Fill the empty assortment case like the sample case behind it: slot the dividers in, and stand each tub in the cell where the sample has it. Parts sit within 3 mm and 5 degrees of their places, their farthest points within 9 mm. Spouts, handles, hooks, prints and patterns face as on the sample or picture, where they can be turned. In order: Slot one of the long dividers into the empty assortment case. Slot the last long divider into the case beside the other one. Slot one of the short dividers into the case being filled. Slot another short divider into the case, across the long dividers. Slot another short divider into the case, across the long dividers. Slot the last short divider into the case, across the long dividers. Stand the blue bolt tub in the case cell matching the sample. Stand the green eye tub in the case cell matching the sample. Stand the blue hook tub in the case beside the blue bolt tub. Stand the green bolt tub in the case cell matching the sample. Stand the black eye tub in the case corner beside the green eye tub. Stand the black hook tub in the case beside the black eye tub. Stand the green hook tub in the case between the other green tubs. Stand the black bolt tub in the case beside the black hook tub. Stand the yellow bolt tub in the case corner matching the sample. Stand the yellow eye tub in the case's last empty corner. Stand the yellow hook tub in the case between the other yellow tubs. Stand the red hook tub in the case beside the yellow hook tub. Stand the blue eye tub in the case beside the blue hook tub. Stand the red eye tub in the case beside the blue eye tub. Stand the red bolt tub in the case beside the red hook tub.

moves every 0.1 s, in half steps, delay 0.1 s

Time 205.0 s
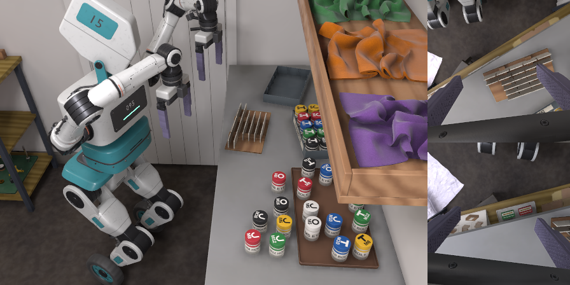C539 R461710533500600500547500588128e404657486 L490698603500600500547500588128e457654666

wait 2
R500502500e500496498 L500502500e500496502
Re502490496 Le503490506
Re501486494 Le505486508
Re503482492 Le505484508
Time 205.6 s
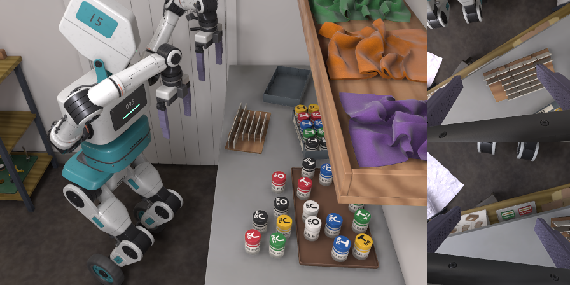C539 R461711533500600500547500588128e404655485 L490698603500600500547500588128e457652667

Re503478492 Le505480510
Re503474492 Le505476512
Re505472489 Le507474511
Re505472489 Le507472511
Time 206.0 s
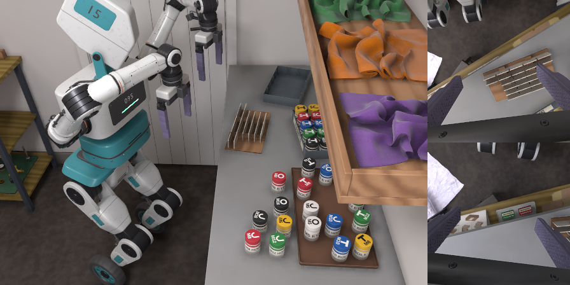C539 R461711533500600500547500588128e405649483 L490698603500600500547500588128e458647669

Re505472491 Le507472509
Re505472491 Le507474509
Re507472491 Le509474509
Re507470493 Le509472509
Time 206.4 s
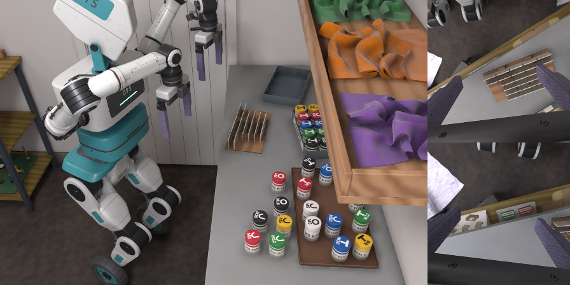C539 R461711533500600500547500588128e406643481 L490698603500600500547500588128e460641671

Re507470493 Le507470507
Re506474495 Le507474505
Re506480495 Le507480505
R500498500e506484495 L500498500e504484504
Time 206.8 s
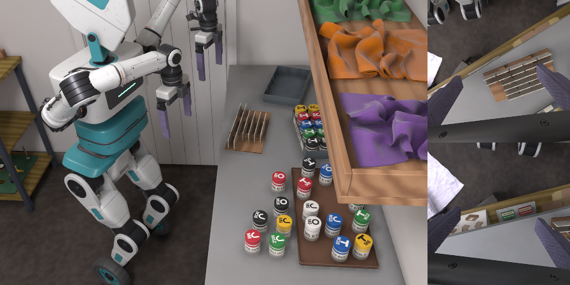C539 R461711533500600500547500588128e407638480 L490699603500600500547500588128e461636672

Re504486498 Le502486502
hold
hold
hold
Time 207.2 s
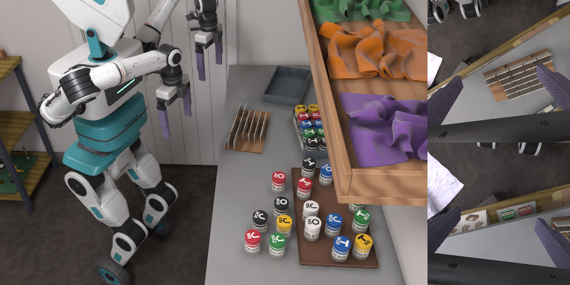C539 R461711533500600500547500588128e408636480 L490698603500600500547500588128e462634672

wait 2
L500498502
L503498506500496500500
L505500512498490500500
L508500519498484498500
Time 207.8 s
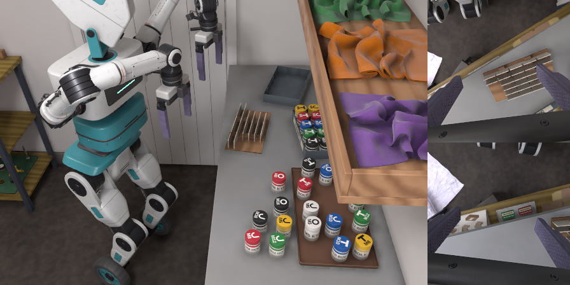C539 R461710533500600500547500588128e408636480 L490698603500600500546500589128e462634673

L511502527498478498500e486506523
L513502533496472498500e481508528
L514504537496468498500e479516532
L512508541494464501500e480526536
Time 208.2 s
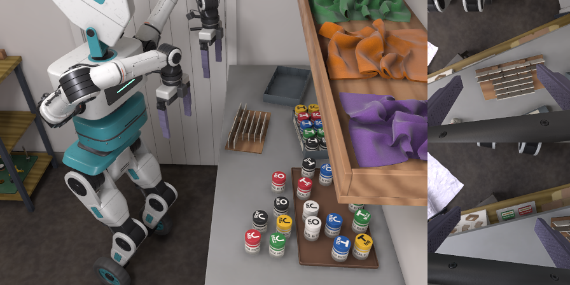C539 R461710533500600500547500588128e408635480 L493698609501600497531502595128e459636678

L510512543492460503500e480532540
L508516543492456503500e480536540
L506522542492454505500e482542538
L504526538491454507500e484548538
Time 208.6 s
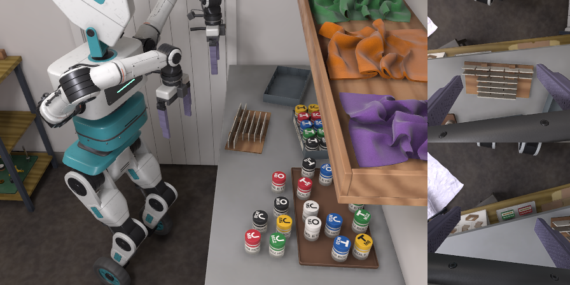C539 R461710533500600500547500588128e408635480 L495701618501600492501508600128e455643687

L501532532489454509500
L498538522489454511500
L497542512491456513500e498558524
L494544503491460515500e506564520
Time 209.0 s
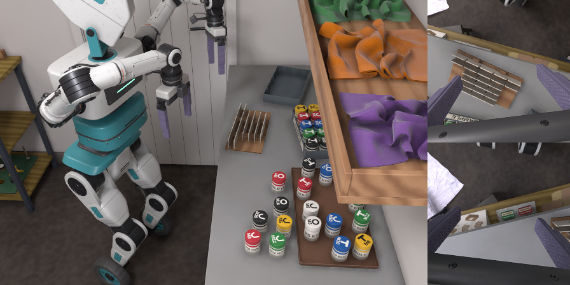C539 R461710533500600500547500588128e408635480 L495708625499599483466516593128e452656695

L491546491492462517500e514570515
L488546479494464517500e523570506
L487544469496468519500e528564499
L486542461498472516500e537558490
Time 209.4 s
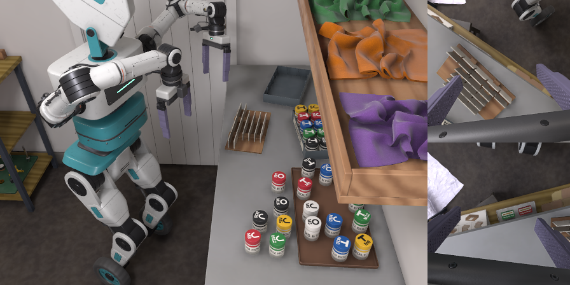C539 R461710533500600500547500588128e408635480 L493719622492596475436514575128e456674698

L485538455500476516500e540556482
L483532451501478514500e546550475
Re498498500 L481530450505480512500e547538469
L483524449509484509500e551524467
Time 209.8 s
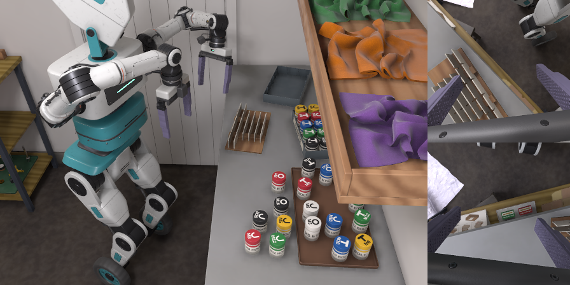C539 R461710533500600500547500588128e408635480 L490727612486595473422506562128e465685693

L483520447511484505500e554516458
L485518453512486503500e548508461
L486514463512488501500e542498462
L489510467514488497500e540488462
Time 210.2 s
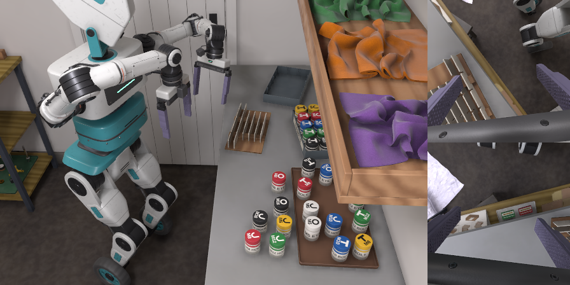C539 R461711532500600500547500588128e408635480 L487731603485596479416499554128e474687686

L491510473516488494500e538486460
L494508479513490493500e532482463
Re500500500 L498506484513490493500e525480467
L499504488511490491500e521480470
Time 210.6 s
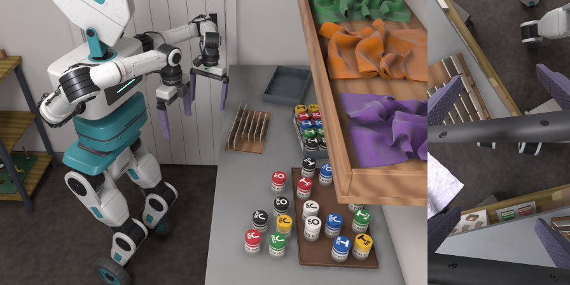C539 R461710533500600500547500588128e408635480 L485734597490599489412496546128e482684677

L501502490511492491500e518476476
L501500494509494493500e514476479
L504500496507494493500
L502500498505496493500
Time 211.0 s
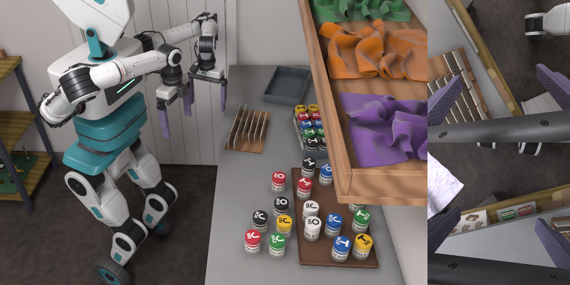C539 R461710533500600500547500588128e408635480 L485734595497600497408498540128e487678670

L502500500504498496500e503490494
L500500500502498498500
L500500500
hold
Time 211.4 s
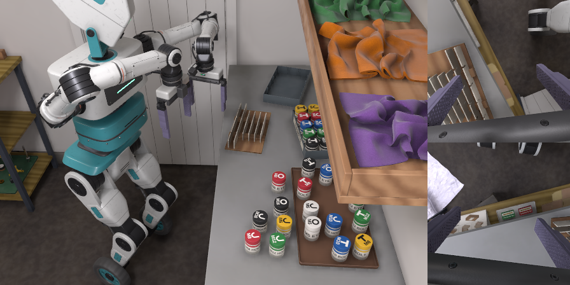C539 R461711533500600500547500588128e408635480 L485734594500600500407500538128e488677669

hold
B500500501
B500500506
B500500514
B500500524
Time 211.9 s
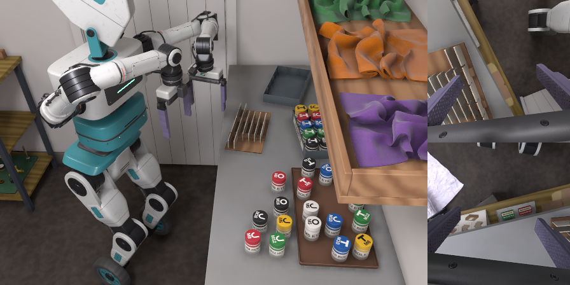C539 R462710533500600500546500589128e410635481 L485734596500600500407500537128e486677671

L500500502 B500500534
B500500542
R500500502 B500500550
B500500558
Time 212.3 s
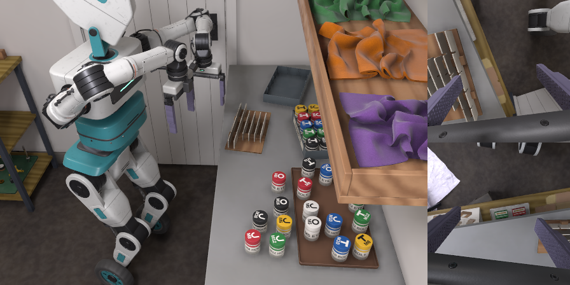C539 R466710543500600500536500593128e422635485 L483734607500600500403500526128e474677683

B500500564
L500500502 B500500569
B500500574
R502500502 B500500578
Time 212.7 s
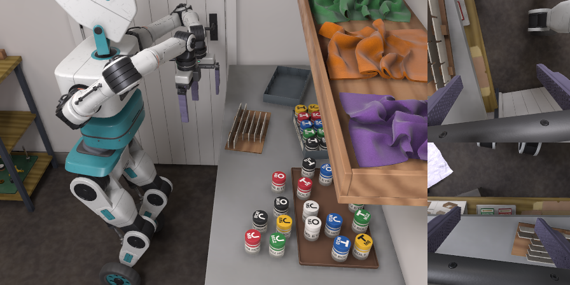C539 R472710558500600500519500598128e436635492 L477734624500600500400500509128e457677696

B500500579
R500500500 B500500580
B500500580
B500500578
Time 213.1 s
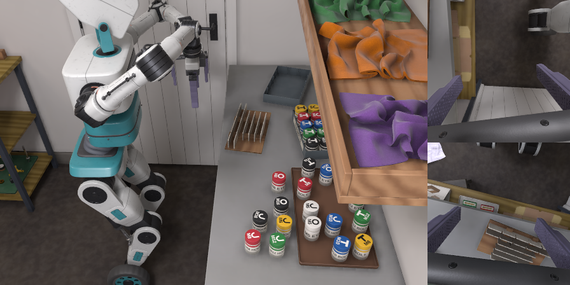C539 R475710580500600500495500600128e456635508 L464734646500600500401500485128e428677711

B500500575
B500500572
B500500567
B500500560
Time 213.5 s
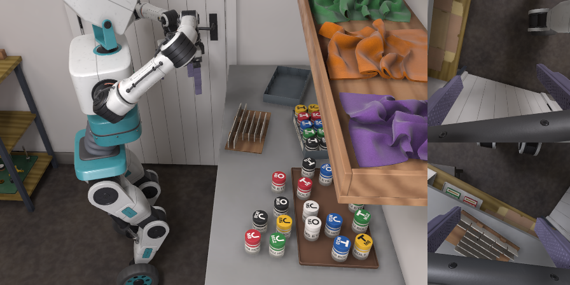C539 R473710602500600500472500596128e471635527 L447734663500600500407500463128e397677718

B500500553
B500500546
B500500538
L501500499 B500500529
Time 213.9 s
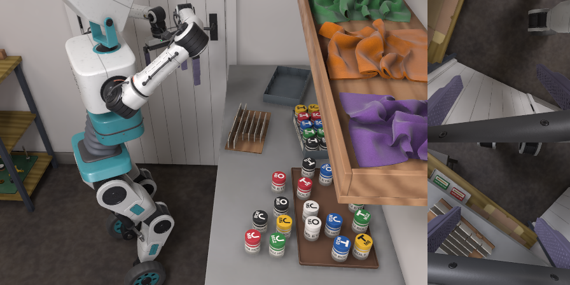C539 R468710618500600500455500590128e480635546 L431734673500600500416500446128e370677718

R500500497 B500500520
B500500510
R502500499 L502500499 B501500499
B504500488
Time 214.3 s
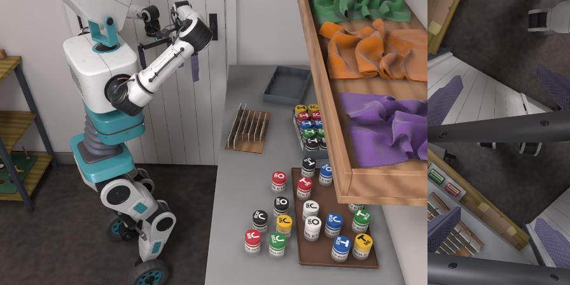C539 R466710622500600500451500587128e482635549 L427734676500600500418500442128e365677718

B507500477
B511500467
R502500499 B514499457
B517499448
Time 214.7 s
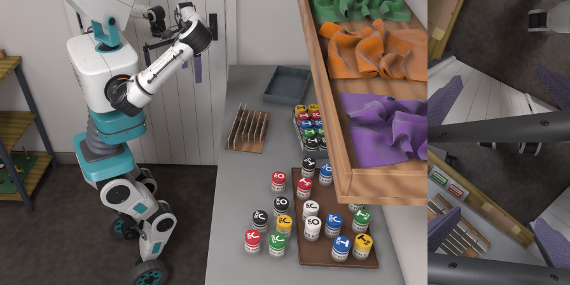C539 R471710618500600500457500590128e482635544 L435734674500600500415500448128e376677720

L501500499 B520499440
L501500499 B522499433
B523498428
R500500497 L501500498 B524498425
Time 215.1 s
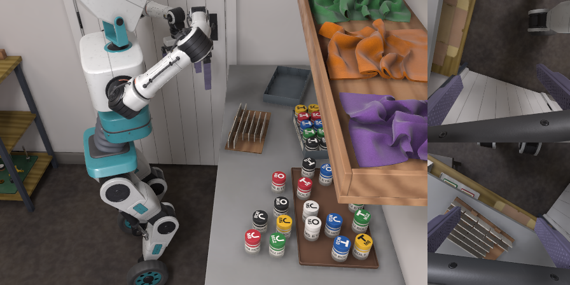C539 R484710605500600500473500596128e481635530 L458734666500600500407500464128e409677722

R499500497 B525498423
B525498422
B525498423
B524499425
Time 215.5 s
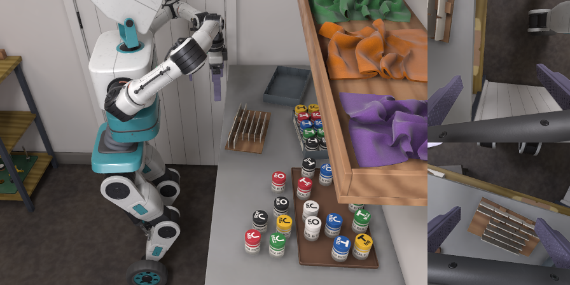C539 R496710584500600500497500600128e477635512 L486734650500600500401500486128e451677716

B523499430
B521499436
B518499443
B515499452
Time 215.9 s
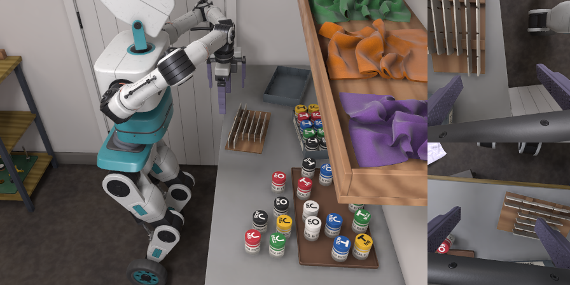C539 R504710562500600500520500598128e467635495 L510734628500600500401500510128e494677698

B512499461
R500500502 L500500502 B509500471
B506500482
R500500504 L500500504
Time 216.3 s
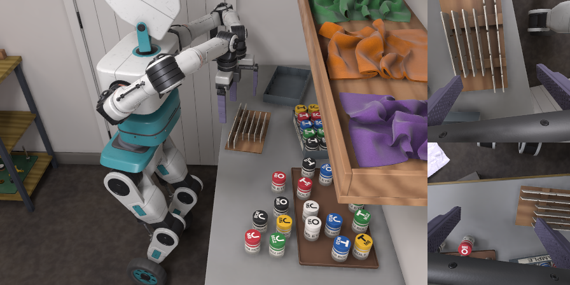C539 R506711551500600500531500595128e462635489 L519734616500600500402500521128e509677689

hold
hold
hold
hold
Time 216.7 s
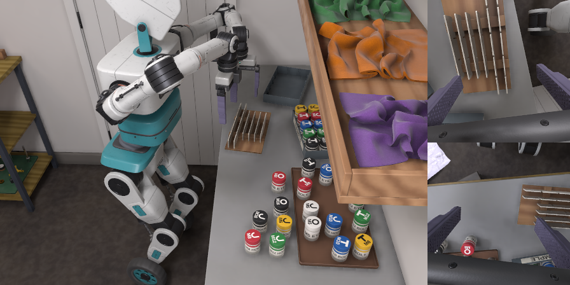C539 R505710551500600500531500595128e462635490 L519734616500600500402500521128e508677689

L496510494500500500460
L491522487500502500460
L486544477500502500460
L482562469500502500500
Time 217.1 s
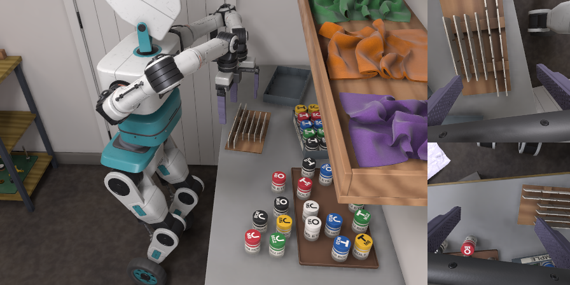C539 R506710551500600500531500595128e462635490 L518738614500600500402500522128e510679687

L480566466500502500460
L482560471500502500460
L487546481498502500460
L493528489498502500460
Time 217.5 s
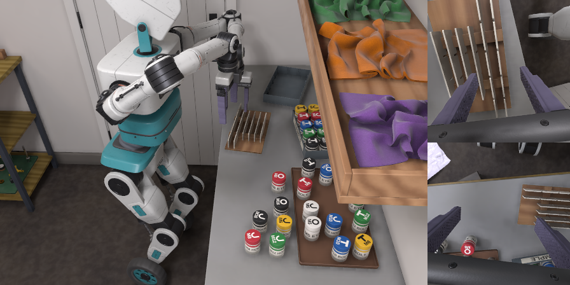C539 R506711551500600500531500595128e462635490 L514750608500600501403500523062e514683682

L496512496500500500472
L500502498500500500500
hold
hold
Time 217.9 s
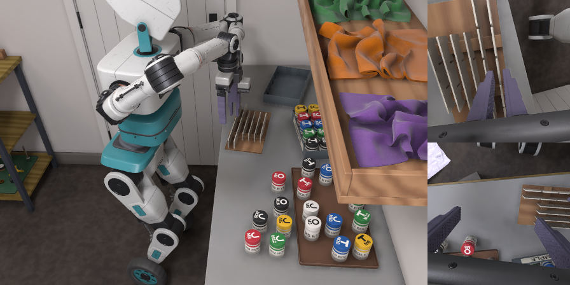C539 R506711551500600500531500595128e462635490 L513754606500600500403500524015e515685681

L500514500
L502530502
L502544502
L502552502e500514500
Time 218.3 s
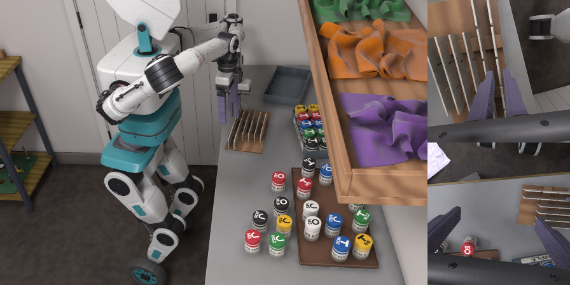C539 R506711551500600500531500595128e462635490 L513757606500600500403500524015e515686681

L500546500
L500532500
L500516500
hold
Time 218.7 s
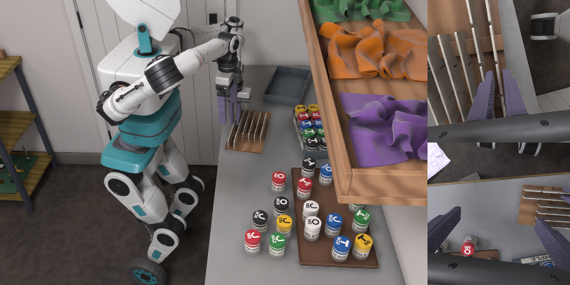C539 R506710551500600500531500595128e462636490 L513767607500600500403500524015e515690681

hold
L500498500500502500485
hold
L500500500
hold
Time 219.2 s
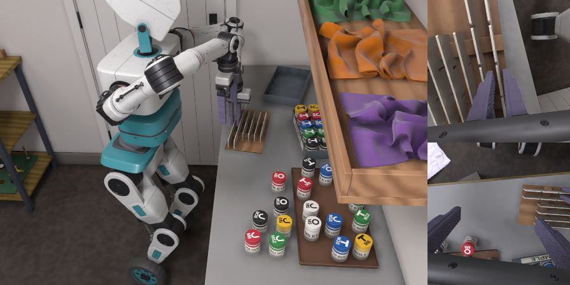C539 R506710551500600500531500595128e462636490 L514767607500600500403500525007e515690681

hold
hold
L500488500
L500472500
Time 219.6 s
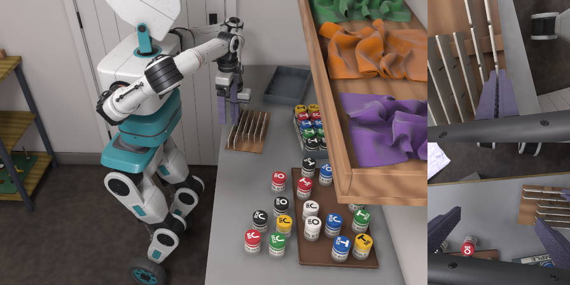C539 R506711551500600500531500595128e462636490 L513767607500600500403500525002e515690681

L500452500
L502438504
L515436515
L530444530
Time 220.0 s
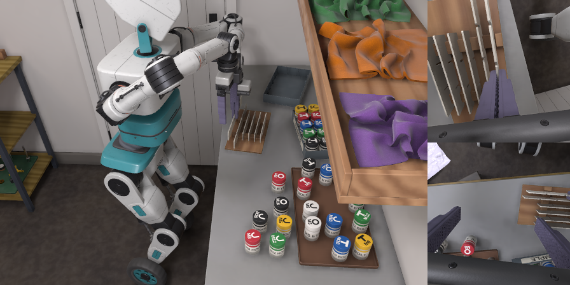C539 R506711551500600500531500595128e462636490 L514756607500600500403500525002e514686682

L548456550502502500500
L564466563
L571472569502502498500
L573476574504504498500e467488534
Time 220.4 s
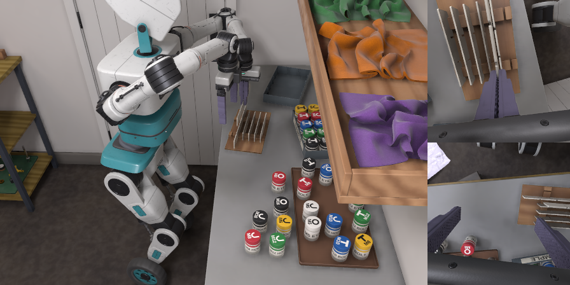C539 R506711551500600500531500595128e462636490 L526746619500600500403500526002e508682690

L573482574
L575484574502502498500
L575488574502504498500
L575490574504504498500
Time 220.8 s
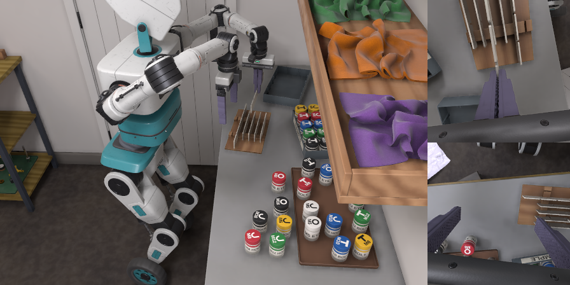C539 R506711551500600500531500595128e462635489 L542742635500600502404500528002e502681697

L575494574504504498500
L575496574
L575500574504502496500
L575504574504504496500
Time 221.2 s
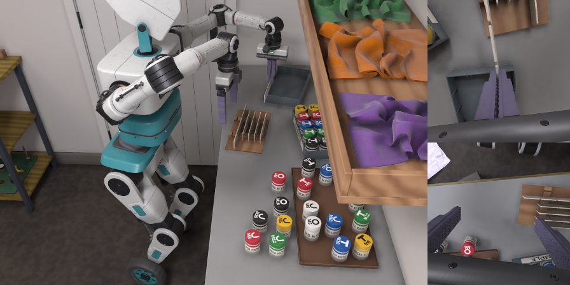C539 R506711551500600500531500595128e462635490 L558741651500600503405499530002e500681698

L575506574504504498500
L575510574504504498500e522494480
L575512570
L571514565502502496500
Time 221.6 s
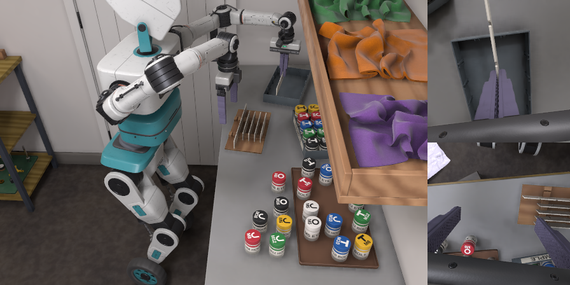C539 R506710551500600500531500595128e462635490 L574743668501600505406499533002e504681695

L560516557504504496500
L547514546
L532508528
L521506516
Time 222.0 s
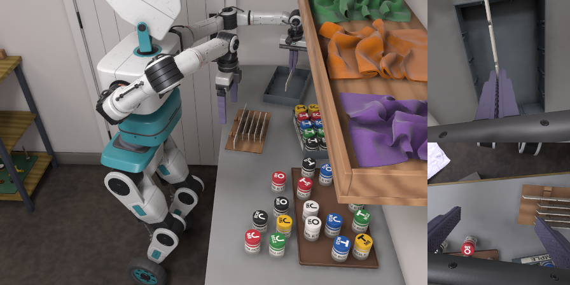C539 R506711551500600500531500595128e462635490 L585746679502600506406499534002e510681688

L510504507
hold
hold
hold
L502510498
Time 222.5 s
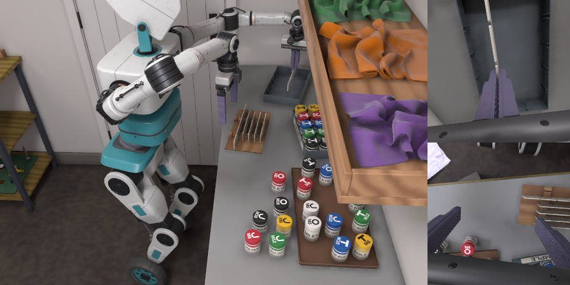C539 R506711551500600500531500595128e462635490 L587746681502600507406500535002e511682686

L504520498
L504530498
L502534498
L500532498500502500500
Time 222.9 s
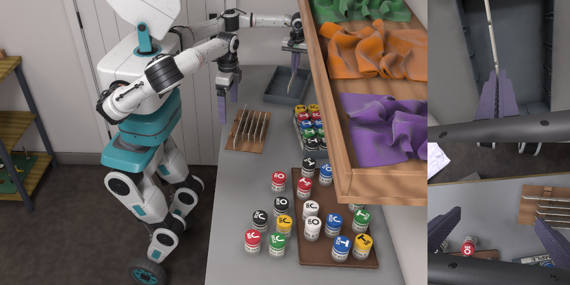C539 R506711551500600500531500595128e462635490 L588750681502600507406500535002e512683686

L500526498
L498524498498500500500
L498524498496500502500
L500526498494500502500
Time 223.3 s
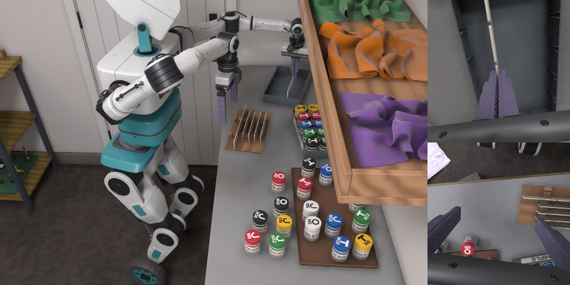C539 R506710551500600500531500595128e462635490 L588756680502600506406500535002e512685686

L502528500492500501500
L500538500494500502500
L500548500
L500546500500500502500
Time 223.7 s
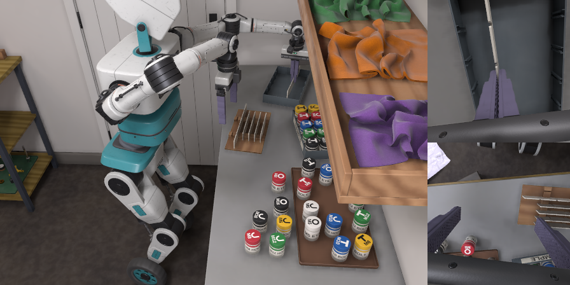C539 R505710550500600500531500595128e462635490 L588762680501600500406501535002e513689684

L500538500
L500528500
hold
hold
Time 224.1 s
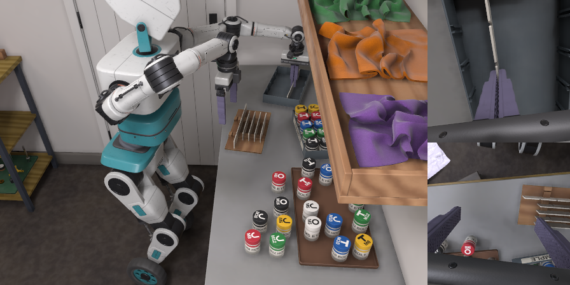C539 R505710550500600500531500595128e462635489 L588767680501600501406501535002e513690683

hold
L500514500
L500516500
L500518500
L500518500
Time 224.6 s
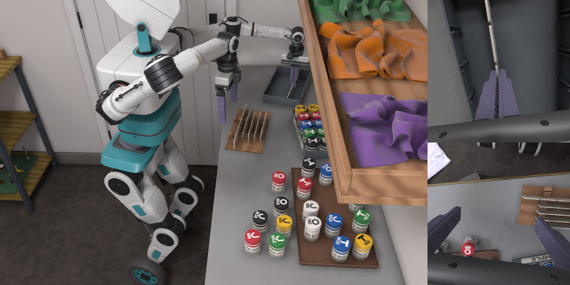C539 R505710550500600500531500595128e462635490 L588768680501600501406500535002e513690683

L500518502
hold
hold
L500518502500500502512
hold
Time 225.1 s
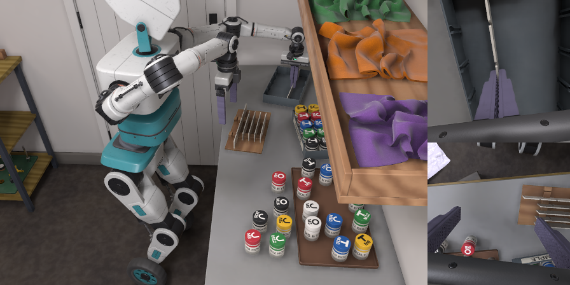C539 R505710550500600500531500595128e462635490 L588768680501600500406501535002e513690683

hold
hold
hold
L502510500
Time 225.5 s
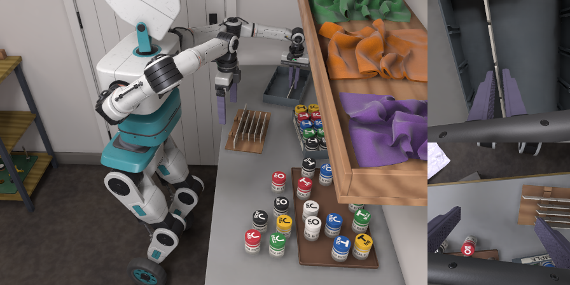C539 R506711551500600500531500595128e462635490 L588770681500600501406500535014e514691682

hold
hold
hold
hold
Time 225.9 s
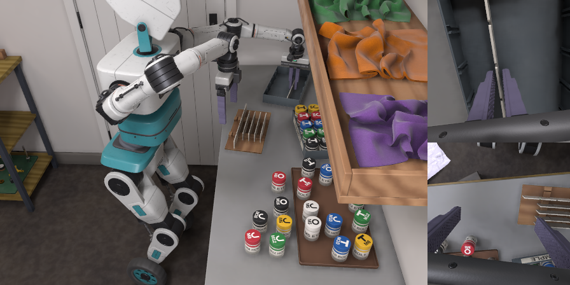C539 R506710551500600500531500595128e462635490 L588770680500600500406500535014e514691682

L500490500
L500478500
L500464500
L496454498
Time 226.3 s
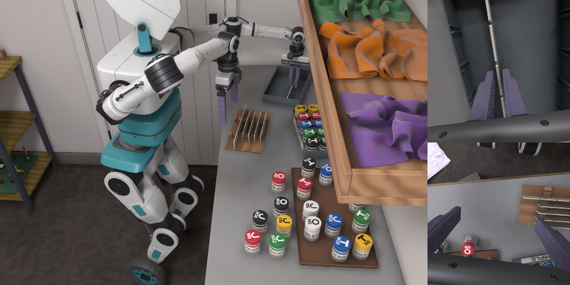C539 R506710551500600500531500595128e462635490 L588765680500600500406500535014e513689683

L487450487
L472456470
L455462451500498500500
L440470437500496500500
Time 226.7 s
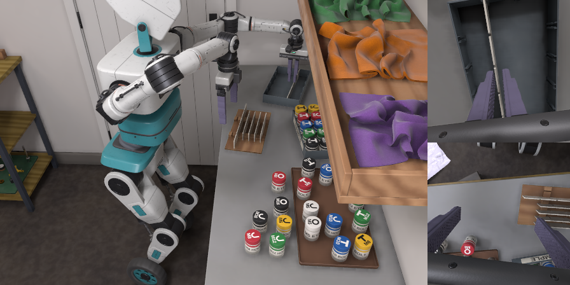C539 R506711551500600500531500595128e462635490 L584756676500600501406500535014e510686687

L433476429
L431482425498496502500
L431486423e483490519
L429490423498496502500
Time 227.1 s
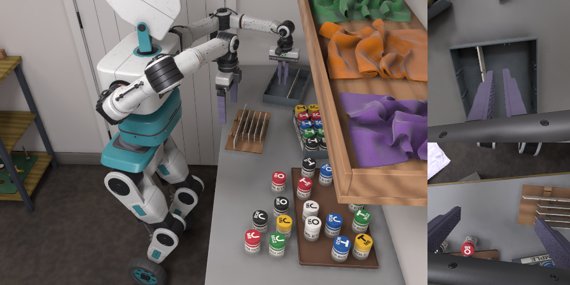C539 R506710551500600500531500595128e462635490 L570751660501600501405501532014e503685695

L429492423
L429496423500496502500
L429500423
L430504421498498502500
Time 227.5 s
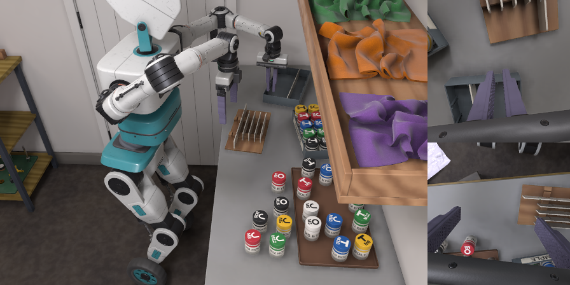C539 R506711551500600500531500595128e463635490 L554750644501600501405501530014e501683697

L429506423498496502500
L429508423e521498482
L431512425498496502500e526498476
L431514425e531500466
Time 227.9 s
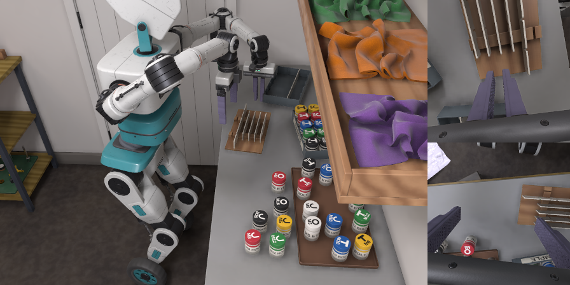C539 R506711551500600500531500595128e463635490 L539751627501600501404501528014e504684694

L433518427500498502500
L439520431500498502500
L448518442498496502500
L459516455
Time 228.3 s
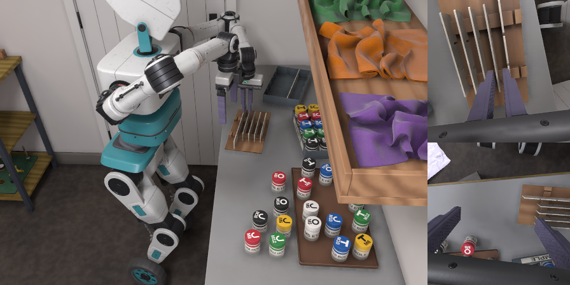C539 R506710550500600500531500595128e462635490 L525755611500600501403500526014e512685686

L472512470
L483506481
L491502491
hold
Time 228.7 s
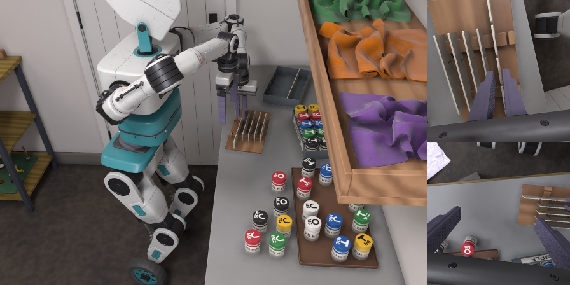C539 R506711551500600500531500595128e462635490 L519757605500600500403500525014e516686680

hold
hold
L502510500
L502522500
L500536500
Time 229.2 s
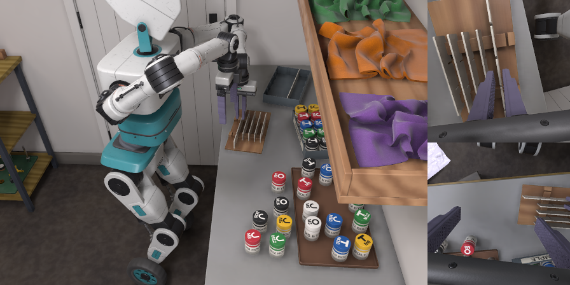C539 R506711551500600500531500595128e462635490 L519758605500600500403500525014e515687680

L500542500
L500536500
L500524500
L500512500
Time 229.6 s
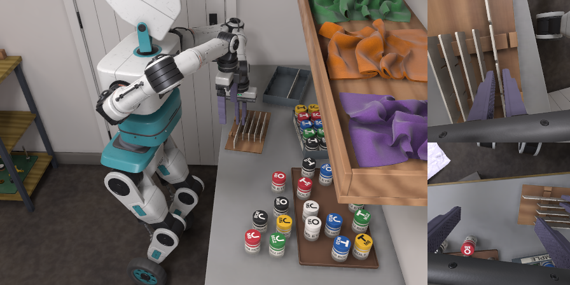C539 R506711551500600500531500595128e462635490 L519766605500600500403500525014e515691680

hold
hold
L500498500500500500486
hold
L500500500
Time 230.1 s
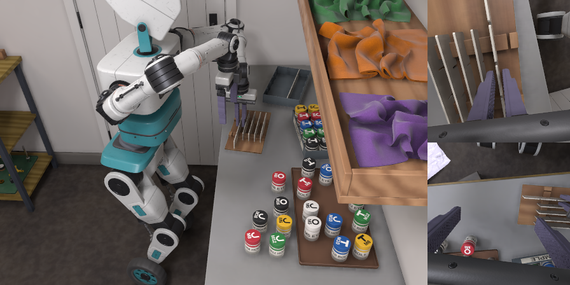C539 R506711551500600500531500595128e462635490 L519767605500600500403500525014e515691680

hold
hold
hold
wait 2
L500488500
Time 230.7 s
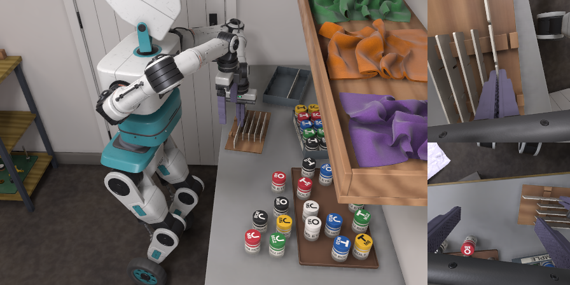C539 R506711551500600500531500595128e462635490 L519767605500600500403500525002e515691680

L500472500
L500452500
L502436504
L513434519
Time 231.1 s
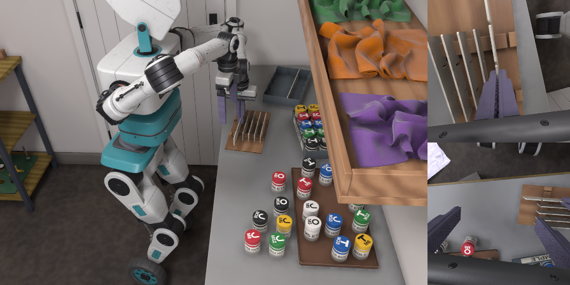C539 R506711551500600500531500595128e462635490 L519760605500600500403500525002e515687681

L525442538e479470535
L542454559498502502500e462478547
L555464576e452484559
L560472587498504500500
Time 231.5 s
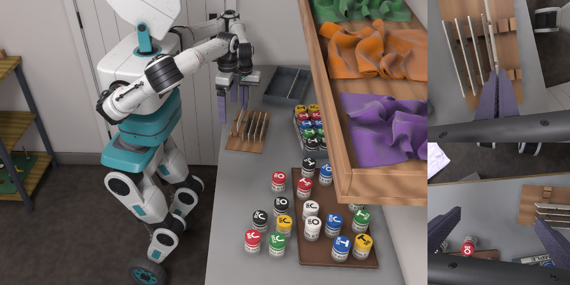C539 R506710551500600500531500595128e462635490 L525749613500600499403500525002e510683687

L560476589500504500500
L560480589500504500500
L562484589500504500500
L562490591500504500500
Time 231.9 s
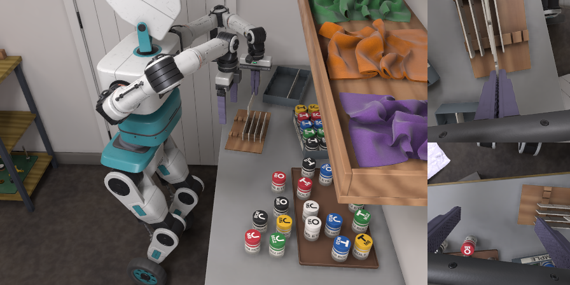C539 R506711551500600500531500595128e462635489 L538743632499600497404500528002e500682698

L564492591498504500500
L564496589
L562500589500504500500
L562504591500504500500
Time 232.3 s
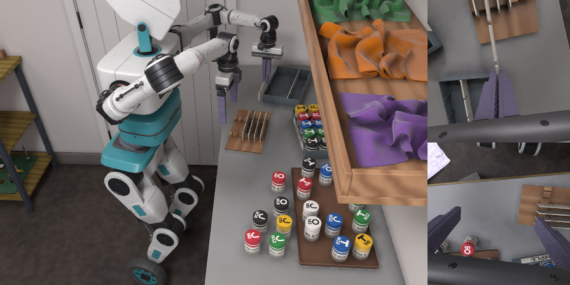C539 R506711551500600500531500595128e462635489 L552741652498600495405499530002e495682702

L564508589500504498500
L562512587500504498500
Re500500502 L560516583e519496485
L551516572500502498500
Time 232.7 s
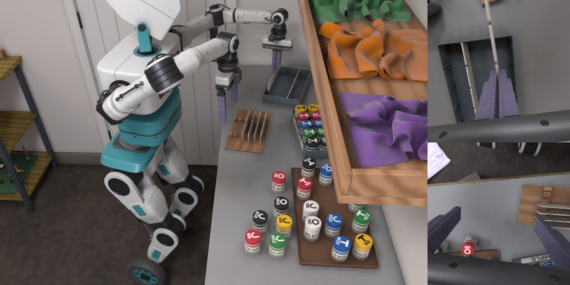C539 R506710551500600500531500595128e462635489 L565743672497600494406499533002e496683701

L542514557500502498500
L529510538500502498500
L518506521
L507502509
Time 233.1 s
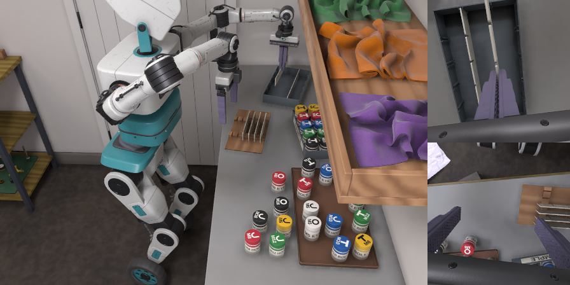C539 R506711551500600500531500595128e462635490 L574746685497600493406500535002e501683697

hold
hold
L502510498500502502500
L502522498
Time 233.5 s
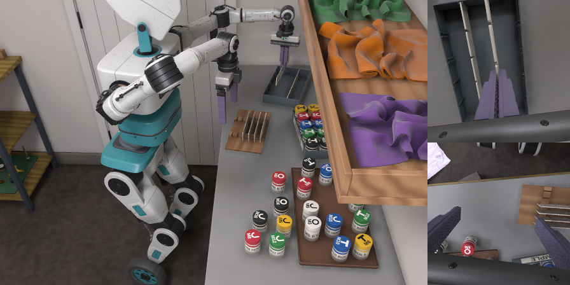C539 R506710551500600500531500595128e462635490 L575746686498600494406500535002e501683697

L500532498
L500536500
L500532500
L500528500
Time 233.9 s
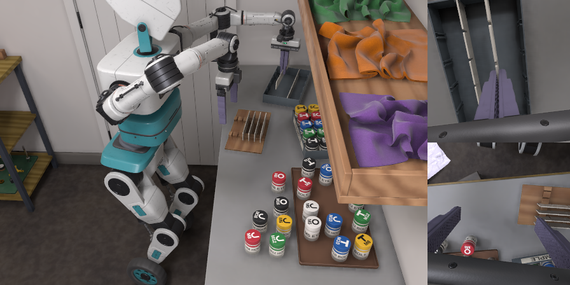C539 R506711551500600500531500595128e462635490 L575752686497600494407499536002e502684696

L500524502502500498500
L500522502504500496500
L500524502506502496500
L500530500506502498500
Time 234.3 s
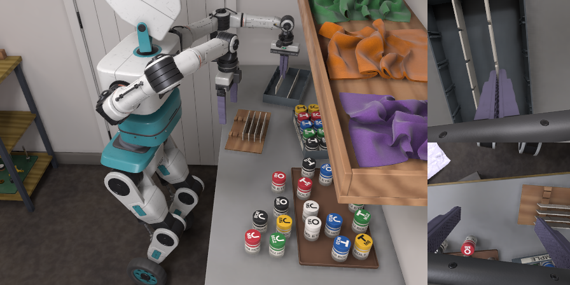C539 R505710550500600500531500595128e462635490 L575758686499600496407500536002e501686697

L500538500504500498500
L500546500
L500544500502500500500
L500536500
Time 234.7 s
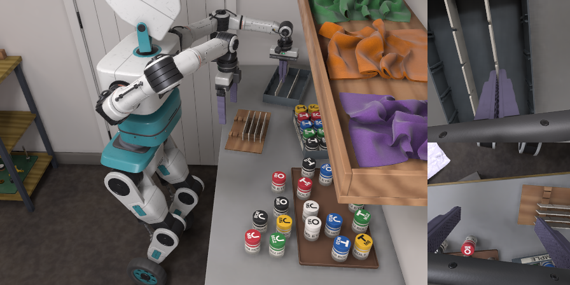C539 R505710550500600500531500595128e462635490 L575765686500600500407500536002e501688697

L500524500
hold
hold
hold
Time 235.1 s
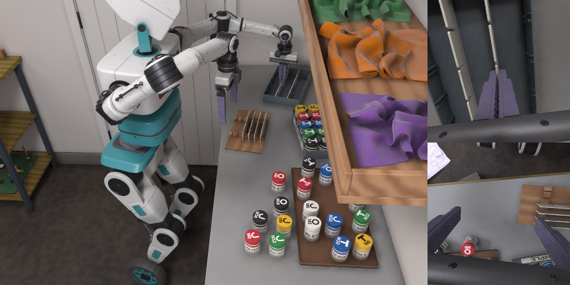C539 R505710550500600500531500595128e462635490 L575768686500600500407500536002e501688697

L500508500502500500511
hold
hold
hold
hold
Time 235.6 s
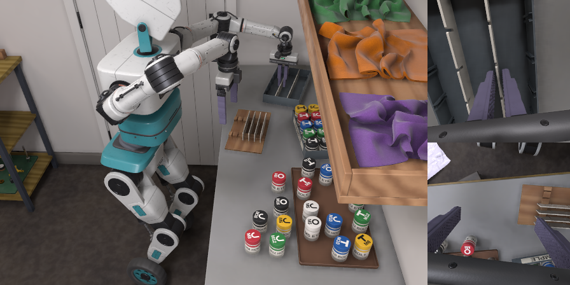C539 R506711551500600500531500595128e462635490 L575769686500600500407500536013e502689696

hold
hold
L500490500
L500478500
L500464500
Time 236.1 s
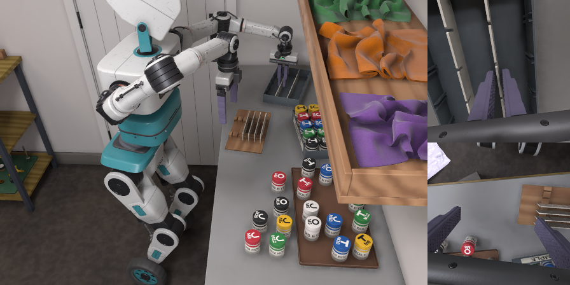C539 R506710551500600500531500595128e462635490 L575768686500600500407500536013e501688697

L498452496
L489450481498500500500
L479454464496498502500
L464462441496496502500
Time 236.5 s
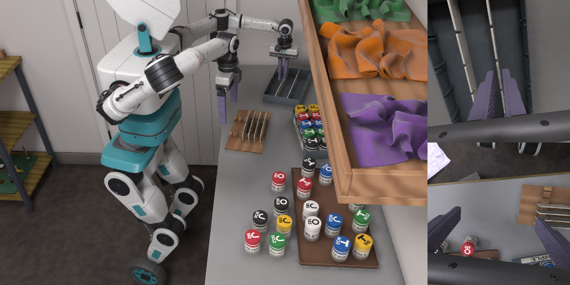C539 R506711551500600500531500595128e462635490 L574759684500600500407500536013e500686698

L452468420494496502500
L446476412494496504500
L445482408494496504500e489492509
L445488406494496504500e495492508
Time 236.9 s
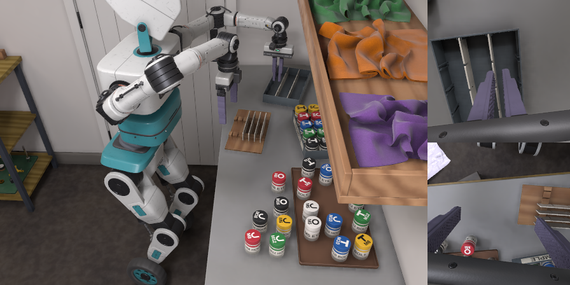C539 R506710551500600500531500595128e462635490 L564751668499600496406501533013e496685701

L443490406492496503500e498496502
L443496406492498503500e502500498
L445498408492498503500
L445504406492496503500
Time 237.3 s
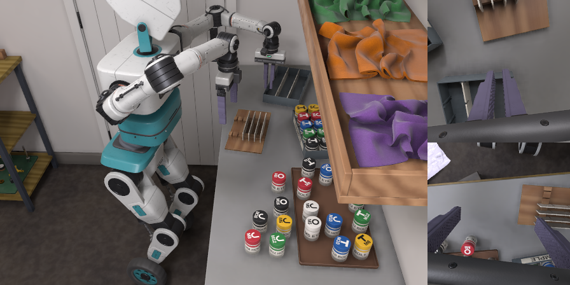C539 R506710551500600500531500595128e462635490 L551749645498600491405501531013e496684701

L445508406492496503500
L445512408492496503500
L444514410494496504500
L446518412494496504500
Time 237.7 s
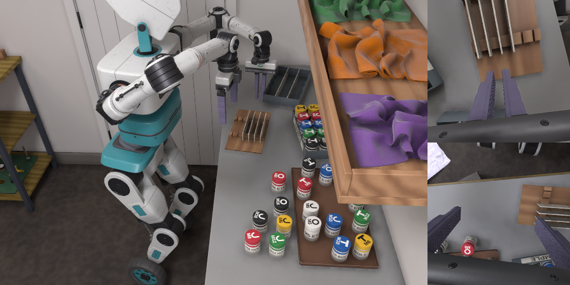C539 R506711551500600500531500595128e462635490 L540750627497599487404501528013e500685698

L450520416494496502500e532502470
L455520429494498502500
L466516443494498502500
L477514462
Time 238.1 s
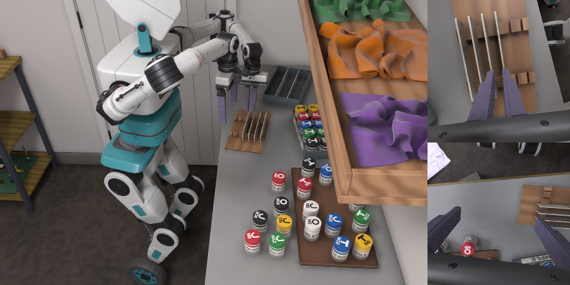C539 R506711550500600500531500595128e462635490 L529755609496598483403500525013e507686692

L486508477
L495504490
hold
L500500500
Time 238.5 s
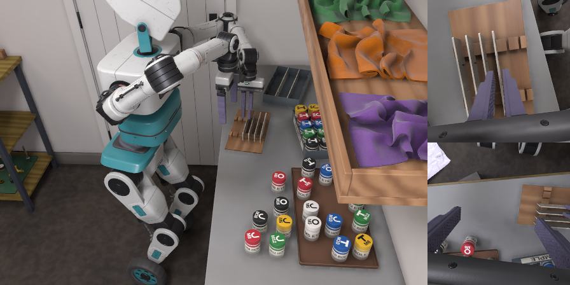C539 R506710551500600500531500595128e462635490 L525757604495598481403500525013e509687689

hold
L500502500
L500510500
L500520502
L500534502
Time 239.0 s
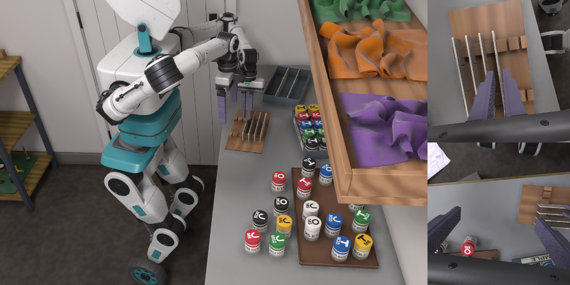C539 R506711551500600500531500595128e462635490 L526758603495598481403500525013e509687689

L502542500
L500536500
L500522500
L500512500
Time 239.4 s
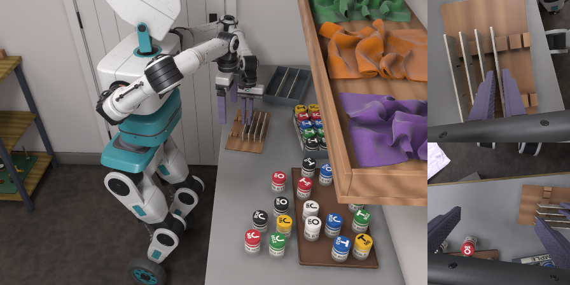C539 R506711551500600500531500595128e462635490 L526765604495598481403500525013e509690688

hold
hold
L500498500498500500487
hold
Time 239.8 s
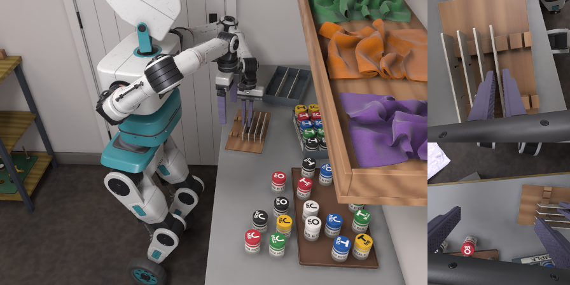C539 R506711551500600500531500595128e462635490 L526767604495598481403500525013e509691688

hold
hold
hold
hold
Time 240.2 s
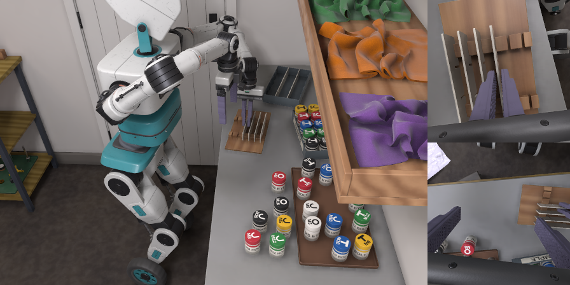C539 R506711551500600500531500595128e462635490 L526767604495598480403500525003e509691689

hold
hold
L500488500
L500472500
L500452500
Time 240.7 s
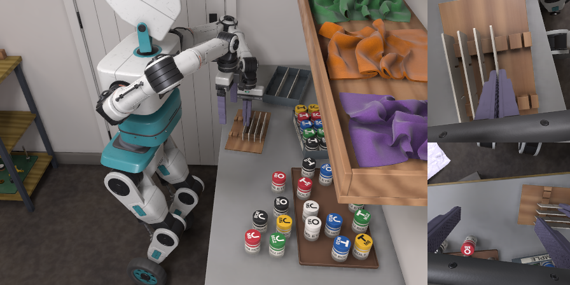C539 R506711551500600500531500595128e462635490 L526766604495598480403500525002e509690689

L502438504502498500500
L513438519502492500500
L525446538502484500500
L539460563502474500500
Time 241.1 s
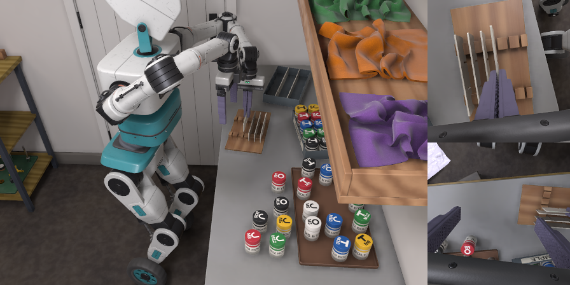C539 R506711550500600500531500595128e462635490 L527754605496598481402500522002e508687690

L550472580502466498500e457484543
L556480586502462498500e455488541
L558484586502462498500e457494535
L556488586502464496500e460496529
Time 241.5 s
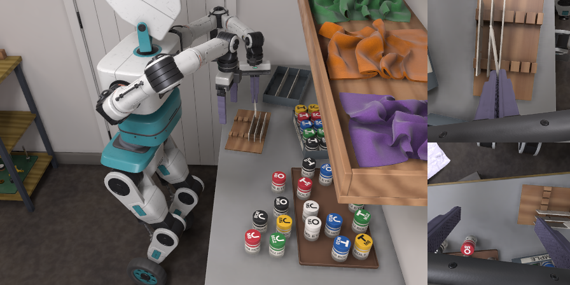C539 R506710551500600500531500595128e462635490 L537747621501598482400501498002e499683699

L556490588502464496500
L556492588500464496500
L558494586498462496500
L558496586498462496500
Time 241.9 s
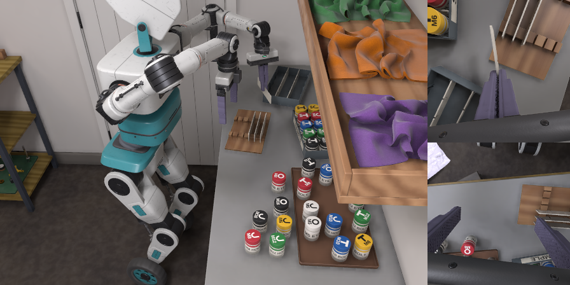C539 R506711551500600500531500595128e462635490 L549744641508598483404503471002e491683705

L556500588498464498500
L556502588498464496500
L556504586498462496500
L558506586498462496500
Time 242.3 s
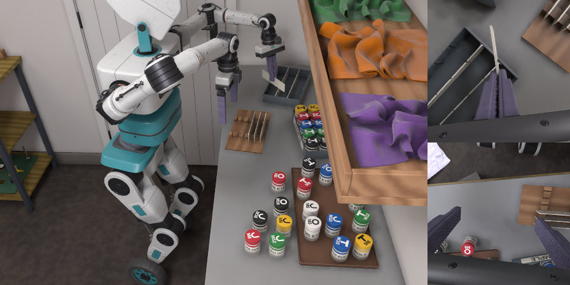C539 R506711551500600500531500595128e462635490 L563744662515598485418504442002e486683707

L558510586496464496500
L556512586496464494500
L556514588494464494500
L556516586494464496500
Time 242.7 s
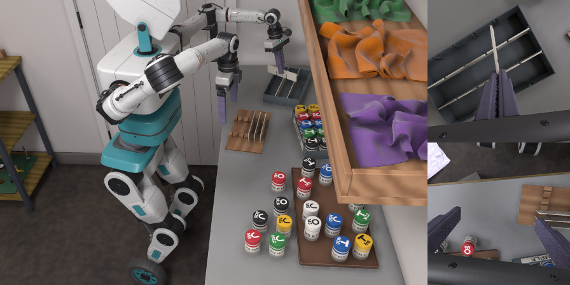C539 R506711551500600500531500595128e462635490 L574746679521597486435503424002e487684707

L554518582494466496500
L547518570496470496500
L538514555496476496500e521500487
L525510536498484496500e515496493
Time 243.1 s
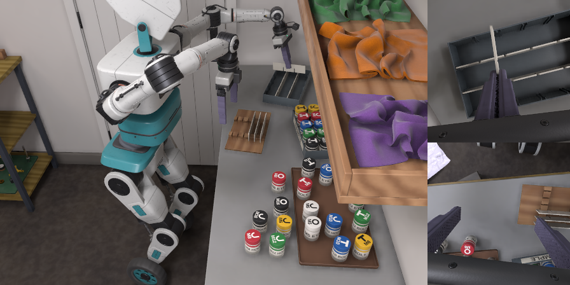C539 R506711551500600500531500595128e462635490 L585750697527596488456501410002e492685704

L516506523498490496500
L507502511
hold
hold
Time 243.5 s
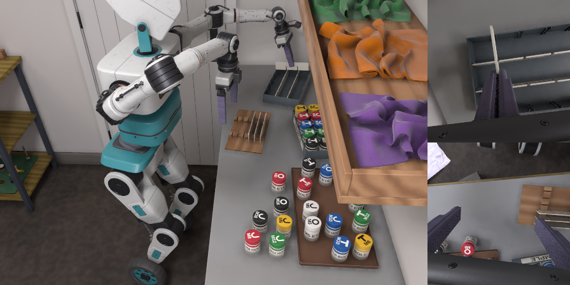C539 R506711551500600500531500595128e462635490 L589751703530595488464500407002e494685703

L502504500
L502510502
L500518502
L500524502500500502500
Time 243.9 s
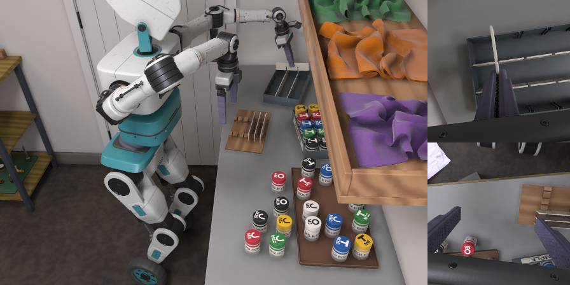C539 R506711551500600500531500595128e462635490 L589752703530595488464500407002e494685702

L500524500502500504500
L498522500503500508500
L500524500505500512500
L502532500507500515500
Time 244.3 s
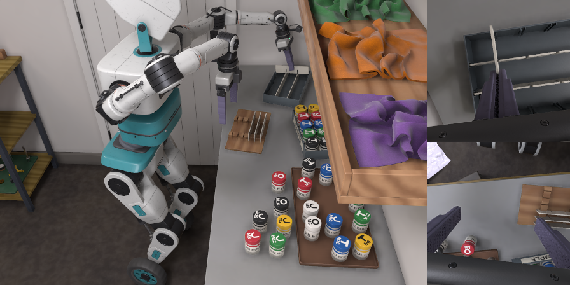C539 R505710550500600500531500595128e462635490 L589757703526596490464500407002e499686699

L502542500505500512500
L500546500
L500542502502500502500
L500534502
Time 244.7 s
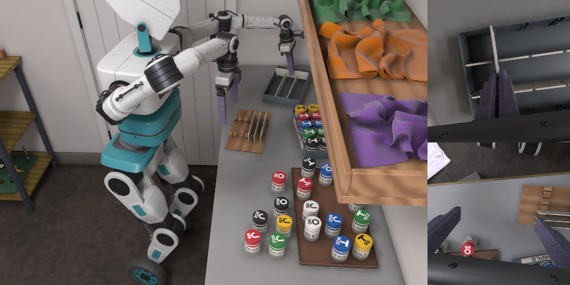C539 R505710550500600500531500595128e462635490 L589764703520598492464500407002e503689695

L500522500
hold
hold
hold
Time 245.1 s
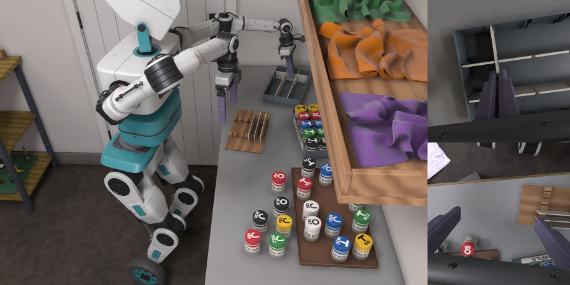C539 R505710550500600500531500595128e462635490 L590767703519598493464500407002e504690694

L500508502500500502512
hold
hold
L500504500
hold
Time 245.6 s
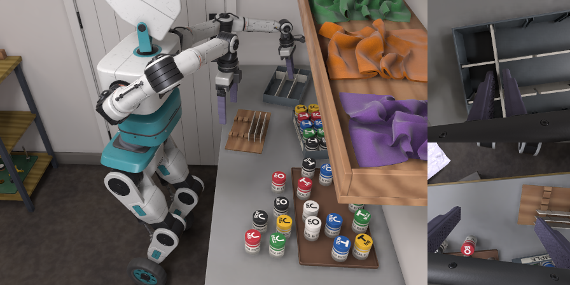C539 R506711551500600500531500595128e462635490 L590768703519598493464500407014e504690694

hold
hold
hold
L500490500
L500478500
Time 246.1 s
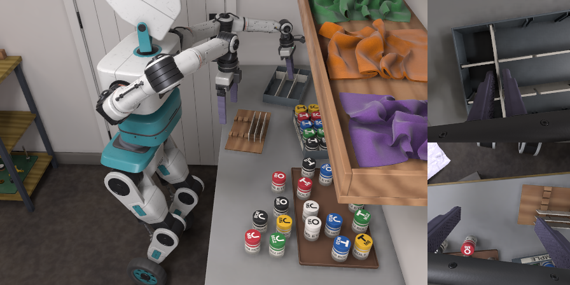C539 R506710551500600500531500595128e462635490 L590768703519598493464500407014e504690694

L500462500
L498452498500502500500
L489450481502508500500
L477456460504516500500
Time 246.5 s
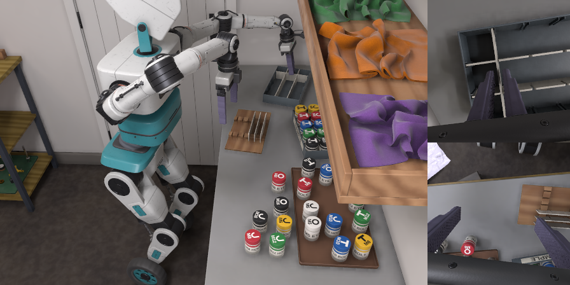C539 R506710551500600500531500595128e462635490 L589761703519598493464500407014e503687695

L464464439506524502500
L454474422506532502500
L448480412508536503500
L448484410508536505500
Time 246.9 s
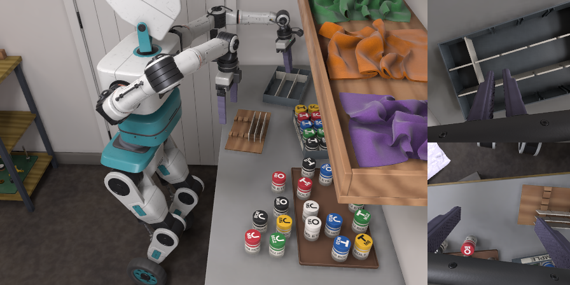C539 R506711551500600500531500595128e462635490 L581752688517598494445504417014e494684702

L448488410506536504500
L449492408506538504500
L446494410506538504500
L446496410506538506500e510494495
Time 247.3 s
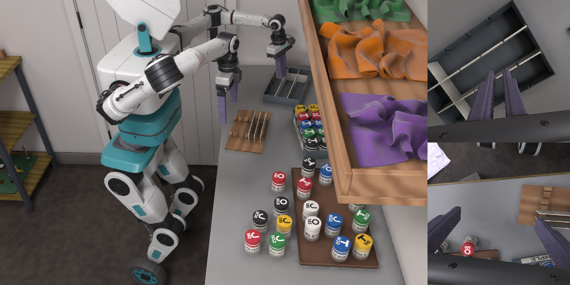C539 R506711551500600500531500595128e462635490 L571750671514599496427507433014e493684703

Re498496500 L448498410504536506500e515492489
L448502410504536504500
L448504410504538504500
L448506410504538506500
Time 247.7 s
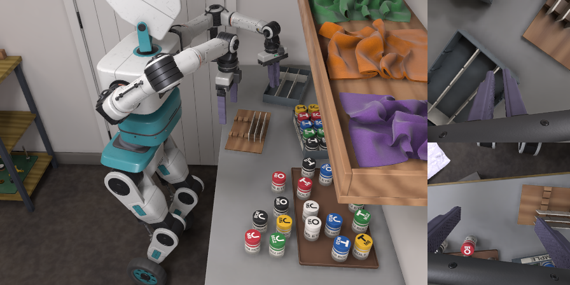C539 R506711551500600500531500595128e462635490 L560749651510599497411507456014e495683702

L448508410504536506500
L448510410504536504500
L448514410504536504500e543498461
L448516412502538506500e545498455
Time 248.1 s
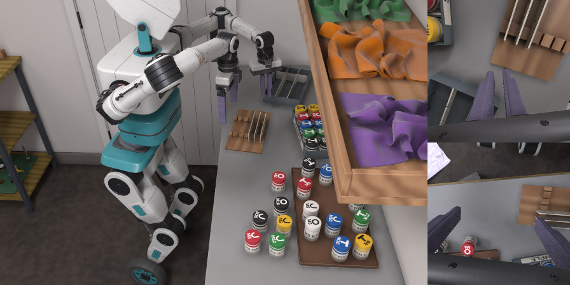C539 R506711551500600500531500595128e462634490 L548751631506600498402505483014e503684695

L450518412502536506500e546502447
L452520416502534504500e544506443
L459518429502530504500
L466516443500524504500
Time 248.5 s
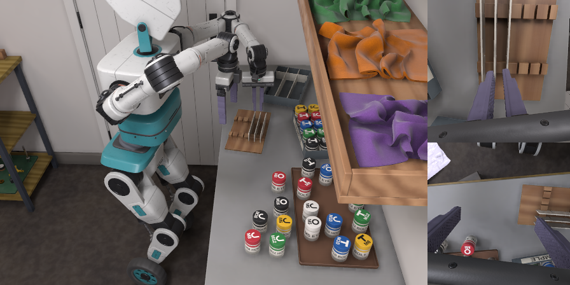C539 R506711551500600500531500595128e462635490 L537755612502600500401502510014e513684684

L477510462500516502500
L488506477500510502500
L495504490
L498502496
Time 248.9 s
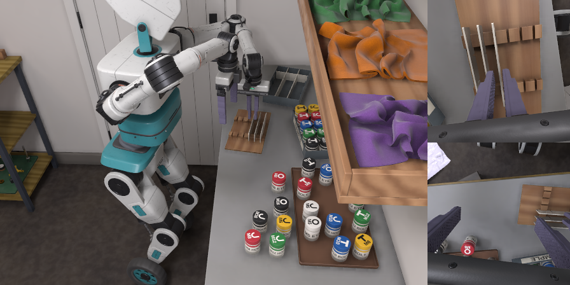C539 R506710551500600500531500595128e462635490 L532757603500600501403500524014e518685676

hold
hold
L500508500
L500520500
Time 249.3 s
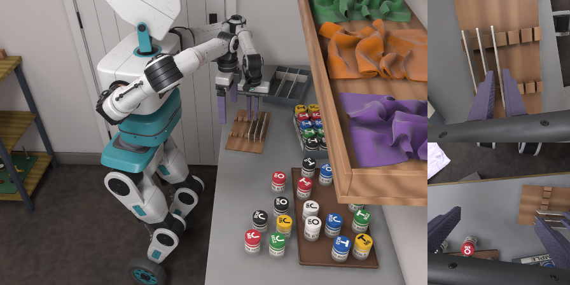C539 R506711551500600500531500595128e462635490 L532758603500600500403500524014e518685676

L500536500
L500542500
L500536500
L500524500
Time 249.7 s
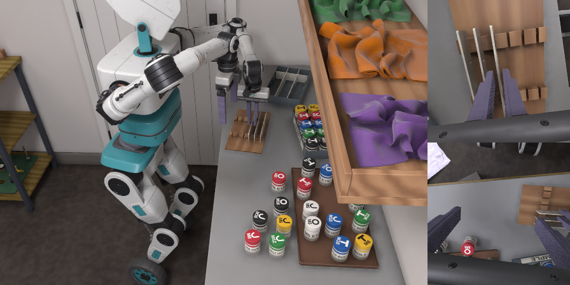C539 R506711551500600500531500595128e462635490 L532765603500600501403499524014e518688676

L500512500
hold
hold
L500500500500500500486
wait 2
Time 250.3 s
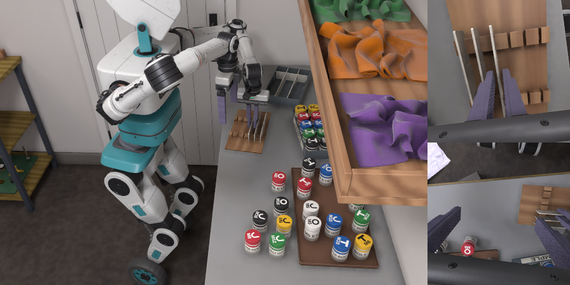C539 R506711551500600500531500595128e462635490 L532767603500600500403500524014e518690676

hold
hold
hold
L500486500
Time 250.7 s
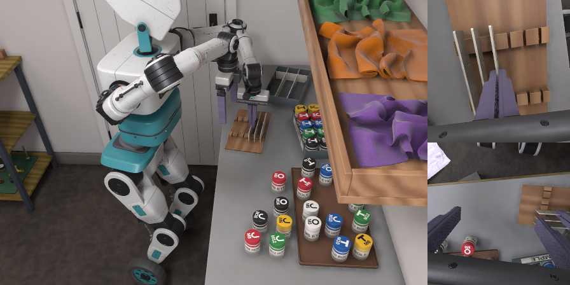C539 R506711551500600500531500595128e462635490 L532767603500600500403500524002e518690675

L500472500
L500452500
L502438504
L511436519500492500500
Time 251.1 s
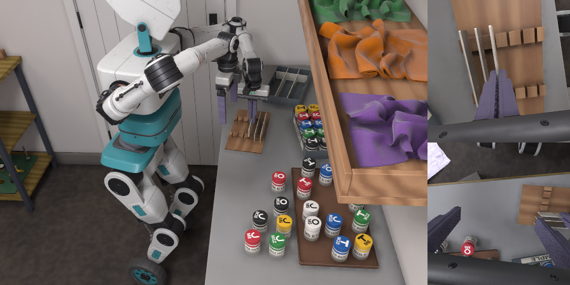C539 R506711551500600500531500595128e462635490 L532758603500600500403500524002e518686676

Re500500500 L521446536500482498500e482472531
L534460557498474498500e471478546
L543472571498468498500
L546480578498464498500
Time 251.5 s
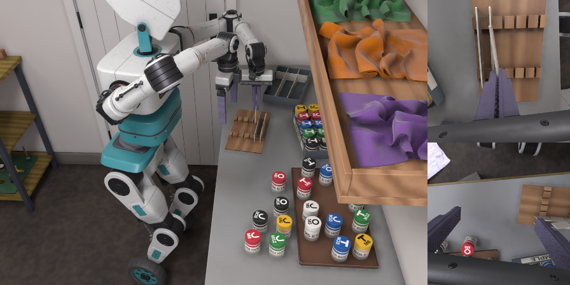C539 R506710551500600500531500595128e462635490 L539748614501600499400501506002e512682686

L546484578500462498500
L546486578500462498500
L546490578498464496500
L546492578498464496500
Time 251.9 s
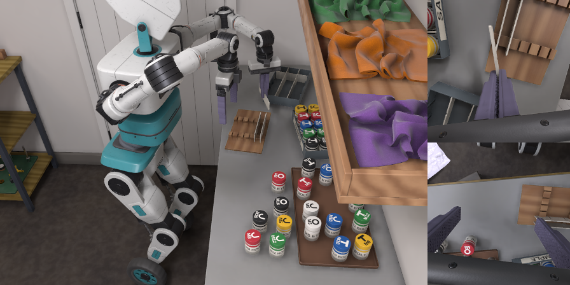C539 R506711551500600500531500595128e462635490 L549745631503600498403503478002e504682694

L546494578498462498500
L547498576498462498500
L547500576498464498500
L546502578498464498500
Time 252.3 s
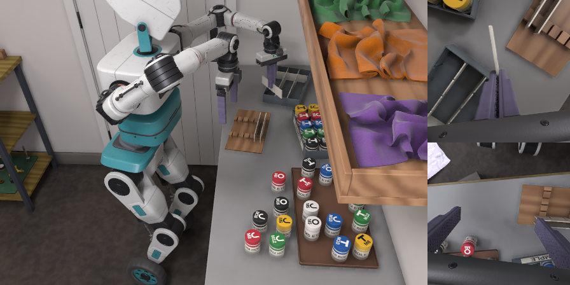C539 R506711551500600500531500595128e462635490 L558744646505600497411503454002e500682698

L546504578498464496500
L544508577498464496500
L544510577496464498500
Re500500502 L546512578496462498500e498496500
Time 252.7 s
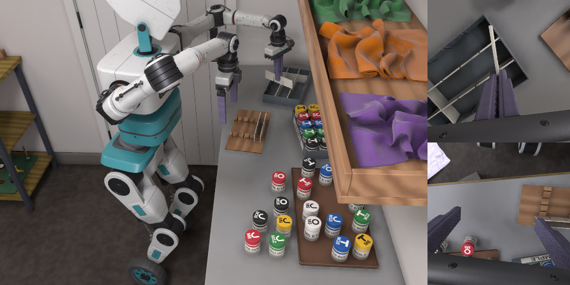C539 R506710551500600500531500595128e462635490 L568746663507600497427503431002e497683701

L547514576496464498500
L547516574498464498500
L543520571498466498500
L538518561498472496500
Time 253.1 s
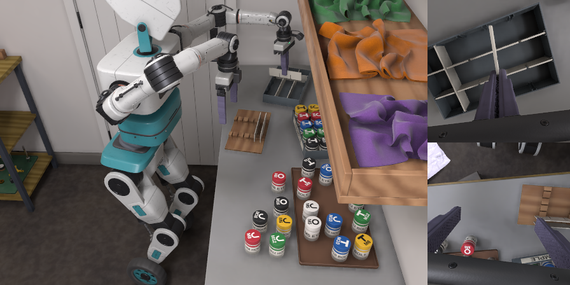C539 R506710551500600500531500595128e462635490 L579750682509600496452501412002e499683699

L528514550498478498500
L520510534498484498500
L513506519500490498500
L505502508
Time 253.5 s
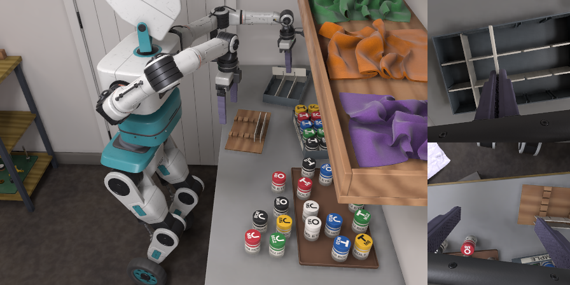C539 R506711551500600500531500595128e462635490 L583752689511599495463500407002e501684697

hold
L500500500500500500500
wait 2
L500506498
L500510498
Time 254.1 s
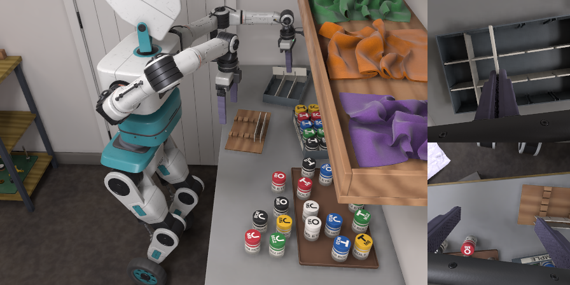C539 R506711551500600500531500595128e462635490 L584752690511599496464500407002e501684697

L500518498
L500522500
L500524500500500504500
L498522500501500508500
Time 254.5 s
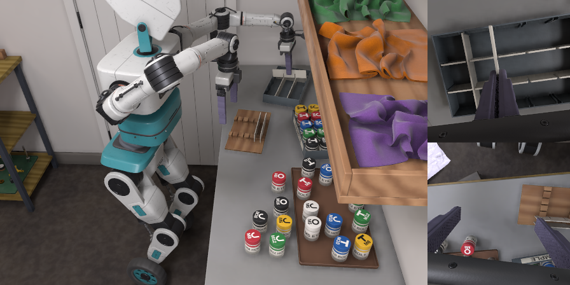C539 R506711551500600500531500595128e462635490 L584756690511599496464500407002e501685697

L500526500505500512500
L502532500507500515500
L502540500505498510500
L500550500502500506500
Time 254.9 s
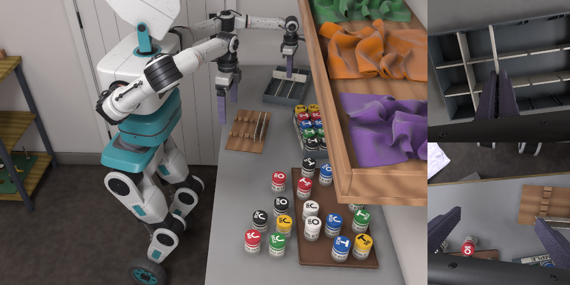C539 R505710550500600500531500595128e462635490 L584760690502600499464500407003e508686690

L498552502500500502500
L498548502
hold
L498526502
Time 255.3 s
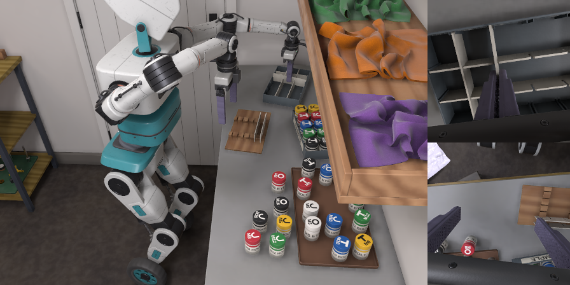C539 R505710550500600500531500595128e462635490 L584765690501600500464500407003e509689688

hold
hold
L500524500
L500528500
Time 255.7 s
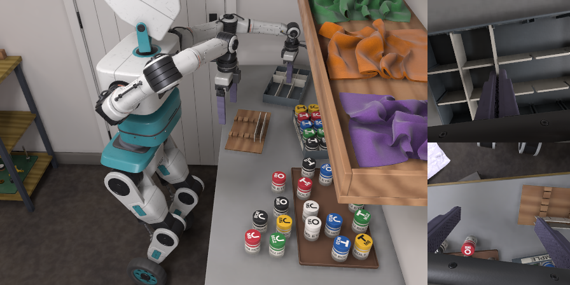C539 R505710550500600500531500595128e462635490 L584767690501600500464500407002e510689688

L500530500
L500530500
hold
hold
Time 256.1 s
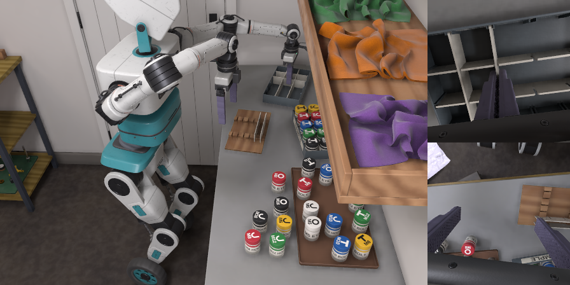C539 R505710550500600500531500595128e462635490 L584769690501600500464500407003e510690688

L500520500
hold
L500520500500500502511
hold
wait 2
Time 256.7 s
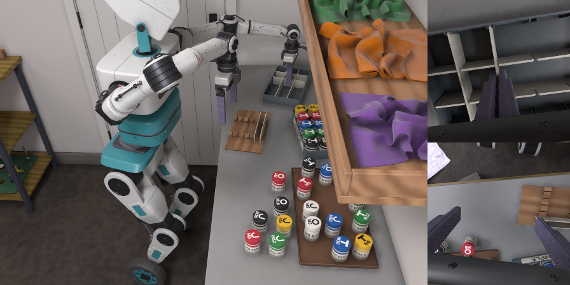C539 R505710550500600500531500595128e462635490 L584769690501600500464500407002e510690688

hold
hold
hold
hold
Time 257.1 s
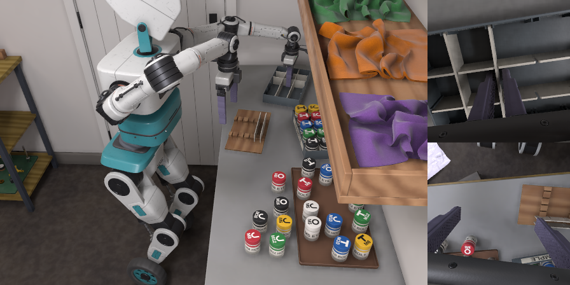C539 R505710550500600500531500595128e462635490 L584771690500600500464500407013e510691687

L500490500
L500478500
L500464500
L498452498500502500500
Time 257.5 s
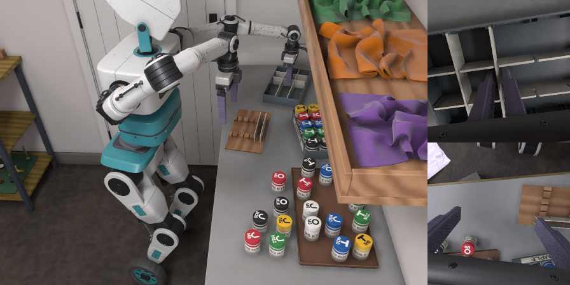C539 R506710551500600500531500595128e462635490 L584768690500600500464500407013e510689688

L491448483502510500500
L481454464502518500500
L468464444500526502500
L461470429498532502500e480484525
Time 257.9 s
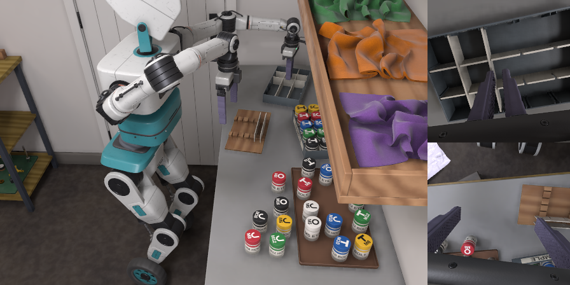C539 R506710551500600500531500595128e462635490 L582758686500600501458501409013e507686691

L460478421498536500500e483486519
L458482419500538500500
L458486421500538502500
L458488421498536502500
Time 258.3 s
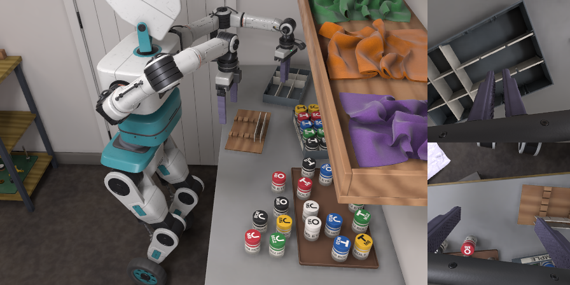C539 R506710551500600500531500595128e462634490 L572752667501600501433501426013e503683696

L460492423498536502500
L460494423500536502500
L458496421500538502500
L458498421498538502500
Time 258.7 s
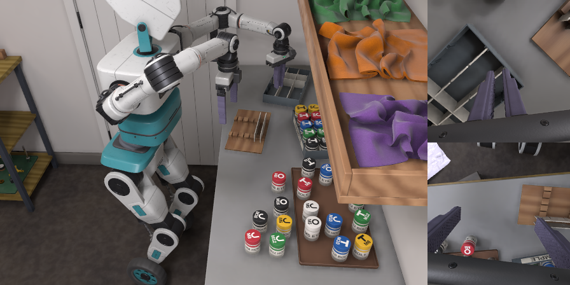C539 R506711551500600500531500595128e462634490 L563751650500600501415501447013e504683695

L460500421498536502500
Re500500500 L460504421500536500500e520494479
L458506421500536500500
L458508423498536502500
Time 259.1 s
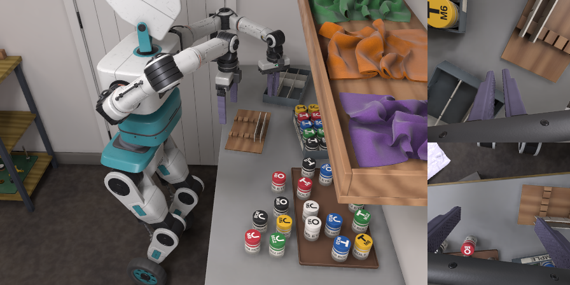C539 R506711551500600500531500595128e462634490 L555751635500600501405500470013e507683692

L460512423498538502500
L460514421500538500500
L460516421500536500500
L461516427498534500500
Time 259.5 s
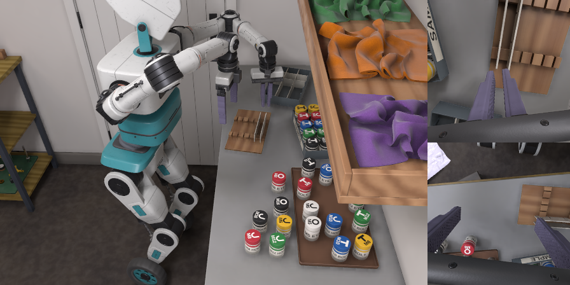C539 R506710551500600500531500595128e462634490 L545753615500600501400500501013e514684682

L468516440498528500500e525498462
L474514450500522500500e521498463
L483508465500516502500
L489506481500510502500
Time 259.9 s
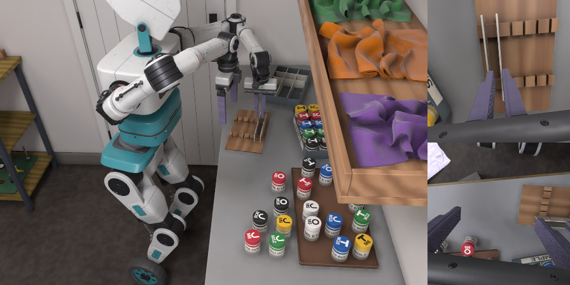C539 R506711551500600500531500595128e462635490 L539756604501600500402500520013e518684676

L497504492498504500500
hold
hold
hold
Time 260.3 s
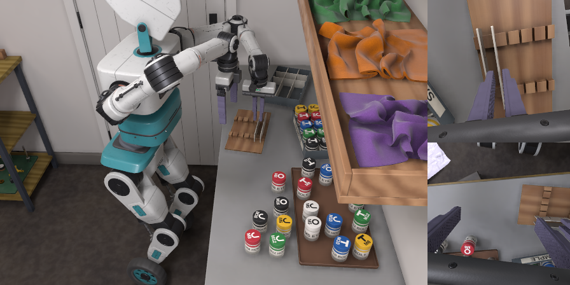C539 R506710551500600500531500595128e462635490 L538757601500600500403500524013e519684674

L500508500
L500520500
L500536500
L500544500
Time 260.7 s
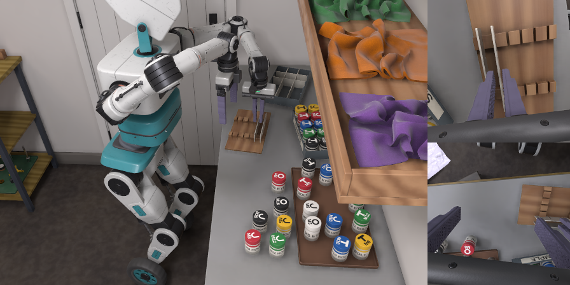C539 R506710551500600500531500595128e462635490 L538760601500600500403500524013e519685674

L500536500
L500522500
L500510500
hold
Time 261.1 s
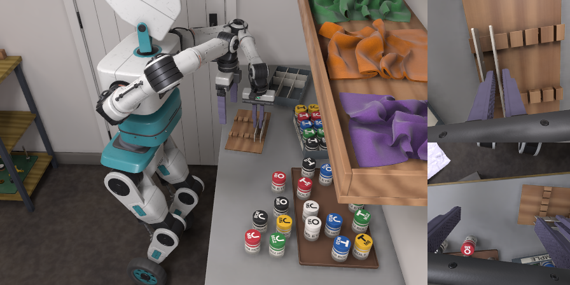C539 R506711551500600500531500595128e462635490 L538767601500600500403500524013e519689673

hold
L500500500500500500486
hold
hold
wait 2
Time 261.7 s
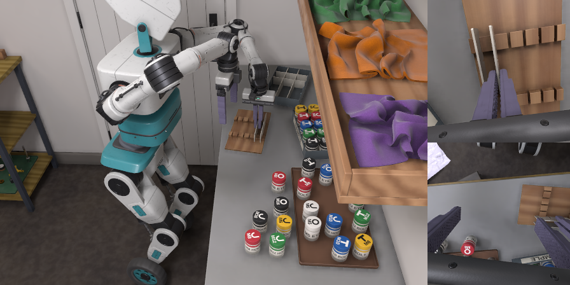C539 R506711551500600500531500595128e462635490 L538767601500600500403500524002e519689673

hold
L500488500
L500474500
L500452502
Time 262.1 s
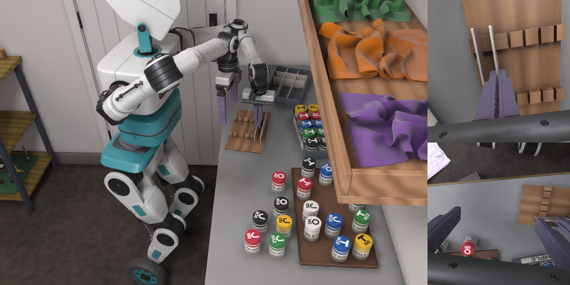C539 R506711551500600500531500595128e462635490 L538766601500600500403500524002e519688673

L502436504
L509434517500492500500
L518444533500482500500
L526460550500472498500
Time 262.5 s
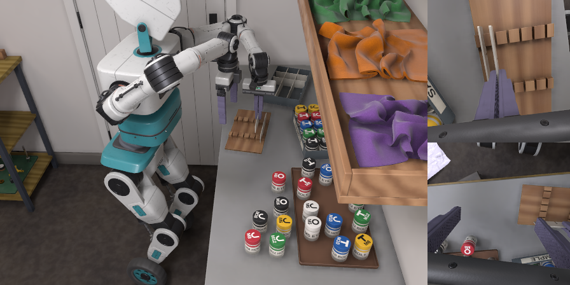C539 R506711550500600500531500595128e462635490 L539754603500600500402500522002e518684675

L534472561500466498500
L535480565498464498500
L537484567498462498500
L537488567498462496500e469490538
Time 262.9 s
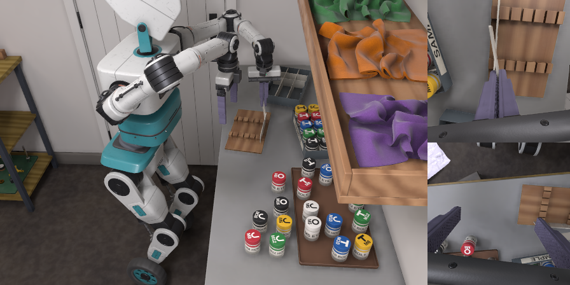C539 R506711551500600500531500595128e462635490 L546747617502600499400502495002e511682686

L537490567498464496500
L535492567498464498500
L535494567498464498500
L537498567498464498500
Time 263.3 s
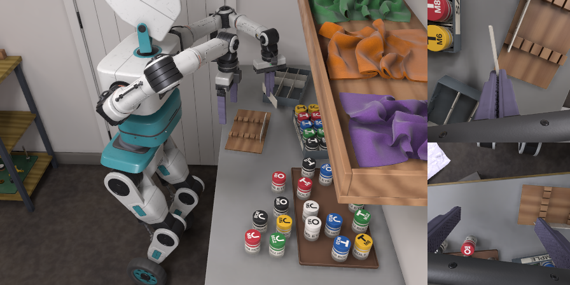C539 R506710551500600500531500595128e462635490 L554744632504600498406503467002e505681693

L537500567498464498500
L535502567498462498500
L535504567498464496500
L537506567496464496500
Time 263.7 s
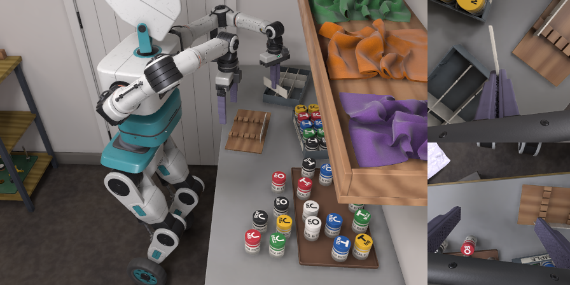C539 R506710551500600500531500595128e462635490 L561744644506600497417503445002e501682697

L537510567496464498500
L537512565496464498500
L535514565496464498500
L535516565496464498500e494498504
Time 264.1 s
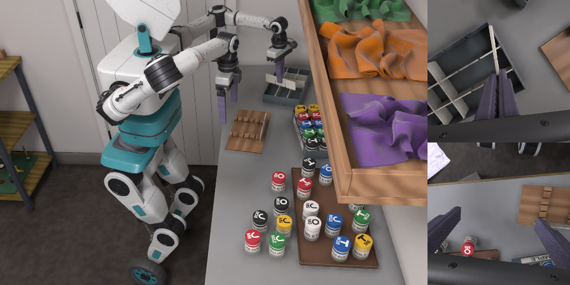C539 R506711551500600500531500595128e462635490 L569746659509600496435503424002e498683699

L534518563496466498500
L530518552498472498500
L523516542498476498500
L516510527498484498500
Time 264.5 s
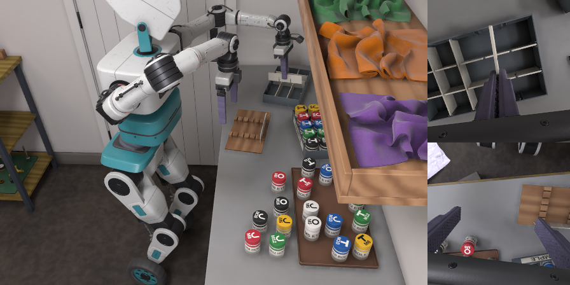C539 R506711551500600500531500595128e462635490 L576750672510599496456501410002e498683700

L509506519500490500500
L503502508500496500500
hold
hold
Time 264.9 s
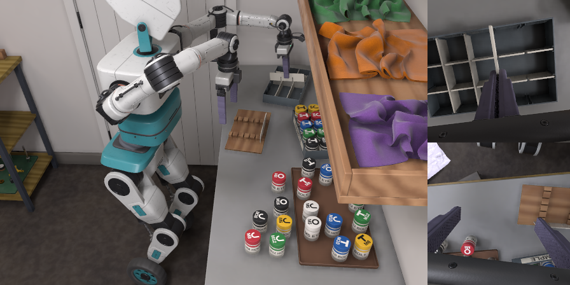C539 R506711551500600500531500595128e462635490 L579752677511599496464500407002e498684699

hold
L500504500
L500510498
L500518498
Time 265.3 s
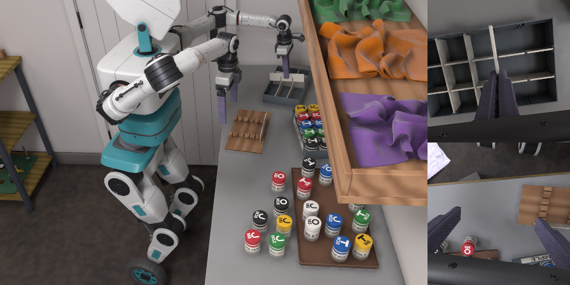C539 R506711551500600500531500595128e462635490 L578753677511599496464500407002e498684699

L500522500
L498524502502498504500
L498524500503498508500
L500524500505500512500
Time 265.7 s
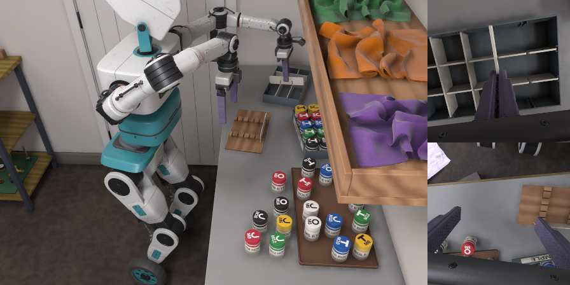C539 R505710551500600500531500595128e462634490 L578757677508600497464500407002e500685698

L502532500505500514500
L502540500503500510500
L498548500
L498544500502500502500
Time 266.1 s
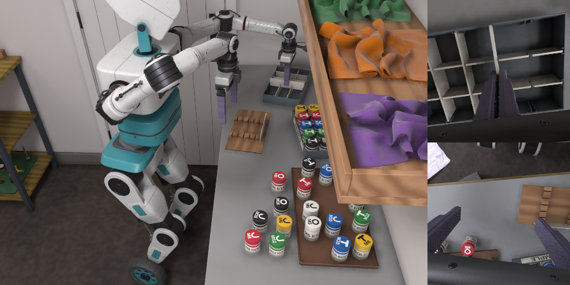C539 R505710550500600500531500595128e462634490 L579762677501600499464500407003e505686693

L498538502
L500524502
hold
L500510500
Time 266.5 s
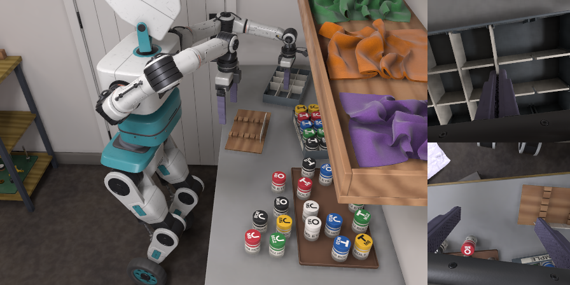C539 R505710550500600500531500595128e462635490 L579767677501600500465500406002e506688692

hold
L498510500500502502512
hold
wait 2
L500506500
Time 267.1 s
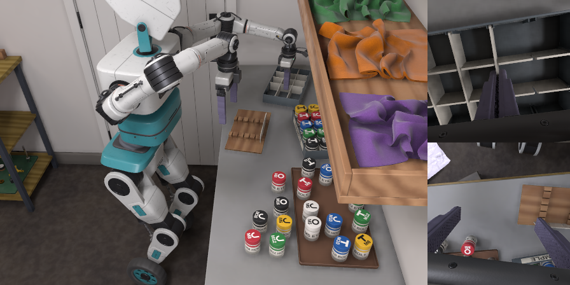C539 R505710550500600500531500595128e462635490 L579768677501600500464500407008e506688692

hold
hold
hold
hold
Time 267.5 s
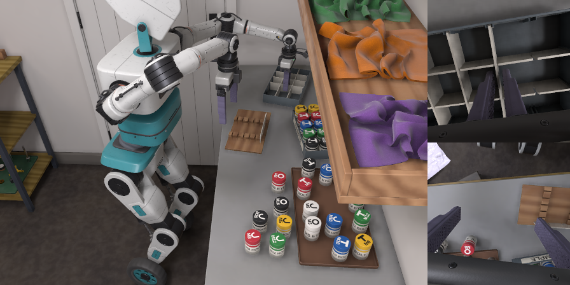C539 R506710551500600500531500595128e462635490 L579769677500600500464500407014e506688692

L500490500
L500478500
L500464500
L498452498
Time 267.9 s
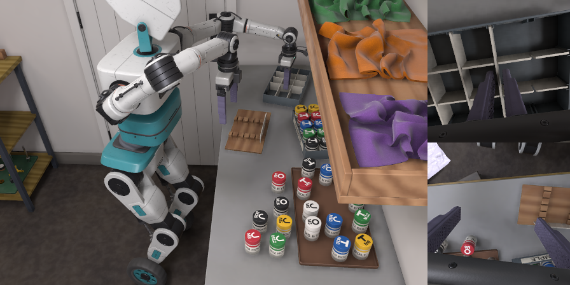C539 R506710551500600500531500595128e462634490 L579764676500600500464500407014e506687693

L493448485500508500500
L484452469500518500500
L478464448500528500500
Re500500500 L470474438502534500500e498486504
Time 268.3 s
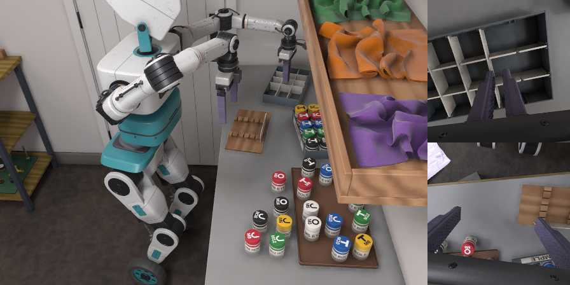C539 R506710551500600500531500595128e462635490 L576755672501600500455500410014e504685694

L469482434502536502500
L469484432500536502500
L469488432498536502500
L469490432498536500500
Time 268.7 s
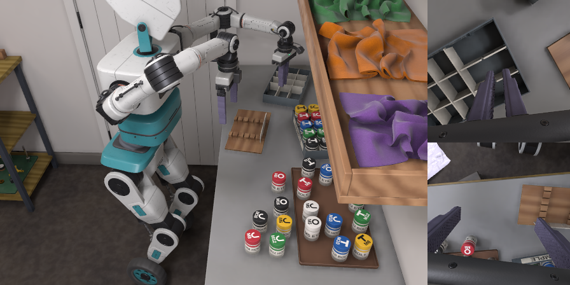C539 R506711551500600500531500595128e462635490 L570751657500600501433501426014e504683694

L469492432500538500500
L469494432500538502500
L469498432500536502500
L469502432498536500500
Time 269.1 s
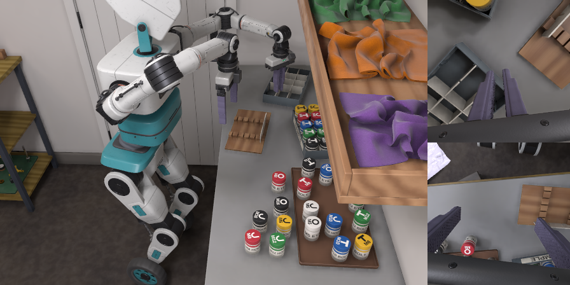C539 R506711551500600500531500595128e462635490 L563749642500600500415500448014e506682692

L469504432498536500500e515496481
L469504434500536502500e522494474
L469506432500538502500e522500474
L469512432500538500500e522504472
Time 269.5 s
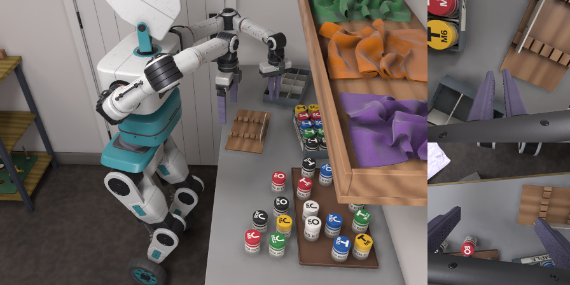C539 R506711550500600500531500595128e462635490 L555750625500600500403500477014e511682686

L469514434500536500500e522504470
L469516434500536502500e525504464
L469518434500536502500e525504460
L471518436498534500500
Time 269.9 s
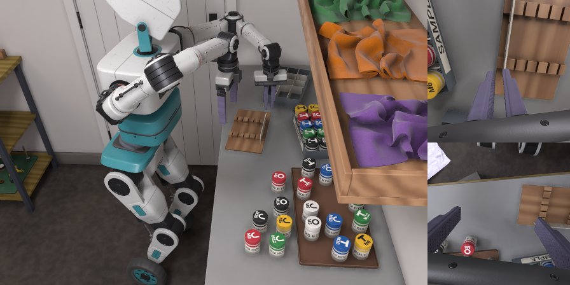C539 R506711551500600500531500595128e462635490 L549754610500600501400500505014e517683678

L476516446498528500500
L481516457500522500500
L486512471500516500500
L491506483498510500500
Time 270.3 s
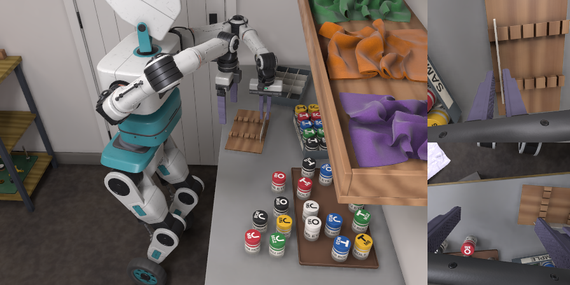C539 R506710551500600500531500595128e462635490 L544757601500600501402500522014e520684672

L496502494
hold
hold
L500510500
L500522500
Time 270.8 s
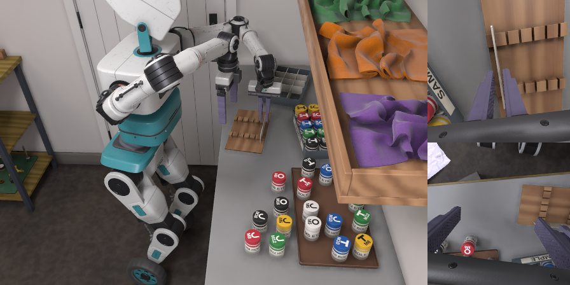C539 R506711551500600500531500595128e462635490 L544757600500600500403500524014e520685671

L500536500
L500542500
L500536500
L500524500
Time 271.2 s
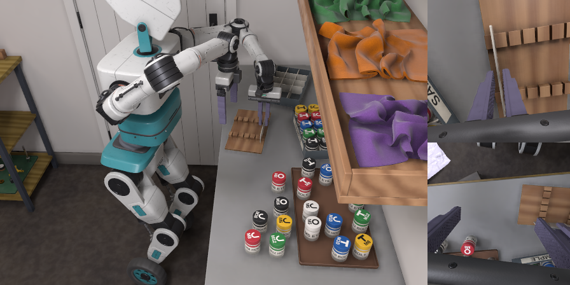C539 R506711551500600500531500595128e462635490 L544764600500600500403500524014e521688671

L500510500
hold
hold
L500500500500500500486
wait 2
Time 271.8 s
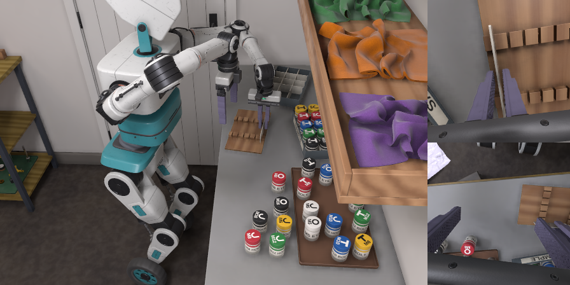C539 R506711551500600500531500595128e462635490 L544767600500600500403500524014e521689671

hold
hold
hold
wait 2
L500490500
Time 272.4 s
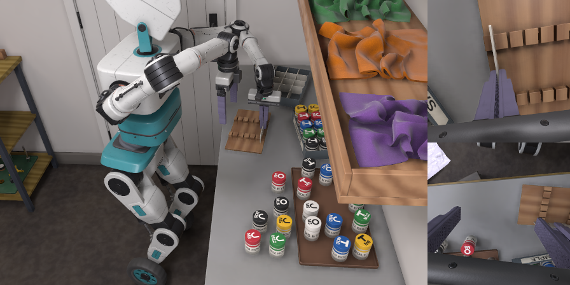C539 R506711551500600500531500595128e462635490 L544767600500600500403500524002e521689671

L500474500
L500450500
L502434502
L507436513500492500500
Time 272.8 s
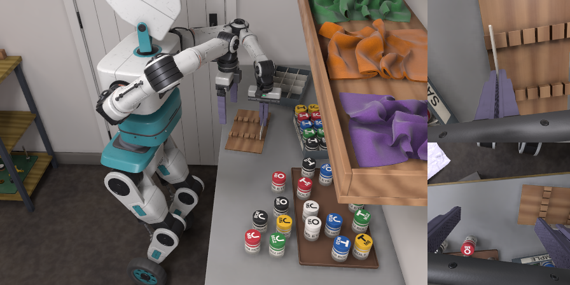C539 R506711551500600500531500595128e462635490 L544761600500600500403500524002e520687671

L512448527500482500500
L519462542500474498500
L524472550500468498500e479480537
L526480556498464498500e477488538
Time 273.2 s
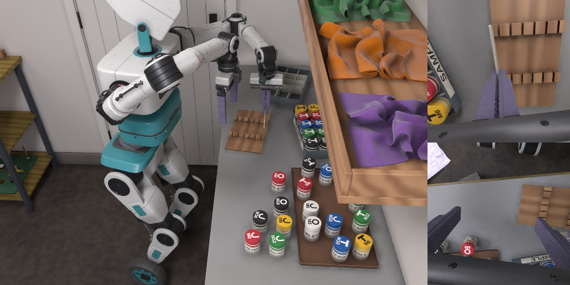C539 R506711551500600500531500595128e462635490 L547749607501600499400501509002e517681678

L526484556498462498500e475498540
Re502504498 L526490558500462498500e475498534
L528492558500464498500e478496530
L528492556498464496500
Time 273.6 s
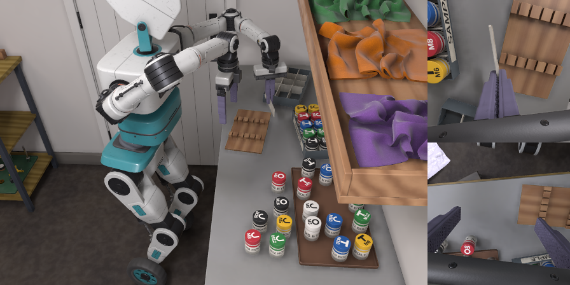C539 R506711551500600500531500595128e462635490 L552746617503600499401503484002e513680684

L526492556498464496500
L526496556498462498500
L526500556496462498500
L526504556496464498500
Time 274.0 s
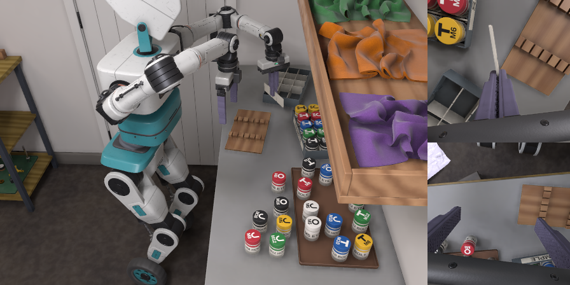C539 R506710551500600500531500595128e462635490 L558745630505600498410504457002e508681690

L526504558496464498500
L526506556498464498500
L528508556498464498500
L528512556496464498500
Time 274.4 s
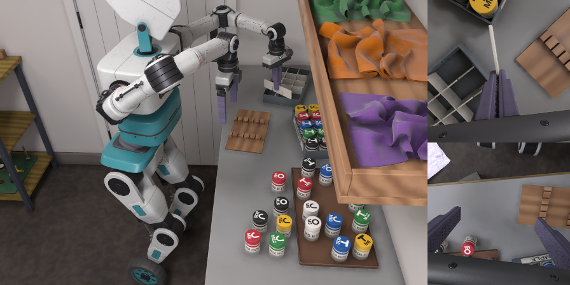C539 R506711551500600500531500595128e462635490 L563746642507600497425504434002e503682695

L526514556496462498500
L526516556496464498500
L524516554496466498500
L521516546496470498500
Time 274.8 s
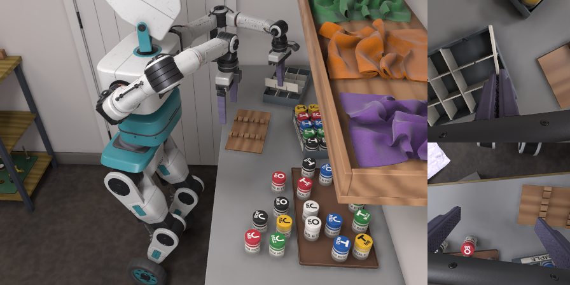C539 R506711551500600500531500595128e462635490 L569749655509599496446502416002e500683698

L517514535498476498500
L512510523498484498500
L507506515498492498500
L504502506500496500500
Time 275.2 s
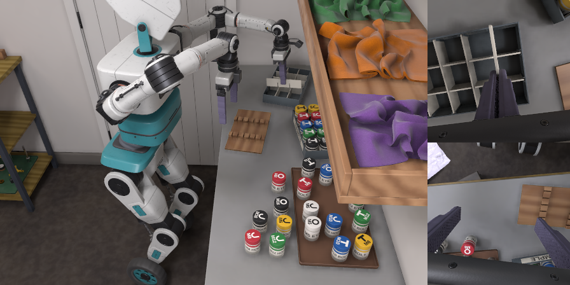C539 R506711551500600500531500595128e462635490 L573752663511599496463500407002e498684699

hold
L500500498
hold
hold
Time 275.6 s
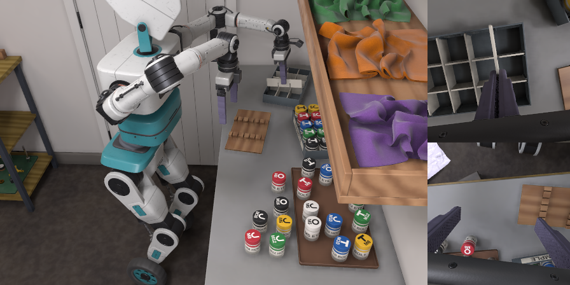C539 R506711551500600500531500595128e462635490 L573752664512599496464500407002e498684699

hold
L500504500
L500510500498500500500
L500518500
L498522500
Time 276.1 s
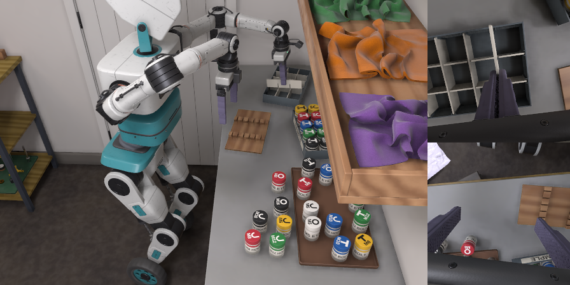C539 R506711551500600500531500595128e462635490 L573753664512599495464500407002e498684700

L498524500502500504500
L498524502503500508500
L500524500505500512500e528498478
L500532500507500515500
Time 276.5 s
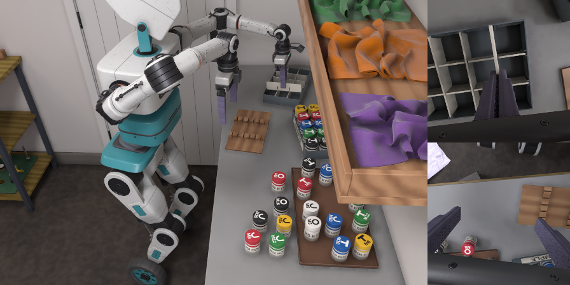C539 R506710550500600500531500595128e462635490 L573758663507600497464500407003e500685698

L502538500505500510500
L500548502
L500548502
L500540502
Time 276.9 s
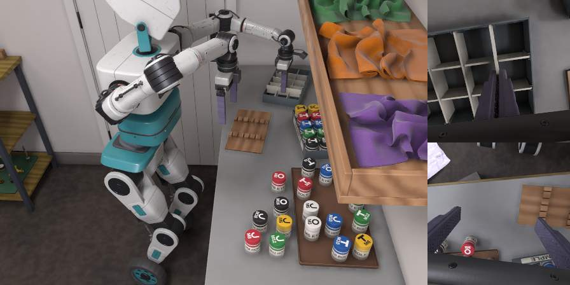C539 R505710550500600500531500595128e462635490 L573765663501600499464500407003e505686694

L500528502
hold
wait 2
L500514500
L502516500
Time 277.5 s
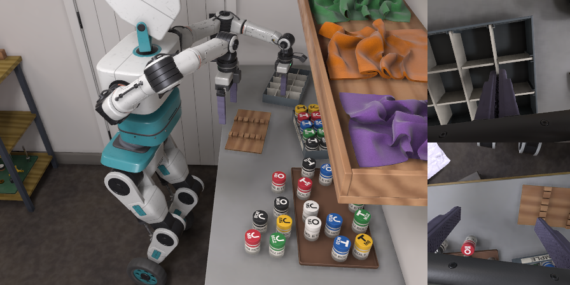C539 R505710550500600500531500595128e462635490 L573767663501600499464500407002e505687693

L502518500
L502518500
L500518502
hold
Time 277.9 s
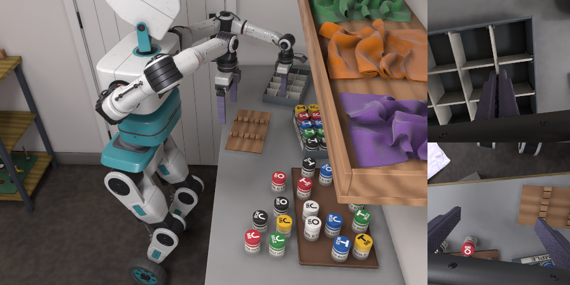C539 R505710550500600500531500595128e462635490 L574768663501600500464500407002e505687693

hold
L500518502500500502512
hold
hold
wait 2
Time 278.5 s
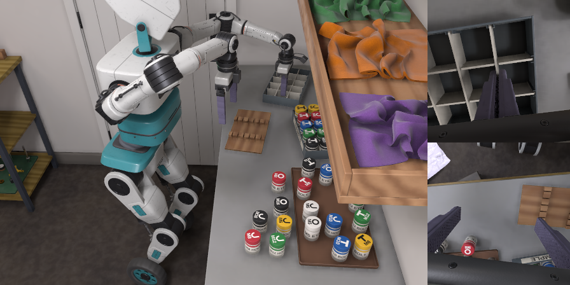C539 R505710550500600500531500595128e462635490 L574768663500600500464500407002e506687693

hold
L500496498
hold
hold
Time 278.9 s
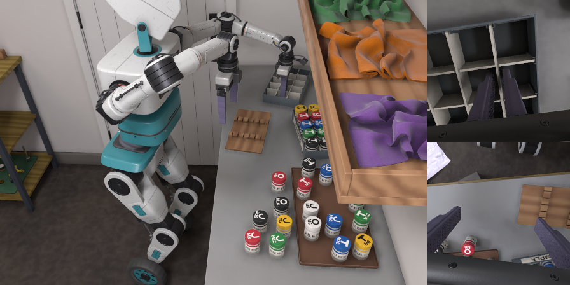C539 R505710551500600500531500595128e462635490 L574770663500600500464500407014e506688692

hold
hold
L500492500
L500480500
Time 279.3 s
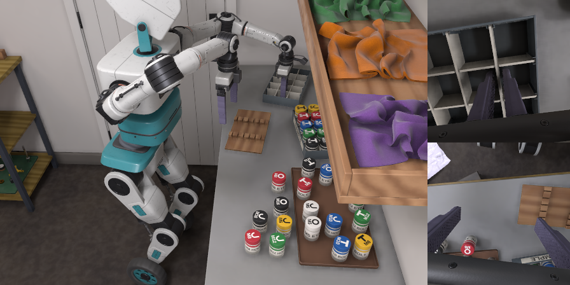C539 R506710551500600500531500595128e462635490 L574770663500600500464500407014e506688692

L500462500
L500446500
L500432502
L500426500
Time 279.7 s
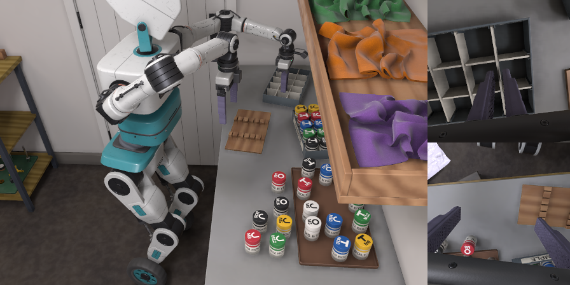C539 R506710551500600500531500595128e462635490 L574760664500600500464500407014e505686693

L498434500
L500448500
L500464500
L500478500
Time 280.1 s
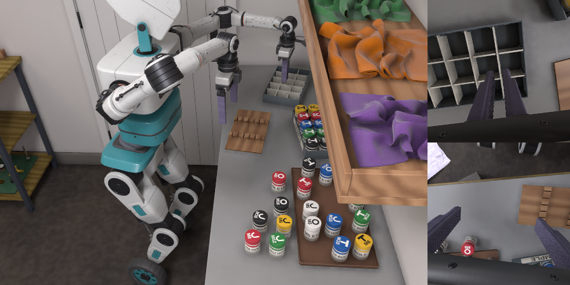C539 R506710551500600500531500595128e462635490 L574747664500600500464500407014e505682694

hold
hold
L500500500
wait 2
B500500497
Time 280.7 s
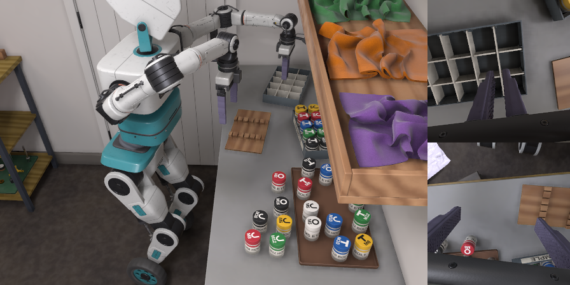C539 R506711551500600500531500595128e462635490 L574745664500600500464500407014e505681694

B500500491
B500500485
B500500479
L502500498 B500500472
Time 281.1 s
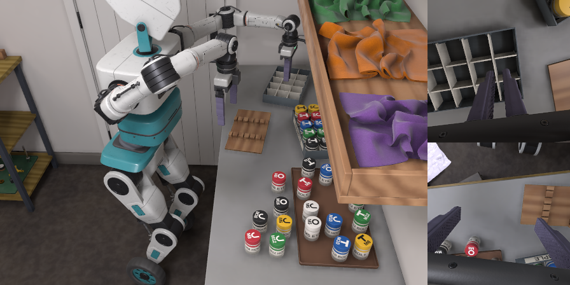C539 R504710547500600500535500594128e458635488 L577745657500600500460500408014e509681690

B500500466
L500500498 B500500460
L500500498 B500500455
R498500498 B500500450
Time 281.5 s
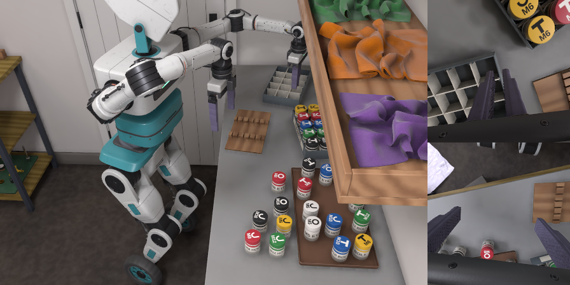C539 R500711539500600500544500590128e450635485 L583745641500600500451500413014e518681682

B500500445
B500500440
B500500436
L500500498 B500500432
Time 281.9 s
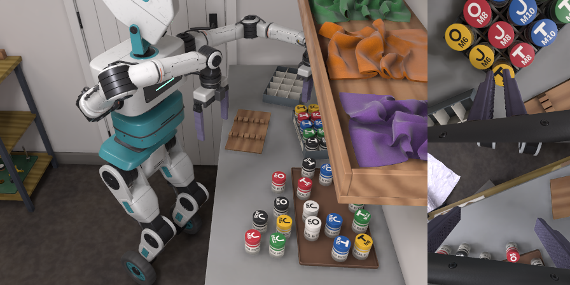C539 R490711525500600500559500581128e433635481 L590745611500600500437500422014e533681664

B500500428
B500500425
B500500422
B500500420
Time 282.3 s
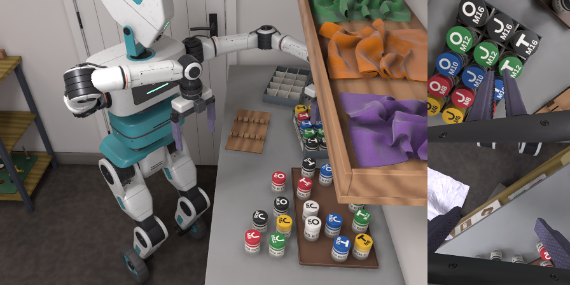C539 R473711509500600500578500563128e404635481 L591745567500600500420500441014e550681629

B500500418
B500500417
B500500416
B500500416
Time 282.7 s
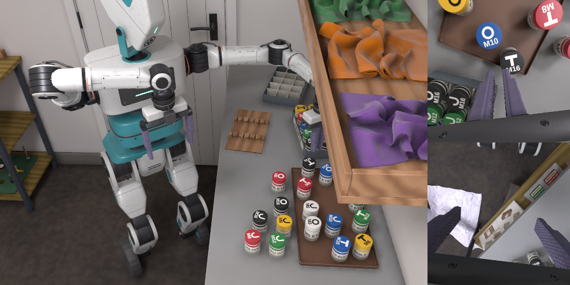C539 R452711498500600500591500541128e378635489 L581745524500600500407500463014e557681595

B500500416
B500500417
B500500418
B500500419
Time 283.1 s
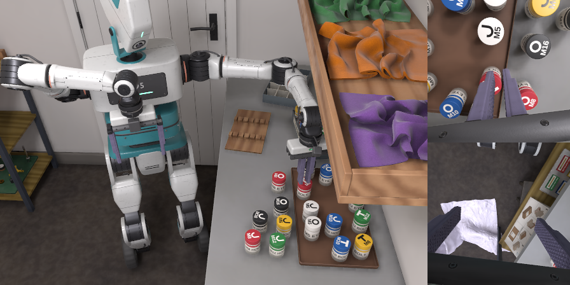C539 R429711493500600500599500517128e355635502 L561745485500600500401500487014e555681560

B500500421
B500500423
B500500426
B500500430
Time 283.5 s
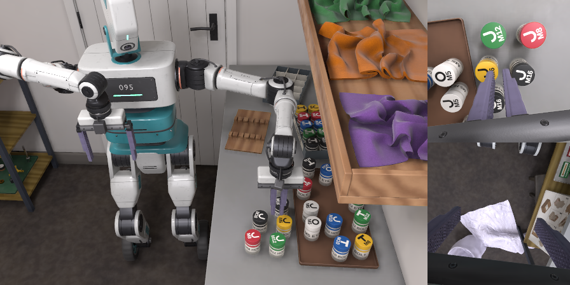C539 R407711493500600500600500493128e337635520 L533745455500600500401500511014e545681529

B500500434
B500500438
B500500442
B500500447
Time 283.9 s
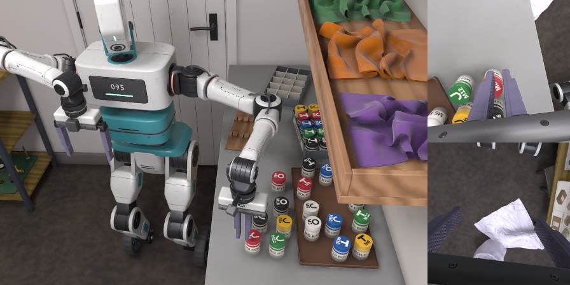C539 R391711497500600500597500477128e328635533 L509745437500600500404500528014e535681511

L502500500 B500500452
B500500457
B500500463
B500500469
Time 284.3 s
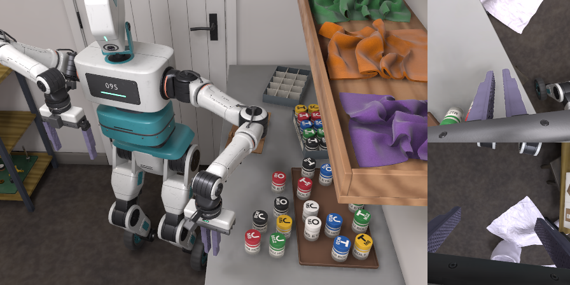C539 R379711501500600500593500463128e321635547 L487745426500600500409500541014e523681494

B500500475
R502500498 L502500502 B500500481
B500500487
B500500494
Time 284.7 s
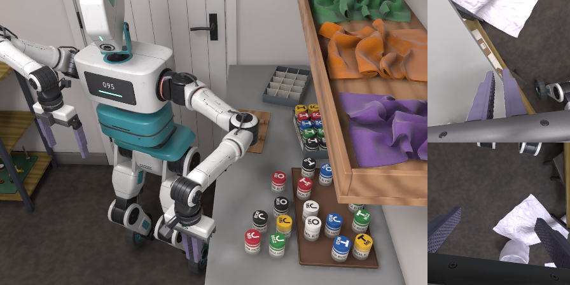C539 R373711504500600500590500456128e319635556 L476745422500600500412500548014e515681486

L502500500 B502500503
B508500518
B516500535
R502502496 L502502498 B522501550
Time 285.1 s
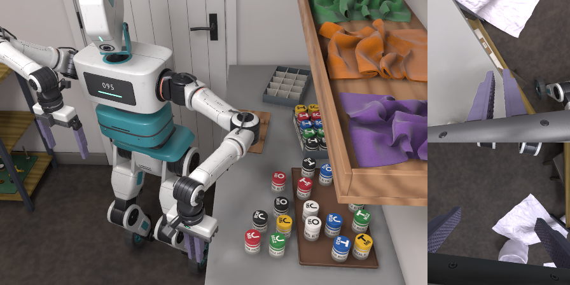C539 R376710499500600500592500461128e319635547 L483745422500600500410500544014e518681488

B527502560
L502502500 B529502565
R502500500 L502502500 B529501565
B526501560
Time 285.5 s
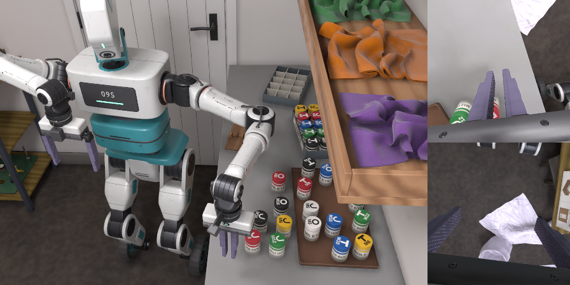C539 R387711483500600500597500477128e322635525 L505745425500600500404500528014e528681494

B522501550
B516501535
L498498499 B508500518
R498498501
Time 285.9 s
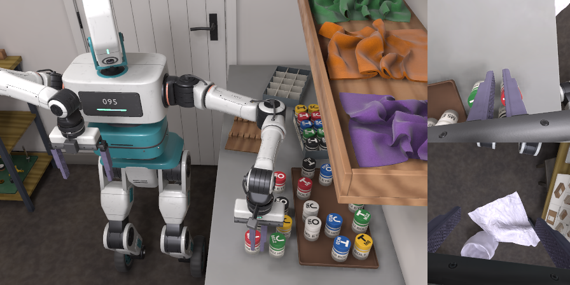C539 R398711471500600500599500490128e329635502 L523745430499600500401499515014e537681503

R495498503 L496496501 B500500501
B501500502
B502500505
B503500506
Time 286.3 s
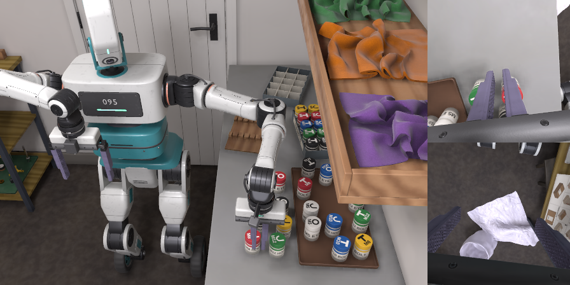C539 R398711471500600500600500491128e329635500 L523745430500600500401500514014e537681504

L500500500 B503500508
B504500509
B505500510
B505500511
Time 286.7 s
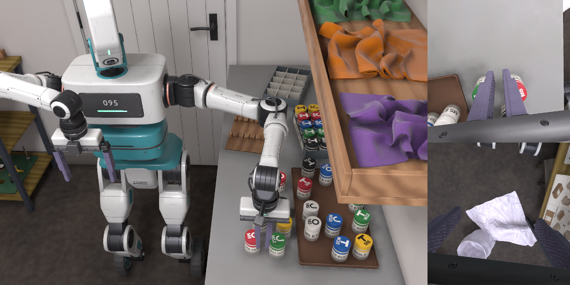C539 R401710469500600500600500493128e331635496 L527745431500600500401500511014e539681505

B506500513
B506500514
B506500514
B507501515
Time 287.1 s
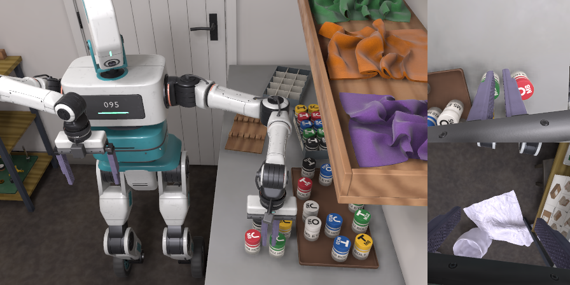C539 R404711466500600500600500497128e333635491 L532745433500600500400500508014e540681507

B507501516
B507500517
B508500517
B508500517
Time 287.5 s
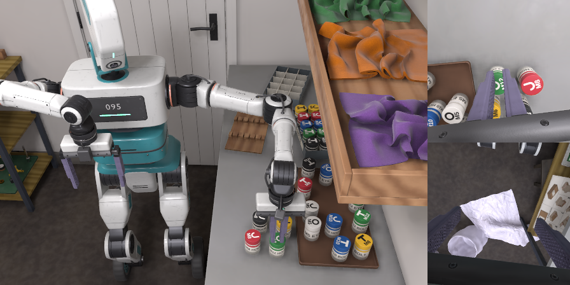C539 R409711463500600500600500502128e336635485 L538745436500600500400500503014e543681511

B508500517
B508500518
B508500518
B507500517
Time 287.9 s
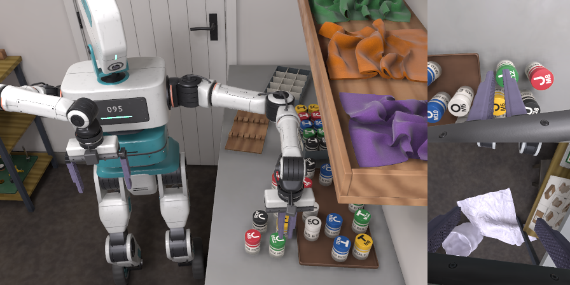C539 R414711459500600500600500507128e340635477 L544745440500600500400500497014e545681514

B507500516
B507500516
B507500516
B507500515
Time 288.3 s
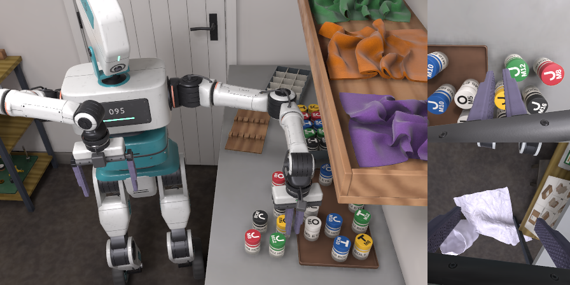C539 R419711456500600500599500512128e345635470 L550745443500600500400500492014e547681518

B506500514
B506500513
B505500512
B505500511
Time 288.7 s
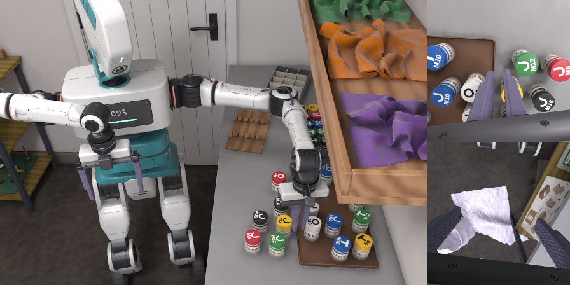C539 R423710454500600500599500517128e348635464 L555745446500600500401500488014e549681521

B504500510
B504500509
B503500507
B502500505
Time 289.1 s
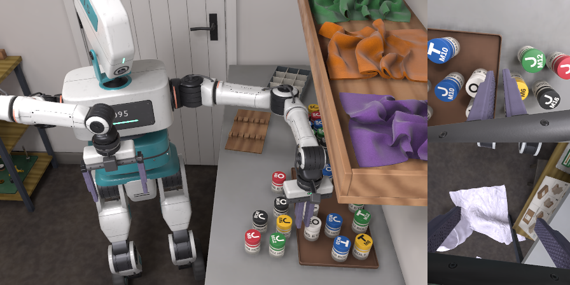C539 R426711452500600500598500520128e352635460 L558745449500600500401500485014e550681524

B502500504
hold
hold
hold
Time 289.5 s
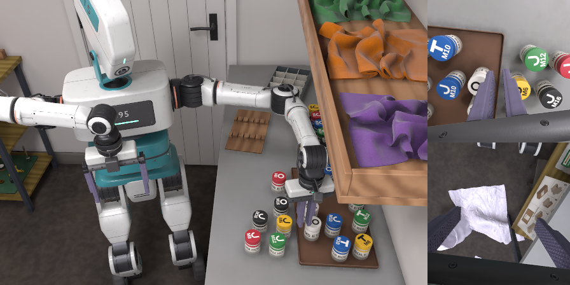C539 R427711452500600500598500520128e353635459 L559745449500600500401500484014e550681524

hold
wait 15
E508498
E527494
E547490
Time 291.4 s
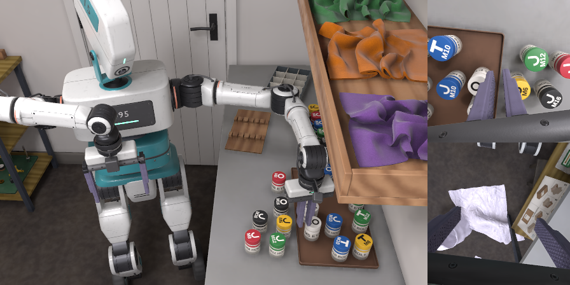C539 R427711452500600500598500520128e352635459 L559745449500600500401500484014e550681524

E553488
E539491
hold
hold
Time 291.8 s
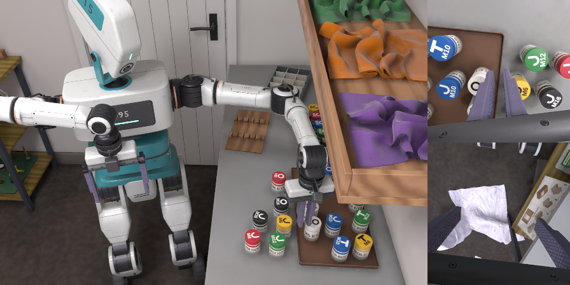C539 R427711452500600500598500520128e352635459 L559745449500600500401500484014e550681524

hold
hold
hold
hold
L510496502497500500540
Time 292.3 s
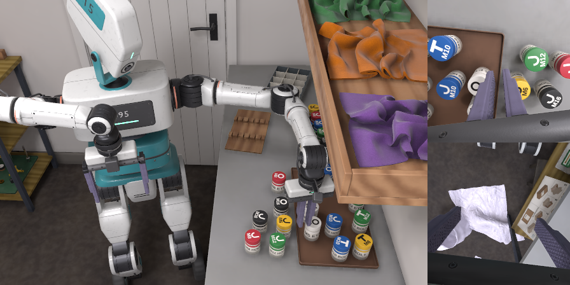C539 R427711452500600500598500520128e352635459 L559745449500600500401500484014e550681524

L522492506493498498540
L545488513485496495540
L564484519478494494540
L585486524473494492540
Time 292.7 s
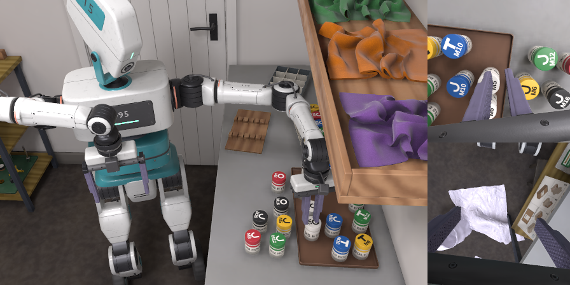C539 R427711452500600500598500520128e352635459 L568742452503599490402501481044e552682533

L597490528471494492520
L601498529468492492500
L601504529465492492500
L599512528466492493500
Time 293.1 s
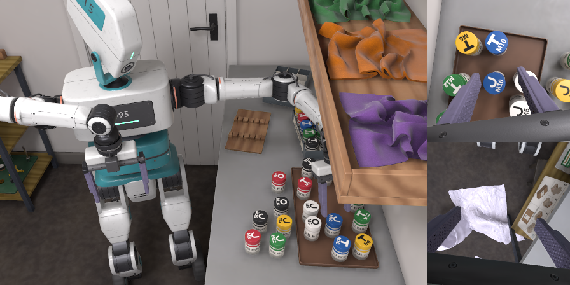C539 R427711452500600500598500520128e352635459 L589742458510594467403502476064e553683550

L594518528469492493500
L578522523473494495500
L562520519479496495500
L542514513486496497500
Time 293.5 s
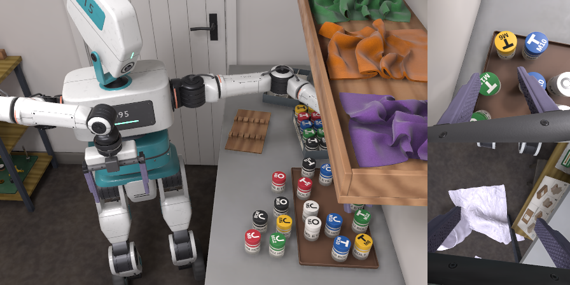C539 R427711452500600500598500520128e352635459 L605745463515586450404500472064e552683557

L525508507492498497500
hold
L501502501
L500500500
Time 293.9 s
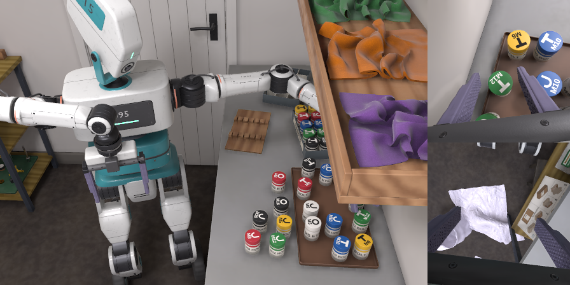C539 R427711452500600500598500520128e352635459 L610747464517583446404500471064e552683559

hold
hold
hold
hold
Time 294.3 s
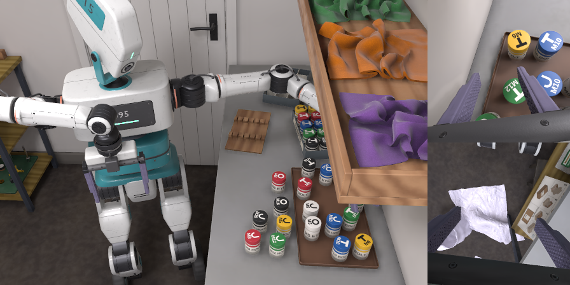C539 R427711452500600500598500520128e352635459 L610747464517583446404500471064e552683559

hold
L496498496501496501500
L490496490504492504500
L482494481508488509500
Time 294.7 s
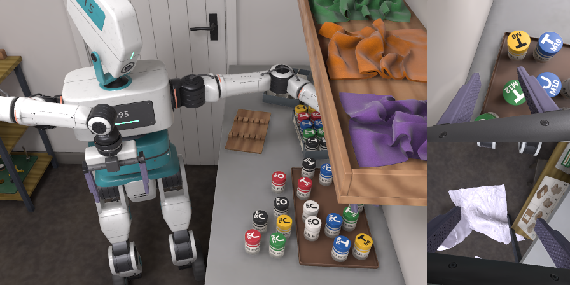C539 R427711452500600500598500520128e352635459 L610747464517583447405500469064e552683559

L476494474511482512500
L472494466512474513500
L467496462515470513500
L465498462515470513500
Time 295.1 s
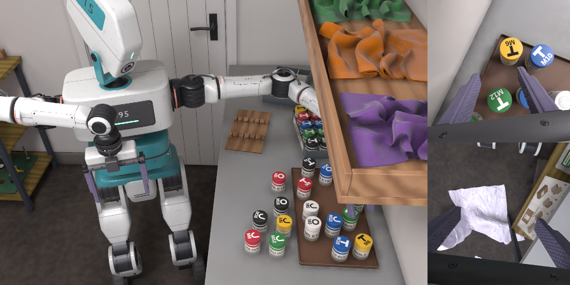C539 R427711452500600500598500520128e352635459 L604745458517589457411495454064e553684552

L465502462515470513500
Re500500500 L465506462517468512500e498492431
L466510461517468509500
L467512462515468508500
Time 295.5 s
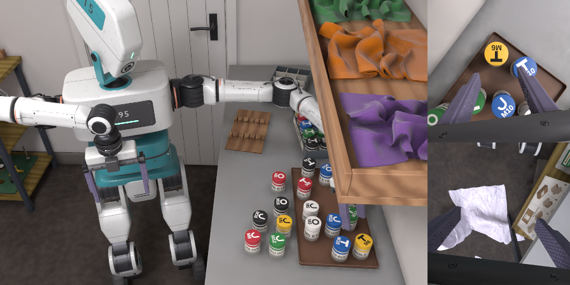C539 R427711452500600500598500520128e353635459 L596746448517595474427494432064e552683534

L466516466515470508500
L471516469513474505500
L476514474510478505500
L484512482507484502500
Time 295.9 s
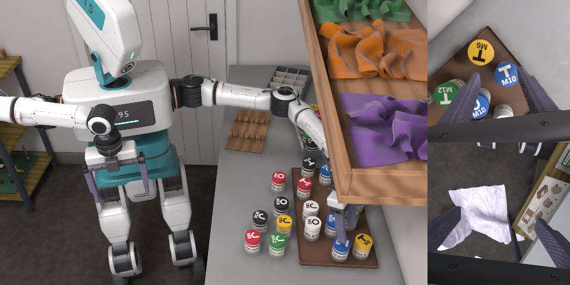C539 R427711452500600500598500520128e353635459 L590749442517598486441498419064e550683522

L490508490504492502500
hold
L499500499500500500500
hold
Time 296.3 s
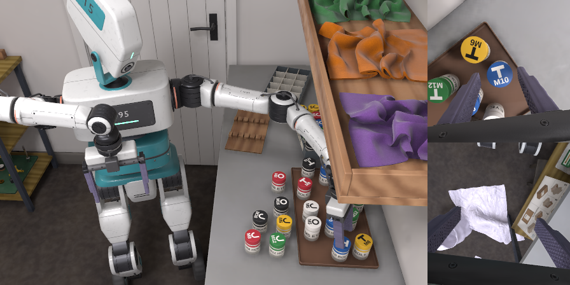C539 R427711452500600500598500520128e353635459 L588751440516598489446500416064e548683516

hold
L500510500
L500522500
L501536499
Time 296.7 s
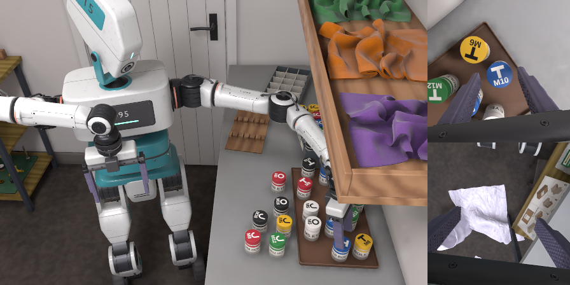C539 R427711452500600500598500520128e352635459 L588752440516598489446500416064e548683516

L501542499500498500500
L500536500
L500522500
L500510500
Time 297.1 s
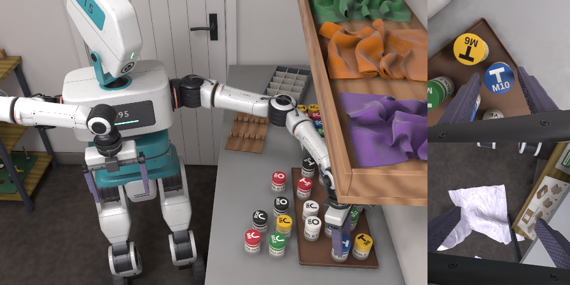C539 R427711452500600500598500520128e352635459 L588760440517598490447500415064e548686516

hold
hold
L500500500500500500479
hold
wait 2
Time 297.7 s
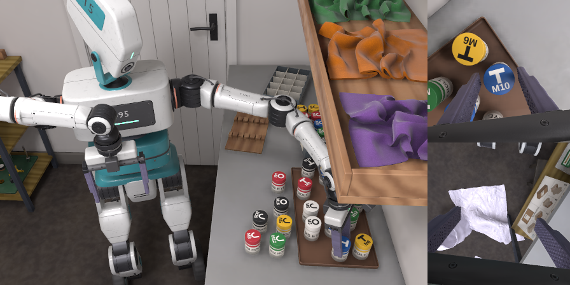C539 R427711452500600500598500520128e352635459 L588761440517598490447500415056e548687516

hold
hold
L500500500500500500491
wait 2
L500490500
L500476500
L500450500
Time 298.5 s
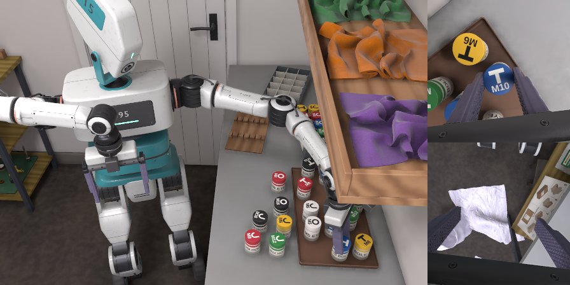C539 R427711452500600500598500520128e352635459 L588758440517598490447500415048e548686516

L500430500
L500422500
L500422503
L499434520
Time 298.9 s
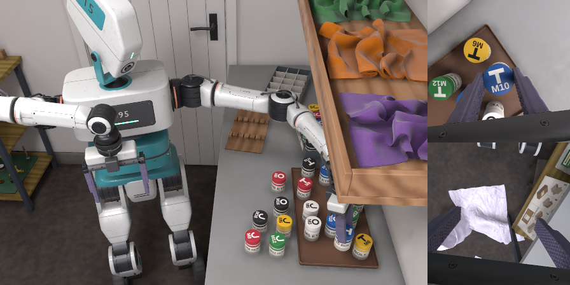C539 R427711452500600500598500520128e352635459 L588745440517598489447500415048e548682516

L500446541501500501500
L500458568503500503500
L501466589504500504500
L500474600503500506500
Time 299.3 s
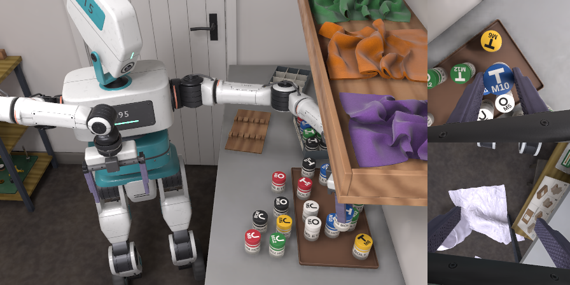C539 R427711452500600500598500520128e352635459 L588733451516598491447500415048e550679524

L499478605503500506500
L499480605503500506500
L499484605504500504500
L499488605505500506500
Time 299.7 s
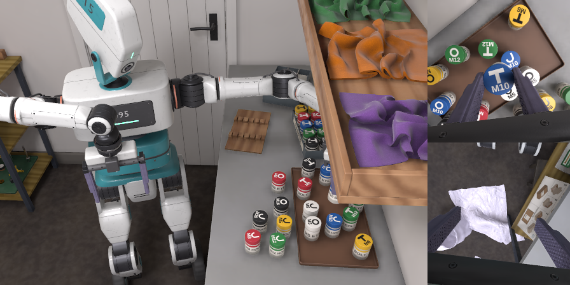C539 R427711452500600500598500520128e352635459 L588729473512599492447500415048e553680544

L500490603
L500492603503500506500
L499494605504500507500e480520570
L499496605e479524566
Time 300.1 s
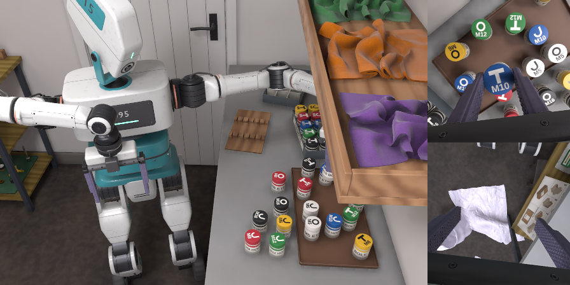C539 R427711452500600500598500520128e352635459 L588727499508600494447500415048e550684566

L499500605504500504500e475522567
L499502605505500506500e472506567
L499506605e468494568
L500508603504500504500e462480571
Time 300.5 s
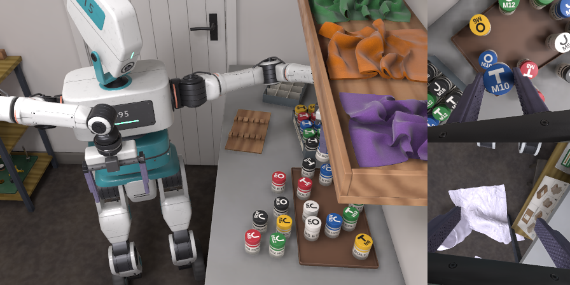C539 R427711452500600500598500520128e352635459 L588727522505600497447500415048e544686582

Re501498499 L500510603503500506500e456464571
Re500502500 L500512600503500506500e454452565
L501512595504500504500e453452555
L500510579e463470540
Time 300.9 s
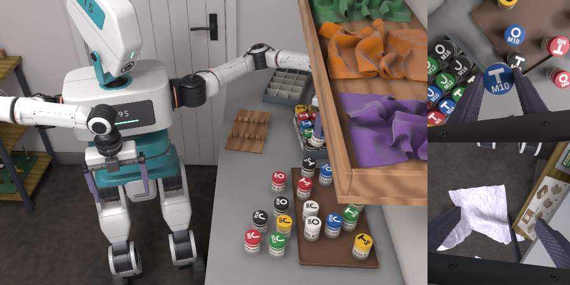C539 R427711452500600500598500520128e353635459 L588730544501600499447500415048e534677595

L499508564501500501500
L500508544501500501500
L500506527
hold
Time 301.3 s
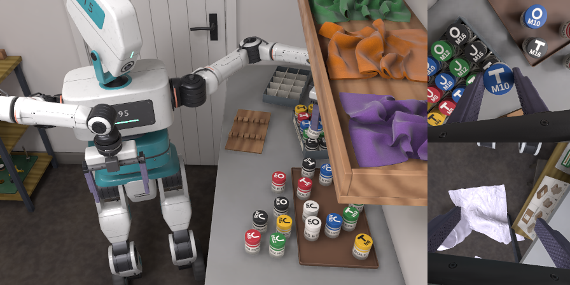C539 R427711452500600500598500520128e353634459 L588731554500600500447500415048e529676600

L500500503501500501500
hold
hold
B500500501
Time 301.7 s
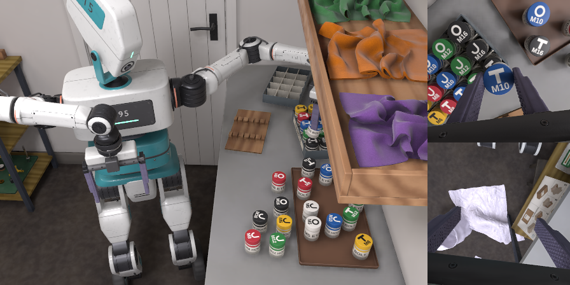C539 R427711452500600500598500520128e352634459 L588732555500600500447500415048e529676600

B500500508
B500500522
L500500503 B500500539
R501500502 B500500552
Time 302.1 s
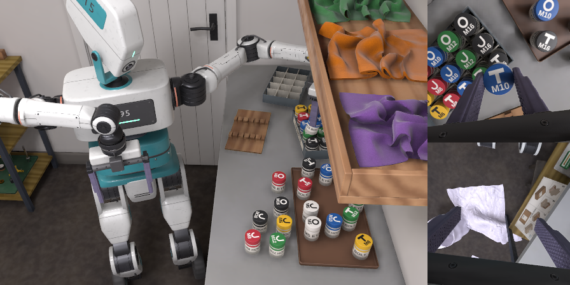C539 R431711453500600500597500525128e355634457 L587732562500600500450500413048e528676603

L500500503 B500500562
R501500502 L500498503 B500500568
B500500570
B500500567
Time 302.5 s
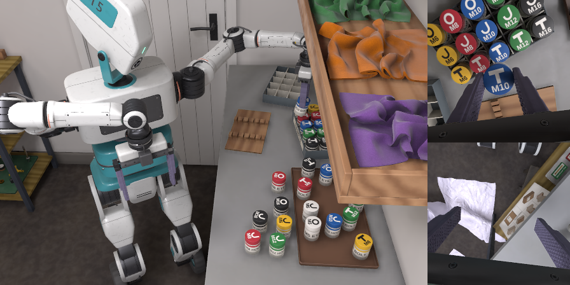C539 R448711458500600500590500543128e372634448 L580732596500600500468500405048e515676623

B500500560
B500500550
R499500498 B500500537
L501500497 B500500521
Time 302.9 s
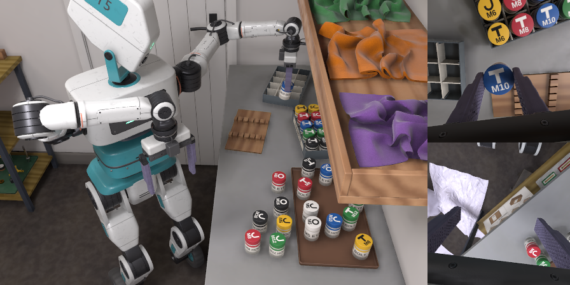C539 R464711466500600500581500559128e393634441 L568732626500600500486500401048e496676642

hold
R499500498 L501498496
hold
hold
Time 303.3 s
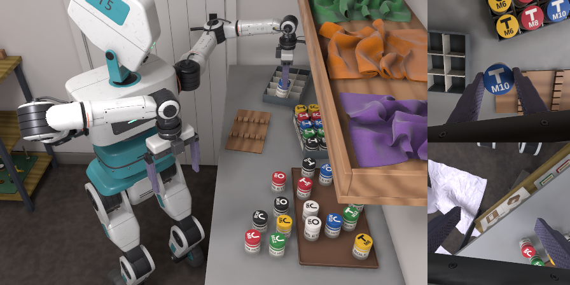C539 R464711466500600500580500559128e394634441 L567732627500600500487500401048e495676643

hold
L501496510500502500500
L501494523499504498500
L501490542499506496500
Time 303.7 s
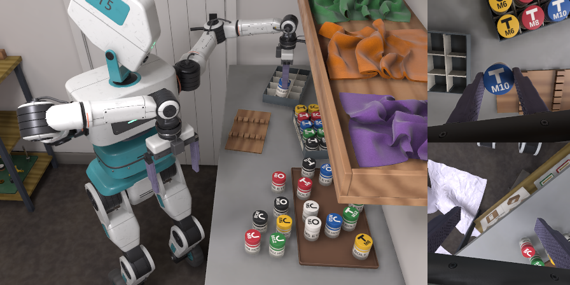C539 R464711466500600500580500560128e394634441 L568731628500600500486500401048e495676643

L502486563498510494500
L501488582496514493500
L503492594495518491500
L503498600497518490500e489510504
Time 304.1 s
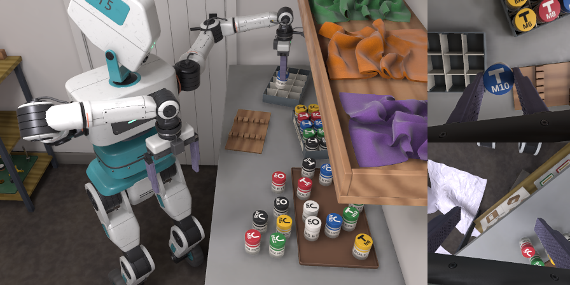C539 R464710466500600500580500560128e394635441 L568729646505600496475497403048e491676644

L504504602499518490500e496512501
L503514600499518490500e508512499
L504520597499518492500
L505526593501516491500
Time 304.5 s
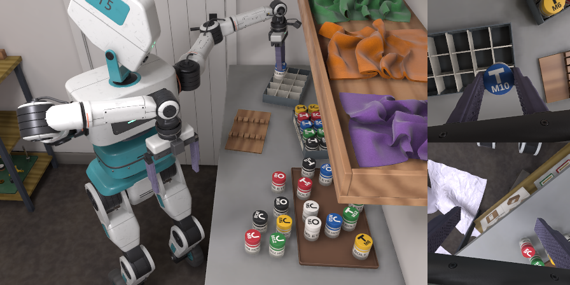C539 R464711466500600500580500560128e394635441 L568731665511599493464497407048e491678644

L504530589501514491500
L503528575499512492500
L504524558500510494500
L504516539503508497500
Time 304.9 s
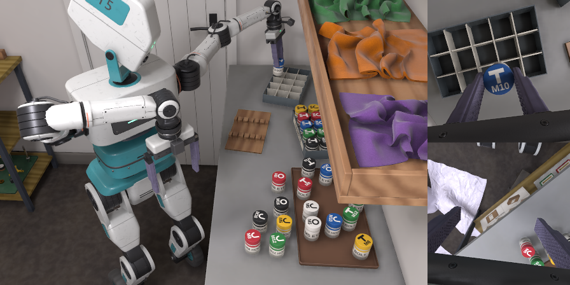C539 R464710466500600500580500560128e394635441 L569737683516598490455498411048e500679642

L503510522
L503504510502502499500
hold
hold
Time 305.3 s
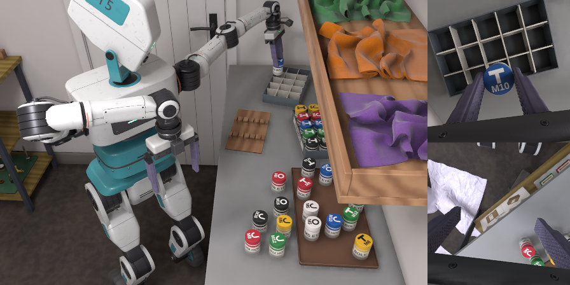C539 R464710466500600500580500560128e394635441 L569739687517598491452500412048e508679638

hold
L496508501
L495522504
L494538506498498501500
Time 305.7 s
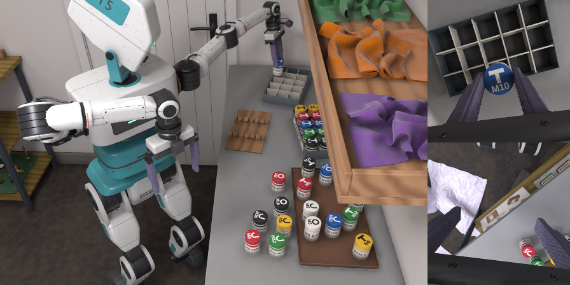C539 R464710466500600500580500560128e394635441 L569741687517598491452500412048e507679638

L497548503
L498548501
L498542501
L498542501
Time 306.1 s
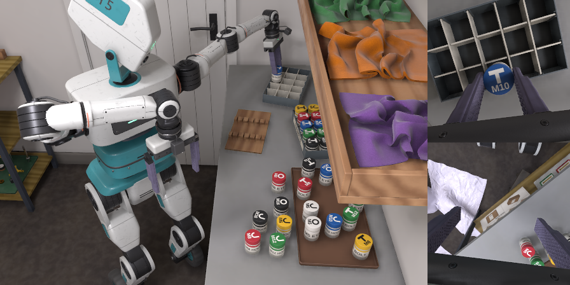C539 R464710466500600500580500560128e394635441 L568752688517598490453499412048e508685638

L500544500
L500536500
L500524500
hold
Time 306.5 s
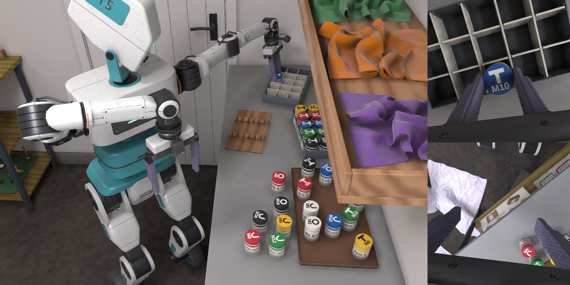C539 R464710466500600500580500560128e394635441 L568760688517598490453499412048e509689637

L500502500
L502502499500500500500
hold
L500502500500500500510
L499502498500500500508
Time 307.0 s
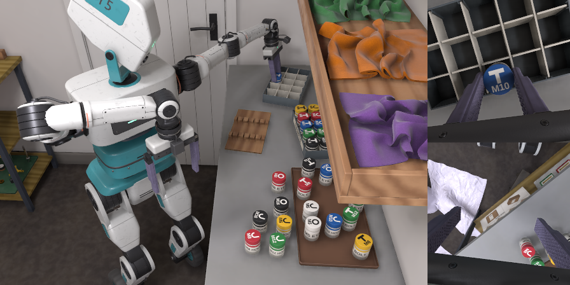C539 R464711466500600500580500560128e394635441 L568760688517598491453500412048e509689637

hold
hold
L500500500
hold
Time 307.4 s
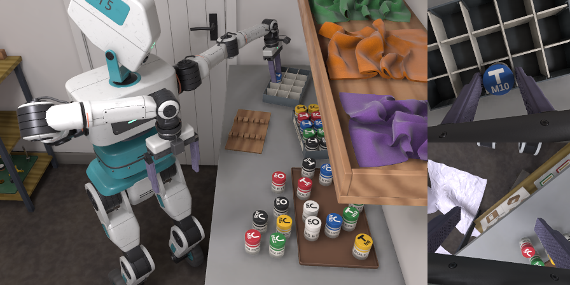C539 R464711466500600500580500560128e394635441 L568760688517598491453500412056e508690637

hold
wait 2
L500490500
L500480500
L498464501
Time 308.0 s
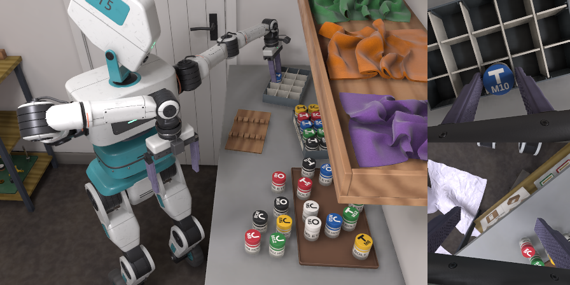C539 R464710466500600500580500560128e394635441 L568759688517598491453500412056e508689637

L501452497
L506452479
L511460456499498498500
L515470430e435510526
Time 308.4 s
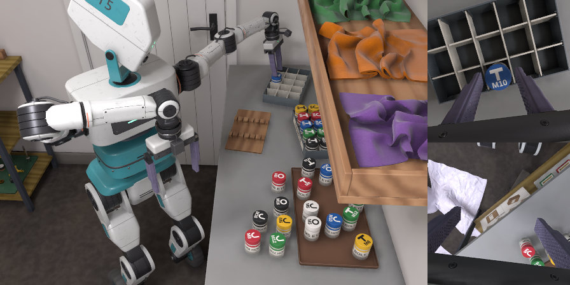C539 R464711466500600500580500560128e394635441 L569750686517598491453500412056e504685640

L520478405499498496507
L524484393497498497500
L523488391497498497500
L525490391497498497500
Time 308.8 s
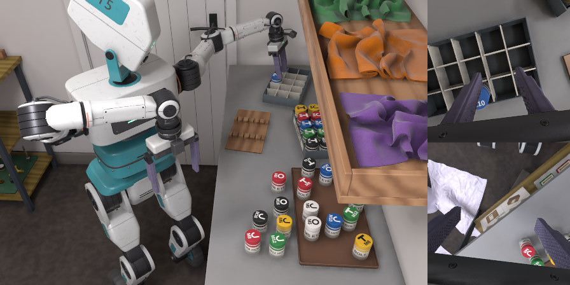C539 R464710466500600500580500560128e394634441 L573745668519598491455501411063e491687644

L525490391497498497500e498508501
L525490391497498497500e506508498
L525492391497498497500e511506496
L525492391497496499500e519502494
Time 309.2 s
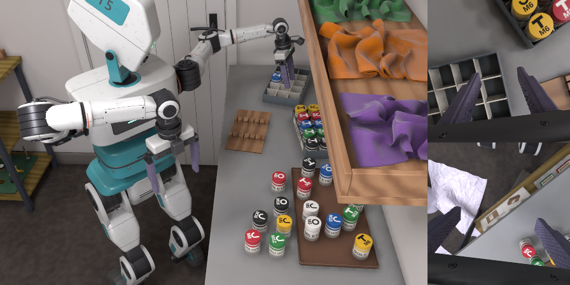C539 R464710466500600500580500560128e394634441 L579742641522597491457501410063e490688645

L524492393497496499500e527502491
L526494393497498497500
L526496393497498497500
L524496393497498497500e543498484
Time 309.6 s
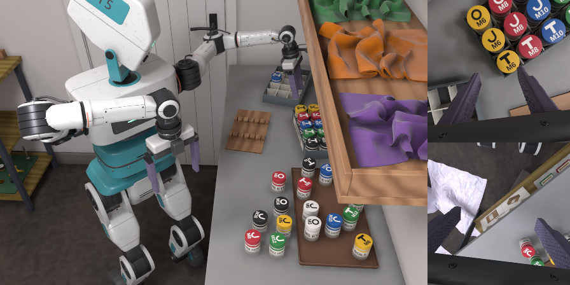C539 R464710466500600500580500560128e394634441 L584741621524597490459501409063e495688643

L524496393499498496500e546498481
L524498393499498496500e555496474
L524498393497498499500e556490471
L524500393497496497500e558488466
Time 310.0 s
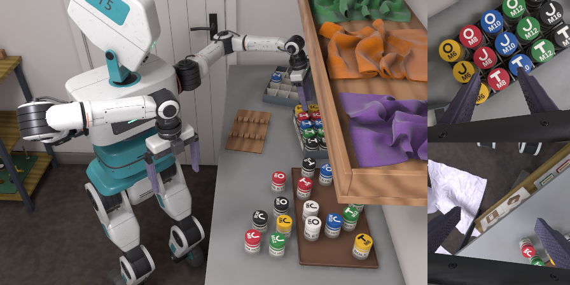C539 R464710466500600500580500560128e394634441 L589740597526596490461502408063e506687639

L524500393e562492459
L523500391499498496500e561492455
L524502393499498496500e561490449
L524504393497498497500e560490445
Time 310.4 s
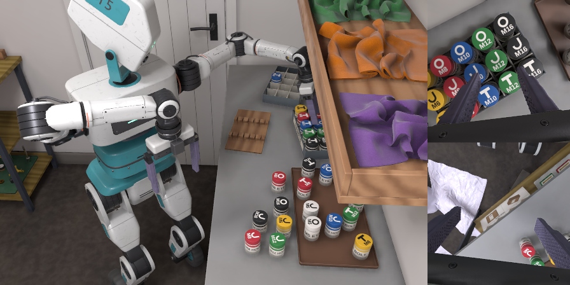C539 R464710466500600500580500560128e394634441 L594740573528595490463501407063e519685630

L524502393497496497500
L525504395499496496500
L524506393499498496500
L524508393497498497500
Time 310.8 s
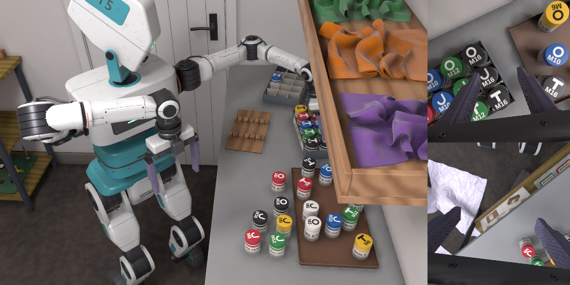C539 R464710466500600500580500560128e394634441 L600741550531595490465501406063e533682616

L524508393497498497500
L524508393499498496500
L524508393499498496500e533494407
L525510395498496494500e526494405
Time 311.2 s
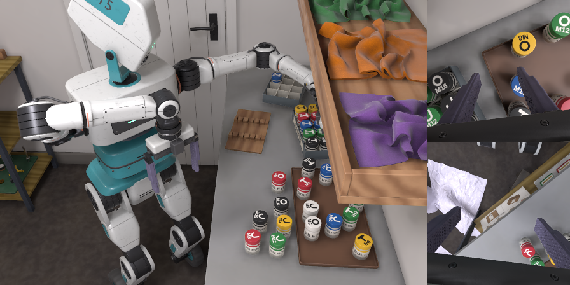C539 R464710466500600500580500560128e394634441 L606743523533594489467501406063e544681592

L525510395e520498401
L525512395499498496500e513504397
L524512400497498497500e504500398
L519510416497498497500e501504411
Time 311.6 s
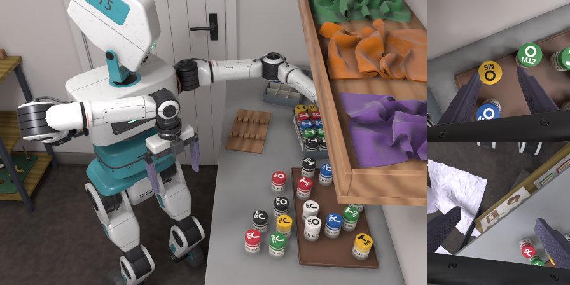C539 R464710466500600500580500560128e394634441 L610746503535593489469501405063e547681574

L516506432499498496500
L510506455
L508504472
L505502488
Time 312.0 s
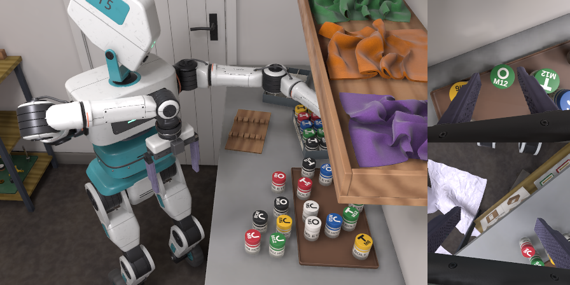C539 R464710466500600500580500560128e394634441 L613747488536593489470501404063e546682557

L501500497497500499500
hold
hold
L500512500
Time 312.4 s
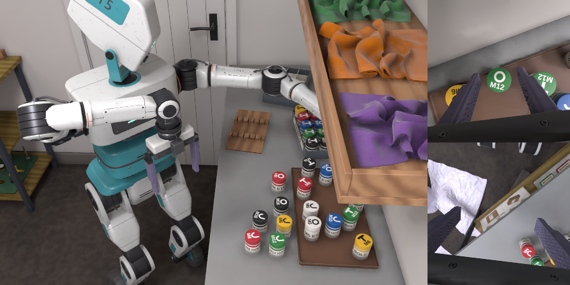C539 R464710466500600500580500560128e394634441 L614748487537592488471500404063e546682556

L499528503500498500500
L497544505
L497552505
L499544503
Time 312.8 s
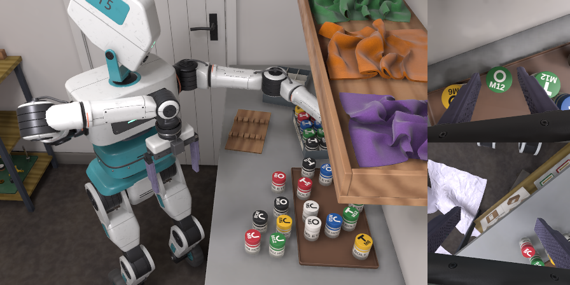C539 R464710466500600500580500560128e394634441 L614753487537592489471500404063e546685556

L500530500
L500514500
hold
hold
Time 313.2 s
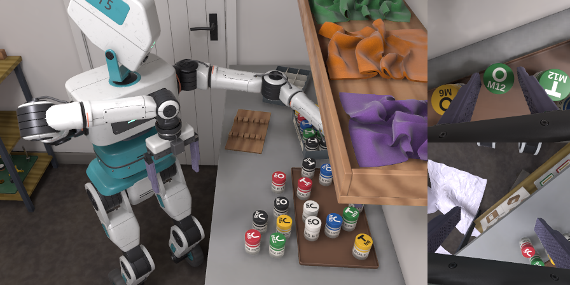C539 R464710466500600500580500560128e394634441 L614760487537592489471500404063e546688556

L500500500500500500479
hold
hold
hold
hold
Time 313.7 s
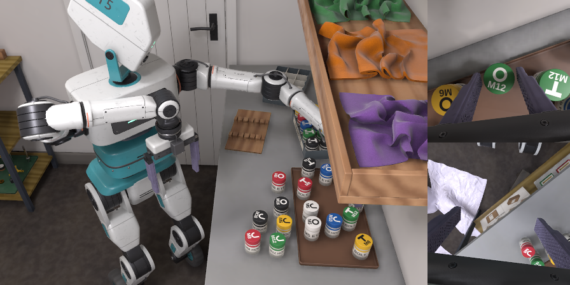C539 R464710466500600500580500560128e394634441 L614760487537592489471500404049e546688556

hold
hold
L501500502500500500490
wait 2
L500488500
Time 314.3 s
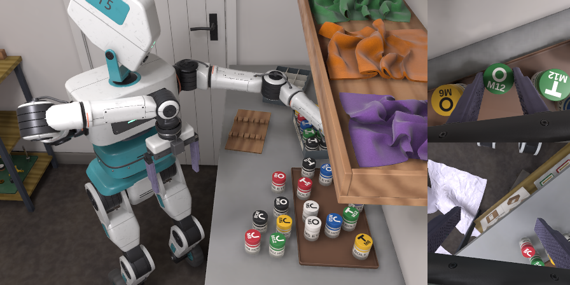C539 R464710466500600500580500560128e394634441 L614760487537592488471499404048e546688556

L500474500
L499450498
L499430498
L499420498
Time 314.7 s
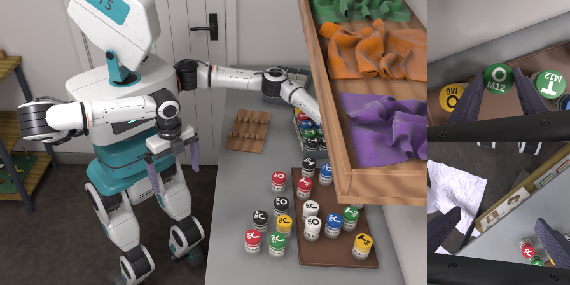C539 R464711466500600500580500560128e394634441 L614753487537592489471500404048e546685557

L499422504
L497436522500498500500
L493452544
L492466572500496500500
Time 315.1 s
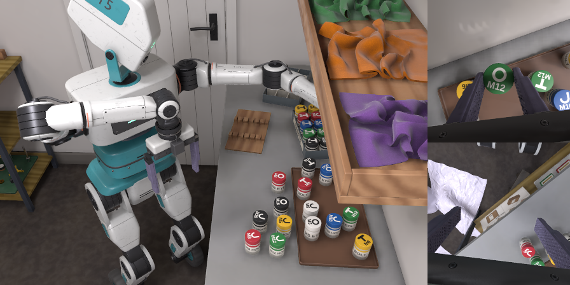C539 R464711466500600500580500560128e394634441 L613738490537592489472500404048e547679559

L489476594500494500500
L485484604
L484488606501496502500
L484490606501494502500
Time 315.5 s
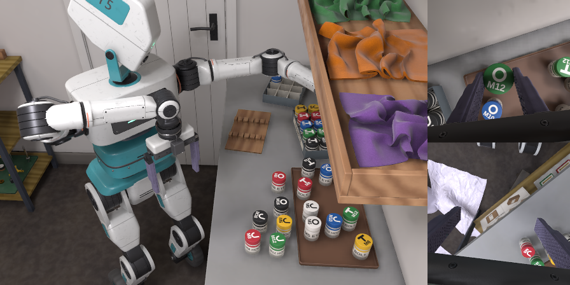C539 R464710466500600500580500560128e394634441 L611733511538592490475500403048e547678579

L486490606501494502500
L487490607501494502500
L486492606501494502500
L484494606500494500500
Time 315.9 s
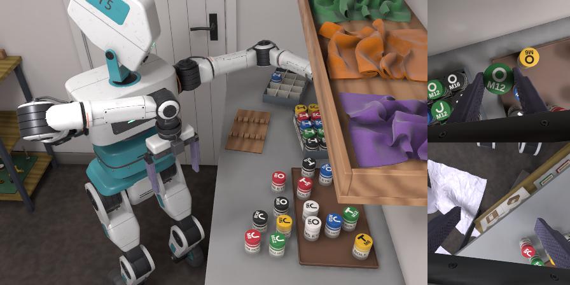C539 R464711466500600500580500560128e394634441 L608731534538592492479500402048e542680599

L484496606500494500500
L487496607
Re500502500 L487496607503496501500e453520562
L487498607503494501500
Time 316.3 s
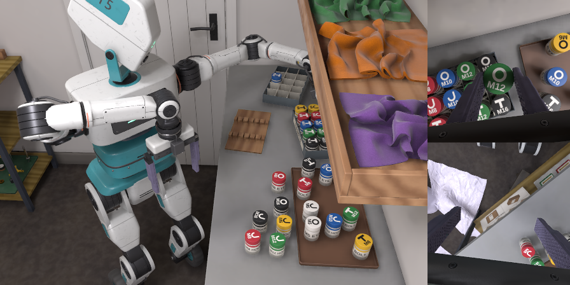C539 R464711466500600500580500560128e394634441 L604730561538592493483500401048e529683620

L486500606500494500500
L487500607500494500500
L484500606500494500500
L486504606501494502500e447522538
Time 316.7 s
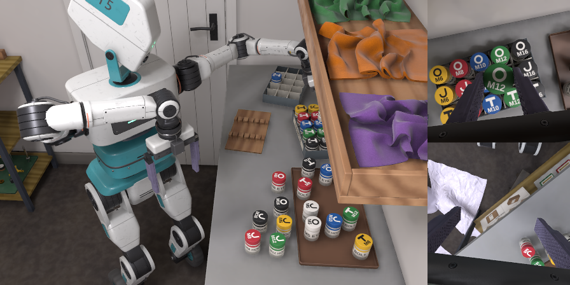C539 R464710466500600500580500560128e394635441 L601730581538592494487499401048e520686629

L486504606502494499500
L487506607502494499500
L485506608500494500500
L486506606500494500500e458516520
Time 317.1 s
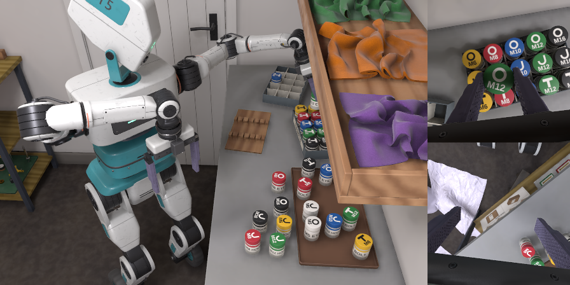C539 R464710466500600500580500560128e394635441 L598732608538592496492499400048e505690639

L486508606500494500500
L486510606500494500500
L486510606502494499500
L486512606502494499500e473510509
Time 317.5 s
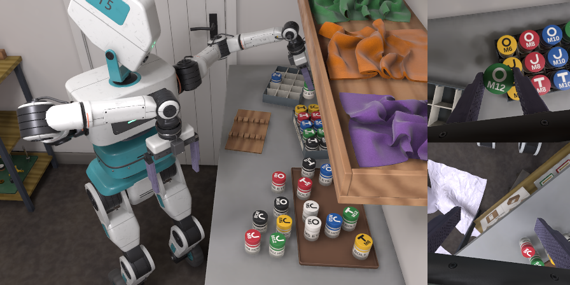C539 R464710466500600500580500560128e394635441 L595734631538592498496499400048e497692642

L486512606502494499500
L485514604500494500500
L486514599500494500500
L489512583502496499500e496500501
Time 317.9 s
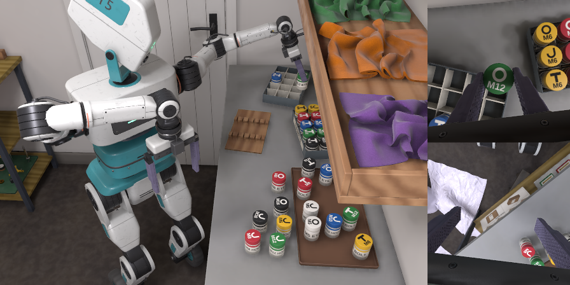C539 R464710466500600500580500560128e394635441 L592737651538592499500499400048e494693643

L492510566502496499500e497504499
L493506544e502502499
L496502527
L499500511
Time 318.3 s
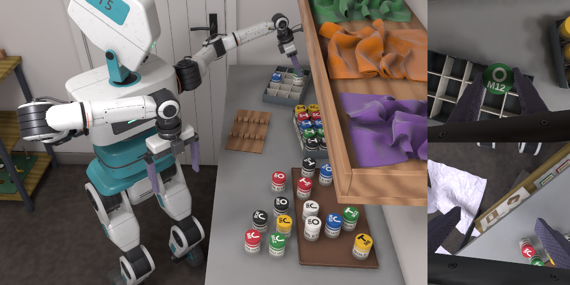C539 R464711466500600500580500560128e394635441 L590739664539592500502499400048e494694643

hold
L500500500
hold
L500500500
L500508500
L500520500
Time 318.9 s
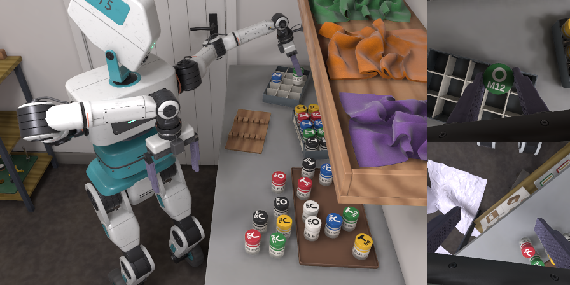C539 R464710466500600500580500560128e394635441 L590739665539592500502500400048e494694643

L500538500
L500550500
L500548500
L500542500
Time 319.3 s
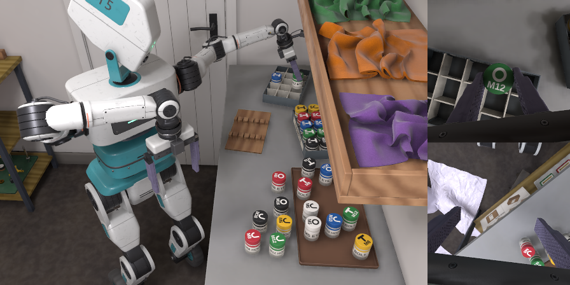C539 R464710466500600500580500560128e394635441 L590748665539592500502500400048e493697643

L500542500e496522495
L499544498e494526494
L500536500
L500522500
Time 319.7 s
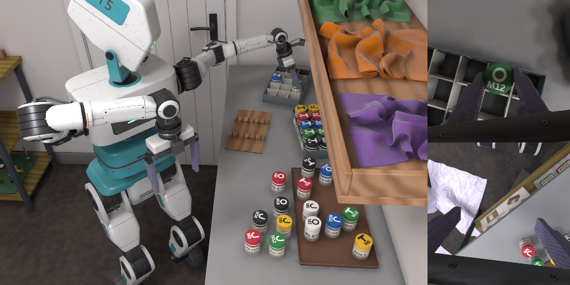C539 R464710466500600500580500560128e394635441 L590757665539592500502500400048e493701642

L500510500
hold
L498502501
hold
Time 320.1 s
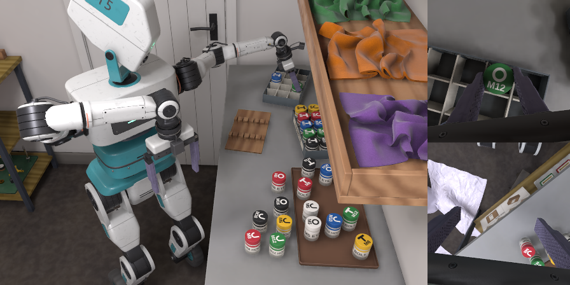C539 R464710466500600500580500560128e394635441 L590760665539592501502500400048e493702642

L498504501500500500510
L498504501500500500508
hold
hold
hold
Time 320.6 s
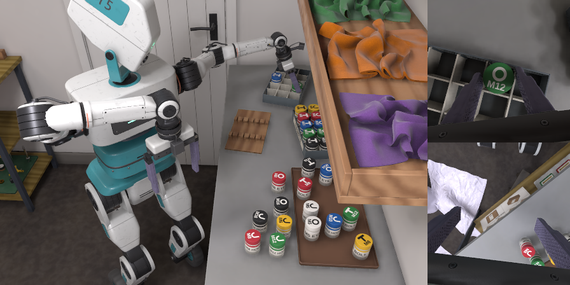C539 R464711466500600500580500560128e394635441 L590760665539592501502500400058e492702642

hold
hold
hold
L500490500
L500478500
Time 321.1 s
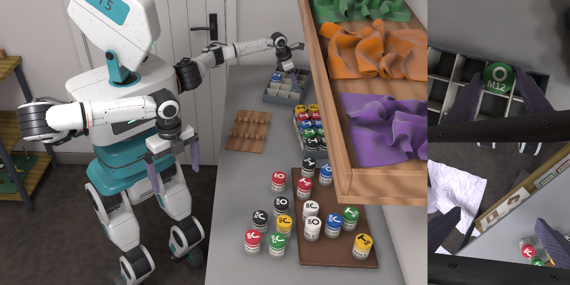C539 R464710466500600500580500560128e394635441 L590759665539592501502500400056e492702642

L500462500
L501452496
L499452479
L501458458e492496502
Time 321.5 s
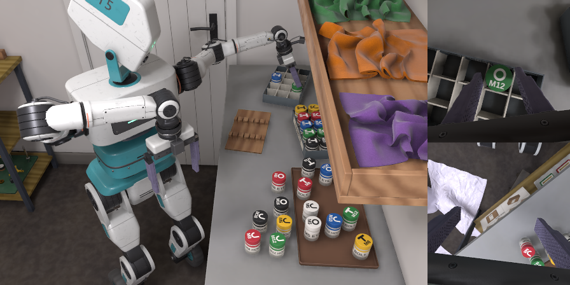C539 R464710466500600500580500560128e394635441 L590751664539592501502500400056e492699643

L500470429
L499480408500500500507
L497486396
L497488394e504502499
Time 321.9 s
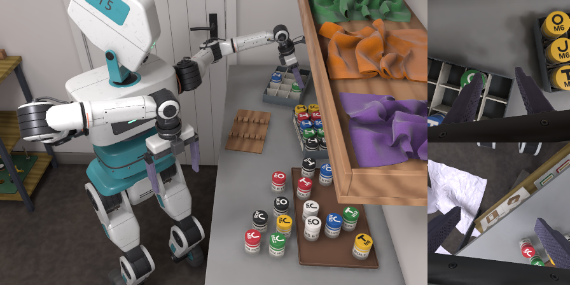C539 R464710466500600500580500560128e394635441 L590745647539592501502500400056e490698643

L499488393e513502496
L500488391e521500493
L498492391e525492494
L499492393e533490491
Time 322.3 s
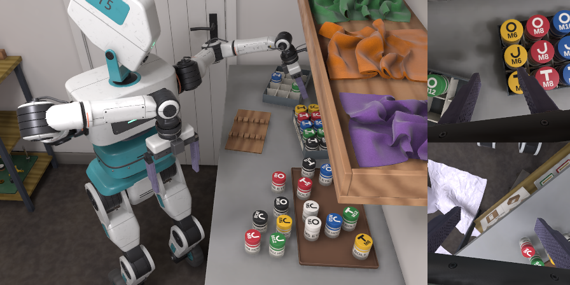C539 R464710466500600500580500560128e394634441 L590742624539592501502500400063e492698643

L499492393e540492487
L501492392e547492483
L501494392498502501500e552488479
L499496393e553488476
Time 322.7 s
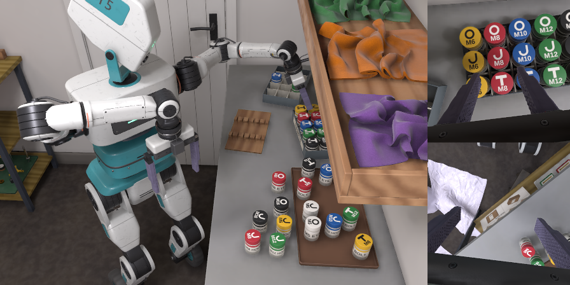C539 R464711466500600500580500560128e394635441 L590741597539592501502500400063e503695639

L498496391e560482470
L498496391e562480465
L499498393e564478458
L499498393e566472451
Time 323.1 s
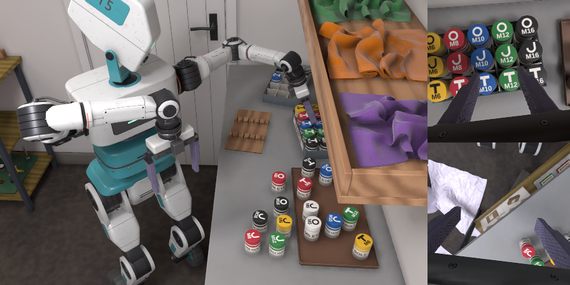C539 R464710466500600500580500560128e394635441 L589740573539592501501500400063e517691631

L499500393e564474445
L499500393
L499500393
L498502391500502500500
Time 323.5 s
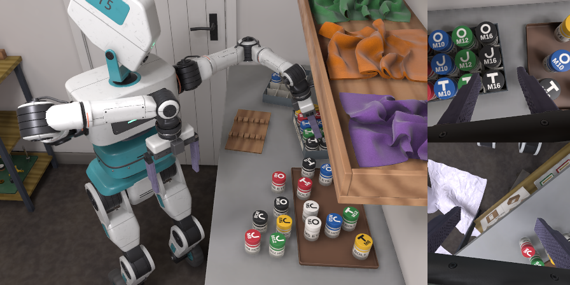C539 R464710466500600500580500560128e394634441 L589740553539592501501500400063e528686621

L498502391
L499504393
L499506393
L499506393
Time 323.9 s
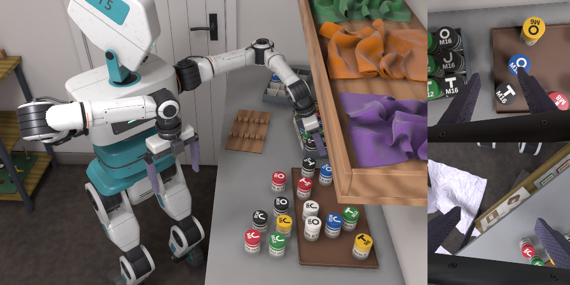C539 R464711466500600500580500560128e394634441 L589741529539592501501501400063e540679603

L499506393
L499506393
L501508392e512484401
L499510393
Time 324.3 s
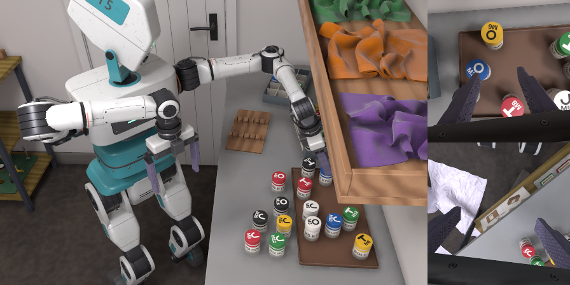C539 R464710466500600500580500560128e394634441 L588742506539592501501501400063e546676581

L499508393
L499510393498502501500
L499512395
L499512399
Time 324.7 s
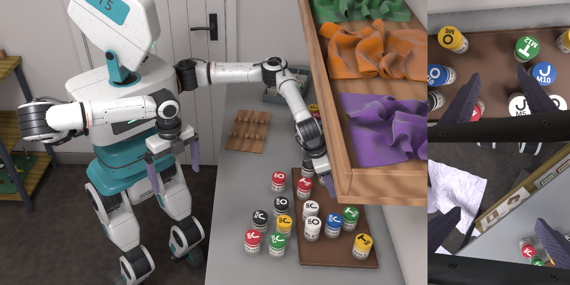C539 R464710466500600500580500560128e394635441 L588745482538592501500500400063e546675558

L499510414499502498500
L501508432
L502506455
L501504472
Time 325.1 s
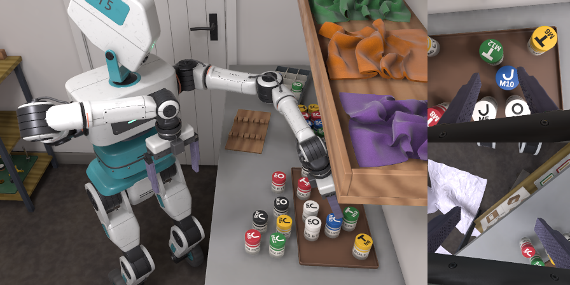C539 R464710466500600500580500560128e394635441 L588747465538592501500501400063e540678537

hold
L501500497
hold
hold
L500512500
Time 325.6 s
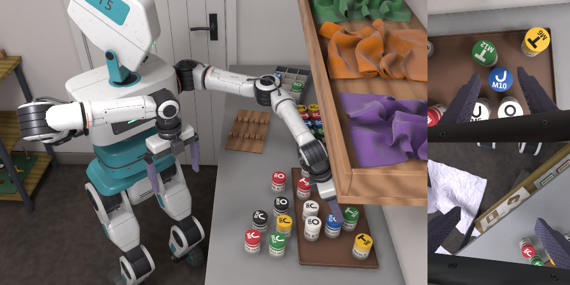C539 R464710466500600500580500560128e394635441 L588747462539592500500500400063e538678533

L500528500
L498546501500498500500
L497554499
L498546501
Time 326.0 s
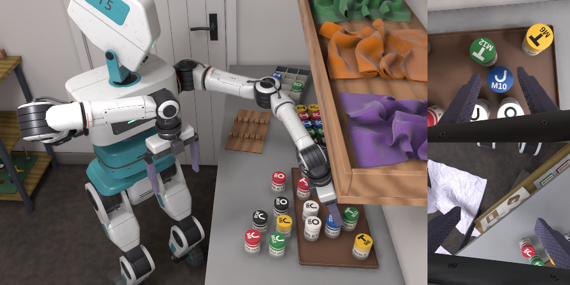C539 R464710466500600500580500560128e394635441 L588755462539592500501500400063e538683533

L500530500
L500514500
hold
hold
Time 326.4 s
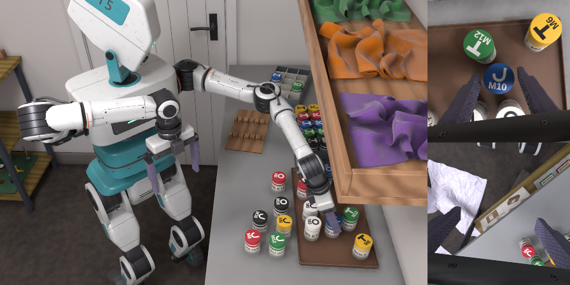C539 R464710466500600500580500560128e394635441 L588760462539592500500500400063e538685532

L500500500500500500479
hold
hold
hold
hold
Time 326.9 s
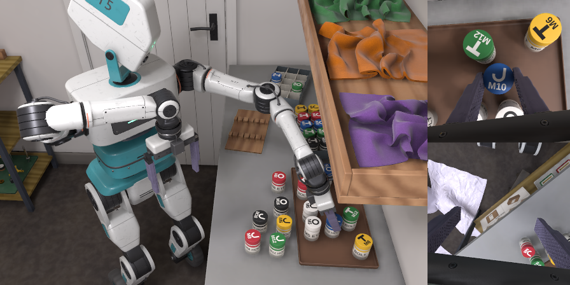C539 R464710466500600500580500560128e394635441 L588760462539592500500500400048e538685532

hold
hold
L500500500500500500490
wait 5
L501488502
L500474500
L502450499
L500430500
L500420500
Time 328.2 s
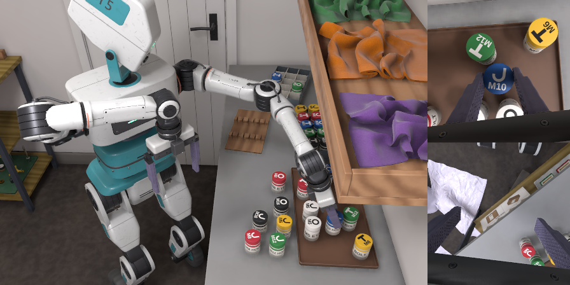C539 R464711466500600500580500560128e394635441 L588753462539592500500500400048e538680533

L499424503
L499438521
L498452547
L500466576e530472585
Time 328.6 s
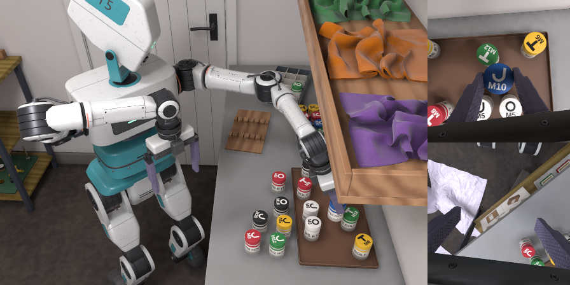C539 R464711466500600500580500560128e394635441 L588739464539592500500500400048e539675536

L498478597
L496486609501502502500
L497490613
L497490613
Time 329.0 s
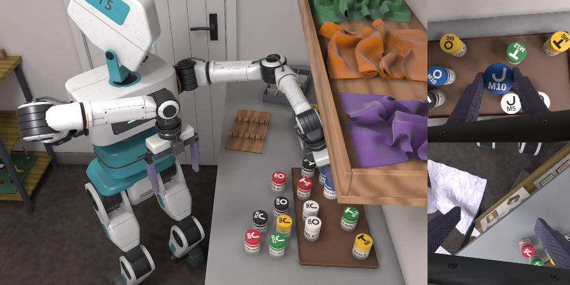C539 R464711466500600500580500560128e394635441 L587733487539592499499499400048e546671564

L496490611503500501500
L496492611503502501500
L499494612
L499494612
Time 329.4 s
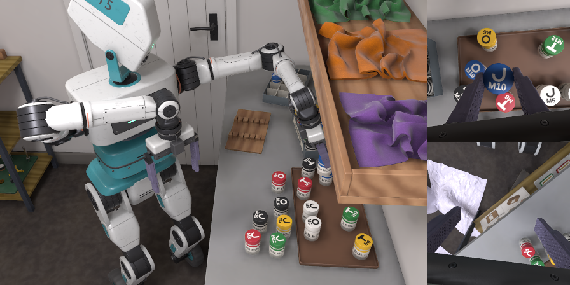C539 R464711466500600500580500560128e394635441 L587731511539592499498500400048e545674588

L496494611500502500500
L496494611
L498496610
L498496610503500501500
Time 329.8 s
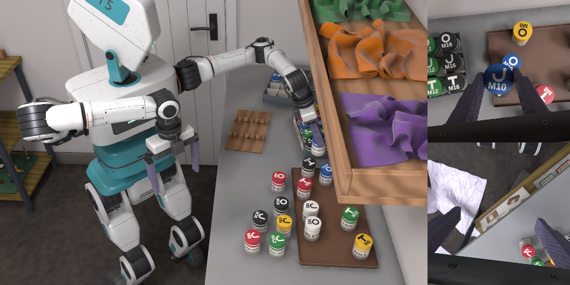C539 R464710466500600500580500560128e394635441 L586730535539592498497499400048e536680610

L496496611503502501500
L496496611e438546573
L498498610
L497500608500502500500
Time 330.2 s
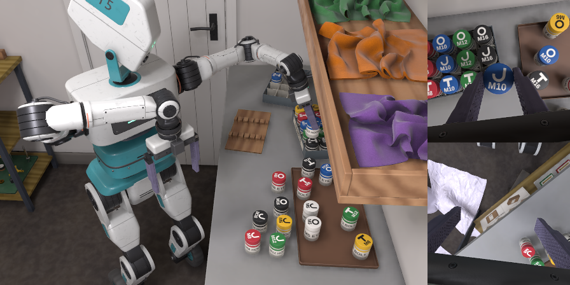C539 R464710466500600500580500560128e394635441 L585729557539592499496500400048e527687623

L496502611
L496502611
L498500610502500499500e436532536
L498502610502502499500e440530528
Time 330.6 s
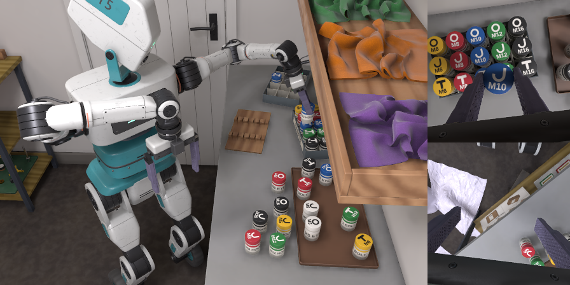C539 R464710466500600500580500560128e394634441 L585730581539592498495500400048e511695634

L498502610e444526522
L498504610e447520519
L497504608502502499500e452514516
L497506608e456508514
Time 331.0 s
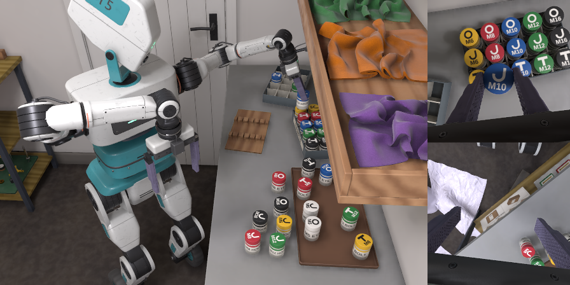C539 R464710466500600500580500560128e394635441 L584731605539592497493500400048e499701640

L496506611e463508510
L496508611e471506507
L498508610500502500500e481498506
L498508610e483496506
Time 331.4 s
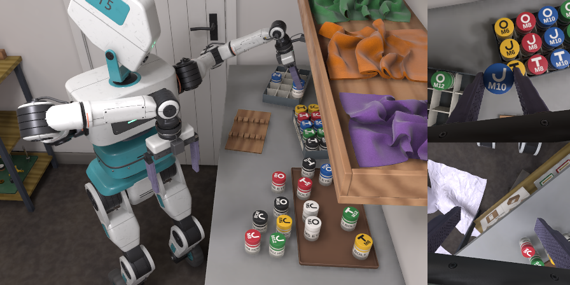C539 R464710466500600500580500560128e394635441 L583732629539592497492500400048e491703642

L498508610502502499500e491490505
L496510609e499492503
L497510608
L499512608502500499500
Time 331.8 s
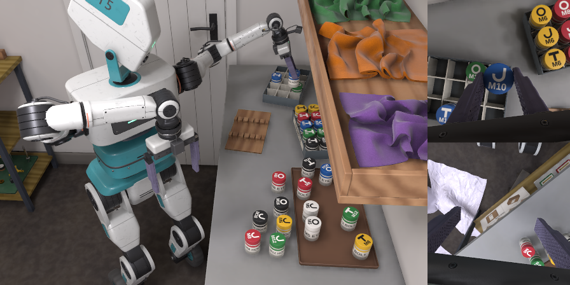C539 R464710466500600500580500560128e394635441 L583735654538592496490500400048e489702643

L498512604502502499500
L499510589
L500506571
L501504548
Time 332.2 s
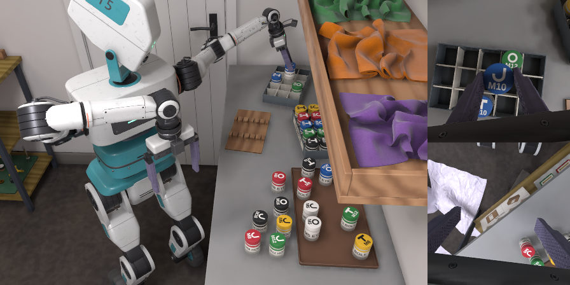C539 R464710466500600500580500560128e394635441 L582738678539592495489499401048e495695643

L502502527
L502500512
hold
hold
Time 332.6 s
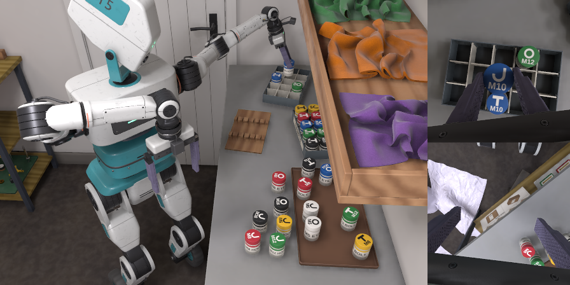C539 R464710466500600500580500560128e394635441 L582738683539592496490500401048e497693642

hold
L502498499499502498500
L502498499499502496500
L502498499499502492500
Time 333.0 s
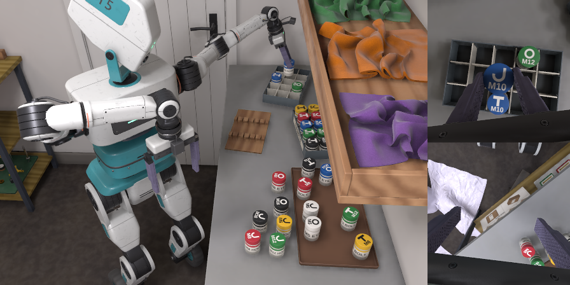C539 R464710466500600500580500560128e394635441 L582738683539592496489500401048e497693642

L500498500499504490500
L499496498498504492500
L502498499498502494500
L502498499
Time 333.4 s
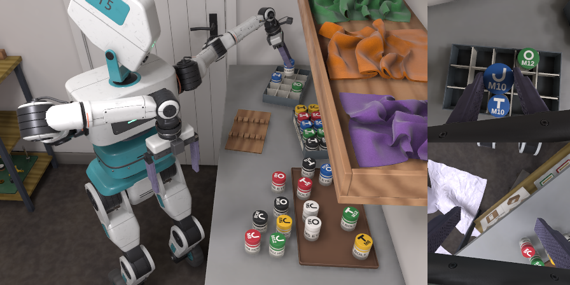C539 R464710466500600500580500560128e394635441 L582738683545589494487500401048e494695643

hold
hold
hold
L499510498
L499522498500498500500e499520496
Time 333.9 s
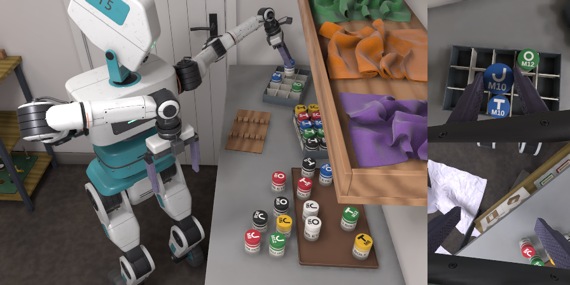C539 R464710466500600500580500560128e394635441 L582738683545589494487500401048e494696643

L500540500500496500500
L501552502500496500500
L499550503
L498542501
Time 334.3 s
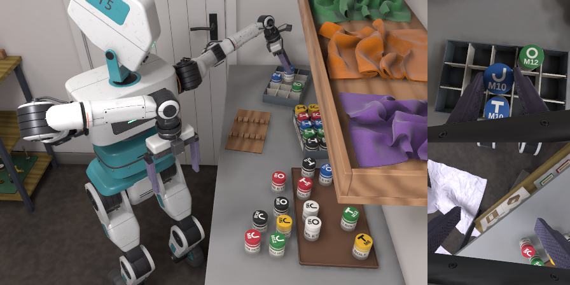C539 R464710466500600500580500560128e394634441 L582748683545589495489500401048e493701642

L499544498
L498556501
L506556500
L497548503
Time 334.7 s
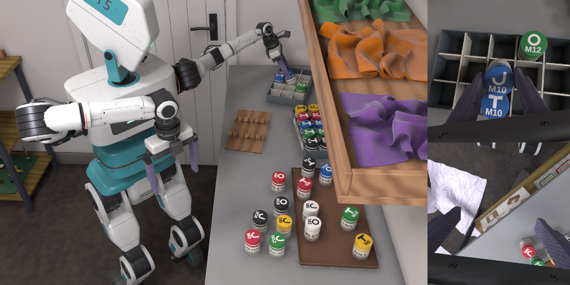C539 R464711466500600500580500560128e394634441 L583754682548588495488501401049e492705641

hold
hold
L495532504
hold
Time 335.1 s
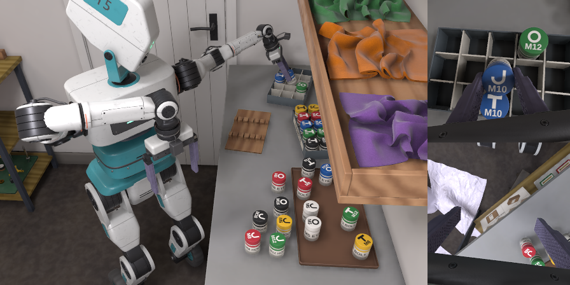C539 R464711466500600500580500560128e394635441 L583756682548588495488501401048e492706641

hold
Le497490505
Le491474511
L496528506e490460514
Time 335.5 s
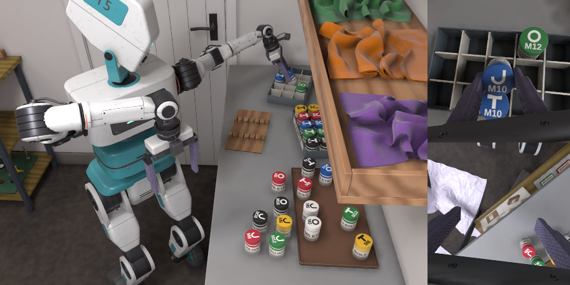C539 R464711466500600500580500559128e394635441 L583757682547588495488501401049e491703642

Le494454515
Le496454512
Le497450509
L496504501e502450508
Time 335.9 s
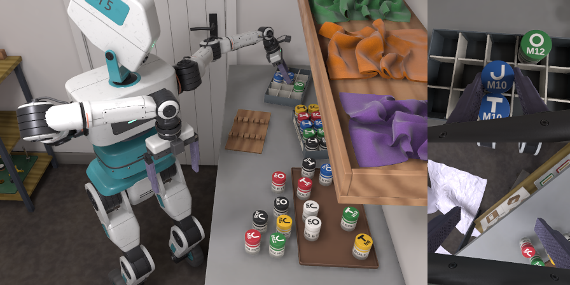C539 R464710466500600500580500560128e394635441 L583759683546588495489500401048e490696644

Le506452504
Le509452501
Le515452499
Re502498499 Le519452494
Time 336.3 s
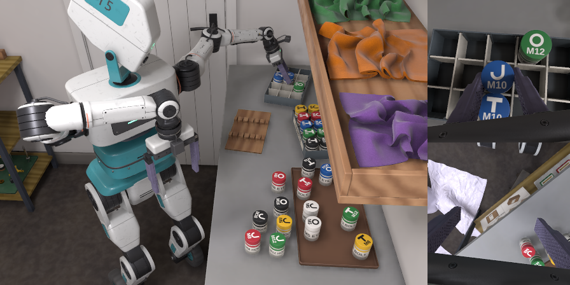C539 R464710466500600500580500560128e394635441 L583759683547588495489500401048e490686645

Le521456493
Le522460491
Le526464489
Le527466487
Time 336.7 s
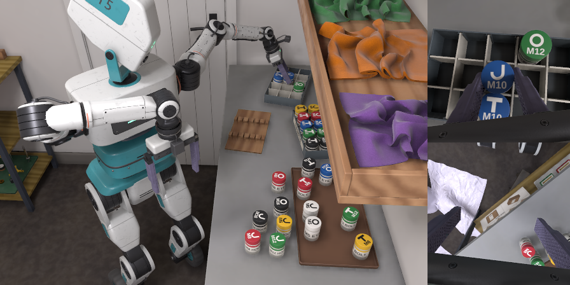C539 R464711466500600500580500560128e394634441 L583759683547588495489500401048e494677644

Le527468485
L494506500e531472486
Le530474484
Le534478482
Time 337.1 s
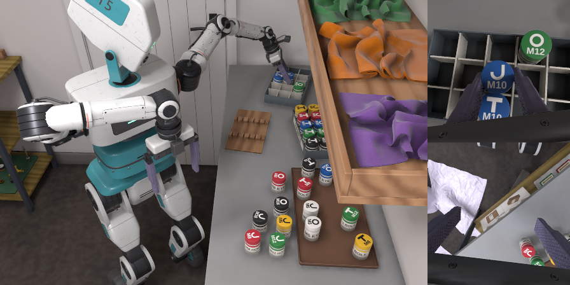C539 R464710466500600500580500560128e394635441 L583759683547588495489500401048e500669640

Le534484482
Le536486480
Le537488479
Le539492477
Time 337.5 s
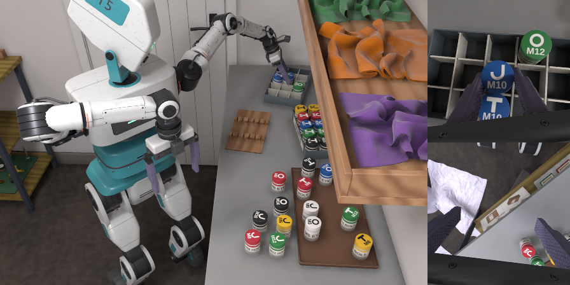C539 R464710466500600500580500560128e394635441 L583759683547588495489500401048e505666637

L498504501e535496478
L498496501
L498484501
L496458501
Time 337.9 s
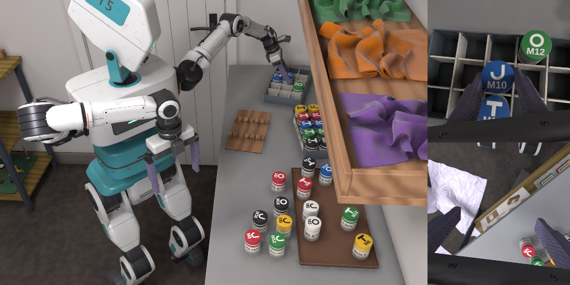C539 R465710466500600500580500560128e394635441 L583758683546589495489500401048e511664633

L496438501
L498430501
L497430497499500503500
L479440492499500504500
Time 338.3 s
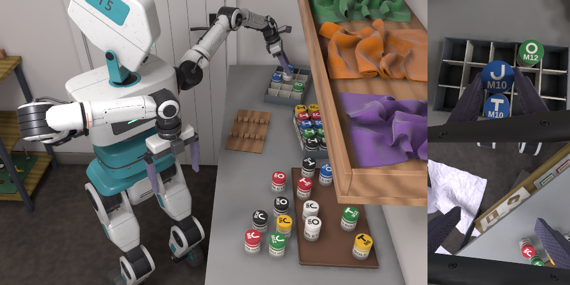C539 R464710466500600500580500560128e394635441 L582746683545589496489501401048e510657631

L457454485501502508500
L436470477502502514500
L421486471502502518500
L409502467501504521500e493446466
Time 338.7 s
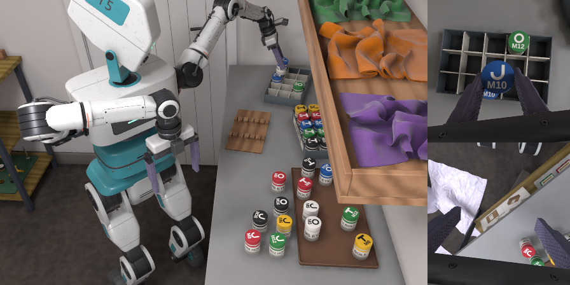C539 R464710466500600500580500560128e394635441 L569737678536593497488501401048e505642625

L400514465502504525500e497452465
L396524466504502524500e496460468
L398532464502504525500
L403540467502504525500
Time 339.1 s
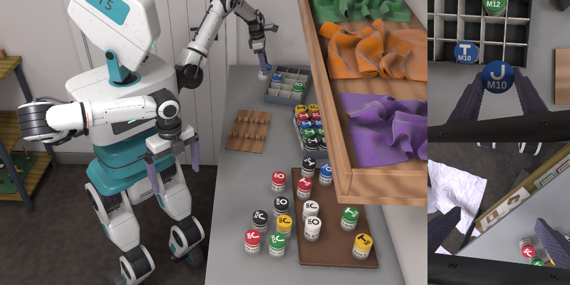C539 R464711466500600500580500560128e394635441 L550741672522598498486501401048e505634620

L413548472502502520500
L439562480501502515500
L469570489
L490564495499500504500
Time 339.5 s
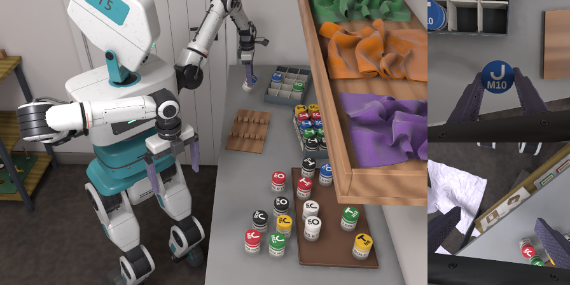C539 R464710466500600500580500560128e394635441 L534755666509600498483500401048e506634619

L497550499
L501534502
L500522500502500499515
L500510500
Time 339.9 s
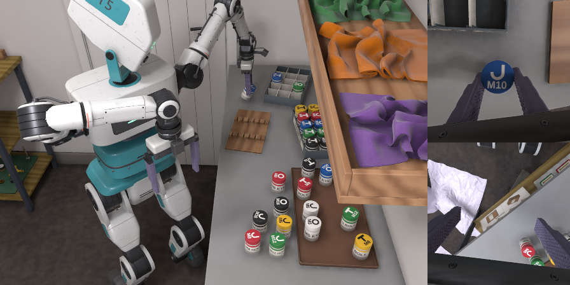C539 R464710466500600500580500560128e394635441 L533763666508600499484500401048e508639622

L500506500
hold
hold
hold
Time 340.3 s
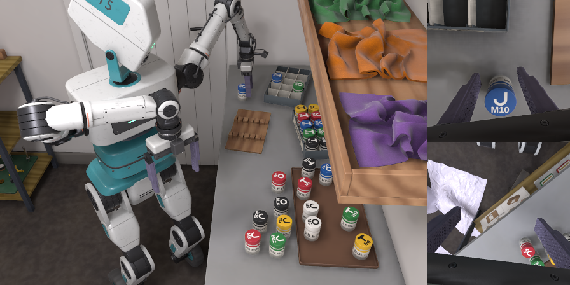C539 R464710466500600500580500560128e394635441 L533764666508600499484500401063e508639622

hold
L500492500
L500482500
L500466500
L500456500
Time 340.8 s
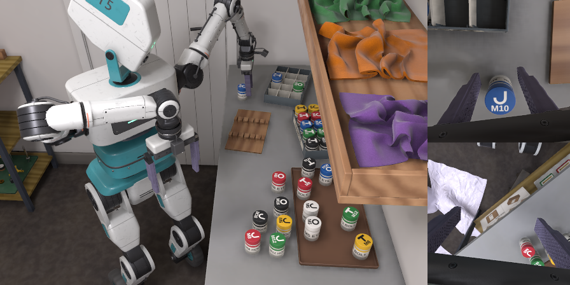C539 R464710466500600500580500560128e394635441 L533762666508600499484501401063e507638622

L496458501499494498500
L490466501500488494500
L484476503501482489500
L481482506500478487500
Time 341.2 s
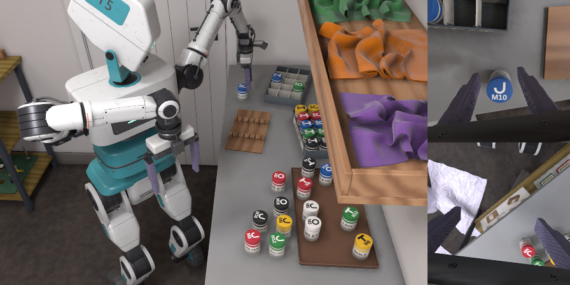C539 R464711466500600500580500560128e394635441 L532753666510600500488501401063e504632619

L481490506500476487500
L478496505500476487500e468488506
L482500504498480488500
L487502504499484490500
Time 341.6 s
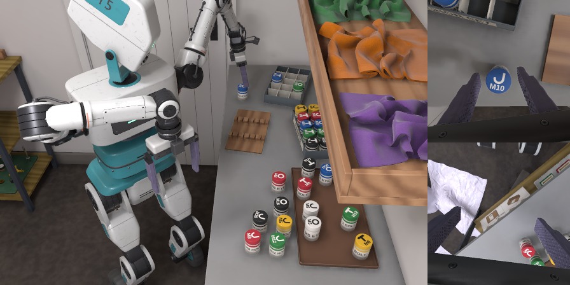C539 R464710466500600500580500560128e394635441 L528751667519598503506502400063e496629619

L490502503500488494500
L492502501499492498500e497500499
L498500501e505500496
L500500500500500500500e504500499
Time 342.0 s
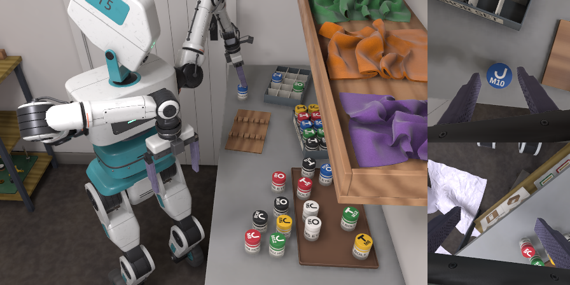C539 R464711466500600500580500560128e394635441 L526751668524597504516500401063e492628621

Le502500499
hold
L500502500
L500510500
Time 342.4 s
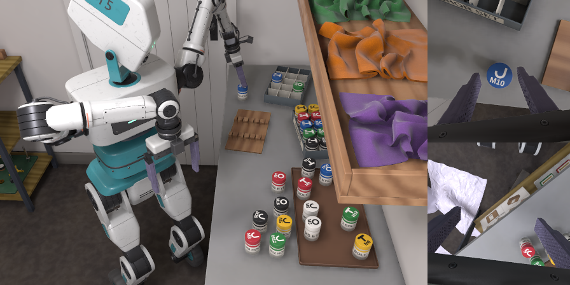C539 R464711466500600500580500560128e394635441 L526751668524597504516500401063e493628620

L500520500
L500534500
L500544500
L500536500
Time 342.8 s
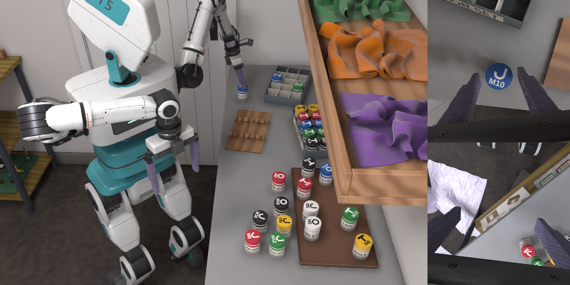C539 R464710466500600500580500560128e394635441 L526756668524597504516500401063e493630623

L502524499
L500510500
hold
hold
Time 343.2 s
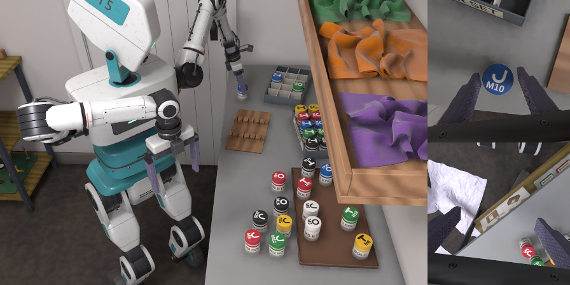C539 R464710466500600500580500560128e394635441 L526761668524597504516500401063e493634626

L500500500500500500479
hold
hold
hold
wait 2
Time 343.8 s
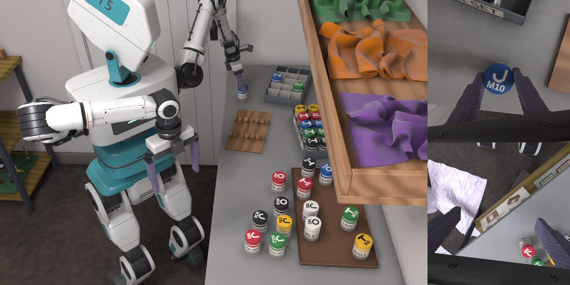C539 R464710466500600500580500560128e394635441 L526761668524597504516500401048e493634626

hold
L500500500500500500491
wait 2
L500490500
L500476500
L500450500
L500430500e507462458
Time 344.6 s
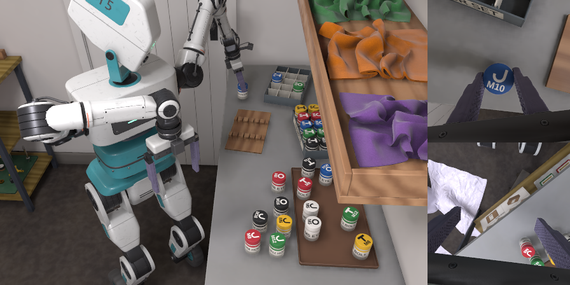C539 R464710466500600500580500560128e394635441 L526758668524597504516500401048e493632625

L500422500e522460446
L503424501e533468445
L521434506e538482454
L542444512500502500500e536496467
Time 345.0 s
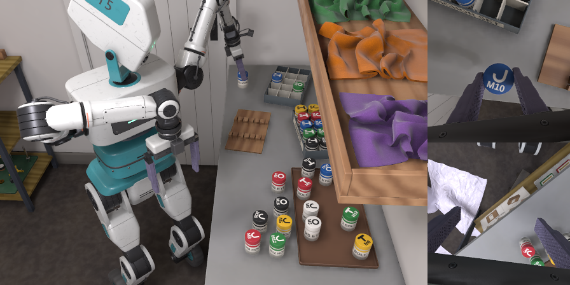C539 R464710466500600500580500560128e394635441 L527740669524597504516500401048e499624612

L564458517e539508483
L581470522500502500500e541520495
L593482527499504498500e544532505
L597490527501504497500
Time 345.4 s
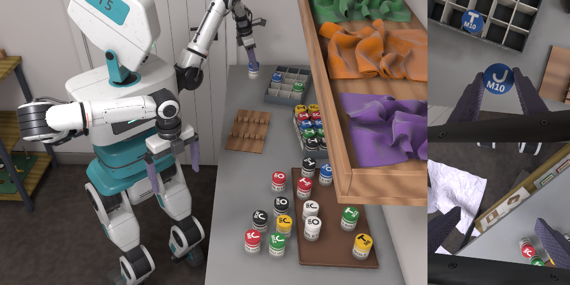C539 R464711466500600500580500560128e394635441 L541733672524597503514500401048e506626609

L602496528
L602504528502502499500
L600514528502504499500
L595520528501504497500
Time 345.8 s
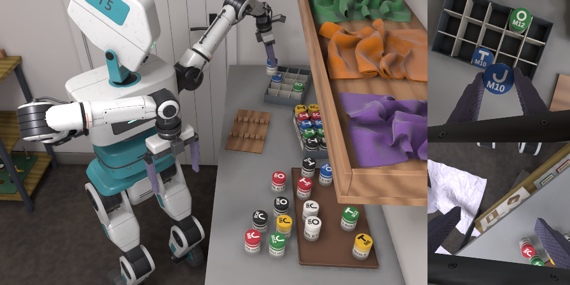C539 R464710466500600500580500560128e394635441 L566734679523597503511500401048e518641614

L580520525
L563518519501502497500
L542512514
L525508506
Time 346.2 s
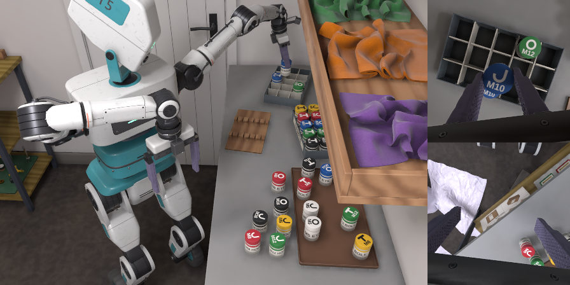C539 R464710466500600500580500560128e394635441 L579738683524597503509500400048e523654619

L512502505
hold
hold
hold
Le506502494
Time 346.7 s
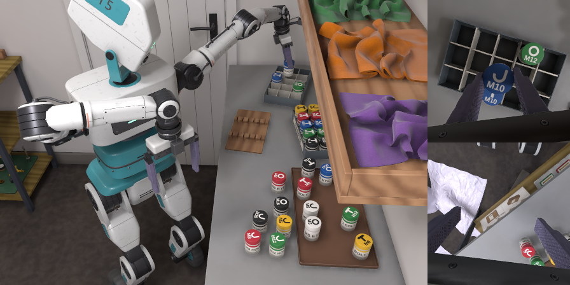C539 R464710466500600500580500560128e394635441 L582739683524597503510501400048e524658620

Le515510489
Le518514486
Le520516485
Le518516486
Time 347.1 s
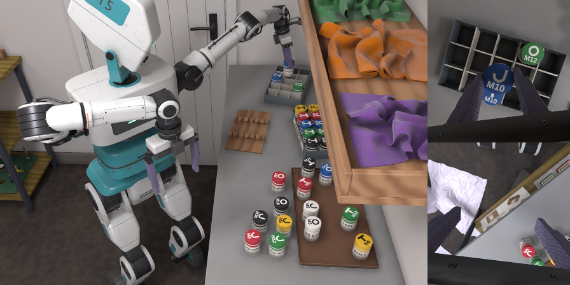C539 R464711466500600500580500560128e394635441 L582739683524597503509501400048e526660618

Le517518488
Le515518489
L500498500e513518489
Le514522491
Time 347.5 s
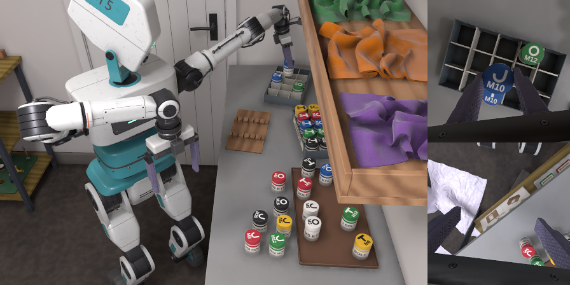C539 R464710466500600500580500560128e394635441 L582739683524597503509501400048e530664615

Le513524494
Le511522494
Le509522495
Le508520498
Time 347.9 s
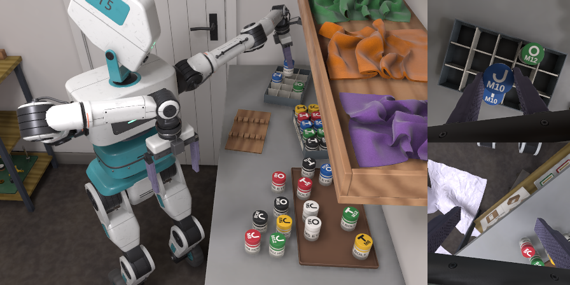C539 R464710466500600500580500560128e394635441 L582739683524597503509501400048e533669614

Le507522496
L500498500
Le504520499
hold
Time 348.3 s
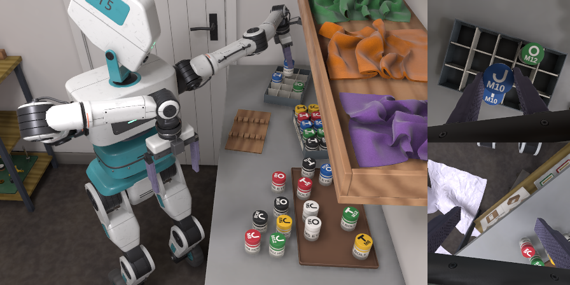C539 R464711466500600500580500560128e394635441 L582739683524597503509501400048e534673613

Le504520499
hold
hold
hold
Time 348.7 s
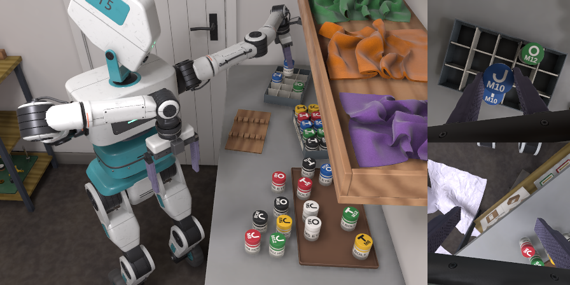C539 R464710466500600500580500560128e394635441 L582739683524597503509500400048e534676613

L503508501
L506520500
L506538500500498500500
L504550499
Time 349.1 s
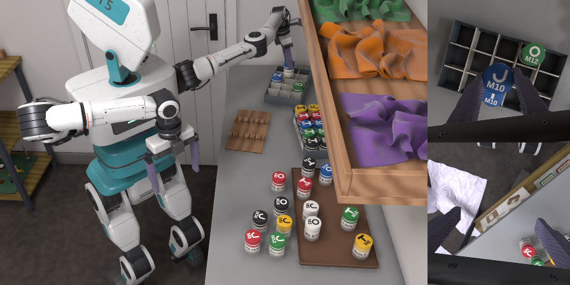C539 R464710466500600500580500560128e394635441 L582741683524597503509501400048e534677613

L502548499e495496504
L500542500
L499542498
L497544499
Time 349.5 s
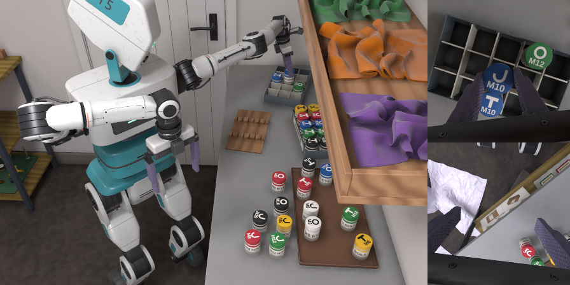C539 R464710466500600500580500560128e394635441 L583751683524597503510500401048e534677614

L500536500
L502524499
hold
hold
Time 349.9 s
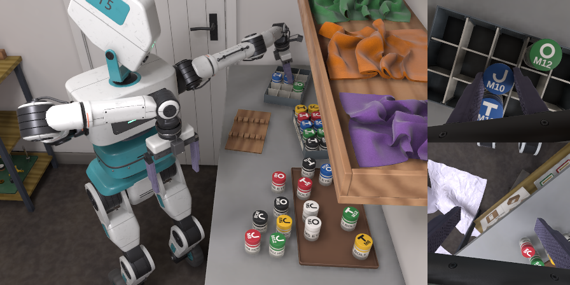C539 R464710466500600500580500560128e394635441 L583760683524597503510501401048e533679615

L498500501
hold
L500500500500500500510
L500500500500500500508
hold
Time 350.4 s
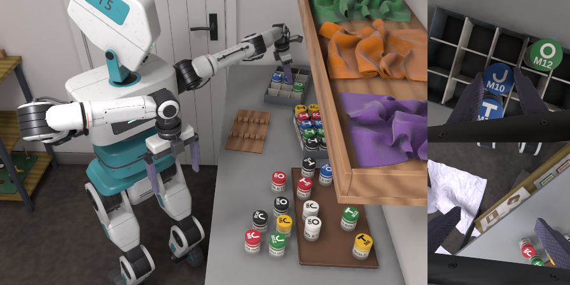C539 R464710466500600500580500560128e394635441 L583760683524597503510500401058e533679616

hold
hold
hold
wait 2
L500490500
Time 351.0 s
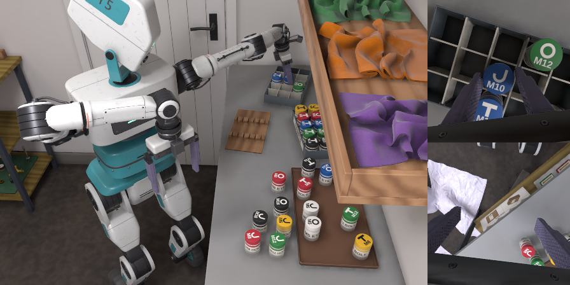C539 R464710466500600500580500560128e394635441 L583760683524597503510500401056e533679616

L500476500
L500454500
L500434500
L500418500
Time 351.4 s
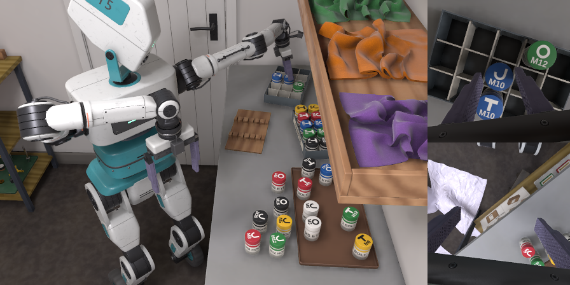C539 R464710466500600500580500560128e394635441 L583750683524597503510501401056e534677614

L500414500
L502420499
L500436500
L500458500
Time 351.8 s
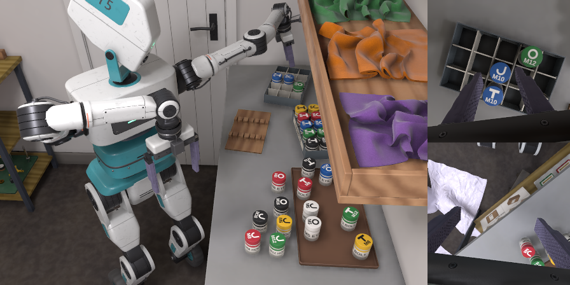C539 R464711466500600500580500560128e394635441 L583735683524597503510501401056e534675613

L500476500
L500488500
hold
hold
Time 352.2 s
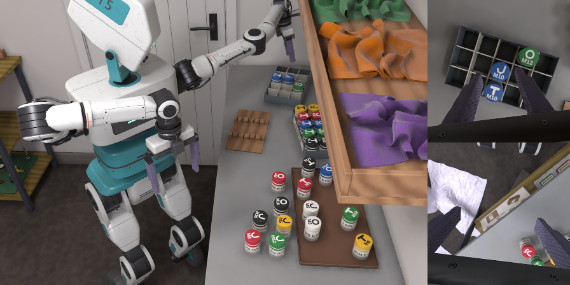C539 R464710466500600500580500560128e394635441 L583730683524597503510500401056e533674614

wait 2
L500502500
L499504498498498501500
L496506495
L495510491496496501500
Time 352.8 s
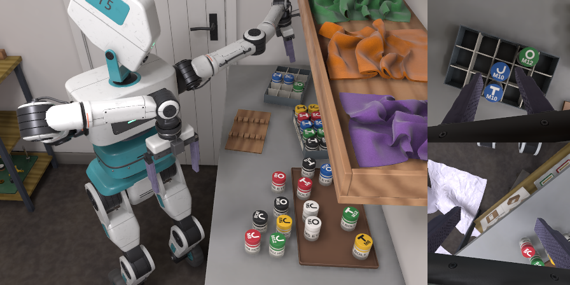C539 R464710466500600500580500560128e394635441 L583730683524597502511500401056e533674614

L496512489494496502500e499490498
L493514485493496504500e499488503
L493516484491494505500e497486497
L492516482491494505500e497484499
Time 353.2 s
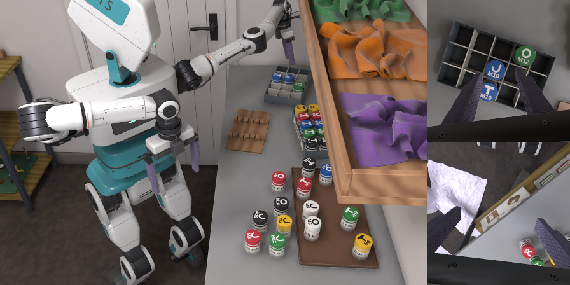C539 R464711466500600500580500560128e394635441 L582733680523597499514496401056e533673613

L492518475491494505500e501482497
L491518473490496508500e495482497
L493518471490496508500e494480502
L491518467490498508500e494476502
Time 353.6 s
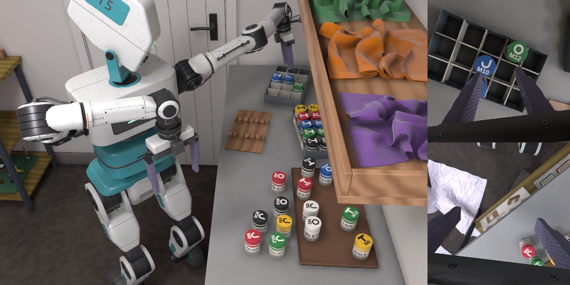C539 R464710466500600500580500560128e394635441 L580737675518598492518489402056e533668613

L491516465490500508500e494478502
L493512465490500508500e491478505
L495510466490502508500e483476512
L495508466491504505500e482472514
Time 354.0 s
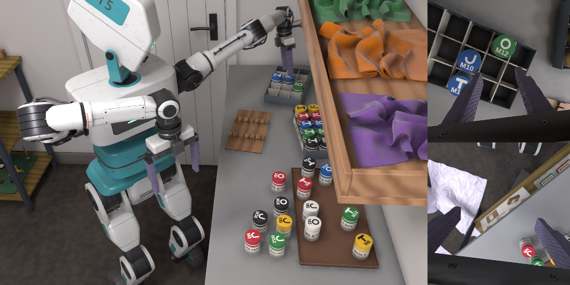C539 R464710466500600500580500560128e394635441 L578740668514598486520483403056e531664614

L498504467493506504500e478472516
L499500471495508504500e475476519
L503496478496510501500e471480522
L505492482497512499500e468482525
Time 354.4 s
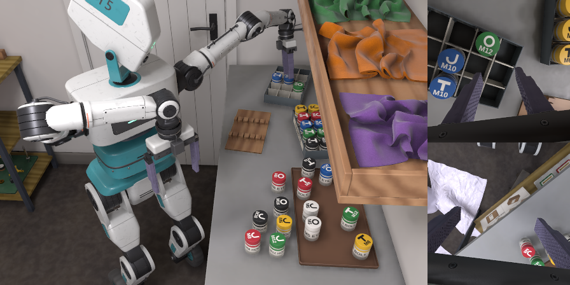C539 R464711466500600500580500560128e394635441 L578741661510597480516479404056e526658617

L506490487501512496500e467482528
L508490491503512495500e465488528
L508488493503512495500e465498535
L506490494503512497500e464504533
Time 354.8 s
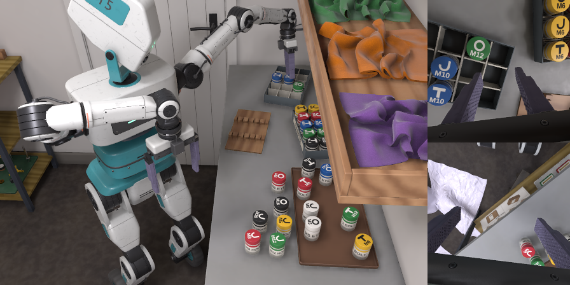C539 R464711466500600500580500560128e394635441 L580739658511597479506478403056e517654625

L505492496503512497500e468510531
L503494497503512497500e472516530
L501496497504512499500e473522528
L501496502504510499500e477528526
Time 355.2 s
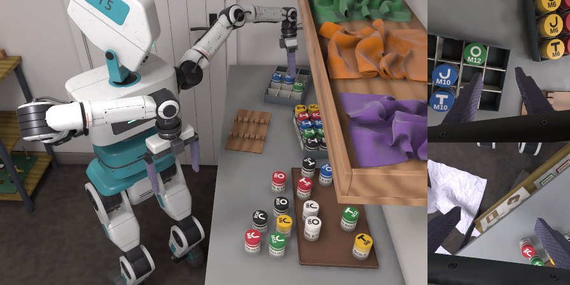C539 R464710466500600500580500560128e394635441 L581737657512597480498480402056e512656630

L504494505506508498500e478528524
L506492511508506498500e482530521
L505492515510502497500e485530520
L505490522509500495500e485530518
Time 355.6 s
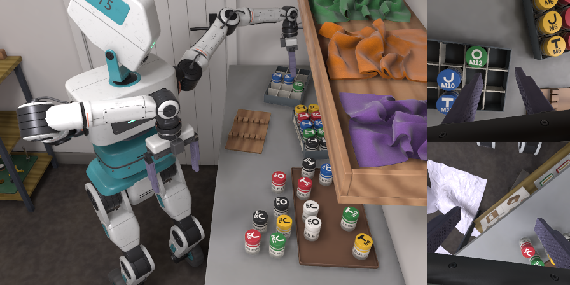C539 R464710466500600500580500560128e394635441 L582736657512598483491484402056e507662635

L506488523509498495500e486530515
L506488525509496495500e489528512
L506490525509496495500e490526509
L505490528509494495500e490524508
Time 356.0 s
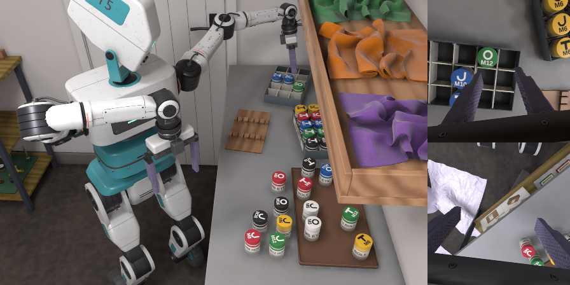C539 R464710466500600500580500560128e394635441 L583733662516598489492490401056e504669638

L502490527507494496500e494526506
L502490525507494496500e491522505
L503492522507492496500e493516504
L500494519505492496500e496516506
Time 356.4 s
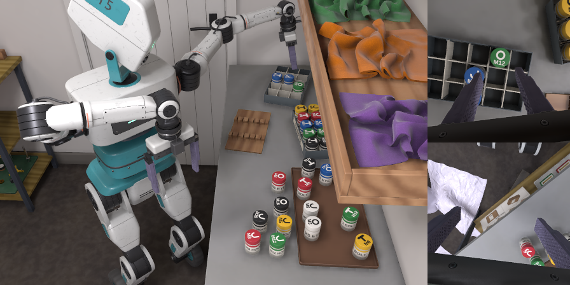C539 R464711466500600500580500560128e394635441 L584731669521598496497497400056e502675640

L499496517503494497500e497516503
L500498513501496497500e496508501
L501498508501498497500e501506502
L499498504e499502503
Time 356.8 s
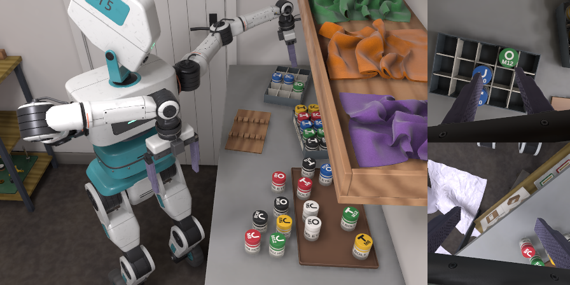C539 R464711466500600500580500560128e394635441 L584730672523597499501499400056e501677641

Le496504501
hold
hold
hold
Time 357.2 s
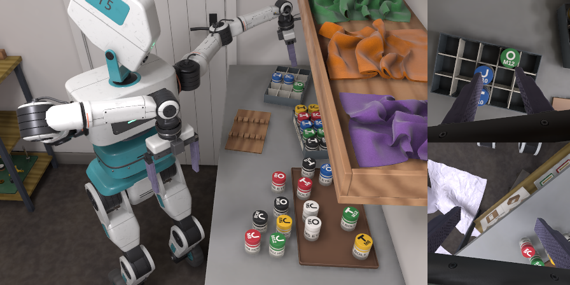C539 R464711466500600500580500560128e394635441 L584730672523597500501499400056e501678641

L501498489501502502507
L502498474499506503500
L504498448499512503500
L507498424498518501500
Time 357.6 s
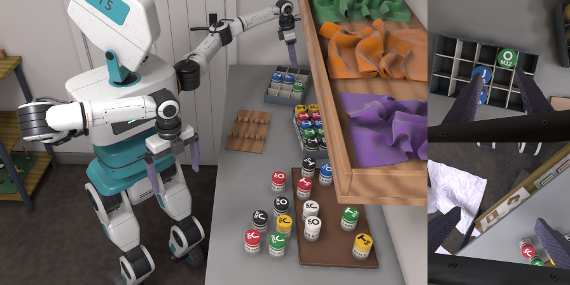C539 R464710466500600500580500560128e394635441 L584730670522597499499499400056e501677641

L509498405496522501500
L510498394495524504500e504506499
L510500387495526504500e511510496
L511500385494528502500e517508494
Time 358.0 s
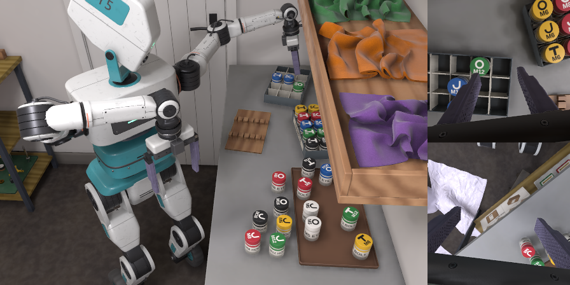C539 R464710466500600500580500560128e394635441 L586729650520598494484497401063e499678642

L511500387494528502500e522508491
L510502387494526502500
L510502387494526500500
L510504387494526500500
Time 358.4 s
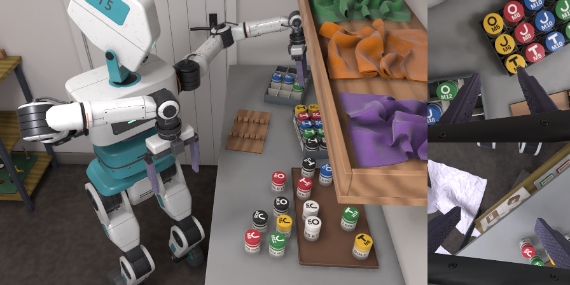C539 R464711466500600500580500560128e394635441 L588730625517598487464494407063e503680640

L510504387494526500500
L510506387494526500500e539510479
L510506387494526500500
L512506389491526499500
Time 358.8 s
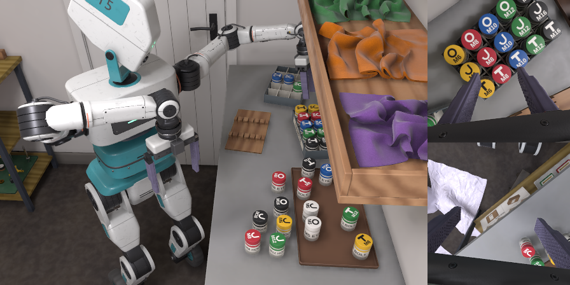C539 R464710466500600500580500560128e394634441 L590731597513597479444490418063e513681634

L510508389491526499500
L510508387492526496500
L510510387492526496500
L510512389492526496500
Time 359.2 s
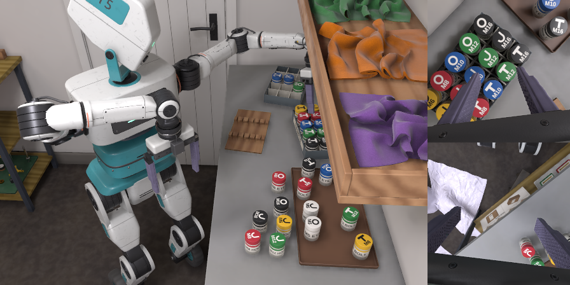C539 R464711466500600500580500560128e394634441 L592732576510596472431487429063e520681629

L510512389492526496500
L510512389492524496500
L510512389492524494500
L510514389491524492500
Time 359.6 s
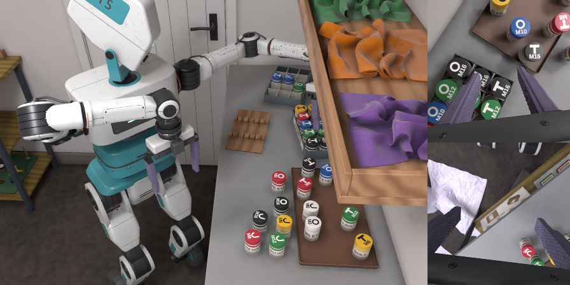C539 R464710466500600500580500560128e394634441 L595735548506594465417486447063e533681616

L510514389491524492500
L510516389492524494500
L510518389492524494500
L510518389489524493500
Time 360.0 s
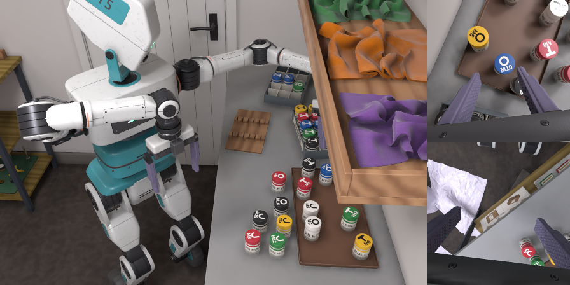C539 R464710466500600500580500560128e394634441 L597738527504591459409487462063e539682605

L511518391489524491500
L509518392491524490500e525506420
L510518389491522490500
L511518391491522490500
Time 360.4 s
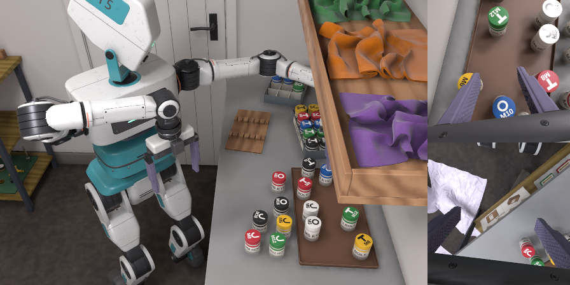C539 R464711466500600500580500560128e394634441 L599743503500588453402489481063e545685587

L510524394491522490500
L511522398491520490500
L509520411491516490500
L506516429493514492500
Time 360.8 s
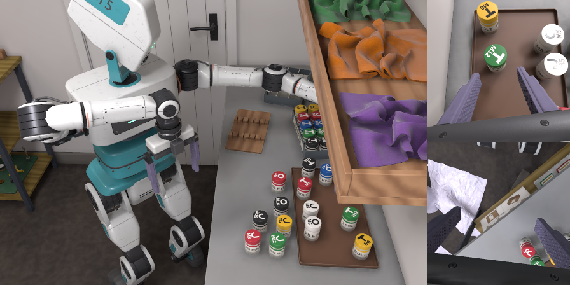C539 R464710466500600500580500560128e394635441 L601748477497584446400496500063e547689560

L506510454496510495500
L505506471497504497500
hold
L501500497499500498500
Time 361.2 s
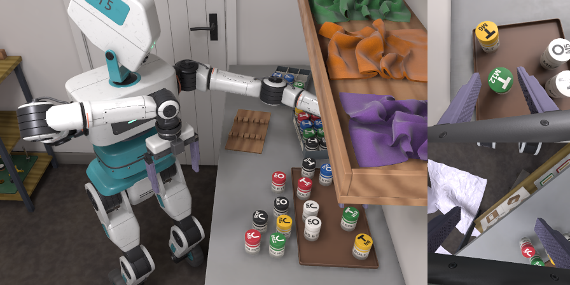C539 R464711466500600500580500560128e394635441 L602750468496583444400499506063e545690550

L500500500
hold
L501502502
L499510503
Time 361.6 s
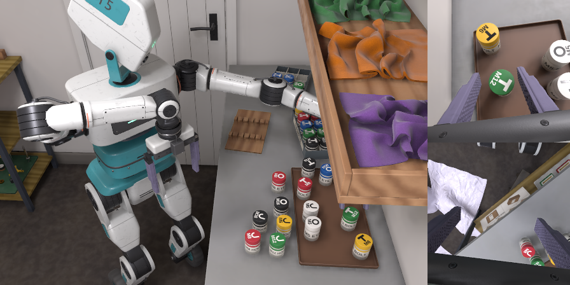C539 R464710466500600500580500560128e394635441 L602750467496583444400500506063e545690550

L496520501
L497534499
L500542500
L500536500
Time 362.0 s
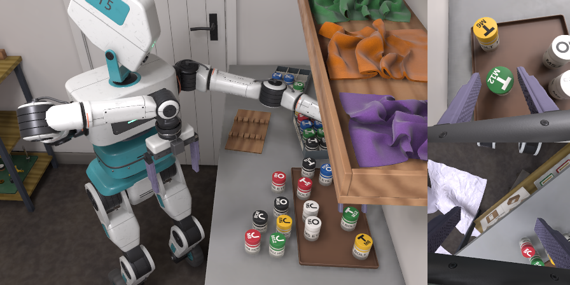C539 R464710466500600500580500560128e394635441 L602757468496583444400500506063e544693550

L500522500
L499510498
hold
hold
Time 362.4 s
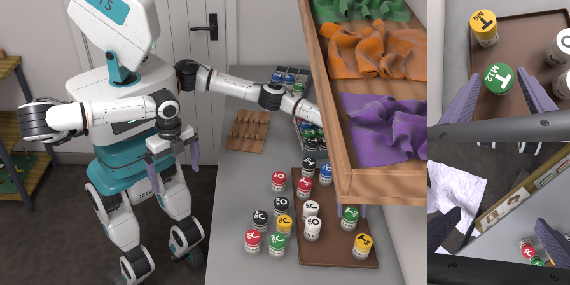C539 R464710466500600500580500560128e394635441 L602760467496583444400500506063e544695549

L501500502500500500479
hold
hold
hold
hold
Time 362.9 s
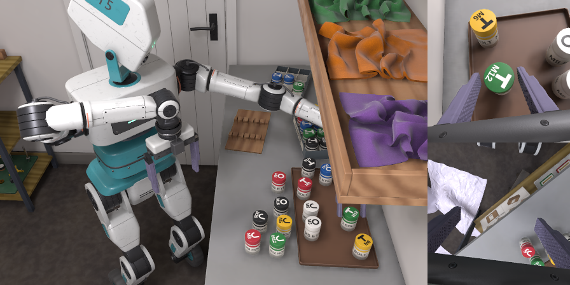C539 R464710466500600500580500560128e394635441 L602760468496583444400500506055e544695549

L500500500
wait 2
L500490500500500500490
L500476500
L500452500
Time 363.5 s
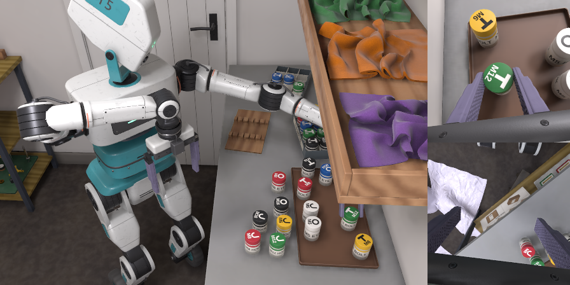C539 R464711466500600500580500560128e394635441 L602759468496583444400500506049e544694550

L497432499
L500420500
L499420503
L497434516502494506500
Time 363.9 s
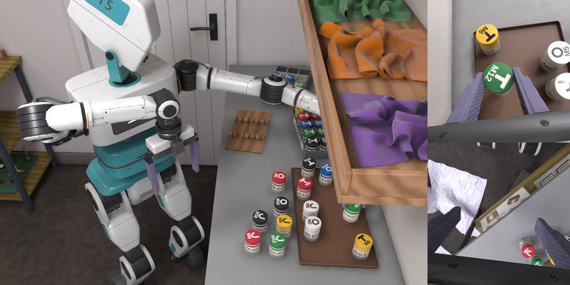C539 R464710466500600500580500560128e394635441 L602746468497583444400500506048e545689552

L494452533506488511500
L492470553509480514500
L488484567512474517500
L486490572513470521500
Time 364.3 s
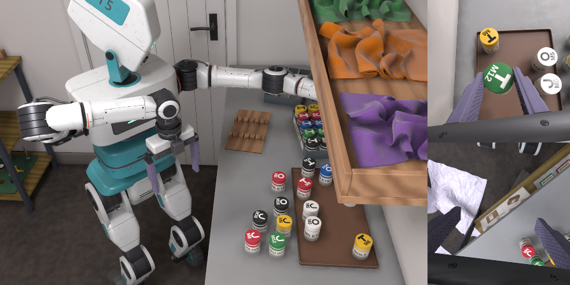C539 R464711466500600500580500560128e394635441 L600735474496585447400493497048e547683560

L484492575513470521500
L484492575514470518500
L486492574514468518500
L486494574514468518500
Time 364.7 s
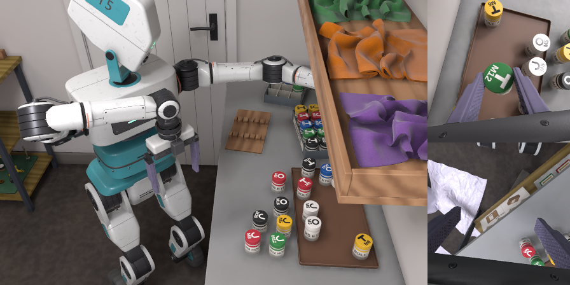C539 R464711466500600500580500560128e394635441 L597733491495589455406481473048e547681573

L487496576514468517500
L487494576514468517500
L485494576516468516500
L486496574515468514500
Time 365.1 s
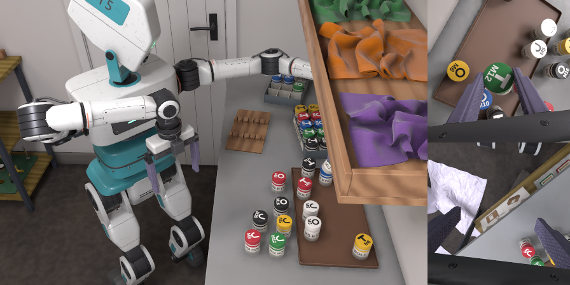C539 R464710466500600500580500560128e394635441 L594732507494593463419474448048e546680585

L486496574514466512500
L486496574514466512500
L487496576514466512500
L484496575514466512500
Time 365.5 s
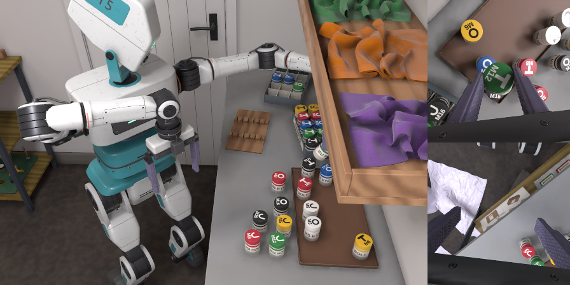C539 R464710466500600500580500560128e394635441 L591731526493596473440474424048e543680597

L484496575516466511500
L487496576516466510500
L487498576516466510500
L487498576515466508500
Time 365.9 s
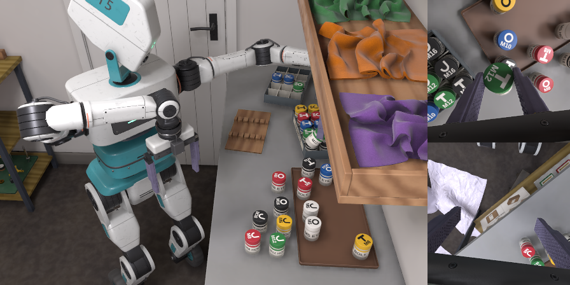C539 R464711466500600500580500560128e394635441 L588731540492598481461479410048e540680603

L486498574517466507500
L484498575517466507500
L486500574516464505500
L486500574516464503500
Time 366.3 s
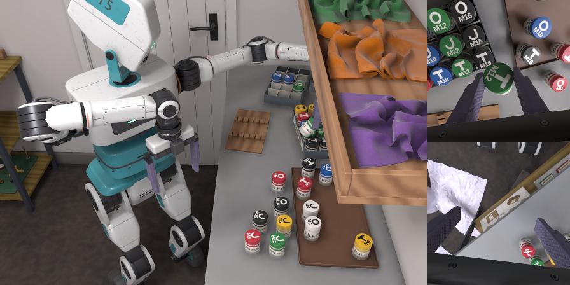C539 R464711466500600500580500560128e394635441 L585730559490599492491491401048e535681612

L487500576516466503500
L485500576516466503500
L487500576516464503500e481510525
Re499504503 L486500574515464501500e480512523
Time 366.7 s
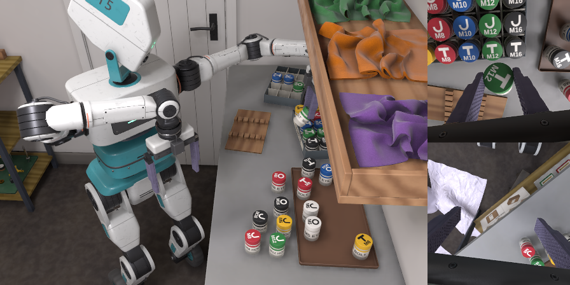C539 R464710466500600500580500560128e394635441 L582731573489599499514501401048e531682618

Re499498503 L486500574517466501500e478510524
L486500574517466501500e478504522
L486502574516464499500e475502525
L487504576518464496500e475498527
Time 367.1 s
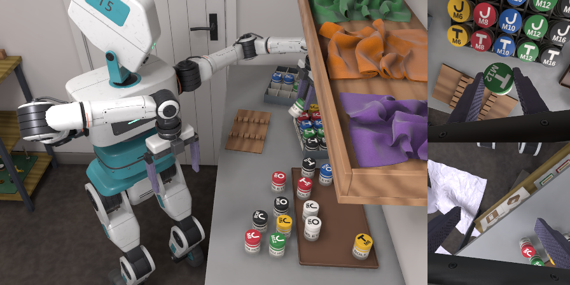C539 R464710466500600500580500560128e394635441 L579731590488599508540513409048e526684623

L487504576518466496500e475496525
L484502575518466496500e475492525
Re500500500 L486502574518466496500e472482524
L486502574517466494500e470470523
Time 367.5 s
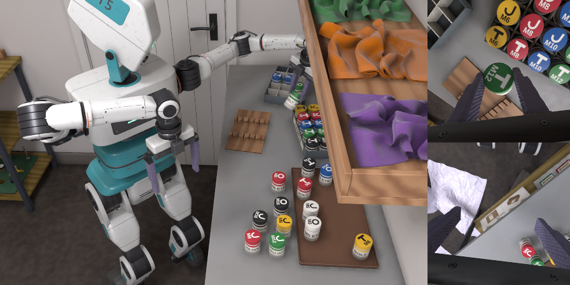C539 R464710466500600500580500560128e394634441 L576732606487598518563522426048e520683629

L486504574517466494500e471468520
L486504574516466493500e472464518
L487504576516466493500e471462516
L487504576518468490500e471458514
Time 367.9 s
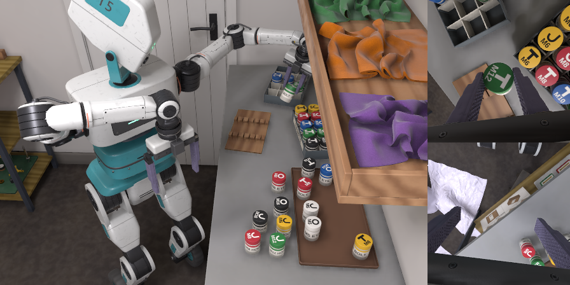C539 R464710466500600500580500560128e394635441 L573733625485595528583527451048e512674634

L486504574518468490500e475454508
L486504572518468490500e478460505
L486504574517468488500e479476507
L487506576519468487500e480490509
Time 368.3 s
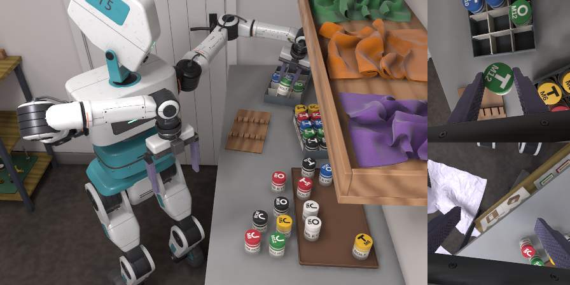C539 R464710466500600500580500560128e394634441 L570734639485592536593526473048e508667636

L487506576519468487500
L486508574518468486500
L486508574518468486500
L486506574518470486500
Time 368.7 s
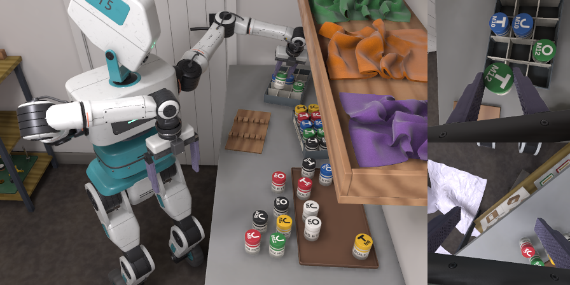C539 R464710466500600500580500560128e394634441 L567736656484588544598518500048e505665637

L487506569516472484500
L488506561515476487500e489504506
L490504547511480490500e493508504
L495504531508488493500
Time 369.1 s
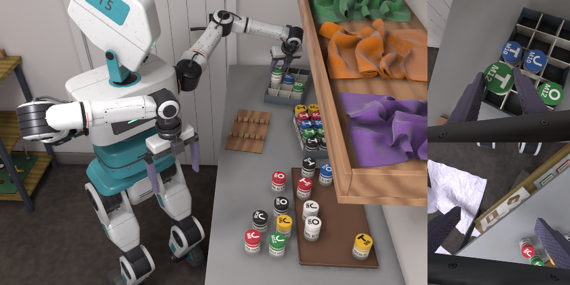C539 R464711466500600500580500560128e394634441 L564737671483584551597505523048e502665638

L498502520506492494500
L499500509503496497500
L499498503
hold
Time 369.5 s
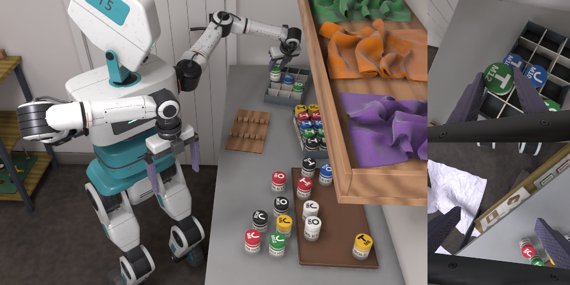C539 R464710466500600500580500560128e394634441 L564738676483583554595500530048e502665639

hold
hold
L500510500
L500522500
L500538500
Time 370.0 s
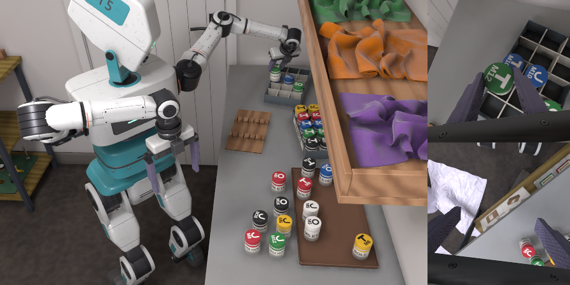C539 R464710466500600500580500560128e394634441 L564740676483583554595500530048e502665639

L499550498
L499550498
L500544500
L500542500
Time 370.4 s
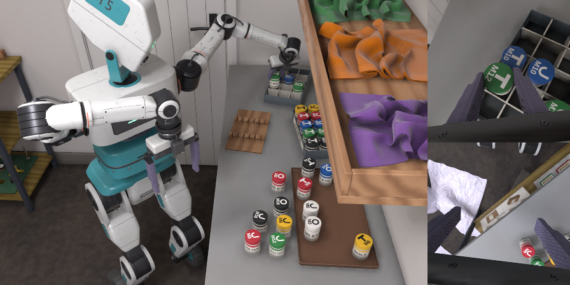C539 R464710466500600500580500560128e394634441 L563751676483582554595500530048e505669638

L499544498e510520499
L499536498
L502524499
hold
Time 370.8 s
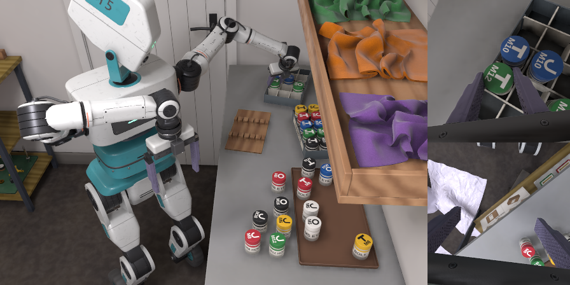C539 R464710466500600500580500560128e394634441 L564759676483582554595500530048e507672637

L499504498
hold
hold
L500504500498500501510
L500504500498500501508
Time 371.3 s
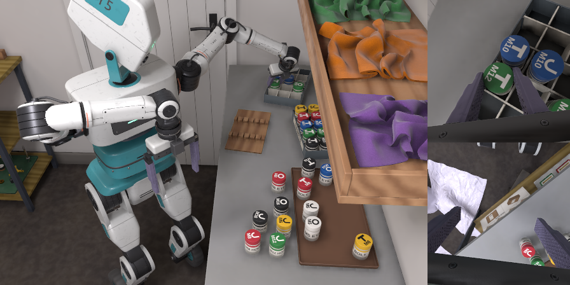C539 R464711466500600500580500560128e394634441 L563759676483582554595500530048e507672637

hold
L500504500499500498500
hold
hold
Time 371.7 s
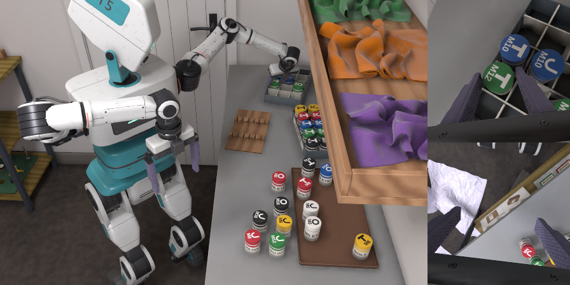C539 R464711466500600500580500560128e394634441 L563759676483583554595500530056e507672637

hold
hold
L500490500
L500478500
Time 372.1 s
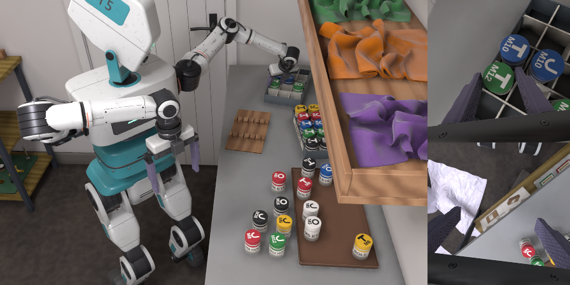C539 R464710466500600500580500560128e394634441 L564759676483583554595500530056e507672638

L498464501
L499452496
L498452480499502503500
L496460457495506504500
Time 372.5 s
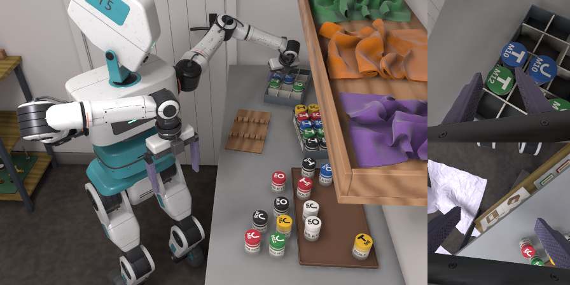C539 R464710466500600500580500560128e394634441 L563750675484583554595500530056e504669638

L493472428491510505500e483490506
L490480406489512506507e487494504
L491486396489514506500e496496501
L491488394489514506500e502500499
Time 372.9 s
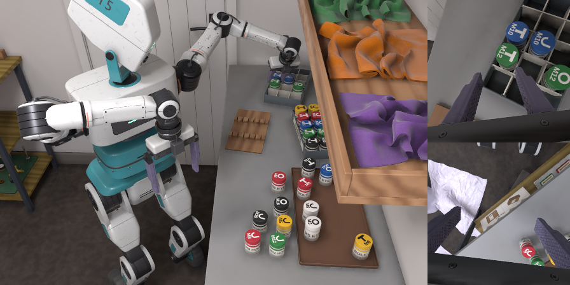C539 R464711466500600500580500560128e394634441 L562745658485586549598505521056e501666639

L490490392487514506500e508502498
L490492392487514506500e513508496
L490492392487514506500
L489494390487516506500
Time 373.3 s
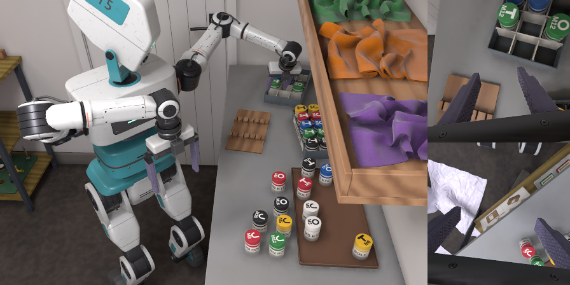C539 R464711466500600500580500560128e394634441 L560742635487589544599510510063e502666639

L490494392487516504500e529500484
L490496392487514504500e532496481
L490498392489514504500
L490498392489516504500
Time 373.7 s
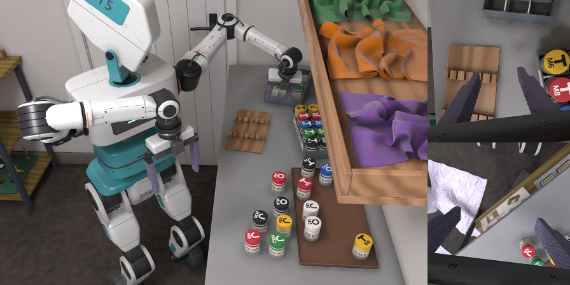C539 R464711466500600500580500560128e394634441 L557741608489592536599513495063e511667634

L490498392489516504500
L490498392487516504500
L490500392489516504500
L490500392488516502500
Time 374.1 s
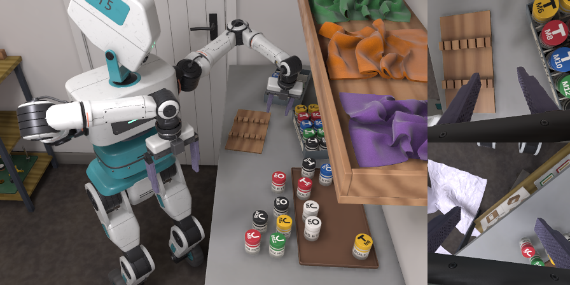C539 R464710466500600500580500560128e394634441 L555740587491595530597515483063e518671630

L490502392488516502500
L490504392488516502500
L490504392488516502500
L490504392488516502500
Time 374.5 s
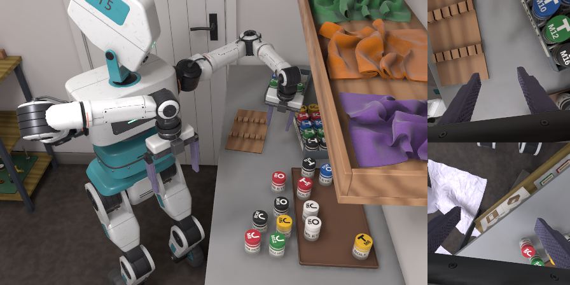C539 R464710466500600500580500560128e394634441 L553741560493597523594514469063e533680616

L492506391488516502500
L490508392490518501500e543528425
L490508392489518499500
L490506392489516499500
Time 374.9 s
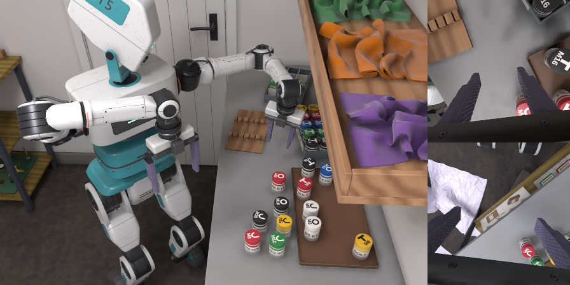C539 R464710466500600500580500560128e394634441 L551742539495598517589512457063e540686603

L491510394489516499500
L492512391489518497500
L490512392489518497500
L490512392489516499500
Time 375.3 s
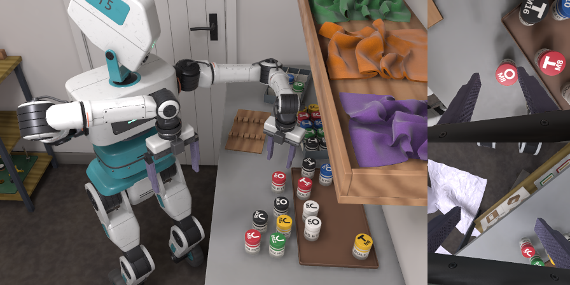C539 R464710466500600500580500560128e394634441 L548745513497600509582507444063e546692580

L491512396489516499500
L491514402489516497500
L493512414491514497500
L494510430492510496500
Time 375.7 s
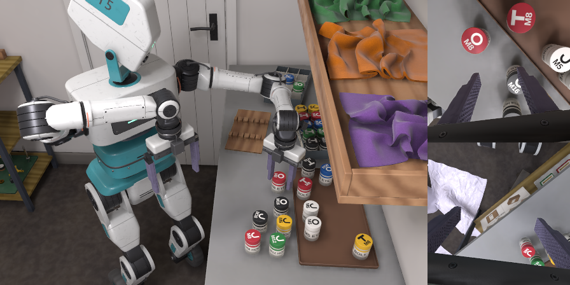C539 R464710466500600500580500560128e394634441 L546747493498600503576503435063e546695566

L496506455495508497500
L498504473
L500502487
L499500496498500501500
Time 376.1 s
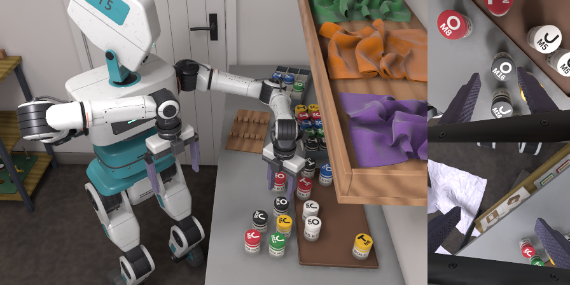C539 R464710466500600500580500560128e394634441 L546749484500600501573501431063e545696558

hold
L501500502
L500502500
L502508499
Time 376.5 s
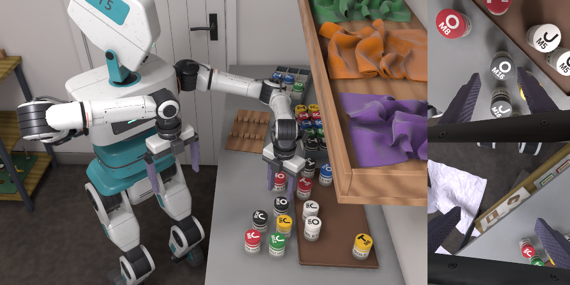C539 R464710466500600500580500560128e394634441 L546748484500600500573500431063e545696558

L503518497
L506530494
L508540493
L507544496
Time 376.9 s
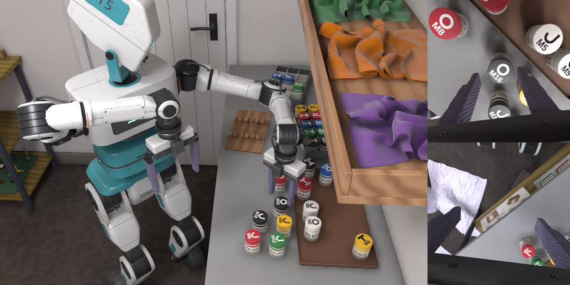C539 R464710466500600500580500560128e394634441 L547753483499600500573501431063e545697557

L502544499
L500532500
L500520500
L500508500
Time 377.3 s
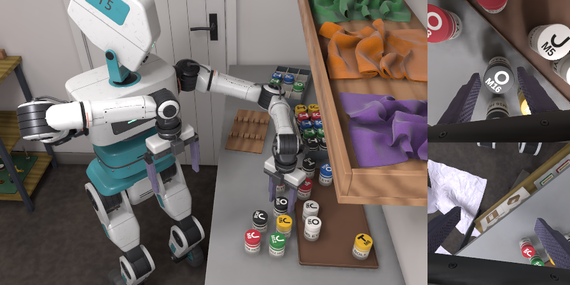C539 R464710466500600500580500560128e394634441 L547762483499600500573501431063e544701557

hold
L500500500
L500500500500500500479
hold
hold
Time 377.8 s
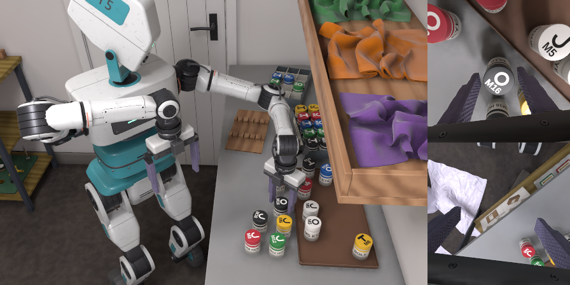C539 R464710466500600500580500560128e394634441 L547762483500600500573500431060e544701558

hold
hold
hold
hold
L500500500500500500490
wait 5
L500488500
L500474500
L502450499
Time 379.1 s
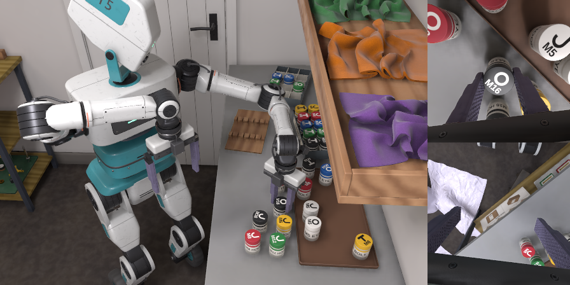C539 R464711466500600500580500560128e394634441 L547762483499600500573501431048e544701558

L500430500
L500422500
L501424504
L505436522e508464518
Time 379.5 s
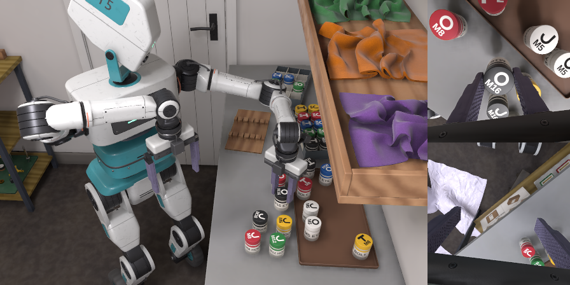C539 R464710466500600500580500560128e394634441 L547748483500600500573500431048e545696556

L510450545500502500500e511460541
L516464575500504500500e510470570
L521476596500504500500
L524484606500504500500
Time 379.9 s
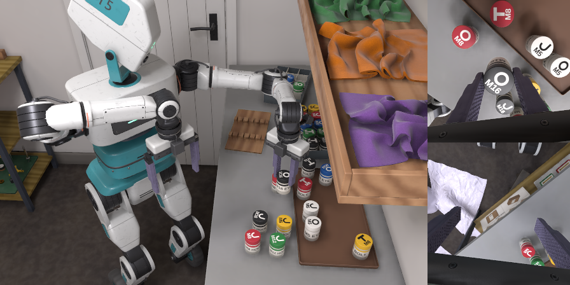C539 R464710466500600500580500560128e394634441 L550736495500600500572500430048e547688571

L525486608501506502500
L525488608
L523490608502504499500
L523490608502506499500
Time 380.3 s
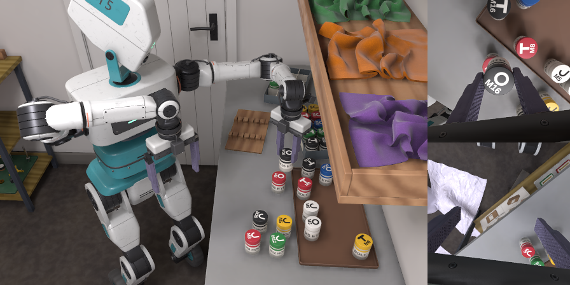C539 R464710466500600500580500560128e394634441 L555734516500600499569500428048e545686588

L525490608
L525494608503504501500
L525494608502504499500
L525494608500504500500
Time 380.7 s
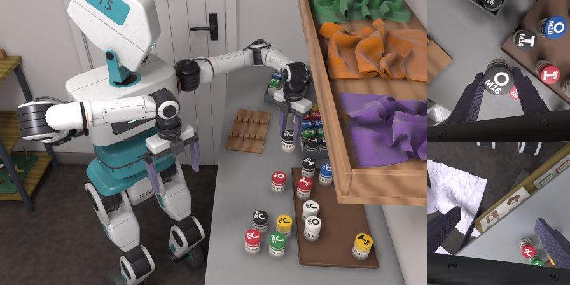C539 R464710466500600500580500560128e394634441 L560732540500600500567500426048e537682609

L525496608500506500500
L525498608
L525500608502504499500
L525502608502504499500
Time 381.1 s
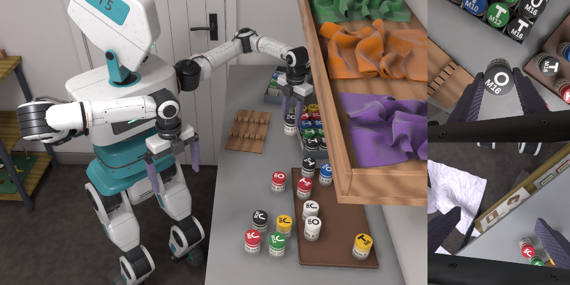C539 R464710466500600500580500560128e394634441 L566731563500600499564500423048e524677625

L525502608502506499500e448488540
L525504608e457498531
L525504608500504500500
L525506608500506500500
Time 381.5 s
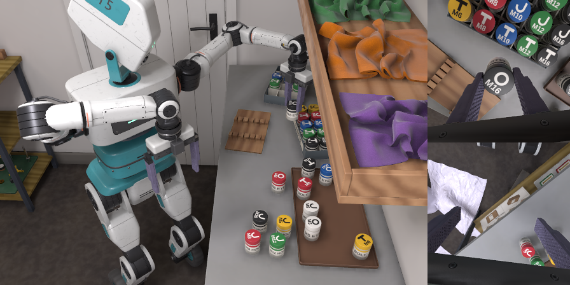C539 R464711466500600500580500560128e394634441 L572732590500600500561500421048e511674635

L525508608
L525508608502504499500
L525510608502506499500
L525512608e495506504
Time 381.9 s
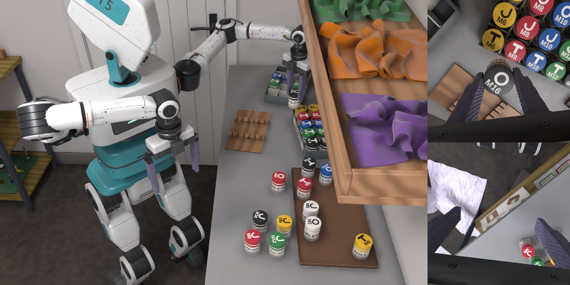C539 R464710466500600500580500560128e394634441 L576734611499600499559500419048e507673638

L525512608502504499500e500508500
L524514606502506499500e507504496
L524514599e516506491
L522512586502504499500
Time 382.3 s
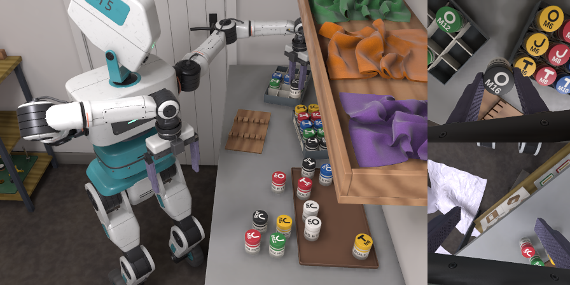C539 R464710466500600500580500560128e394634441 L581737634499600499556500417048e507674638

L519510570
L513508546
L507504527502502499500
L504502511
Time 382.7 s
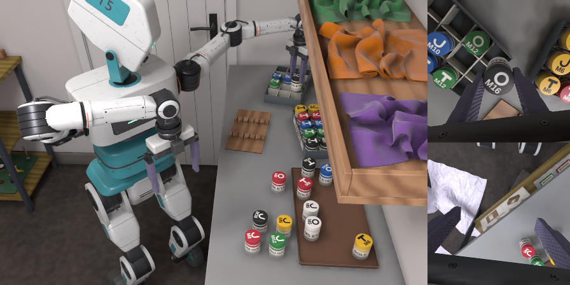C539 R464710466500600500580500560128e394635441 L585739650499600499554500416048e512675635

hold
hold
hold
hold
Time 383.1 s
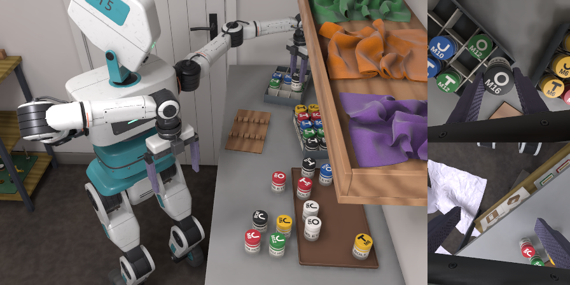C539 R464710466500600500580500560128e394634441 L586740652500600500553500415048e513675634

hold
L500508500
L500522500
L502538499499500498500
L502548499
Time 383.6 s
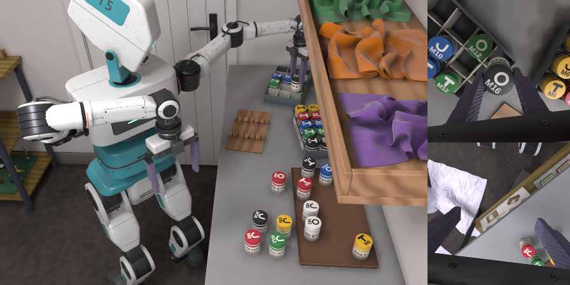C539 R464710466500600500580500560128e394635441 L586743652500600500553500415048e512676635

L500548500
L500542500
L500542500
L500544500
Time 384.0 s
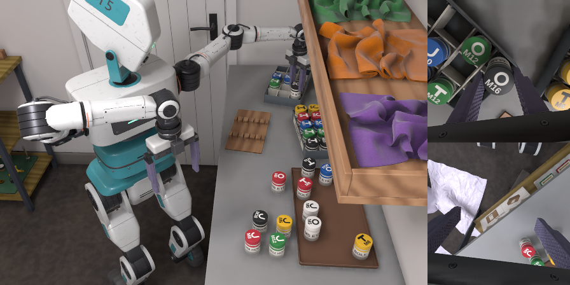C539 R464710466500600500580500560128e394635441 L586753652500600500553500415048e513678635

L500536500e504516499
L500522500e500512500
L500508500e500506500
hold
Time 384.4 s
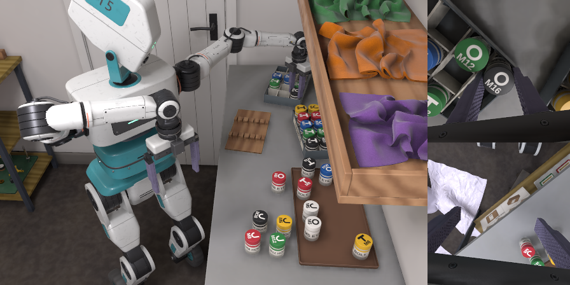C539 R464710466500600500580500560128e394634441 L586760652500600500553500416048e513681634

hold
L500502500
L500504500500500500510
L500504500500500500508
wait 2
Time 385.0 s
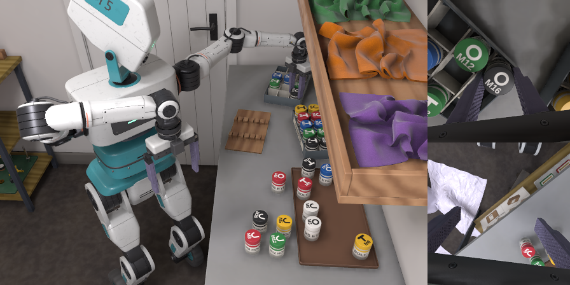C539 R464711466500600500580500560128e394634441 L586760652500600500553500415048e514681634

L500502500
hold
hold
hold
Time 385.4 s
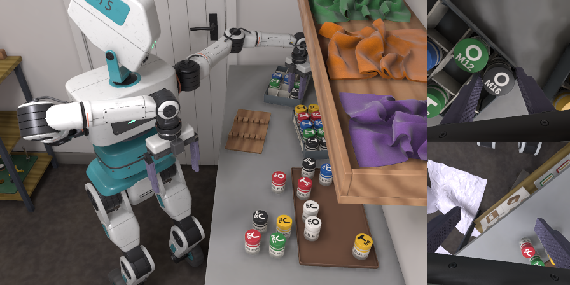C539 R464710466500600500580500560128e394634441 L586761652500600500553500415058e513681634

hold
hold
hold
L500490500
L500478500
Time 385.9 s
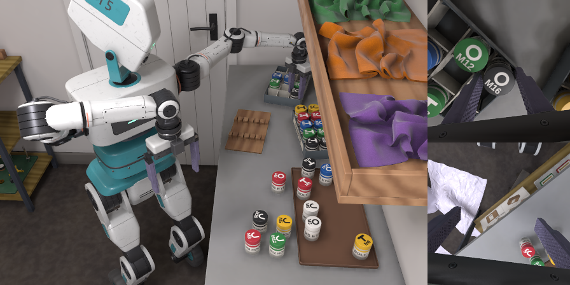C539 R464710466500600500580500560128e394634441 L586761652500600500553500415056e513681634

L500464500
L499454496
L493454479
L486460458500502500500
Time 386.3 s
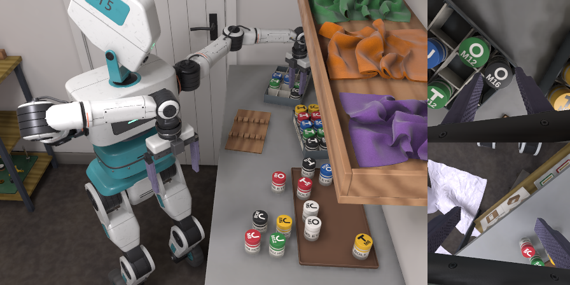C539 R464710466500600500580500560128e394634441 L586754651500600500553500415056e512679635

L478470433
L471480411500504500507e470492518
L467486399498506501500e473500515
L468488397
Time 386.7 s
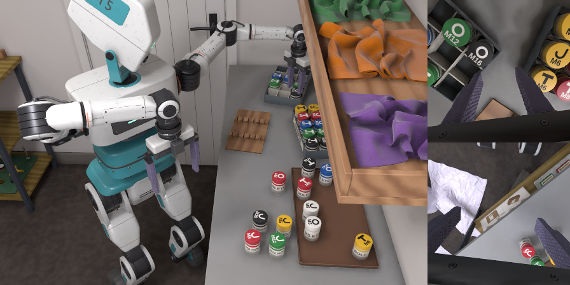C539 R464710466500600500580500560128e394634441 L580746635501600501551500414056e504675639

L468490395498504501500
L466492395499506503500
L466494395e509500495
L468494395498504501500e515504493
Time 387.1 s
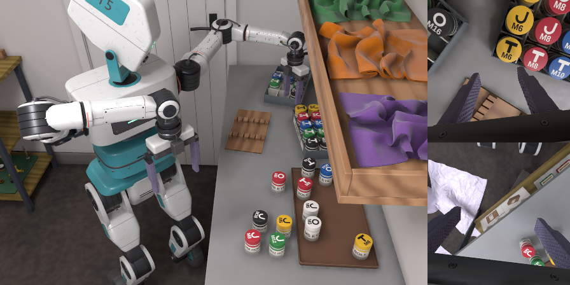C539 R464711466500600500580500560128e394635441 L573744612500600501548501412063e503674639

L468494397498506501500e518506492
L468496397498506501500e527504487
L468498395499504503500e537504479
L468498395499504503500e543508476
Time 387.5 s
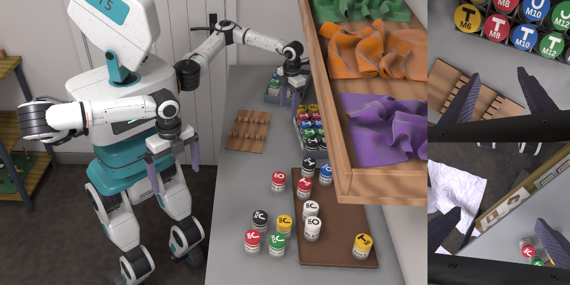C539 R464710466500600500580500560128e394634441 L566743590501600501545500411063e509675636

L466500397498504501500
L466500397498506501500
L468500397
L468502397500504500500
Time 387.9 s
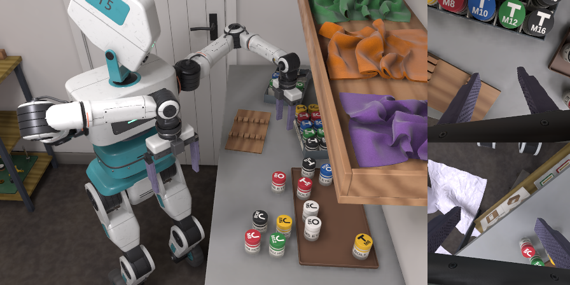C539 R464710466500600500580500560128e394634441 L559743567500600500542500409063e520677629

L468502397500506500500
L466504397498506501500
L468506397498504501500
L468506397498504501500
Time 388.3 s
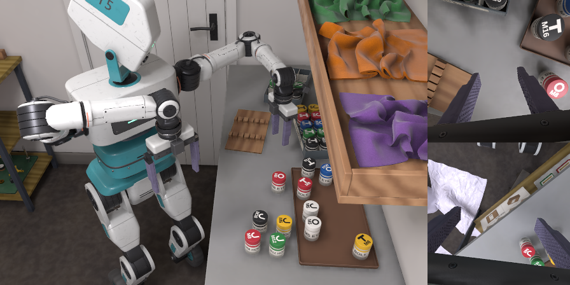C539 R464710466500600500580500560128e394634441 L553743547500600500539500408063e531680618

L468506397498504501500
L466508397500504500500
L466508397500506500500e539518399
L468510397498506501500e529512396
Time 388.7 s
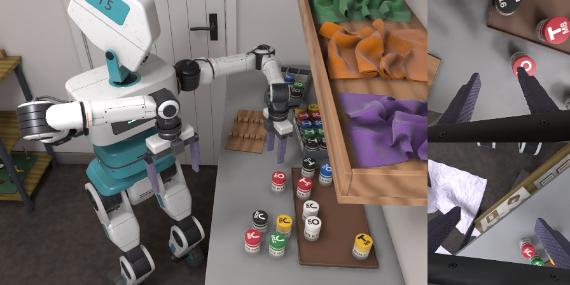C539 R464710466500600500580500560128e394634441 L546745524500600501536501407063e542686598

L468510397498504501500
L468512397498504501500
L469514399499506498500
L469514399499506498500
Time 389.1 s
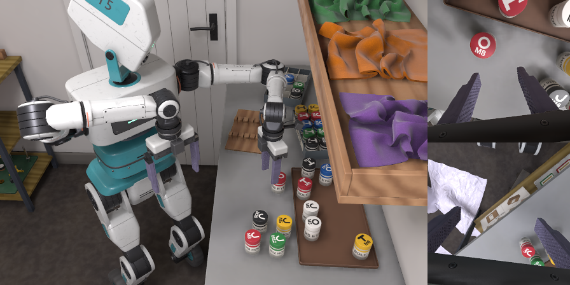C539 R464710466500600500580500560128e394634441 L538748499500600501532501405063e547690569

L467514399498504501500
L470514402498504501500
L475514418497504499500
L479512435
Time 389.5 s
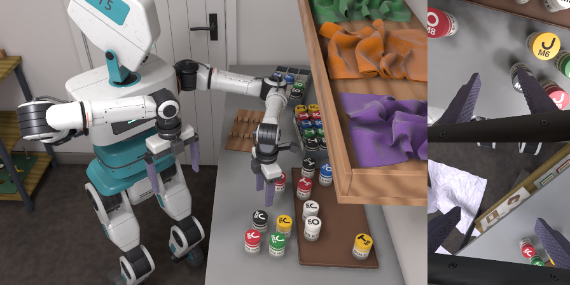C539 R464710466500600500580500560128e394634441 L532750480499600501529501404063e545692552

L486508456498502501500
L493504473
L498502488
hold
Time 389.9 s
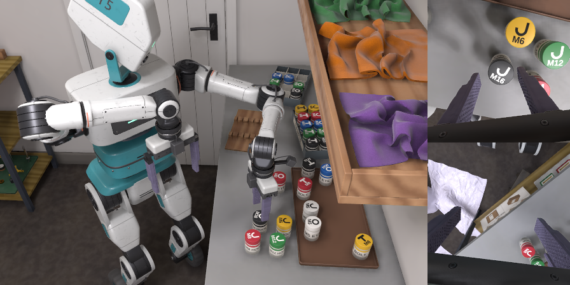C539 R464710466500600500580500560128e394634441 L528752469499600501528501404063e542693542

hold
L501510502
L500520500
L500534500
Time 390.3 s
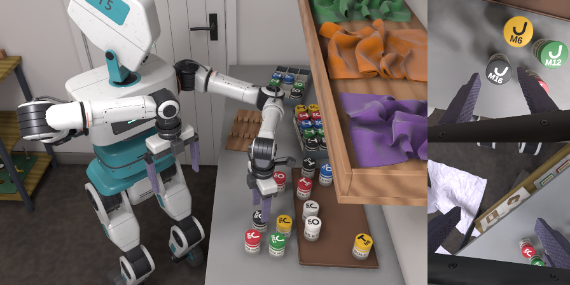C539 R464710466500600500580500560128e394634441 L528753469500600500528500404063e541693542

L500542500
L500536500
L500524500
L500510500
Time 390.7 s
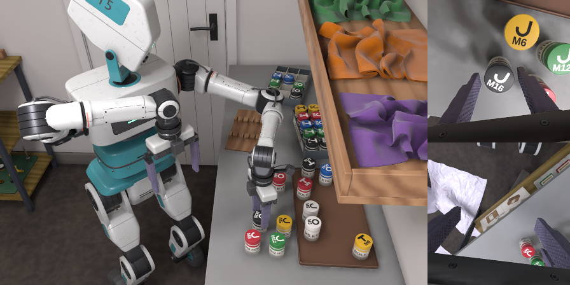C539 R464710466500600500580500560128e394634441 L528761469500600500528501404063e541697542

hold
hold
L500500500499500498479
hold
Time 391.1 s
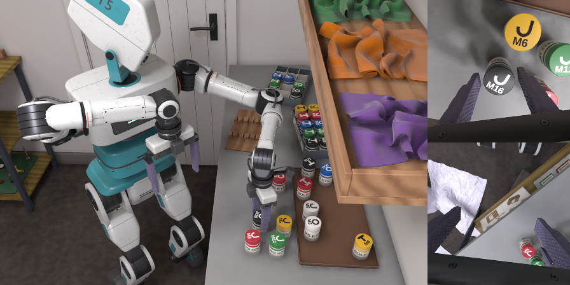C539 R464710466500600500580500560128e394634441 L528762469500600500528500404063e541697542

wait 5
L500500500500500500490
hold
hold
hold
hold
L500490500
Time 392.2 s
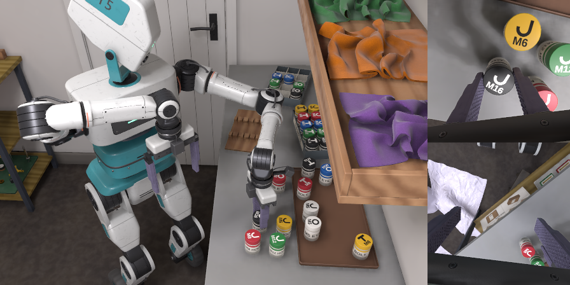C539 R464710466500600500580500560128e394634441 L528762469500600500528500404048e541697542

L500474500
L500450500
L500430500
L500422500
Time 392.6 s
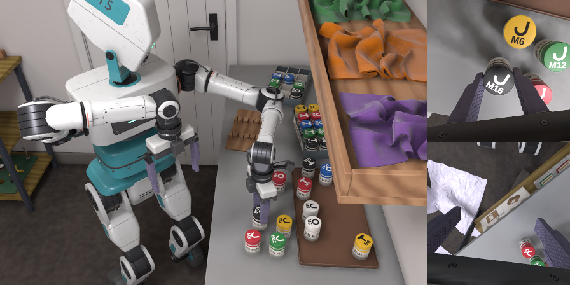C539 R464710466500600500580500560128e394634441 L528755469500600500527500404048e541695542

L501424502
L504436520
L510450543
L517466572e522484568
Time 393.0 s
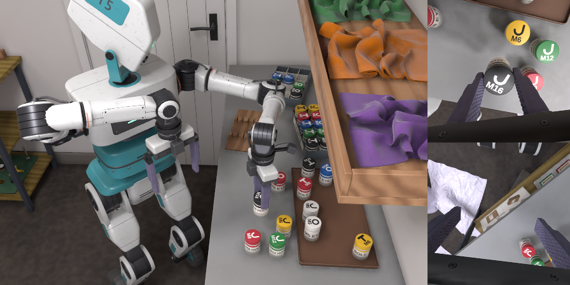C539 R464711466500600500580500560128e394634441 L529739473501600500528500404048e543687545

L522478594e523490591
L523484604e518496601
Re500504500 L524488606e513494603
L525490608
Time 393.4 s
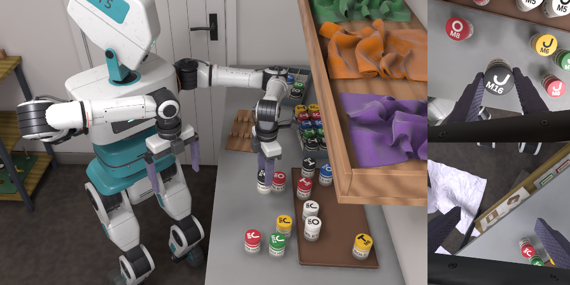C539 R464710466500600500580500560128e394633441 L534735492501600499528499404048e547686561

L525490608
L526490605
L524492606
L524492606
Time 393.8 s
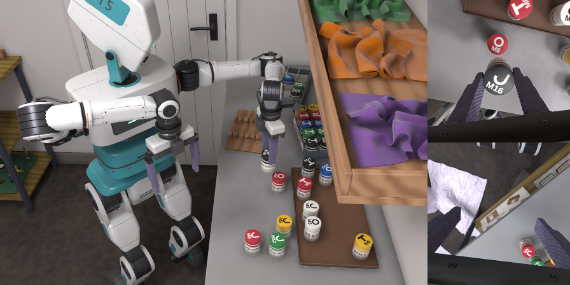C539 R464710466500600500580500560128e394635441 L539733515500600499528499404048e546684585

L527494607503498501500
L527496607
L524496606
L524496606
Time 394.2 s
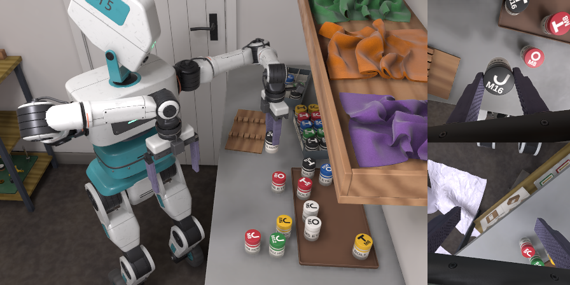C539 R464711466500600500580500560128e394635441 L545732541500600500528500404048e534681614

L524496606
L524498606
L526500605e429496565
L526500605
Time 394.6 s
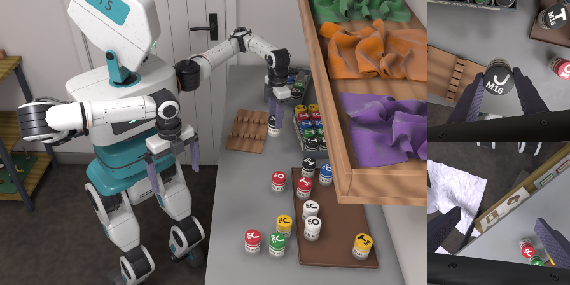C539 R464710466500600500580500560128e394635441 L550731562500600500528500404048e522678627

L526502605
L524502606502498499500
L524502606
L526504605e447500526
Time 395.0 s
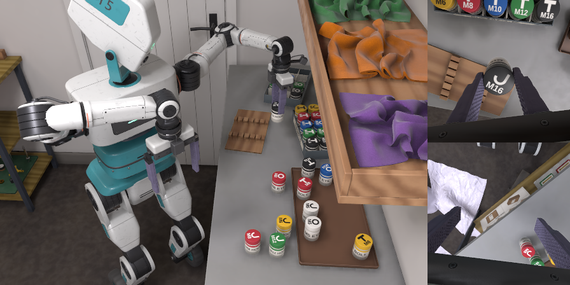C539 R464710466500600500580500560128e394635441 L556732585500600500529500404048e507677638

L526506605e452506522
L526506605e459504517
L526508605e466504513
L526510605
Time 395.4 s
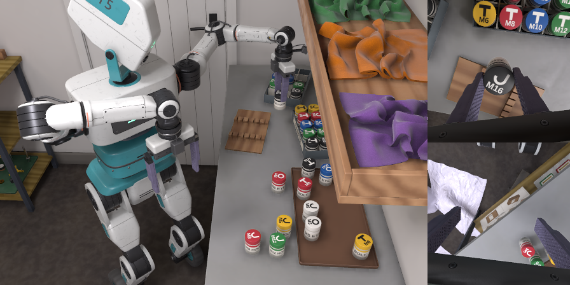C539 R464710466500600500580500560128e394634441 L562734611500600500529500404048e495678643

L526510605
L526510605
L526510605501500497500
L525512601e506504498
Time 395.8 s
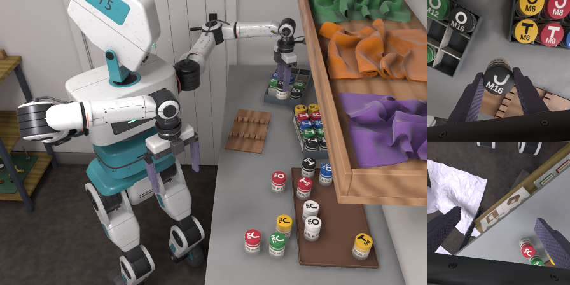C539 R464710466500600500580500560128e394634441 L567736634500600500529500404048e493677644

L523512598e513510496
L523510583502498499500
L517508566
L512506544
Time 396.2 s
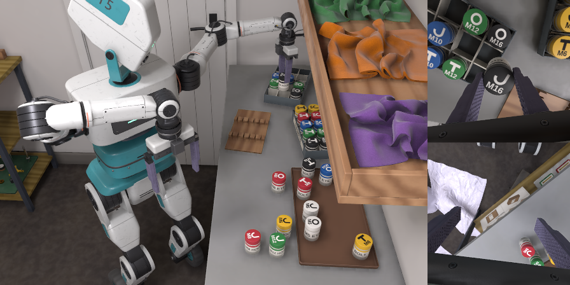C539 R464710466500600500580500560128e394634441 L571739651500600499530499405048e496678643

L509504527
L506502511
hold
L500498500
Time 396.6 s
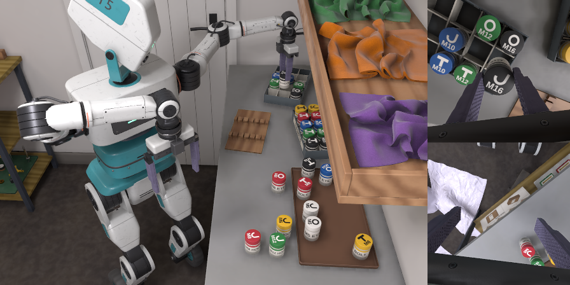C539 R464710466500600500580500560128e394634441 L573740657500600500530500405048e499678642

hold
L500500500
L500508500
L499520498
L499538498
L500550500
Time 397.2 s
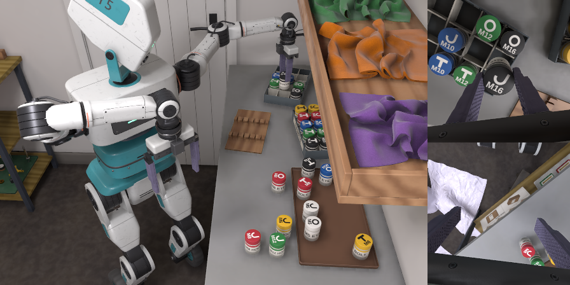C539 R464710466500600500580500560128e394634441 L572743657500600500530500405048e498680642

L500548500
L502542499e501520502
L500542500e499520498
L500544500e497518499
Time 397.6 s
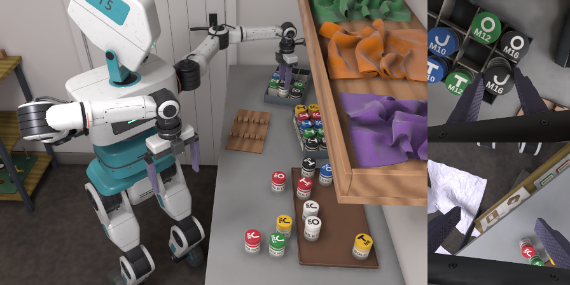C539 R464711466500600500580500560128e394635441 L573752657500600500530500405048e499682642

L500536500
L500524500
hold
L500500500
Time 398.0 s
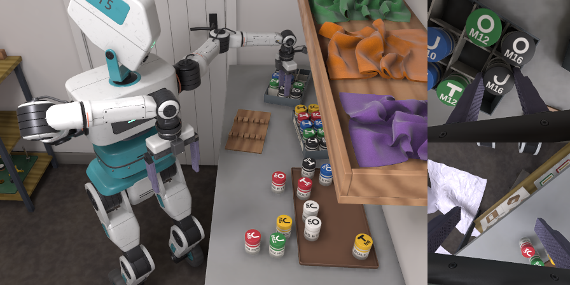C539 R464710466500600500580500560128e394634441 L573760657500600500530500405048e499685642

L500500500
hold
L500502500499500498510
L500502500500500500508
L500502500500500500500
hold
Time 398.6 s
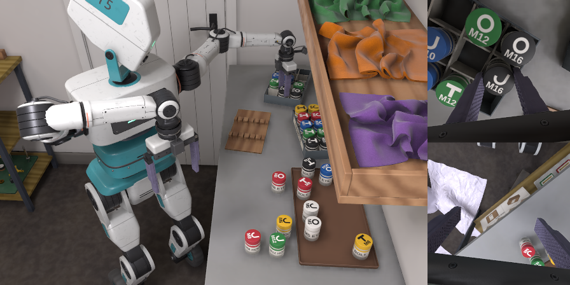C539 R464710466500600500580500560128e394634441 L573760657500600501530500405048e499685642

hold
hold
hold
hold
L500490500
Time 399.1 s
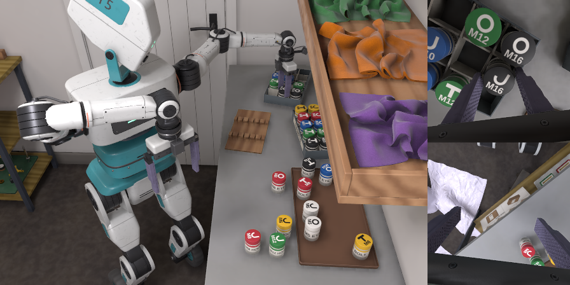C539 R464710466500600500580500560128e394634441 L573761657501600500530500405056e499686642

L500478500
L500462500
L499452496
L496454480500498500500
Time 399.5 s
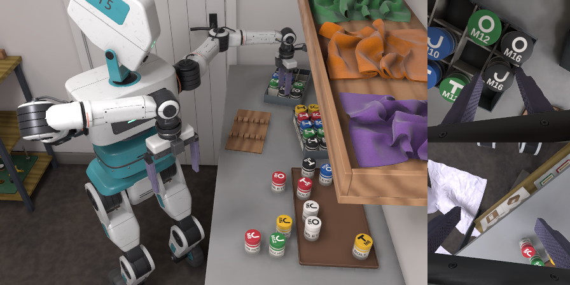C539 R464710466500600500580500560128e394634441 L573756657501600500530500405056e498684642

L493462458500496500500e489492506
L490472430500494500500e481500506
L487480408498492501507
L483486396499492503500
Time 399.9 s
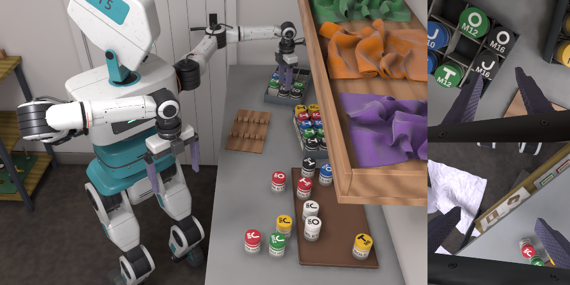C539 R464711466500600500580500560128e394634441 L571747648501600501533500406056e495681643

L482490394499492503500
L482492394498492501500
L482492394498492501500e511504496
L484492392498490501500e519508494
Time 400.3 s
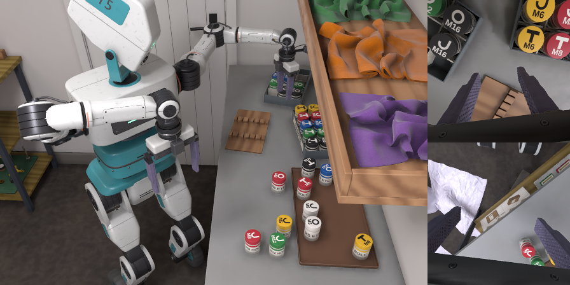C539 R464710466500600500580500560128e394634441 L567745622501600501539500408063e495680643

L484494392498490501500
L484494394498492501500
L482496394498492501500
L482496394498490501500e546504479
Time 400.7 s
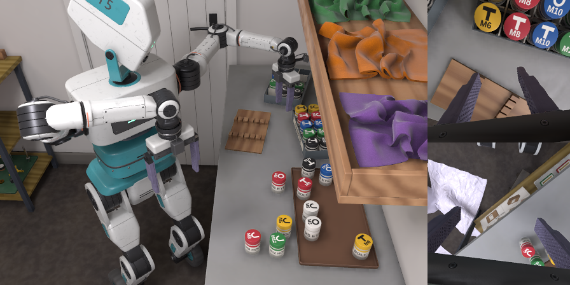C539 R464710466500600500580500560128e394634441 L564743602501600500545500411063e500680642

L484496394498490501500e554508472
L484496394500492500500
L482498394501492502500
L482500394499490503500
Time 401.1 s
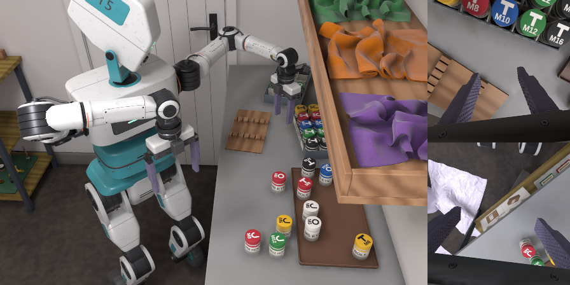C539 R464711466500600500580500560128e394635441 L560742578501600501551500414063e512681635

L484500394498490501500
L485500396497492499500
L484502394498492501500
L484502394498490501500
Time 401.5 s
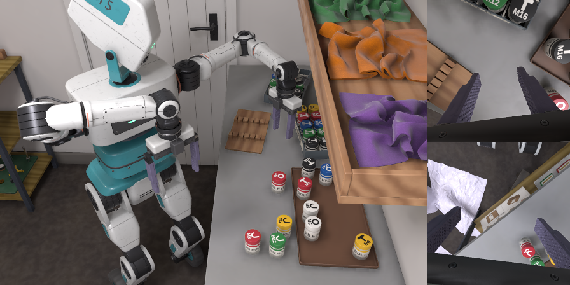C539 R464710466500600500580500560128e394635441 L557742555501600501556500417063e526681623

L484504394500490500500
L483504396500492500500
L482504394498492501500
L484506394497492499500e539502407
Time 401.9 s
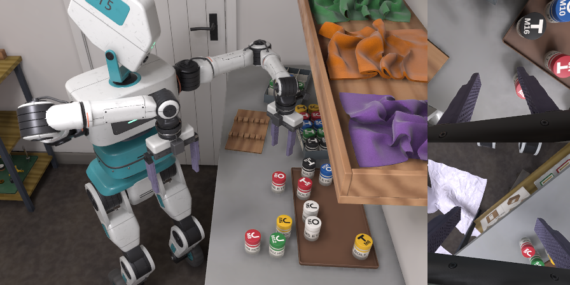C539 R464710466500600500580500560128e394634441 L553743532500600501562501422063e539683605

L484506394499492498500e532498403
L484506394500490500500
L483508396498490501500
L483510396497492499500
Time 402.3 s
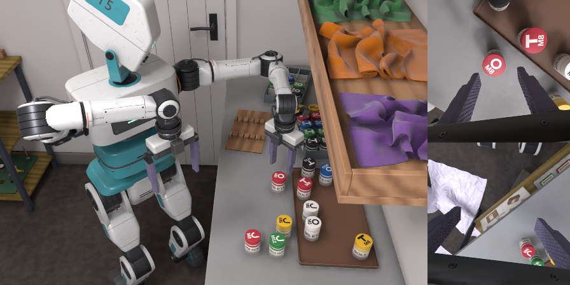C539 R464711466500600500580500560128e394634441 L549744508500600501567501426063e546684582

L484510394497492499500
L484510394498492501500
L483510396500492500500
L483512396499492498500
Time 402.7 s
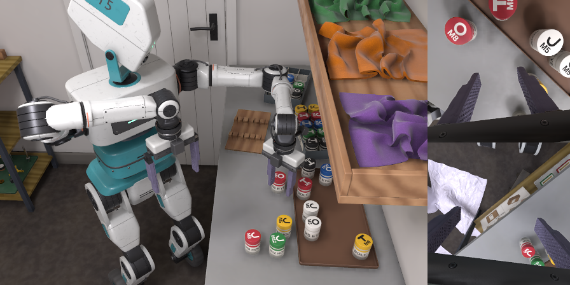C539 R464710466500600500580500560128e394634441 L546747485500600501572501431063e547685560

L485514396497490499500
L485514397497490499500
L487514401497492499500
L489512413497494499500
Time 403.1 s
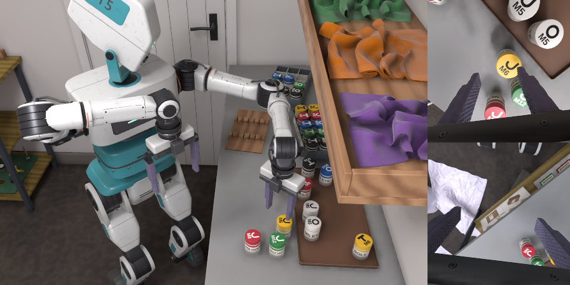C539 R464710466500600500580500560128e394634441 L542750462500600501577501436063e540686537

L490508432497496499500
L496506455497496499500
L500504473
L500502487
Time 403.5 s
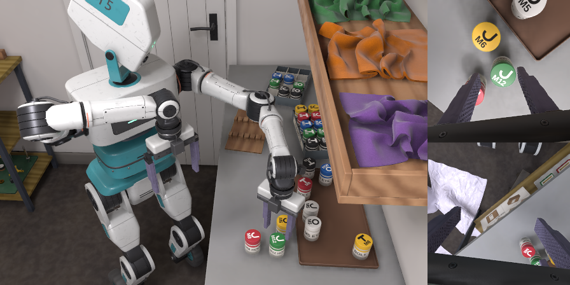C539 R464710466500600500580500560128e394634441 L539752447500600500579500439063e530686522

hold
L503500501500500500500
L503500501
L500500500
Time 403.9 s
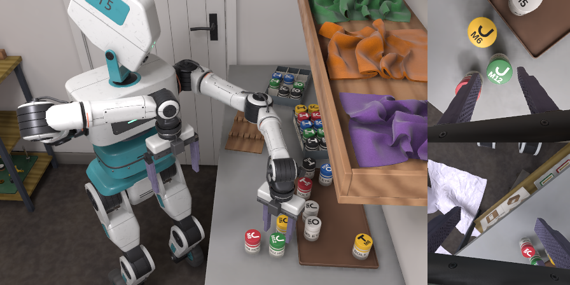C539 R464710466500600500580500560128e394634441 L539752446500600500580500439063e529686520

hold
hold
L500510500
L500522500
L500536500
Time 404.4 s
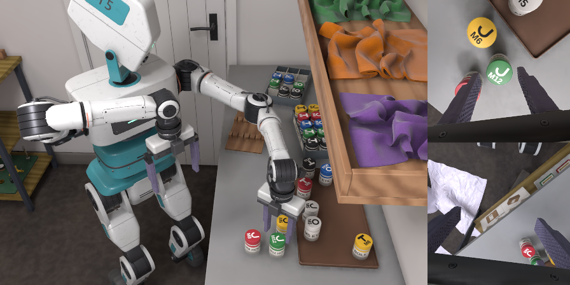C539 R464710466500600500580500560128e394634441 L539753446500600500580500439063e529687520

L501544497
L499538498
L499524498
L500510500
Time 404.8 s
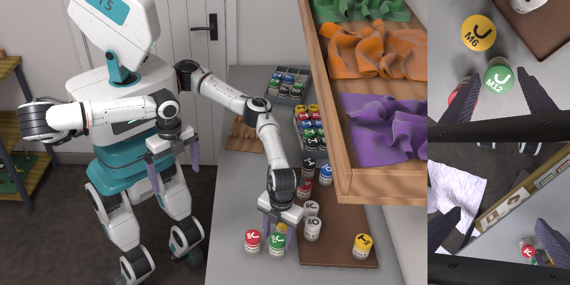C539 R464711466500600500580500560128e394634441 L539761445500600500580500439063e528690520

hold
hold
L500500500500500500479
hold
hold
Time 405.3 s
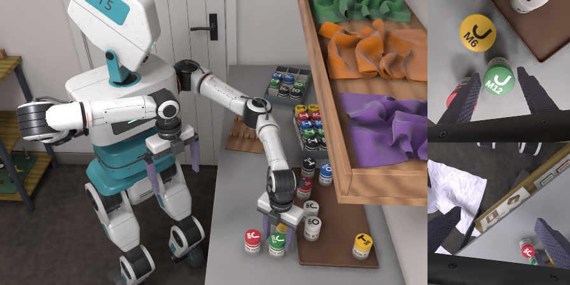C539 R464710466500600500580500560128e394634441 L539762445500600500580500439058e528691520

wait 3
L500500500500500500491
hold
hold
L500488500
L500474500
L500450500
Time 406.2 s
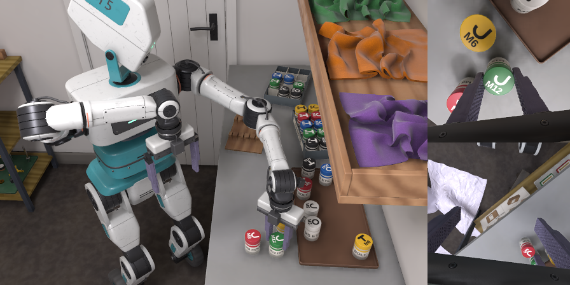C539 R464711466500600500580500560128e394634441 L539761445500600500580500439048e528691520

L499432498
L500422500
L501424504
L503436522500502500500
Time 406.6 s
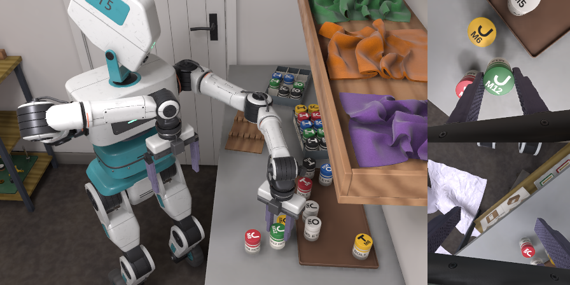C539 R464710466500600500580500560128e394634441 L539746445500600500580500439048e529682520

L508452544
L513468572500504500500
L516478594501506502500
L518484606501508502500
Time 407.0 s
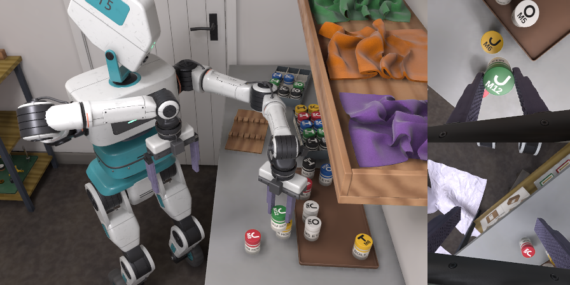C539 R464711466500600500580500560128e394635441 L541737454501600500578499438048e536680529

L518488608503508501500
L516490608503506501500
L516492606503506501500
L518492608503506501500
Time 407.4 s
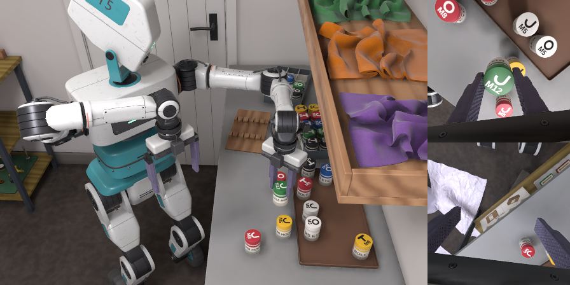C539 R464711466500600500580500560128e394635441 L545734477501600500575499434048e545681552

L518492608501506502500e508498603
L518494608501508502500e501496605
L518494608503508501500
L518494608503506501500
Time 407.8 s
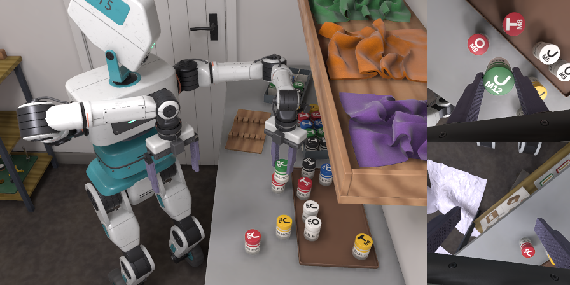C539 R464710466500600500580500560128e394634441 L549733501500600499572499430048e547680575

L518494608500506500500
L518496608500506500500
L518496606503506501500
L518498606503506501500
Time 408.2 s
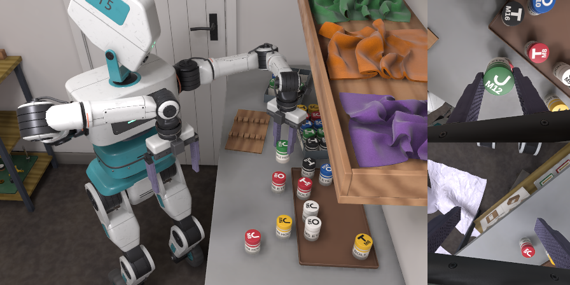C539 R464710466500600500580500560128e394634441 L553731528500600499568499426048e540681603

L518498606502508499500
L518498608500508500500
L518498608500506500500
L518500606502506499500e444504567
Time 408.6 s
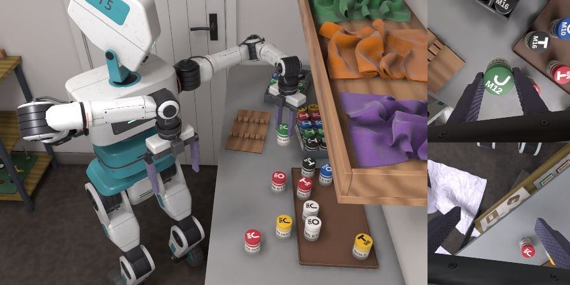C539 R464710466500600500580500560128e394634441 L557731548500600500564500423048e532681617

L518500606502506499500e442510561
L518500606502506499500
L518502606500506500500
L518504608500506500500e438484541
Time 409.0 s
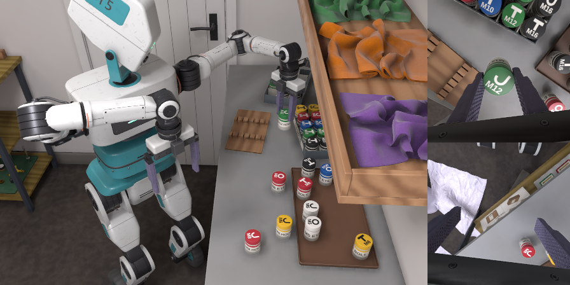C539 R464711466500600500580500560128e394635441 L561731571500600500560500420048e518682631

L518504608502506499500e438468537
L520502605502508499500e450472527
L520504605502508499500e458488520
L520506605502506499500e465496516
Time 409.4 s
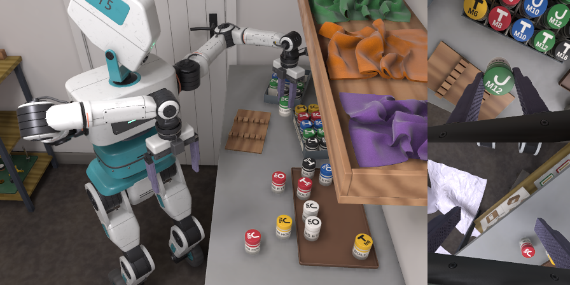C539 R464711466500600500580500560128e394635441 L565732598500600500556500417048e503678640

L518506608502506499500e467504515
L518506606500506500500
L518508606500506500500
L518510606502508499500
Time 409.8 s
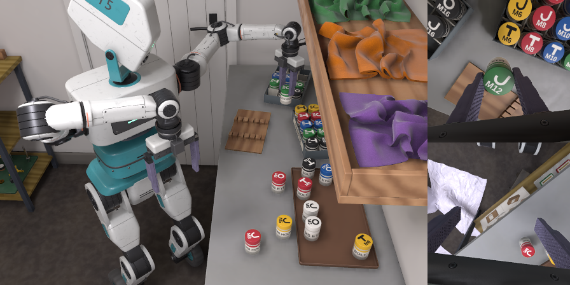C539 R464710466500600500580500560128e394634441 L569734618500600499552500415048e498678642

L518510606502508499500
L520510607502506499500e505504496
L520510605502506499500
L519510603502508499500
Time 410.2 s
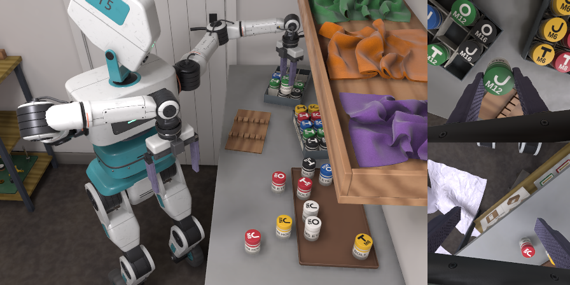C539 R464711466500600500580500560128e394635441 L573736642500600499548499412048e498678642

L518510599502508499500
L517510585
L515508567504504499500
L510506545
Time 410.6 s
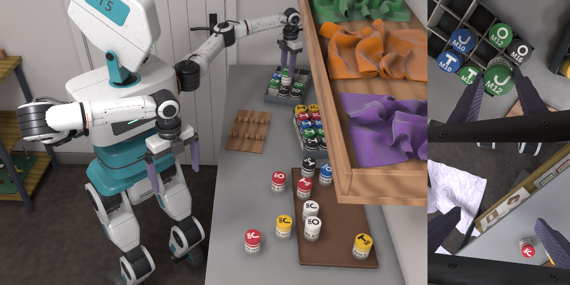C539 R464710466500600500580500560128e394635441 L576739665499600499544499410048e508677637

L506502525502502499500
L504500511
hold
L502500499
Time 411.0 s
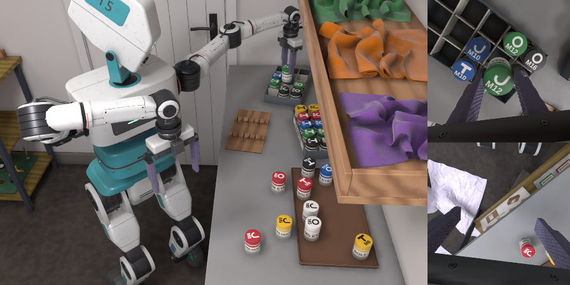C539 R464710466500600500580500560128e394635441 L577739670500600500542500409048e511678636

hold
hold
L499510498
L499522498
L500538500
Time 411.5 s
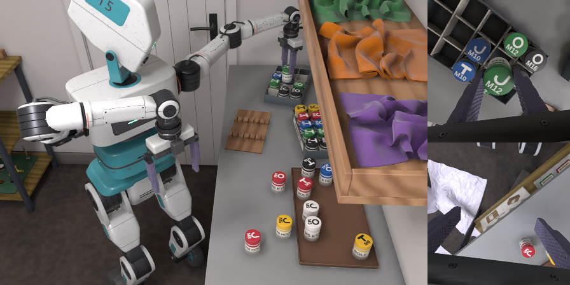C539 R464710466500600500580500560128e394635441 L577740670500600500542500409048e511678636

L500550500
L502548499
L502542499
L500542500
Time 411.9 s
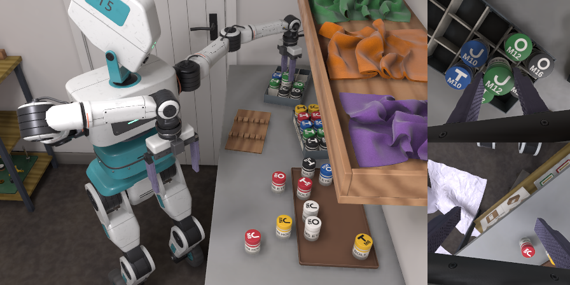C539 R464710466500600500580500560128e394635441 L578750670500600500542500409048e510682636

L500544500
L500536500e499522498
L499522498
L500510500
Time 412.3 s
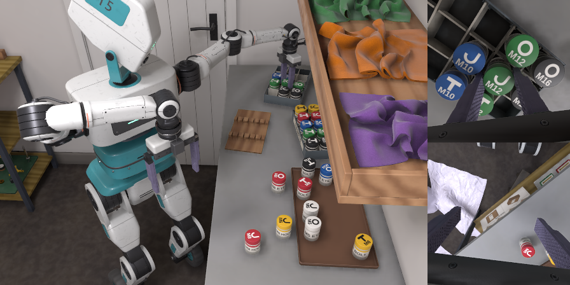C539 R465710466500600500580500560128e394635441 L578760670500600500542500409048e511687636

L500502500
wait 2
L500502500500500500510
L500502500500500500508
hold
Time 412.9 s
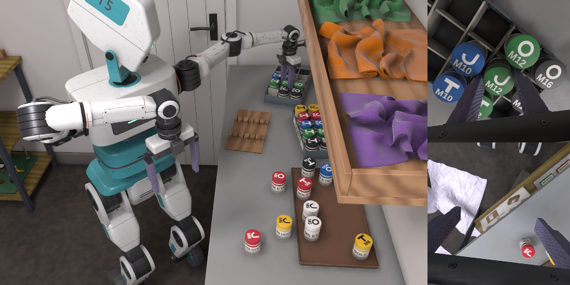C539 R464711466500600500580500560128e394635441 L578760670500600500542500409048e511687636

hold
hold
hold
hold
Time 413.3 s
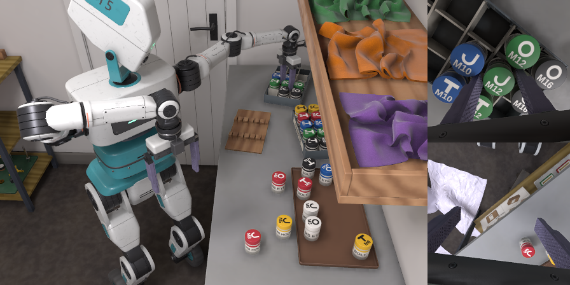C539 R464710466500600500580500560128e394635441 L578761670500600500542500409058e511687636

hold
hold
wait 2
L500490500
L500480500
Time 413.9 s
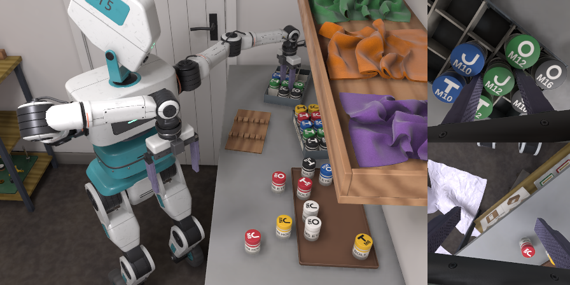C539 R464710466500600500580500560128e394635441 L578761670500600500542500409056e511687636

L500464500
L499452498
L498452482500496500500
L499458458500492500500
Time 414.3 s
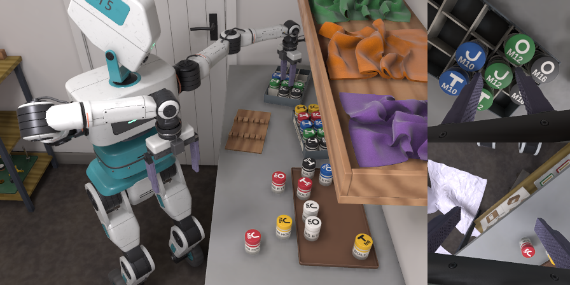C539 R464710466500600500580500560128e394635441 L578753670500600500542500409056e510683636

L501466432500488500500
L500474410500484500503e471498516
L501480399498482501500
L501484394498482501500
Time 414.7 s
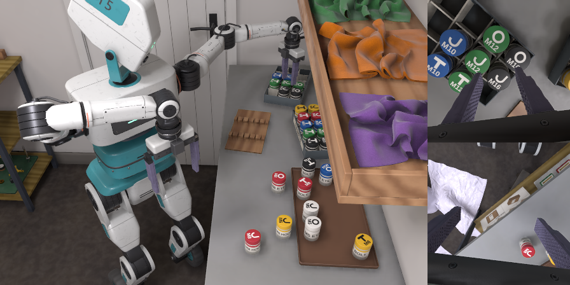C539 R464710466500600500580500560128e394634441 L578745653500600501552501414056e503681640

L501488394498482501500
L501490394498482501500
L501490394498482501500e515502493
L501492394498480501500e520508491
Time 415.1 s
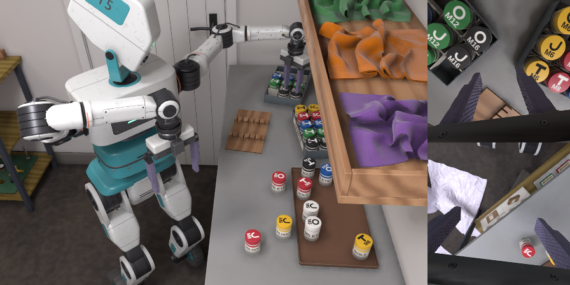C539 R464711466500600500580500560128e394634441 L578742633500600501561500421059e503679640

Re500500500 L501494394498480501500
L501496394498482501500
L501498394498482501500
L501498394498482501500
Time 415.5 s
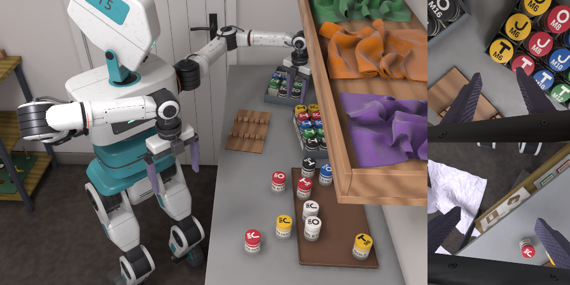C539 R464711466500600500580500560128e394635441 L578741610500600501572500431059e509681637

L501502394498480501500
L501504394498480501500
L501504394500482500500
L502506396500482500500
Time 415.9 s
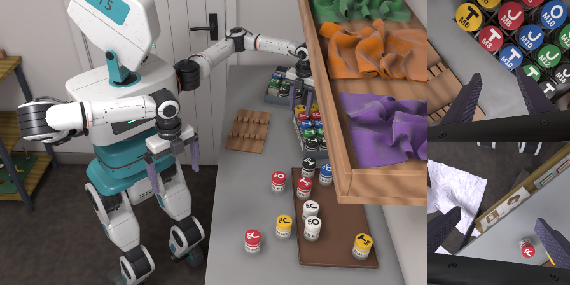C539 R464710466500600500580500560128e394634441 L579741584500600500582500443059e521680628

L502510396498482501500
L501510394498480501500
L501512394500480500500
L502514396500482500500
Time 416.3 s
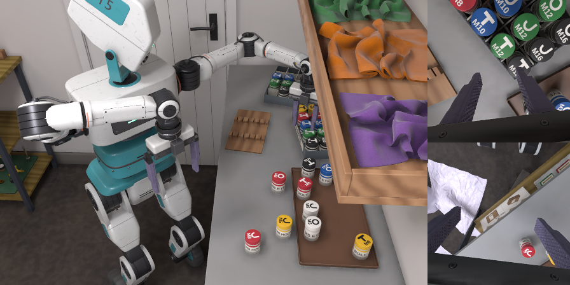C539 R464710466500600500580500560128e394634441 L579743561500600500590500456059e532681616

L501516399497482499500
L501516405497482499500
L501514420500486500500
L502512436500490500500
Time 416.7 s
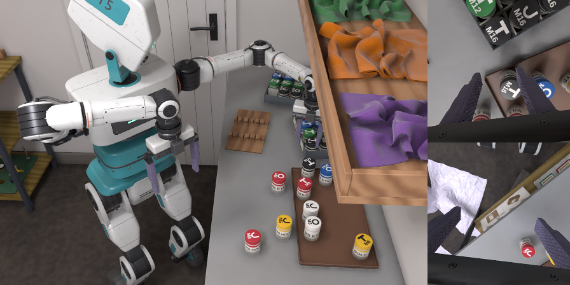C539 R464710466500600500580500560128e394634441 L579747539500600500595500468059e541684601

L501508458500492500500
L500504475
L498502488
hold
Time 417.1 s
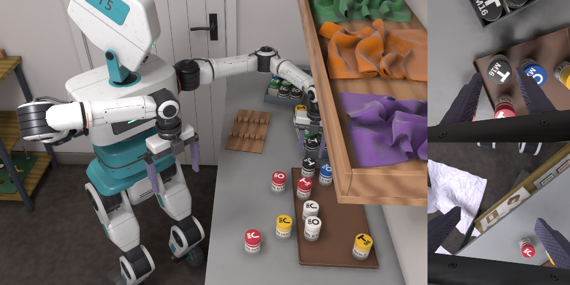C539 R464710466500600500580500560128e394634441 L579748531500600501596501472059e543685596

L500500500
hold
L500502500
L500512500
L500526500500498500500
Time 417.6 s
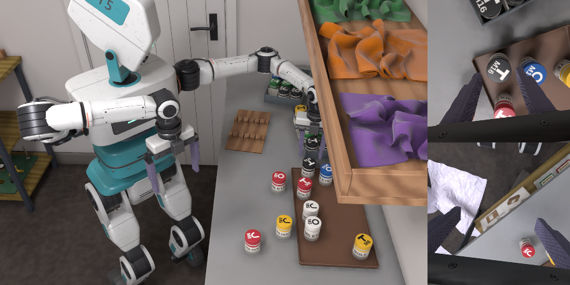C539 R464710466500600500580500560128e394634441 L579749530500600500596500472059e543685596

L500544500
L500554500e501500502
L500544500
L502526499
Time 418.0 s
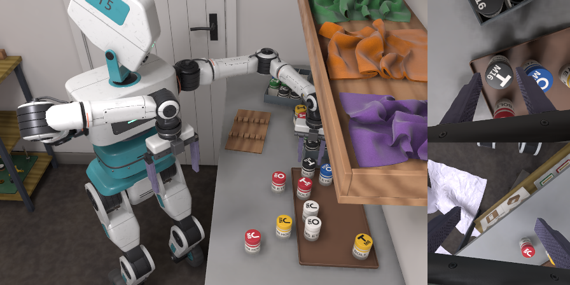C539 R464711466500600500580500560128e394635441 L579759531500600501596500473059e543685596

L500514500
hold
hold
L500500500500500500483
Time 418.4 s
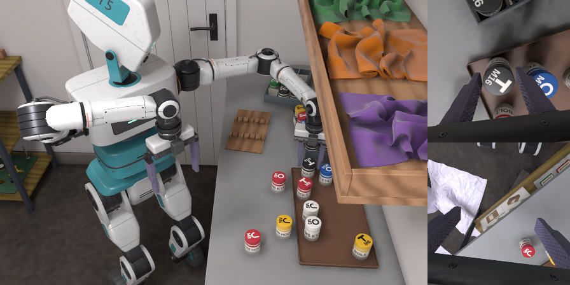C539 R464710466500600500580500560128e394635441 L579761530500600500596500473059e543686596

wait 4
L500500500500500500491
hold
hold
L500488500
L500474500
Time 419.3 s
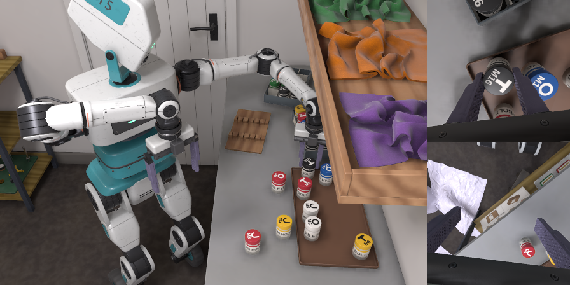C539 R464710466500600500580500560128e394635441 L579761530500600500596500473048e543686596

L500450500
L500432500
L499422498
L499424503
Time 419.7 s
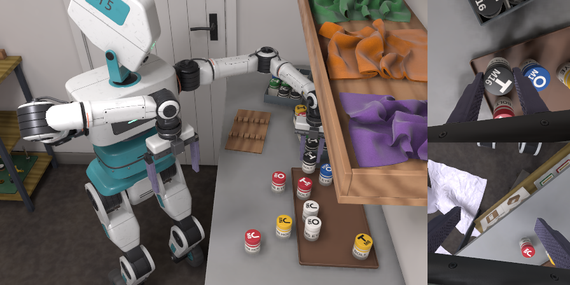C539 R464710466500600500580500560128e394635441 L579749531500600500596500473048e543683596

L496434520500496500500
L494448546500492500500
L490464573500488500500
L486474593500486500500
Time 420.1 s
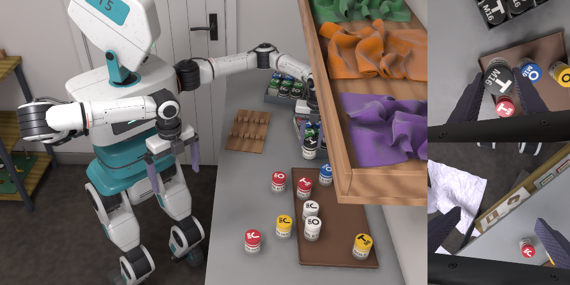C539 R464711466500600500580500560128e394635441 L578737535500600500597500476048e542682600

L484480604500484500500
L482484607501484502500
L482488607501484502500
L484490606501484502500
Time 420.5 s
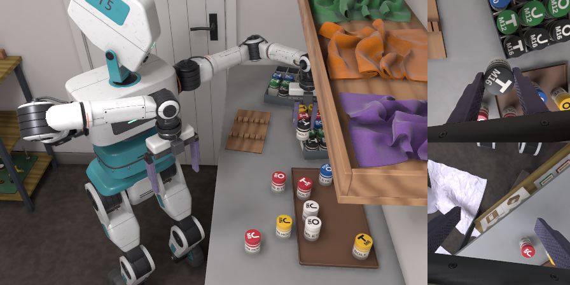C539 R464710466500600500580500560128e394635441 L575732557500600500599500487048e532681617

L485492608500484500500e441504564
L485494608502484499500
L482498607503482501500e433492551
L482498607501482502500e433472545
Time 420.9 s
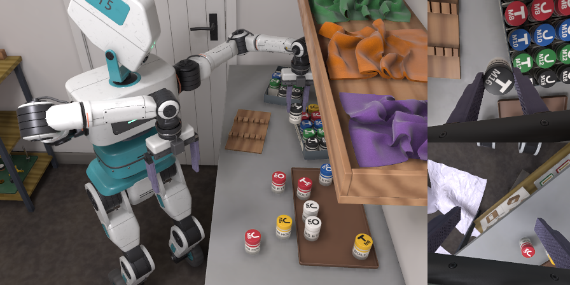C539 R464710466500600500580500560128e394634441 L572731581500600499600500500048e518682631

L485498608500484500500e430474542
L484502606502484499500e431476535
L484506606502484499500e437470527
L484506606500484500500e442482523
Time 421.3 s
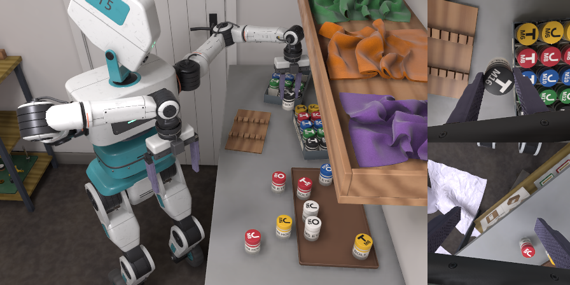C539 R464711466500600500580500560128e394635441 L568731604500600500599500513048e503677640

L484508606500484500500e451498518
L484512606502484499500
L484514606503482501500
L484514606502482499500
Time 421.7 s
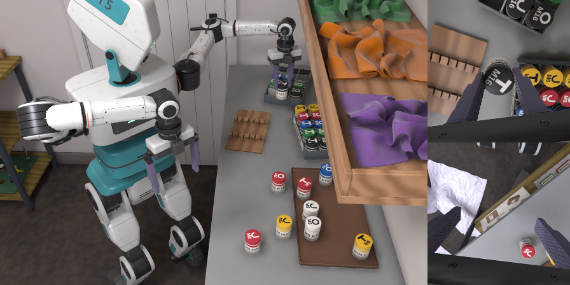C539 R464711466500600500580500560128e394634441 L564733628500600500597500525048e492675644

L484516604502484499500e473506507
L484516600502486499500e485512505
L487516584500488500500
L490514566502490499500
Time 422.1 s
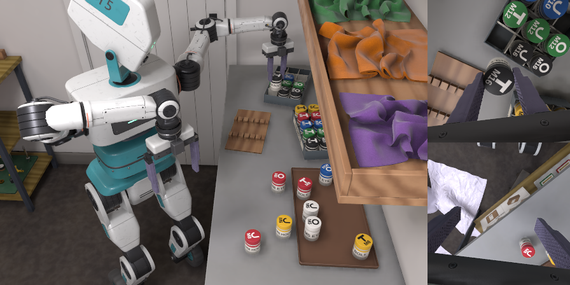C539 R464710466500600500580500560128e394635441 L560737653500600500593500538048e486676646

L494510546502492499500
L496506527
L499502511
hold
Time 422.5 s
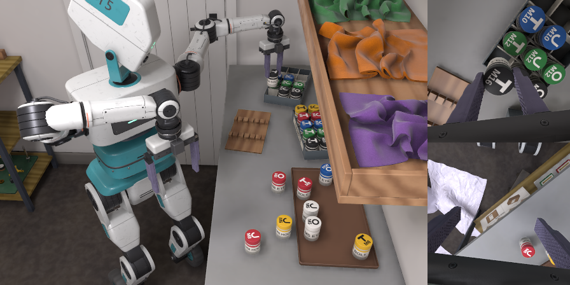C539 R464710466500600500580500560128e394635441 L559740661500600500591500542048e486676646

hold
L500498500500498500500
L500498500
hold
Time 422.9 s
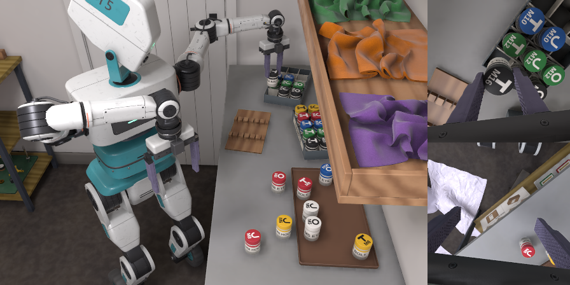C539 R464710466500600500580500560128e394635441 L559740662500600500591500542048e486676646

hold
hold
L500508500
L500522500
L500540500
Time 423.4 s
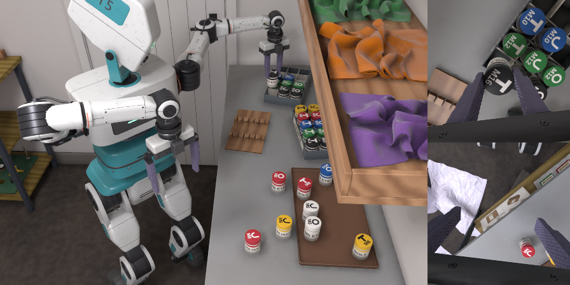C539 R464710466500600500580500560128e394635441 L559741662500600500591500542048e486676646

L499550498
L500548500
L500542500e498522501
L498542501e501524502
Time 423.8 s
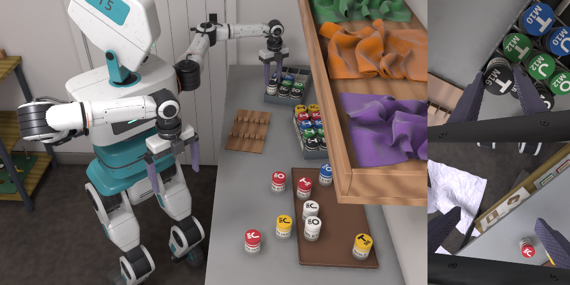C539 R464711466500600500580500560128e394635441 L559751662500600500591500542048e486680646

L500544500
L500536500
L500522500
L500510500
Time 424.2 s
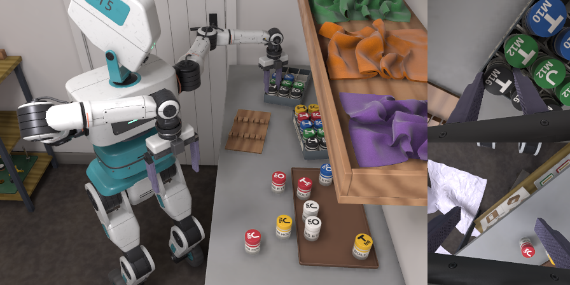C539 R464710466500600500580500560128e394635441 L559760662500600500591500542048e486684646

hold
hold
L500504500500502500510
L500504500500502500508
L500504500500500500500
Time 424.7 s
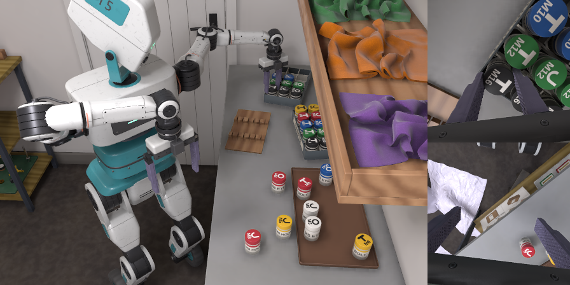C539 R464710466500600500580500560128e394635441 L559760662500600500591500542048e486684646

hold
hold
hold
hold
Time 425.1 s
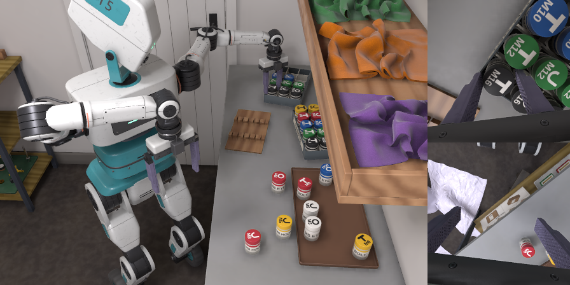C539 R464711466500600500580500560128e394635441 L559761662500600500591500542056e486685646

hold
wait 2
L500490500
L500478500
L498460501
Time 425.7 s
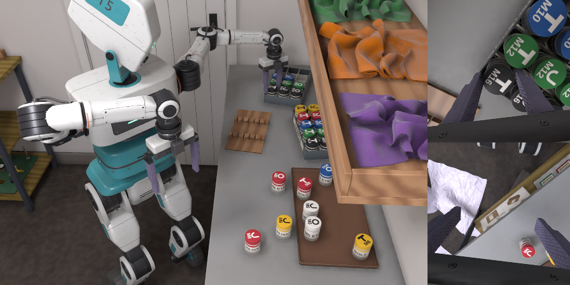C539 R464710466500600500580500560128e394635441 L559759662500600500591500542056e486684646

L498444501
L499440498e500480500
L500446500e500488500
L500462500
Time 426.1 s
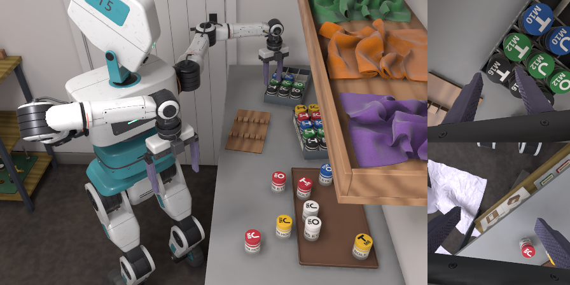C539 R464710466500600500580500560128e394635441 L559746662500600500591500542056e485679646

L500478500
L500490500
hold
L500500500
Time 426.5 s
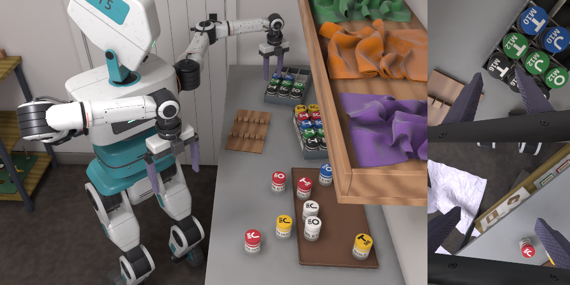C539 R464711466500600500580500560128e394634441 L559743662500600500591500542056e486678646

hold
B500500499
B500500493
B500500482
B500500470
R499500498 L501500497 B500500458
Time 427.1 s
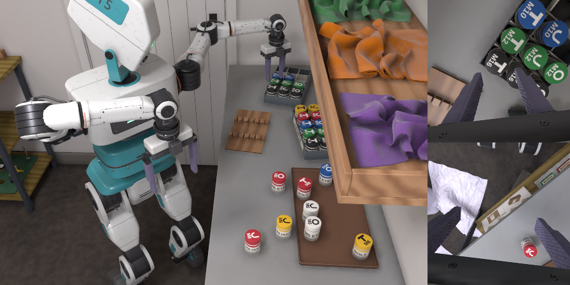C539 R462710465500600500582500558128e392634441 L562743658500600500592500540056e488678644

L503500497 B500500447
R497500499 B500500438
B500500432
L499500498 B500500427
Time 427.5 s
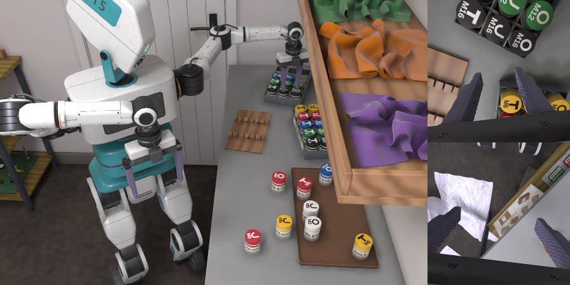C539 R447710457500600500591500542128e370634448 L580743629500600500597500523056e507678626

B500500425
B500500424
B500500426
B500500430
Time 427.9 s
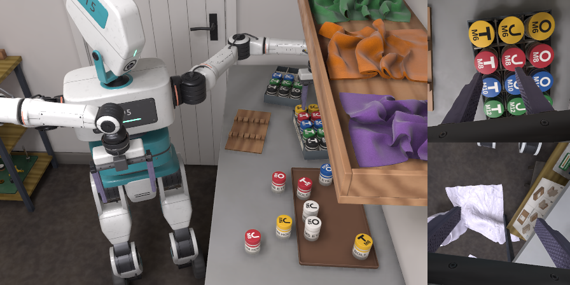C539 R426710452500600500598500520128e350634461 L595743589500600500600500500056e524678603

B500500437
B500500445
B500500455
L500500503 B500500466
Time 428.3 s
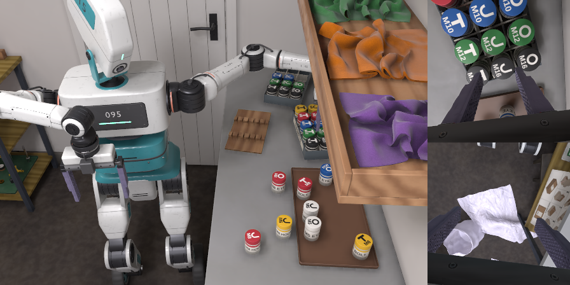C539 R411710451500600500600500503128e339634470 L600743558500600501599500483056e531678587

B500500478
R503500499 L501500503
L501500503
hold
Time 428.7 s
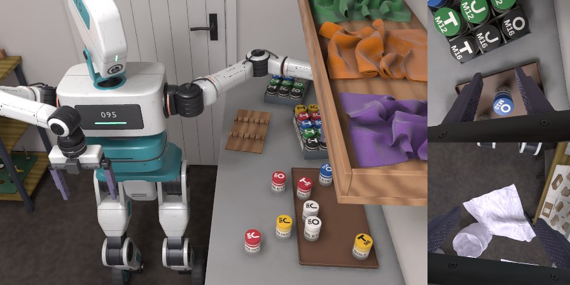C539 R404710452500600500600500496128e333634476 L601743545500600501597500476056e534678578

hold
hold
L500498488500500500507
L500494474497498501500
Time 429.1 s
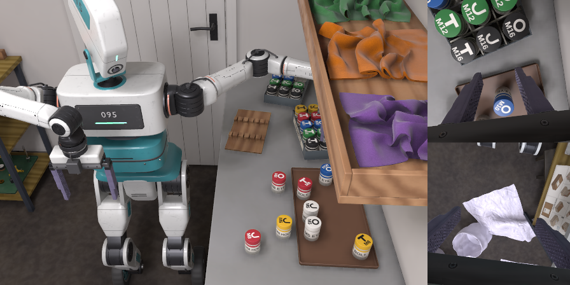C539 R405710452500600500600500496128e334634476 L601743545500600500597500476056e533678579

L501490451496496499500
L501486429496494499500
L503484408493494500500e527500463
L504484395490492501500e529504457
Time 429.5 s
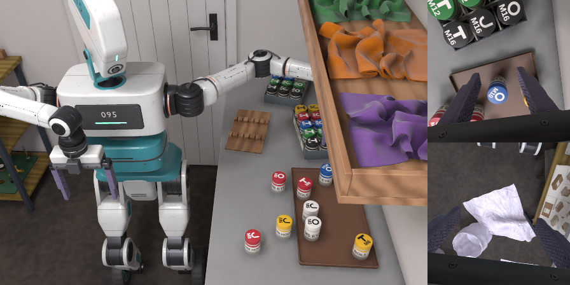C539 R405710452500600500600500496128e334634476 L601741535500600498598499479063e536677575

L503486390490492501500e529506452
L503490390490492501500e530508448
L504494388490492501500e527506444
L504498388490492501500e529506438
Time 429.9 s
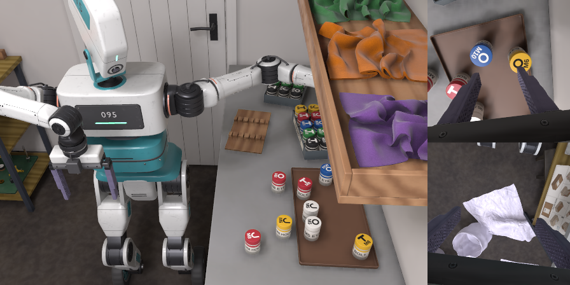C539 R405710452500600500600500496128e334634476 L602738512500600491599499485063e543678564

L503500390491492499500e526508435
L503504390491492499500
L503510390490492501500
L504510388490492501500
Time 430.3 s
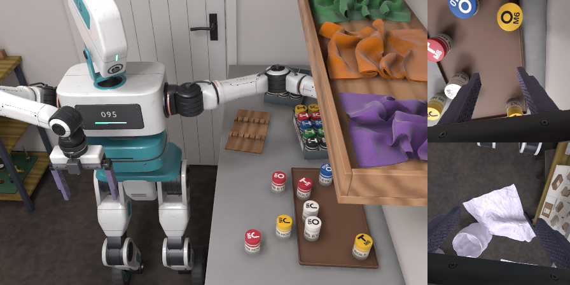C539 R405711452500600500600500496128e334634476 L602739484500599484600498492063e550680546

L504514392490492501500
L504518392490492501500
L504522392490492501500
L503524397490492501500
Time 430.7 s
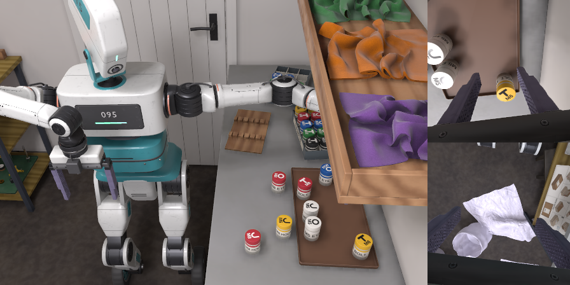C539 R405710452500600500600500496128e334634476 L603742460500597477600499498063e551681528

L504522414493494500500
L503518433493496500500
L502512453
L501508472498498499500
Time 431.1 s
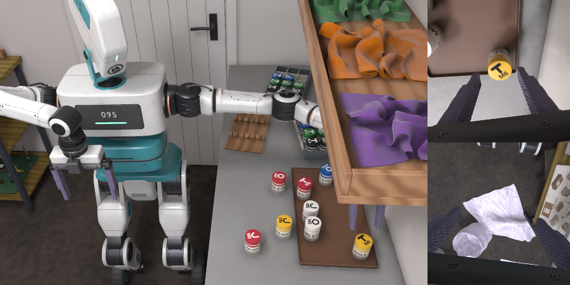C539 R405710451500600500600500496128e334634476 L604746444500596472600500502063e550683516

L502502487498498499500
hold
hold
hold
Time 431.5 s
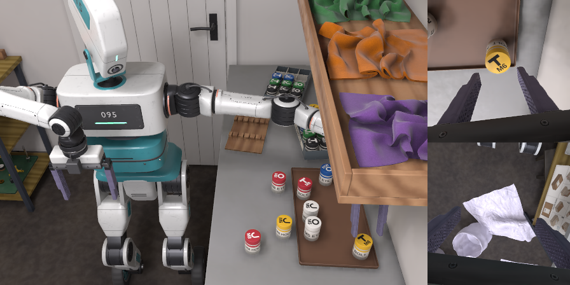C539 R405710452500600500600500496128e334634476 L604747440501596471600500503063e549683513

L501514503
L501530503
L501546503
L500554500
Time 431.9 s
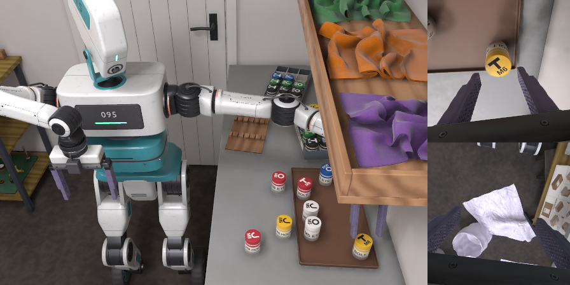C539 R404710452500600500600500496128e334634476 L604750440501596471600500503063e550684513

L500546500
L500530500
L502514501
hold
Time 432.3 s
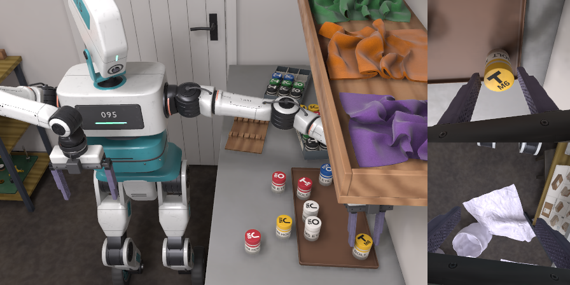C539 R405710452500600500600500496128e334634476 L604760441501596471600500503063e549686512

hold
L500500500500500500479
hold
hold
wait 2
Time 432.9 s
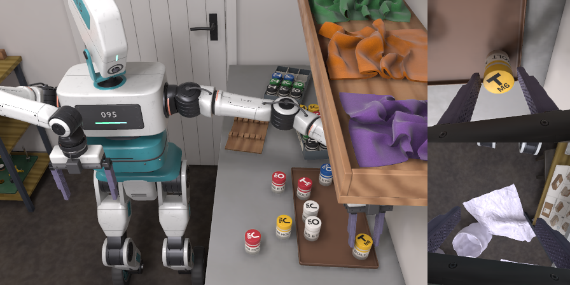C539 R405710452500600500600500496128e334634476 L604761441501596471600500503053e549686511

hold
hold
L500500500500500500491
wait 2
L500488500
L500474500
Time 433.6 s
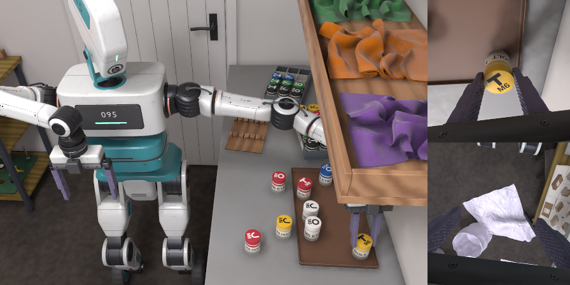C539 R405710452500600500600500496128e334634476 L604760441501596471600500503048e549686511

L500452500
L498432499
L498422499
L498422503500502500500
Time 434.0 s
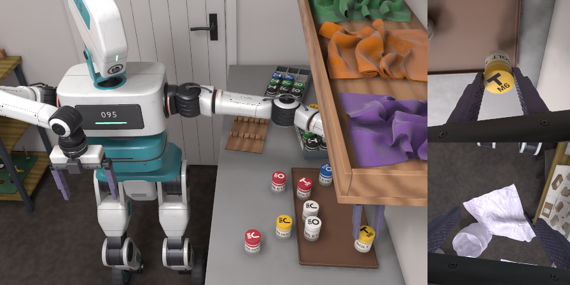C539 R405710452500600500600500496128e334634476 L604747441501596471600500503048e550683513

L487430520500510500500
L472440539500518500500
L458452556502526501500
L448464569503532499500
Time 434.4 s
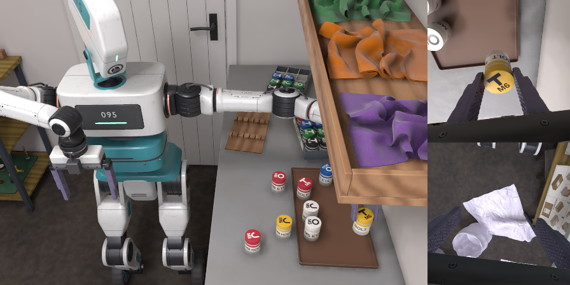C539 R405710452500600500600500496128e334634476 L599733448498596471600499490048e551681523

Re500500500 L442476577502536501500e501506587
L440484580501536503500
L440494580501538503500
L439500582502538501500
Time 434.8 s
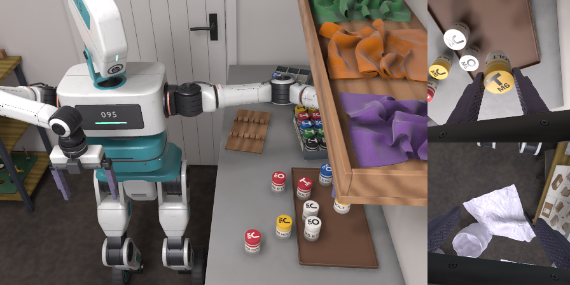C539 R405710452500600500600500496128e334634476 L586729465491596474593499464048e550682543

L440506580501538503500
L442512577499536504500e478514569
L449516567499532504500e479518558
L459516555501526503500
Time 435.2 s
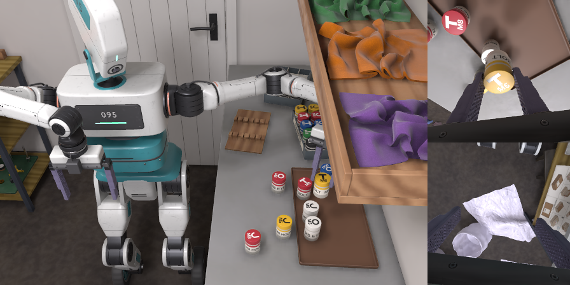C539 R405711452500600500600500496128e334634476 L575731480484596476583500444048e547684556

L471514536499518502500
L484510521499510502500
L492504509
hold
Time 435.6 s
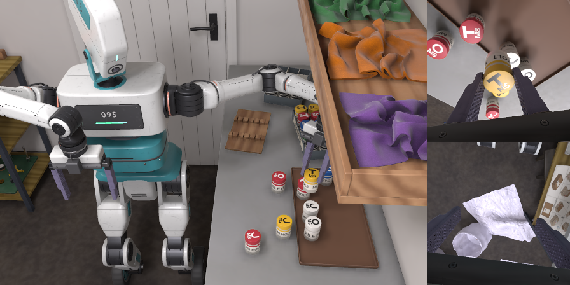C539 R405710452500600500600500496128e334634476 L570734487481596478576500435048e543686564

hold
hold
R491500499
R477500499
R454500496
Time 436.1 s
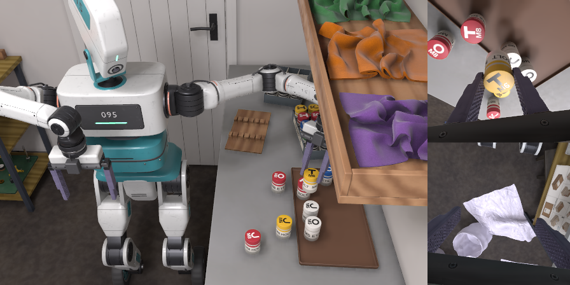C539 R402711451500600500600500496128e332635476 L570734487481596478576500435048e543686564

R437500494
R434500495
R440500497e452506521 L500498500
R457500496
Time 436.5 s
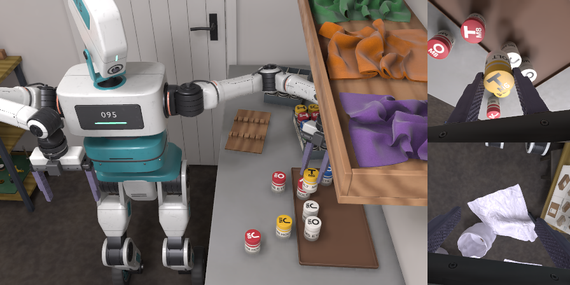C539 R390711450500600500600500496128e322637479 L570734487481596478576500435048e543686564

R475500498
R487500498
hold
hold
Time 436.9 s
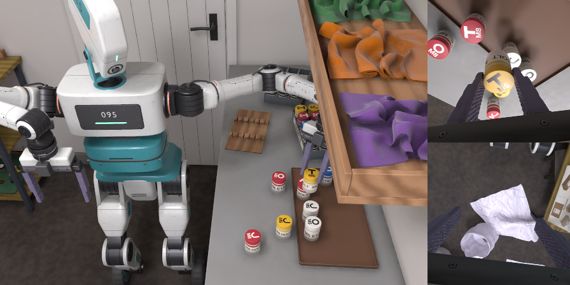C539 R385711450500600500600500496128e317637482 L570734487481596478576500435048e543686564

hold
B497500498
B487500493
B472500486
B458501480
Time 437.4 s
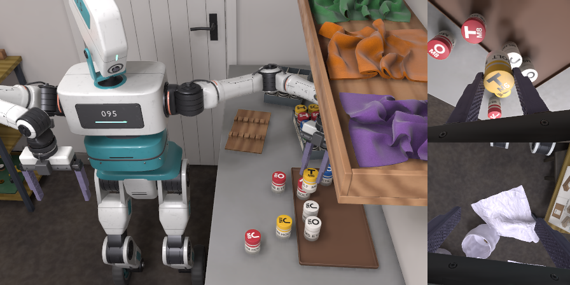C539 R384711453500600501600500495128e317637484 L569734488480596479575500434048e544686565

B448501475
L500498500 B443502471
R499500502 L499498497500502500500 B440502470
B442502470
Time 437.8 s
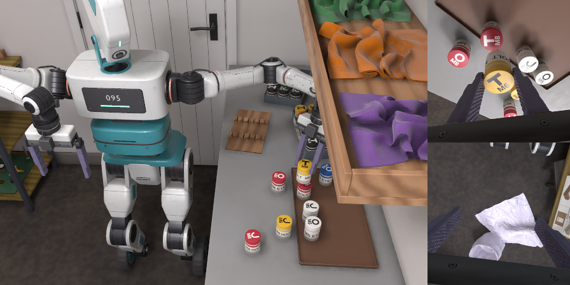C539 R379711480500600500599500487128e314637513 L566734499479596480569500428048e546686576

B448501473
L500500500 B457501478
B468500484
R502502496 L500500500 B482500491
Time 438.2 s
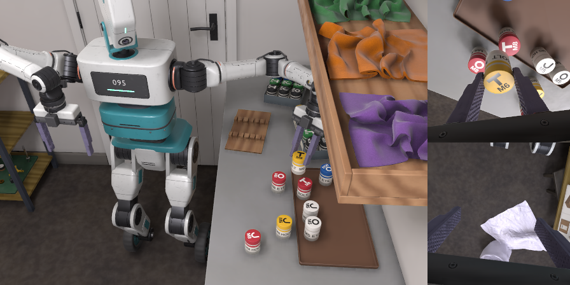C539 R376710505500600500598500480128e314637544 L564734509477596482563500422048e550685588

L500500500 B495500500
R500502496 B502500511
B502500523
L501500503 B500500535
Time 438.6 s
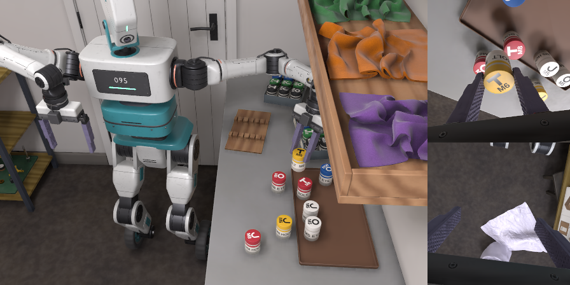C539 R378711505500600500598500482128e316637546 L566734515478596482565500424048e551685595

B499500546
R503500499 L503500504 B499500556
B500500564
L502498501500498500500 B500500570
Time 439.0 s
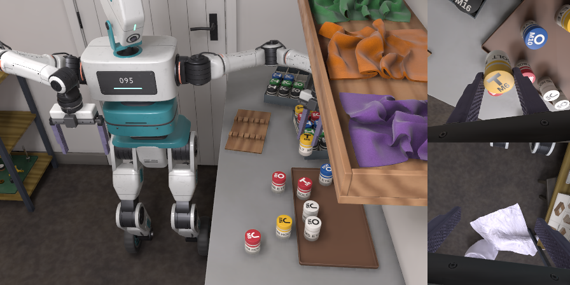C539 R391711501500600500600500496128e322637535 L576734537480596478575500434048e550685610

B500500574
B500500576
B500500575
B500500572
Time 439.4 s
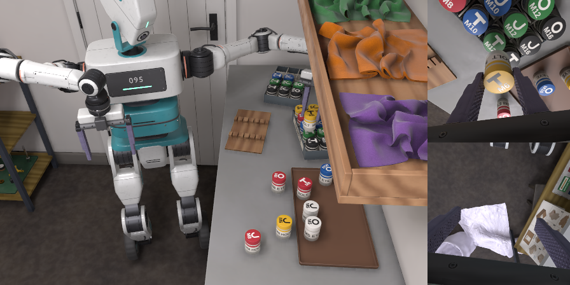C539 R416711496500600500598500521128e343637510 L586734578487596474589500455048e541685646

B500500568
B500500561
B500500552
L499500498 B500500542
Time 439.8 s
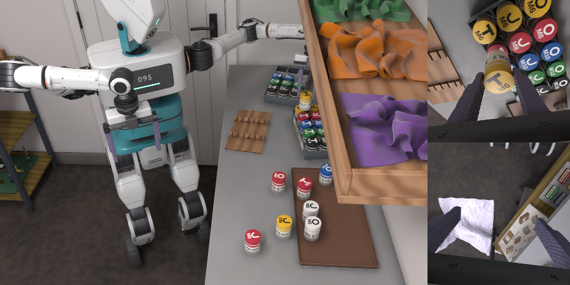C539 R433711497500600500593500537128e356637499 L586734607491596472596500471048e532685663

B500500530
R497500499 L499498498 B500500518
L501498497
L500498496500502500500
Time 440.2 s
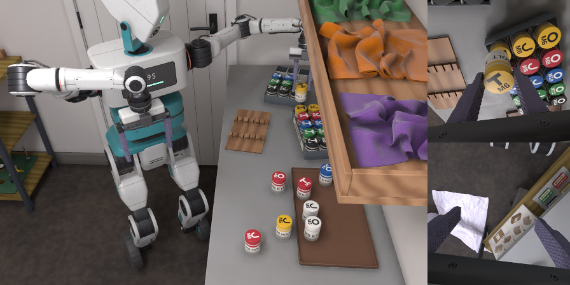C539 R441711498500600500589500545128e366637493 L585734620494596471598500479048e524685674

hold
hold
hold
L498498505502504499500
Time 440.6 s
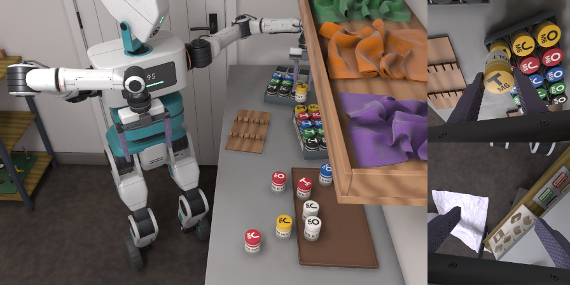C539 R440711498500600500590500545128e366637493 L585734619493596471598500478048e525685673

L499496514501508497500
L498492526503516496500
L497490538504524495500
L497490545506530494500e490482507
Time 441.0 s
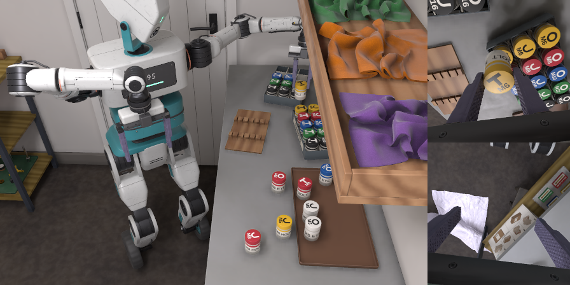C539 R440711498500600500590500545128e366637493 L584733623493596474595499469048e524685674

Re500500500 L496490552505534493500e487474509
L497490554505536493500e487468509
Re500500500 L497490554506536494500e488468507
L498492556506538494500e485462506
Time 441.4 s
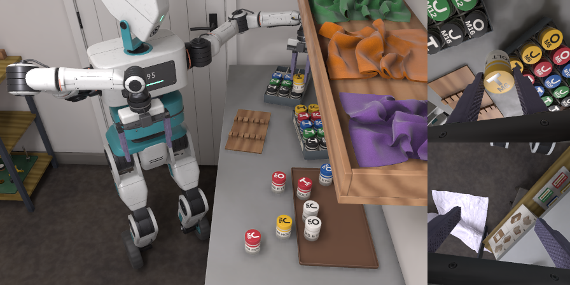C539 R440710498500600500590500545128e366637493 L584730634491597479584496446048e521680676

L496494556504538495500e485470506
L497492554504536495500e487476505
L497496554505536497500e492476502
L497496554505536497500e492480502
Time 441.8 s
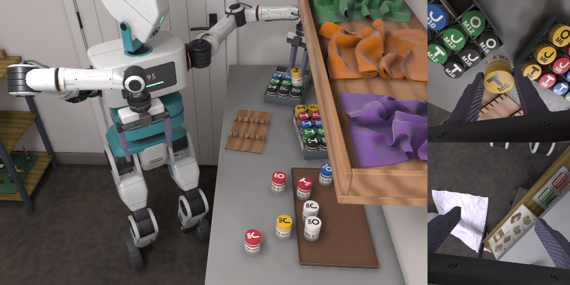C539 R440711498500600500590500545128e365637493 L583729646490598486565496424048e519673677

L495496555505538497500
L496498556505538497500
L496500556506538499500e493476499
L495502555504536500500e495474498
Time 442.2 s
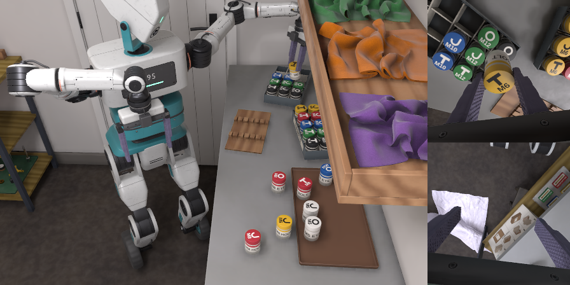C539 R440711498500600500590500545128e366637493 L582729660488599493538499407048e516669677

L497500554504536500500
L497502554504538500500
L496504556505538502500
L496504556504538503500
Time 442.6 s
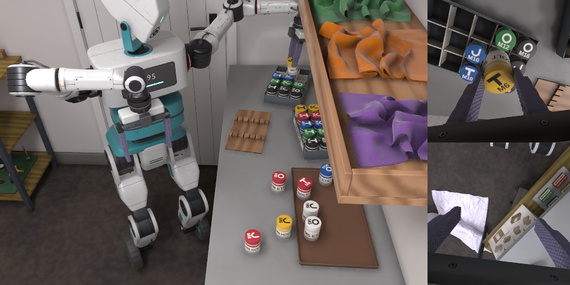C539 R440711498500600500590500545128e366638493 L581729671487599499514501401048e516667677

L497506554504538503500
L497506554504536503500
L497506554505536504500
L496508556505538504500
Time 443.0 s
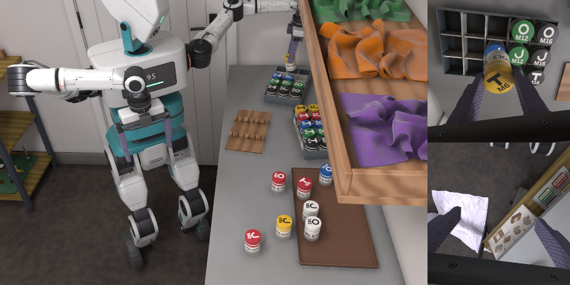C539 R440711498500600500590500545128e366637493 L580731684485599507483504402048e516666677

L497510554503538505500
L497510554503536505500e504508500
L497512554503536505500e503510501
L497514554504538507500e506508499
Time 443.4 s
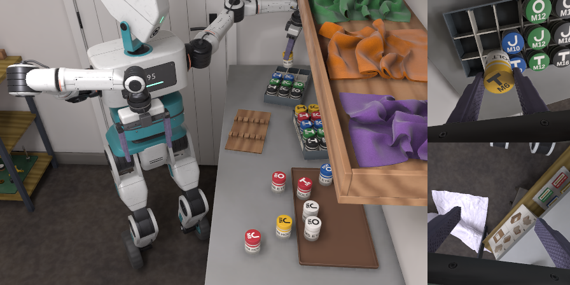C539 R440711498500600500590500545128e366637493 L580734696483598513456504410048e516668677

L495514555504538507500
L497514554502536508500
L496514552502534508500
L499514544502530508500
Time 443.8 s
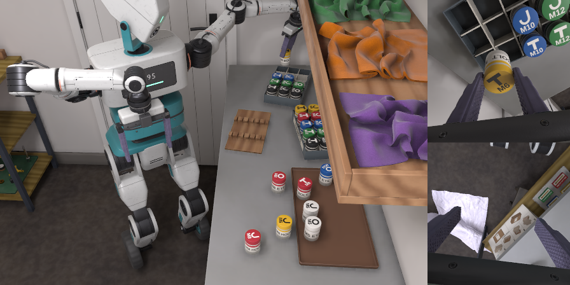C539 R440711498500600500590500545128e366637493 L579737707482597518435502424048e518669677

L498510535501524506500
L499506523502516504500
L499504514501510502500
L499500507501504502500
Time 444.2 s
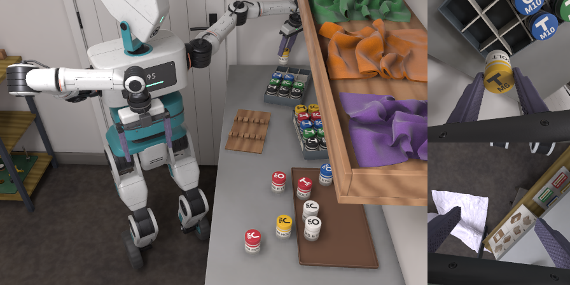C539 R440711498500600500590500545128e366637493 L579739713481596522424500435048e520670676

hold
hold
hold
L499510503
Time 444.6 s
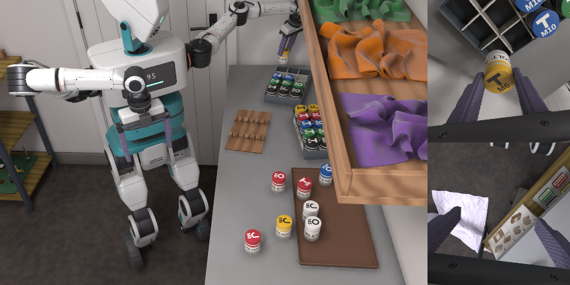C539 R440711498500600500590500545128e366637493 L579739714481596523423500436048e520670676

L497522506
L498538505
L497550504
L498550501
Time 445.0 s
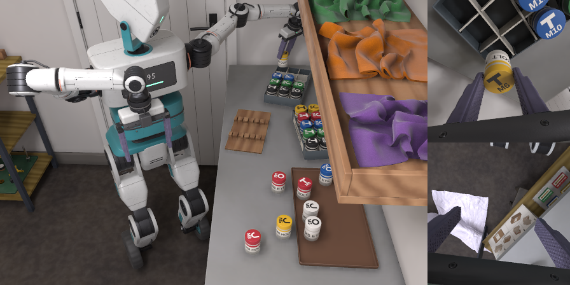C539 R440711498500600500590500545128e366637493 L578745715481596523424500436048e520672676

L500542500
L502542499e500526500
L500544500
L500536500
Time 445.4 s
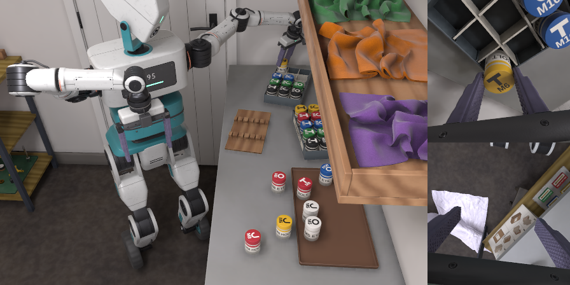C539 R440711498500600500590500545128e366637493 L578756715481596523423500436048e521678676

L500524500
hold
hold
L500502500
hold
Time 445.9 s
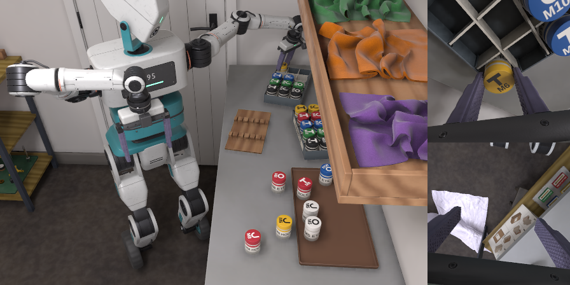C539 R440711498500600500590500545128e366637493 L578760715481595523423500436048e521681676

L500504500499502498510
L500504500499502498508
L500504500500500500500
hold
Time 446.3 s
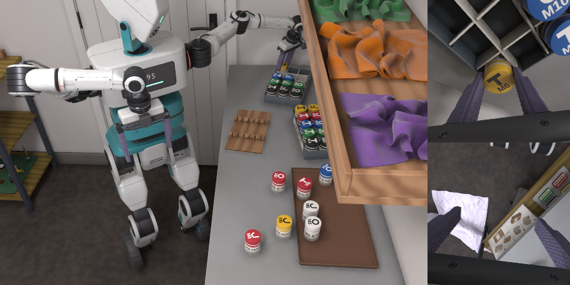C539 R440711498500600500590500545128e366637493 L578760715481596523423500436051e521680676

hold
hold
L500498500
hold
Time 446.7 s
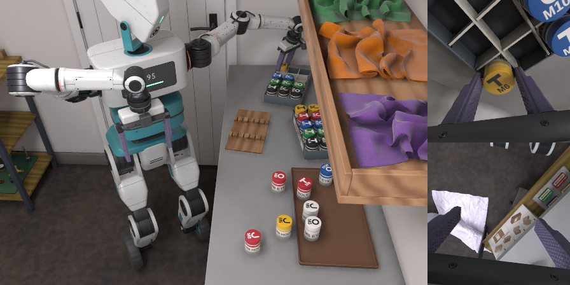C539 R440711498500600500590500545128e366637493 L578760715481596523423500436056e521681676

hold
hold
L500490500
L500478500
L500464500
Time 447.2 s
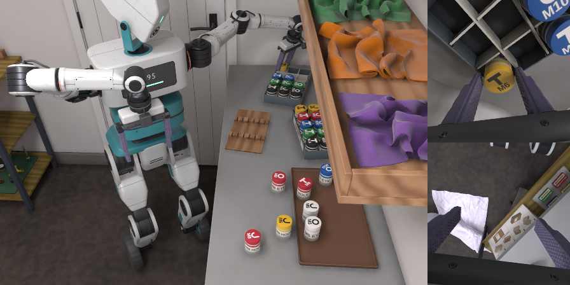C539 R440711498500600500590500545128e366637493 L578759715481596523423500436056e521680676

L501454497
L502452478497502499500
L508460455495502498500
L512470425490504498500e491490505
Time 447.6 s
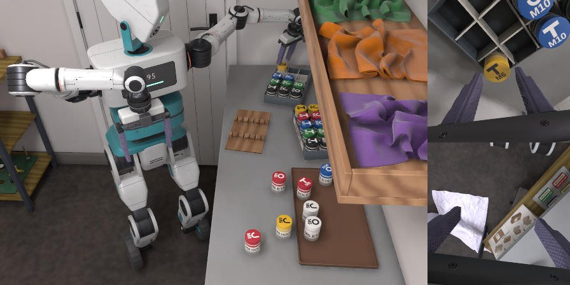C539 R440711498500600500590500545128e366637493 L579749712482596522423500437056e519675677

L517480405488506499507
L519486395487506498500
L518488390487506498500
L518490389487506498500
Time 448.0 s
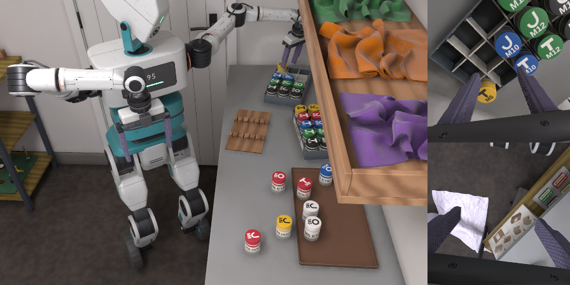C539 R440711498500600500590500545128e366637493 L582745691485598515420496440063e518673677

L518492389486508496500e507506496
L518492390486508496500e511510494
L518492390486506496500e518510491
L520492389487506498500e524508485
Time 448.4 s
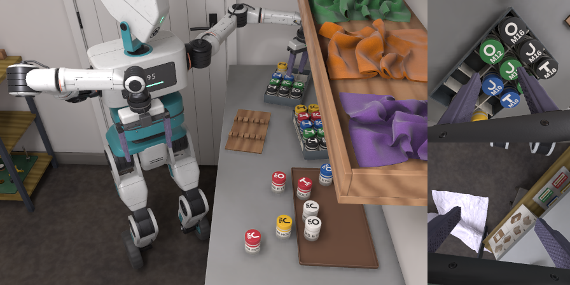C539 R440710498500600500590500545128e366638493 L586743667488599507417494445063e520673676

L520494389487506498500e531514481
L520494389486506496500
L518496390488508495500
L518496390488508495500
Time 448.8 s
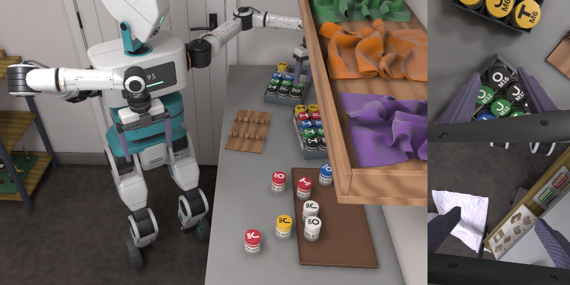C539 R440711498500600500590500545128e366637493 L591741640491600497413491451063e528675671

L518498390488506495500
L518498390488506495500e534518470
L518498390487508493500
L520500389486508494500
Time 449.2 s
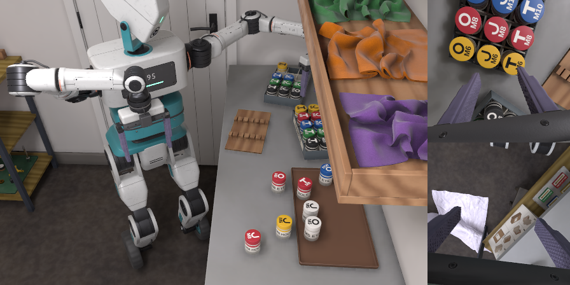C539 R440710498500600500590500545128e366637493 L595741618494599490411491456063e534677666

L520500389486506496500
L520500389488506495500
L519502392489506492500
L519504392489506492500
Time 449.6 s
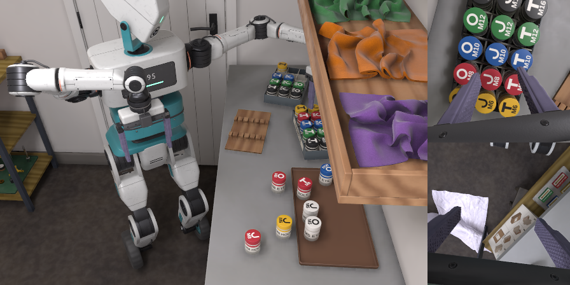C539 R440711498500600500590500545128e366637493 L600741591498598481408491462063e544679654

L518504390487508493500
L520504389487508493500
L520504389487506493500
L518506390489506492500
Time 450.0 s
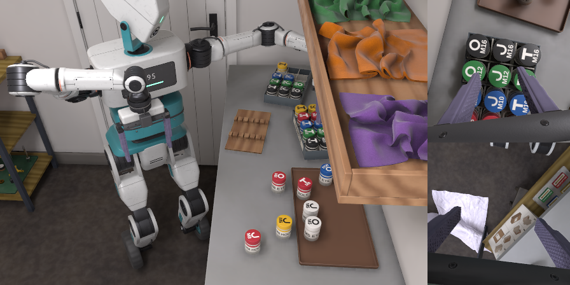C539 R440711498500600500590500545128e366637493 L603742570501596473406492467063e550681644

L518506390489506492500
L518508390489506492500
L519508392489506492500e519506426
L519508392489506492500
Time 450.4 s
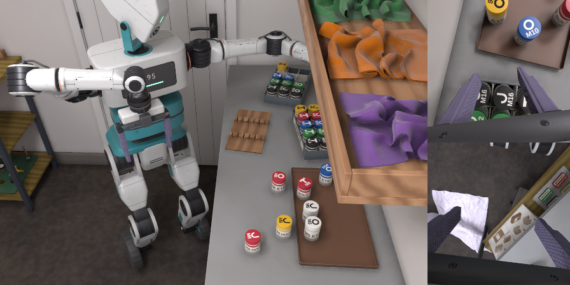C539 R440711498500600500590500545128e366637493 L607744546504594466404494472063e555684628

L521508391488506490500
L519512392488506490500
L518512398489506492500
L515510413492504493500
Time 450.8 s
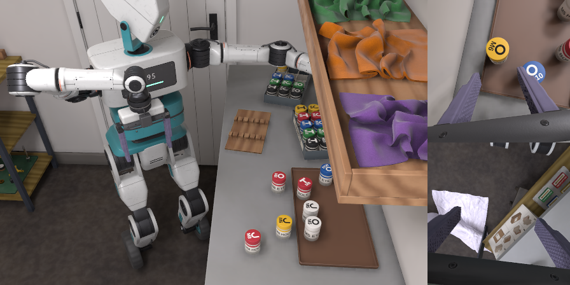C539 R440711498500600500590500545128e366637493 L611746522507590458403497477063e557686610

L512508430493504495500
L511506453494502494500
L507504471
L503502489499500498500
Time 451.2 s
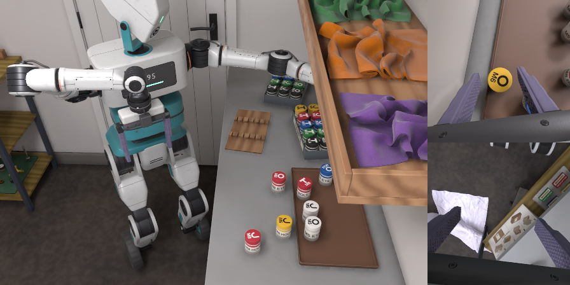C539 R440711498500600500590500545128e366637493 L614748508509588454402500480063e555688594

hold
L500500500
hold
L500502500
L499512503
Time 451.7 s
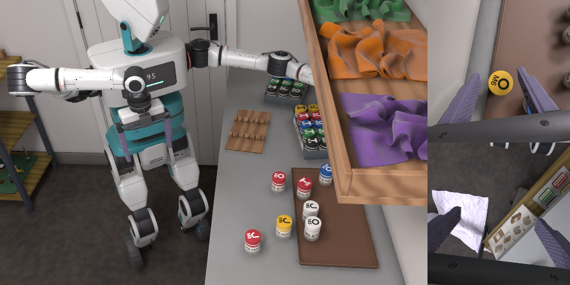C539 R440711498500600500590500545128e366637493 L614748508510588453402500480063e555688593

L498526505
L499542507
L500550504
L499544503498498501500
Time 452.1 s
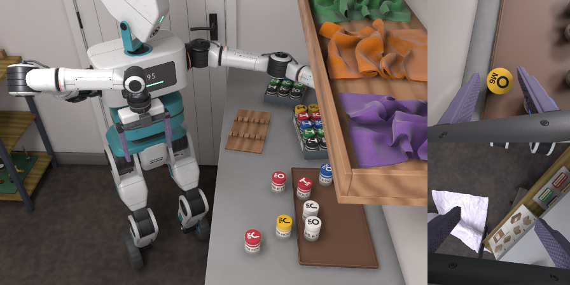C539 R440711498500600500590500545128e366637493 L614755509510588454402500480063e555691594

L498530501
L500514500
hold
L500500500
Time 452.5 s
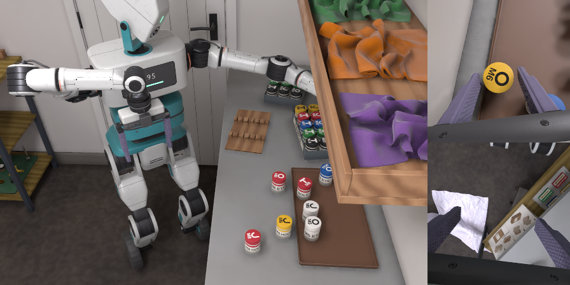C539 R440711498500600500590500545128e366637493 L614760509510588453402499479063e555693594

L501500502502500499479
hold
hold
hold
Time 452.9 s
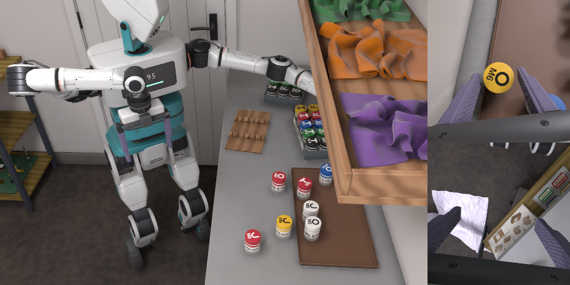C539 R440711498500600500590500545128e366637493 L614760509510588454402500479063e555693594

hold
hold
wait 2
L500490500500500500490
L500476500
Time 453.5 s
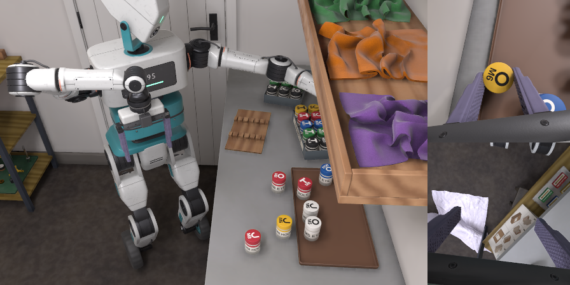C539 R440711498500600500590500545128e366637493 L614760509510588454402500479048e555693594

L499452498
L500432500
L500420500
L499420503
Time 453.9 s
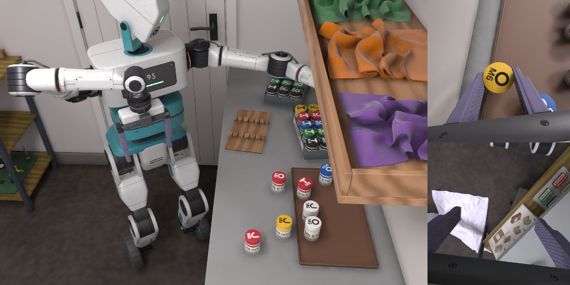C539 R440711498500600500590500545128e366637493 L614749509510588454402500479048e556689595

L495434516500494504500
L492452536502486508500
L487470557505476513500
L484482572507470517500
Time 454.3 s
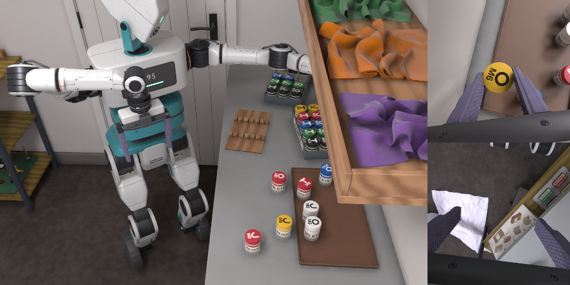C539 R440711498500600500590500545128e366637493 L613736514510589456404497472048e557684599

L483488579508468519500
L482492580509468518500
L482494580508468516500
L483494579508466516500
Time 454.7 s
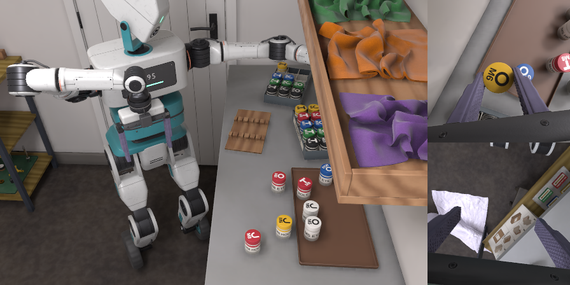C539 R440711498500600500590500545128e366637493 L609733532508593463415487449048e557682613

L484492581508466516500
L486492580510466515500
L486494580509466513500
L487494577509466513500
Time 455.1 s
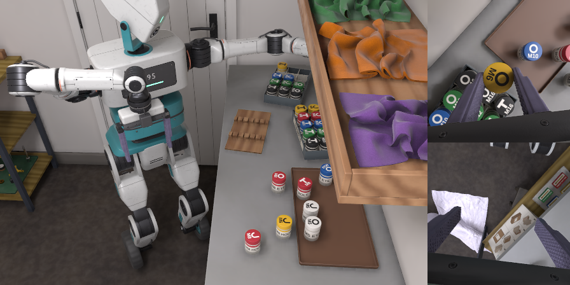C539 R440711498500600500590500545128e366637493 L606732549507596472433483427048e556681625

L488496579509464513500
L489496581510464510500
L489496581510466510500
L491496580510466510500
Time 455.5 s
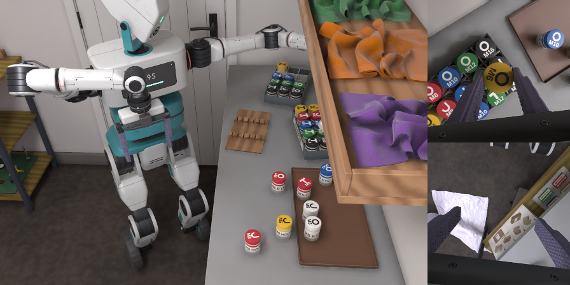C539 R440711498500600500590500545128e366637493 L603731567505598480457484411048e553681636

L491498580509464509500
L491498580511464508500
L491498582511464508500e485504535
L493498581511464508500e484506534
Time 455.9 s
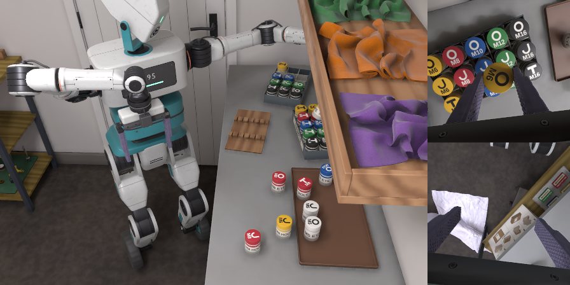C539 R440711498500600500590500545128e366637493 L601731584503599488483489402048e549680645

L495498580512464505500e483504532
L495498580512464505500e483500532
L493500581512464505500e482502530
L495500580511464503500e481504528
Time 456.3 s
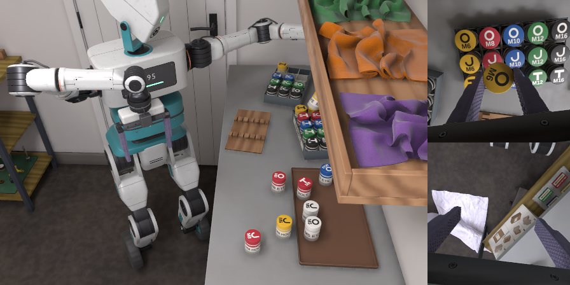C539 R440710498500600500590500545128e366637493 L600730602501600497511497401048e545681652

L498502581513464502500
L498500581512464501500
L498502581512464501500
L498502581513464500500e480486522
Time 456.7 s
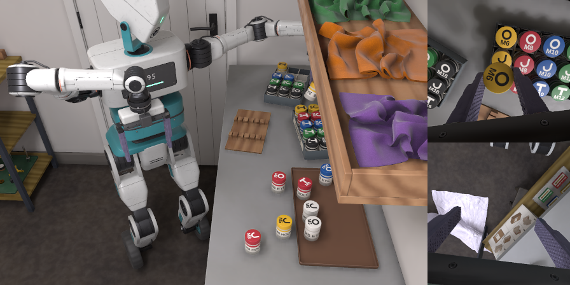C539 R440711498500600500590500545128e366638493 L599731620500600506538505408048e541682658

L499502580512464498500e480474522
L500502581512464498500e476470524
L502502580512464498500e480470518
L504504580512464496500e482476514
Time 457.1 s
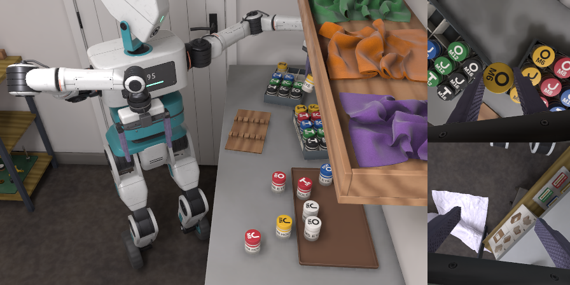C539 R440710498500600500590500545128e366637493 L599732638498599515562513423048e536677664

L502504580513464495500e486490512
L502504580513466495500e486494512
L504506580514466492500e490492510
L505506581514464492500e493498508
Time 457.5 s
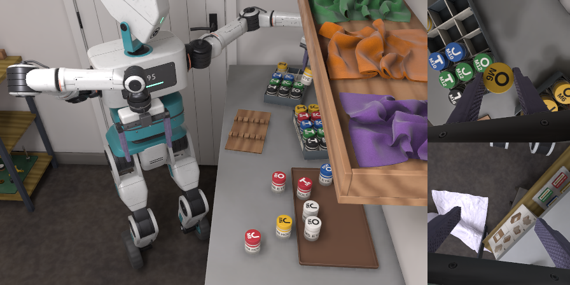C539 R440710498500600500589500545128e365638493 L600733655496597523581517444048e533674666

L507506580514464492500
L507508580514466492500
L507506580513466491500
L507506580514466488500
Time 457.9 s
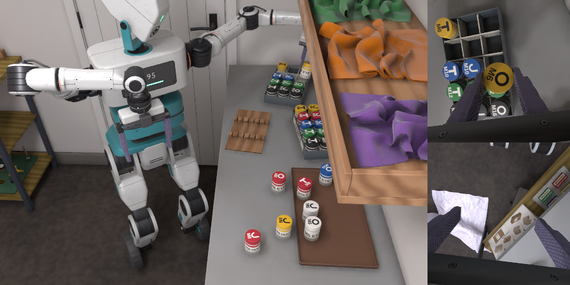C539 R440711498500600500590500545128e366637493 L601735673494595532594516469048e531673668

L507508580515466490500
L509508581515468490500
L512508578514468488500
L510508574514470488500e514512488
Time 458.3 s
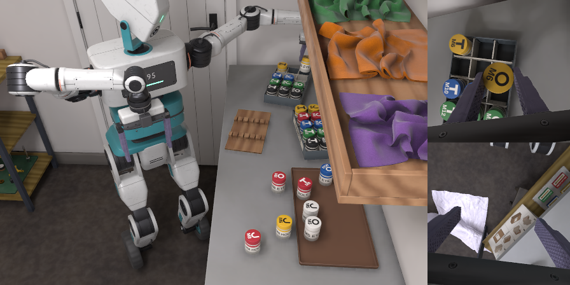C539 R440711498500600500590500545128e366637493 L603737691492591540599510496048e532673667

L508506566514474488500e510512490
L508506553510480490500e510508490
L505504536508486494500e510506490
L504502520504492495500
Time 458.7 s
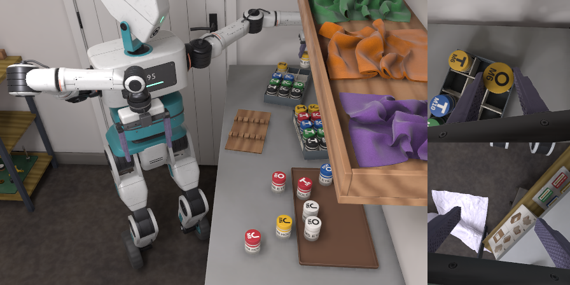C539 R440710498500600500590500545128e365637493 L604738704492588546599502515048e535675664

L502500508
hold
L500498500500500500500
hold
L500500500
L499510498500498500500
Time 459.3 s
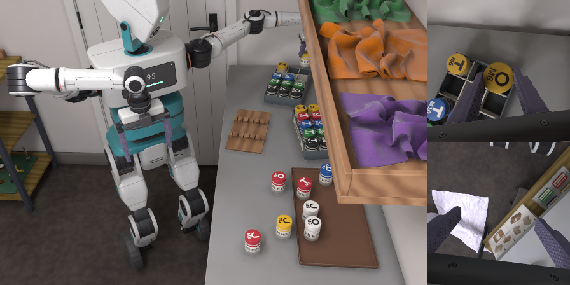C539 R440711498500600500590500545128e366637493 L605739706492588547599500517048e536675663

L501522497
L502538499
L500550500
L500548500
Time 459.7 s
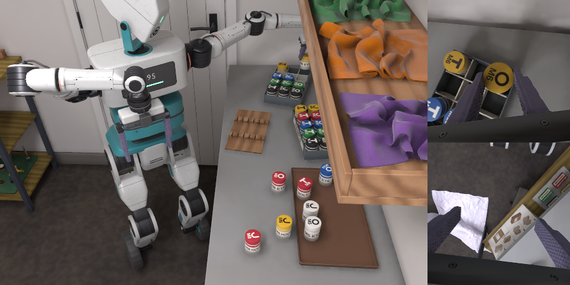C539 R440711498500600500590500545128e366637493 L605744706491588547598500518048e537677663

L499542498
L499542498
L500544500
L500534500
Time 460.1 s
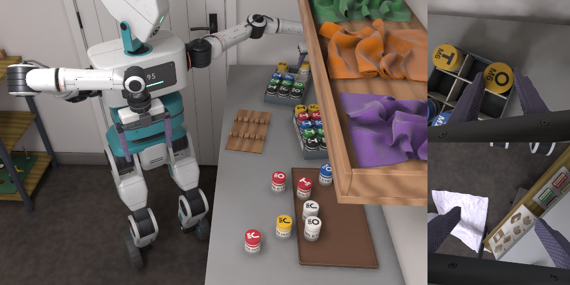C539 R440711498500600500590500545128e366637493 L605754706491588547598500518048e538680662

L502522499
L501510497
L499504498
L500504500
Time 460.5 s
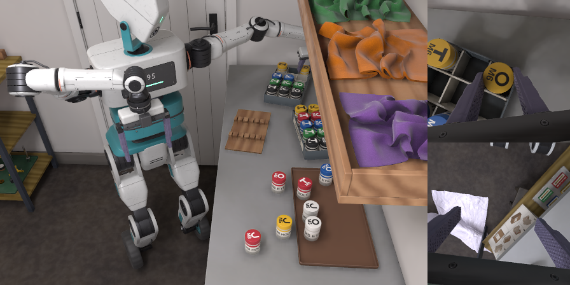C539 R440711498500600500590500545128e366637493 L605759706491588547598500518048e539682660

hold
L500504500500500500510
L500504500500500500508
hold
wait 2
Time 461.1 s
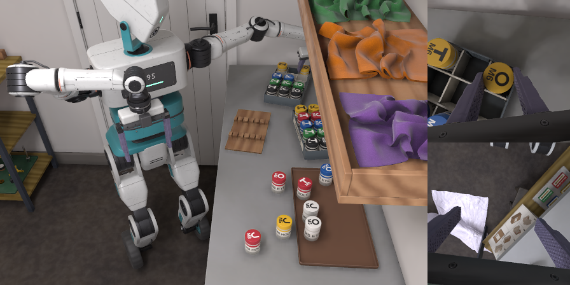C539 R440711498500600500590500545128e366637493 L605759706491588547598500518049e539682660

hold
hold
hold
hold
L500492500
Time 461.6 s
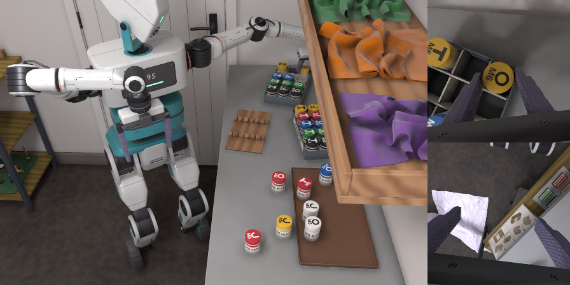C539 R440711498500600500590500545128e366637493 L605760706491588547598500518056e539682660

L500480500
L500462500e490492510
L499452498e489492513
L494454480498504501500e481482519
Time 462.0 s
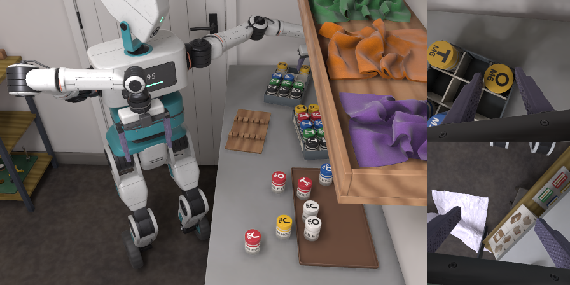C539 R440711498500600500590500545128e366637493 L605755706491588547598500518056e538680661

L490462456495510503500e475478525
L483470425493516504500
L478480403493522504507
L475488393491524505500
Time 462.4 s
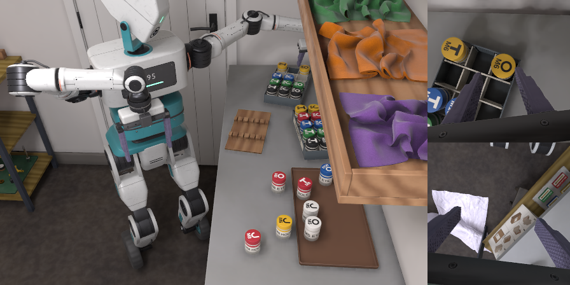C539 R440710498500600500590500545128e366637493 L603747696493589544599502511056e533676667

L474492392489524506500
L473492390490524507500e489498508
L473494390492524506500e497508504
L475494389491524505500
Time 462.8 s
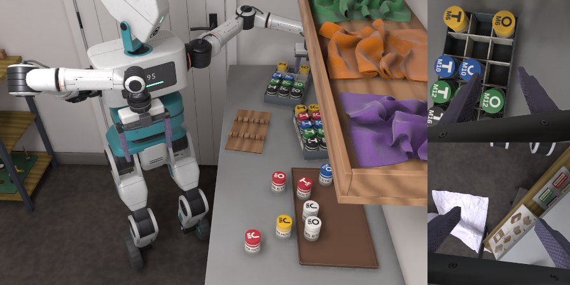C539 R440711498500600500590500545128e366637493 L597744673498592540600505492063e528673671

L475494389491524505500
L474496387491524505500
L474496387491524505500
L473496390493524504500e524512481
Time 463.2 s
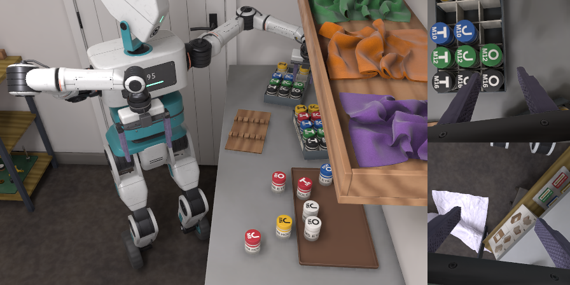C539 R440711498500600500590500545128e366637493 L592742649503594535596507473063e529674670

L475496389493524504500e528514476
L475496389493526504500e531510472
L474498392492526502500e534510466
L474498392494526501500e537514460
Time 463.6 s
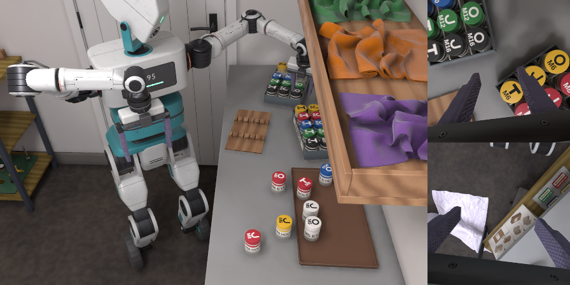C539 R440710498500600500590500545128e366637493 L586741625507595530589507455063e535676664

L476498391494524501500
L475498389494524501500
L474500392496526500500
L474500392496526500500
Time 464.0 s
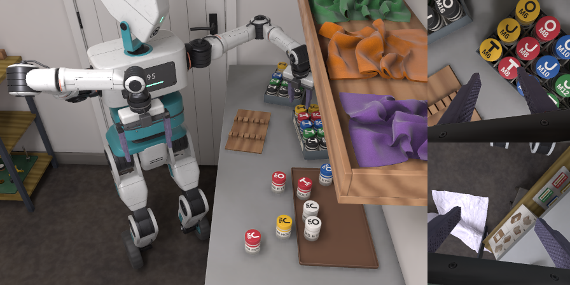C539 R440711498500600500590500545128e366637493 L579741598513597523577505437063e546679651

L476500391496526500500
L476500391496526500500
L476502391497526499500
L475502389496526497500
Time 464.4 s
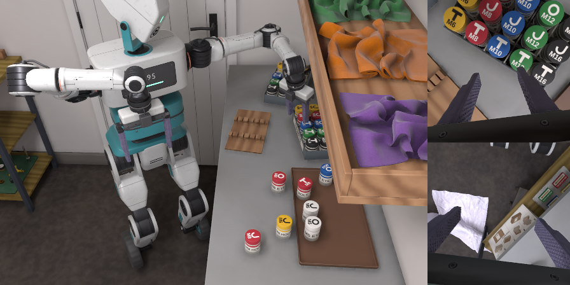C539 R440711498500600500590500545128e366637493 L575741577516597518565503424063e552682638

L475502389496526497500
L474504392496526497500
L474504392496526497500e508508409
L476504391496526497500e503500408
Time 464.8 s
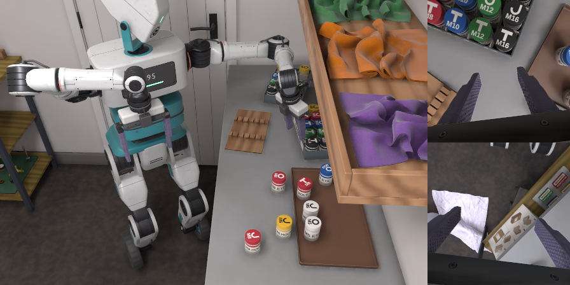C539 R440711498500600500590500545128e366637493 L569741552521597513549501413063e557686618

L476504391497526495500
L473506390497526495500
L473506390497526495500
L476508391499526494500
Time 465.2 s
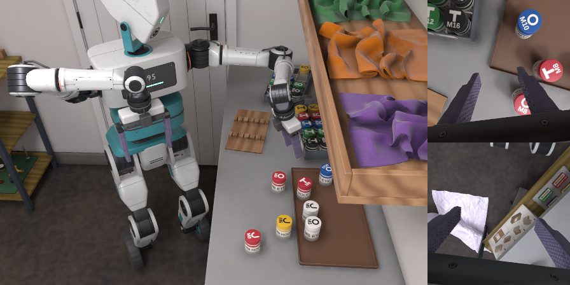C539 R440711498500600500590500545128e366638493 L563742528526596507531499405063e556686597

L476508391499526494500
L476508391497526495500
L476508391499526494500
L474508392499526494500
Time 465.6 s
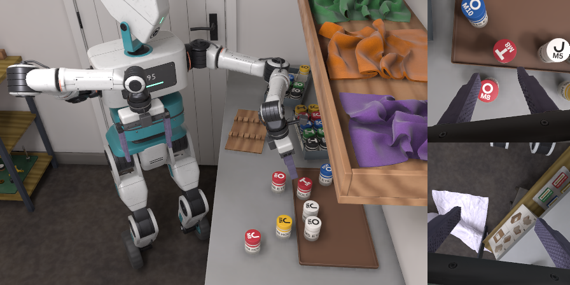C539 R440711498500600500590500545128e366638493 L558744504530595502512498401063e550687577

L473510390499524494500
L476510392500524491500
L478510396500524491500
L481508410499522494500
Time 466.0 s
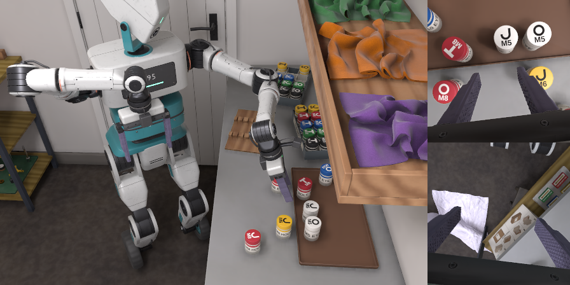C539 R440711498500600500590500545128e366638493 L552746481534594497493499400063e536687557

L484508427499518494500
L491506450497512495500
L495504469498506496500
L500502487
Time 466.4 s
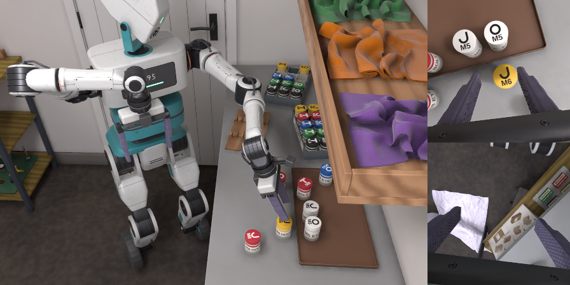C539 R440711498500600500590500545128e366638493 L548748464538592493480500402063e522686545

hold
hold
hold
L500514500
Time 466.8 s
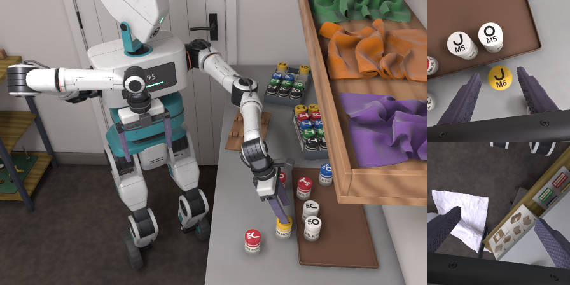C539 R440711498500600500590500545128e366638493 L548748463538592492479500402063e519686543

L500528500
L502544499
L502552499
L500544500
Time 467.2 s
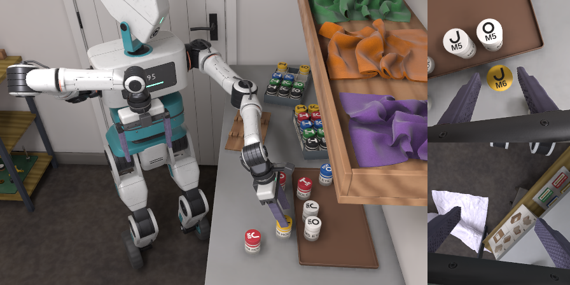C539 R440711498500600500590500545128e366638493 L548755463538592492479500402063e518690543

L502528499
L502514499
hold
hold
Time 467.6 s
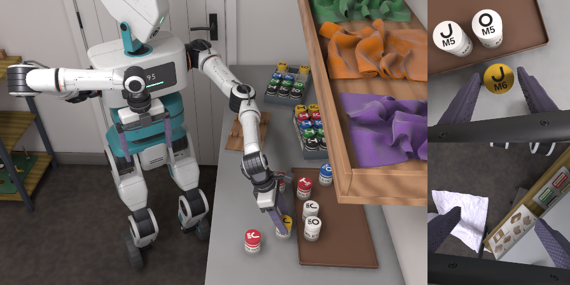C539 R440711498500600500590500545128e365638493 L548761463538592492479500402063e517692543

L500498500500500500479
hold
hold
hold
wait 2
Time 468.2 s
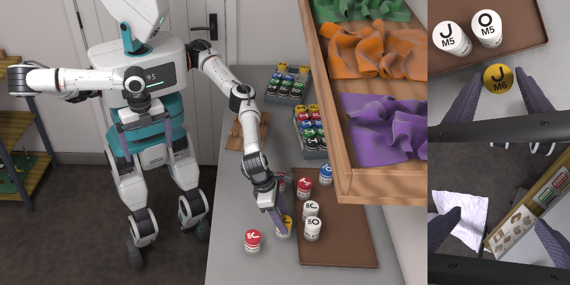C539 R440711498500600500590500545128e366638493 L548760463538592492479500402048e517692543

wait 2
L500490500500500500490
L500476500
L500450500
L499430503
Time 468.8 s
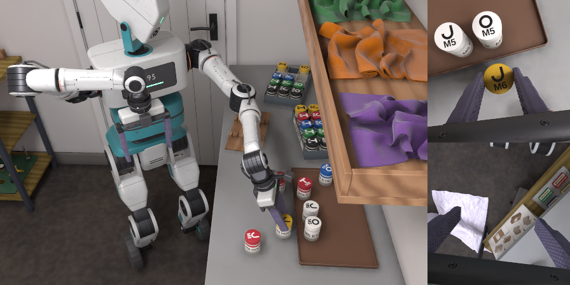C539 R440711498500600500590500545128e366638493 L548758463538592492479500402048e518691543

L500420500
L500424504
L506438520
L515454542500502500500
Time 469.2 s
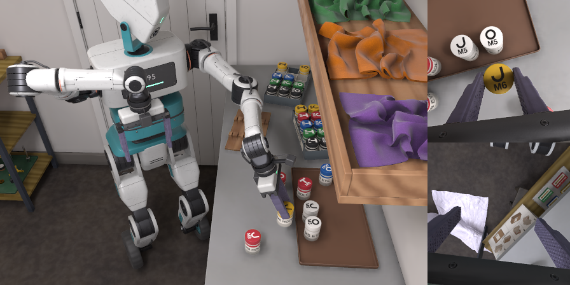C539 R440711498500600500590500545128e366638493 L548742463538592492479500402048e520683544

L526470570
L531480592501502502500
L532488603501502502500
L532492606501502502500
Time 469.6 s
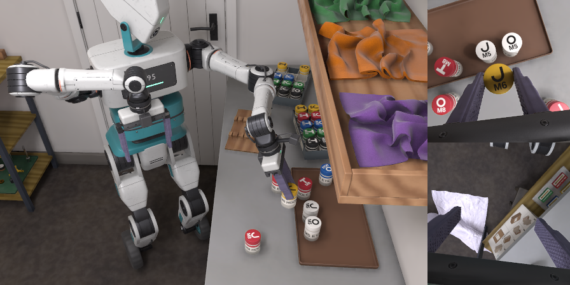C539 R440711498500600500589500545128e365638493 L554734479538592490477499403048e541681562

L532492606503504501500
L532492606
L531494604503502501500
L532496606501502502500
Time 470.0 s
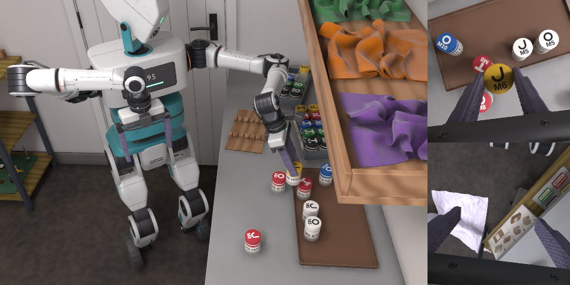C539 R440711498500600500590500545128e365638493 L561732502538592490475500403048e553682584

L530494607501504502500
L527494606
L527496606503502501500
L527498606503504501500
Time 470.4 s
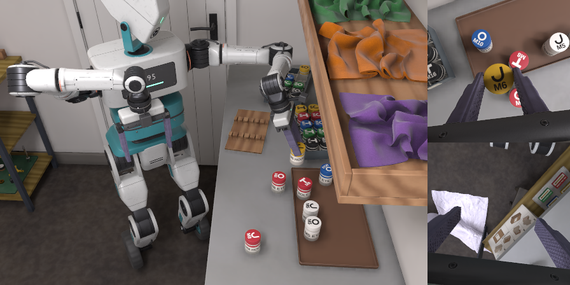C539 R440711498500600500590500545128e365638493 L566731522537592488473499404048e557682602

L527498606
L525496607501502502500
L524496605501502502500
L524496605502504499500
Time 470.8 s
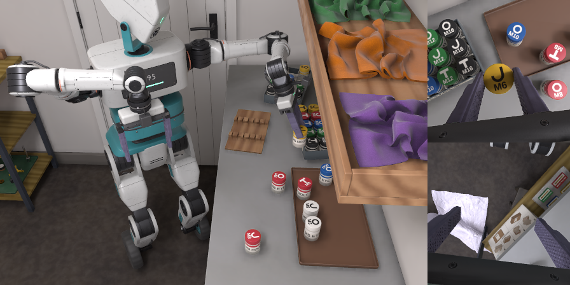C539 R440711498500600500590500545128e365638493 L573730548537592488470499405048e554682633

L523498606502504499500
L521498607
L521498607500502500500
L521500607500504500500e430500594
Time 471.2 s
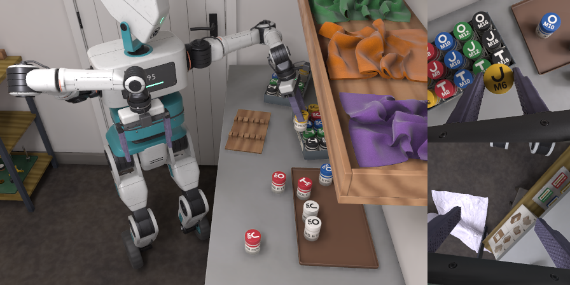C539 R440711498500600500590500545128e365638493 L578730572537592487468500405048e542680657

L521500607e425508585
L518502606503502501500e427508571
L518502606503504501500e423508564
L518502606e421508556
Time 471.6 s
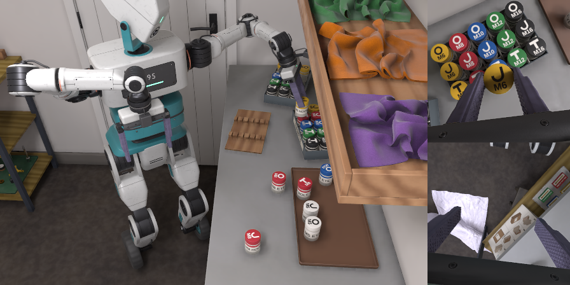C539 R440711498500600500590500545128e366637493 L582730592536592487465500406048e530681670

L516502607500502500500e420508550
L516502607502502499500e428510539
L515504608502504499500e431510532
L514504606e438514524
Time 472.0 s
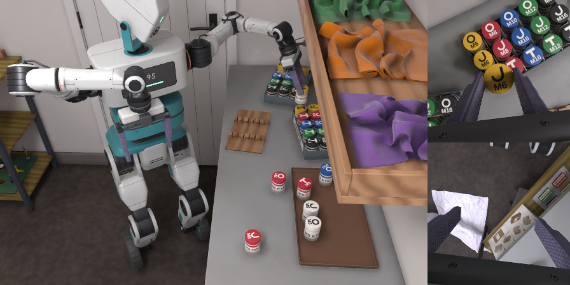C539 R440711498500600500590500545128e365638493 L586731619536592486463500407048e509684682

L515502608502502499500e446512518
L514506606502502499500e453510514
L512508607500504500500e458514511
L512504607e470510507
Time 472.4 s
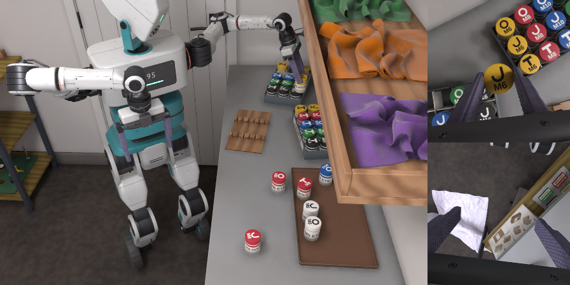C539 R440711498500600500590500545128e366637493 L589733642536592485461500408048e498687685

L510506608502502499500e473506505
L507508607502504499500e481508503
L507508607e494506501
L507510607502502499500e500506500
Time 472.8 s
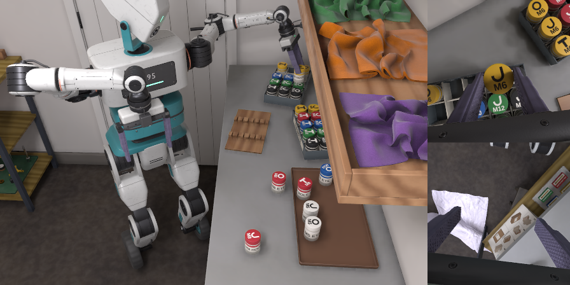C539 R440711498500600500590500545128e366637493 L591734666535592483458499409048e494689686

L507510607502502499500e511502499
L507508607502504499500
L506510605
L505510602502502499500
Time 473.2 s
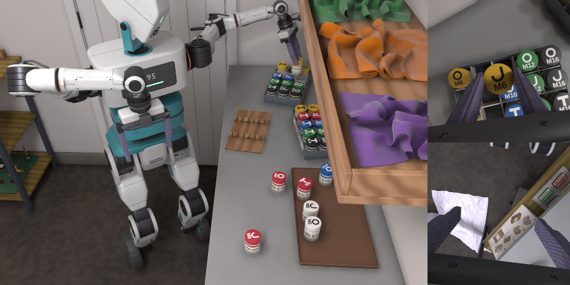C539 R440711498500600500590500545128e365637493 L592736689535592482456499410048e497689686

L503508587502502499500
L503506569
L502504546504502500500
L502502526
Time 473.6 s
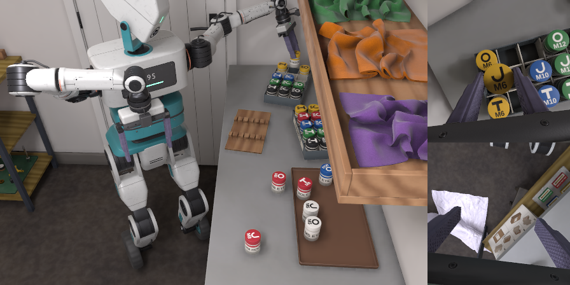C539 R440711498500600500590500545128e365637493 L592738706535592482455499411048e503687684

L502500512
hold
hold
hold
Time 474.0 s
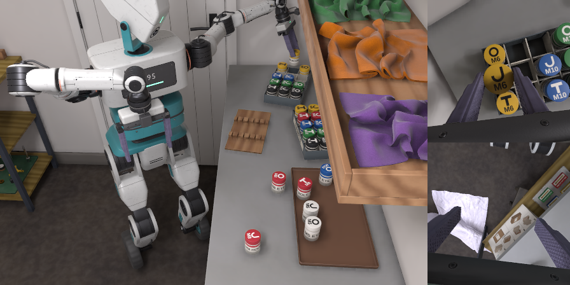C539 R440711498500600500590500545128e366637493 L593739709535592483454501411048e505686684

L500510500498500501500
L500522500
L500538500
L500550500
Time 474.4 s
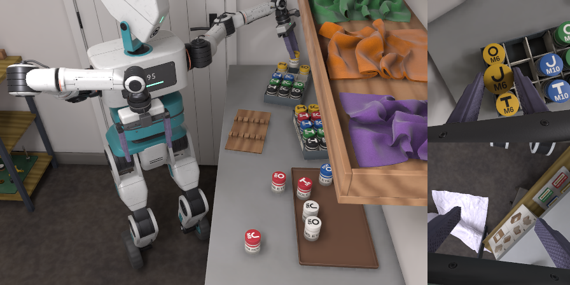C539 R440711498500600500590500545128e366637493 L593742709534592482454500411048e505687683

L500548500
L500542500
L500542500e502528495
L500544500
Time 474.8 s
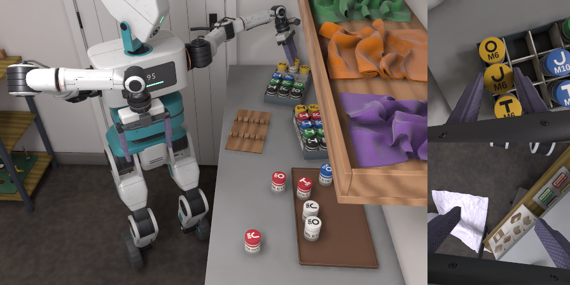C539 R440711498500600500590500545128e366637493 L593753709534592482454500411048e505692683

L500536500
L500524500
L499510498
L498506501
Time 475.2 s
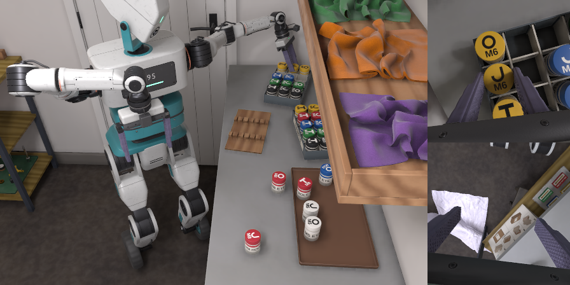C539 R440711498500600500590500545128e366637493 L593759709535592482454500411048e506697682

hold
hold
L498508501500500500510
L498508501500500500508
hold
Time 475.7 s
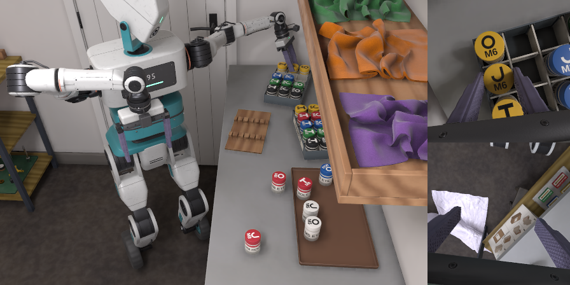C539 R440711498500600500590500545128e366637493 L593759709535592482454500411048e505697682

hold
hold
hold
hold
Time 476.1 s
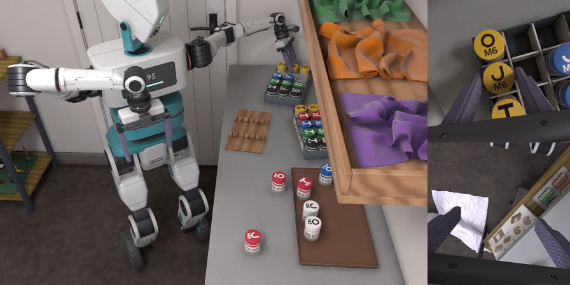C539 R440711498500600500590500545128e366637493 L593760709535592482454500411056e505698682

hold
hold
hold
hold
L500490500
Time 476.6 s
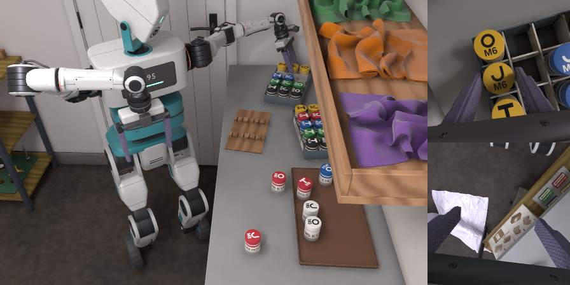C539 R440711498500600500590500545128e366637493 L593760709535592482454500411056e505698682

L500478500
L500462500
L503452496
L508454480500502500500
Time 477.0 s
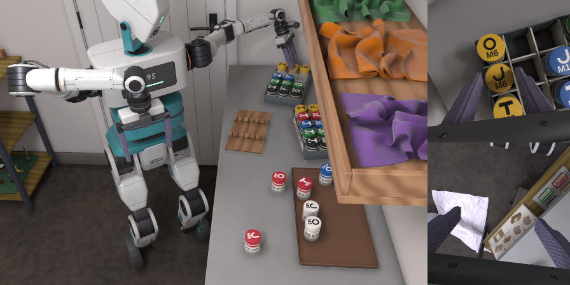C539 R440711498500600500590500545128e366637493 L593754709535592482454500411056e505695682

L516462458
L522474431501502502500
L529482410501504502507e502504499
L529490398
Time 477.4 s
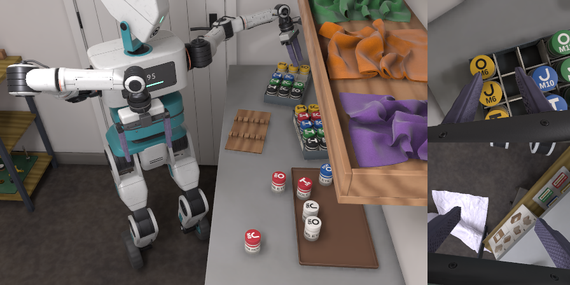C539 R440711498500600500590500545128e366637493 L597746698534592482453500412056e504692683

L530492395500504500500
L528492395501506502500
L527492393e525500491
L522492393498504501500e528502489
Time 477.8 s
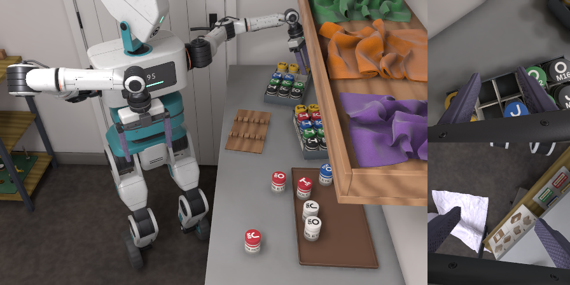C539 R440711498500600500590500545128e366637493 L603744675532593482450501414063e506692683

L520492394498506501500e532496487
L518494393500506500500e534492487
L517494391500504500500e534496484
L514494390500504500500e542492480
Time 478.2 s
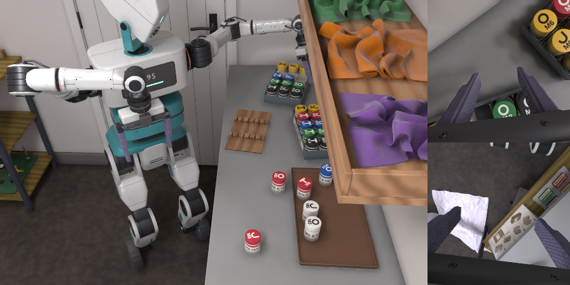C539 R440711498500600500590500545128e366637493 L608743648531593481447501415063e515691679

L510494392501506502500e542492477
L506494392e545494474
L505494391498504501500
L502496390500506500500
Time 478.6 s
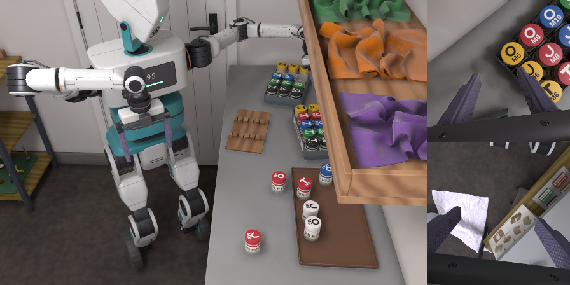C539 R440711498500600500590500545128e366637493 L610742627530593481444501417063e522689675

L499496392500506500500
L494496392500506500500e545494462
L492496391501506502500e547496457
L490496392e549490451
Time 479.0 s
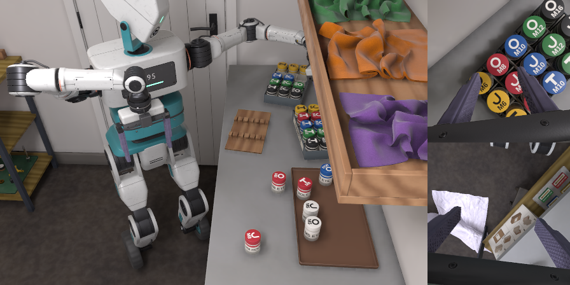C539 R440711498500600500590500545128e366637493 L609741603529594480441501419063e532687667

L485498392501504502500e547486448
L484498393500506500500e543490445
L479500393498506501500
L475500393498506501500
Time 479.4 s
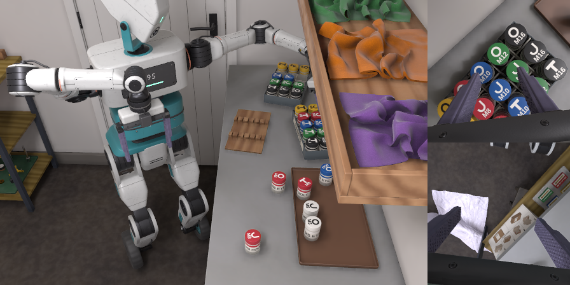C539 R440710498500600500590500545128e366637493 L606740580527594480438501422063e543684656

L473500394501504502500
L471500395500504500500
L466502398500506500500
L461500398500506500500
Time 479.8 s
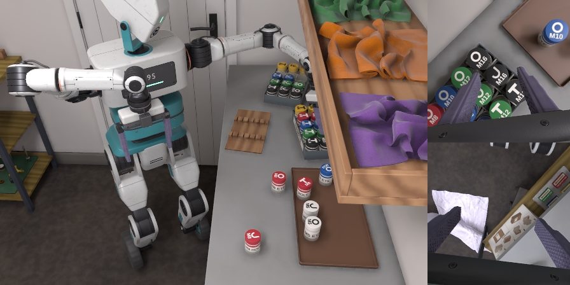C539 R440711498500600500590500545128e366637493 L598741554526594479435501424063e553681637

L459500397500506500500
L458502400501504502500
L454504402499504503500
L450504402498506501500e508490421
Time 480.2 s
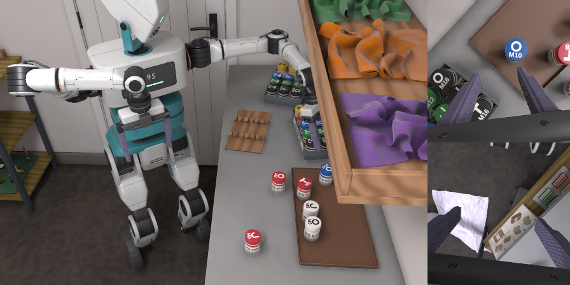C539 R440711498500600500590500545128e366637493 L589741532524595479432501426063e557680619

L446504404500506500500e503486417
L446502407500504500500
L444504408500504500500
L440506409498506501500
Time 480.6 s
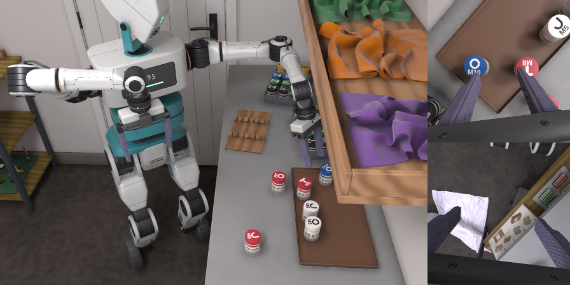C539 R440711498500600500590500545128e366638493 L579742513523595479430501429063e557678605

L437506411498506501500
L435506412500504500500
L433506413500504500500
L430506415498506501500
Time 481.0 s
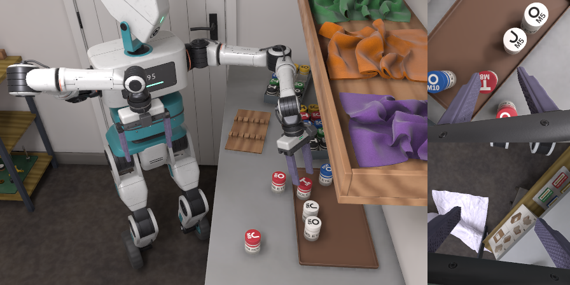C539 R440711498500600500590500545128e366638493 L565743494522595478427501431063e553678586

L429508418498506501500
L427508419500504500500
L425508420500504500500
L424508421500504500500e440498426
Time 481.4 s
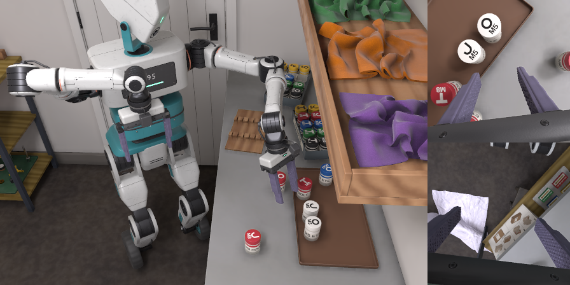C539 R440711498500600500590500545128e366638493 L549745476520595478425501434063e545679568

L424508425498504501500
L424506425498504501500
L427508430500504500500
L432508441500504500500
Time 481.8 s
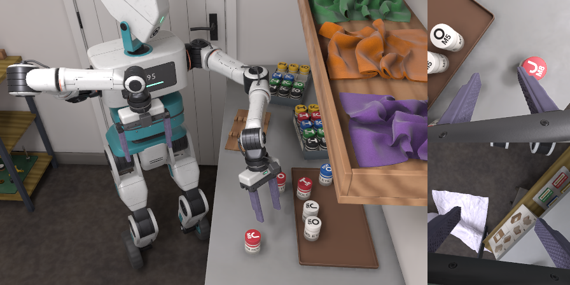C539 R440711498500600500590500545128e366637493 L530747457519596478423500436063e525680547

L446506454
L465504469498502501500
L479502482
L491502491
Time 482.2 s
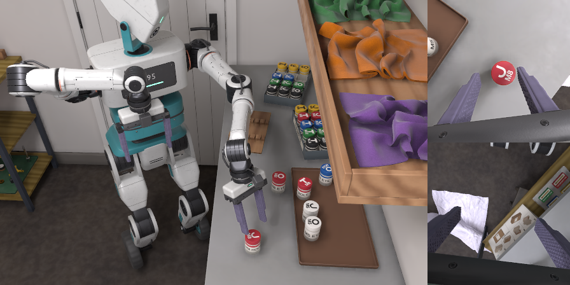C539 R440711498500600500590500545128e366637493 L522748450518596477422500437063e515681541

hold
hold
hold
L503512496
L503526494500498500500
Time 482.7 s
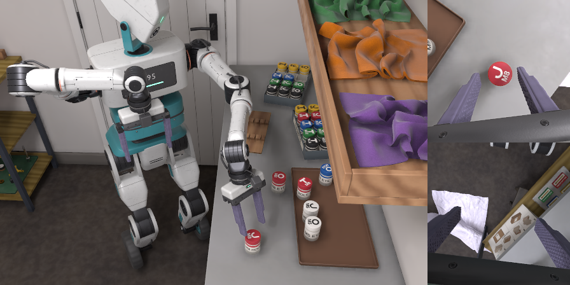C539 R440711498500600500590500545128e366638493 L521748450518596477422500438063e513682540

L502542495
L501550497
L502544499
L502530499
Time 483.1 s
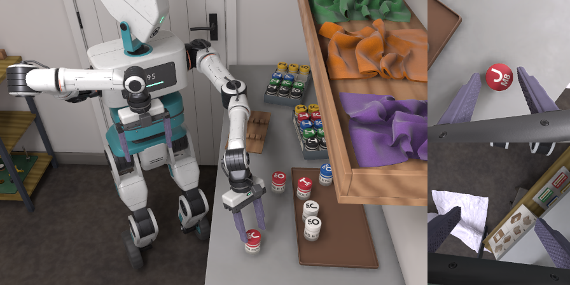C539 R440711498500600500590500545128e366638493 L521758449518596478422500437063e510687539

L499514498
hold
L500500500
L500500500500498500479
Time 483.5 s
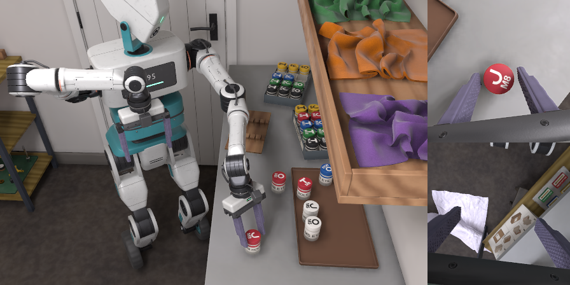C539 R440711498500600500590500545128e366637493 L521761448518596477422500437063e509688539

hold
hold
hold
hold
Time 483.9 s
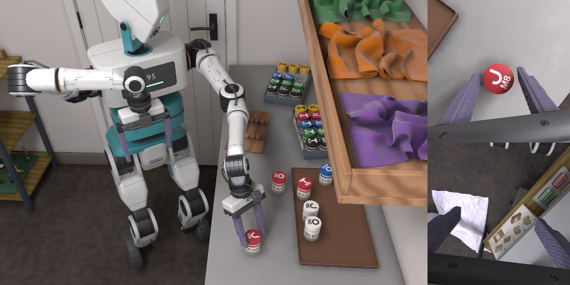C539 R440711498500600500590500545128e366638493 L521761448518596477423500436060e509688538

hold
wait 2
L500488500500500500490
L500474500
L500450500
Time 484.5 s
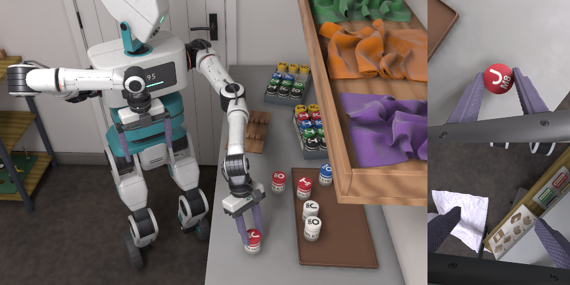C539 R440711498500600500590500545128e366638493 L521759448518596477423500436048e509688539

L500430500
L500420500
L502424504
L509438520500502500500
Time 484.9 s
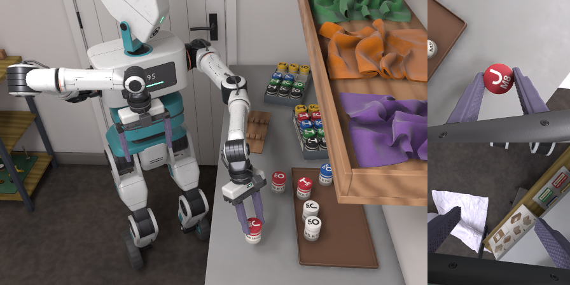C539 R440711498500600500590500545128e366638493 L521745449518596477423500436048e511681539

L520452542500504500500
L535468570500504500500
L542480591500506500500
L545488601501506502500
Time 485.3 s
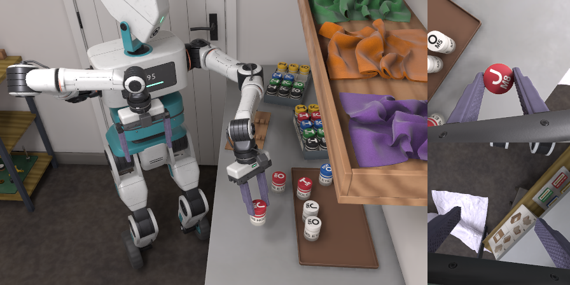C539 R440711498500600500590500545128e365638493 L528735462519595476421500439048e531674552

L546490603504506503500
L543492602503506501500
L544494603503506501500
L542494604503506501500
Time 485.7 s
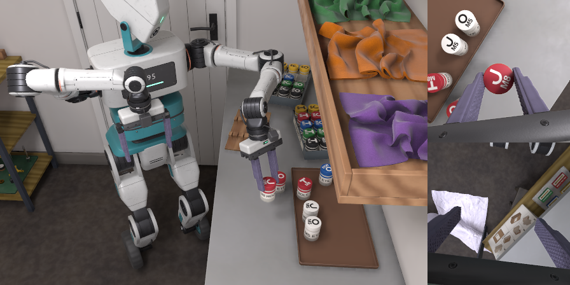C539 R440711498500600500590500545128e365638493 L536733482517595476418500442048e544673567

L542494604503506501500
L541494603503506501500
L540494604501506502500
L539494606501506502500
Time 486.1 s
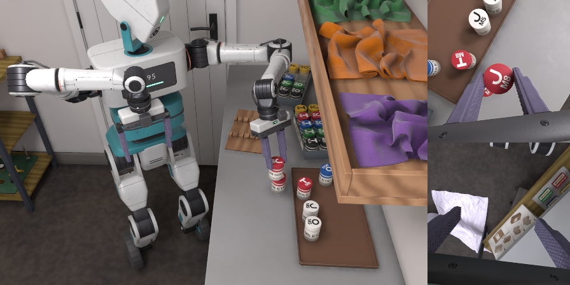C539 R440711498500600500590500545128e365638493 L546732504516596476416500446048e554674590

L539496606502506499500
L538496605502506499500
L536496605503506501500
L534496606501508502500
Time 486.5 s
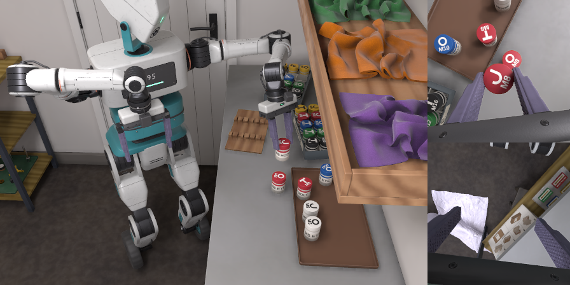C539 R440711498500600500590500545128e365638493 L554731527515596475413500450048e557677614

L533498605501506502500
L533500605502506499500
L532500606502506499500
L532500606503506501500
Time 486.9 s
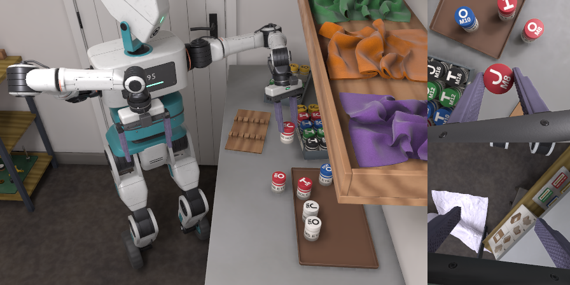C539 R440711498500600500590500545128e365638493 L561730550513596474411500455048e552681638

Re502500499 L530498607501506502500e449526586
L530500607500506500500e441530584
L527502606502506499500e439528576
L526502608502506499500e437524565
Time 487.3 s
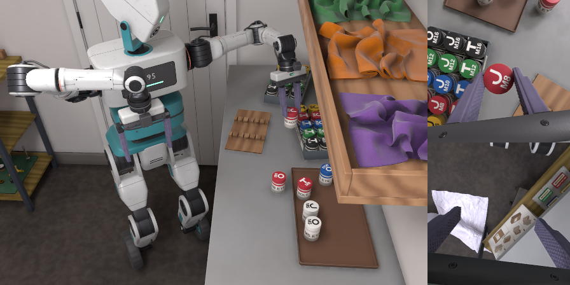C539 R440710498500600500590500545128e366637493 L568730574511596473409499459048e540686659

L526502608503506501500e441524554
L525502607500506500500e438520549
L525502607500506500500e442520540
L524502608502506499500e445518534
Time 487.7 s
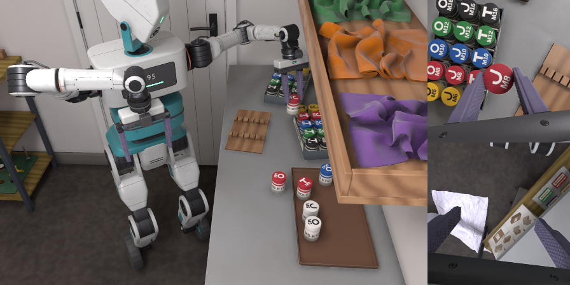C539 R440710498500600500590500545128e365638493 L574731600510596473407499464048e523693674

L522504609502506499500e450514529
L522506609502506499500e454508525
L522506609502506499500e462508518
L519506608502506499500e469502514
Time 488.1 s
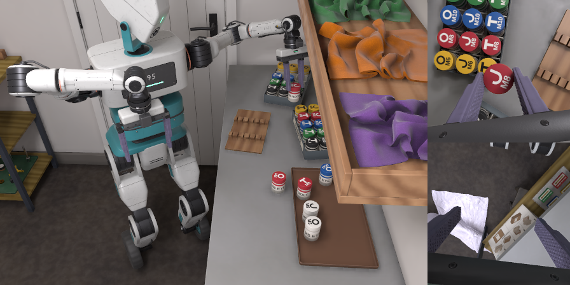C539 R440710498500600500590500545128e365638493 L579732624509596473405500468048e513695679

L519506608500506500500e473500512
L517508609500506500500e480498509
L516508610502506499500
L515508608502506499500e485472510
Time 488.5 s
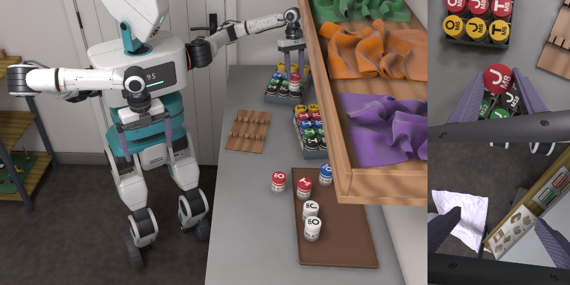C539 R440710498500600500590500545128e365637493 L582734648507596472404499473048e508695681

L515508608502506499500e493466508
L514510611502506499500e505476502
L513510609502506499500e516484496
L514510606502506499500
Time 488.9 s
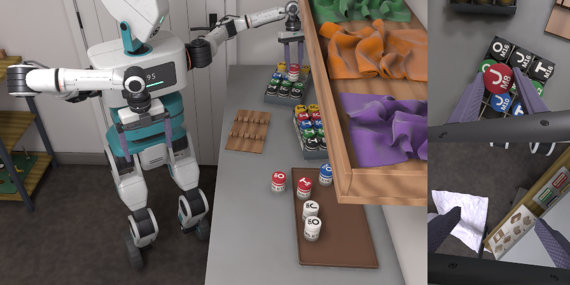C539 R440710498500600500590500545128e365637493 L585736672506595471403499477048e509689682

L512512603502506499500
L509510588502506499500
L508508570
L506504549503504501500
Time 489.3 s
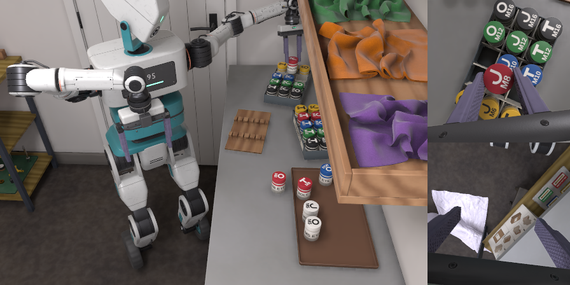C539 R440711498500600500590500545128e365637493 L587739692505595470402499481048e517685679

L504502529
hold
L501500502502500499500
hold
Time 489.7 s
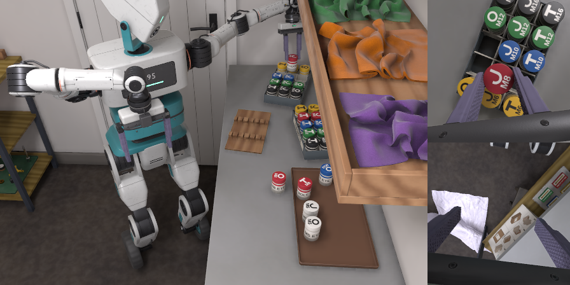C539 R440711498500600500590500545128e366637493 L587739696504596471402499482048e520683676

hold
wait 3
L501498497
hold
hold
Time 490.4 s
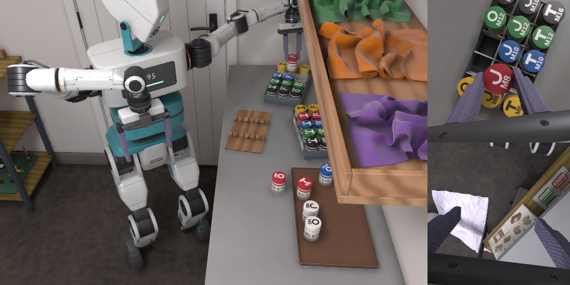C539 R440711498500600500590500545128e366637493 L587739696505596472402499482048e520683677

hold
L500510500
L500522500
L500538500
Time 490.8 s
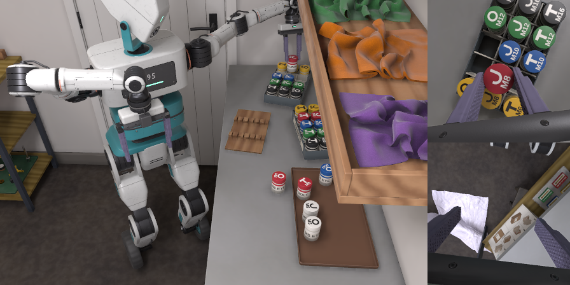C539 R440711498500600500590500545128e366637493 L587741695505596471402499482048e520684677

L499550503
L498548501
L500542500
L500542500
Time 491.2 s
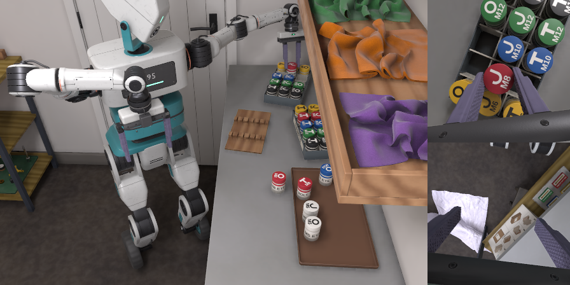C539 R440711498500600500590500545128e366637493 L587752696505596472402499482048e519689677

L500544500
L500536500
L500522500
L500510500
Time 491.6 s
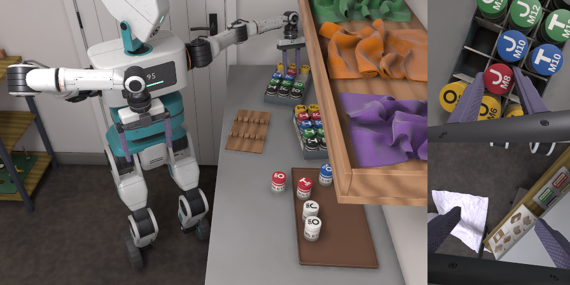C539 R440711498500600500590500545128e366637493 L587759695505596471402500482048e520692676

L499508503500500500500
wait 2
L501508502500500500510
L501508502500500500508
hold
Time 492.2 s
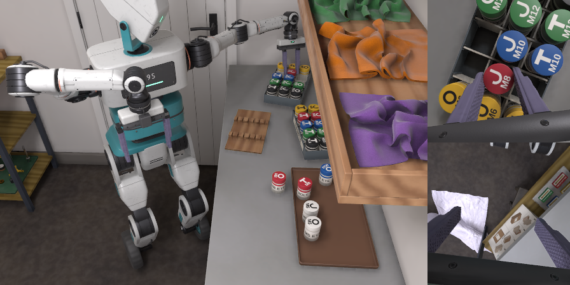C539 R440711498500600500590500545128e366637493 L587759695505596471402500482048e520693676

hold
hold
hold
hold
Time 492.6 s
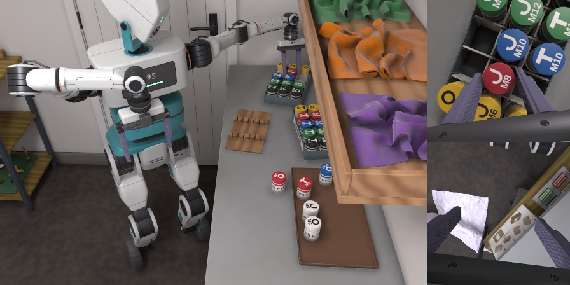C539 R440711498500600500590500545128e366637493 L587760696505596471402499482056e520693676

L500500500
hold
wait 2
L500490500
L500478500e494498501
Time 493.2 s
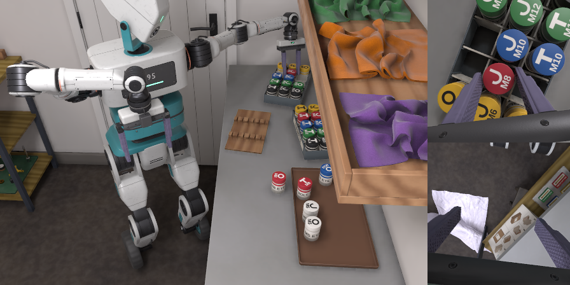C539 R440711498500600500590500545128e366637493 L587760696505596471402500482056e520693676

L500464500
L499454498
L500452479501496502500
L501458459502492504500
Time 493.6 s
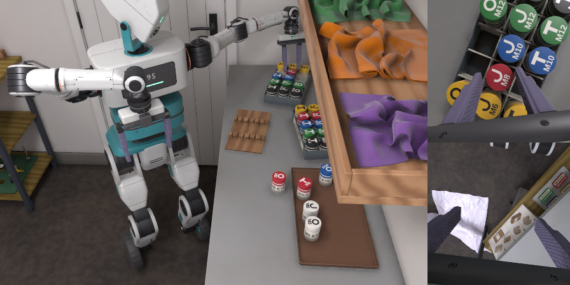C539 R440711498500600500590500545128e366638493 L587751695505596471402500482056e519691676

L502470431503486505500
L503478408503482505507
L503484396503480505500e480516509
L504486393503480505500e492514502
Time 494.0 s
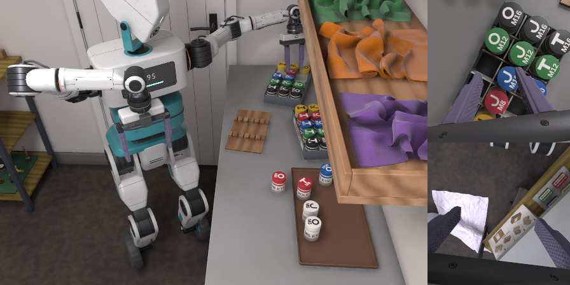C539 R440711498500600500590500545128e366638493 L588745679505597475404497471056e512690680

L504488393501480506500e505508497
L505490395501480506500e511502494
L505492395503480505500e524500490
L504492393504480507500e531496486
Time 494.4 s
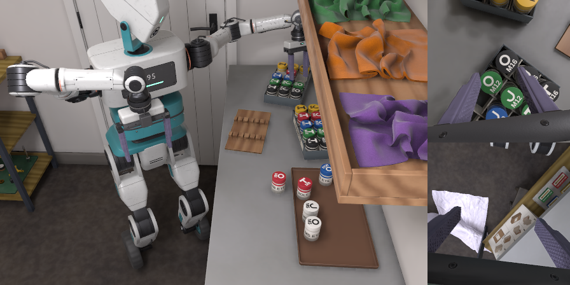C539 R440711498500600500590500545128e366638493 L589743656504598478410494457063e512692680

L504492393503480505500e532498483
L504494393503480505500
L505496395503478505500
L503498396503478505500
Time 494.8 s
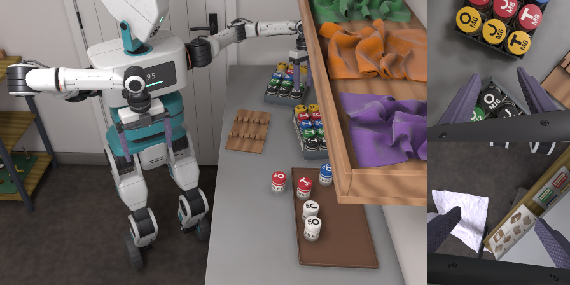C539 R440710498500600500590500545128e366637493 L590741632503598482418492443063e520691676

L503498396503480505500e551492464
L503498396502480504500e554494457
L505498395502480504500e554488453
L504500393504478503500e557484445
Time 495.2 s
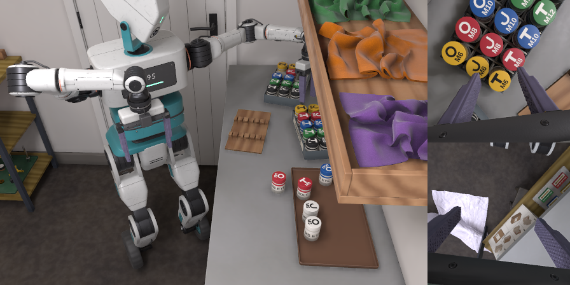C539 R440711498500600500590500545128e366638493 L591741609502599485428492431063e531688668

L502502394505478504500e556484439
L503504396505480504500
L505504395504480503500
L505506395504480503500
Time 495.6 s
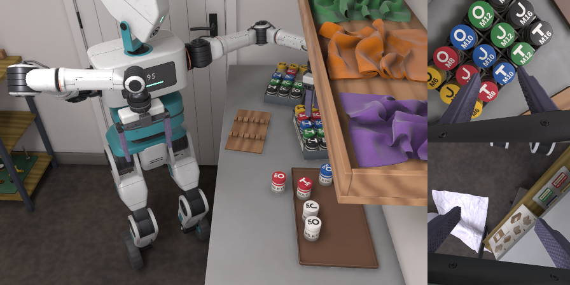C539 R440711498500600500590500545128e366637493 L592742583501600490442493419063e547683650

L503506396504478503500
L503508396503478501500
L505508395503480501500
L505510395504480503500
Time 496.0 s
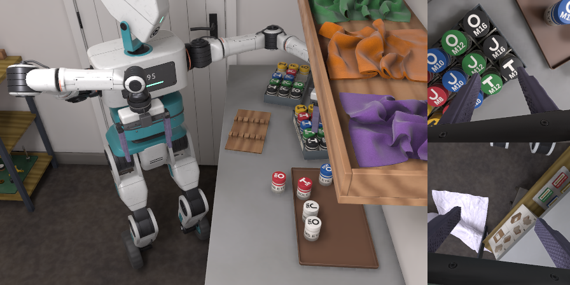C539 R440711498500600500590500545128e366637493 L592743563501600493454494411063e553681635

L504512393504480500500
L503512396504480500500e508486392
L503512399503480501500e501488391
L505512404503480501500
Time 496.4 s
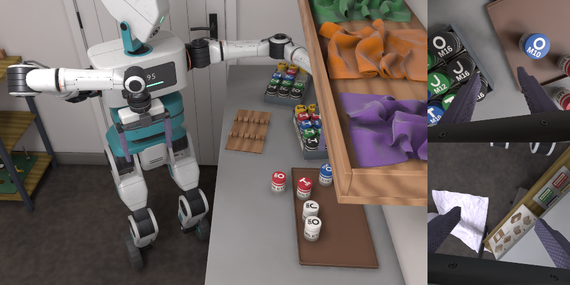C539 R440711498500600500590500545128e366638493 L593746537500600497471497404063e557678605

L504514418504484500500
L504512435504488498500
L503506455501492497500
L502504474499494498500
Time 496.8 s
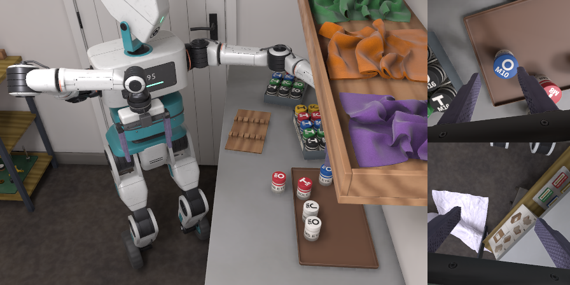C539 R440711498500600500590500545128e366638493 L594748523500600500480500402063e554679586

L501502488
hold
hold
hold
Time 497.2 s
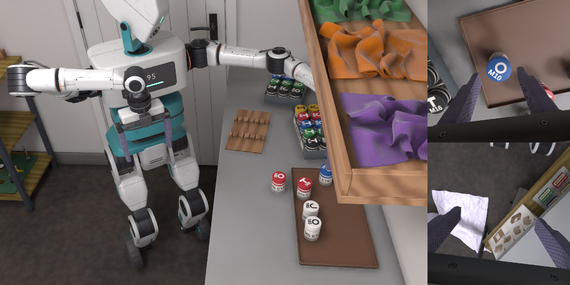C539 R440711498500600500589500545128e366638493 L594749521500600500482500402063e553679584

hold
L502512499
L502526499
L502544499
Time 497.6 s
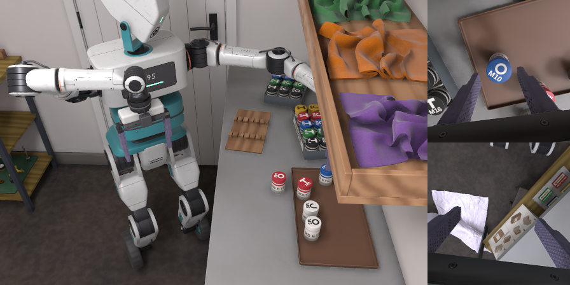C539 R440711498500600500590500545128e366638493 L594751521500600500481500402063e553681584

L500554500
L500546500
L499530498
L499514498
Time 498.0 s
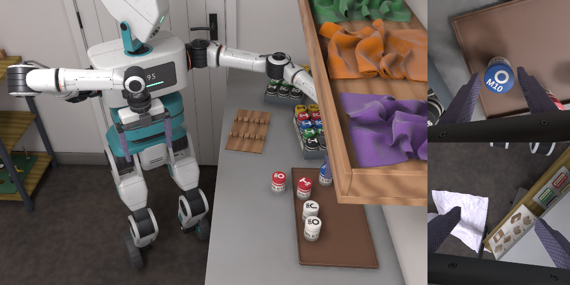C539 R440711498500600500590500545128e366638493 L594761521500600500482500402063e553685583

hold
hold
L500498500500500500479
hold
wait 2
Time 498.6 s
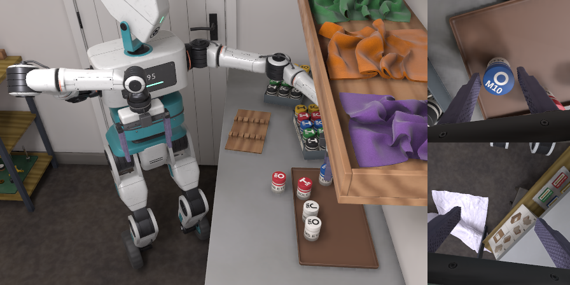C539 R440711498500600500590500545128e366638493 L594761521500600500482500402053e553685583

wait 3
L500500500500500500491
hold
hold
L500490500
L500476500
L502450499
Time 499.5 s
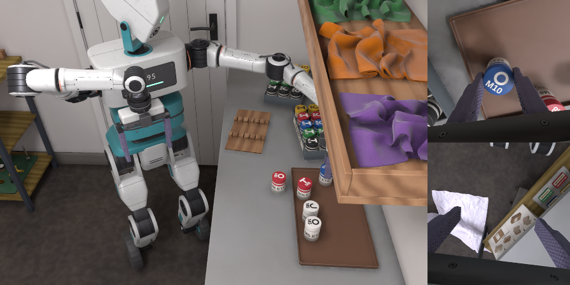C539 R440711498500600500590500545128e366638493 L594761521500600500481500402048e553685583

L500430500
L500420500
L500424504
L501436522501496502500
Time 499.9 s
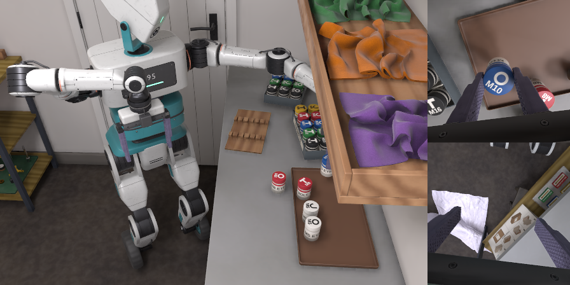C539 R440711498500600500590500545128e366638493 L594747521500600500482500402048e553679584

L499450546500494500500
L501464574500492500500
L500476598501490502500
L500482606501488502500
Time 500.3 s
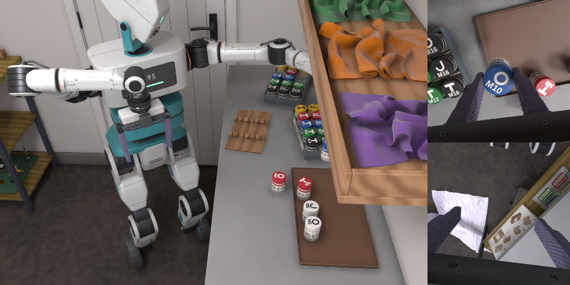C539 R440711498500600500589500545128e366638493 L594735533500600500486500401048e557675601

L501486608501488502500
L501488608501488502500
L499490609501488502500
L501490608500488500500
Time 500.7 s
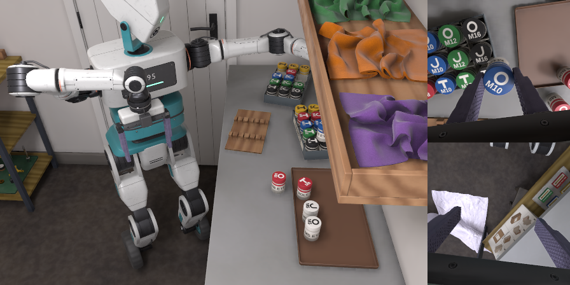C539 R440711498500600500590500545128e365638493 L594733554500600500495500400048e557676618

L501492608500488500500
L501494608501488502500
L501496608503488501500
L499498609503488501500
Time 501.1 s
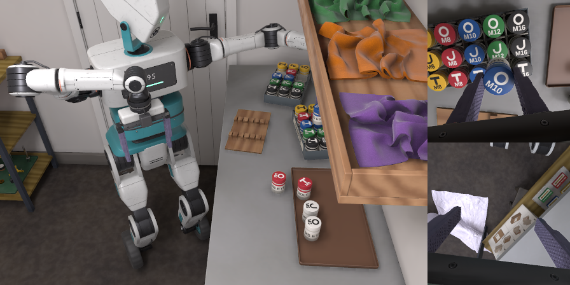C539 R440711498500600500590500545128e365638493 L595731578500600499504499400048e552680638

L499498609500488500500e461526566
L502500610500488500500e462530561
L501504608501488502500e463522554
L501506608501486502500e460508553
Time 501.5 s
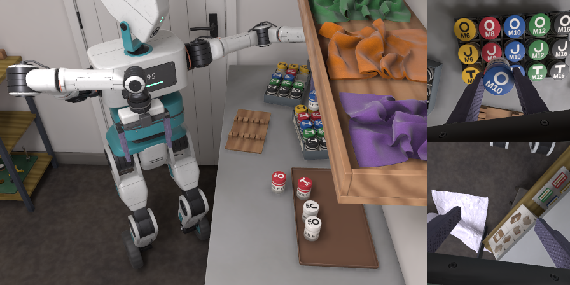C539 R440710498500600500590500545128e365638493 L595731602500600499513499401048e544686653

L501506608502486499500e453494557
L501506608502488499500e451478556
L501506608500488500500e452466551
Re502498499 L501508608500488500500e453464543
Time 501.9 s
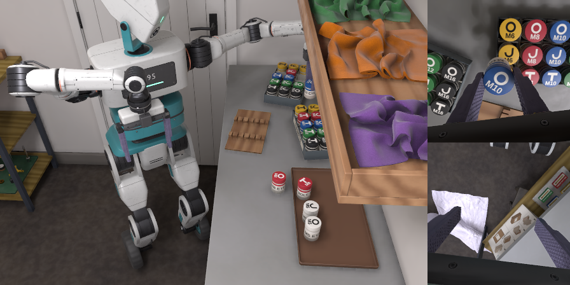C539 R440711498500600500590500545128e365638493 L595732626500600500523500403048e534685665

L501510608502488499500e455472535
L501512608502488499500e467490527
L500514606500488500500e470504521
Re499500503 L501518604500488500500
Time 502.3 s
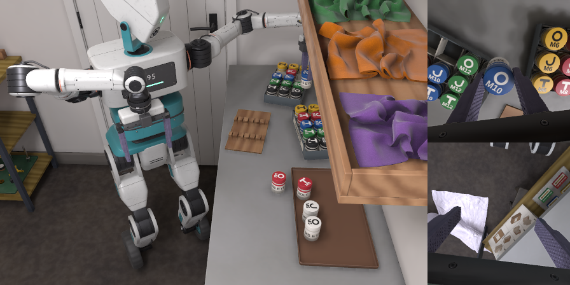C539 R440711498500600500589500545128e366637493 L595735650500600500532500405048e525680673

L502516601502488499500
L502512588502490499500
L501512570502492499500e497506504
L500508547
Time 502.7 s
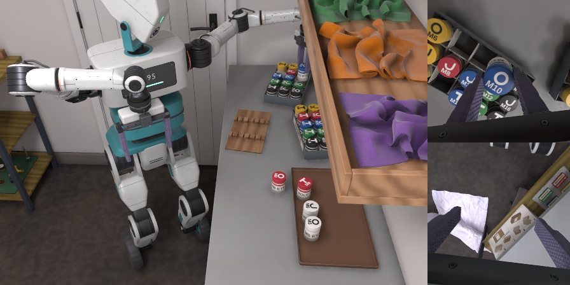C539 R440710498500600500590500545128e365637493 L596738671500600499540499408048e521679676

L499506528
L499502512501498502500
hold
L502498499
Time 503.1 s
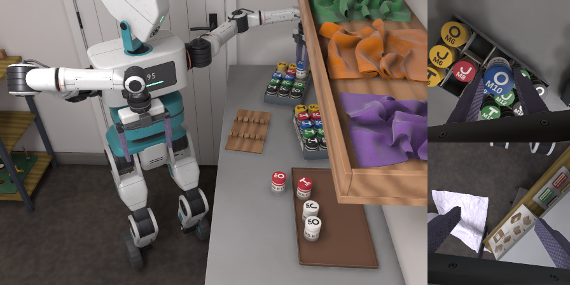C539 R440711498500600500590500545128e366637493 L595740679500600500542500409048e521680676

hold
Re499508503 L500500500e496510502
L499510498
L500520500
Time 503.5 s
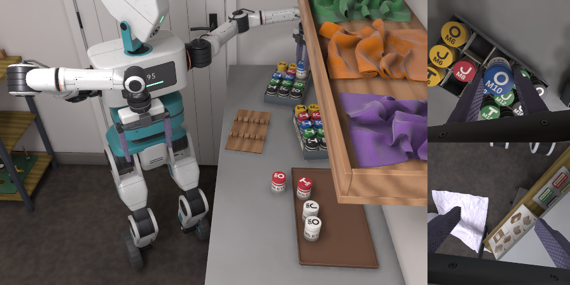C539 R440711498500600500590500545128e365638493 L596740678500600500542500409048e521681676

L500536500499500498500
L500550500
L498548501
L500542500
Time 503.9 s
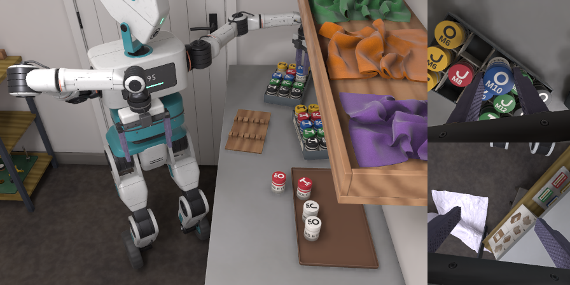C539 R440710498500600500589500545128e365638494 L596749679500600500542500409048e520685677

L499542498
L499544498
L500534500e502516499
L500522500e502512499
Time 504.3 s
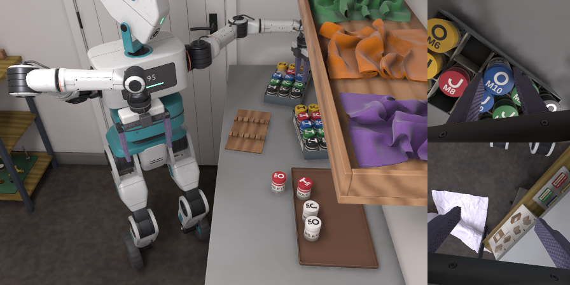C539 R440711498500600500590500545128e365638494 L595759678500600500542500409048e520688676

L502510499e499510498
Le502502499
hold
hold
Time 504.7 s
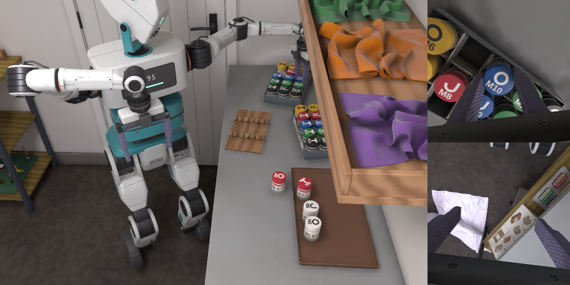C539 R440711498500600500590500545128e365639494 L596760678500600500542499409048e520689676

L500504500502500499510
L498504501502500499508
hold
hold
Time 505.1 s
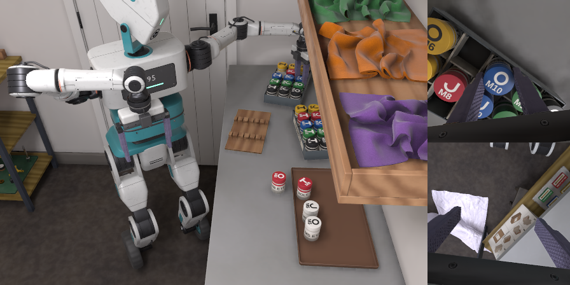C539 R440711498500600500590500545128e365638494 L596760678501600500542500409048e520688676

hold
L500500500
hold
hold
L500490500
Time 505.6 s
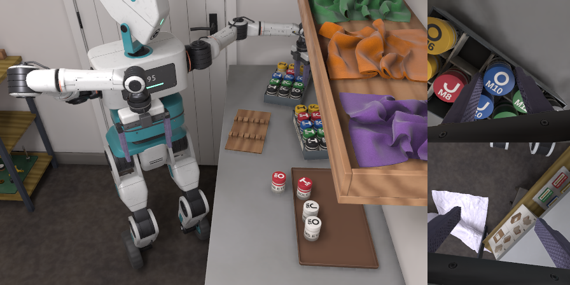C539 R440711498500600500590500545128e365639494 L595761678501600500542500409056e520689676

L500478500
L500464500
L498452496
L494452480
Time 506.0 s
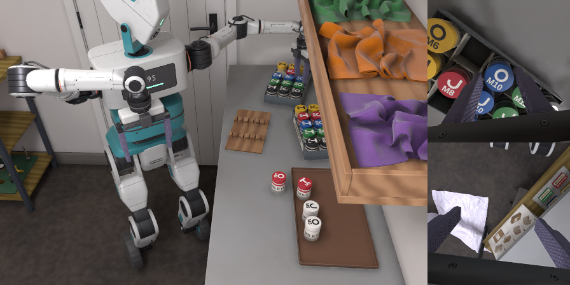C539 R440711498500600500590500545128e365639494 L596755678501600500542500409056e520685677

L488458456e491494505
L478468430
L472478410498498501507
L469484399
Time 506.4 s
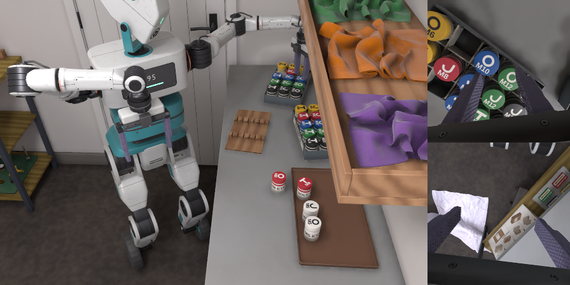C539 R440710498500600500590500545128e366638493 L593747669501600500542500409056e518684678

L468486394499498503500e505500497
L468488394e512504493
L470488393498498501500e516500492
L469488396e526502484
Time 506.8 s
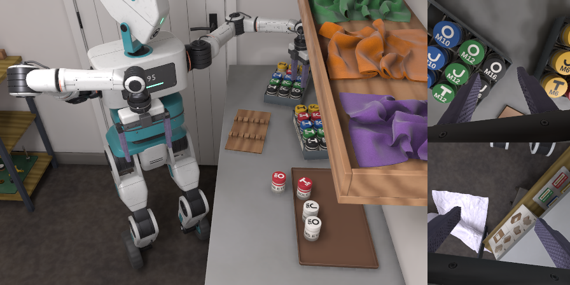C539 R440711498500600500590500545128e365638494 L586744647501600501543500410063e518684678

L469492396498498501500
L470494393498498501500
L468494394
L468494394498498501500
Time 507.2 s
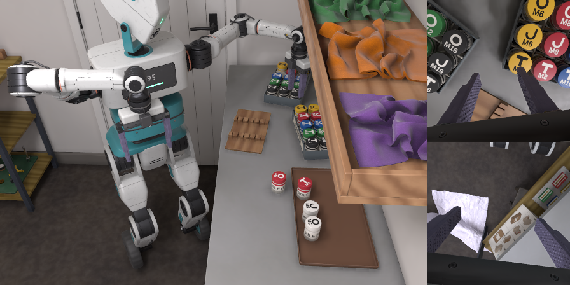C539 R440711498500600500590500545128e366638494 L579742621501600500545500411063e526683672

L469496396e551500459
L469500396498498501500e553504451
L468500394e556502443
L468500394500498500500
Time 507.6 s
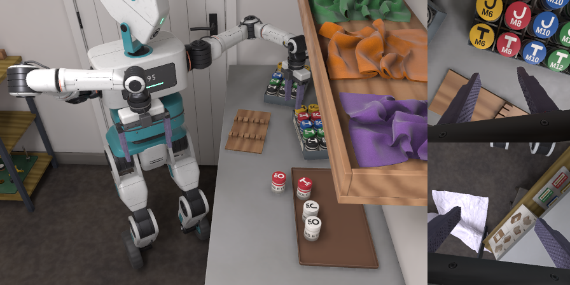C539 R440711498500600500590500545128e365638494 L572741598501600500546500411063e538683662

L469502396
L469504396498498501500
L468506394
L470506393498498501500
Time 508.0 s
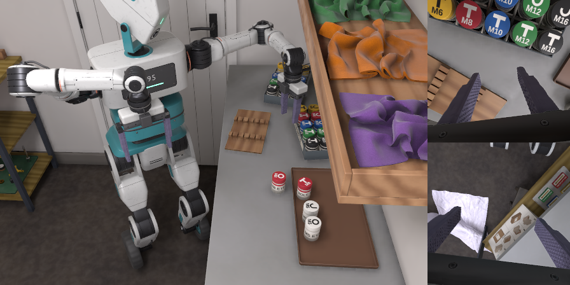C539 R440711498500600500590500545128e365638494 L565742575500600500547500412063e549683645

L471506395
L469508396498498501500
L469510396
L470512393500498500500e519498399
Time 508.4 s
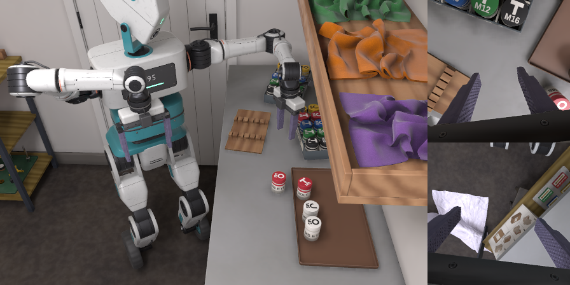C539 R440711498500600500590500545128e365638494 L558743552500600500549500413063e556684623

L471512395e511498397
L470512398497498499500e502500402
L470514402497498499500e495504410
L475514416e491502419
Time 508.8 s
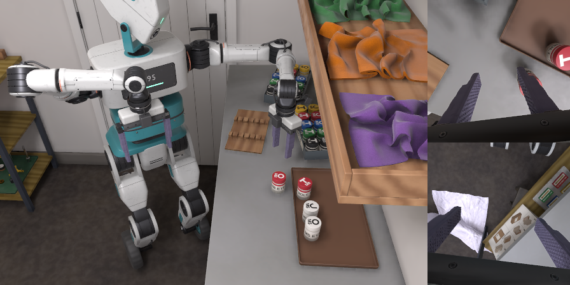C539 R440711498500600500590500545128e366638494 L553746532500600501550501413063e557683606

L480512433
L487508455
L493506474
L498502488
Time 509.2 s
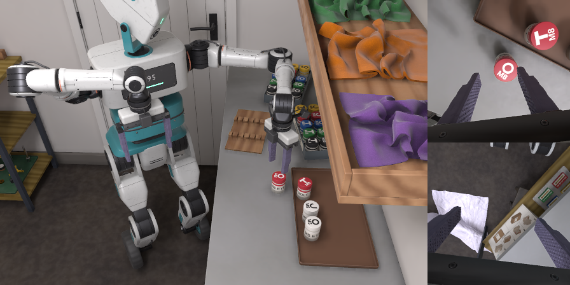C539 R440711498500600500590500545128e366638494 L548748516500600500550500413063e555684590

L500500496500498500500
hold
hold
hold
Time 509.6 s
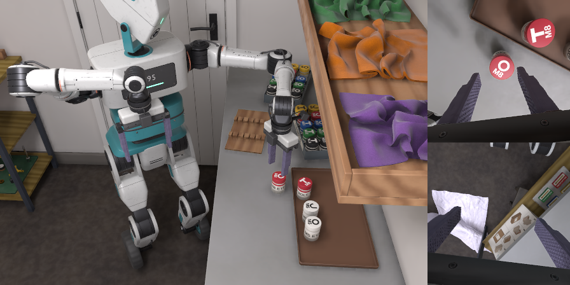C539 R440711498500600500590500545128e365638494 L548749515500600500551500414063e555684589

hold
L499500503
hold
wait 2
L502508499
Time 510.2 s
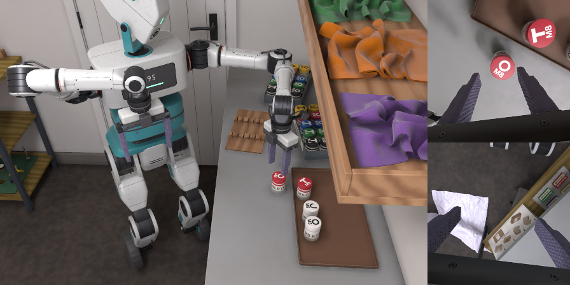C539 R440711498500600500590500545128e365638494 L548748515500600500551500414063e555684590

L505518497
L508530494
L508538494
L504544495
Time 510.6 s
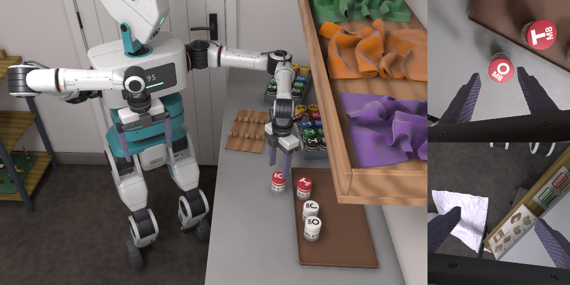C539 R440711498500600500590500545128e365638494 L549752515500600500551500414063e555685589

L502544499
L502532499
L500520500
hold
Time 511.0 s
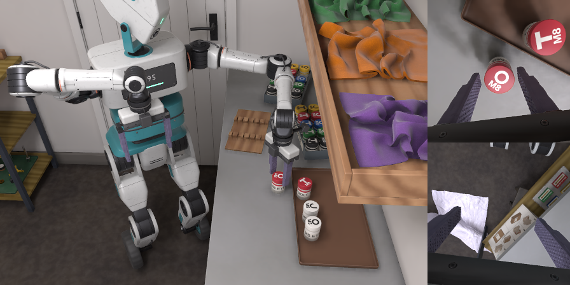C539 R440711498500600500590500545128e365638494 L550761514500600500551500414063e554689589

hold
L500500500
L500500500500500500479
hold
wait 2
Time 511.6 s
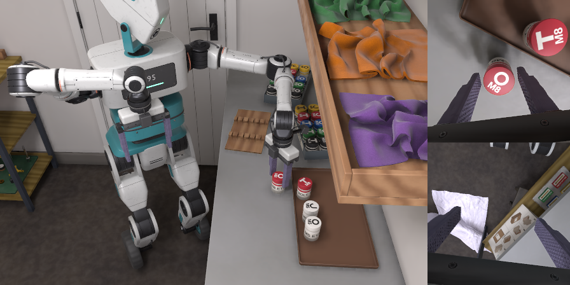C539 R440711498500600500590500545128e365638494 L549762514500600500551500414063e554689589

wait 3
L500500500500500500491
hold
hold
L500490500
L500476500
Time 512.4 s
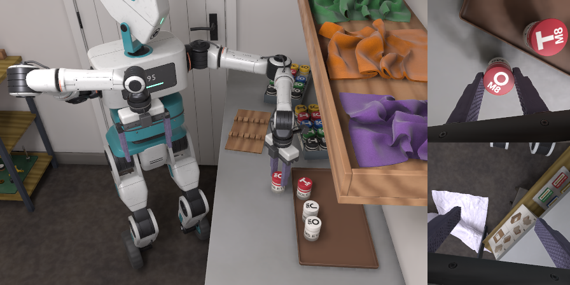C539 R440711498500600500590500545128e365638494 L549762514500600500551500414048e554689589

L500450500
L500428500
L500420500
L502424504
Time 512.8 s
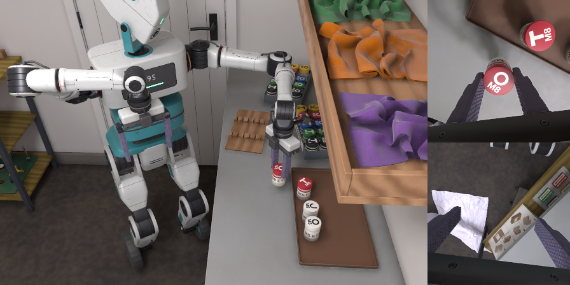C539 R440711498500600500590500545128e365638494 L549750514500600500551500414048e555686589

L506436520
L515450544
L521466573
L528476594500502500500
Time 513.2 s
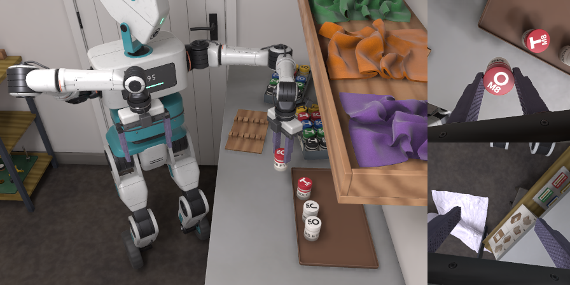C539 R440711498500600500590500545128e365638494 L551737521500600500551500414048e556681593

L529484605
L530486607
L530488607501502502500
L530490607
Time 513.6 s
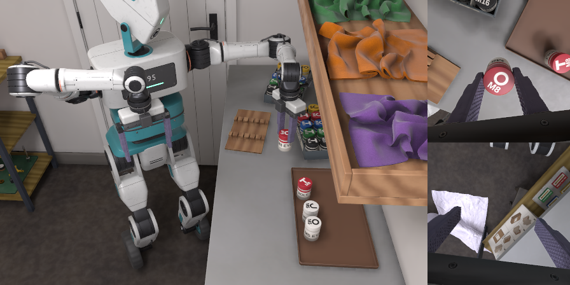C539 R440711498500600500590500545128e365638494 L558734543500600499550499413048e557681615

L530490607502502499500
L530492607502502499500
L532494606
L532494606
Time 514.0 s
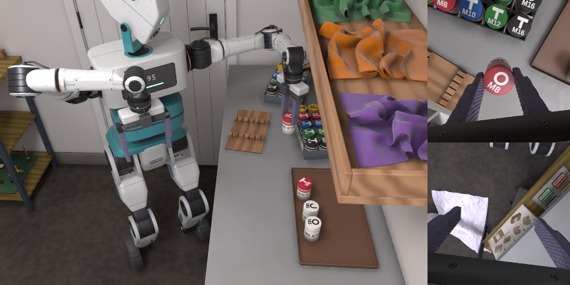C539 R440711498500600500590500545128e365638493 L564732567500600499548499413048e553682637

L530494607503502501500e459508581
L530496607e455512574
Re500502500 L532498606500502500500e452514567
L532498606500502500500e450504563
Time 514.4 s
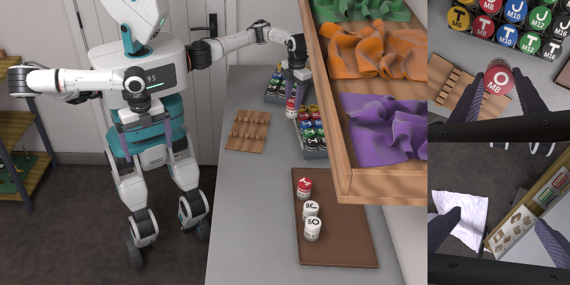C539 R440711498500600500590500545128e365639494 L571731590500600500547500412048e543683655

Re502496499 L530500607e446486561
L530502607502502499500e444464553
L532500606e444464548
L532500606e454480536
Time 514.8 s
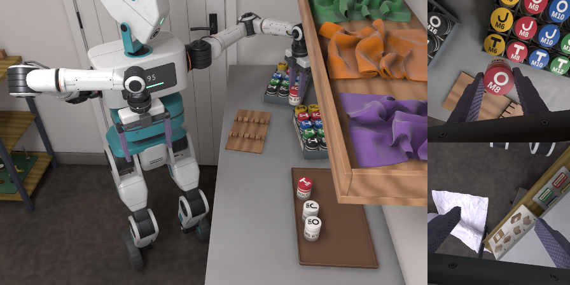C539 R440711498500600500590500545128e365638493 L578732614500600500546500411048e531681668

L532504606500502500500e458498532
L530506607
L530508607502502499500
L530508607
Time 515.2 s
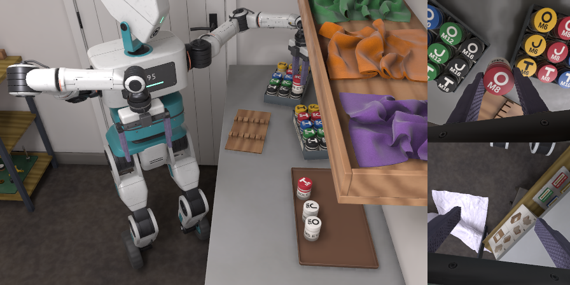C539 R440711498500600500590500545128e366638493 L585733640499600499545500411048e521678676

L532508606502502499500e484500508
L532510606502502499500e493504504
L532510606502502499500e502504499
L531510604
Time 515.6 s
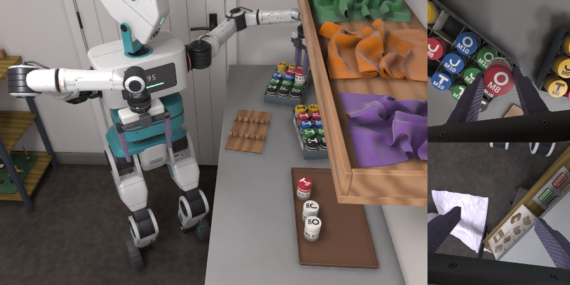C539 R440710498500600500589500545128e365638493 L592735664500600499544500410048e519678677

L530514602502502499500
L530514599
L526512586502502499500
L521510568
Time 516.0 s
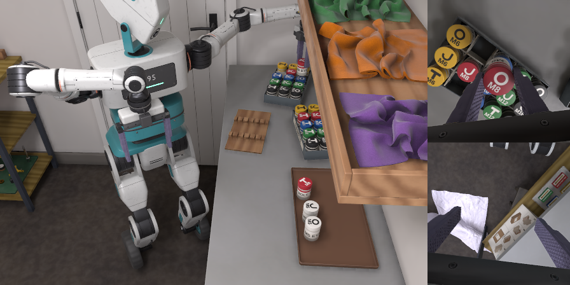C539 R440711498500600500590500545128e365638494 L597738683499600499543500410048e523678675

L516506546
L511504526
L507502510
hold
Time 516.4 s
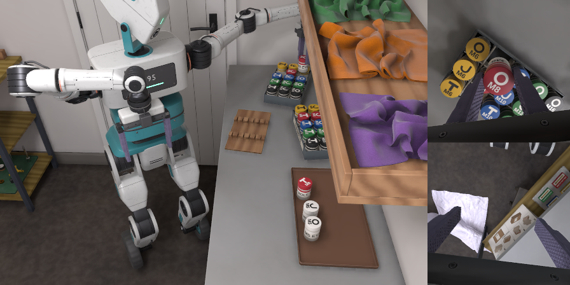C539 R440711498500600500590500545128e365638494 L600740692500600500542500409048e528678671

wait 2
L500498500
hold
L499504498
L499514498
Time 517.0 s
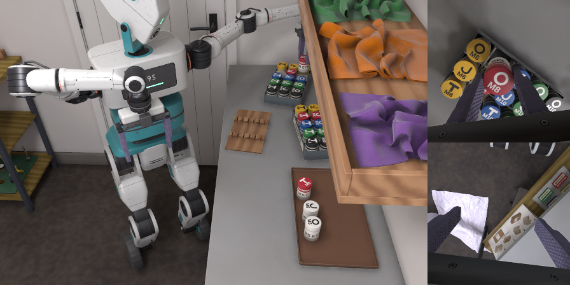C539 R440711498500600500590500545128e365638494 L600740692500600500542500409048e529678670

L500530500
L500544500
L500550500
L500544500e496526505
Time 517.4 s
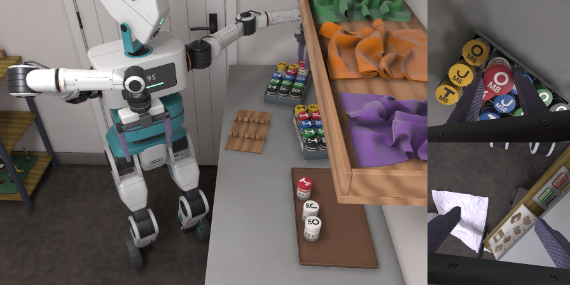C539 R440711498500600500590500545128e365638494 L600747692500600500542500409048e528681671

L500540500
L500544500500502500500
L502540499
L500530500
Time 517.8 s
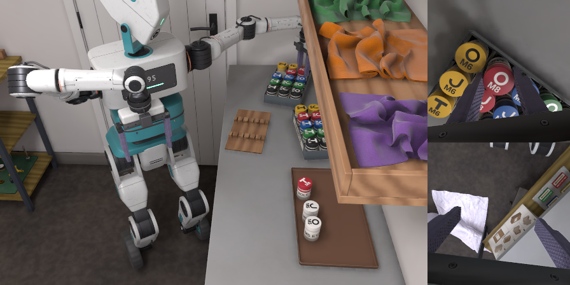C539 R440710498500600500590500545128e365639494 L600758692500600500542500409048e528686671

L500516500
hold
L500502500
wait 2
L500502500500500500510
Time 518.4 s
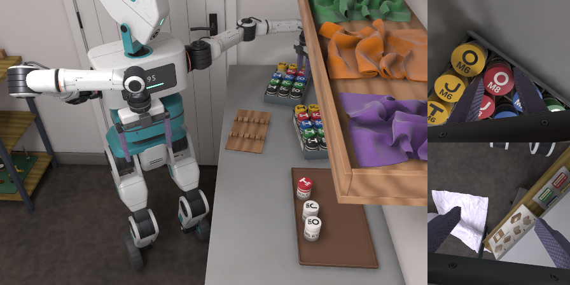C539 R440711498500600500590500545128e365639494 L600760692500600500542500409048e529687670

L500502500500500500508
hold
L500502500
hold
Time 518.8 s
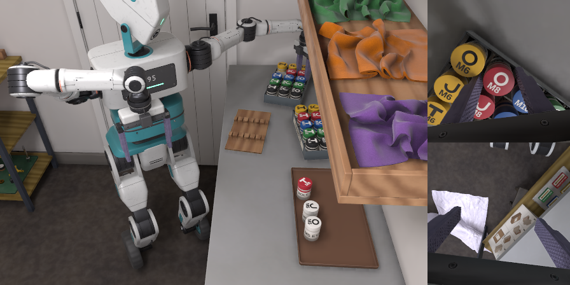C539 R440711498500600500590500545128e365639494 L600761692500600500542500409058e529687670

hold
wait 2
L500490500
L500478500
L500464500
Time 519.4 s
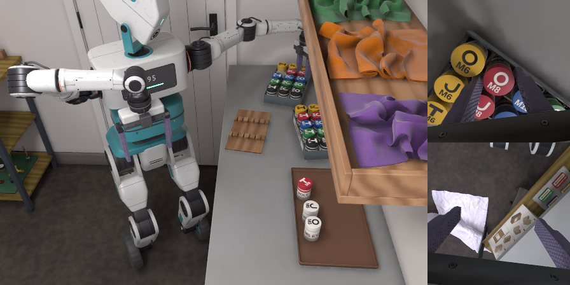C539 R440711498500600500590500545128e365639494 L601759692500600500542500409056e528686671

L498452496500498500500
L496452480500496500500
L492460459500494500500
L488472431500490500500e472494520
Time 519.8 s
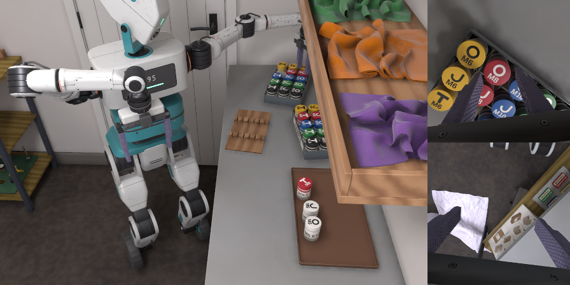C539 R440711498500600500590500545128e365639494 L600751690500600500543500410056e527683672

L485480408500486500507e475502518
L486484397500484500500e485498510
L482488394498484501500e496498505
L482490394498484501500
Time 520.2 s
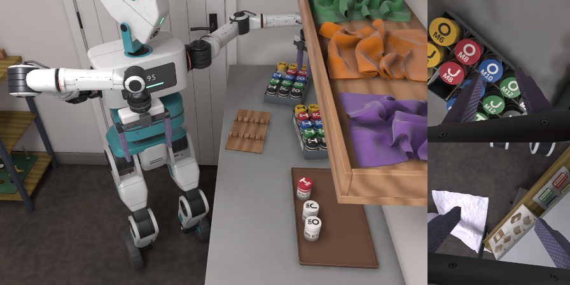C539 R440711498500600500590500545128e366638494 L597746672501600501551500414059e522682676

L484492393498484501500
L484494393498484501500e513500491
L484494393498484501500e522508486
L482492394498482501500
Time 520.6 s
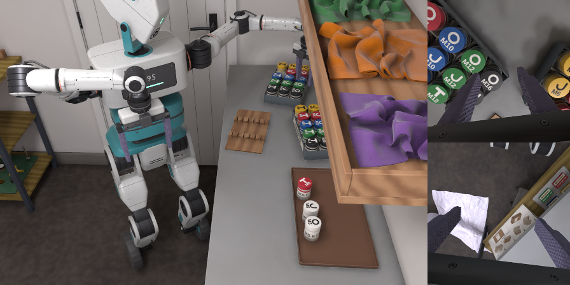C539 R440711498500600500590500545128e365638494 L593744646501600501563500422063e524682674

L484494393498482501500
L484498393498484501500
L484498393498484501500
L483498396498484501500e543506461
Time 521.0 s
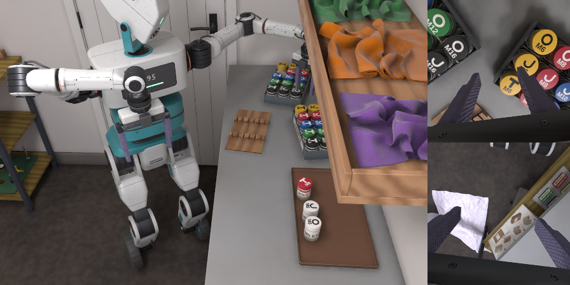C539 R440711498500600500590500545128e366638493 L590742625501600501571500429063e530681670

L483498396498484501500e544508456
L484500393498484501500e546506450
L484500393498484501500
L485502395500482500500
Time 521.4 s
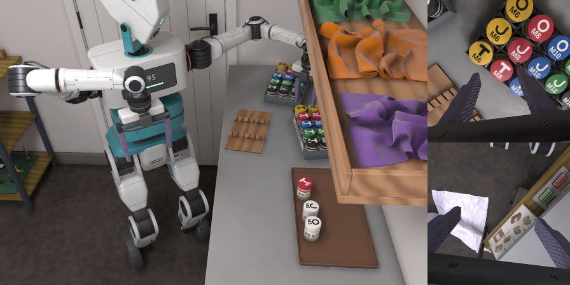C539 R440711498500600500590500545128e365638494 L586742602500600500579500439063e539682660

L483504396500482500500
L484504393498484501500
L485504395498484501500
L483506396500484500500
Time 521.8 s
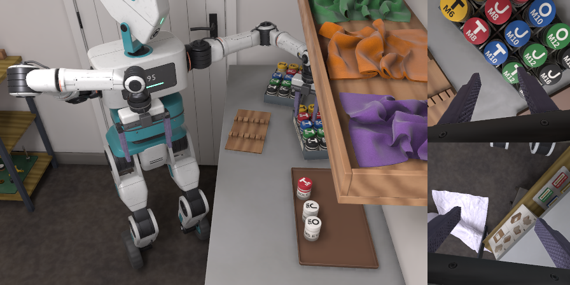C539 R440711498500600500590500545128e365638494 L582743576500600500587501451063e551683641

L483508396499484498500
L484508393497484499500
L484508393498484501500
L483510396500484500500e514502407
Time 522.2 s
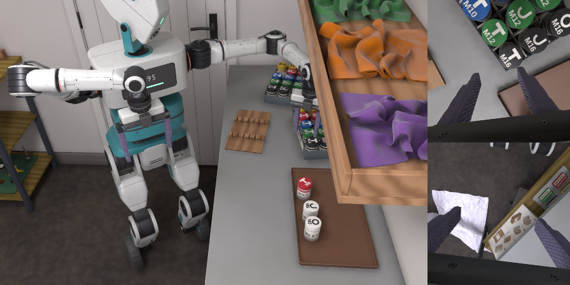C539 R440711498500600500590500545128e365638494 L579744555500600500592500460063e556684626

L483512396499484498500e506500406
L485512395499484498500e499500405
L485514395499484498500
L486514397497484499500
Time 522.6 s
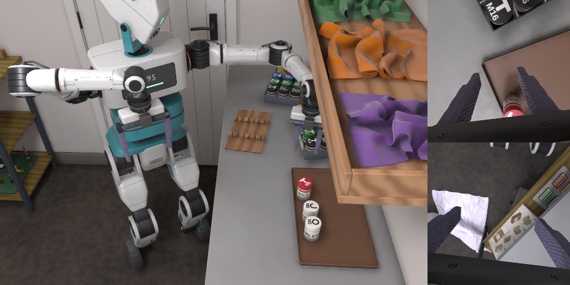C539 R440711498500600500590500545128e366638494 L575747532500600501596501472063e557684605

L484514402497486499500
L487512416500488500500
L489510433500490500500
L494508455499494498500
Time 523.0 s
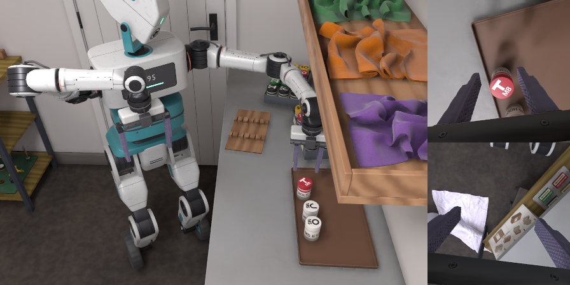C539 R440711498500600500590500545128e366638494 L572750511499600501599501483063e553686583

L497504474499496498500
L499502489
hold
L500500500
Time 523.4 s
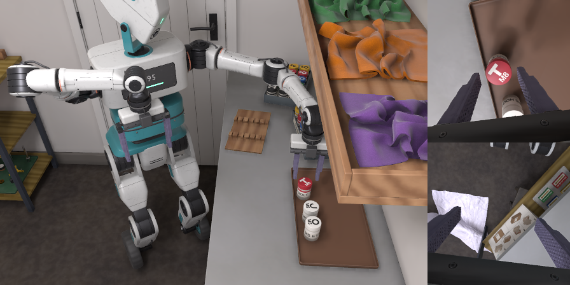C539 R440711498500600500589500545128e366638494 L571751505500600501599500487063e550686576

hold
L500502500
L500510500
L500520500
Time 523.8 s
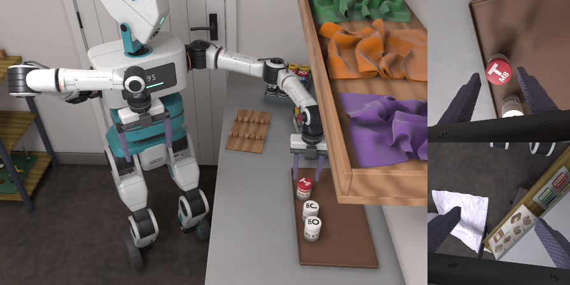C539 R440711498500600500590500545128e365638493 L571751505500600500599500487063e550686576

L500534500
L500542500
L500536500
L500524500
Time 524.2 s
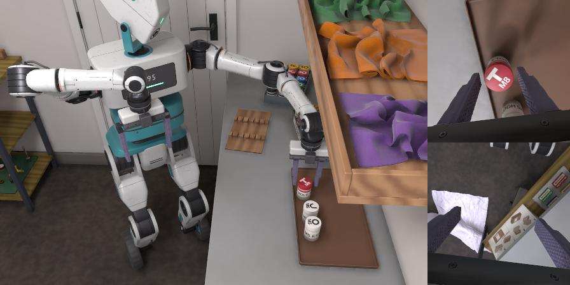C539 R440711498500600500590500545128e365638493 L571760505500600501599500487063e549690576

L500512500
L500504500
hold
L500498500498500501479
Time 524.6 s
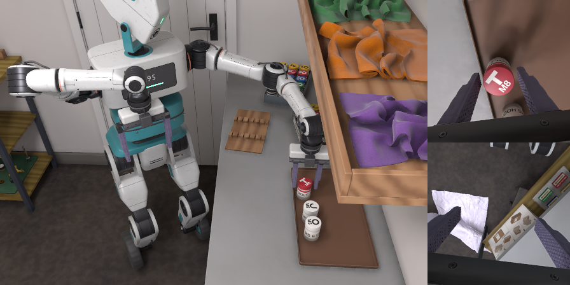C539 R440711498500600500590500545128e365638493 L571761505500600501599500487063e549690576

hold
hold
hold
hold
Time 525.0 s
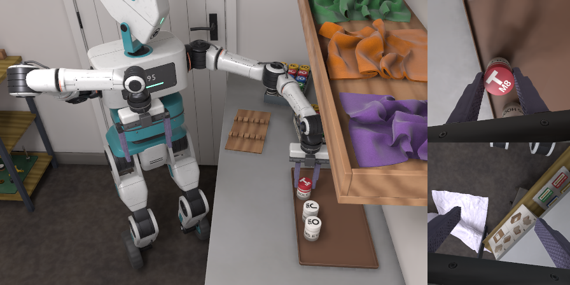C539 R440711498500600500590500545128e365638493 L571761505500600500599500487048e550690577

hold
L500490500500500500491
L500476500
L500452500
L500430500
L500420500
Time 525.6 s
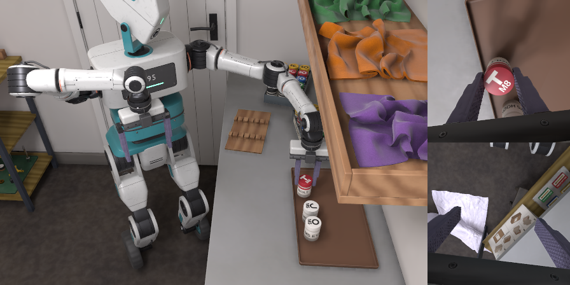C539 R440711498500600500590500545128e365638493 L571754505500600500599500487048e550686577

L499422503
L501436520502508499500
L505450543502516499500
L508466570500526500500
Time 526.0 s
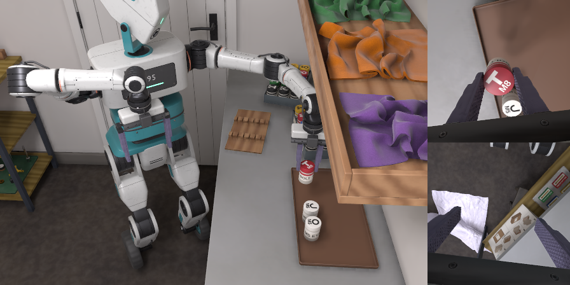C539 R440711498500600500590500545128e365638493 L571740506500600500599500484048e551681578

L510478587498532501500
L509486597501536502500
L510490599503538501500
L508490600503538501500
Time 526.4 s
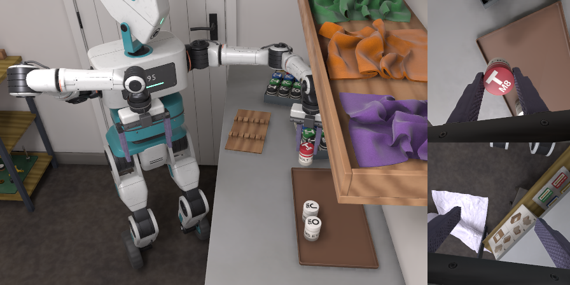C539 R440711498500600500589500545128e365638493 L573734524500600499593499462048e556681596

L508490600501536502500
L507492598501536502500
L507494598501536502500
L506492596500536500500
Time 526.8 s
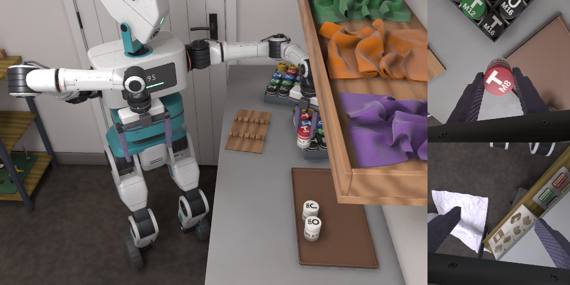C539 R440711498500600500590500545128e365638493 L575732546500600500578500438048e557681617

L504492597500536500500
L505494599503538501500
L505496599503538501500
L504496597500536500500
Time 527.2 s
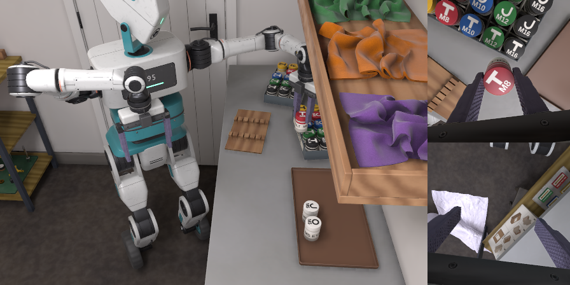C539 R440711498500600500590500545128e365638493 L576731570500600500555500416048e551682641

L504496597500536500500
Re500500500 L503498598503538501500e458510570
L503498598503538501500e455514565
L502500597500536500500e452506567
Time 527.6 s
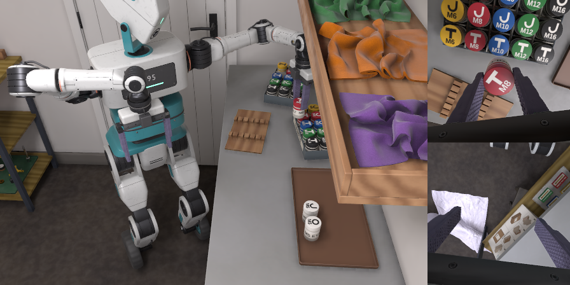C539 R440711498500600500590500545128e365638493 L577731589500600500533500406048e544683654

Re500500500 L502500597500536500500e444484564
L500500598500538500500e437464561
L501500599500538500500e436464555
L501502599502538499500
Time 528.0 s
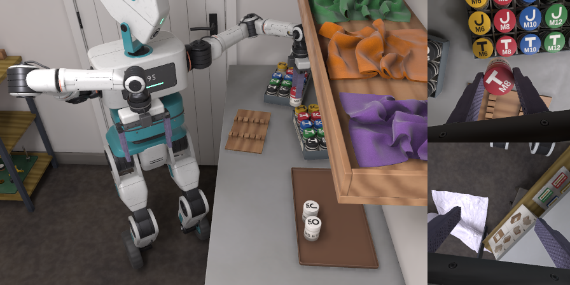C539 R440711498500600500590500545128e365638493 L577731610500600500506500400048e532680668

L500504598502536499500e441474538
L500504598503536501500
L498502598500538500500
L497506597500538500500
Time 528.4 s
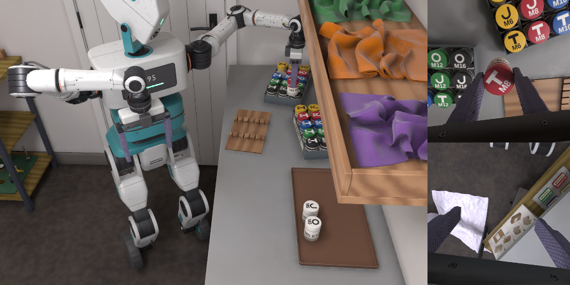C539 R440711498500600500590500545128e365639494 L577732632500600501478500402048e518675677

L498506598500538500500
L498506598502538499500e462512518
L496508598503538501500
L496510598503538501500
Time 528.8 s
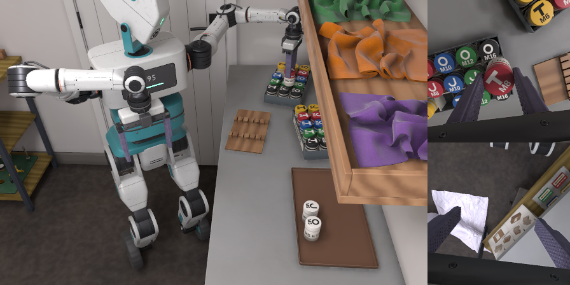C539 R440710498500600500589500545128e365638493 L577733654500600500451500413048e508676682

L496510598500536500500
L494510599500536500500e477510508
L494510599502538499500
L495512596502538499500
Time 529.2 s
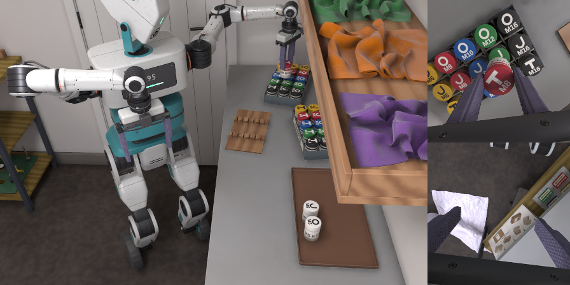C539 R440711498500600500590500545128e365638493 L575736678500600500427500432048e501678685

L493512592502536499500
L494510578502530499500
L496506561503524501500
L497504540501516502500
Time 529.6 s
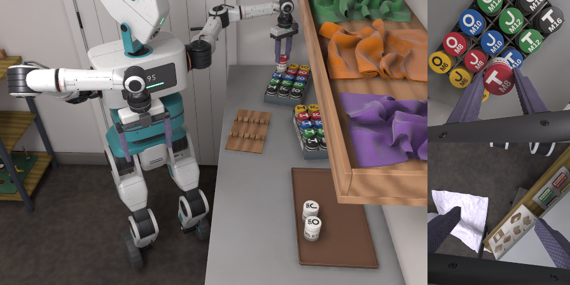C539 R440710498500600500590500545128e365638493 L574738695500600500414500450048e500678685

L497504524500510500500
L499502512
hold
hold
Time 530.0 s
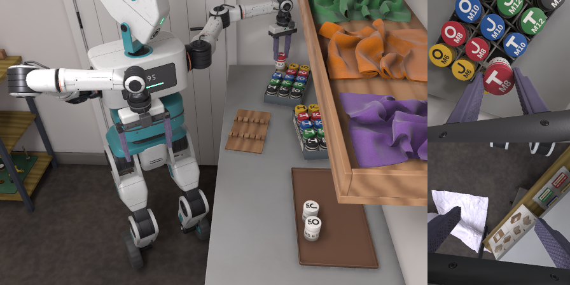C539 R440711498500600500590500545128e365638493 L574739702500600500410500457048e501678685

hold
hold
L500508500500502500500e503512501
L500522500
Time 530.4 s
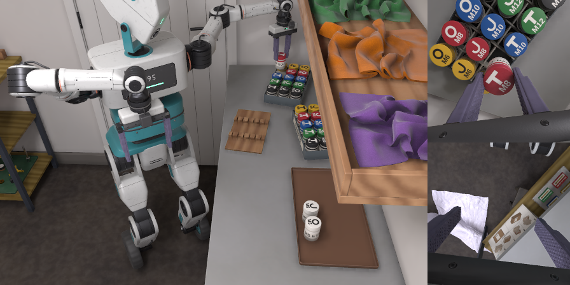C539 R440710498500600500590500545128e365638493 L574740701500600500409500458048e501679685

L500538500
L499548498
L499548498
L500542500
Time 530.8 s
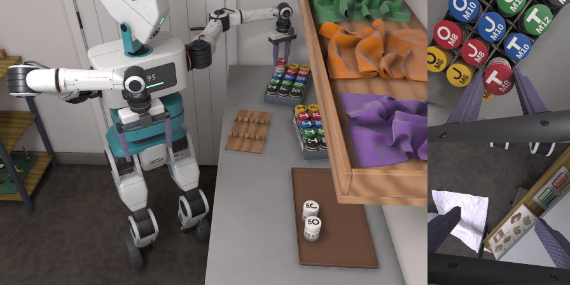C539 R440711498500600500590500545128e365638493 L574749701500600500409500458048e501682685

L500542500
L500544500
L500536500
L500524500
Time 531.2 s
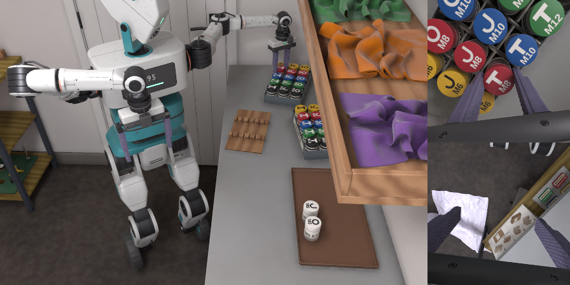C539 R440711498500600500590500545128e365638493 L574759701500600500409500458048e501687685

L500510500
hold
hold
L500502500500500500510
L500502500500500500508
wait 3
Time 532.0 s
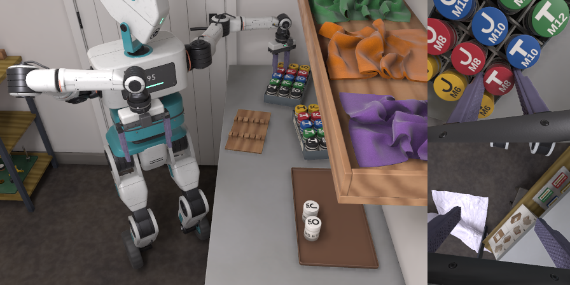C539 R440711498500600500590500545128e365638493 L574760701500600500409500458048e501688685

hold
L498500501
hold
hold
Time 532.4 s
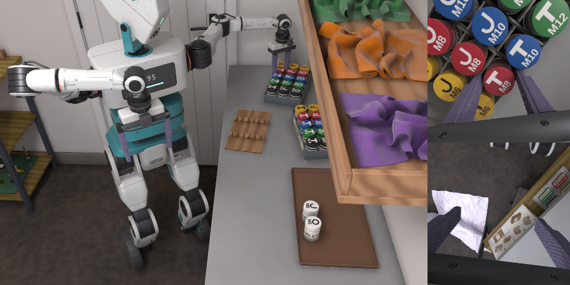C539 R440711498500600500590500545128e365638493 L574760701500600500409500458056e501688685

hold
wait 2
L500488500e500504500
L500474500
L500454500
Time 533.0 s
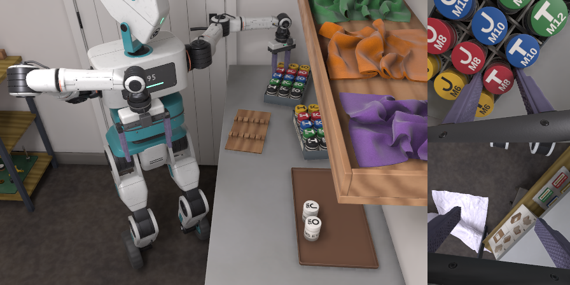C539 R440711498500600500590500545128e365638493 L574758701500600500409500458056e500688685

L500436496
L500432479500504500500
L501438459500512500540
L502444436500518500540
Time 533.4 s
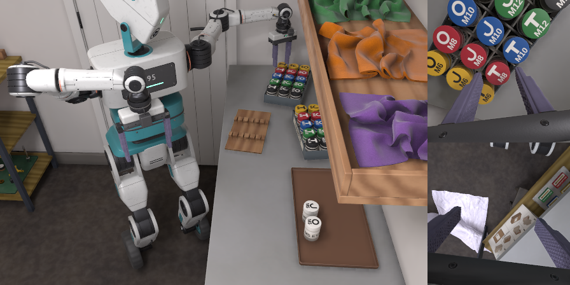C539 R440711498500600500590500545128e365638493 L574746698500600500408500460056e500682685

L503448417498522501540e502484499
L502450410498524501540e510488497
L501450409500524500540e512486496
L500450411500524500540
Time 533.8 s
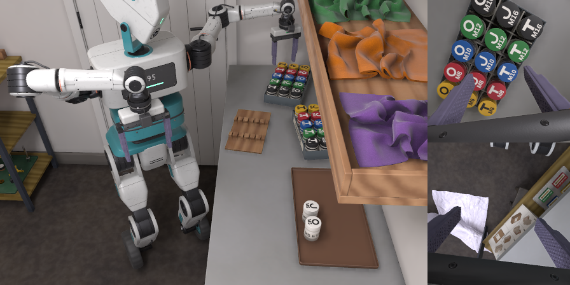C539 R440711498500600500590500545128e366638493 L574734680500600500403500476096e500678685

L502454415498524501524
L503462428498520501500
L501470443498516501500
L500480462498510501500
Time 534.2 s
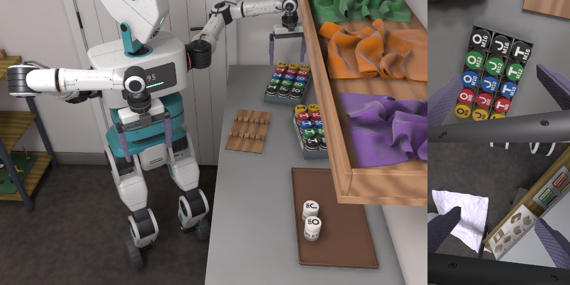C539 R440711498500600500590500545128e366638493 L575724663500600501400500492128e503674684

L501488477498506501500
L502494490
hold
hold
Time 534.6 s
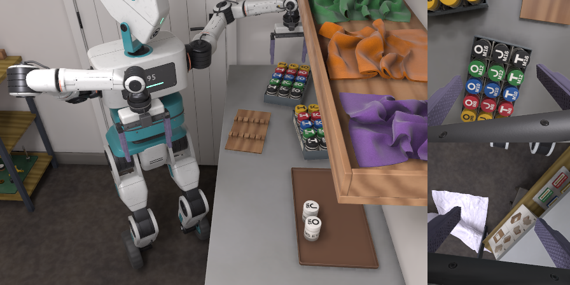C539 R440711498500600500590500545128e365638493 L575722659500600500400500497128e506672683

L500500500
hold
hold
hold
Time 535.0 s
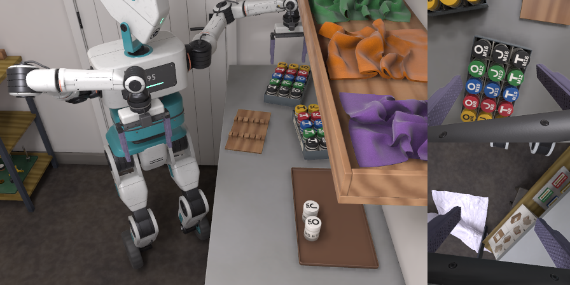C539 R440711498500600500590500545128e365638493 L575722659500600500400500496128e506672683

hold
hold
hold
hold
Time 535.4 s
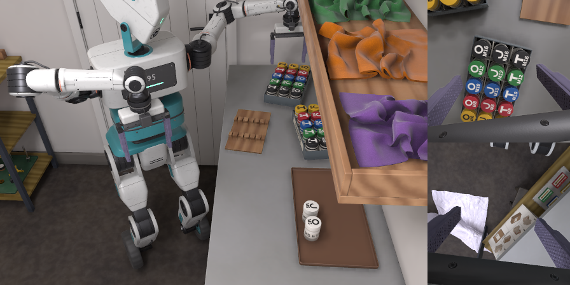C539 R440711498500600500590500545128e365638493 L575722659500600500400500496128e506672683

done
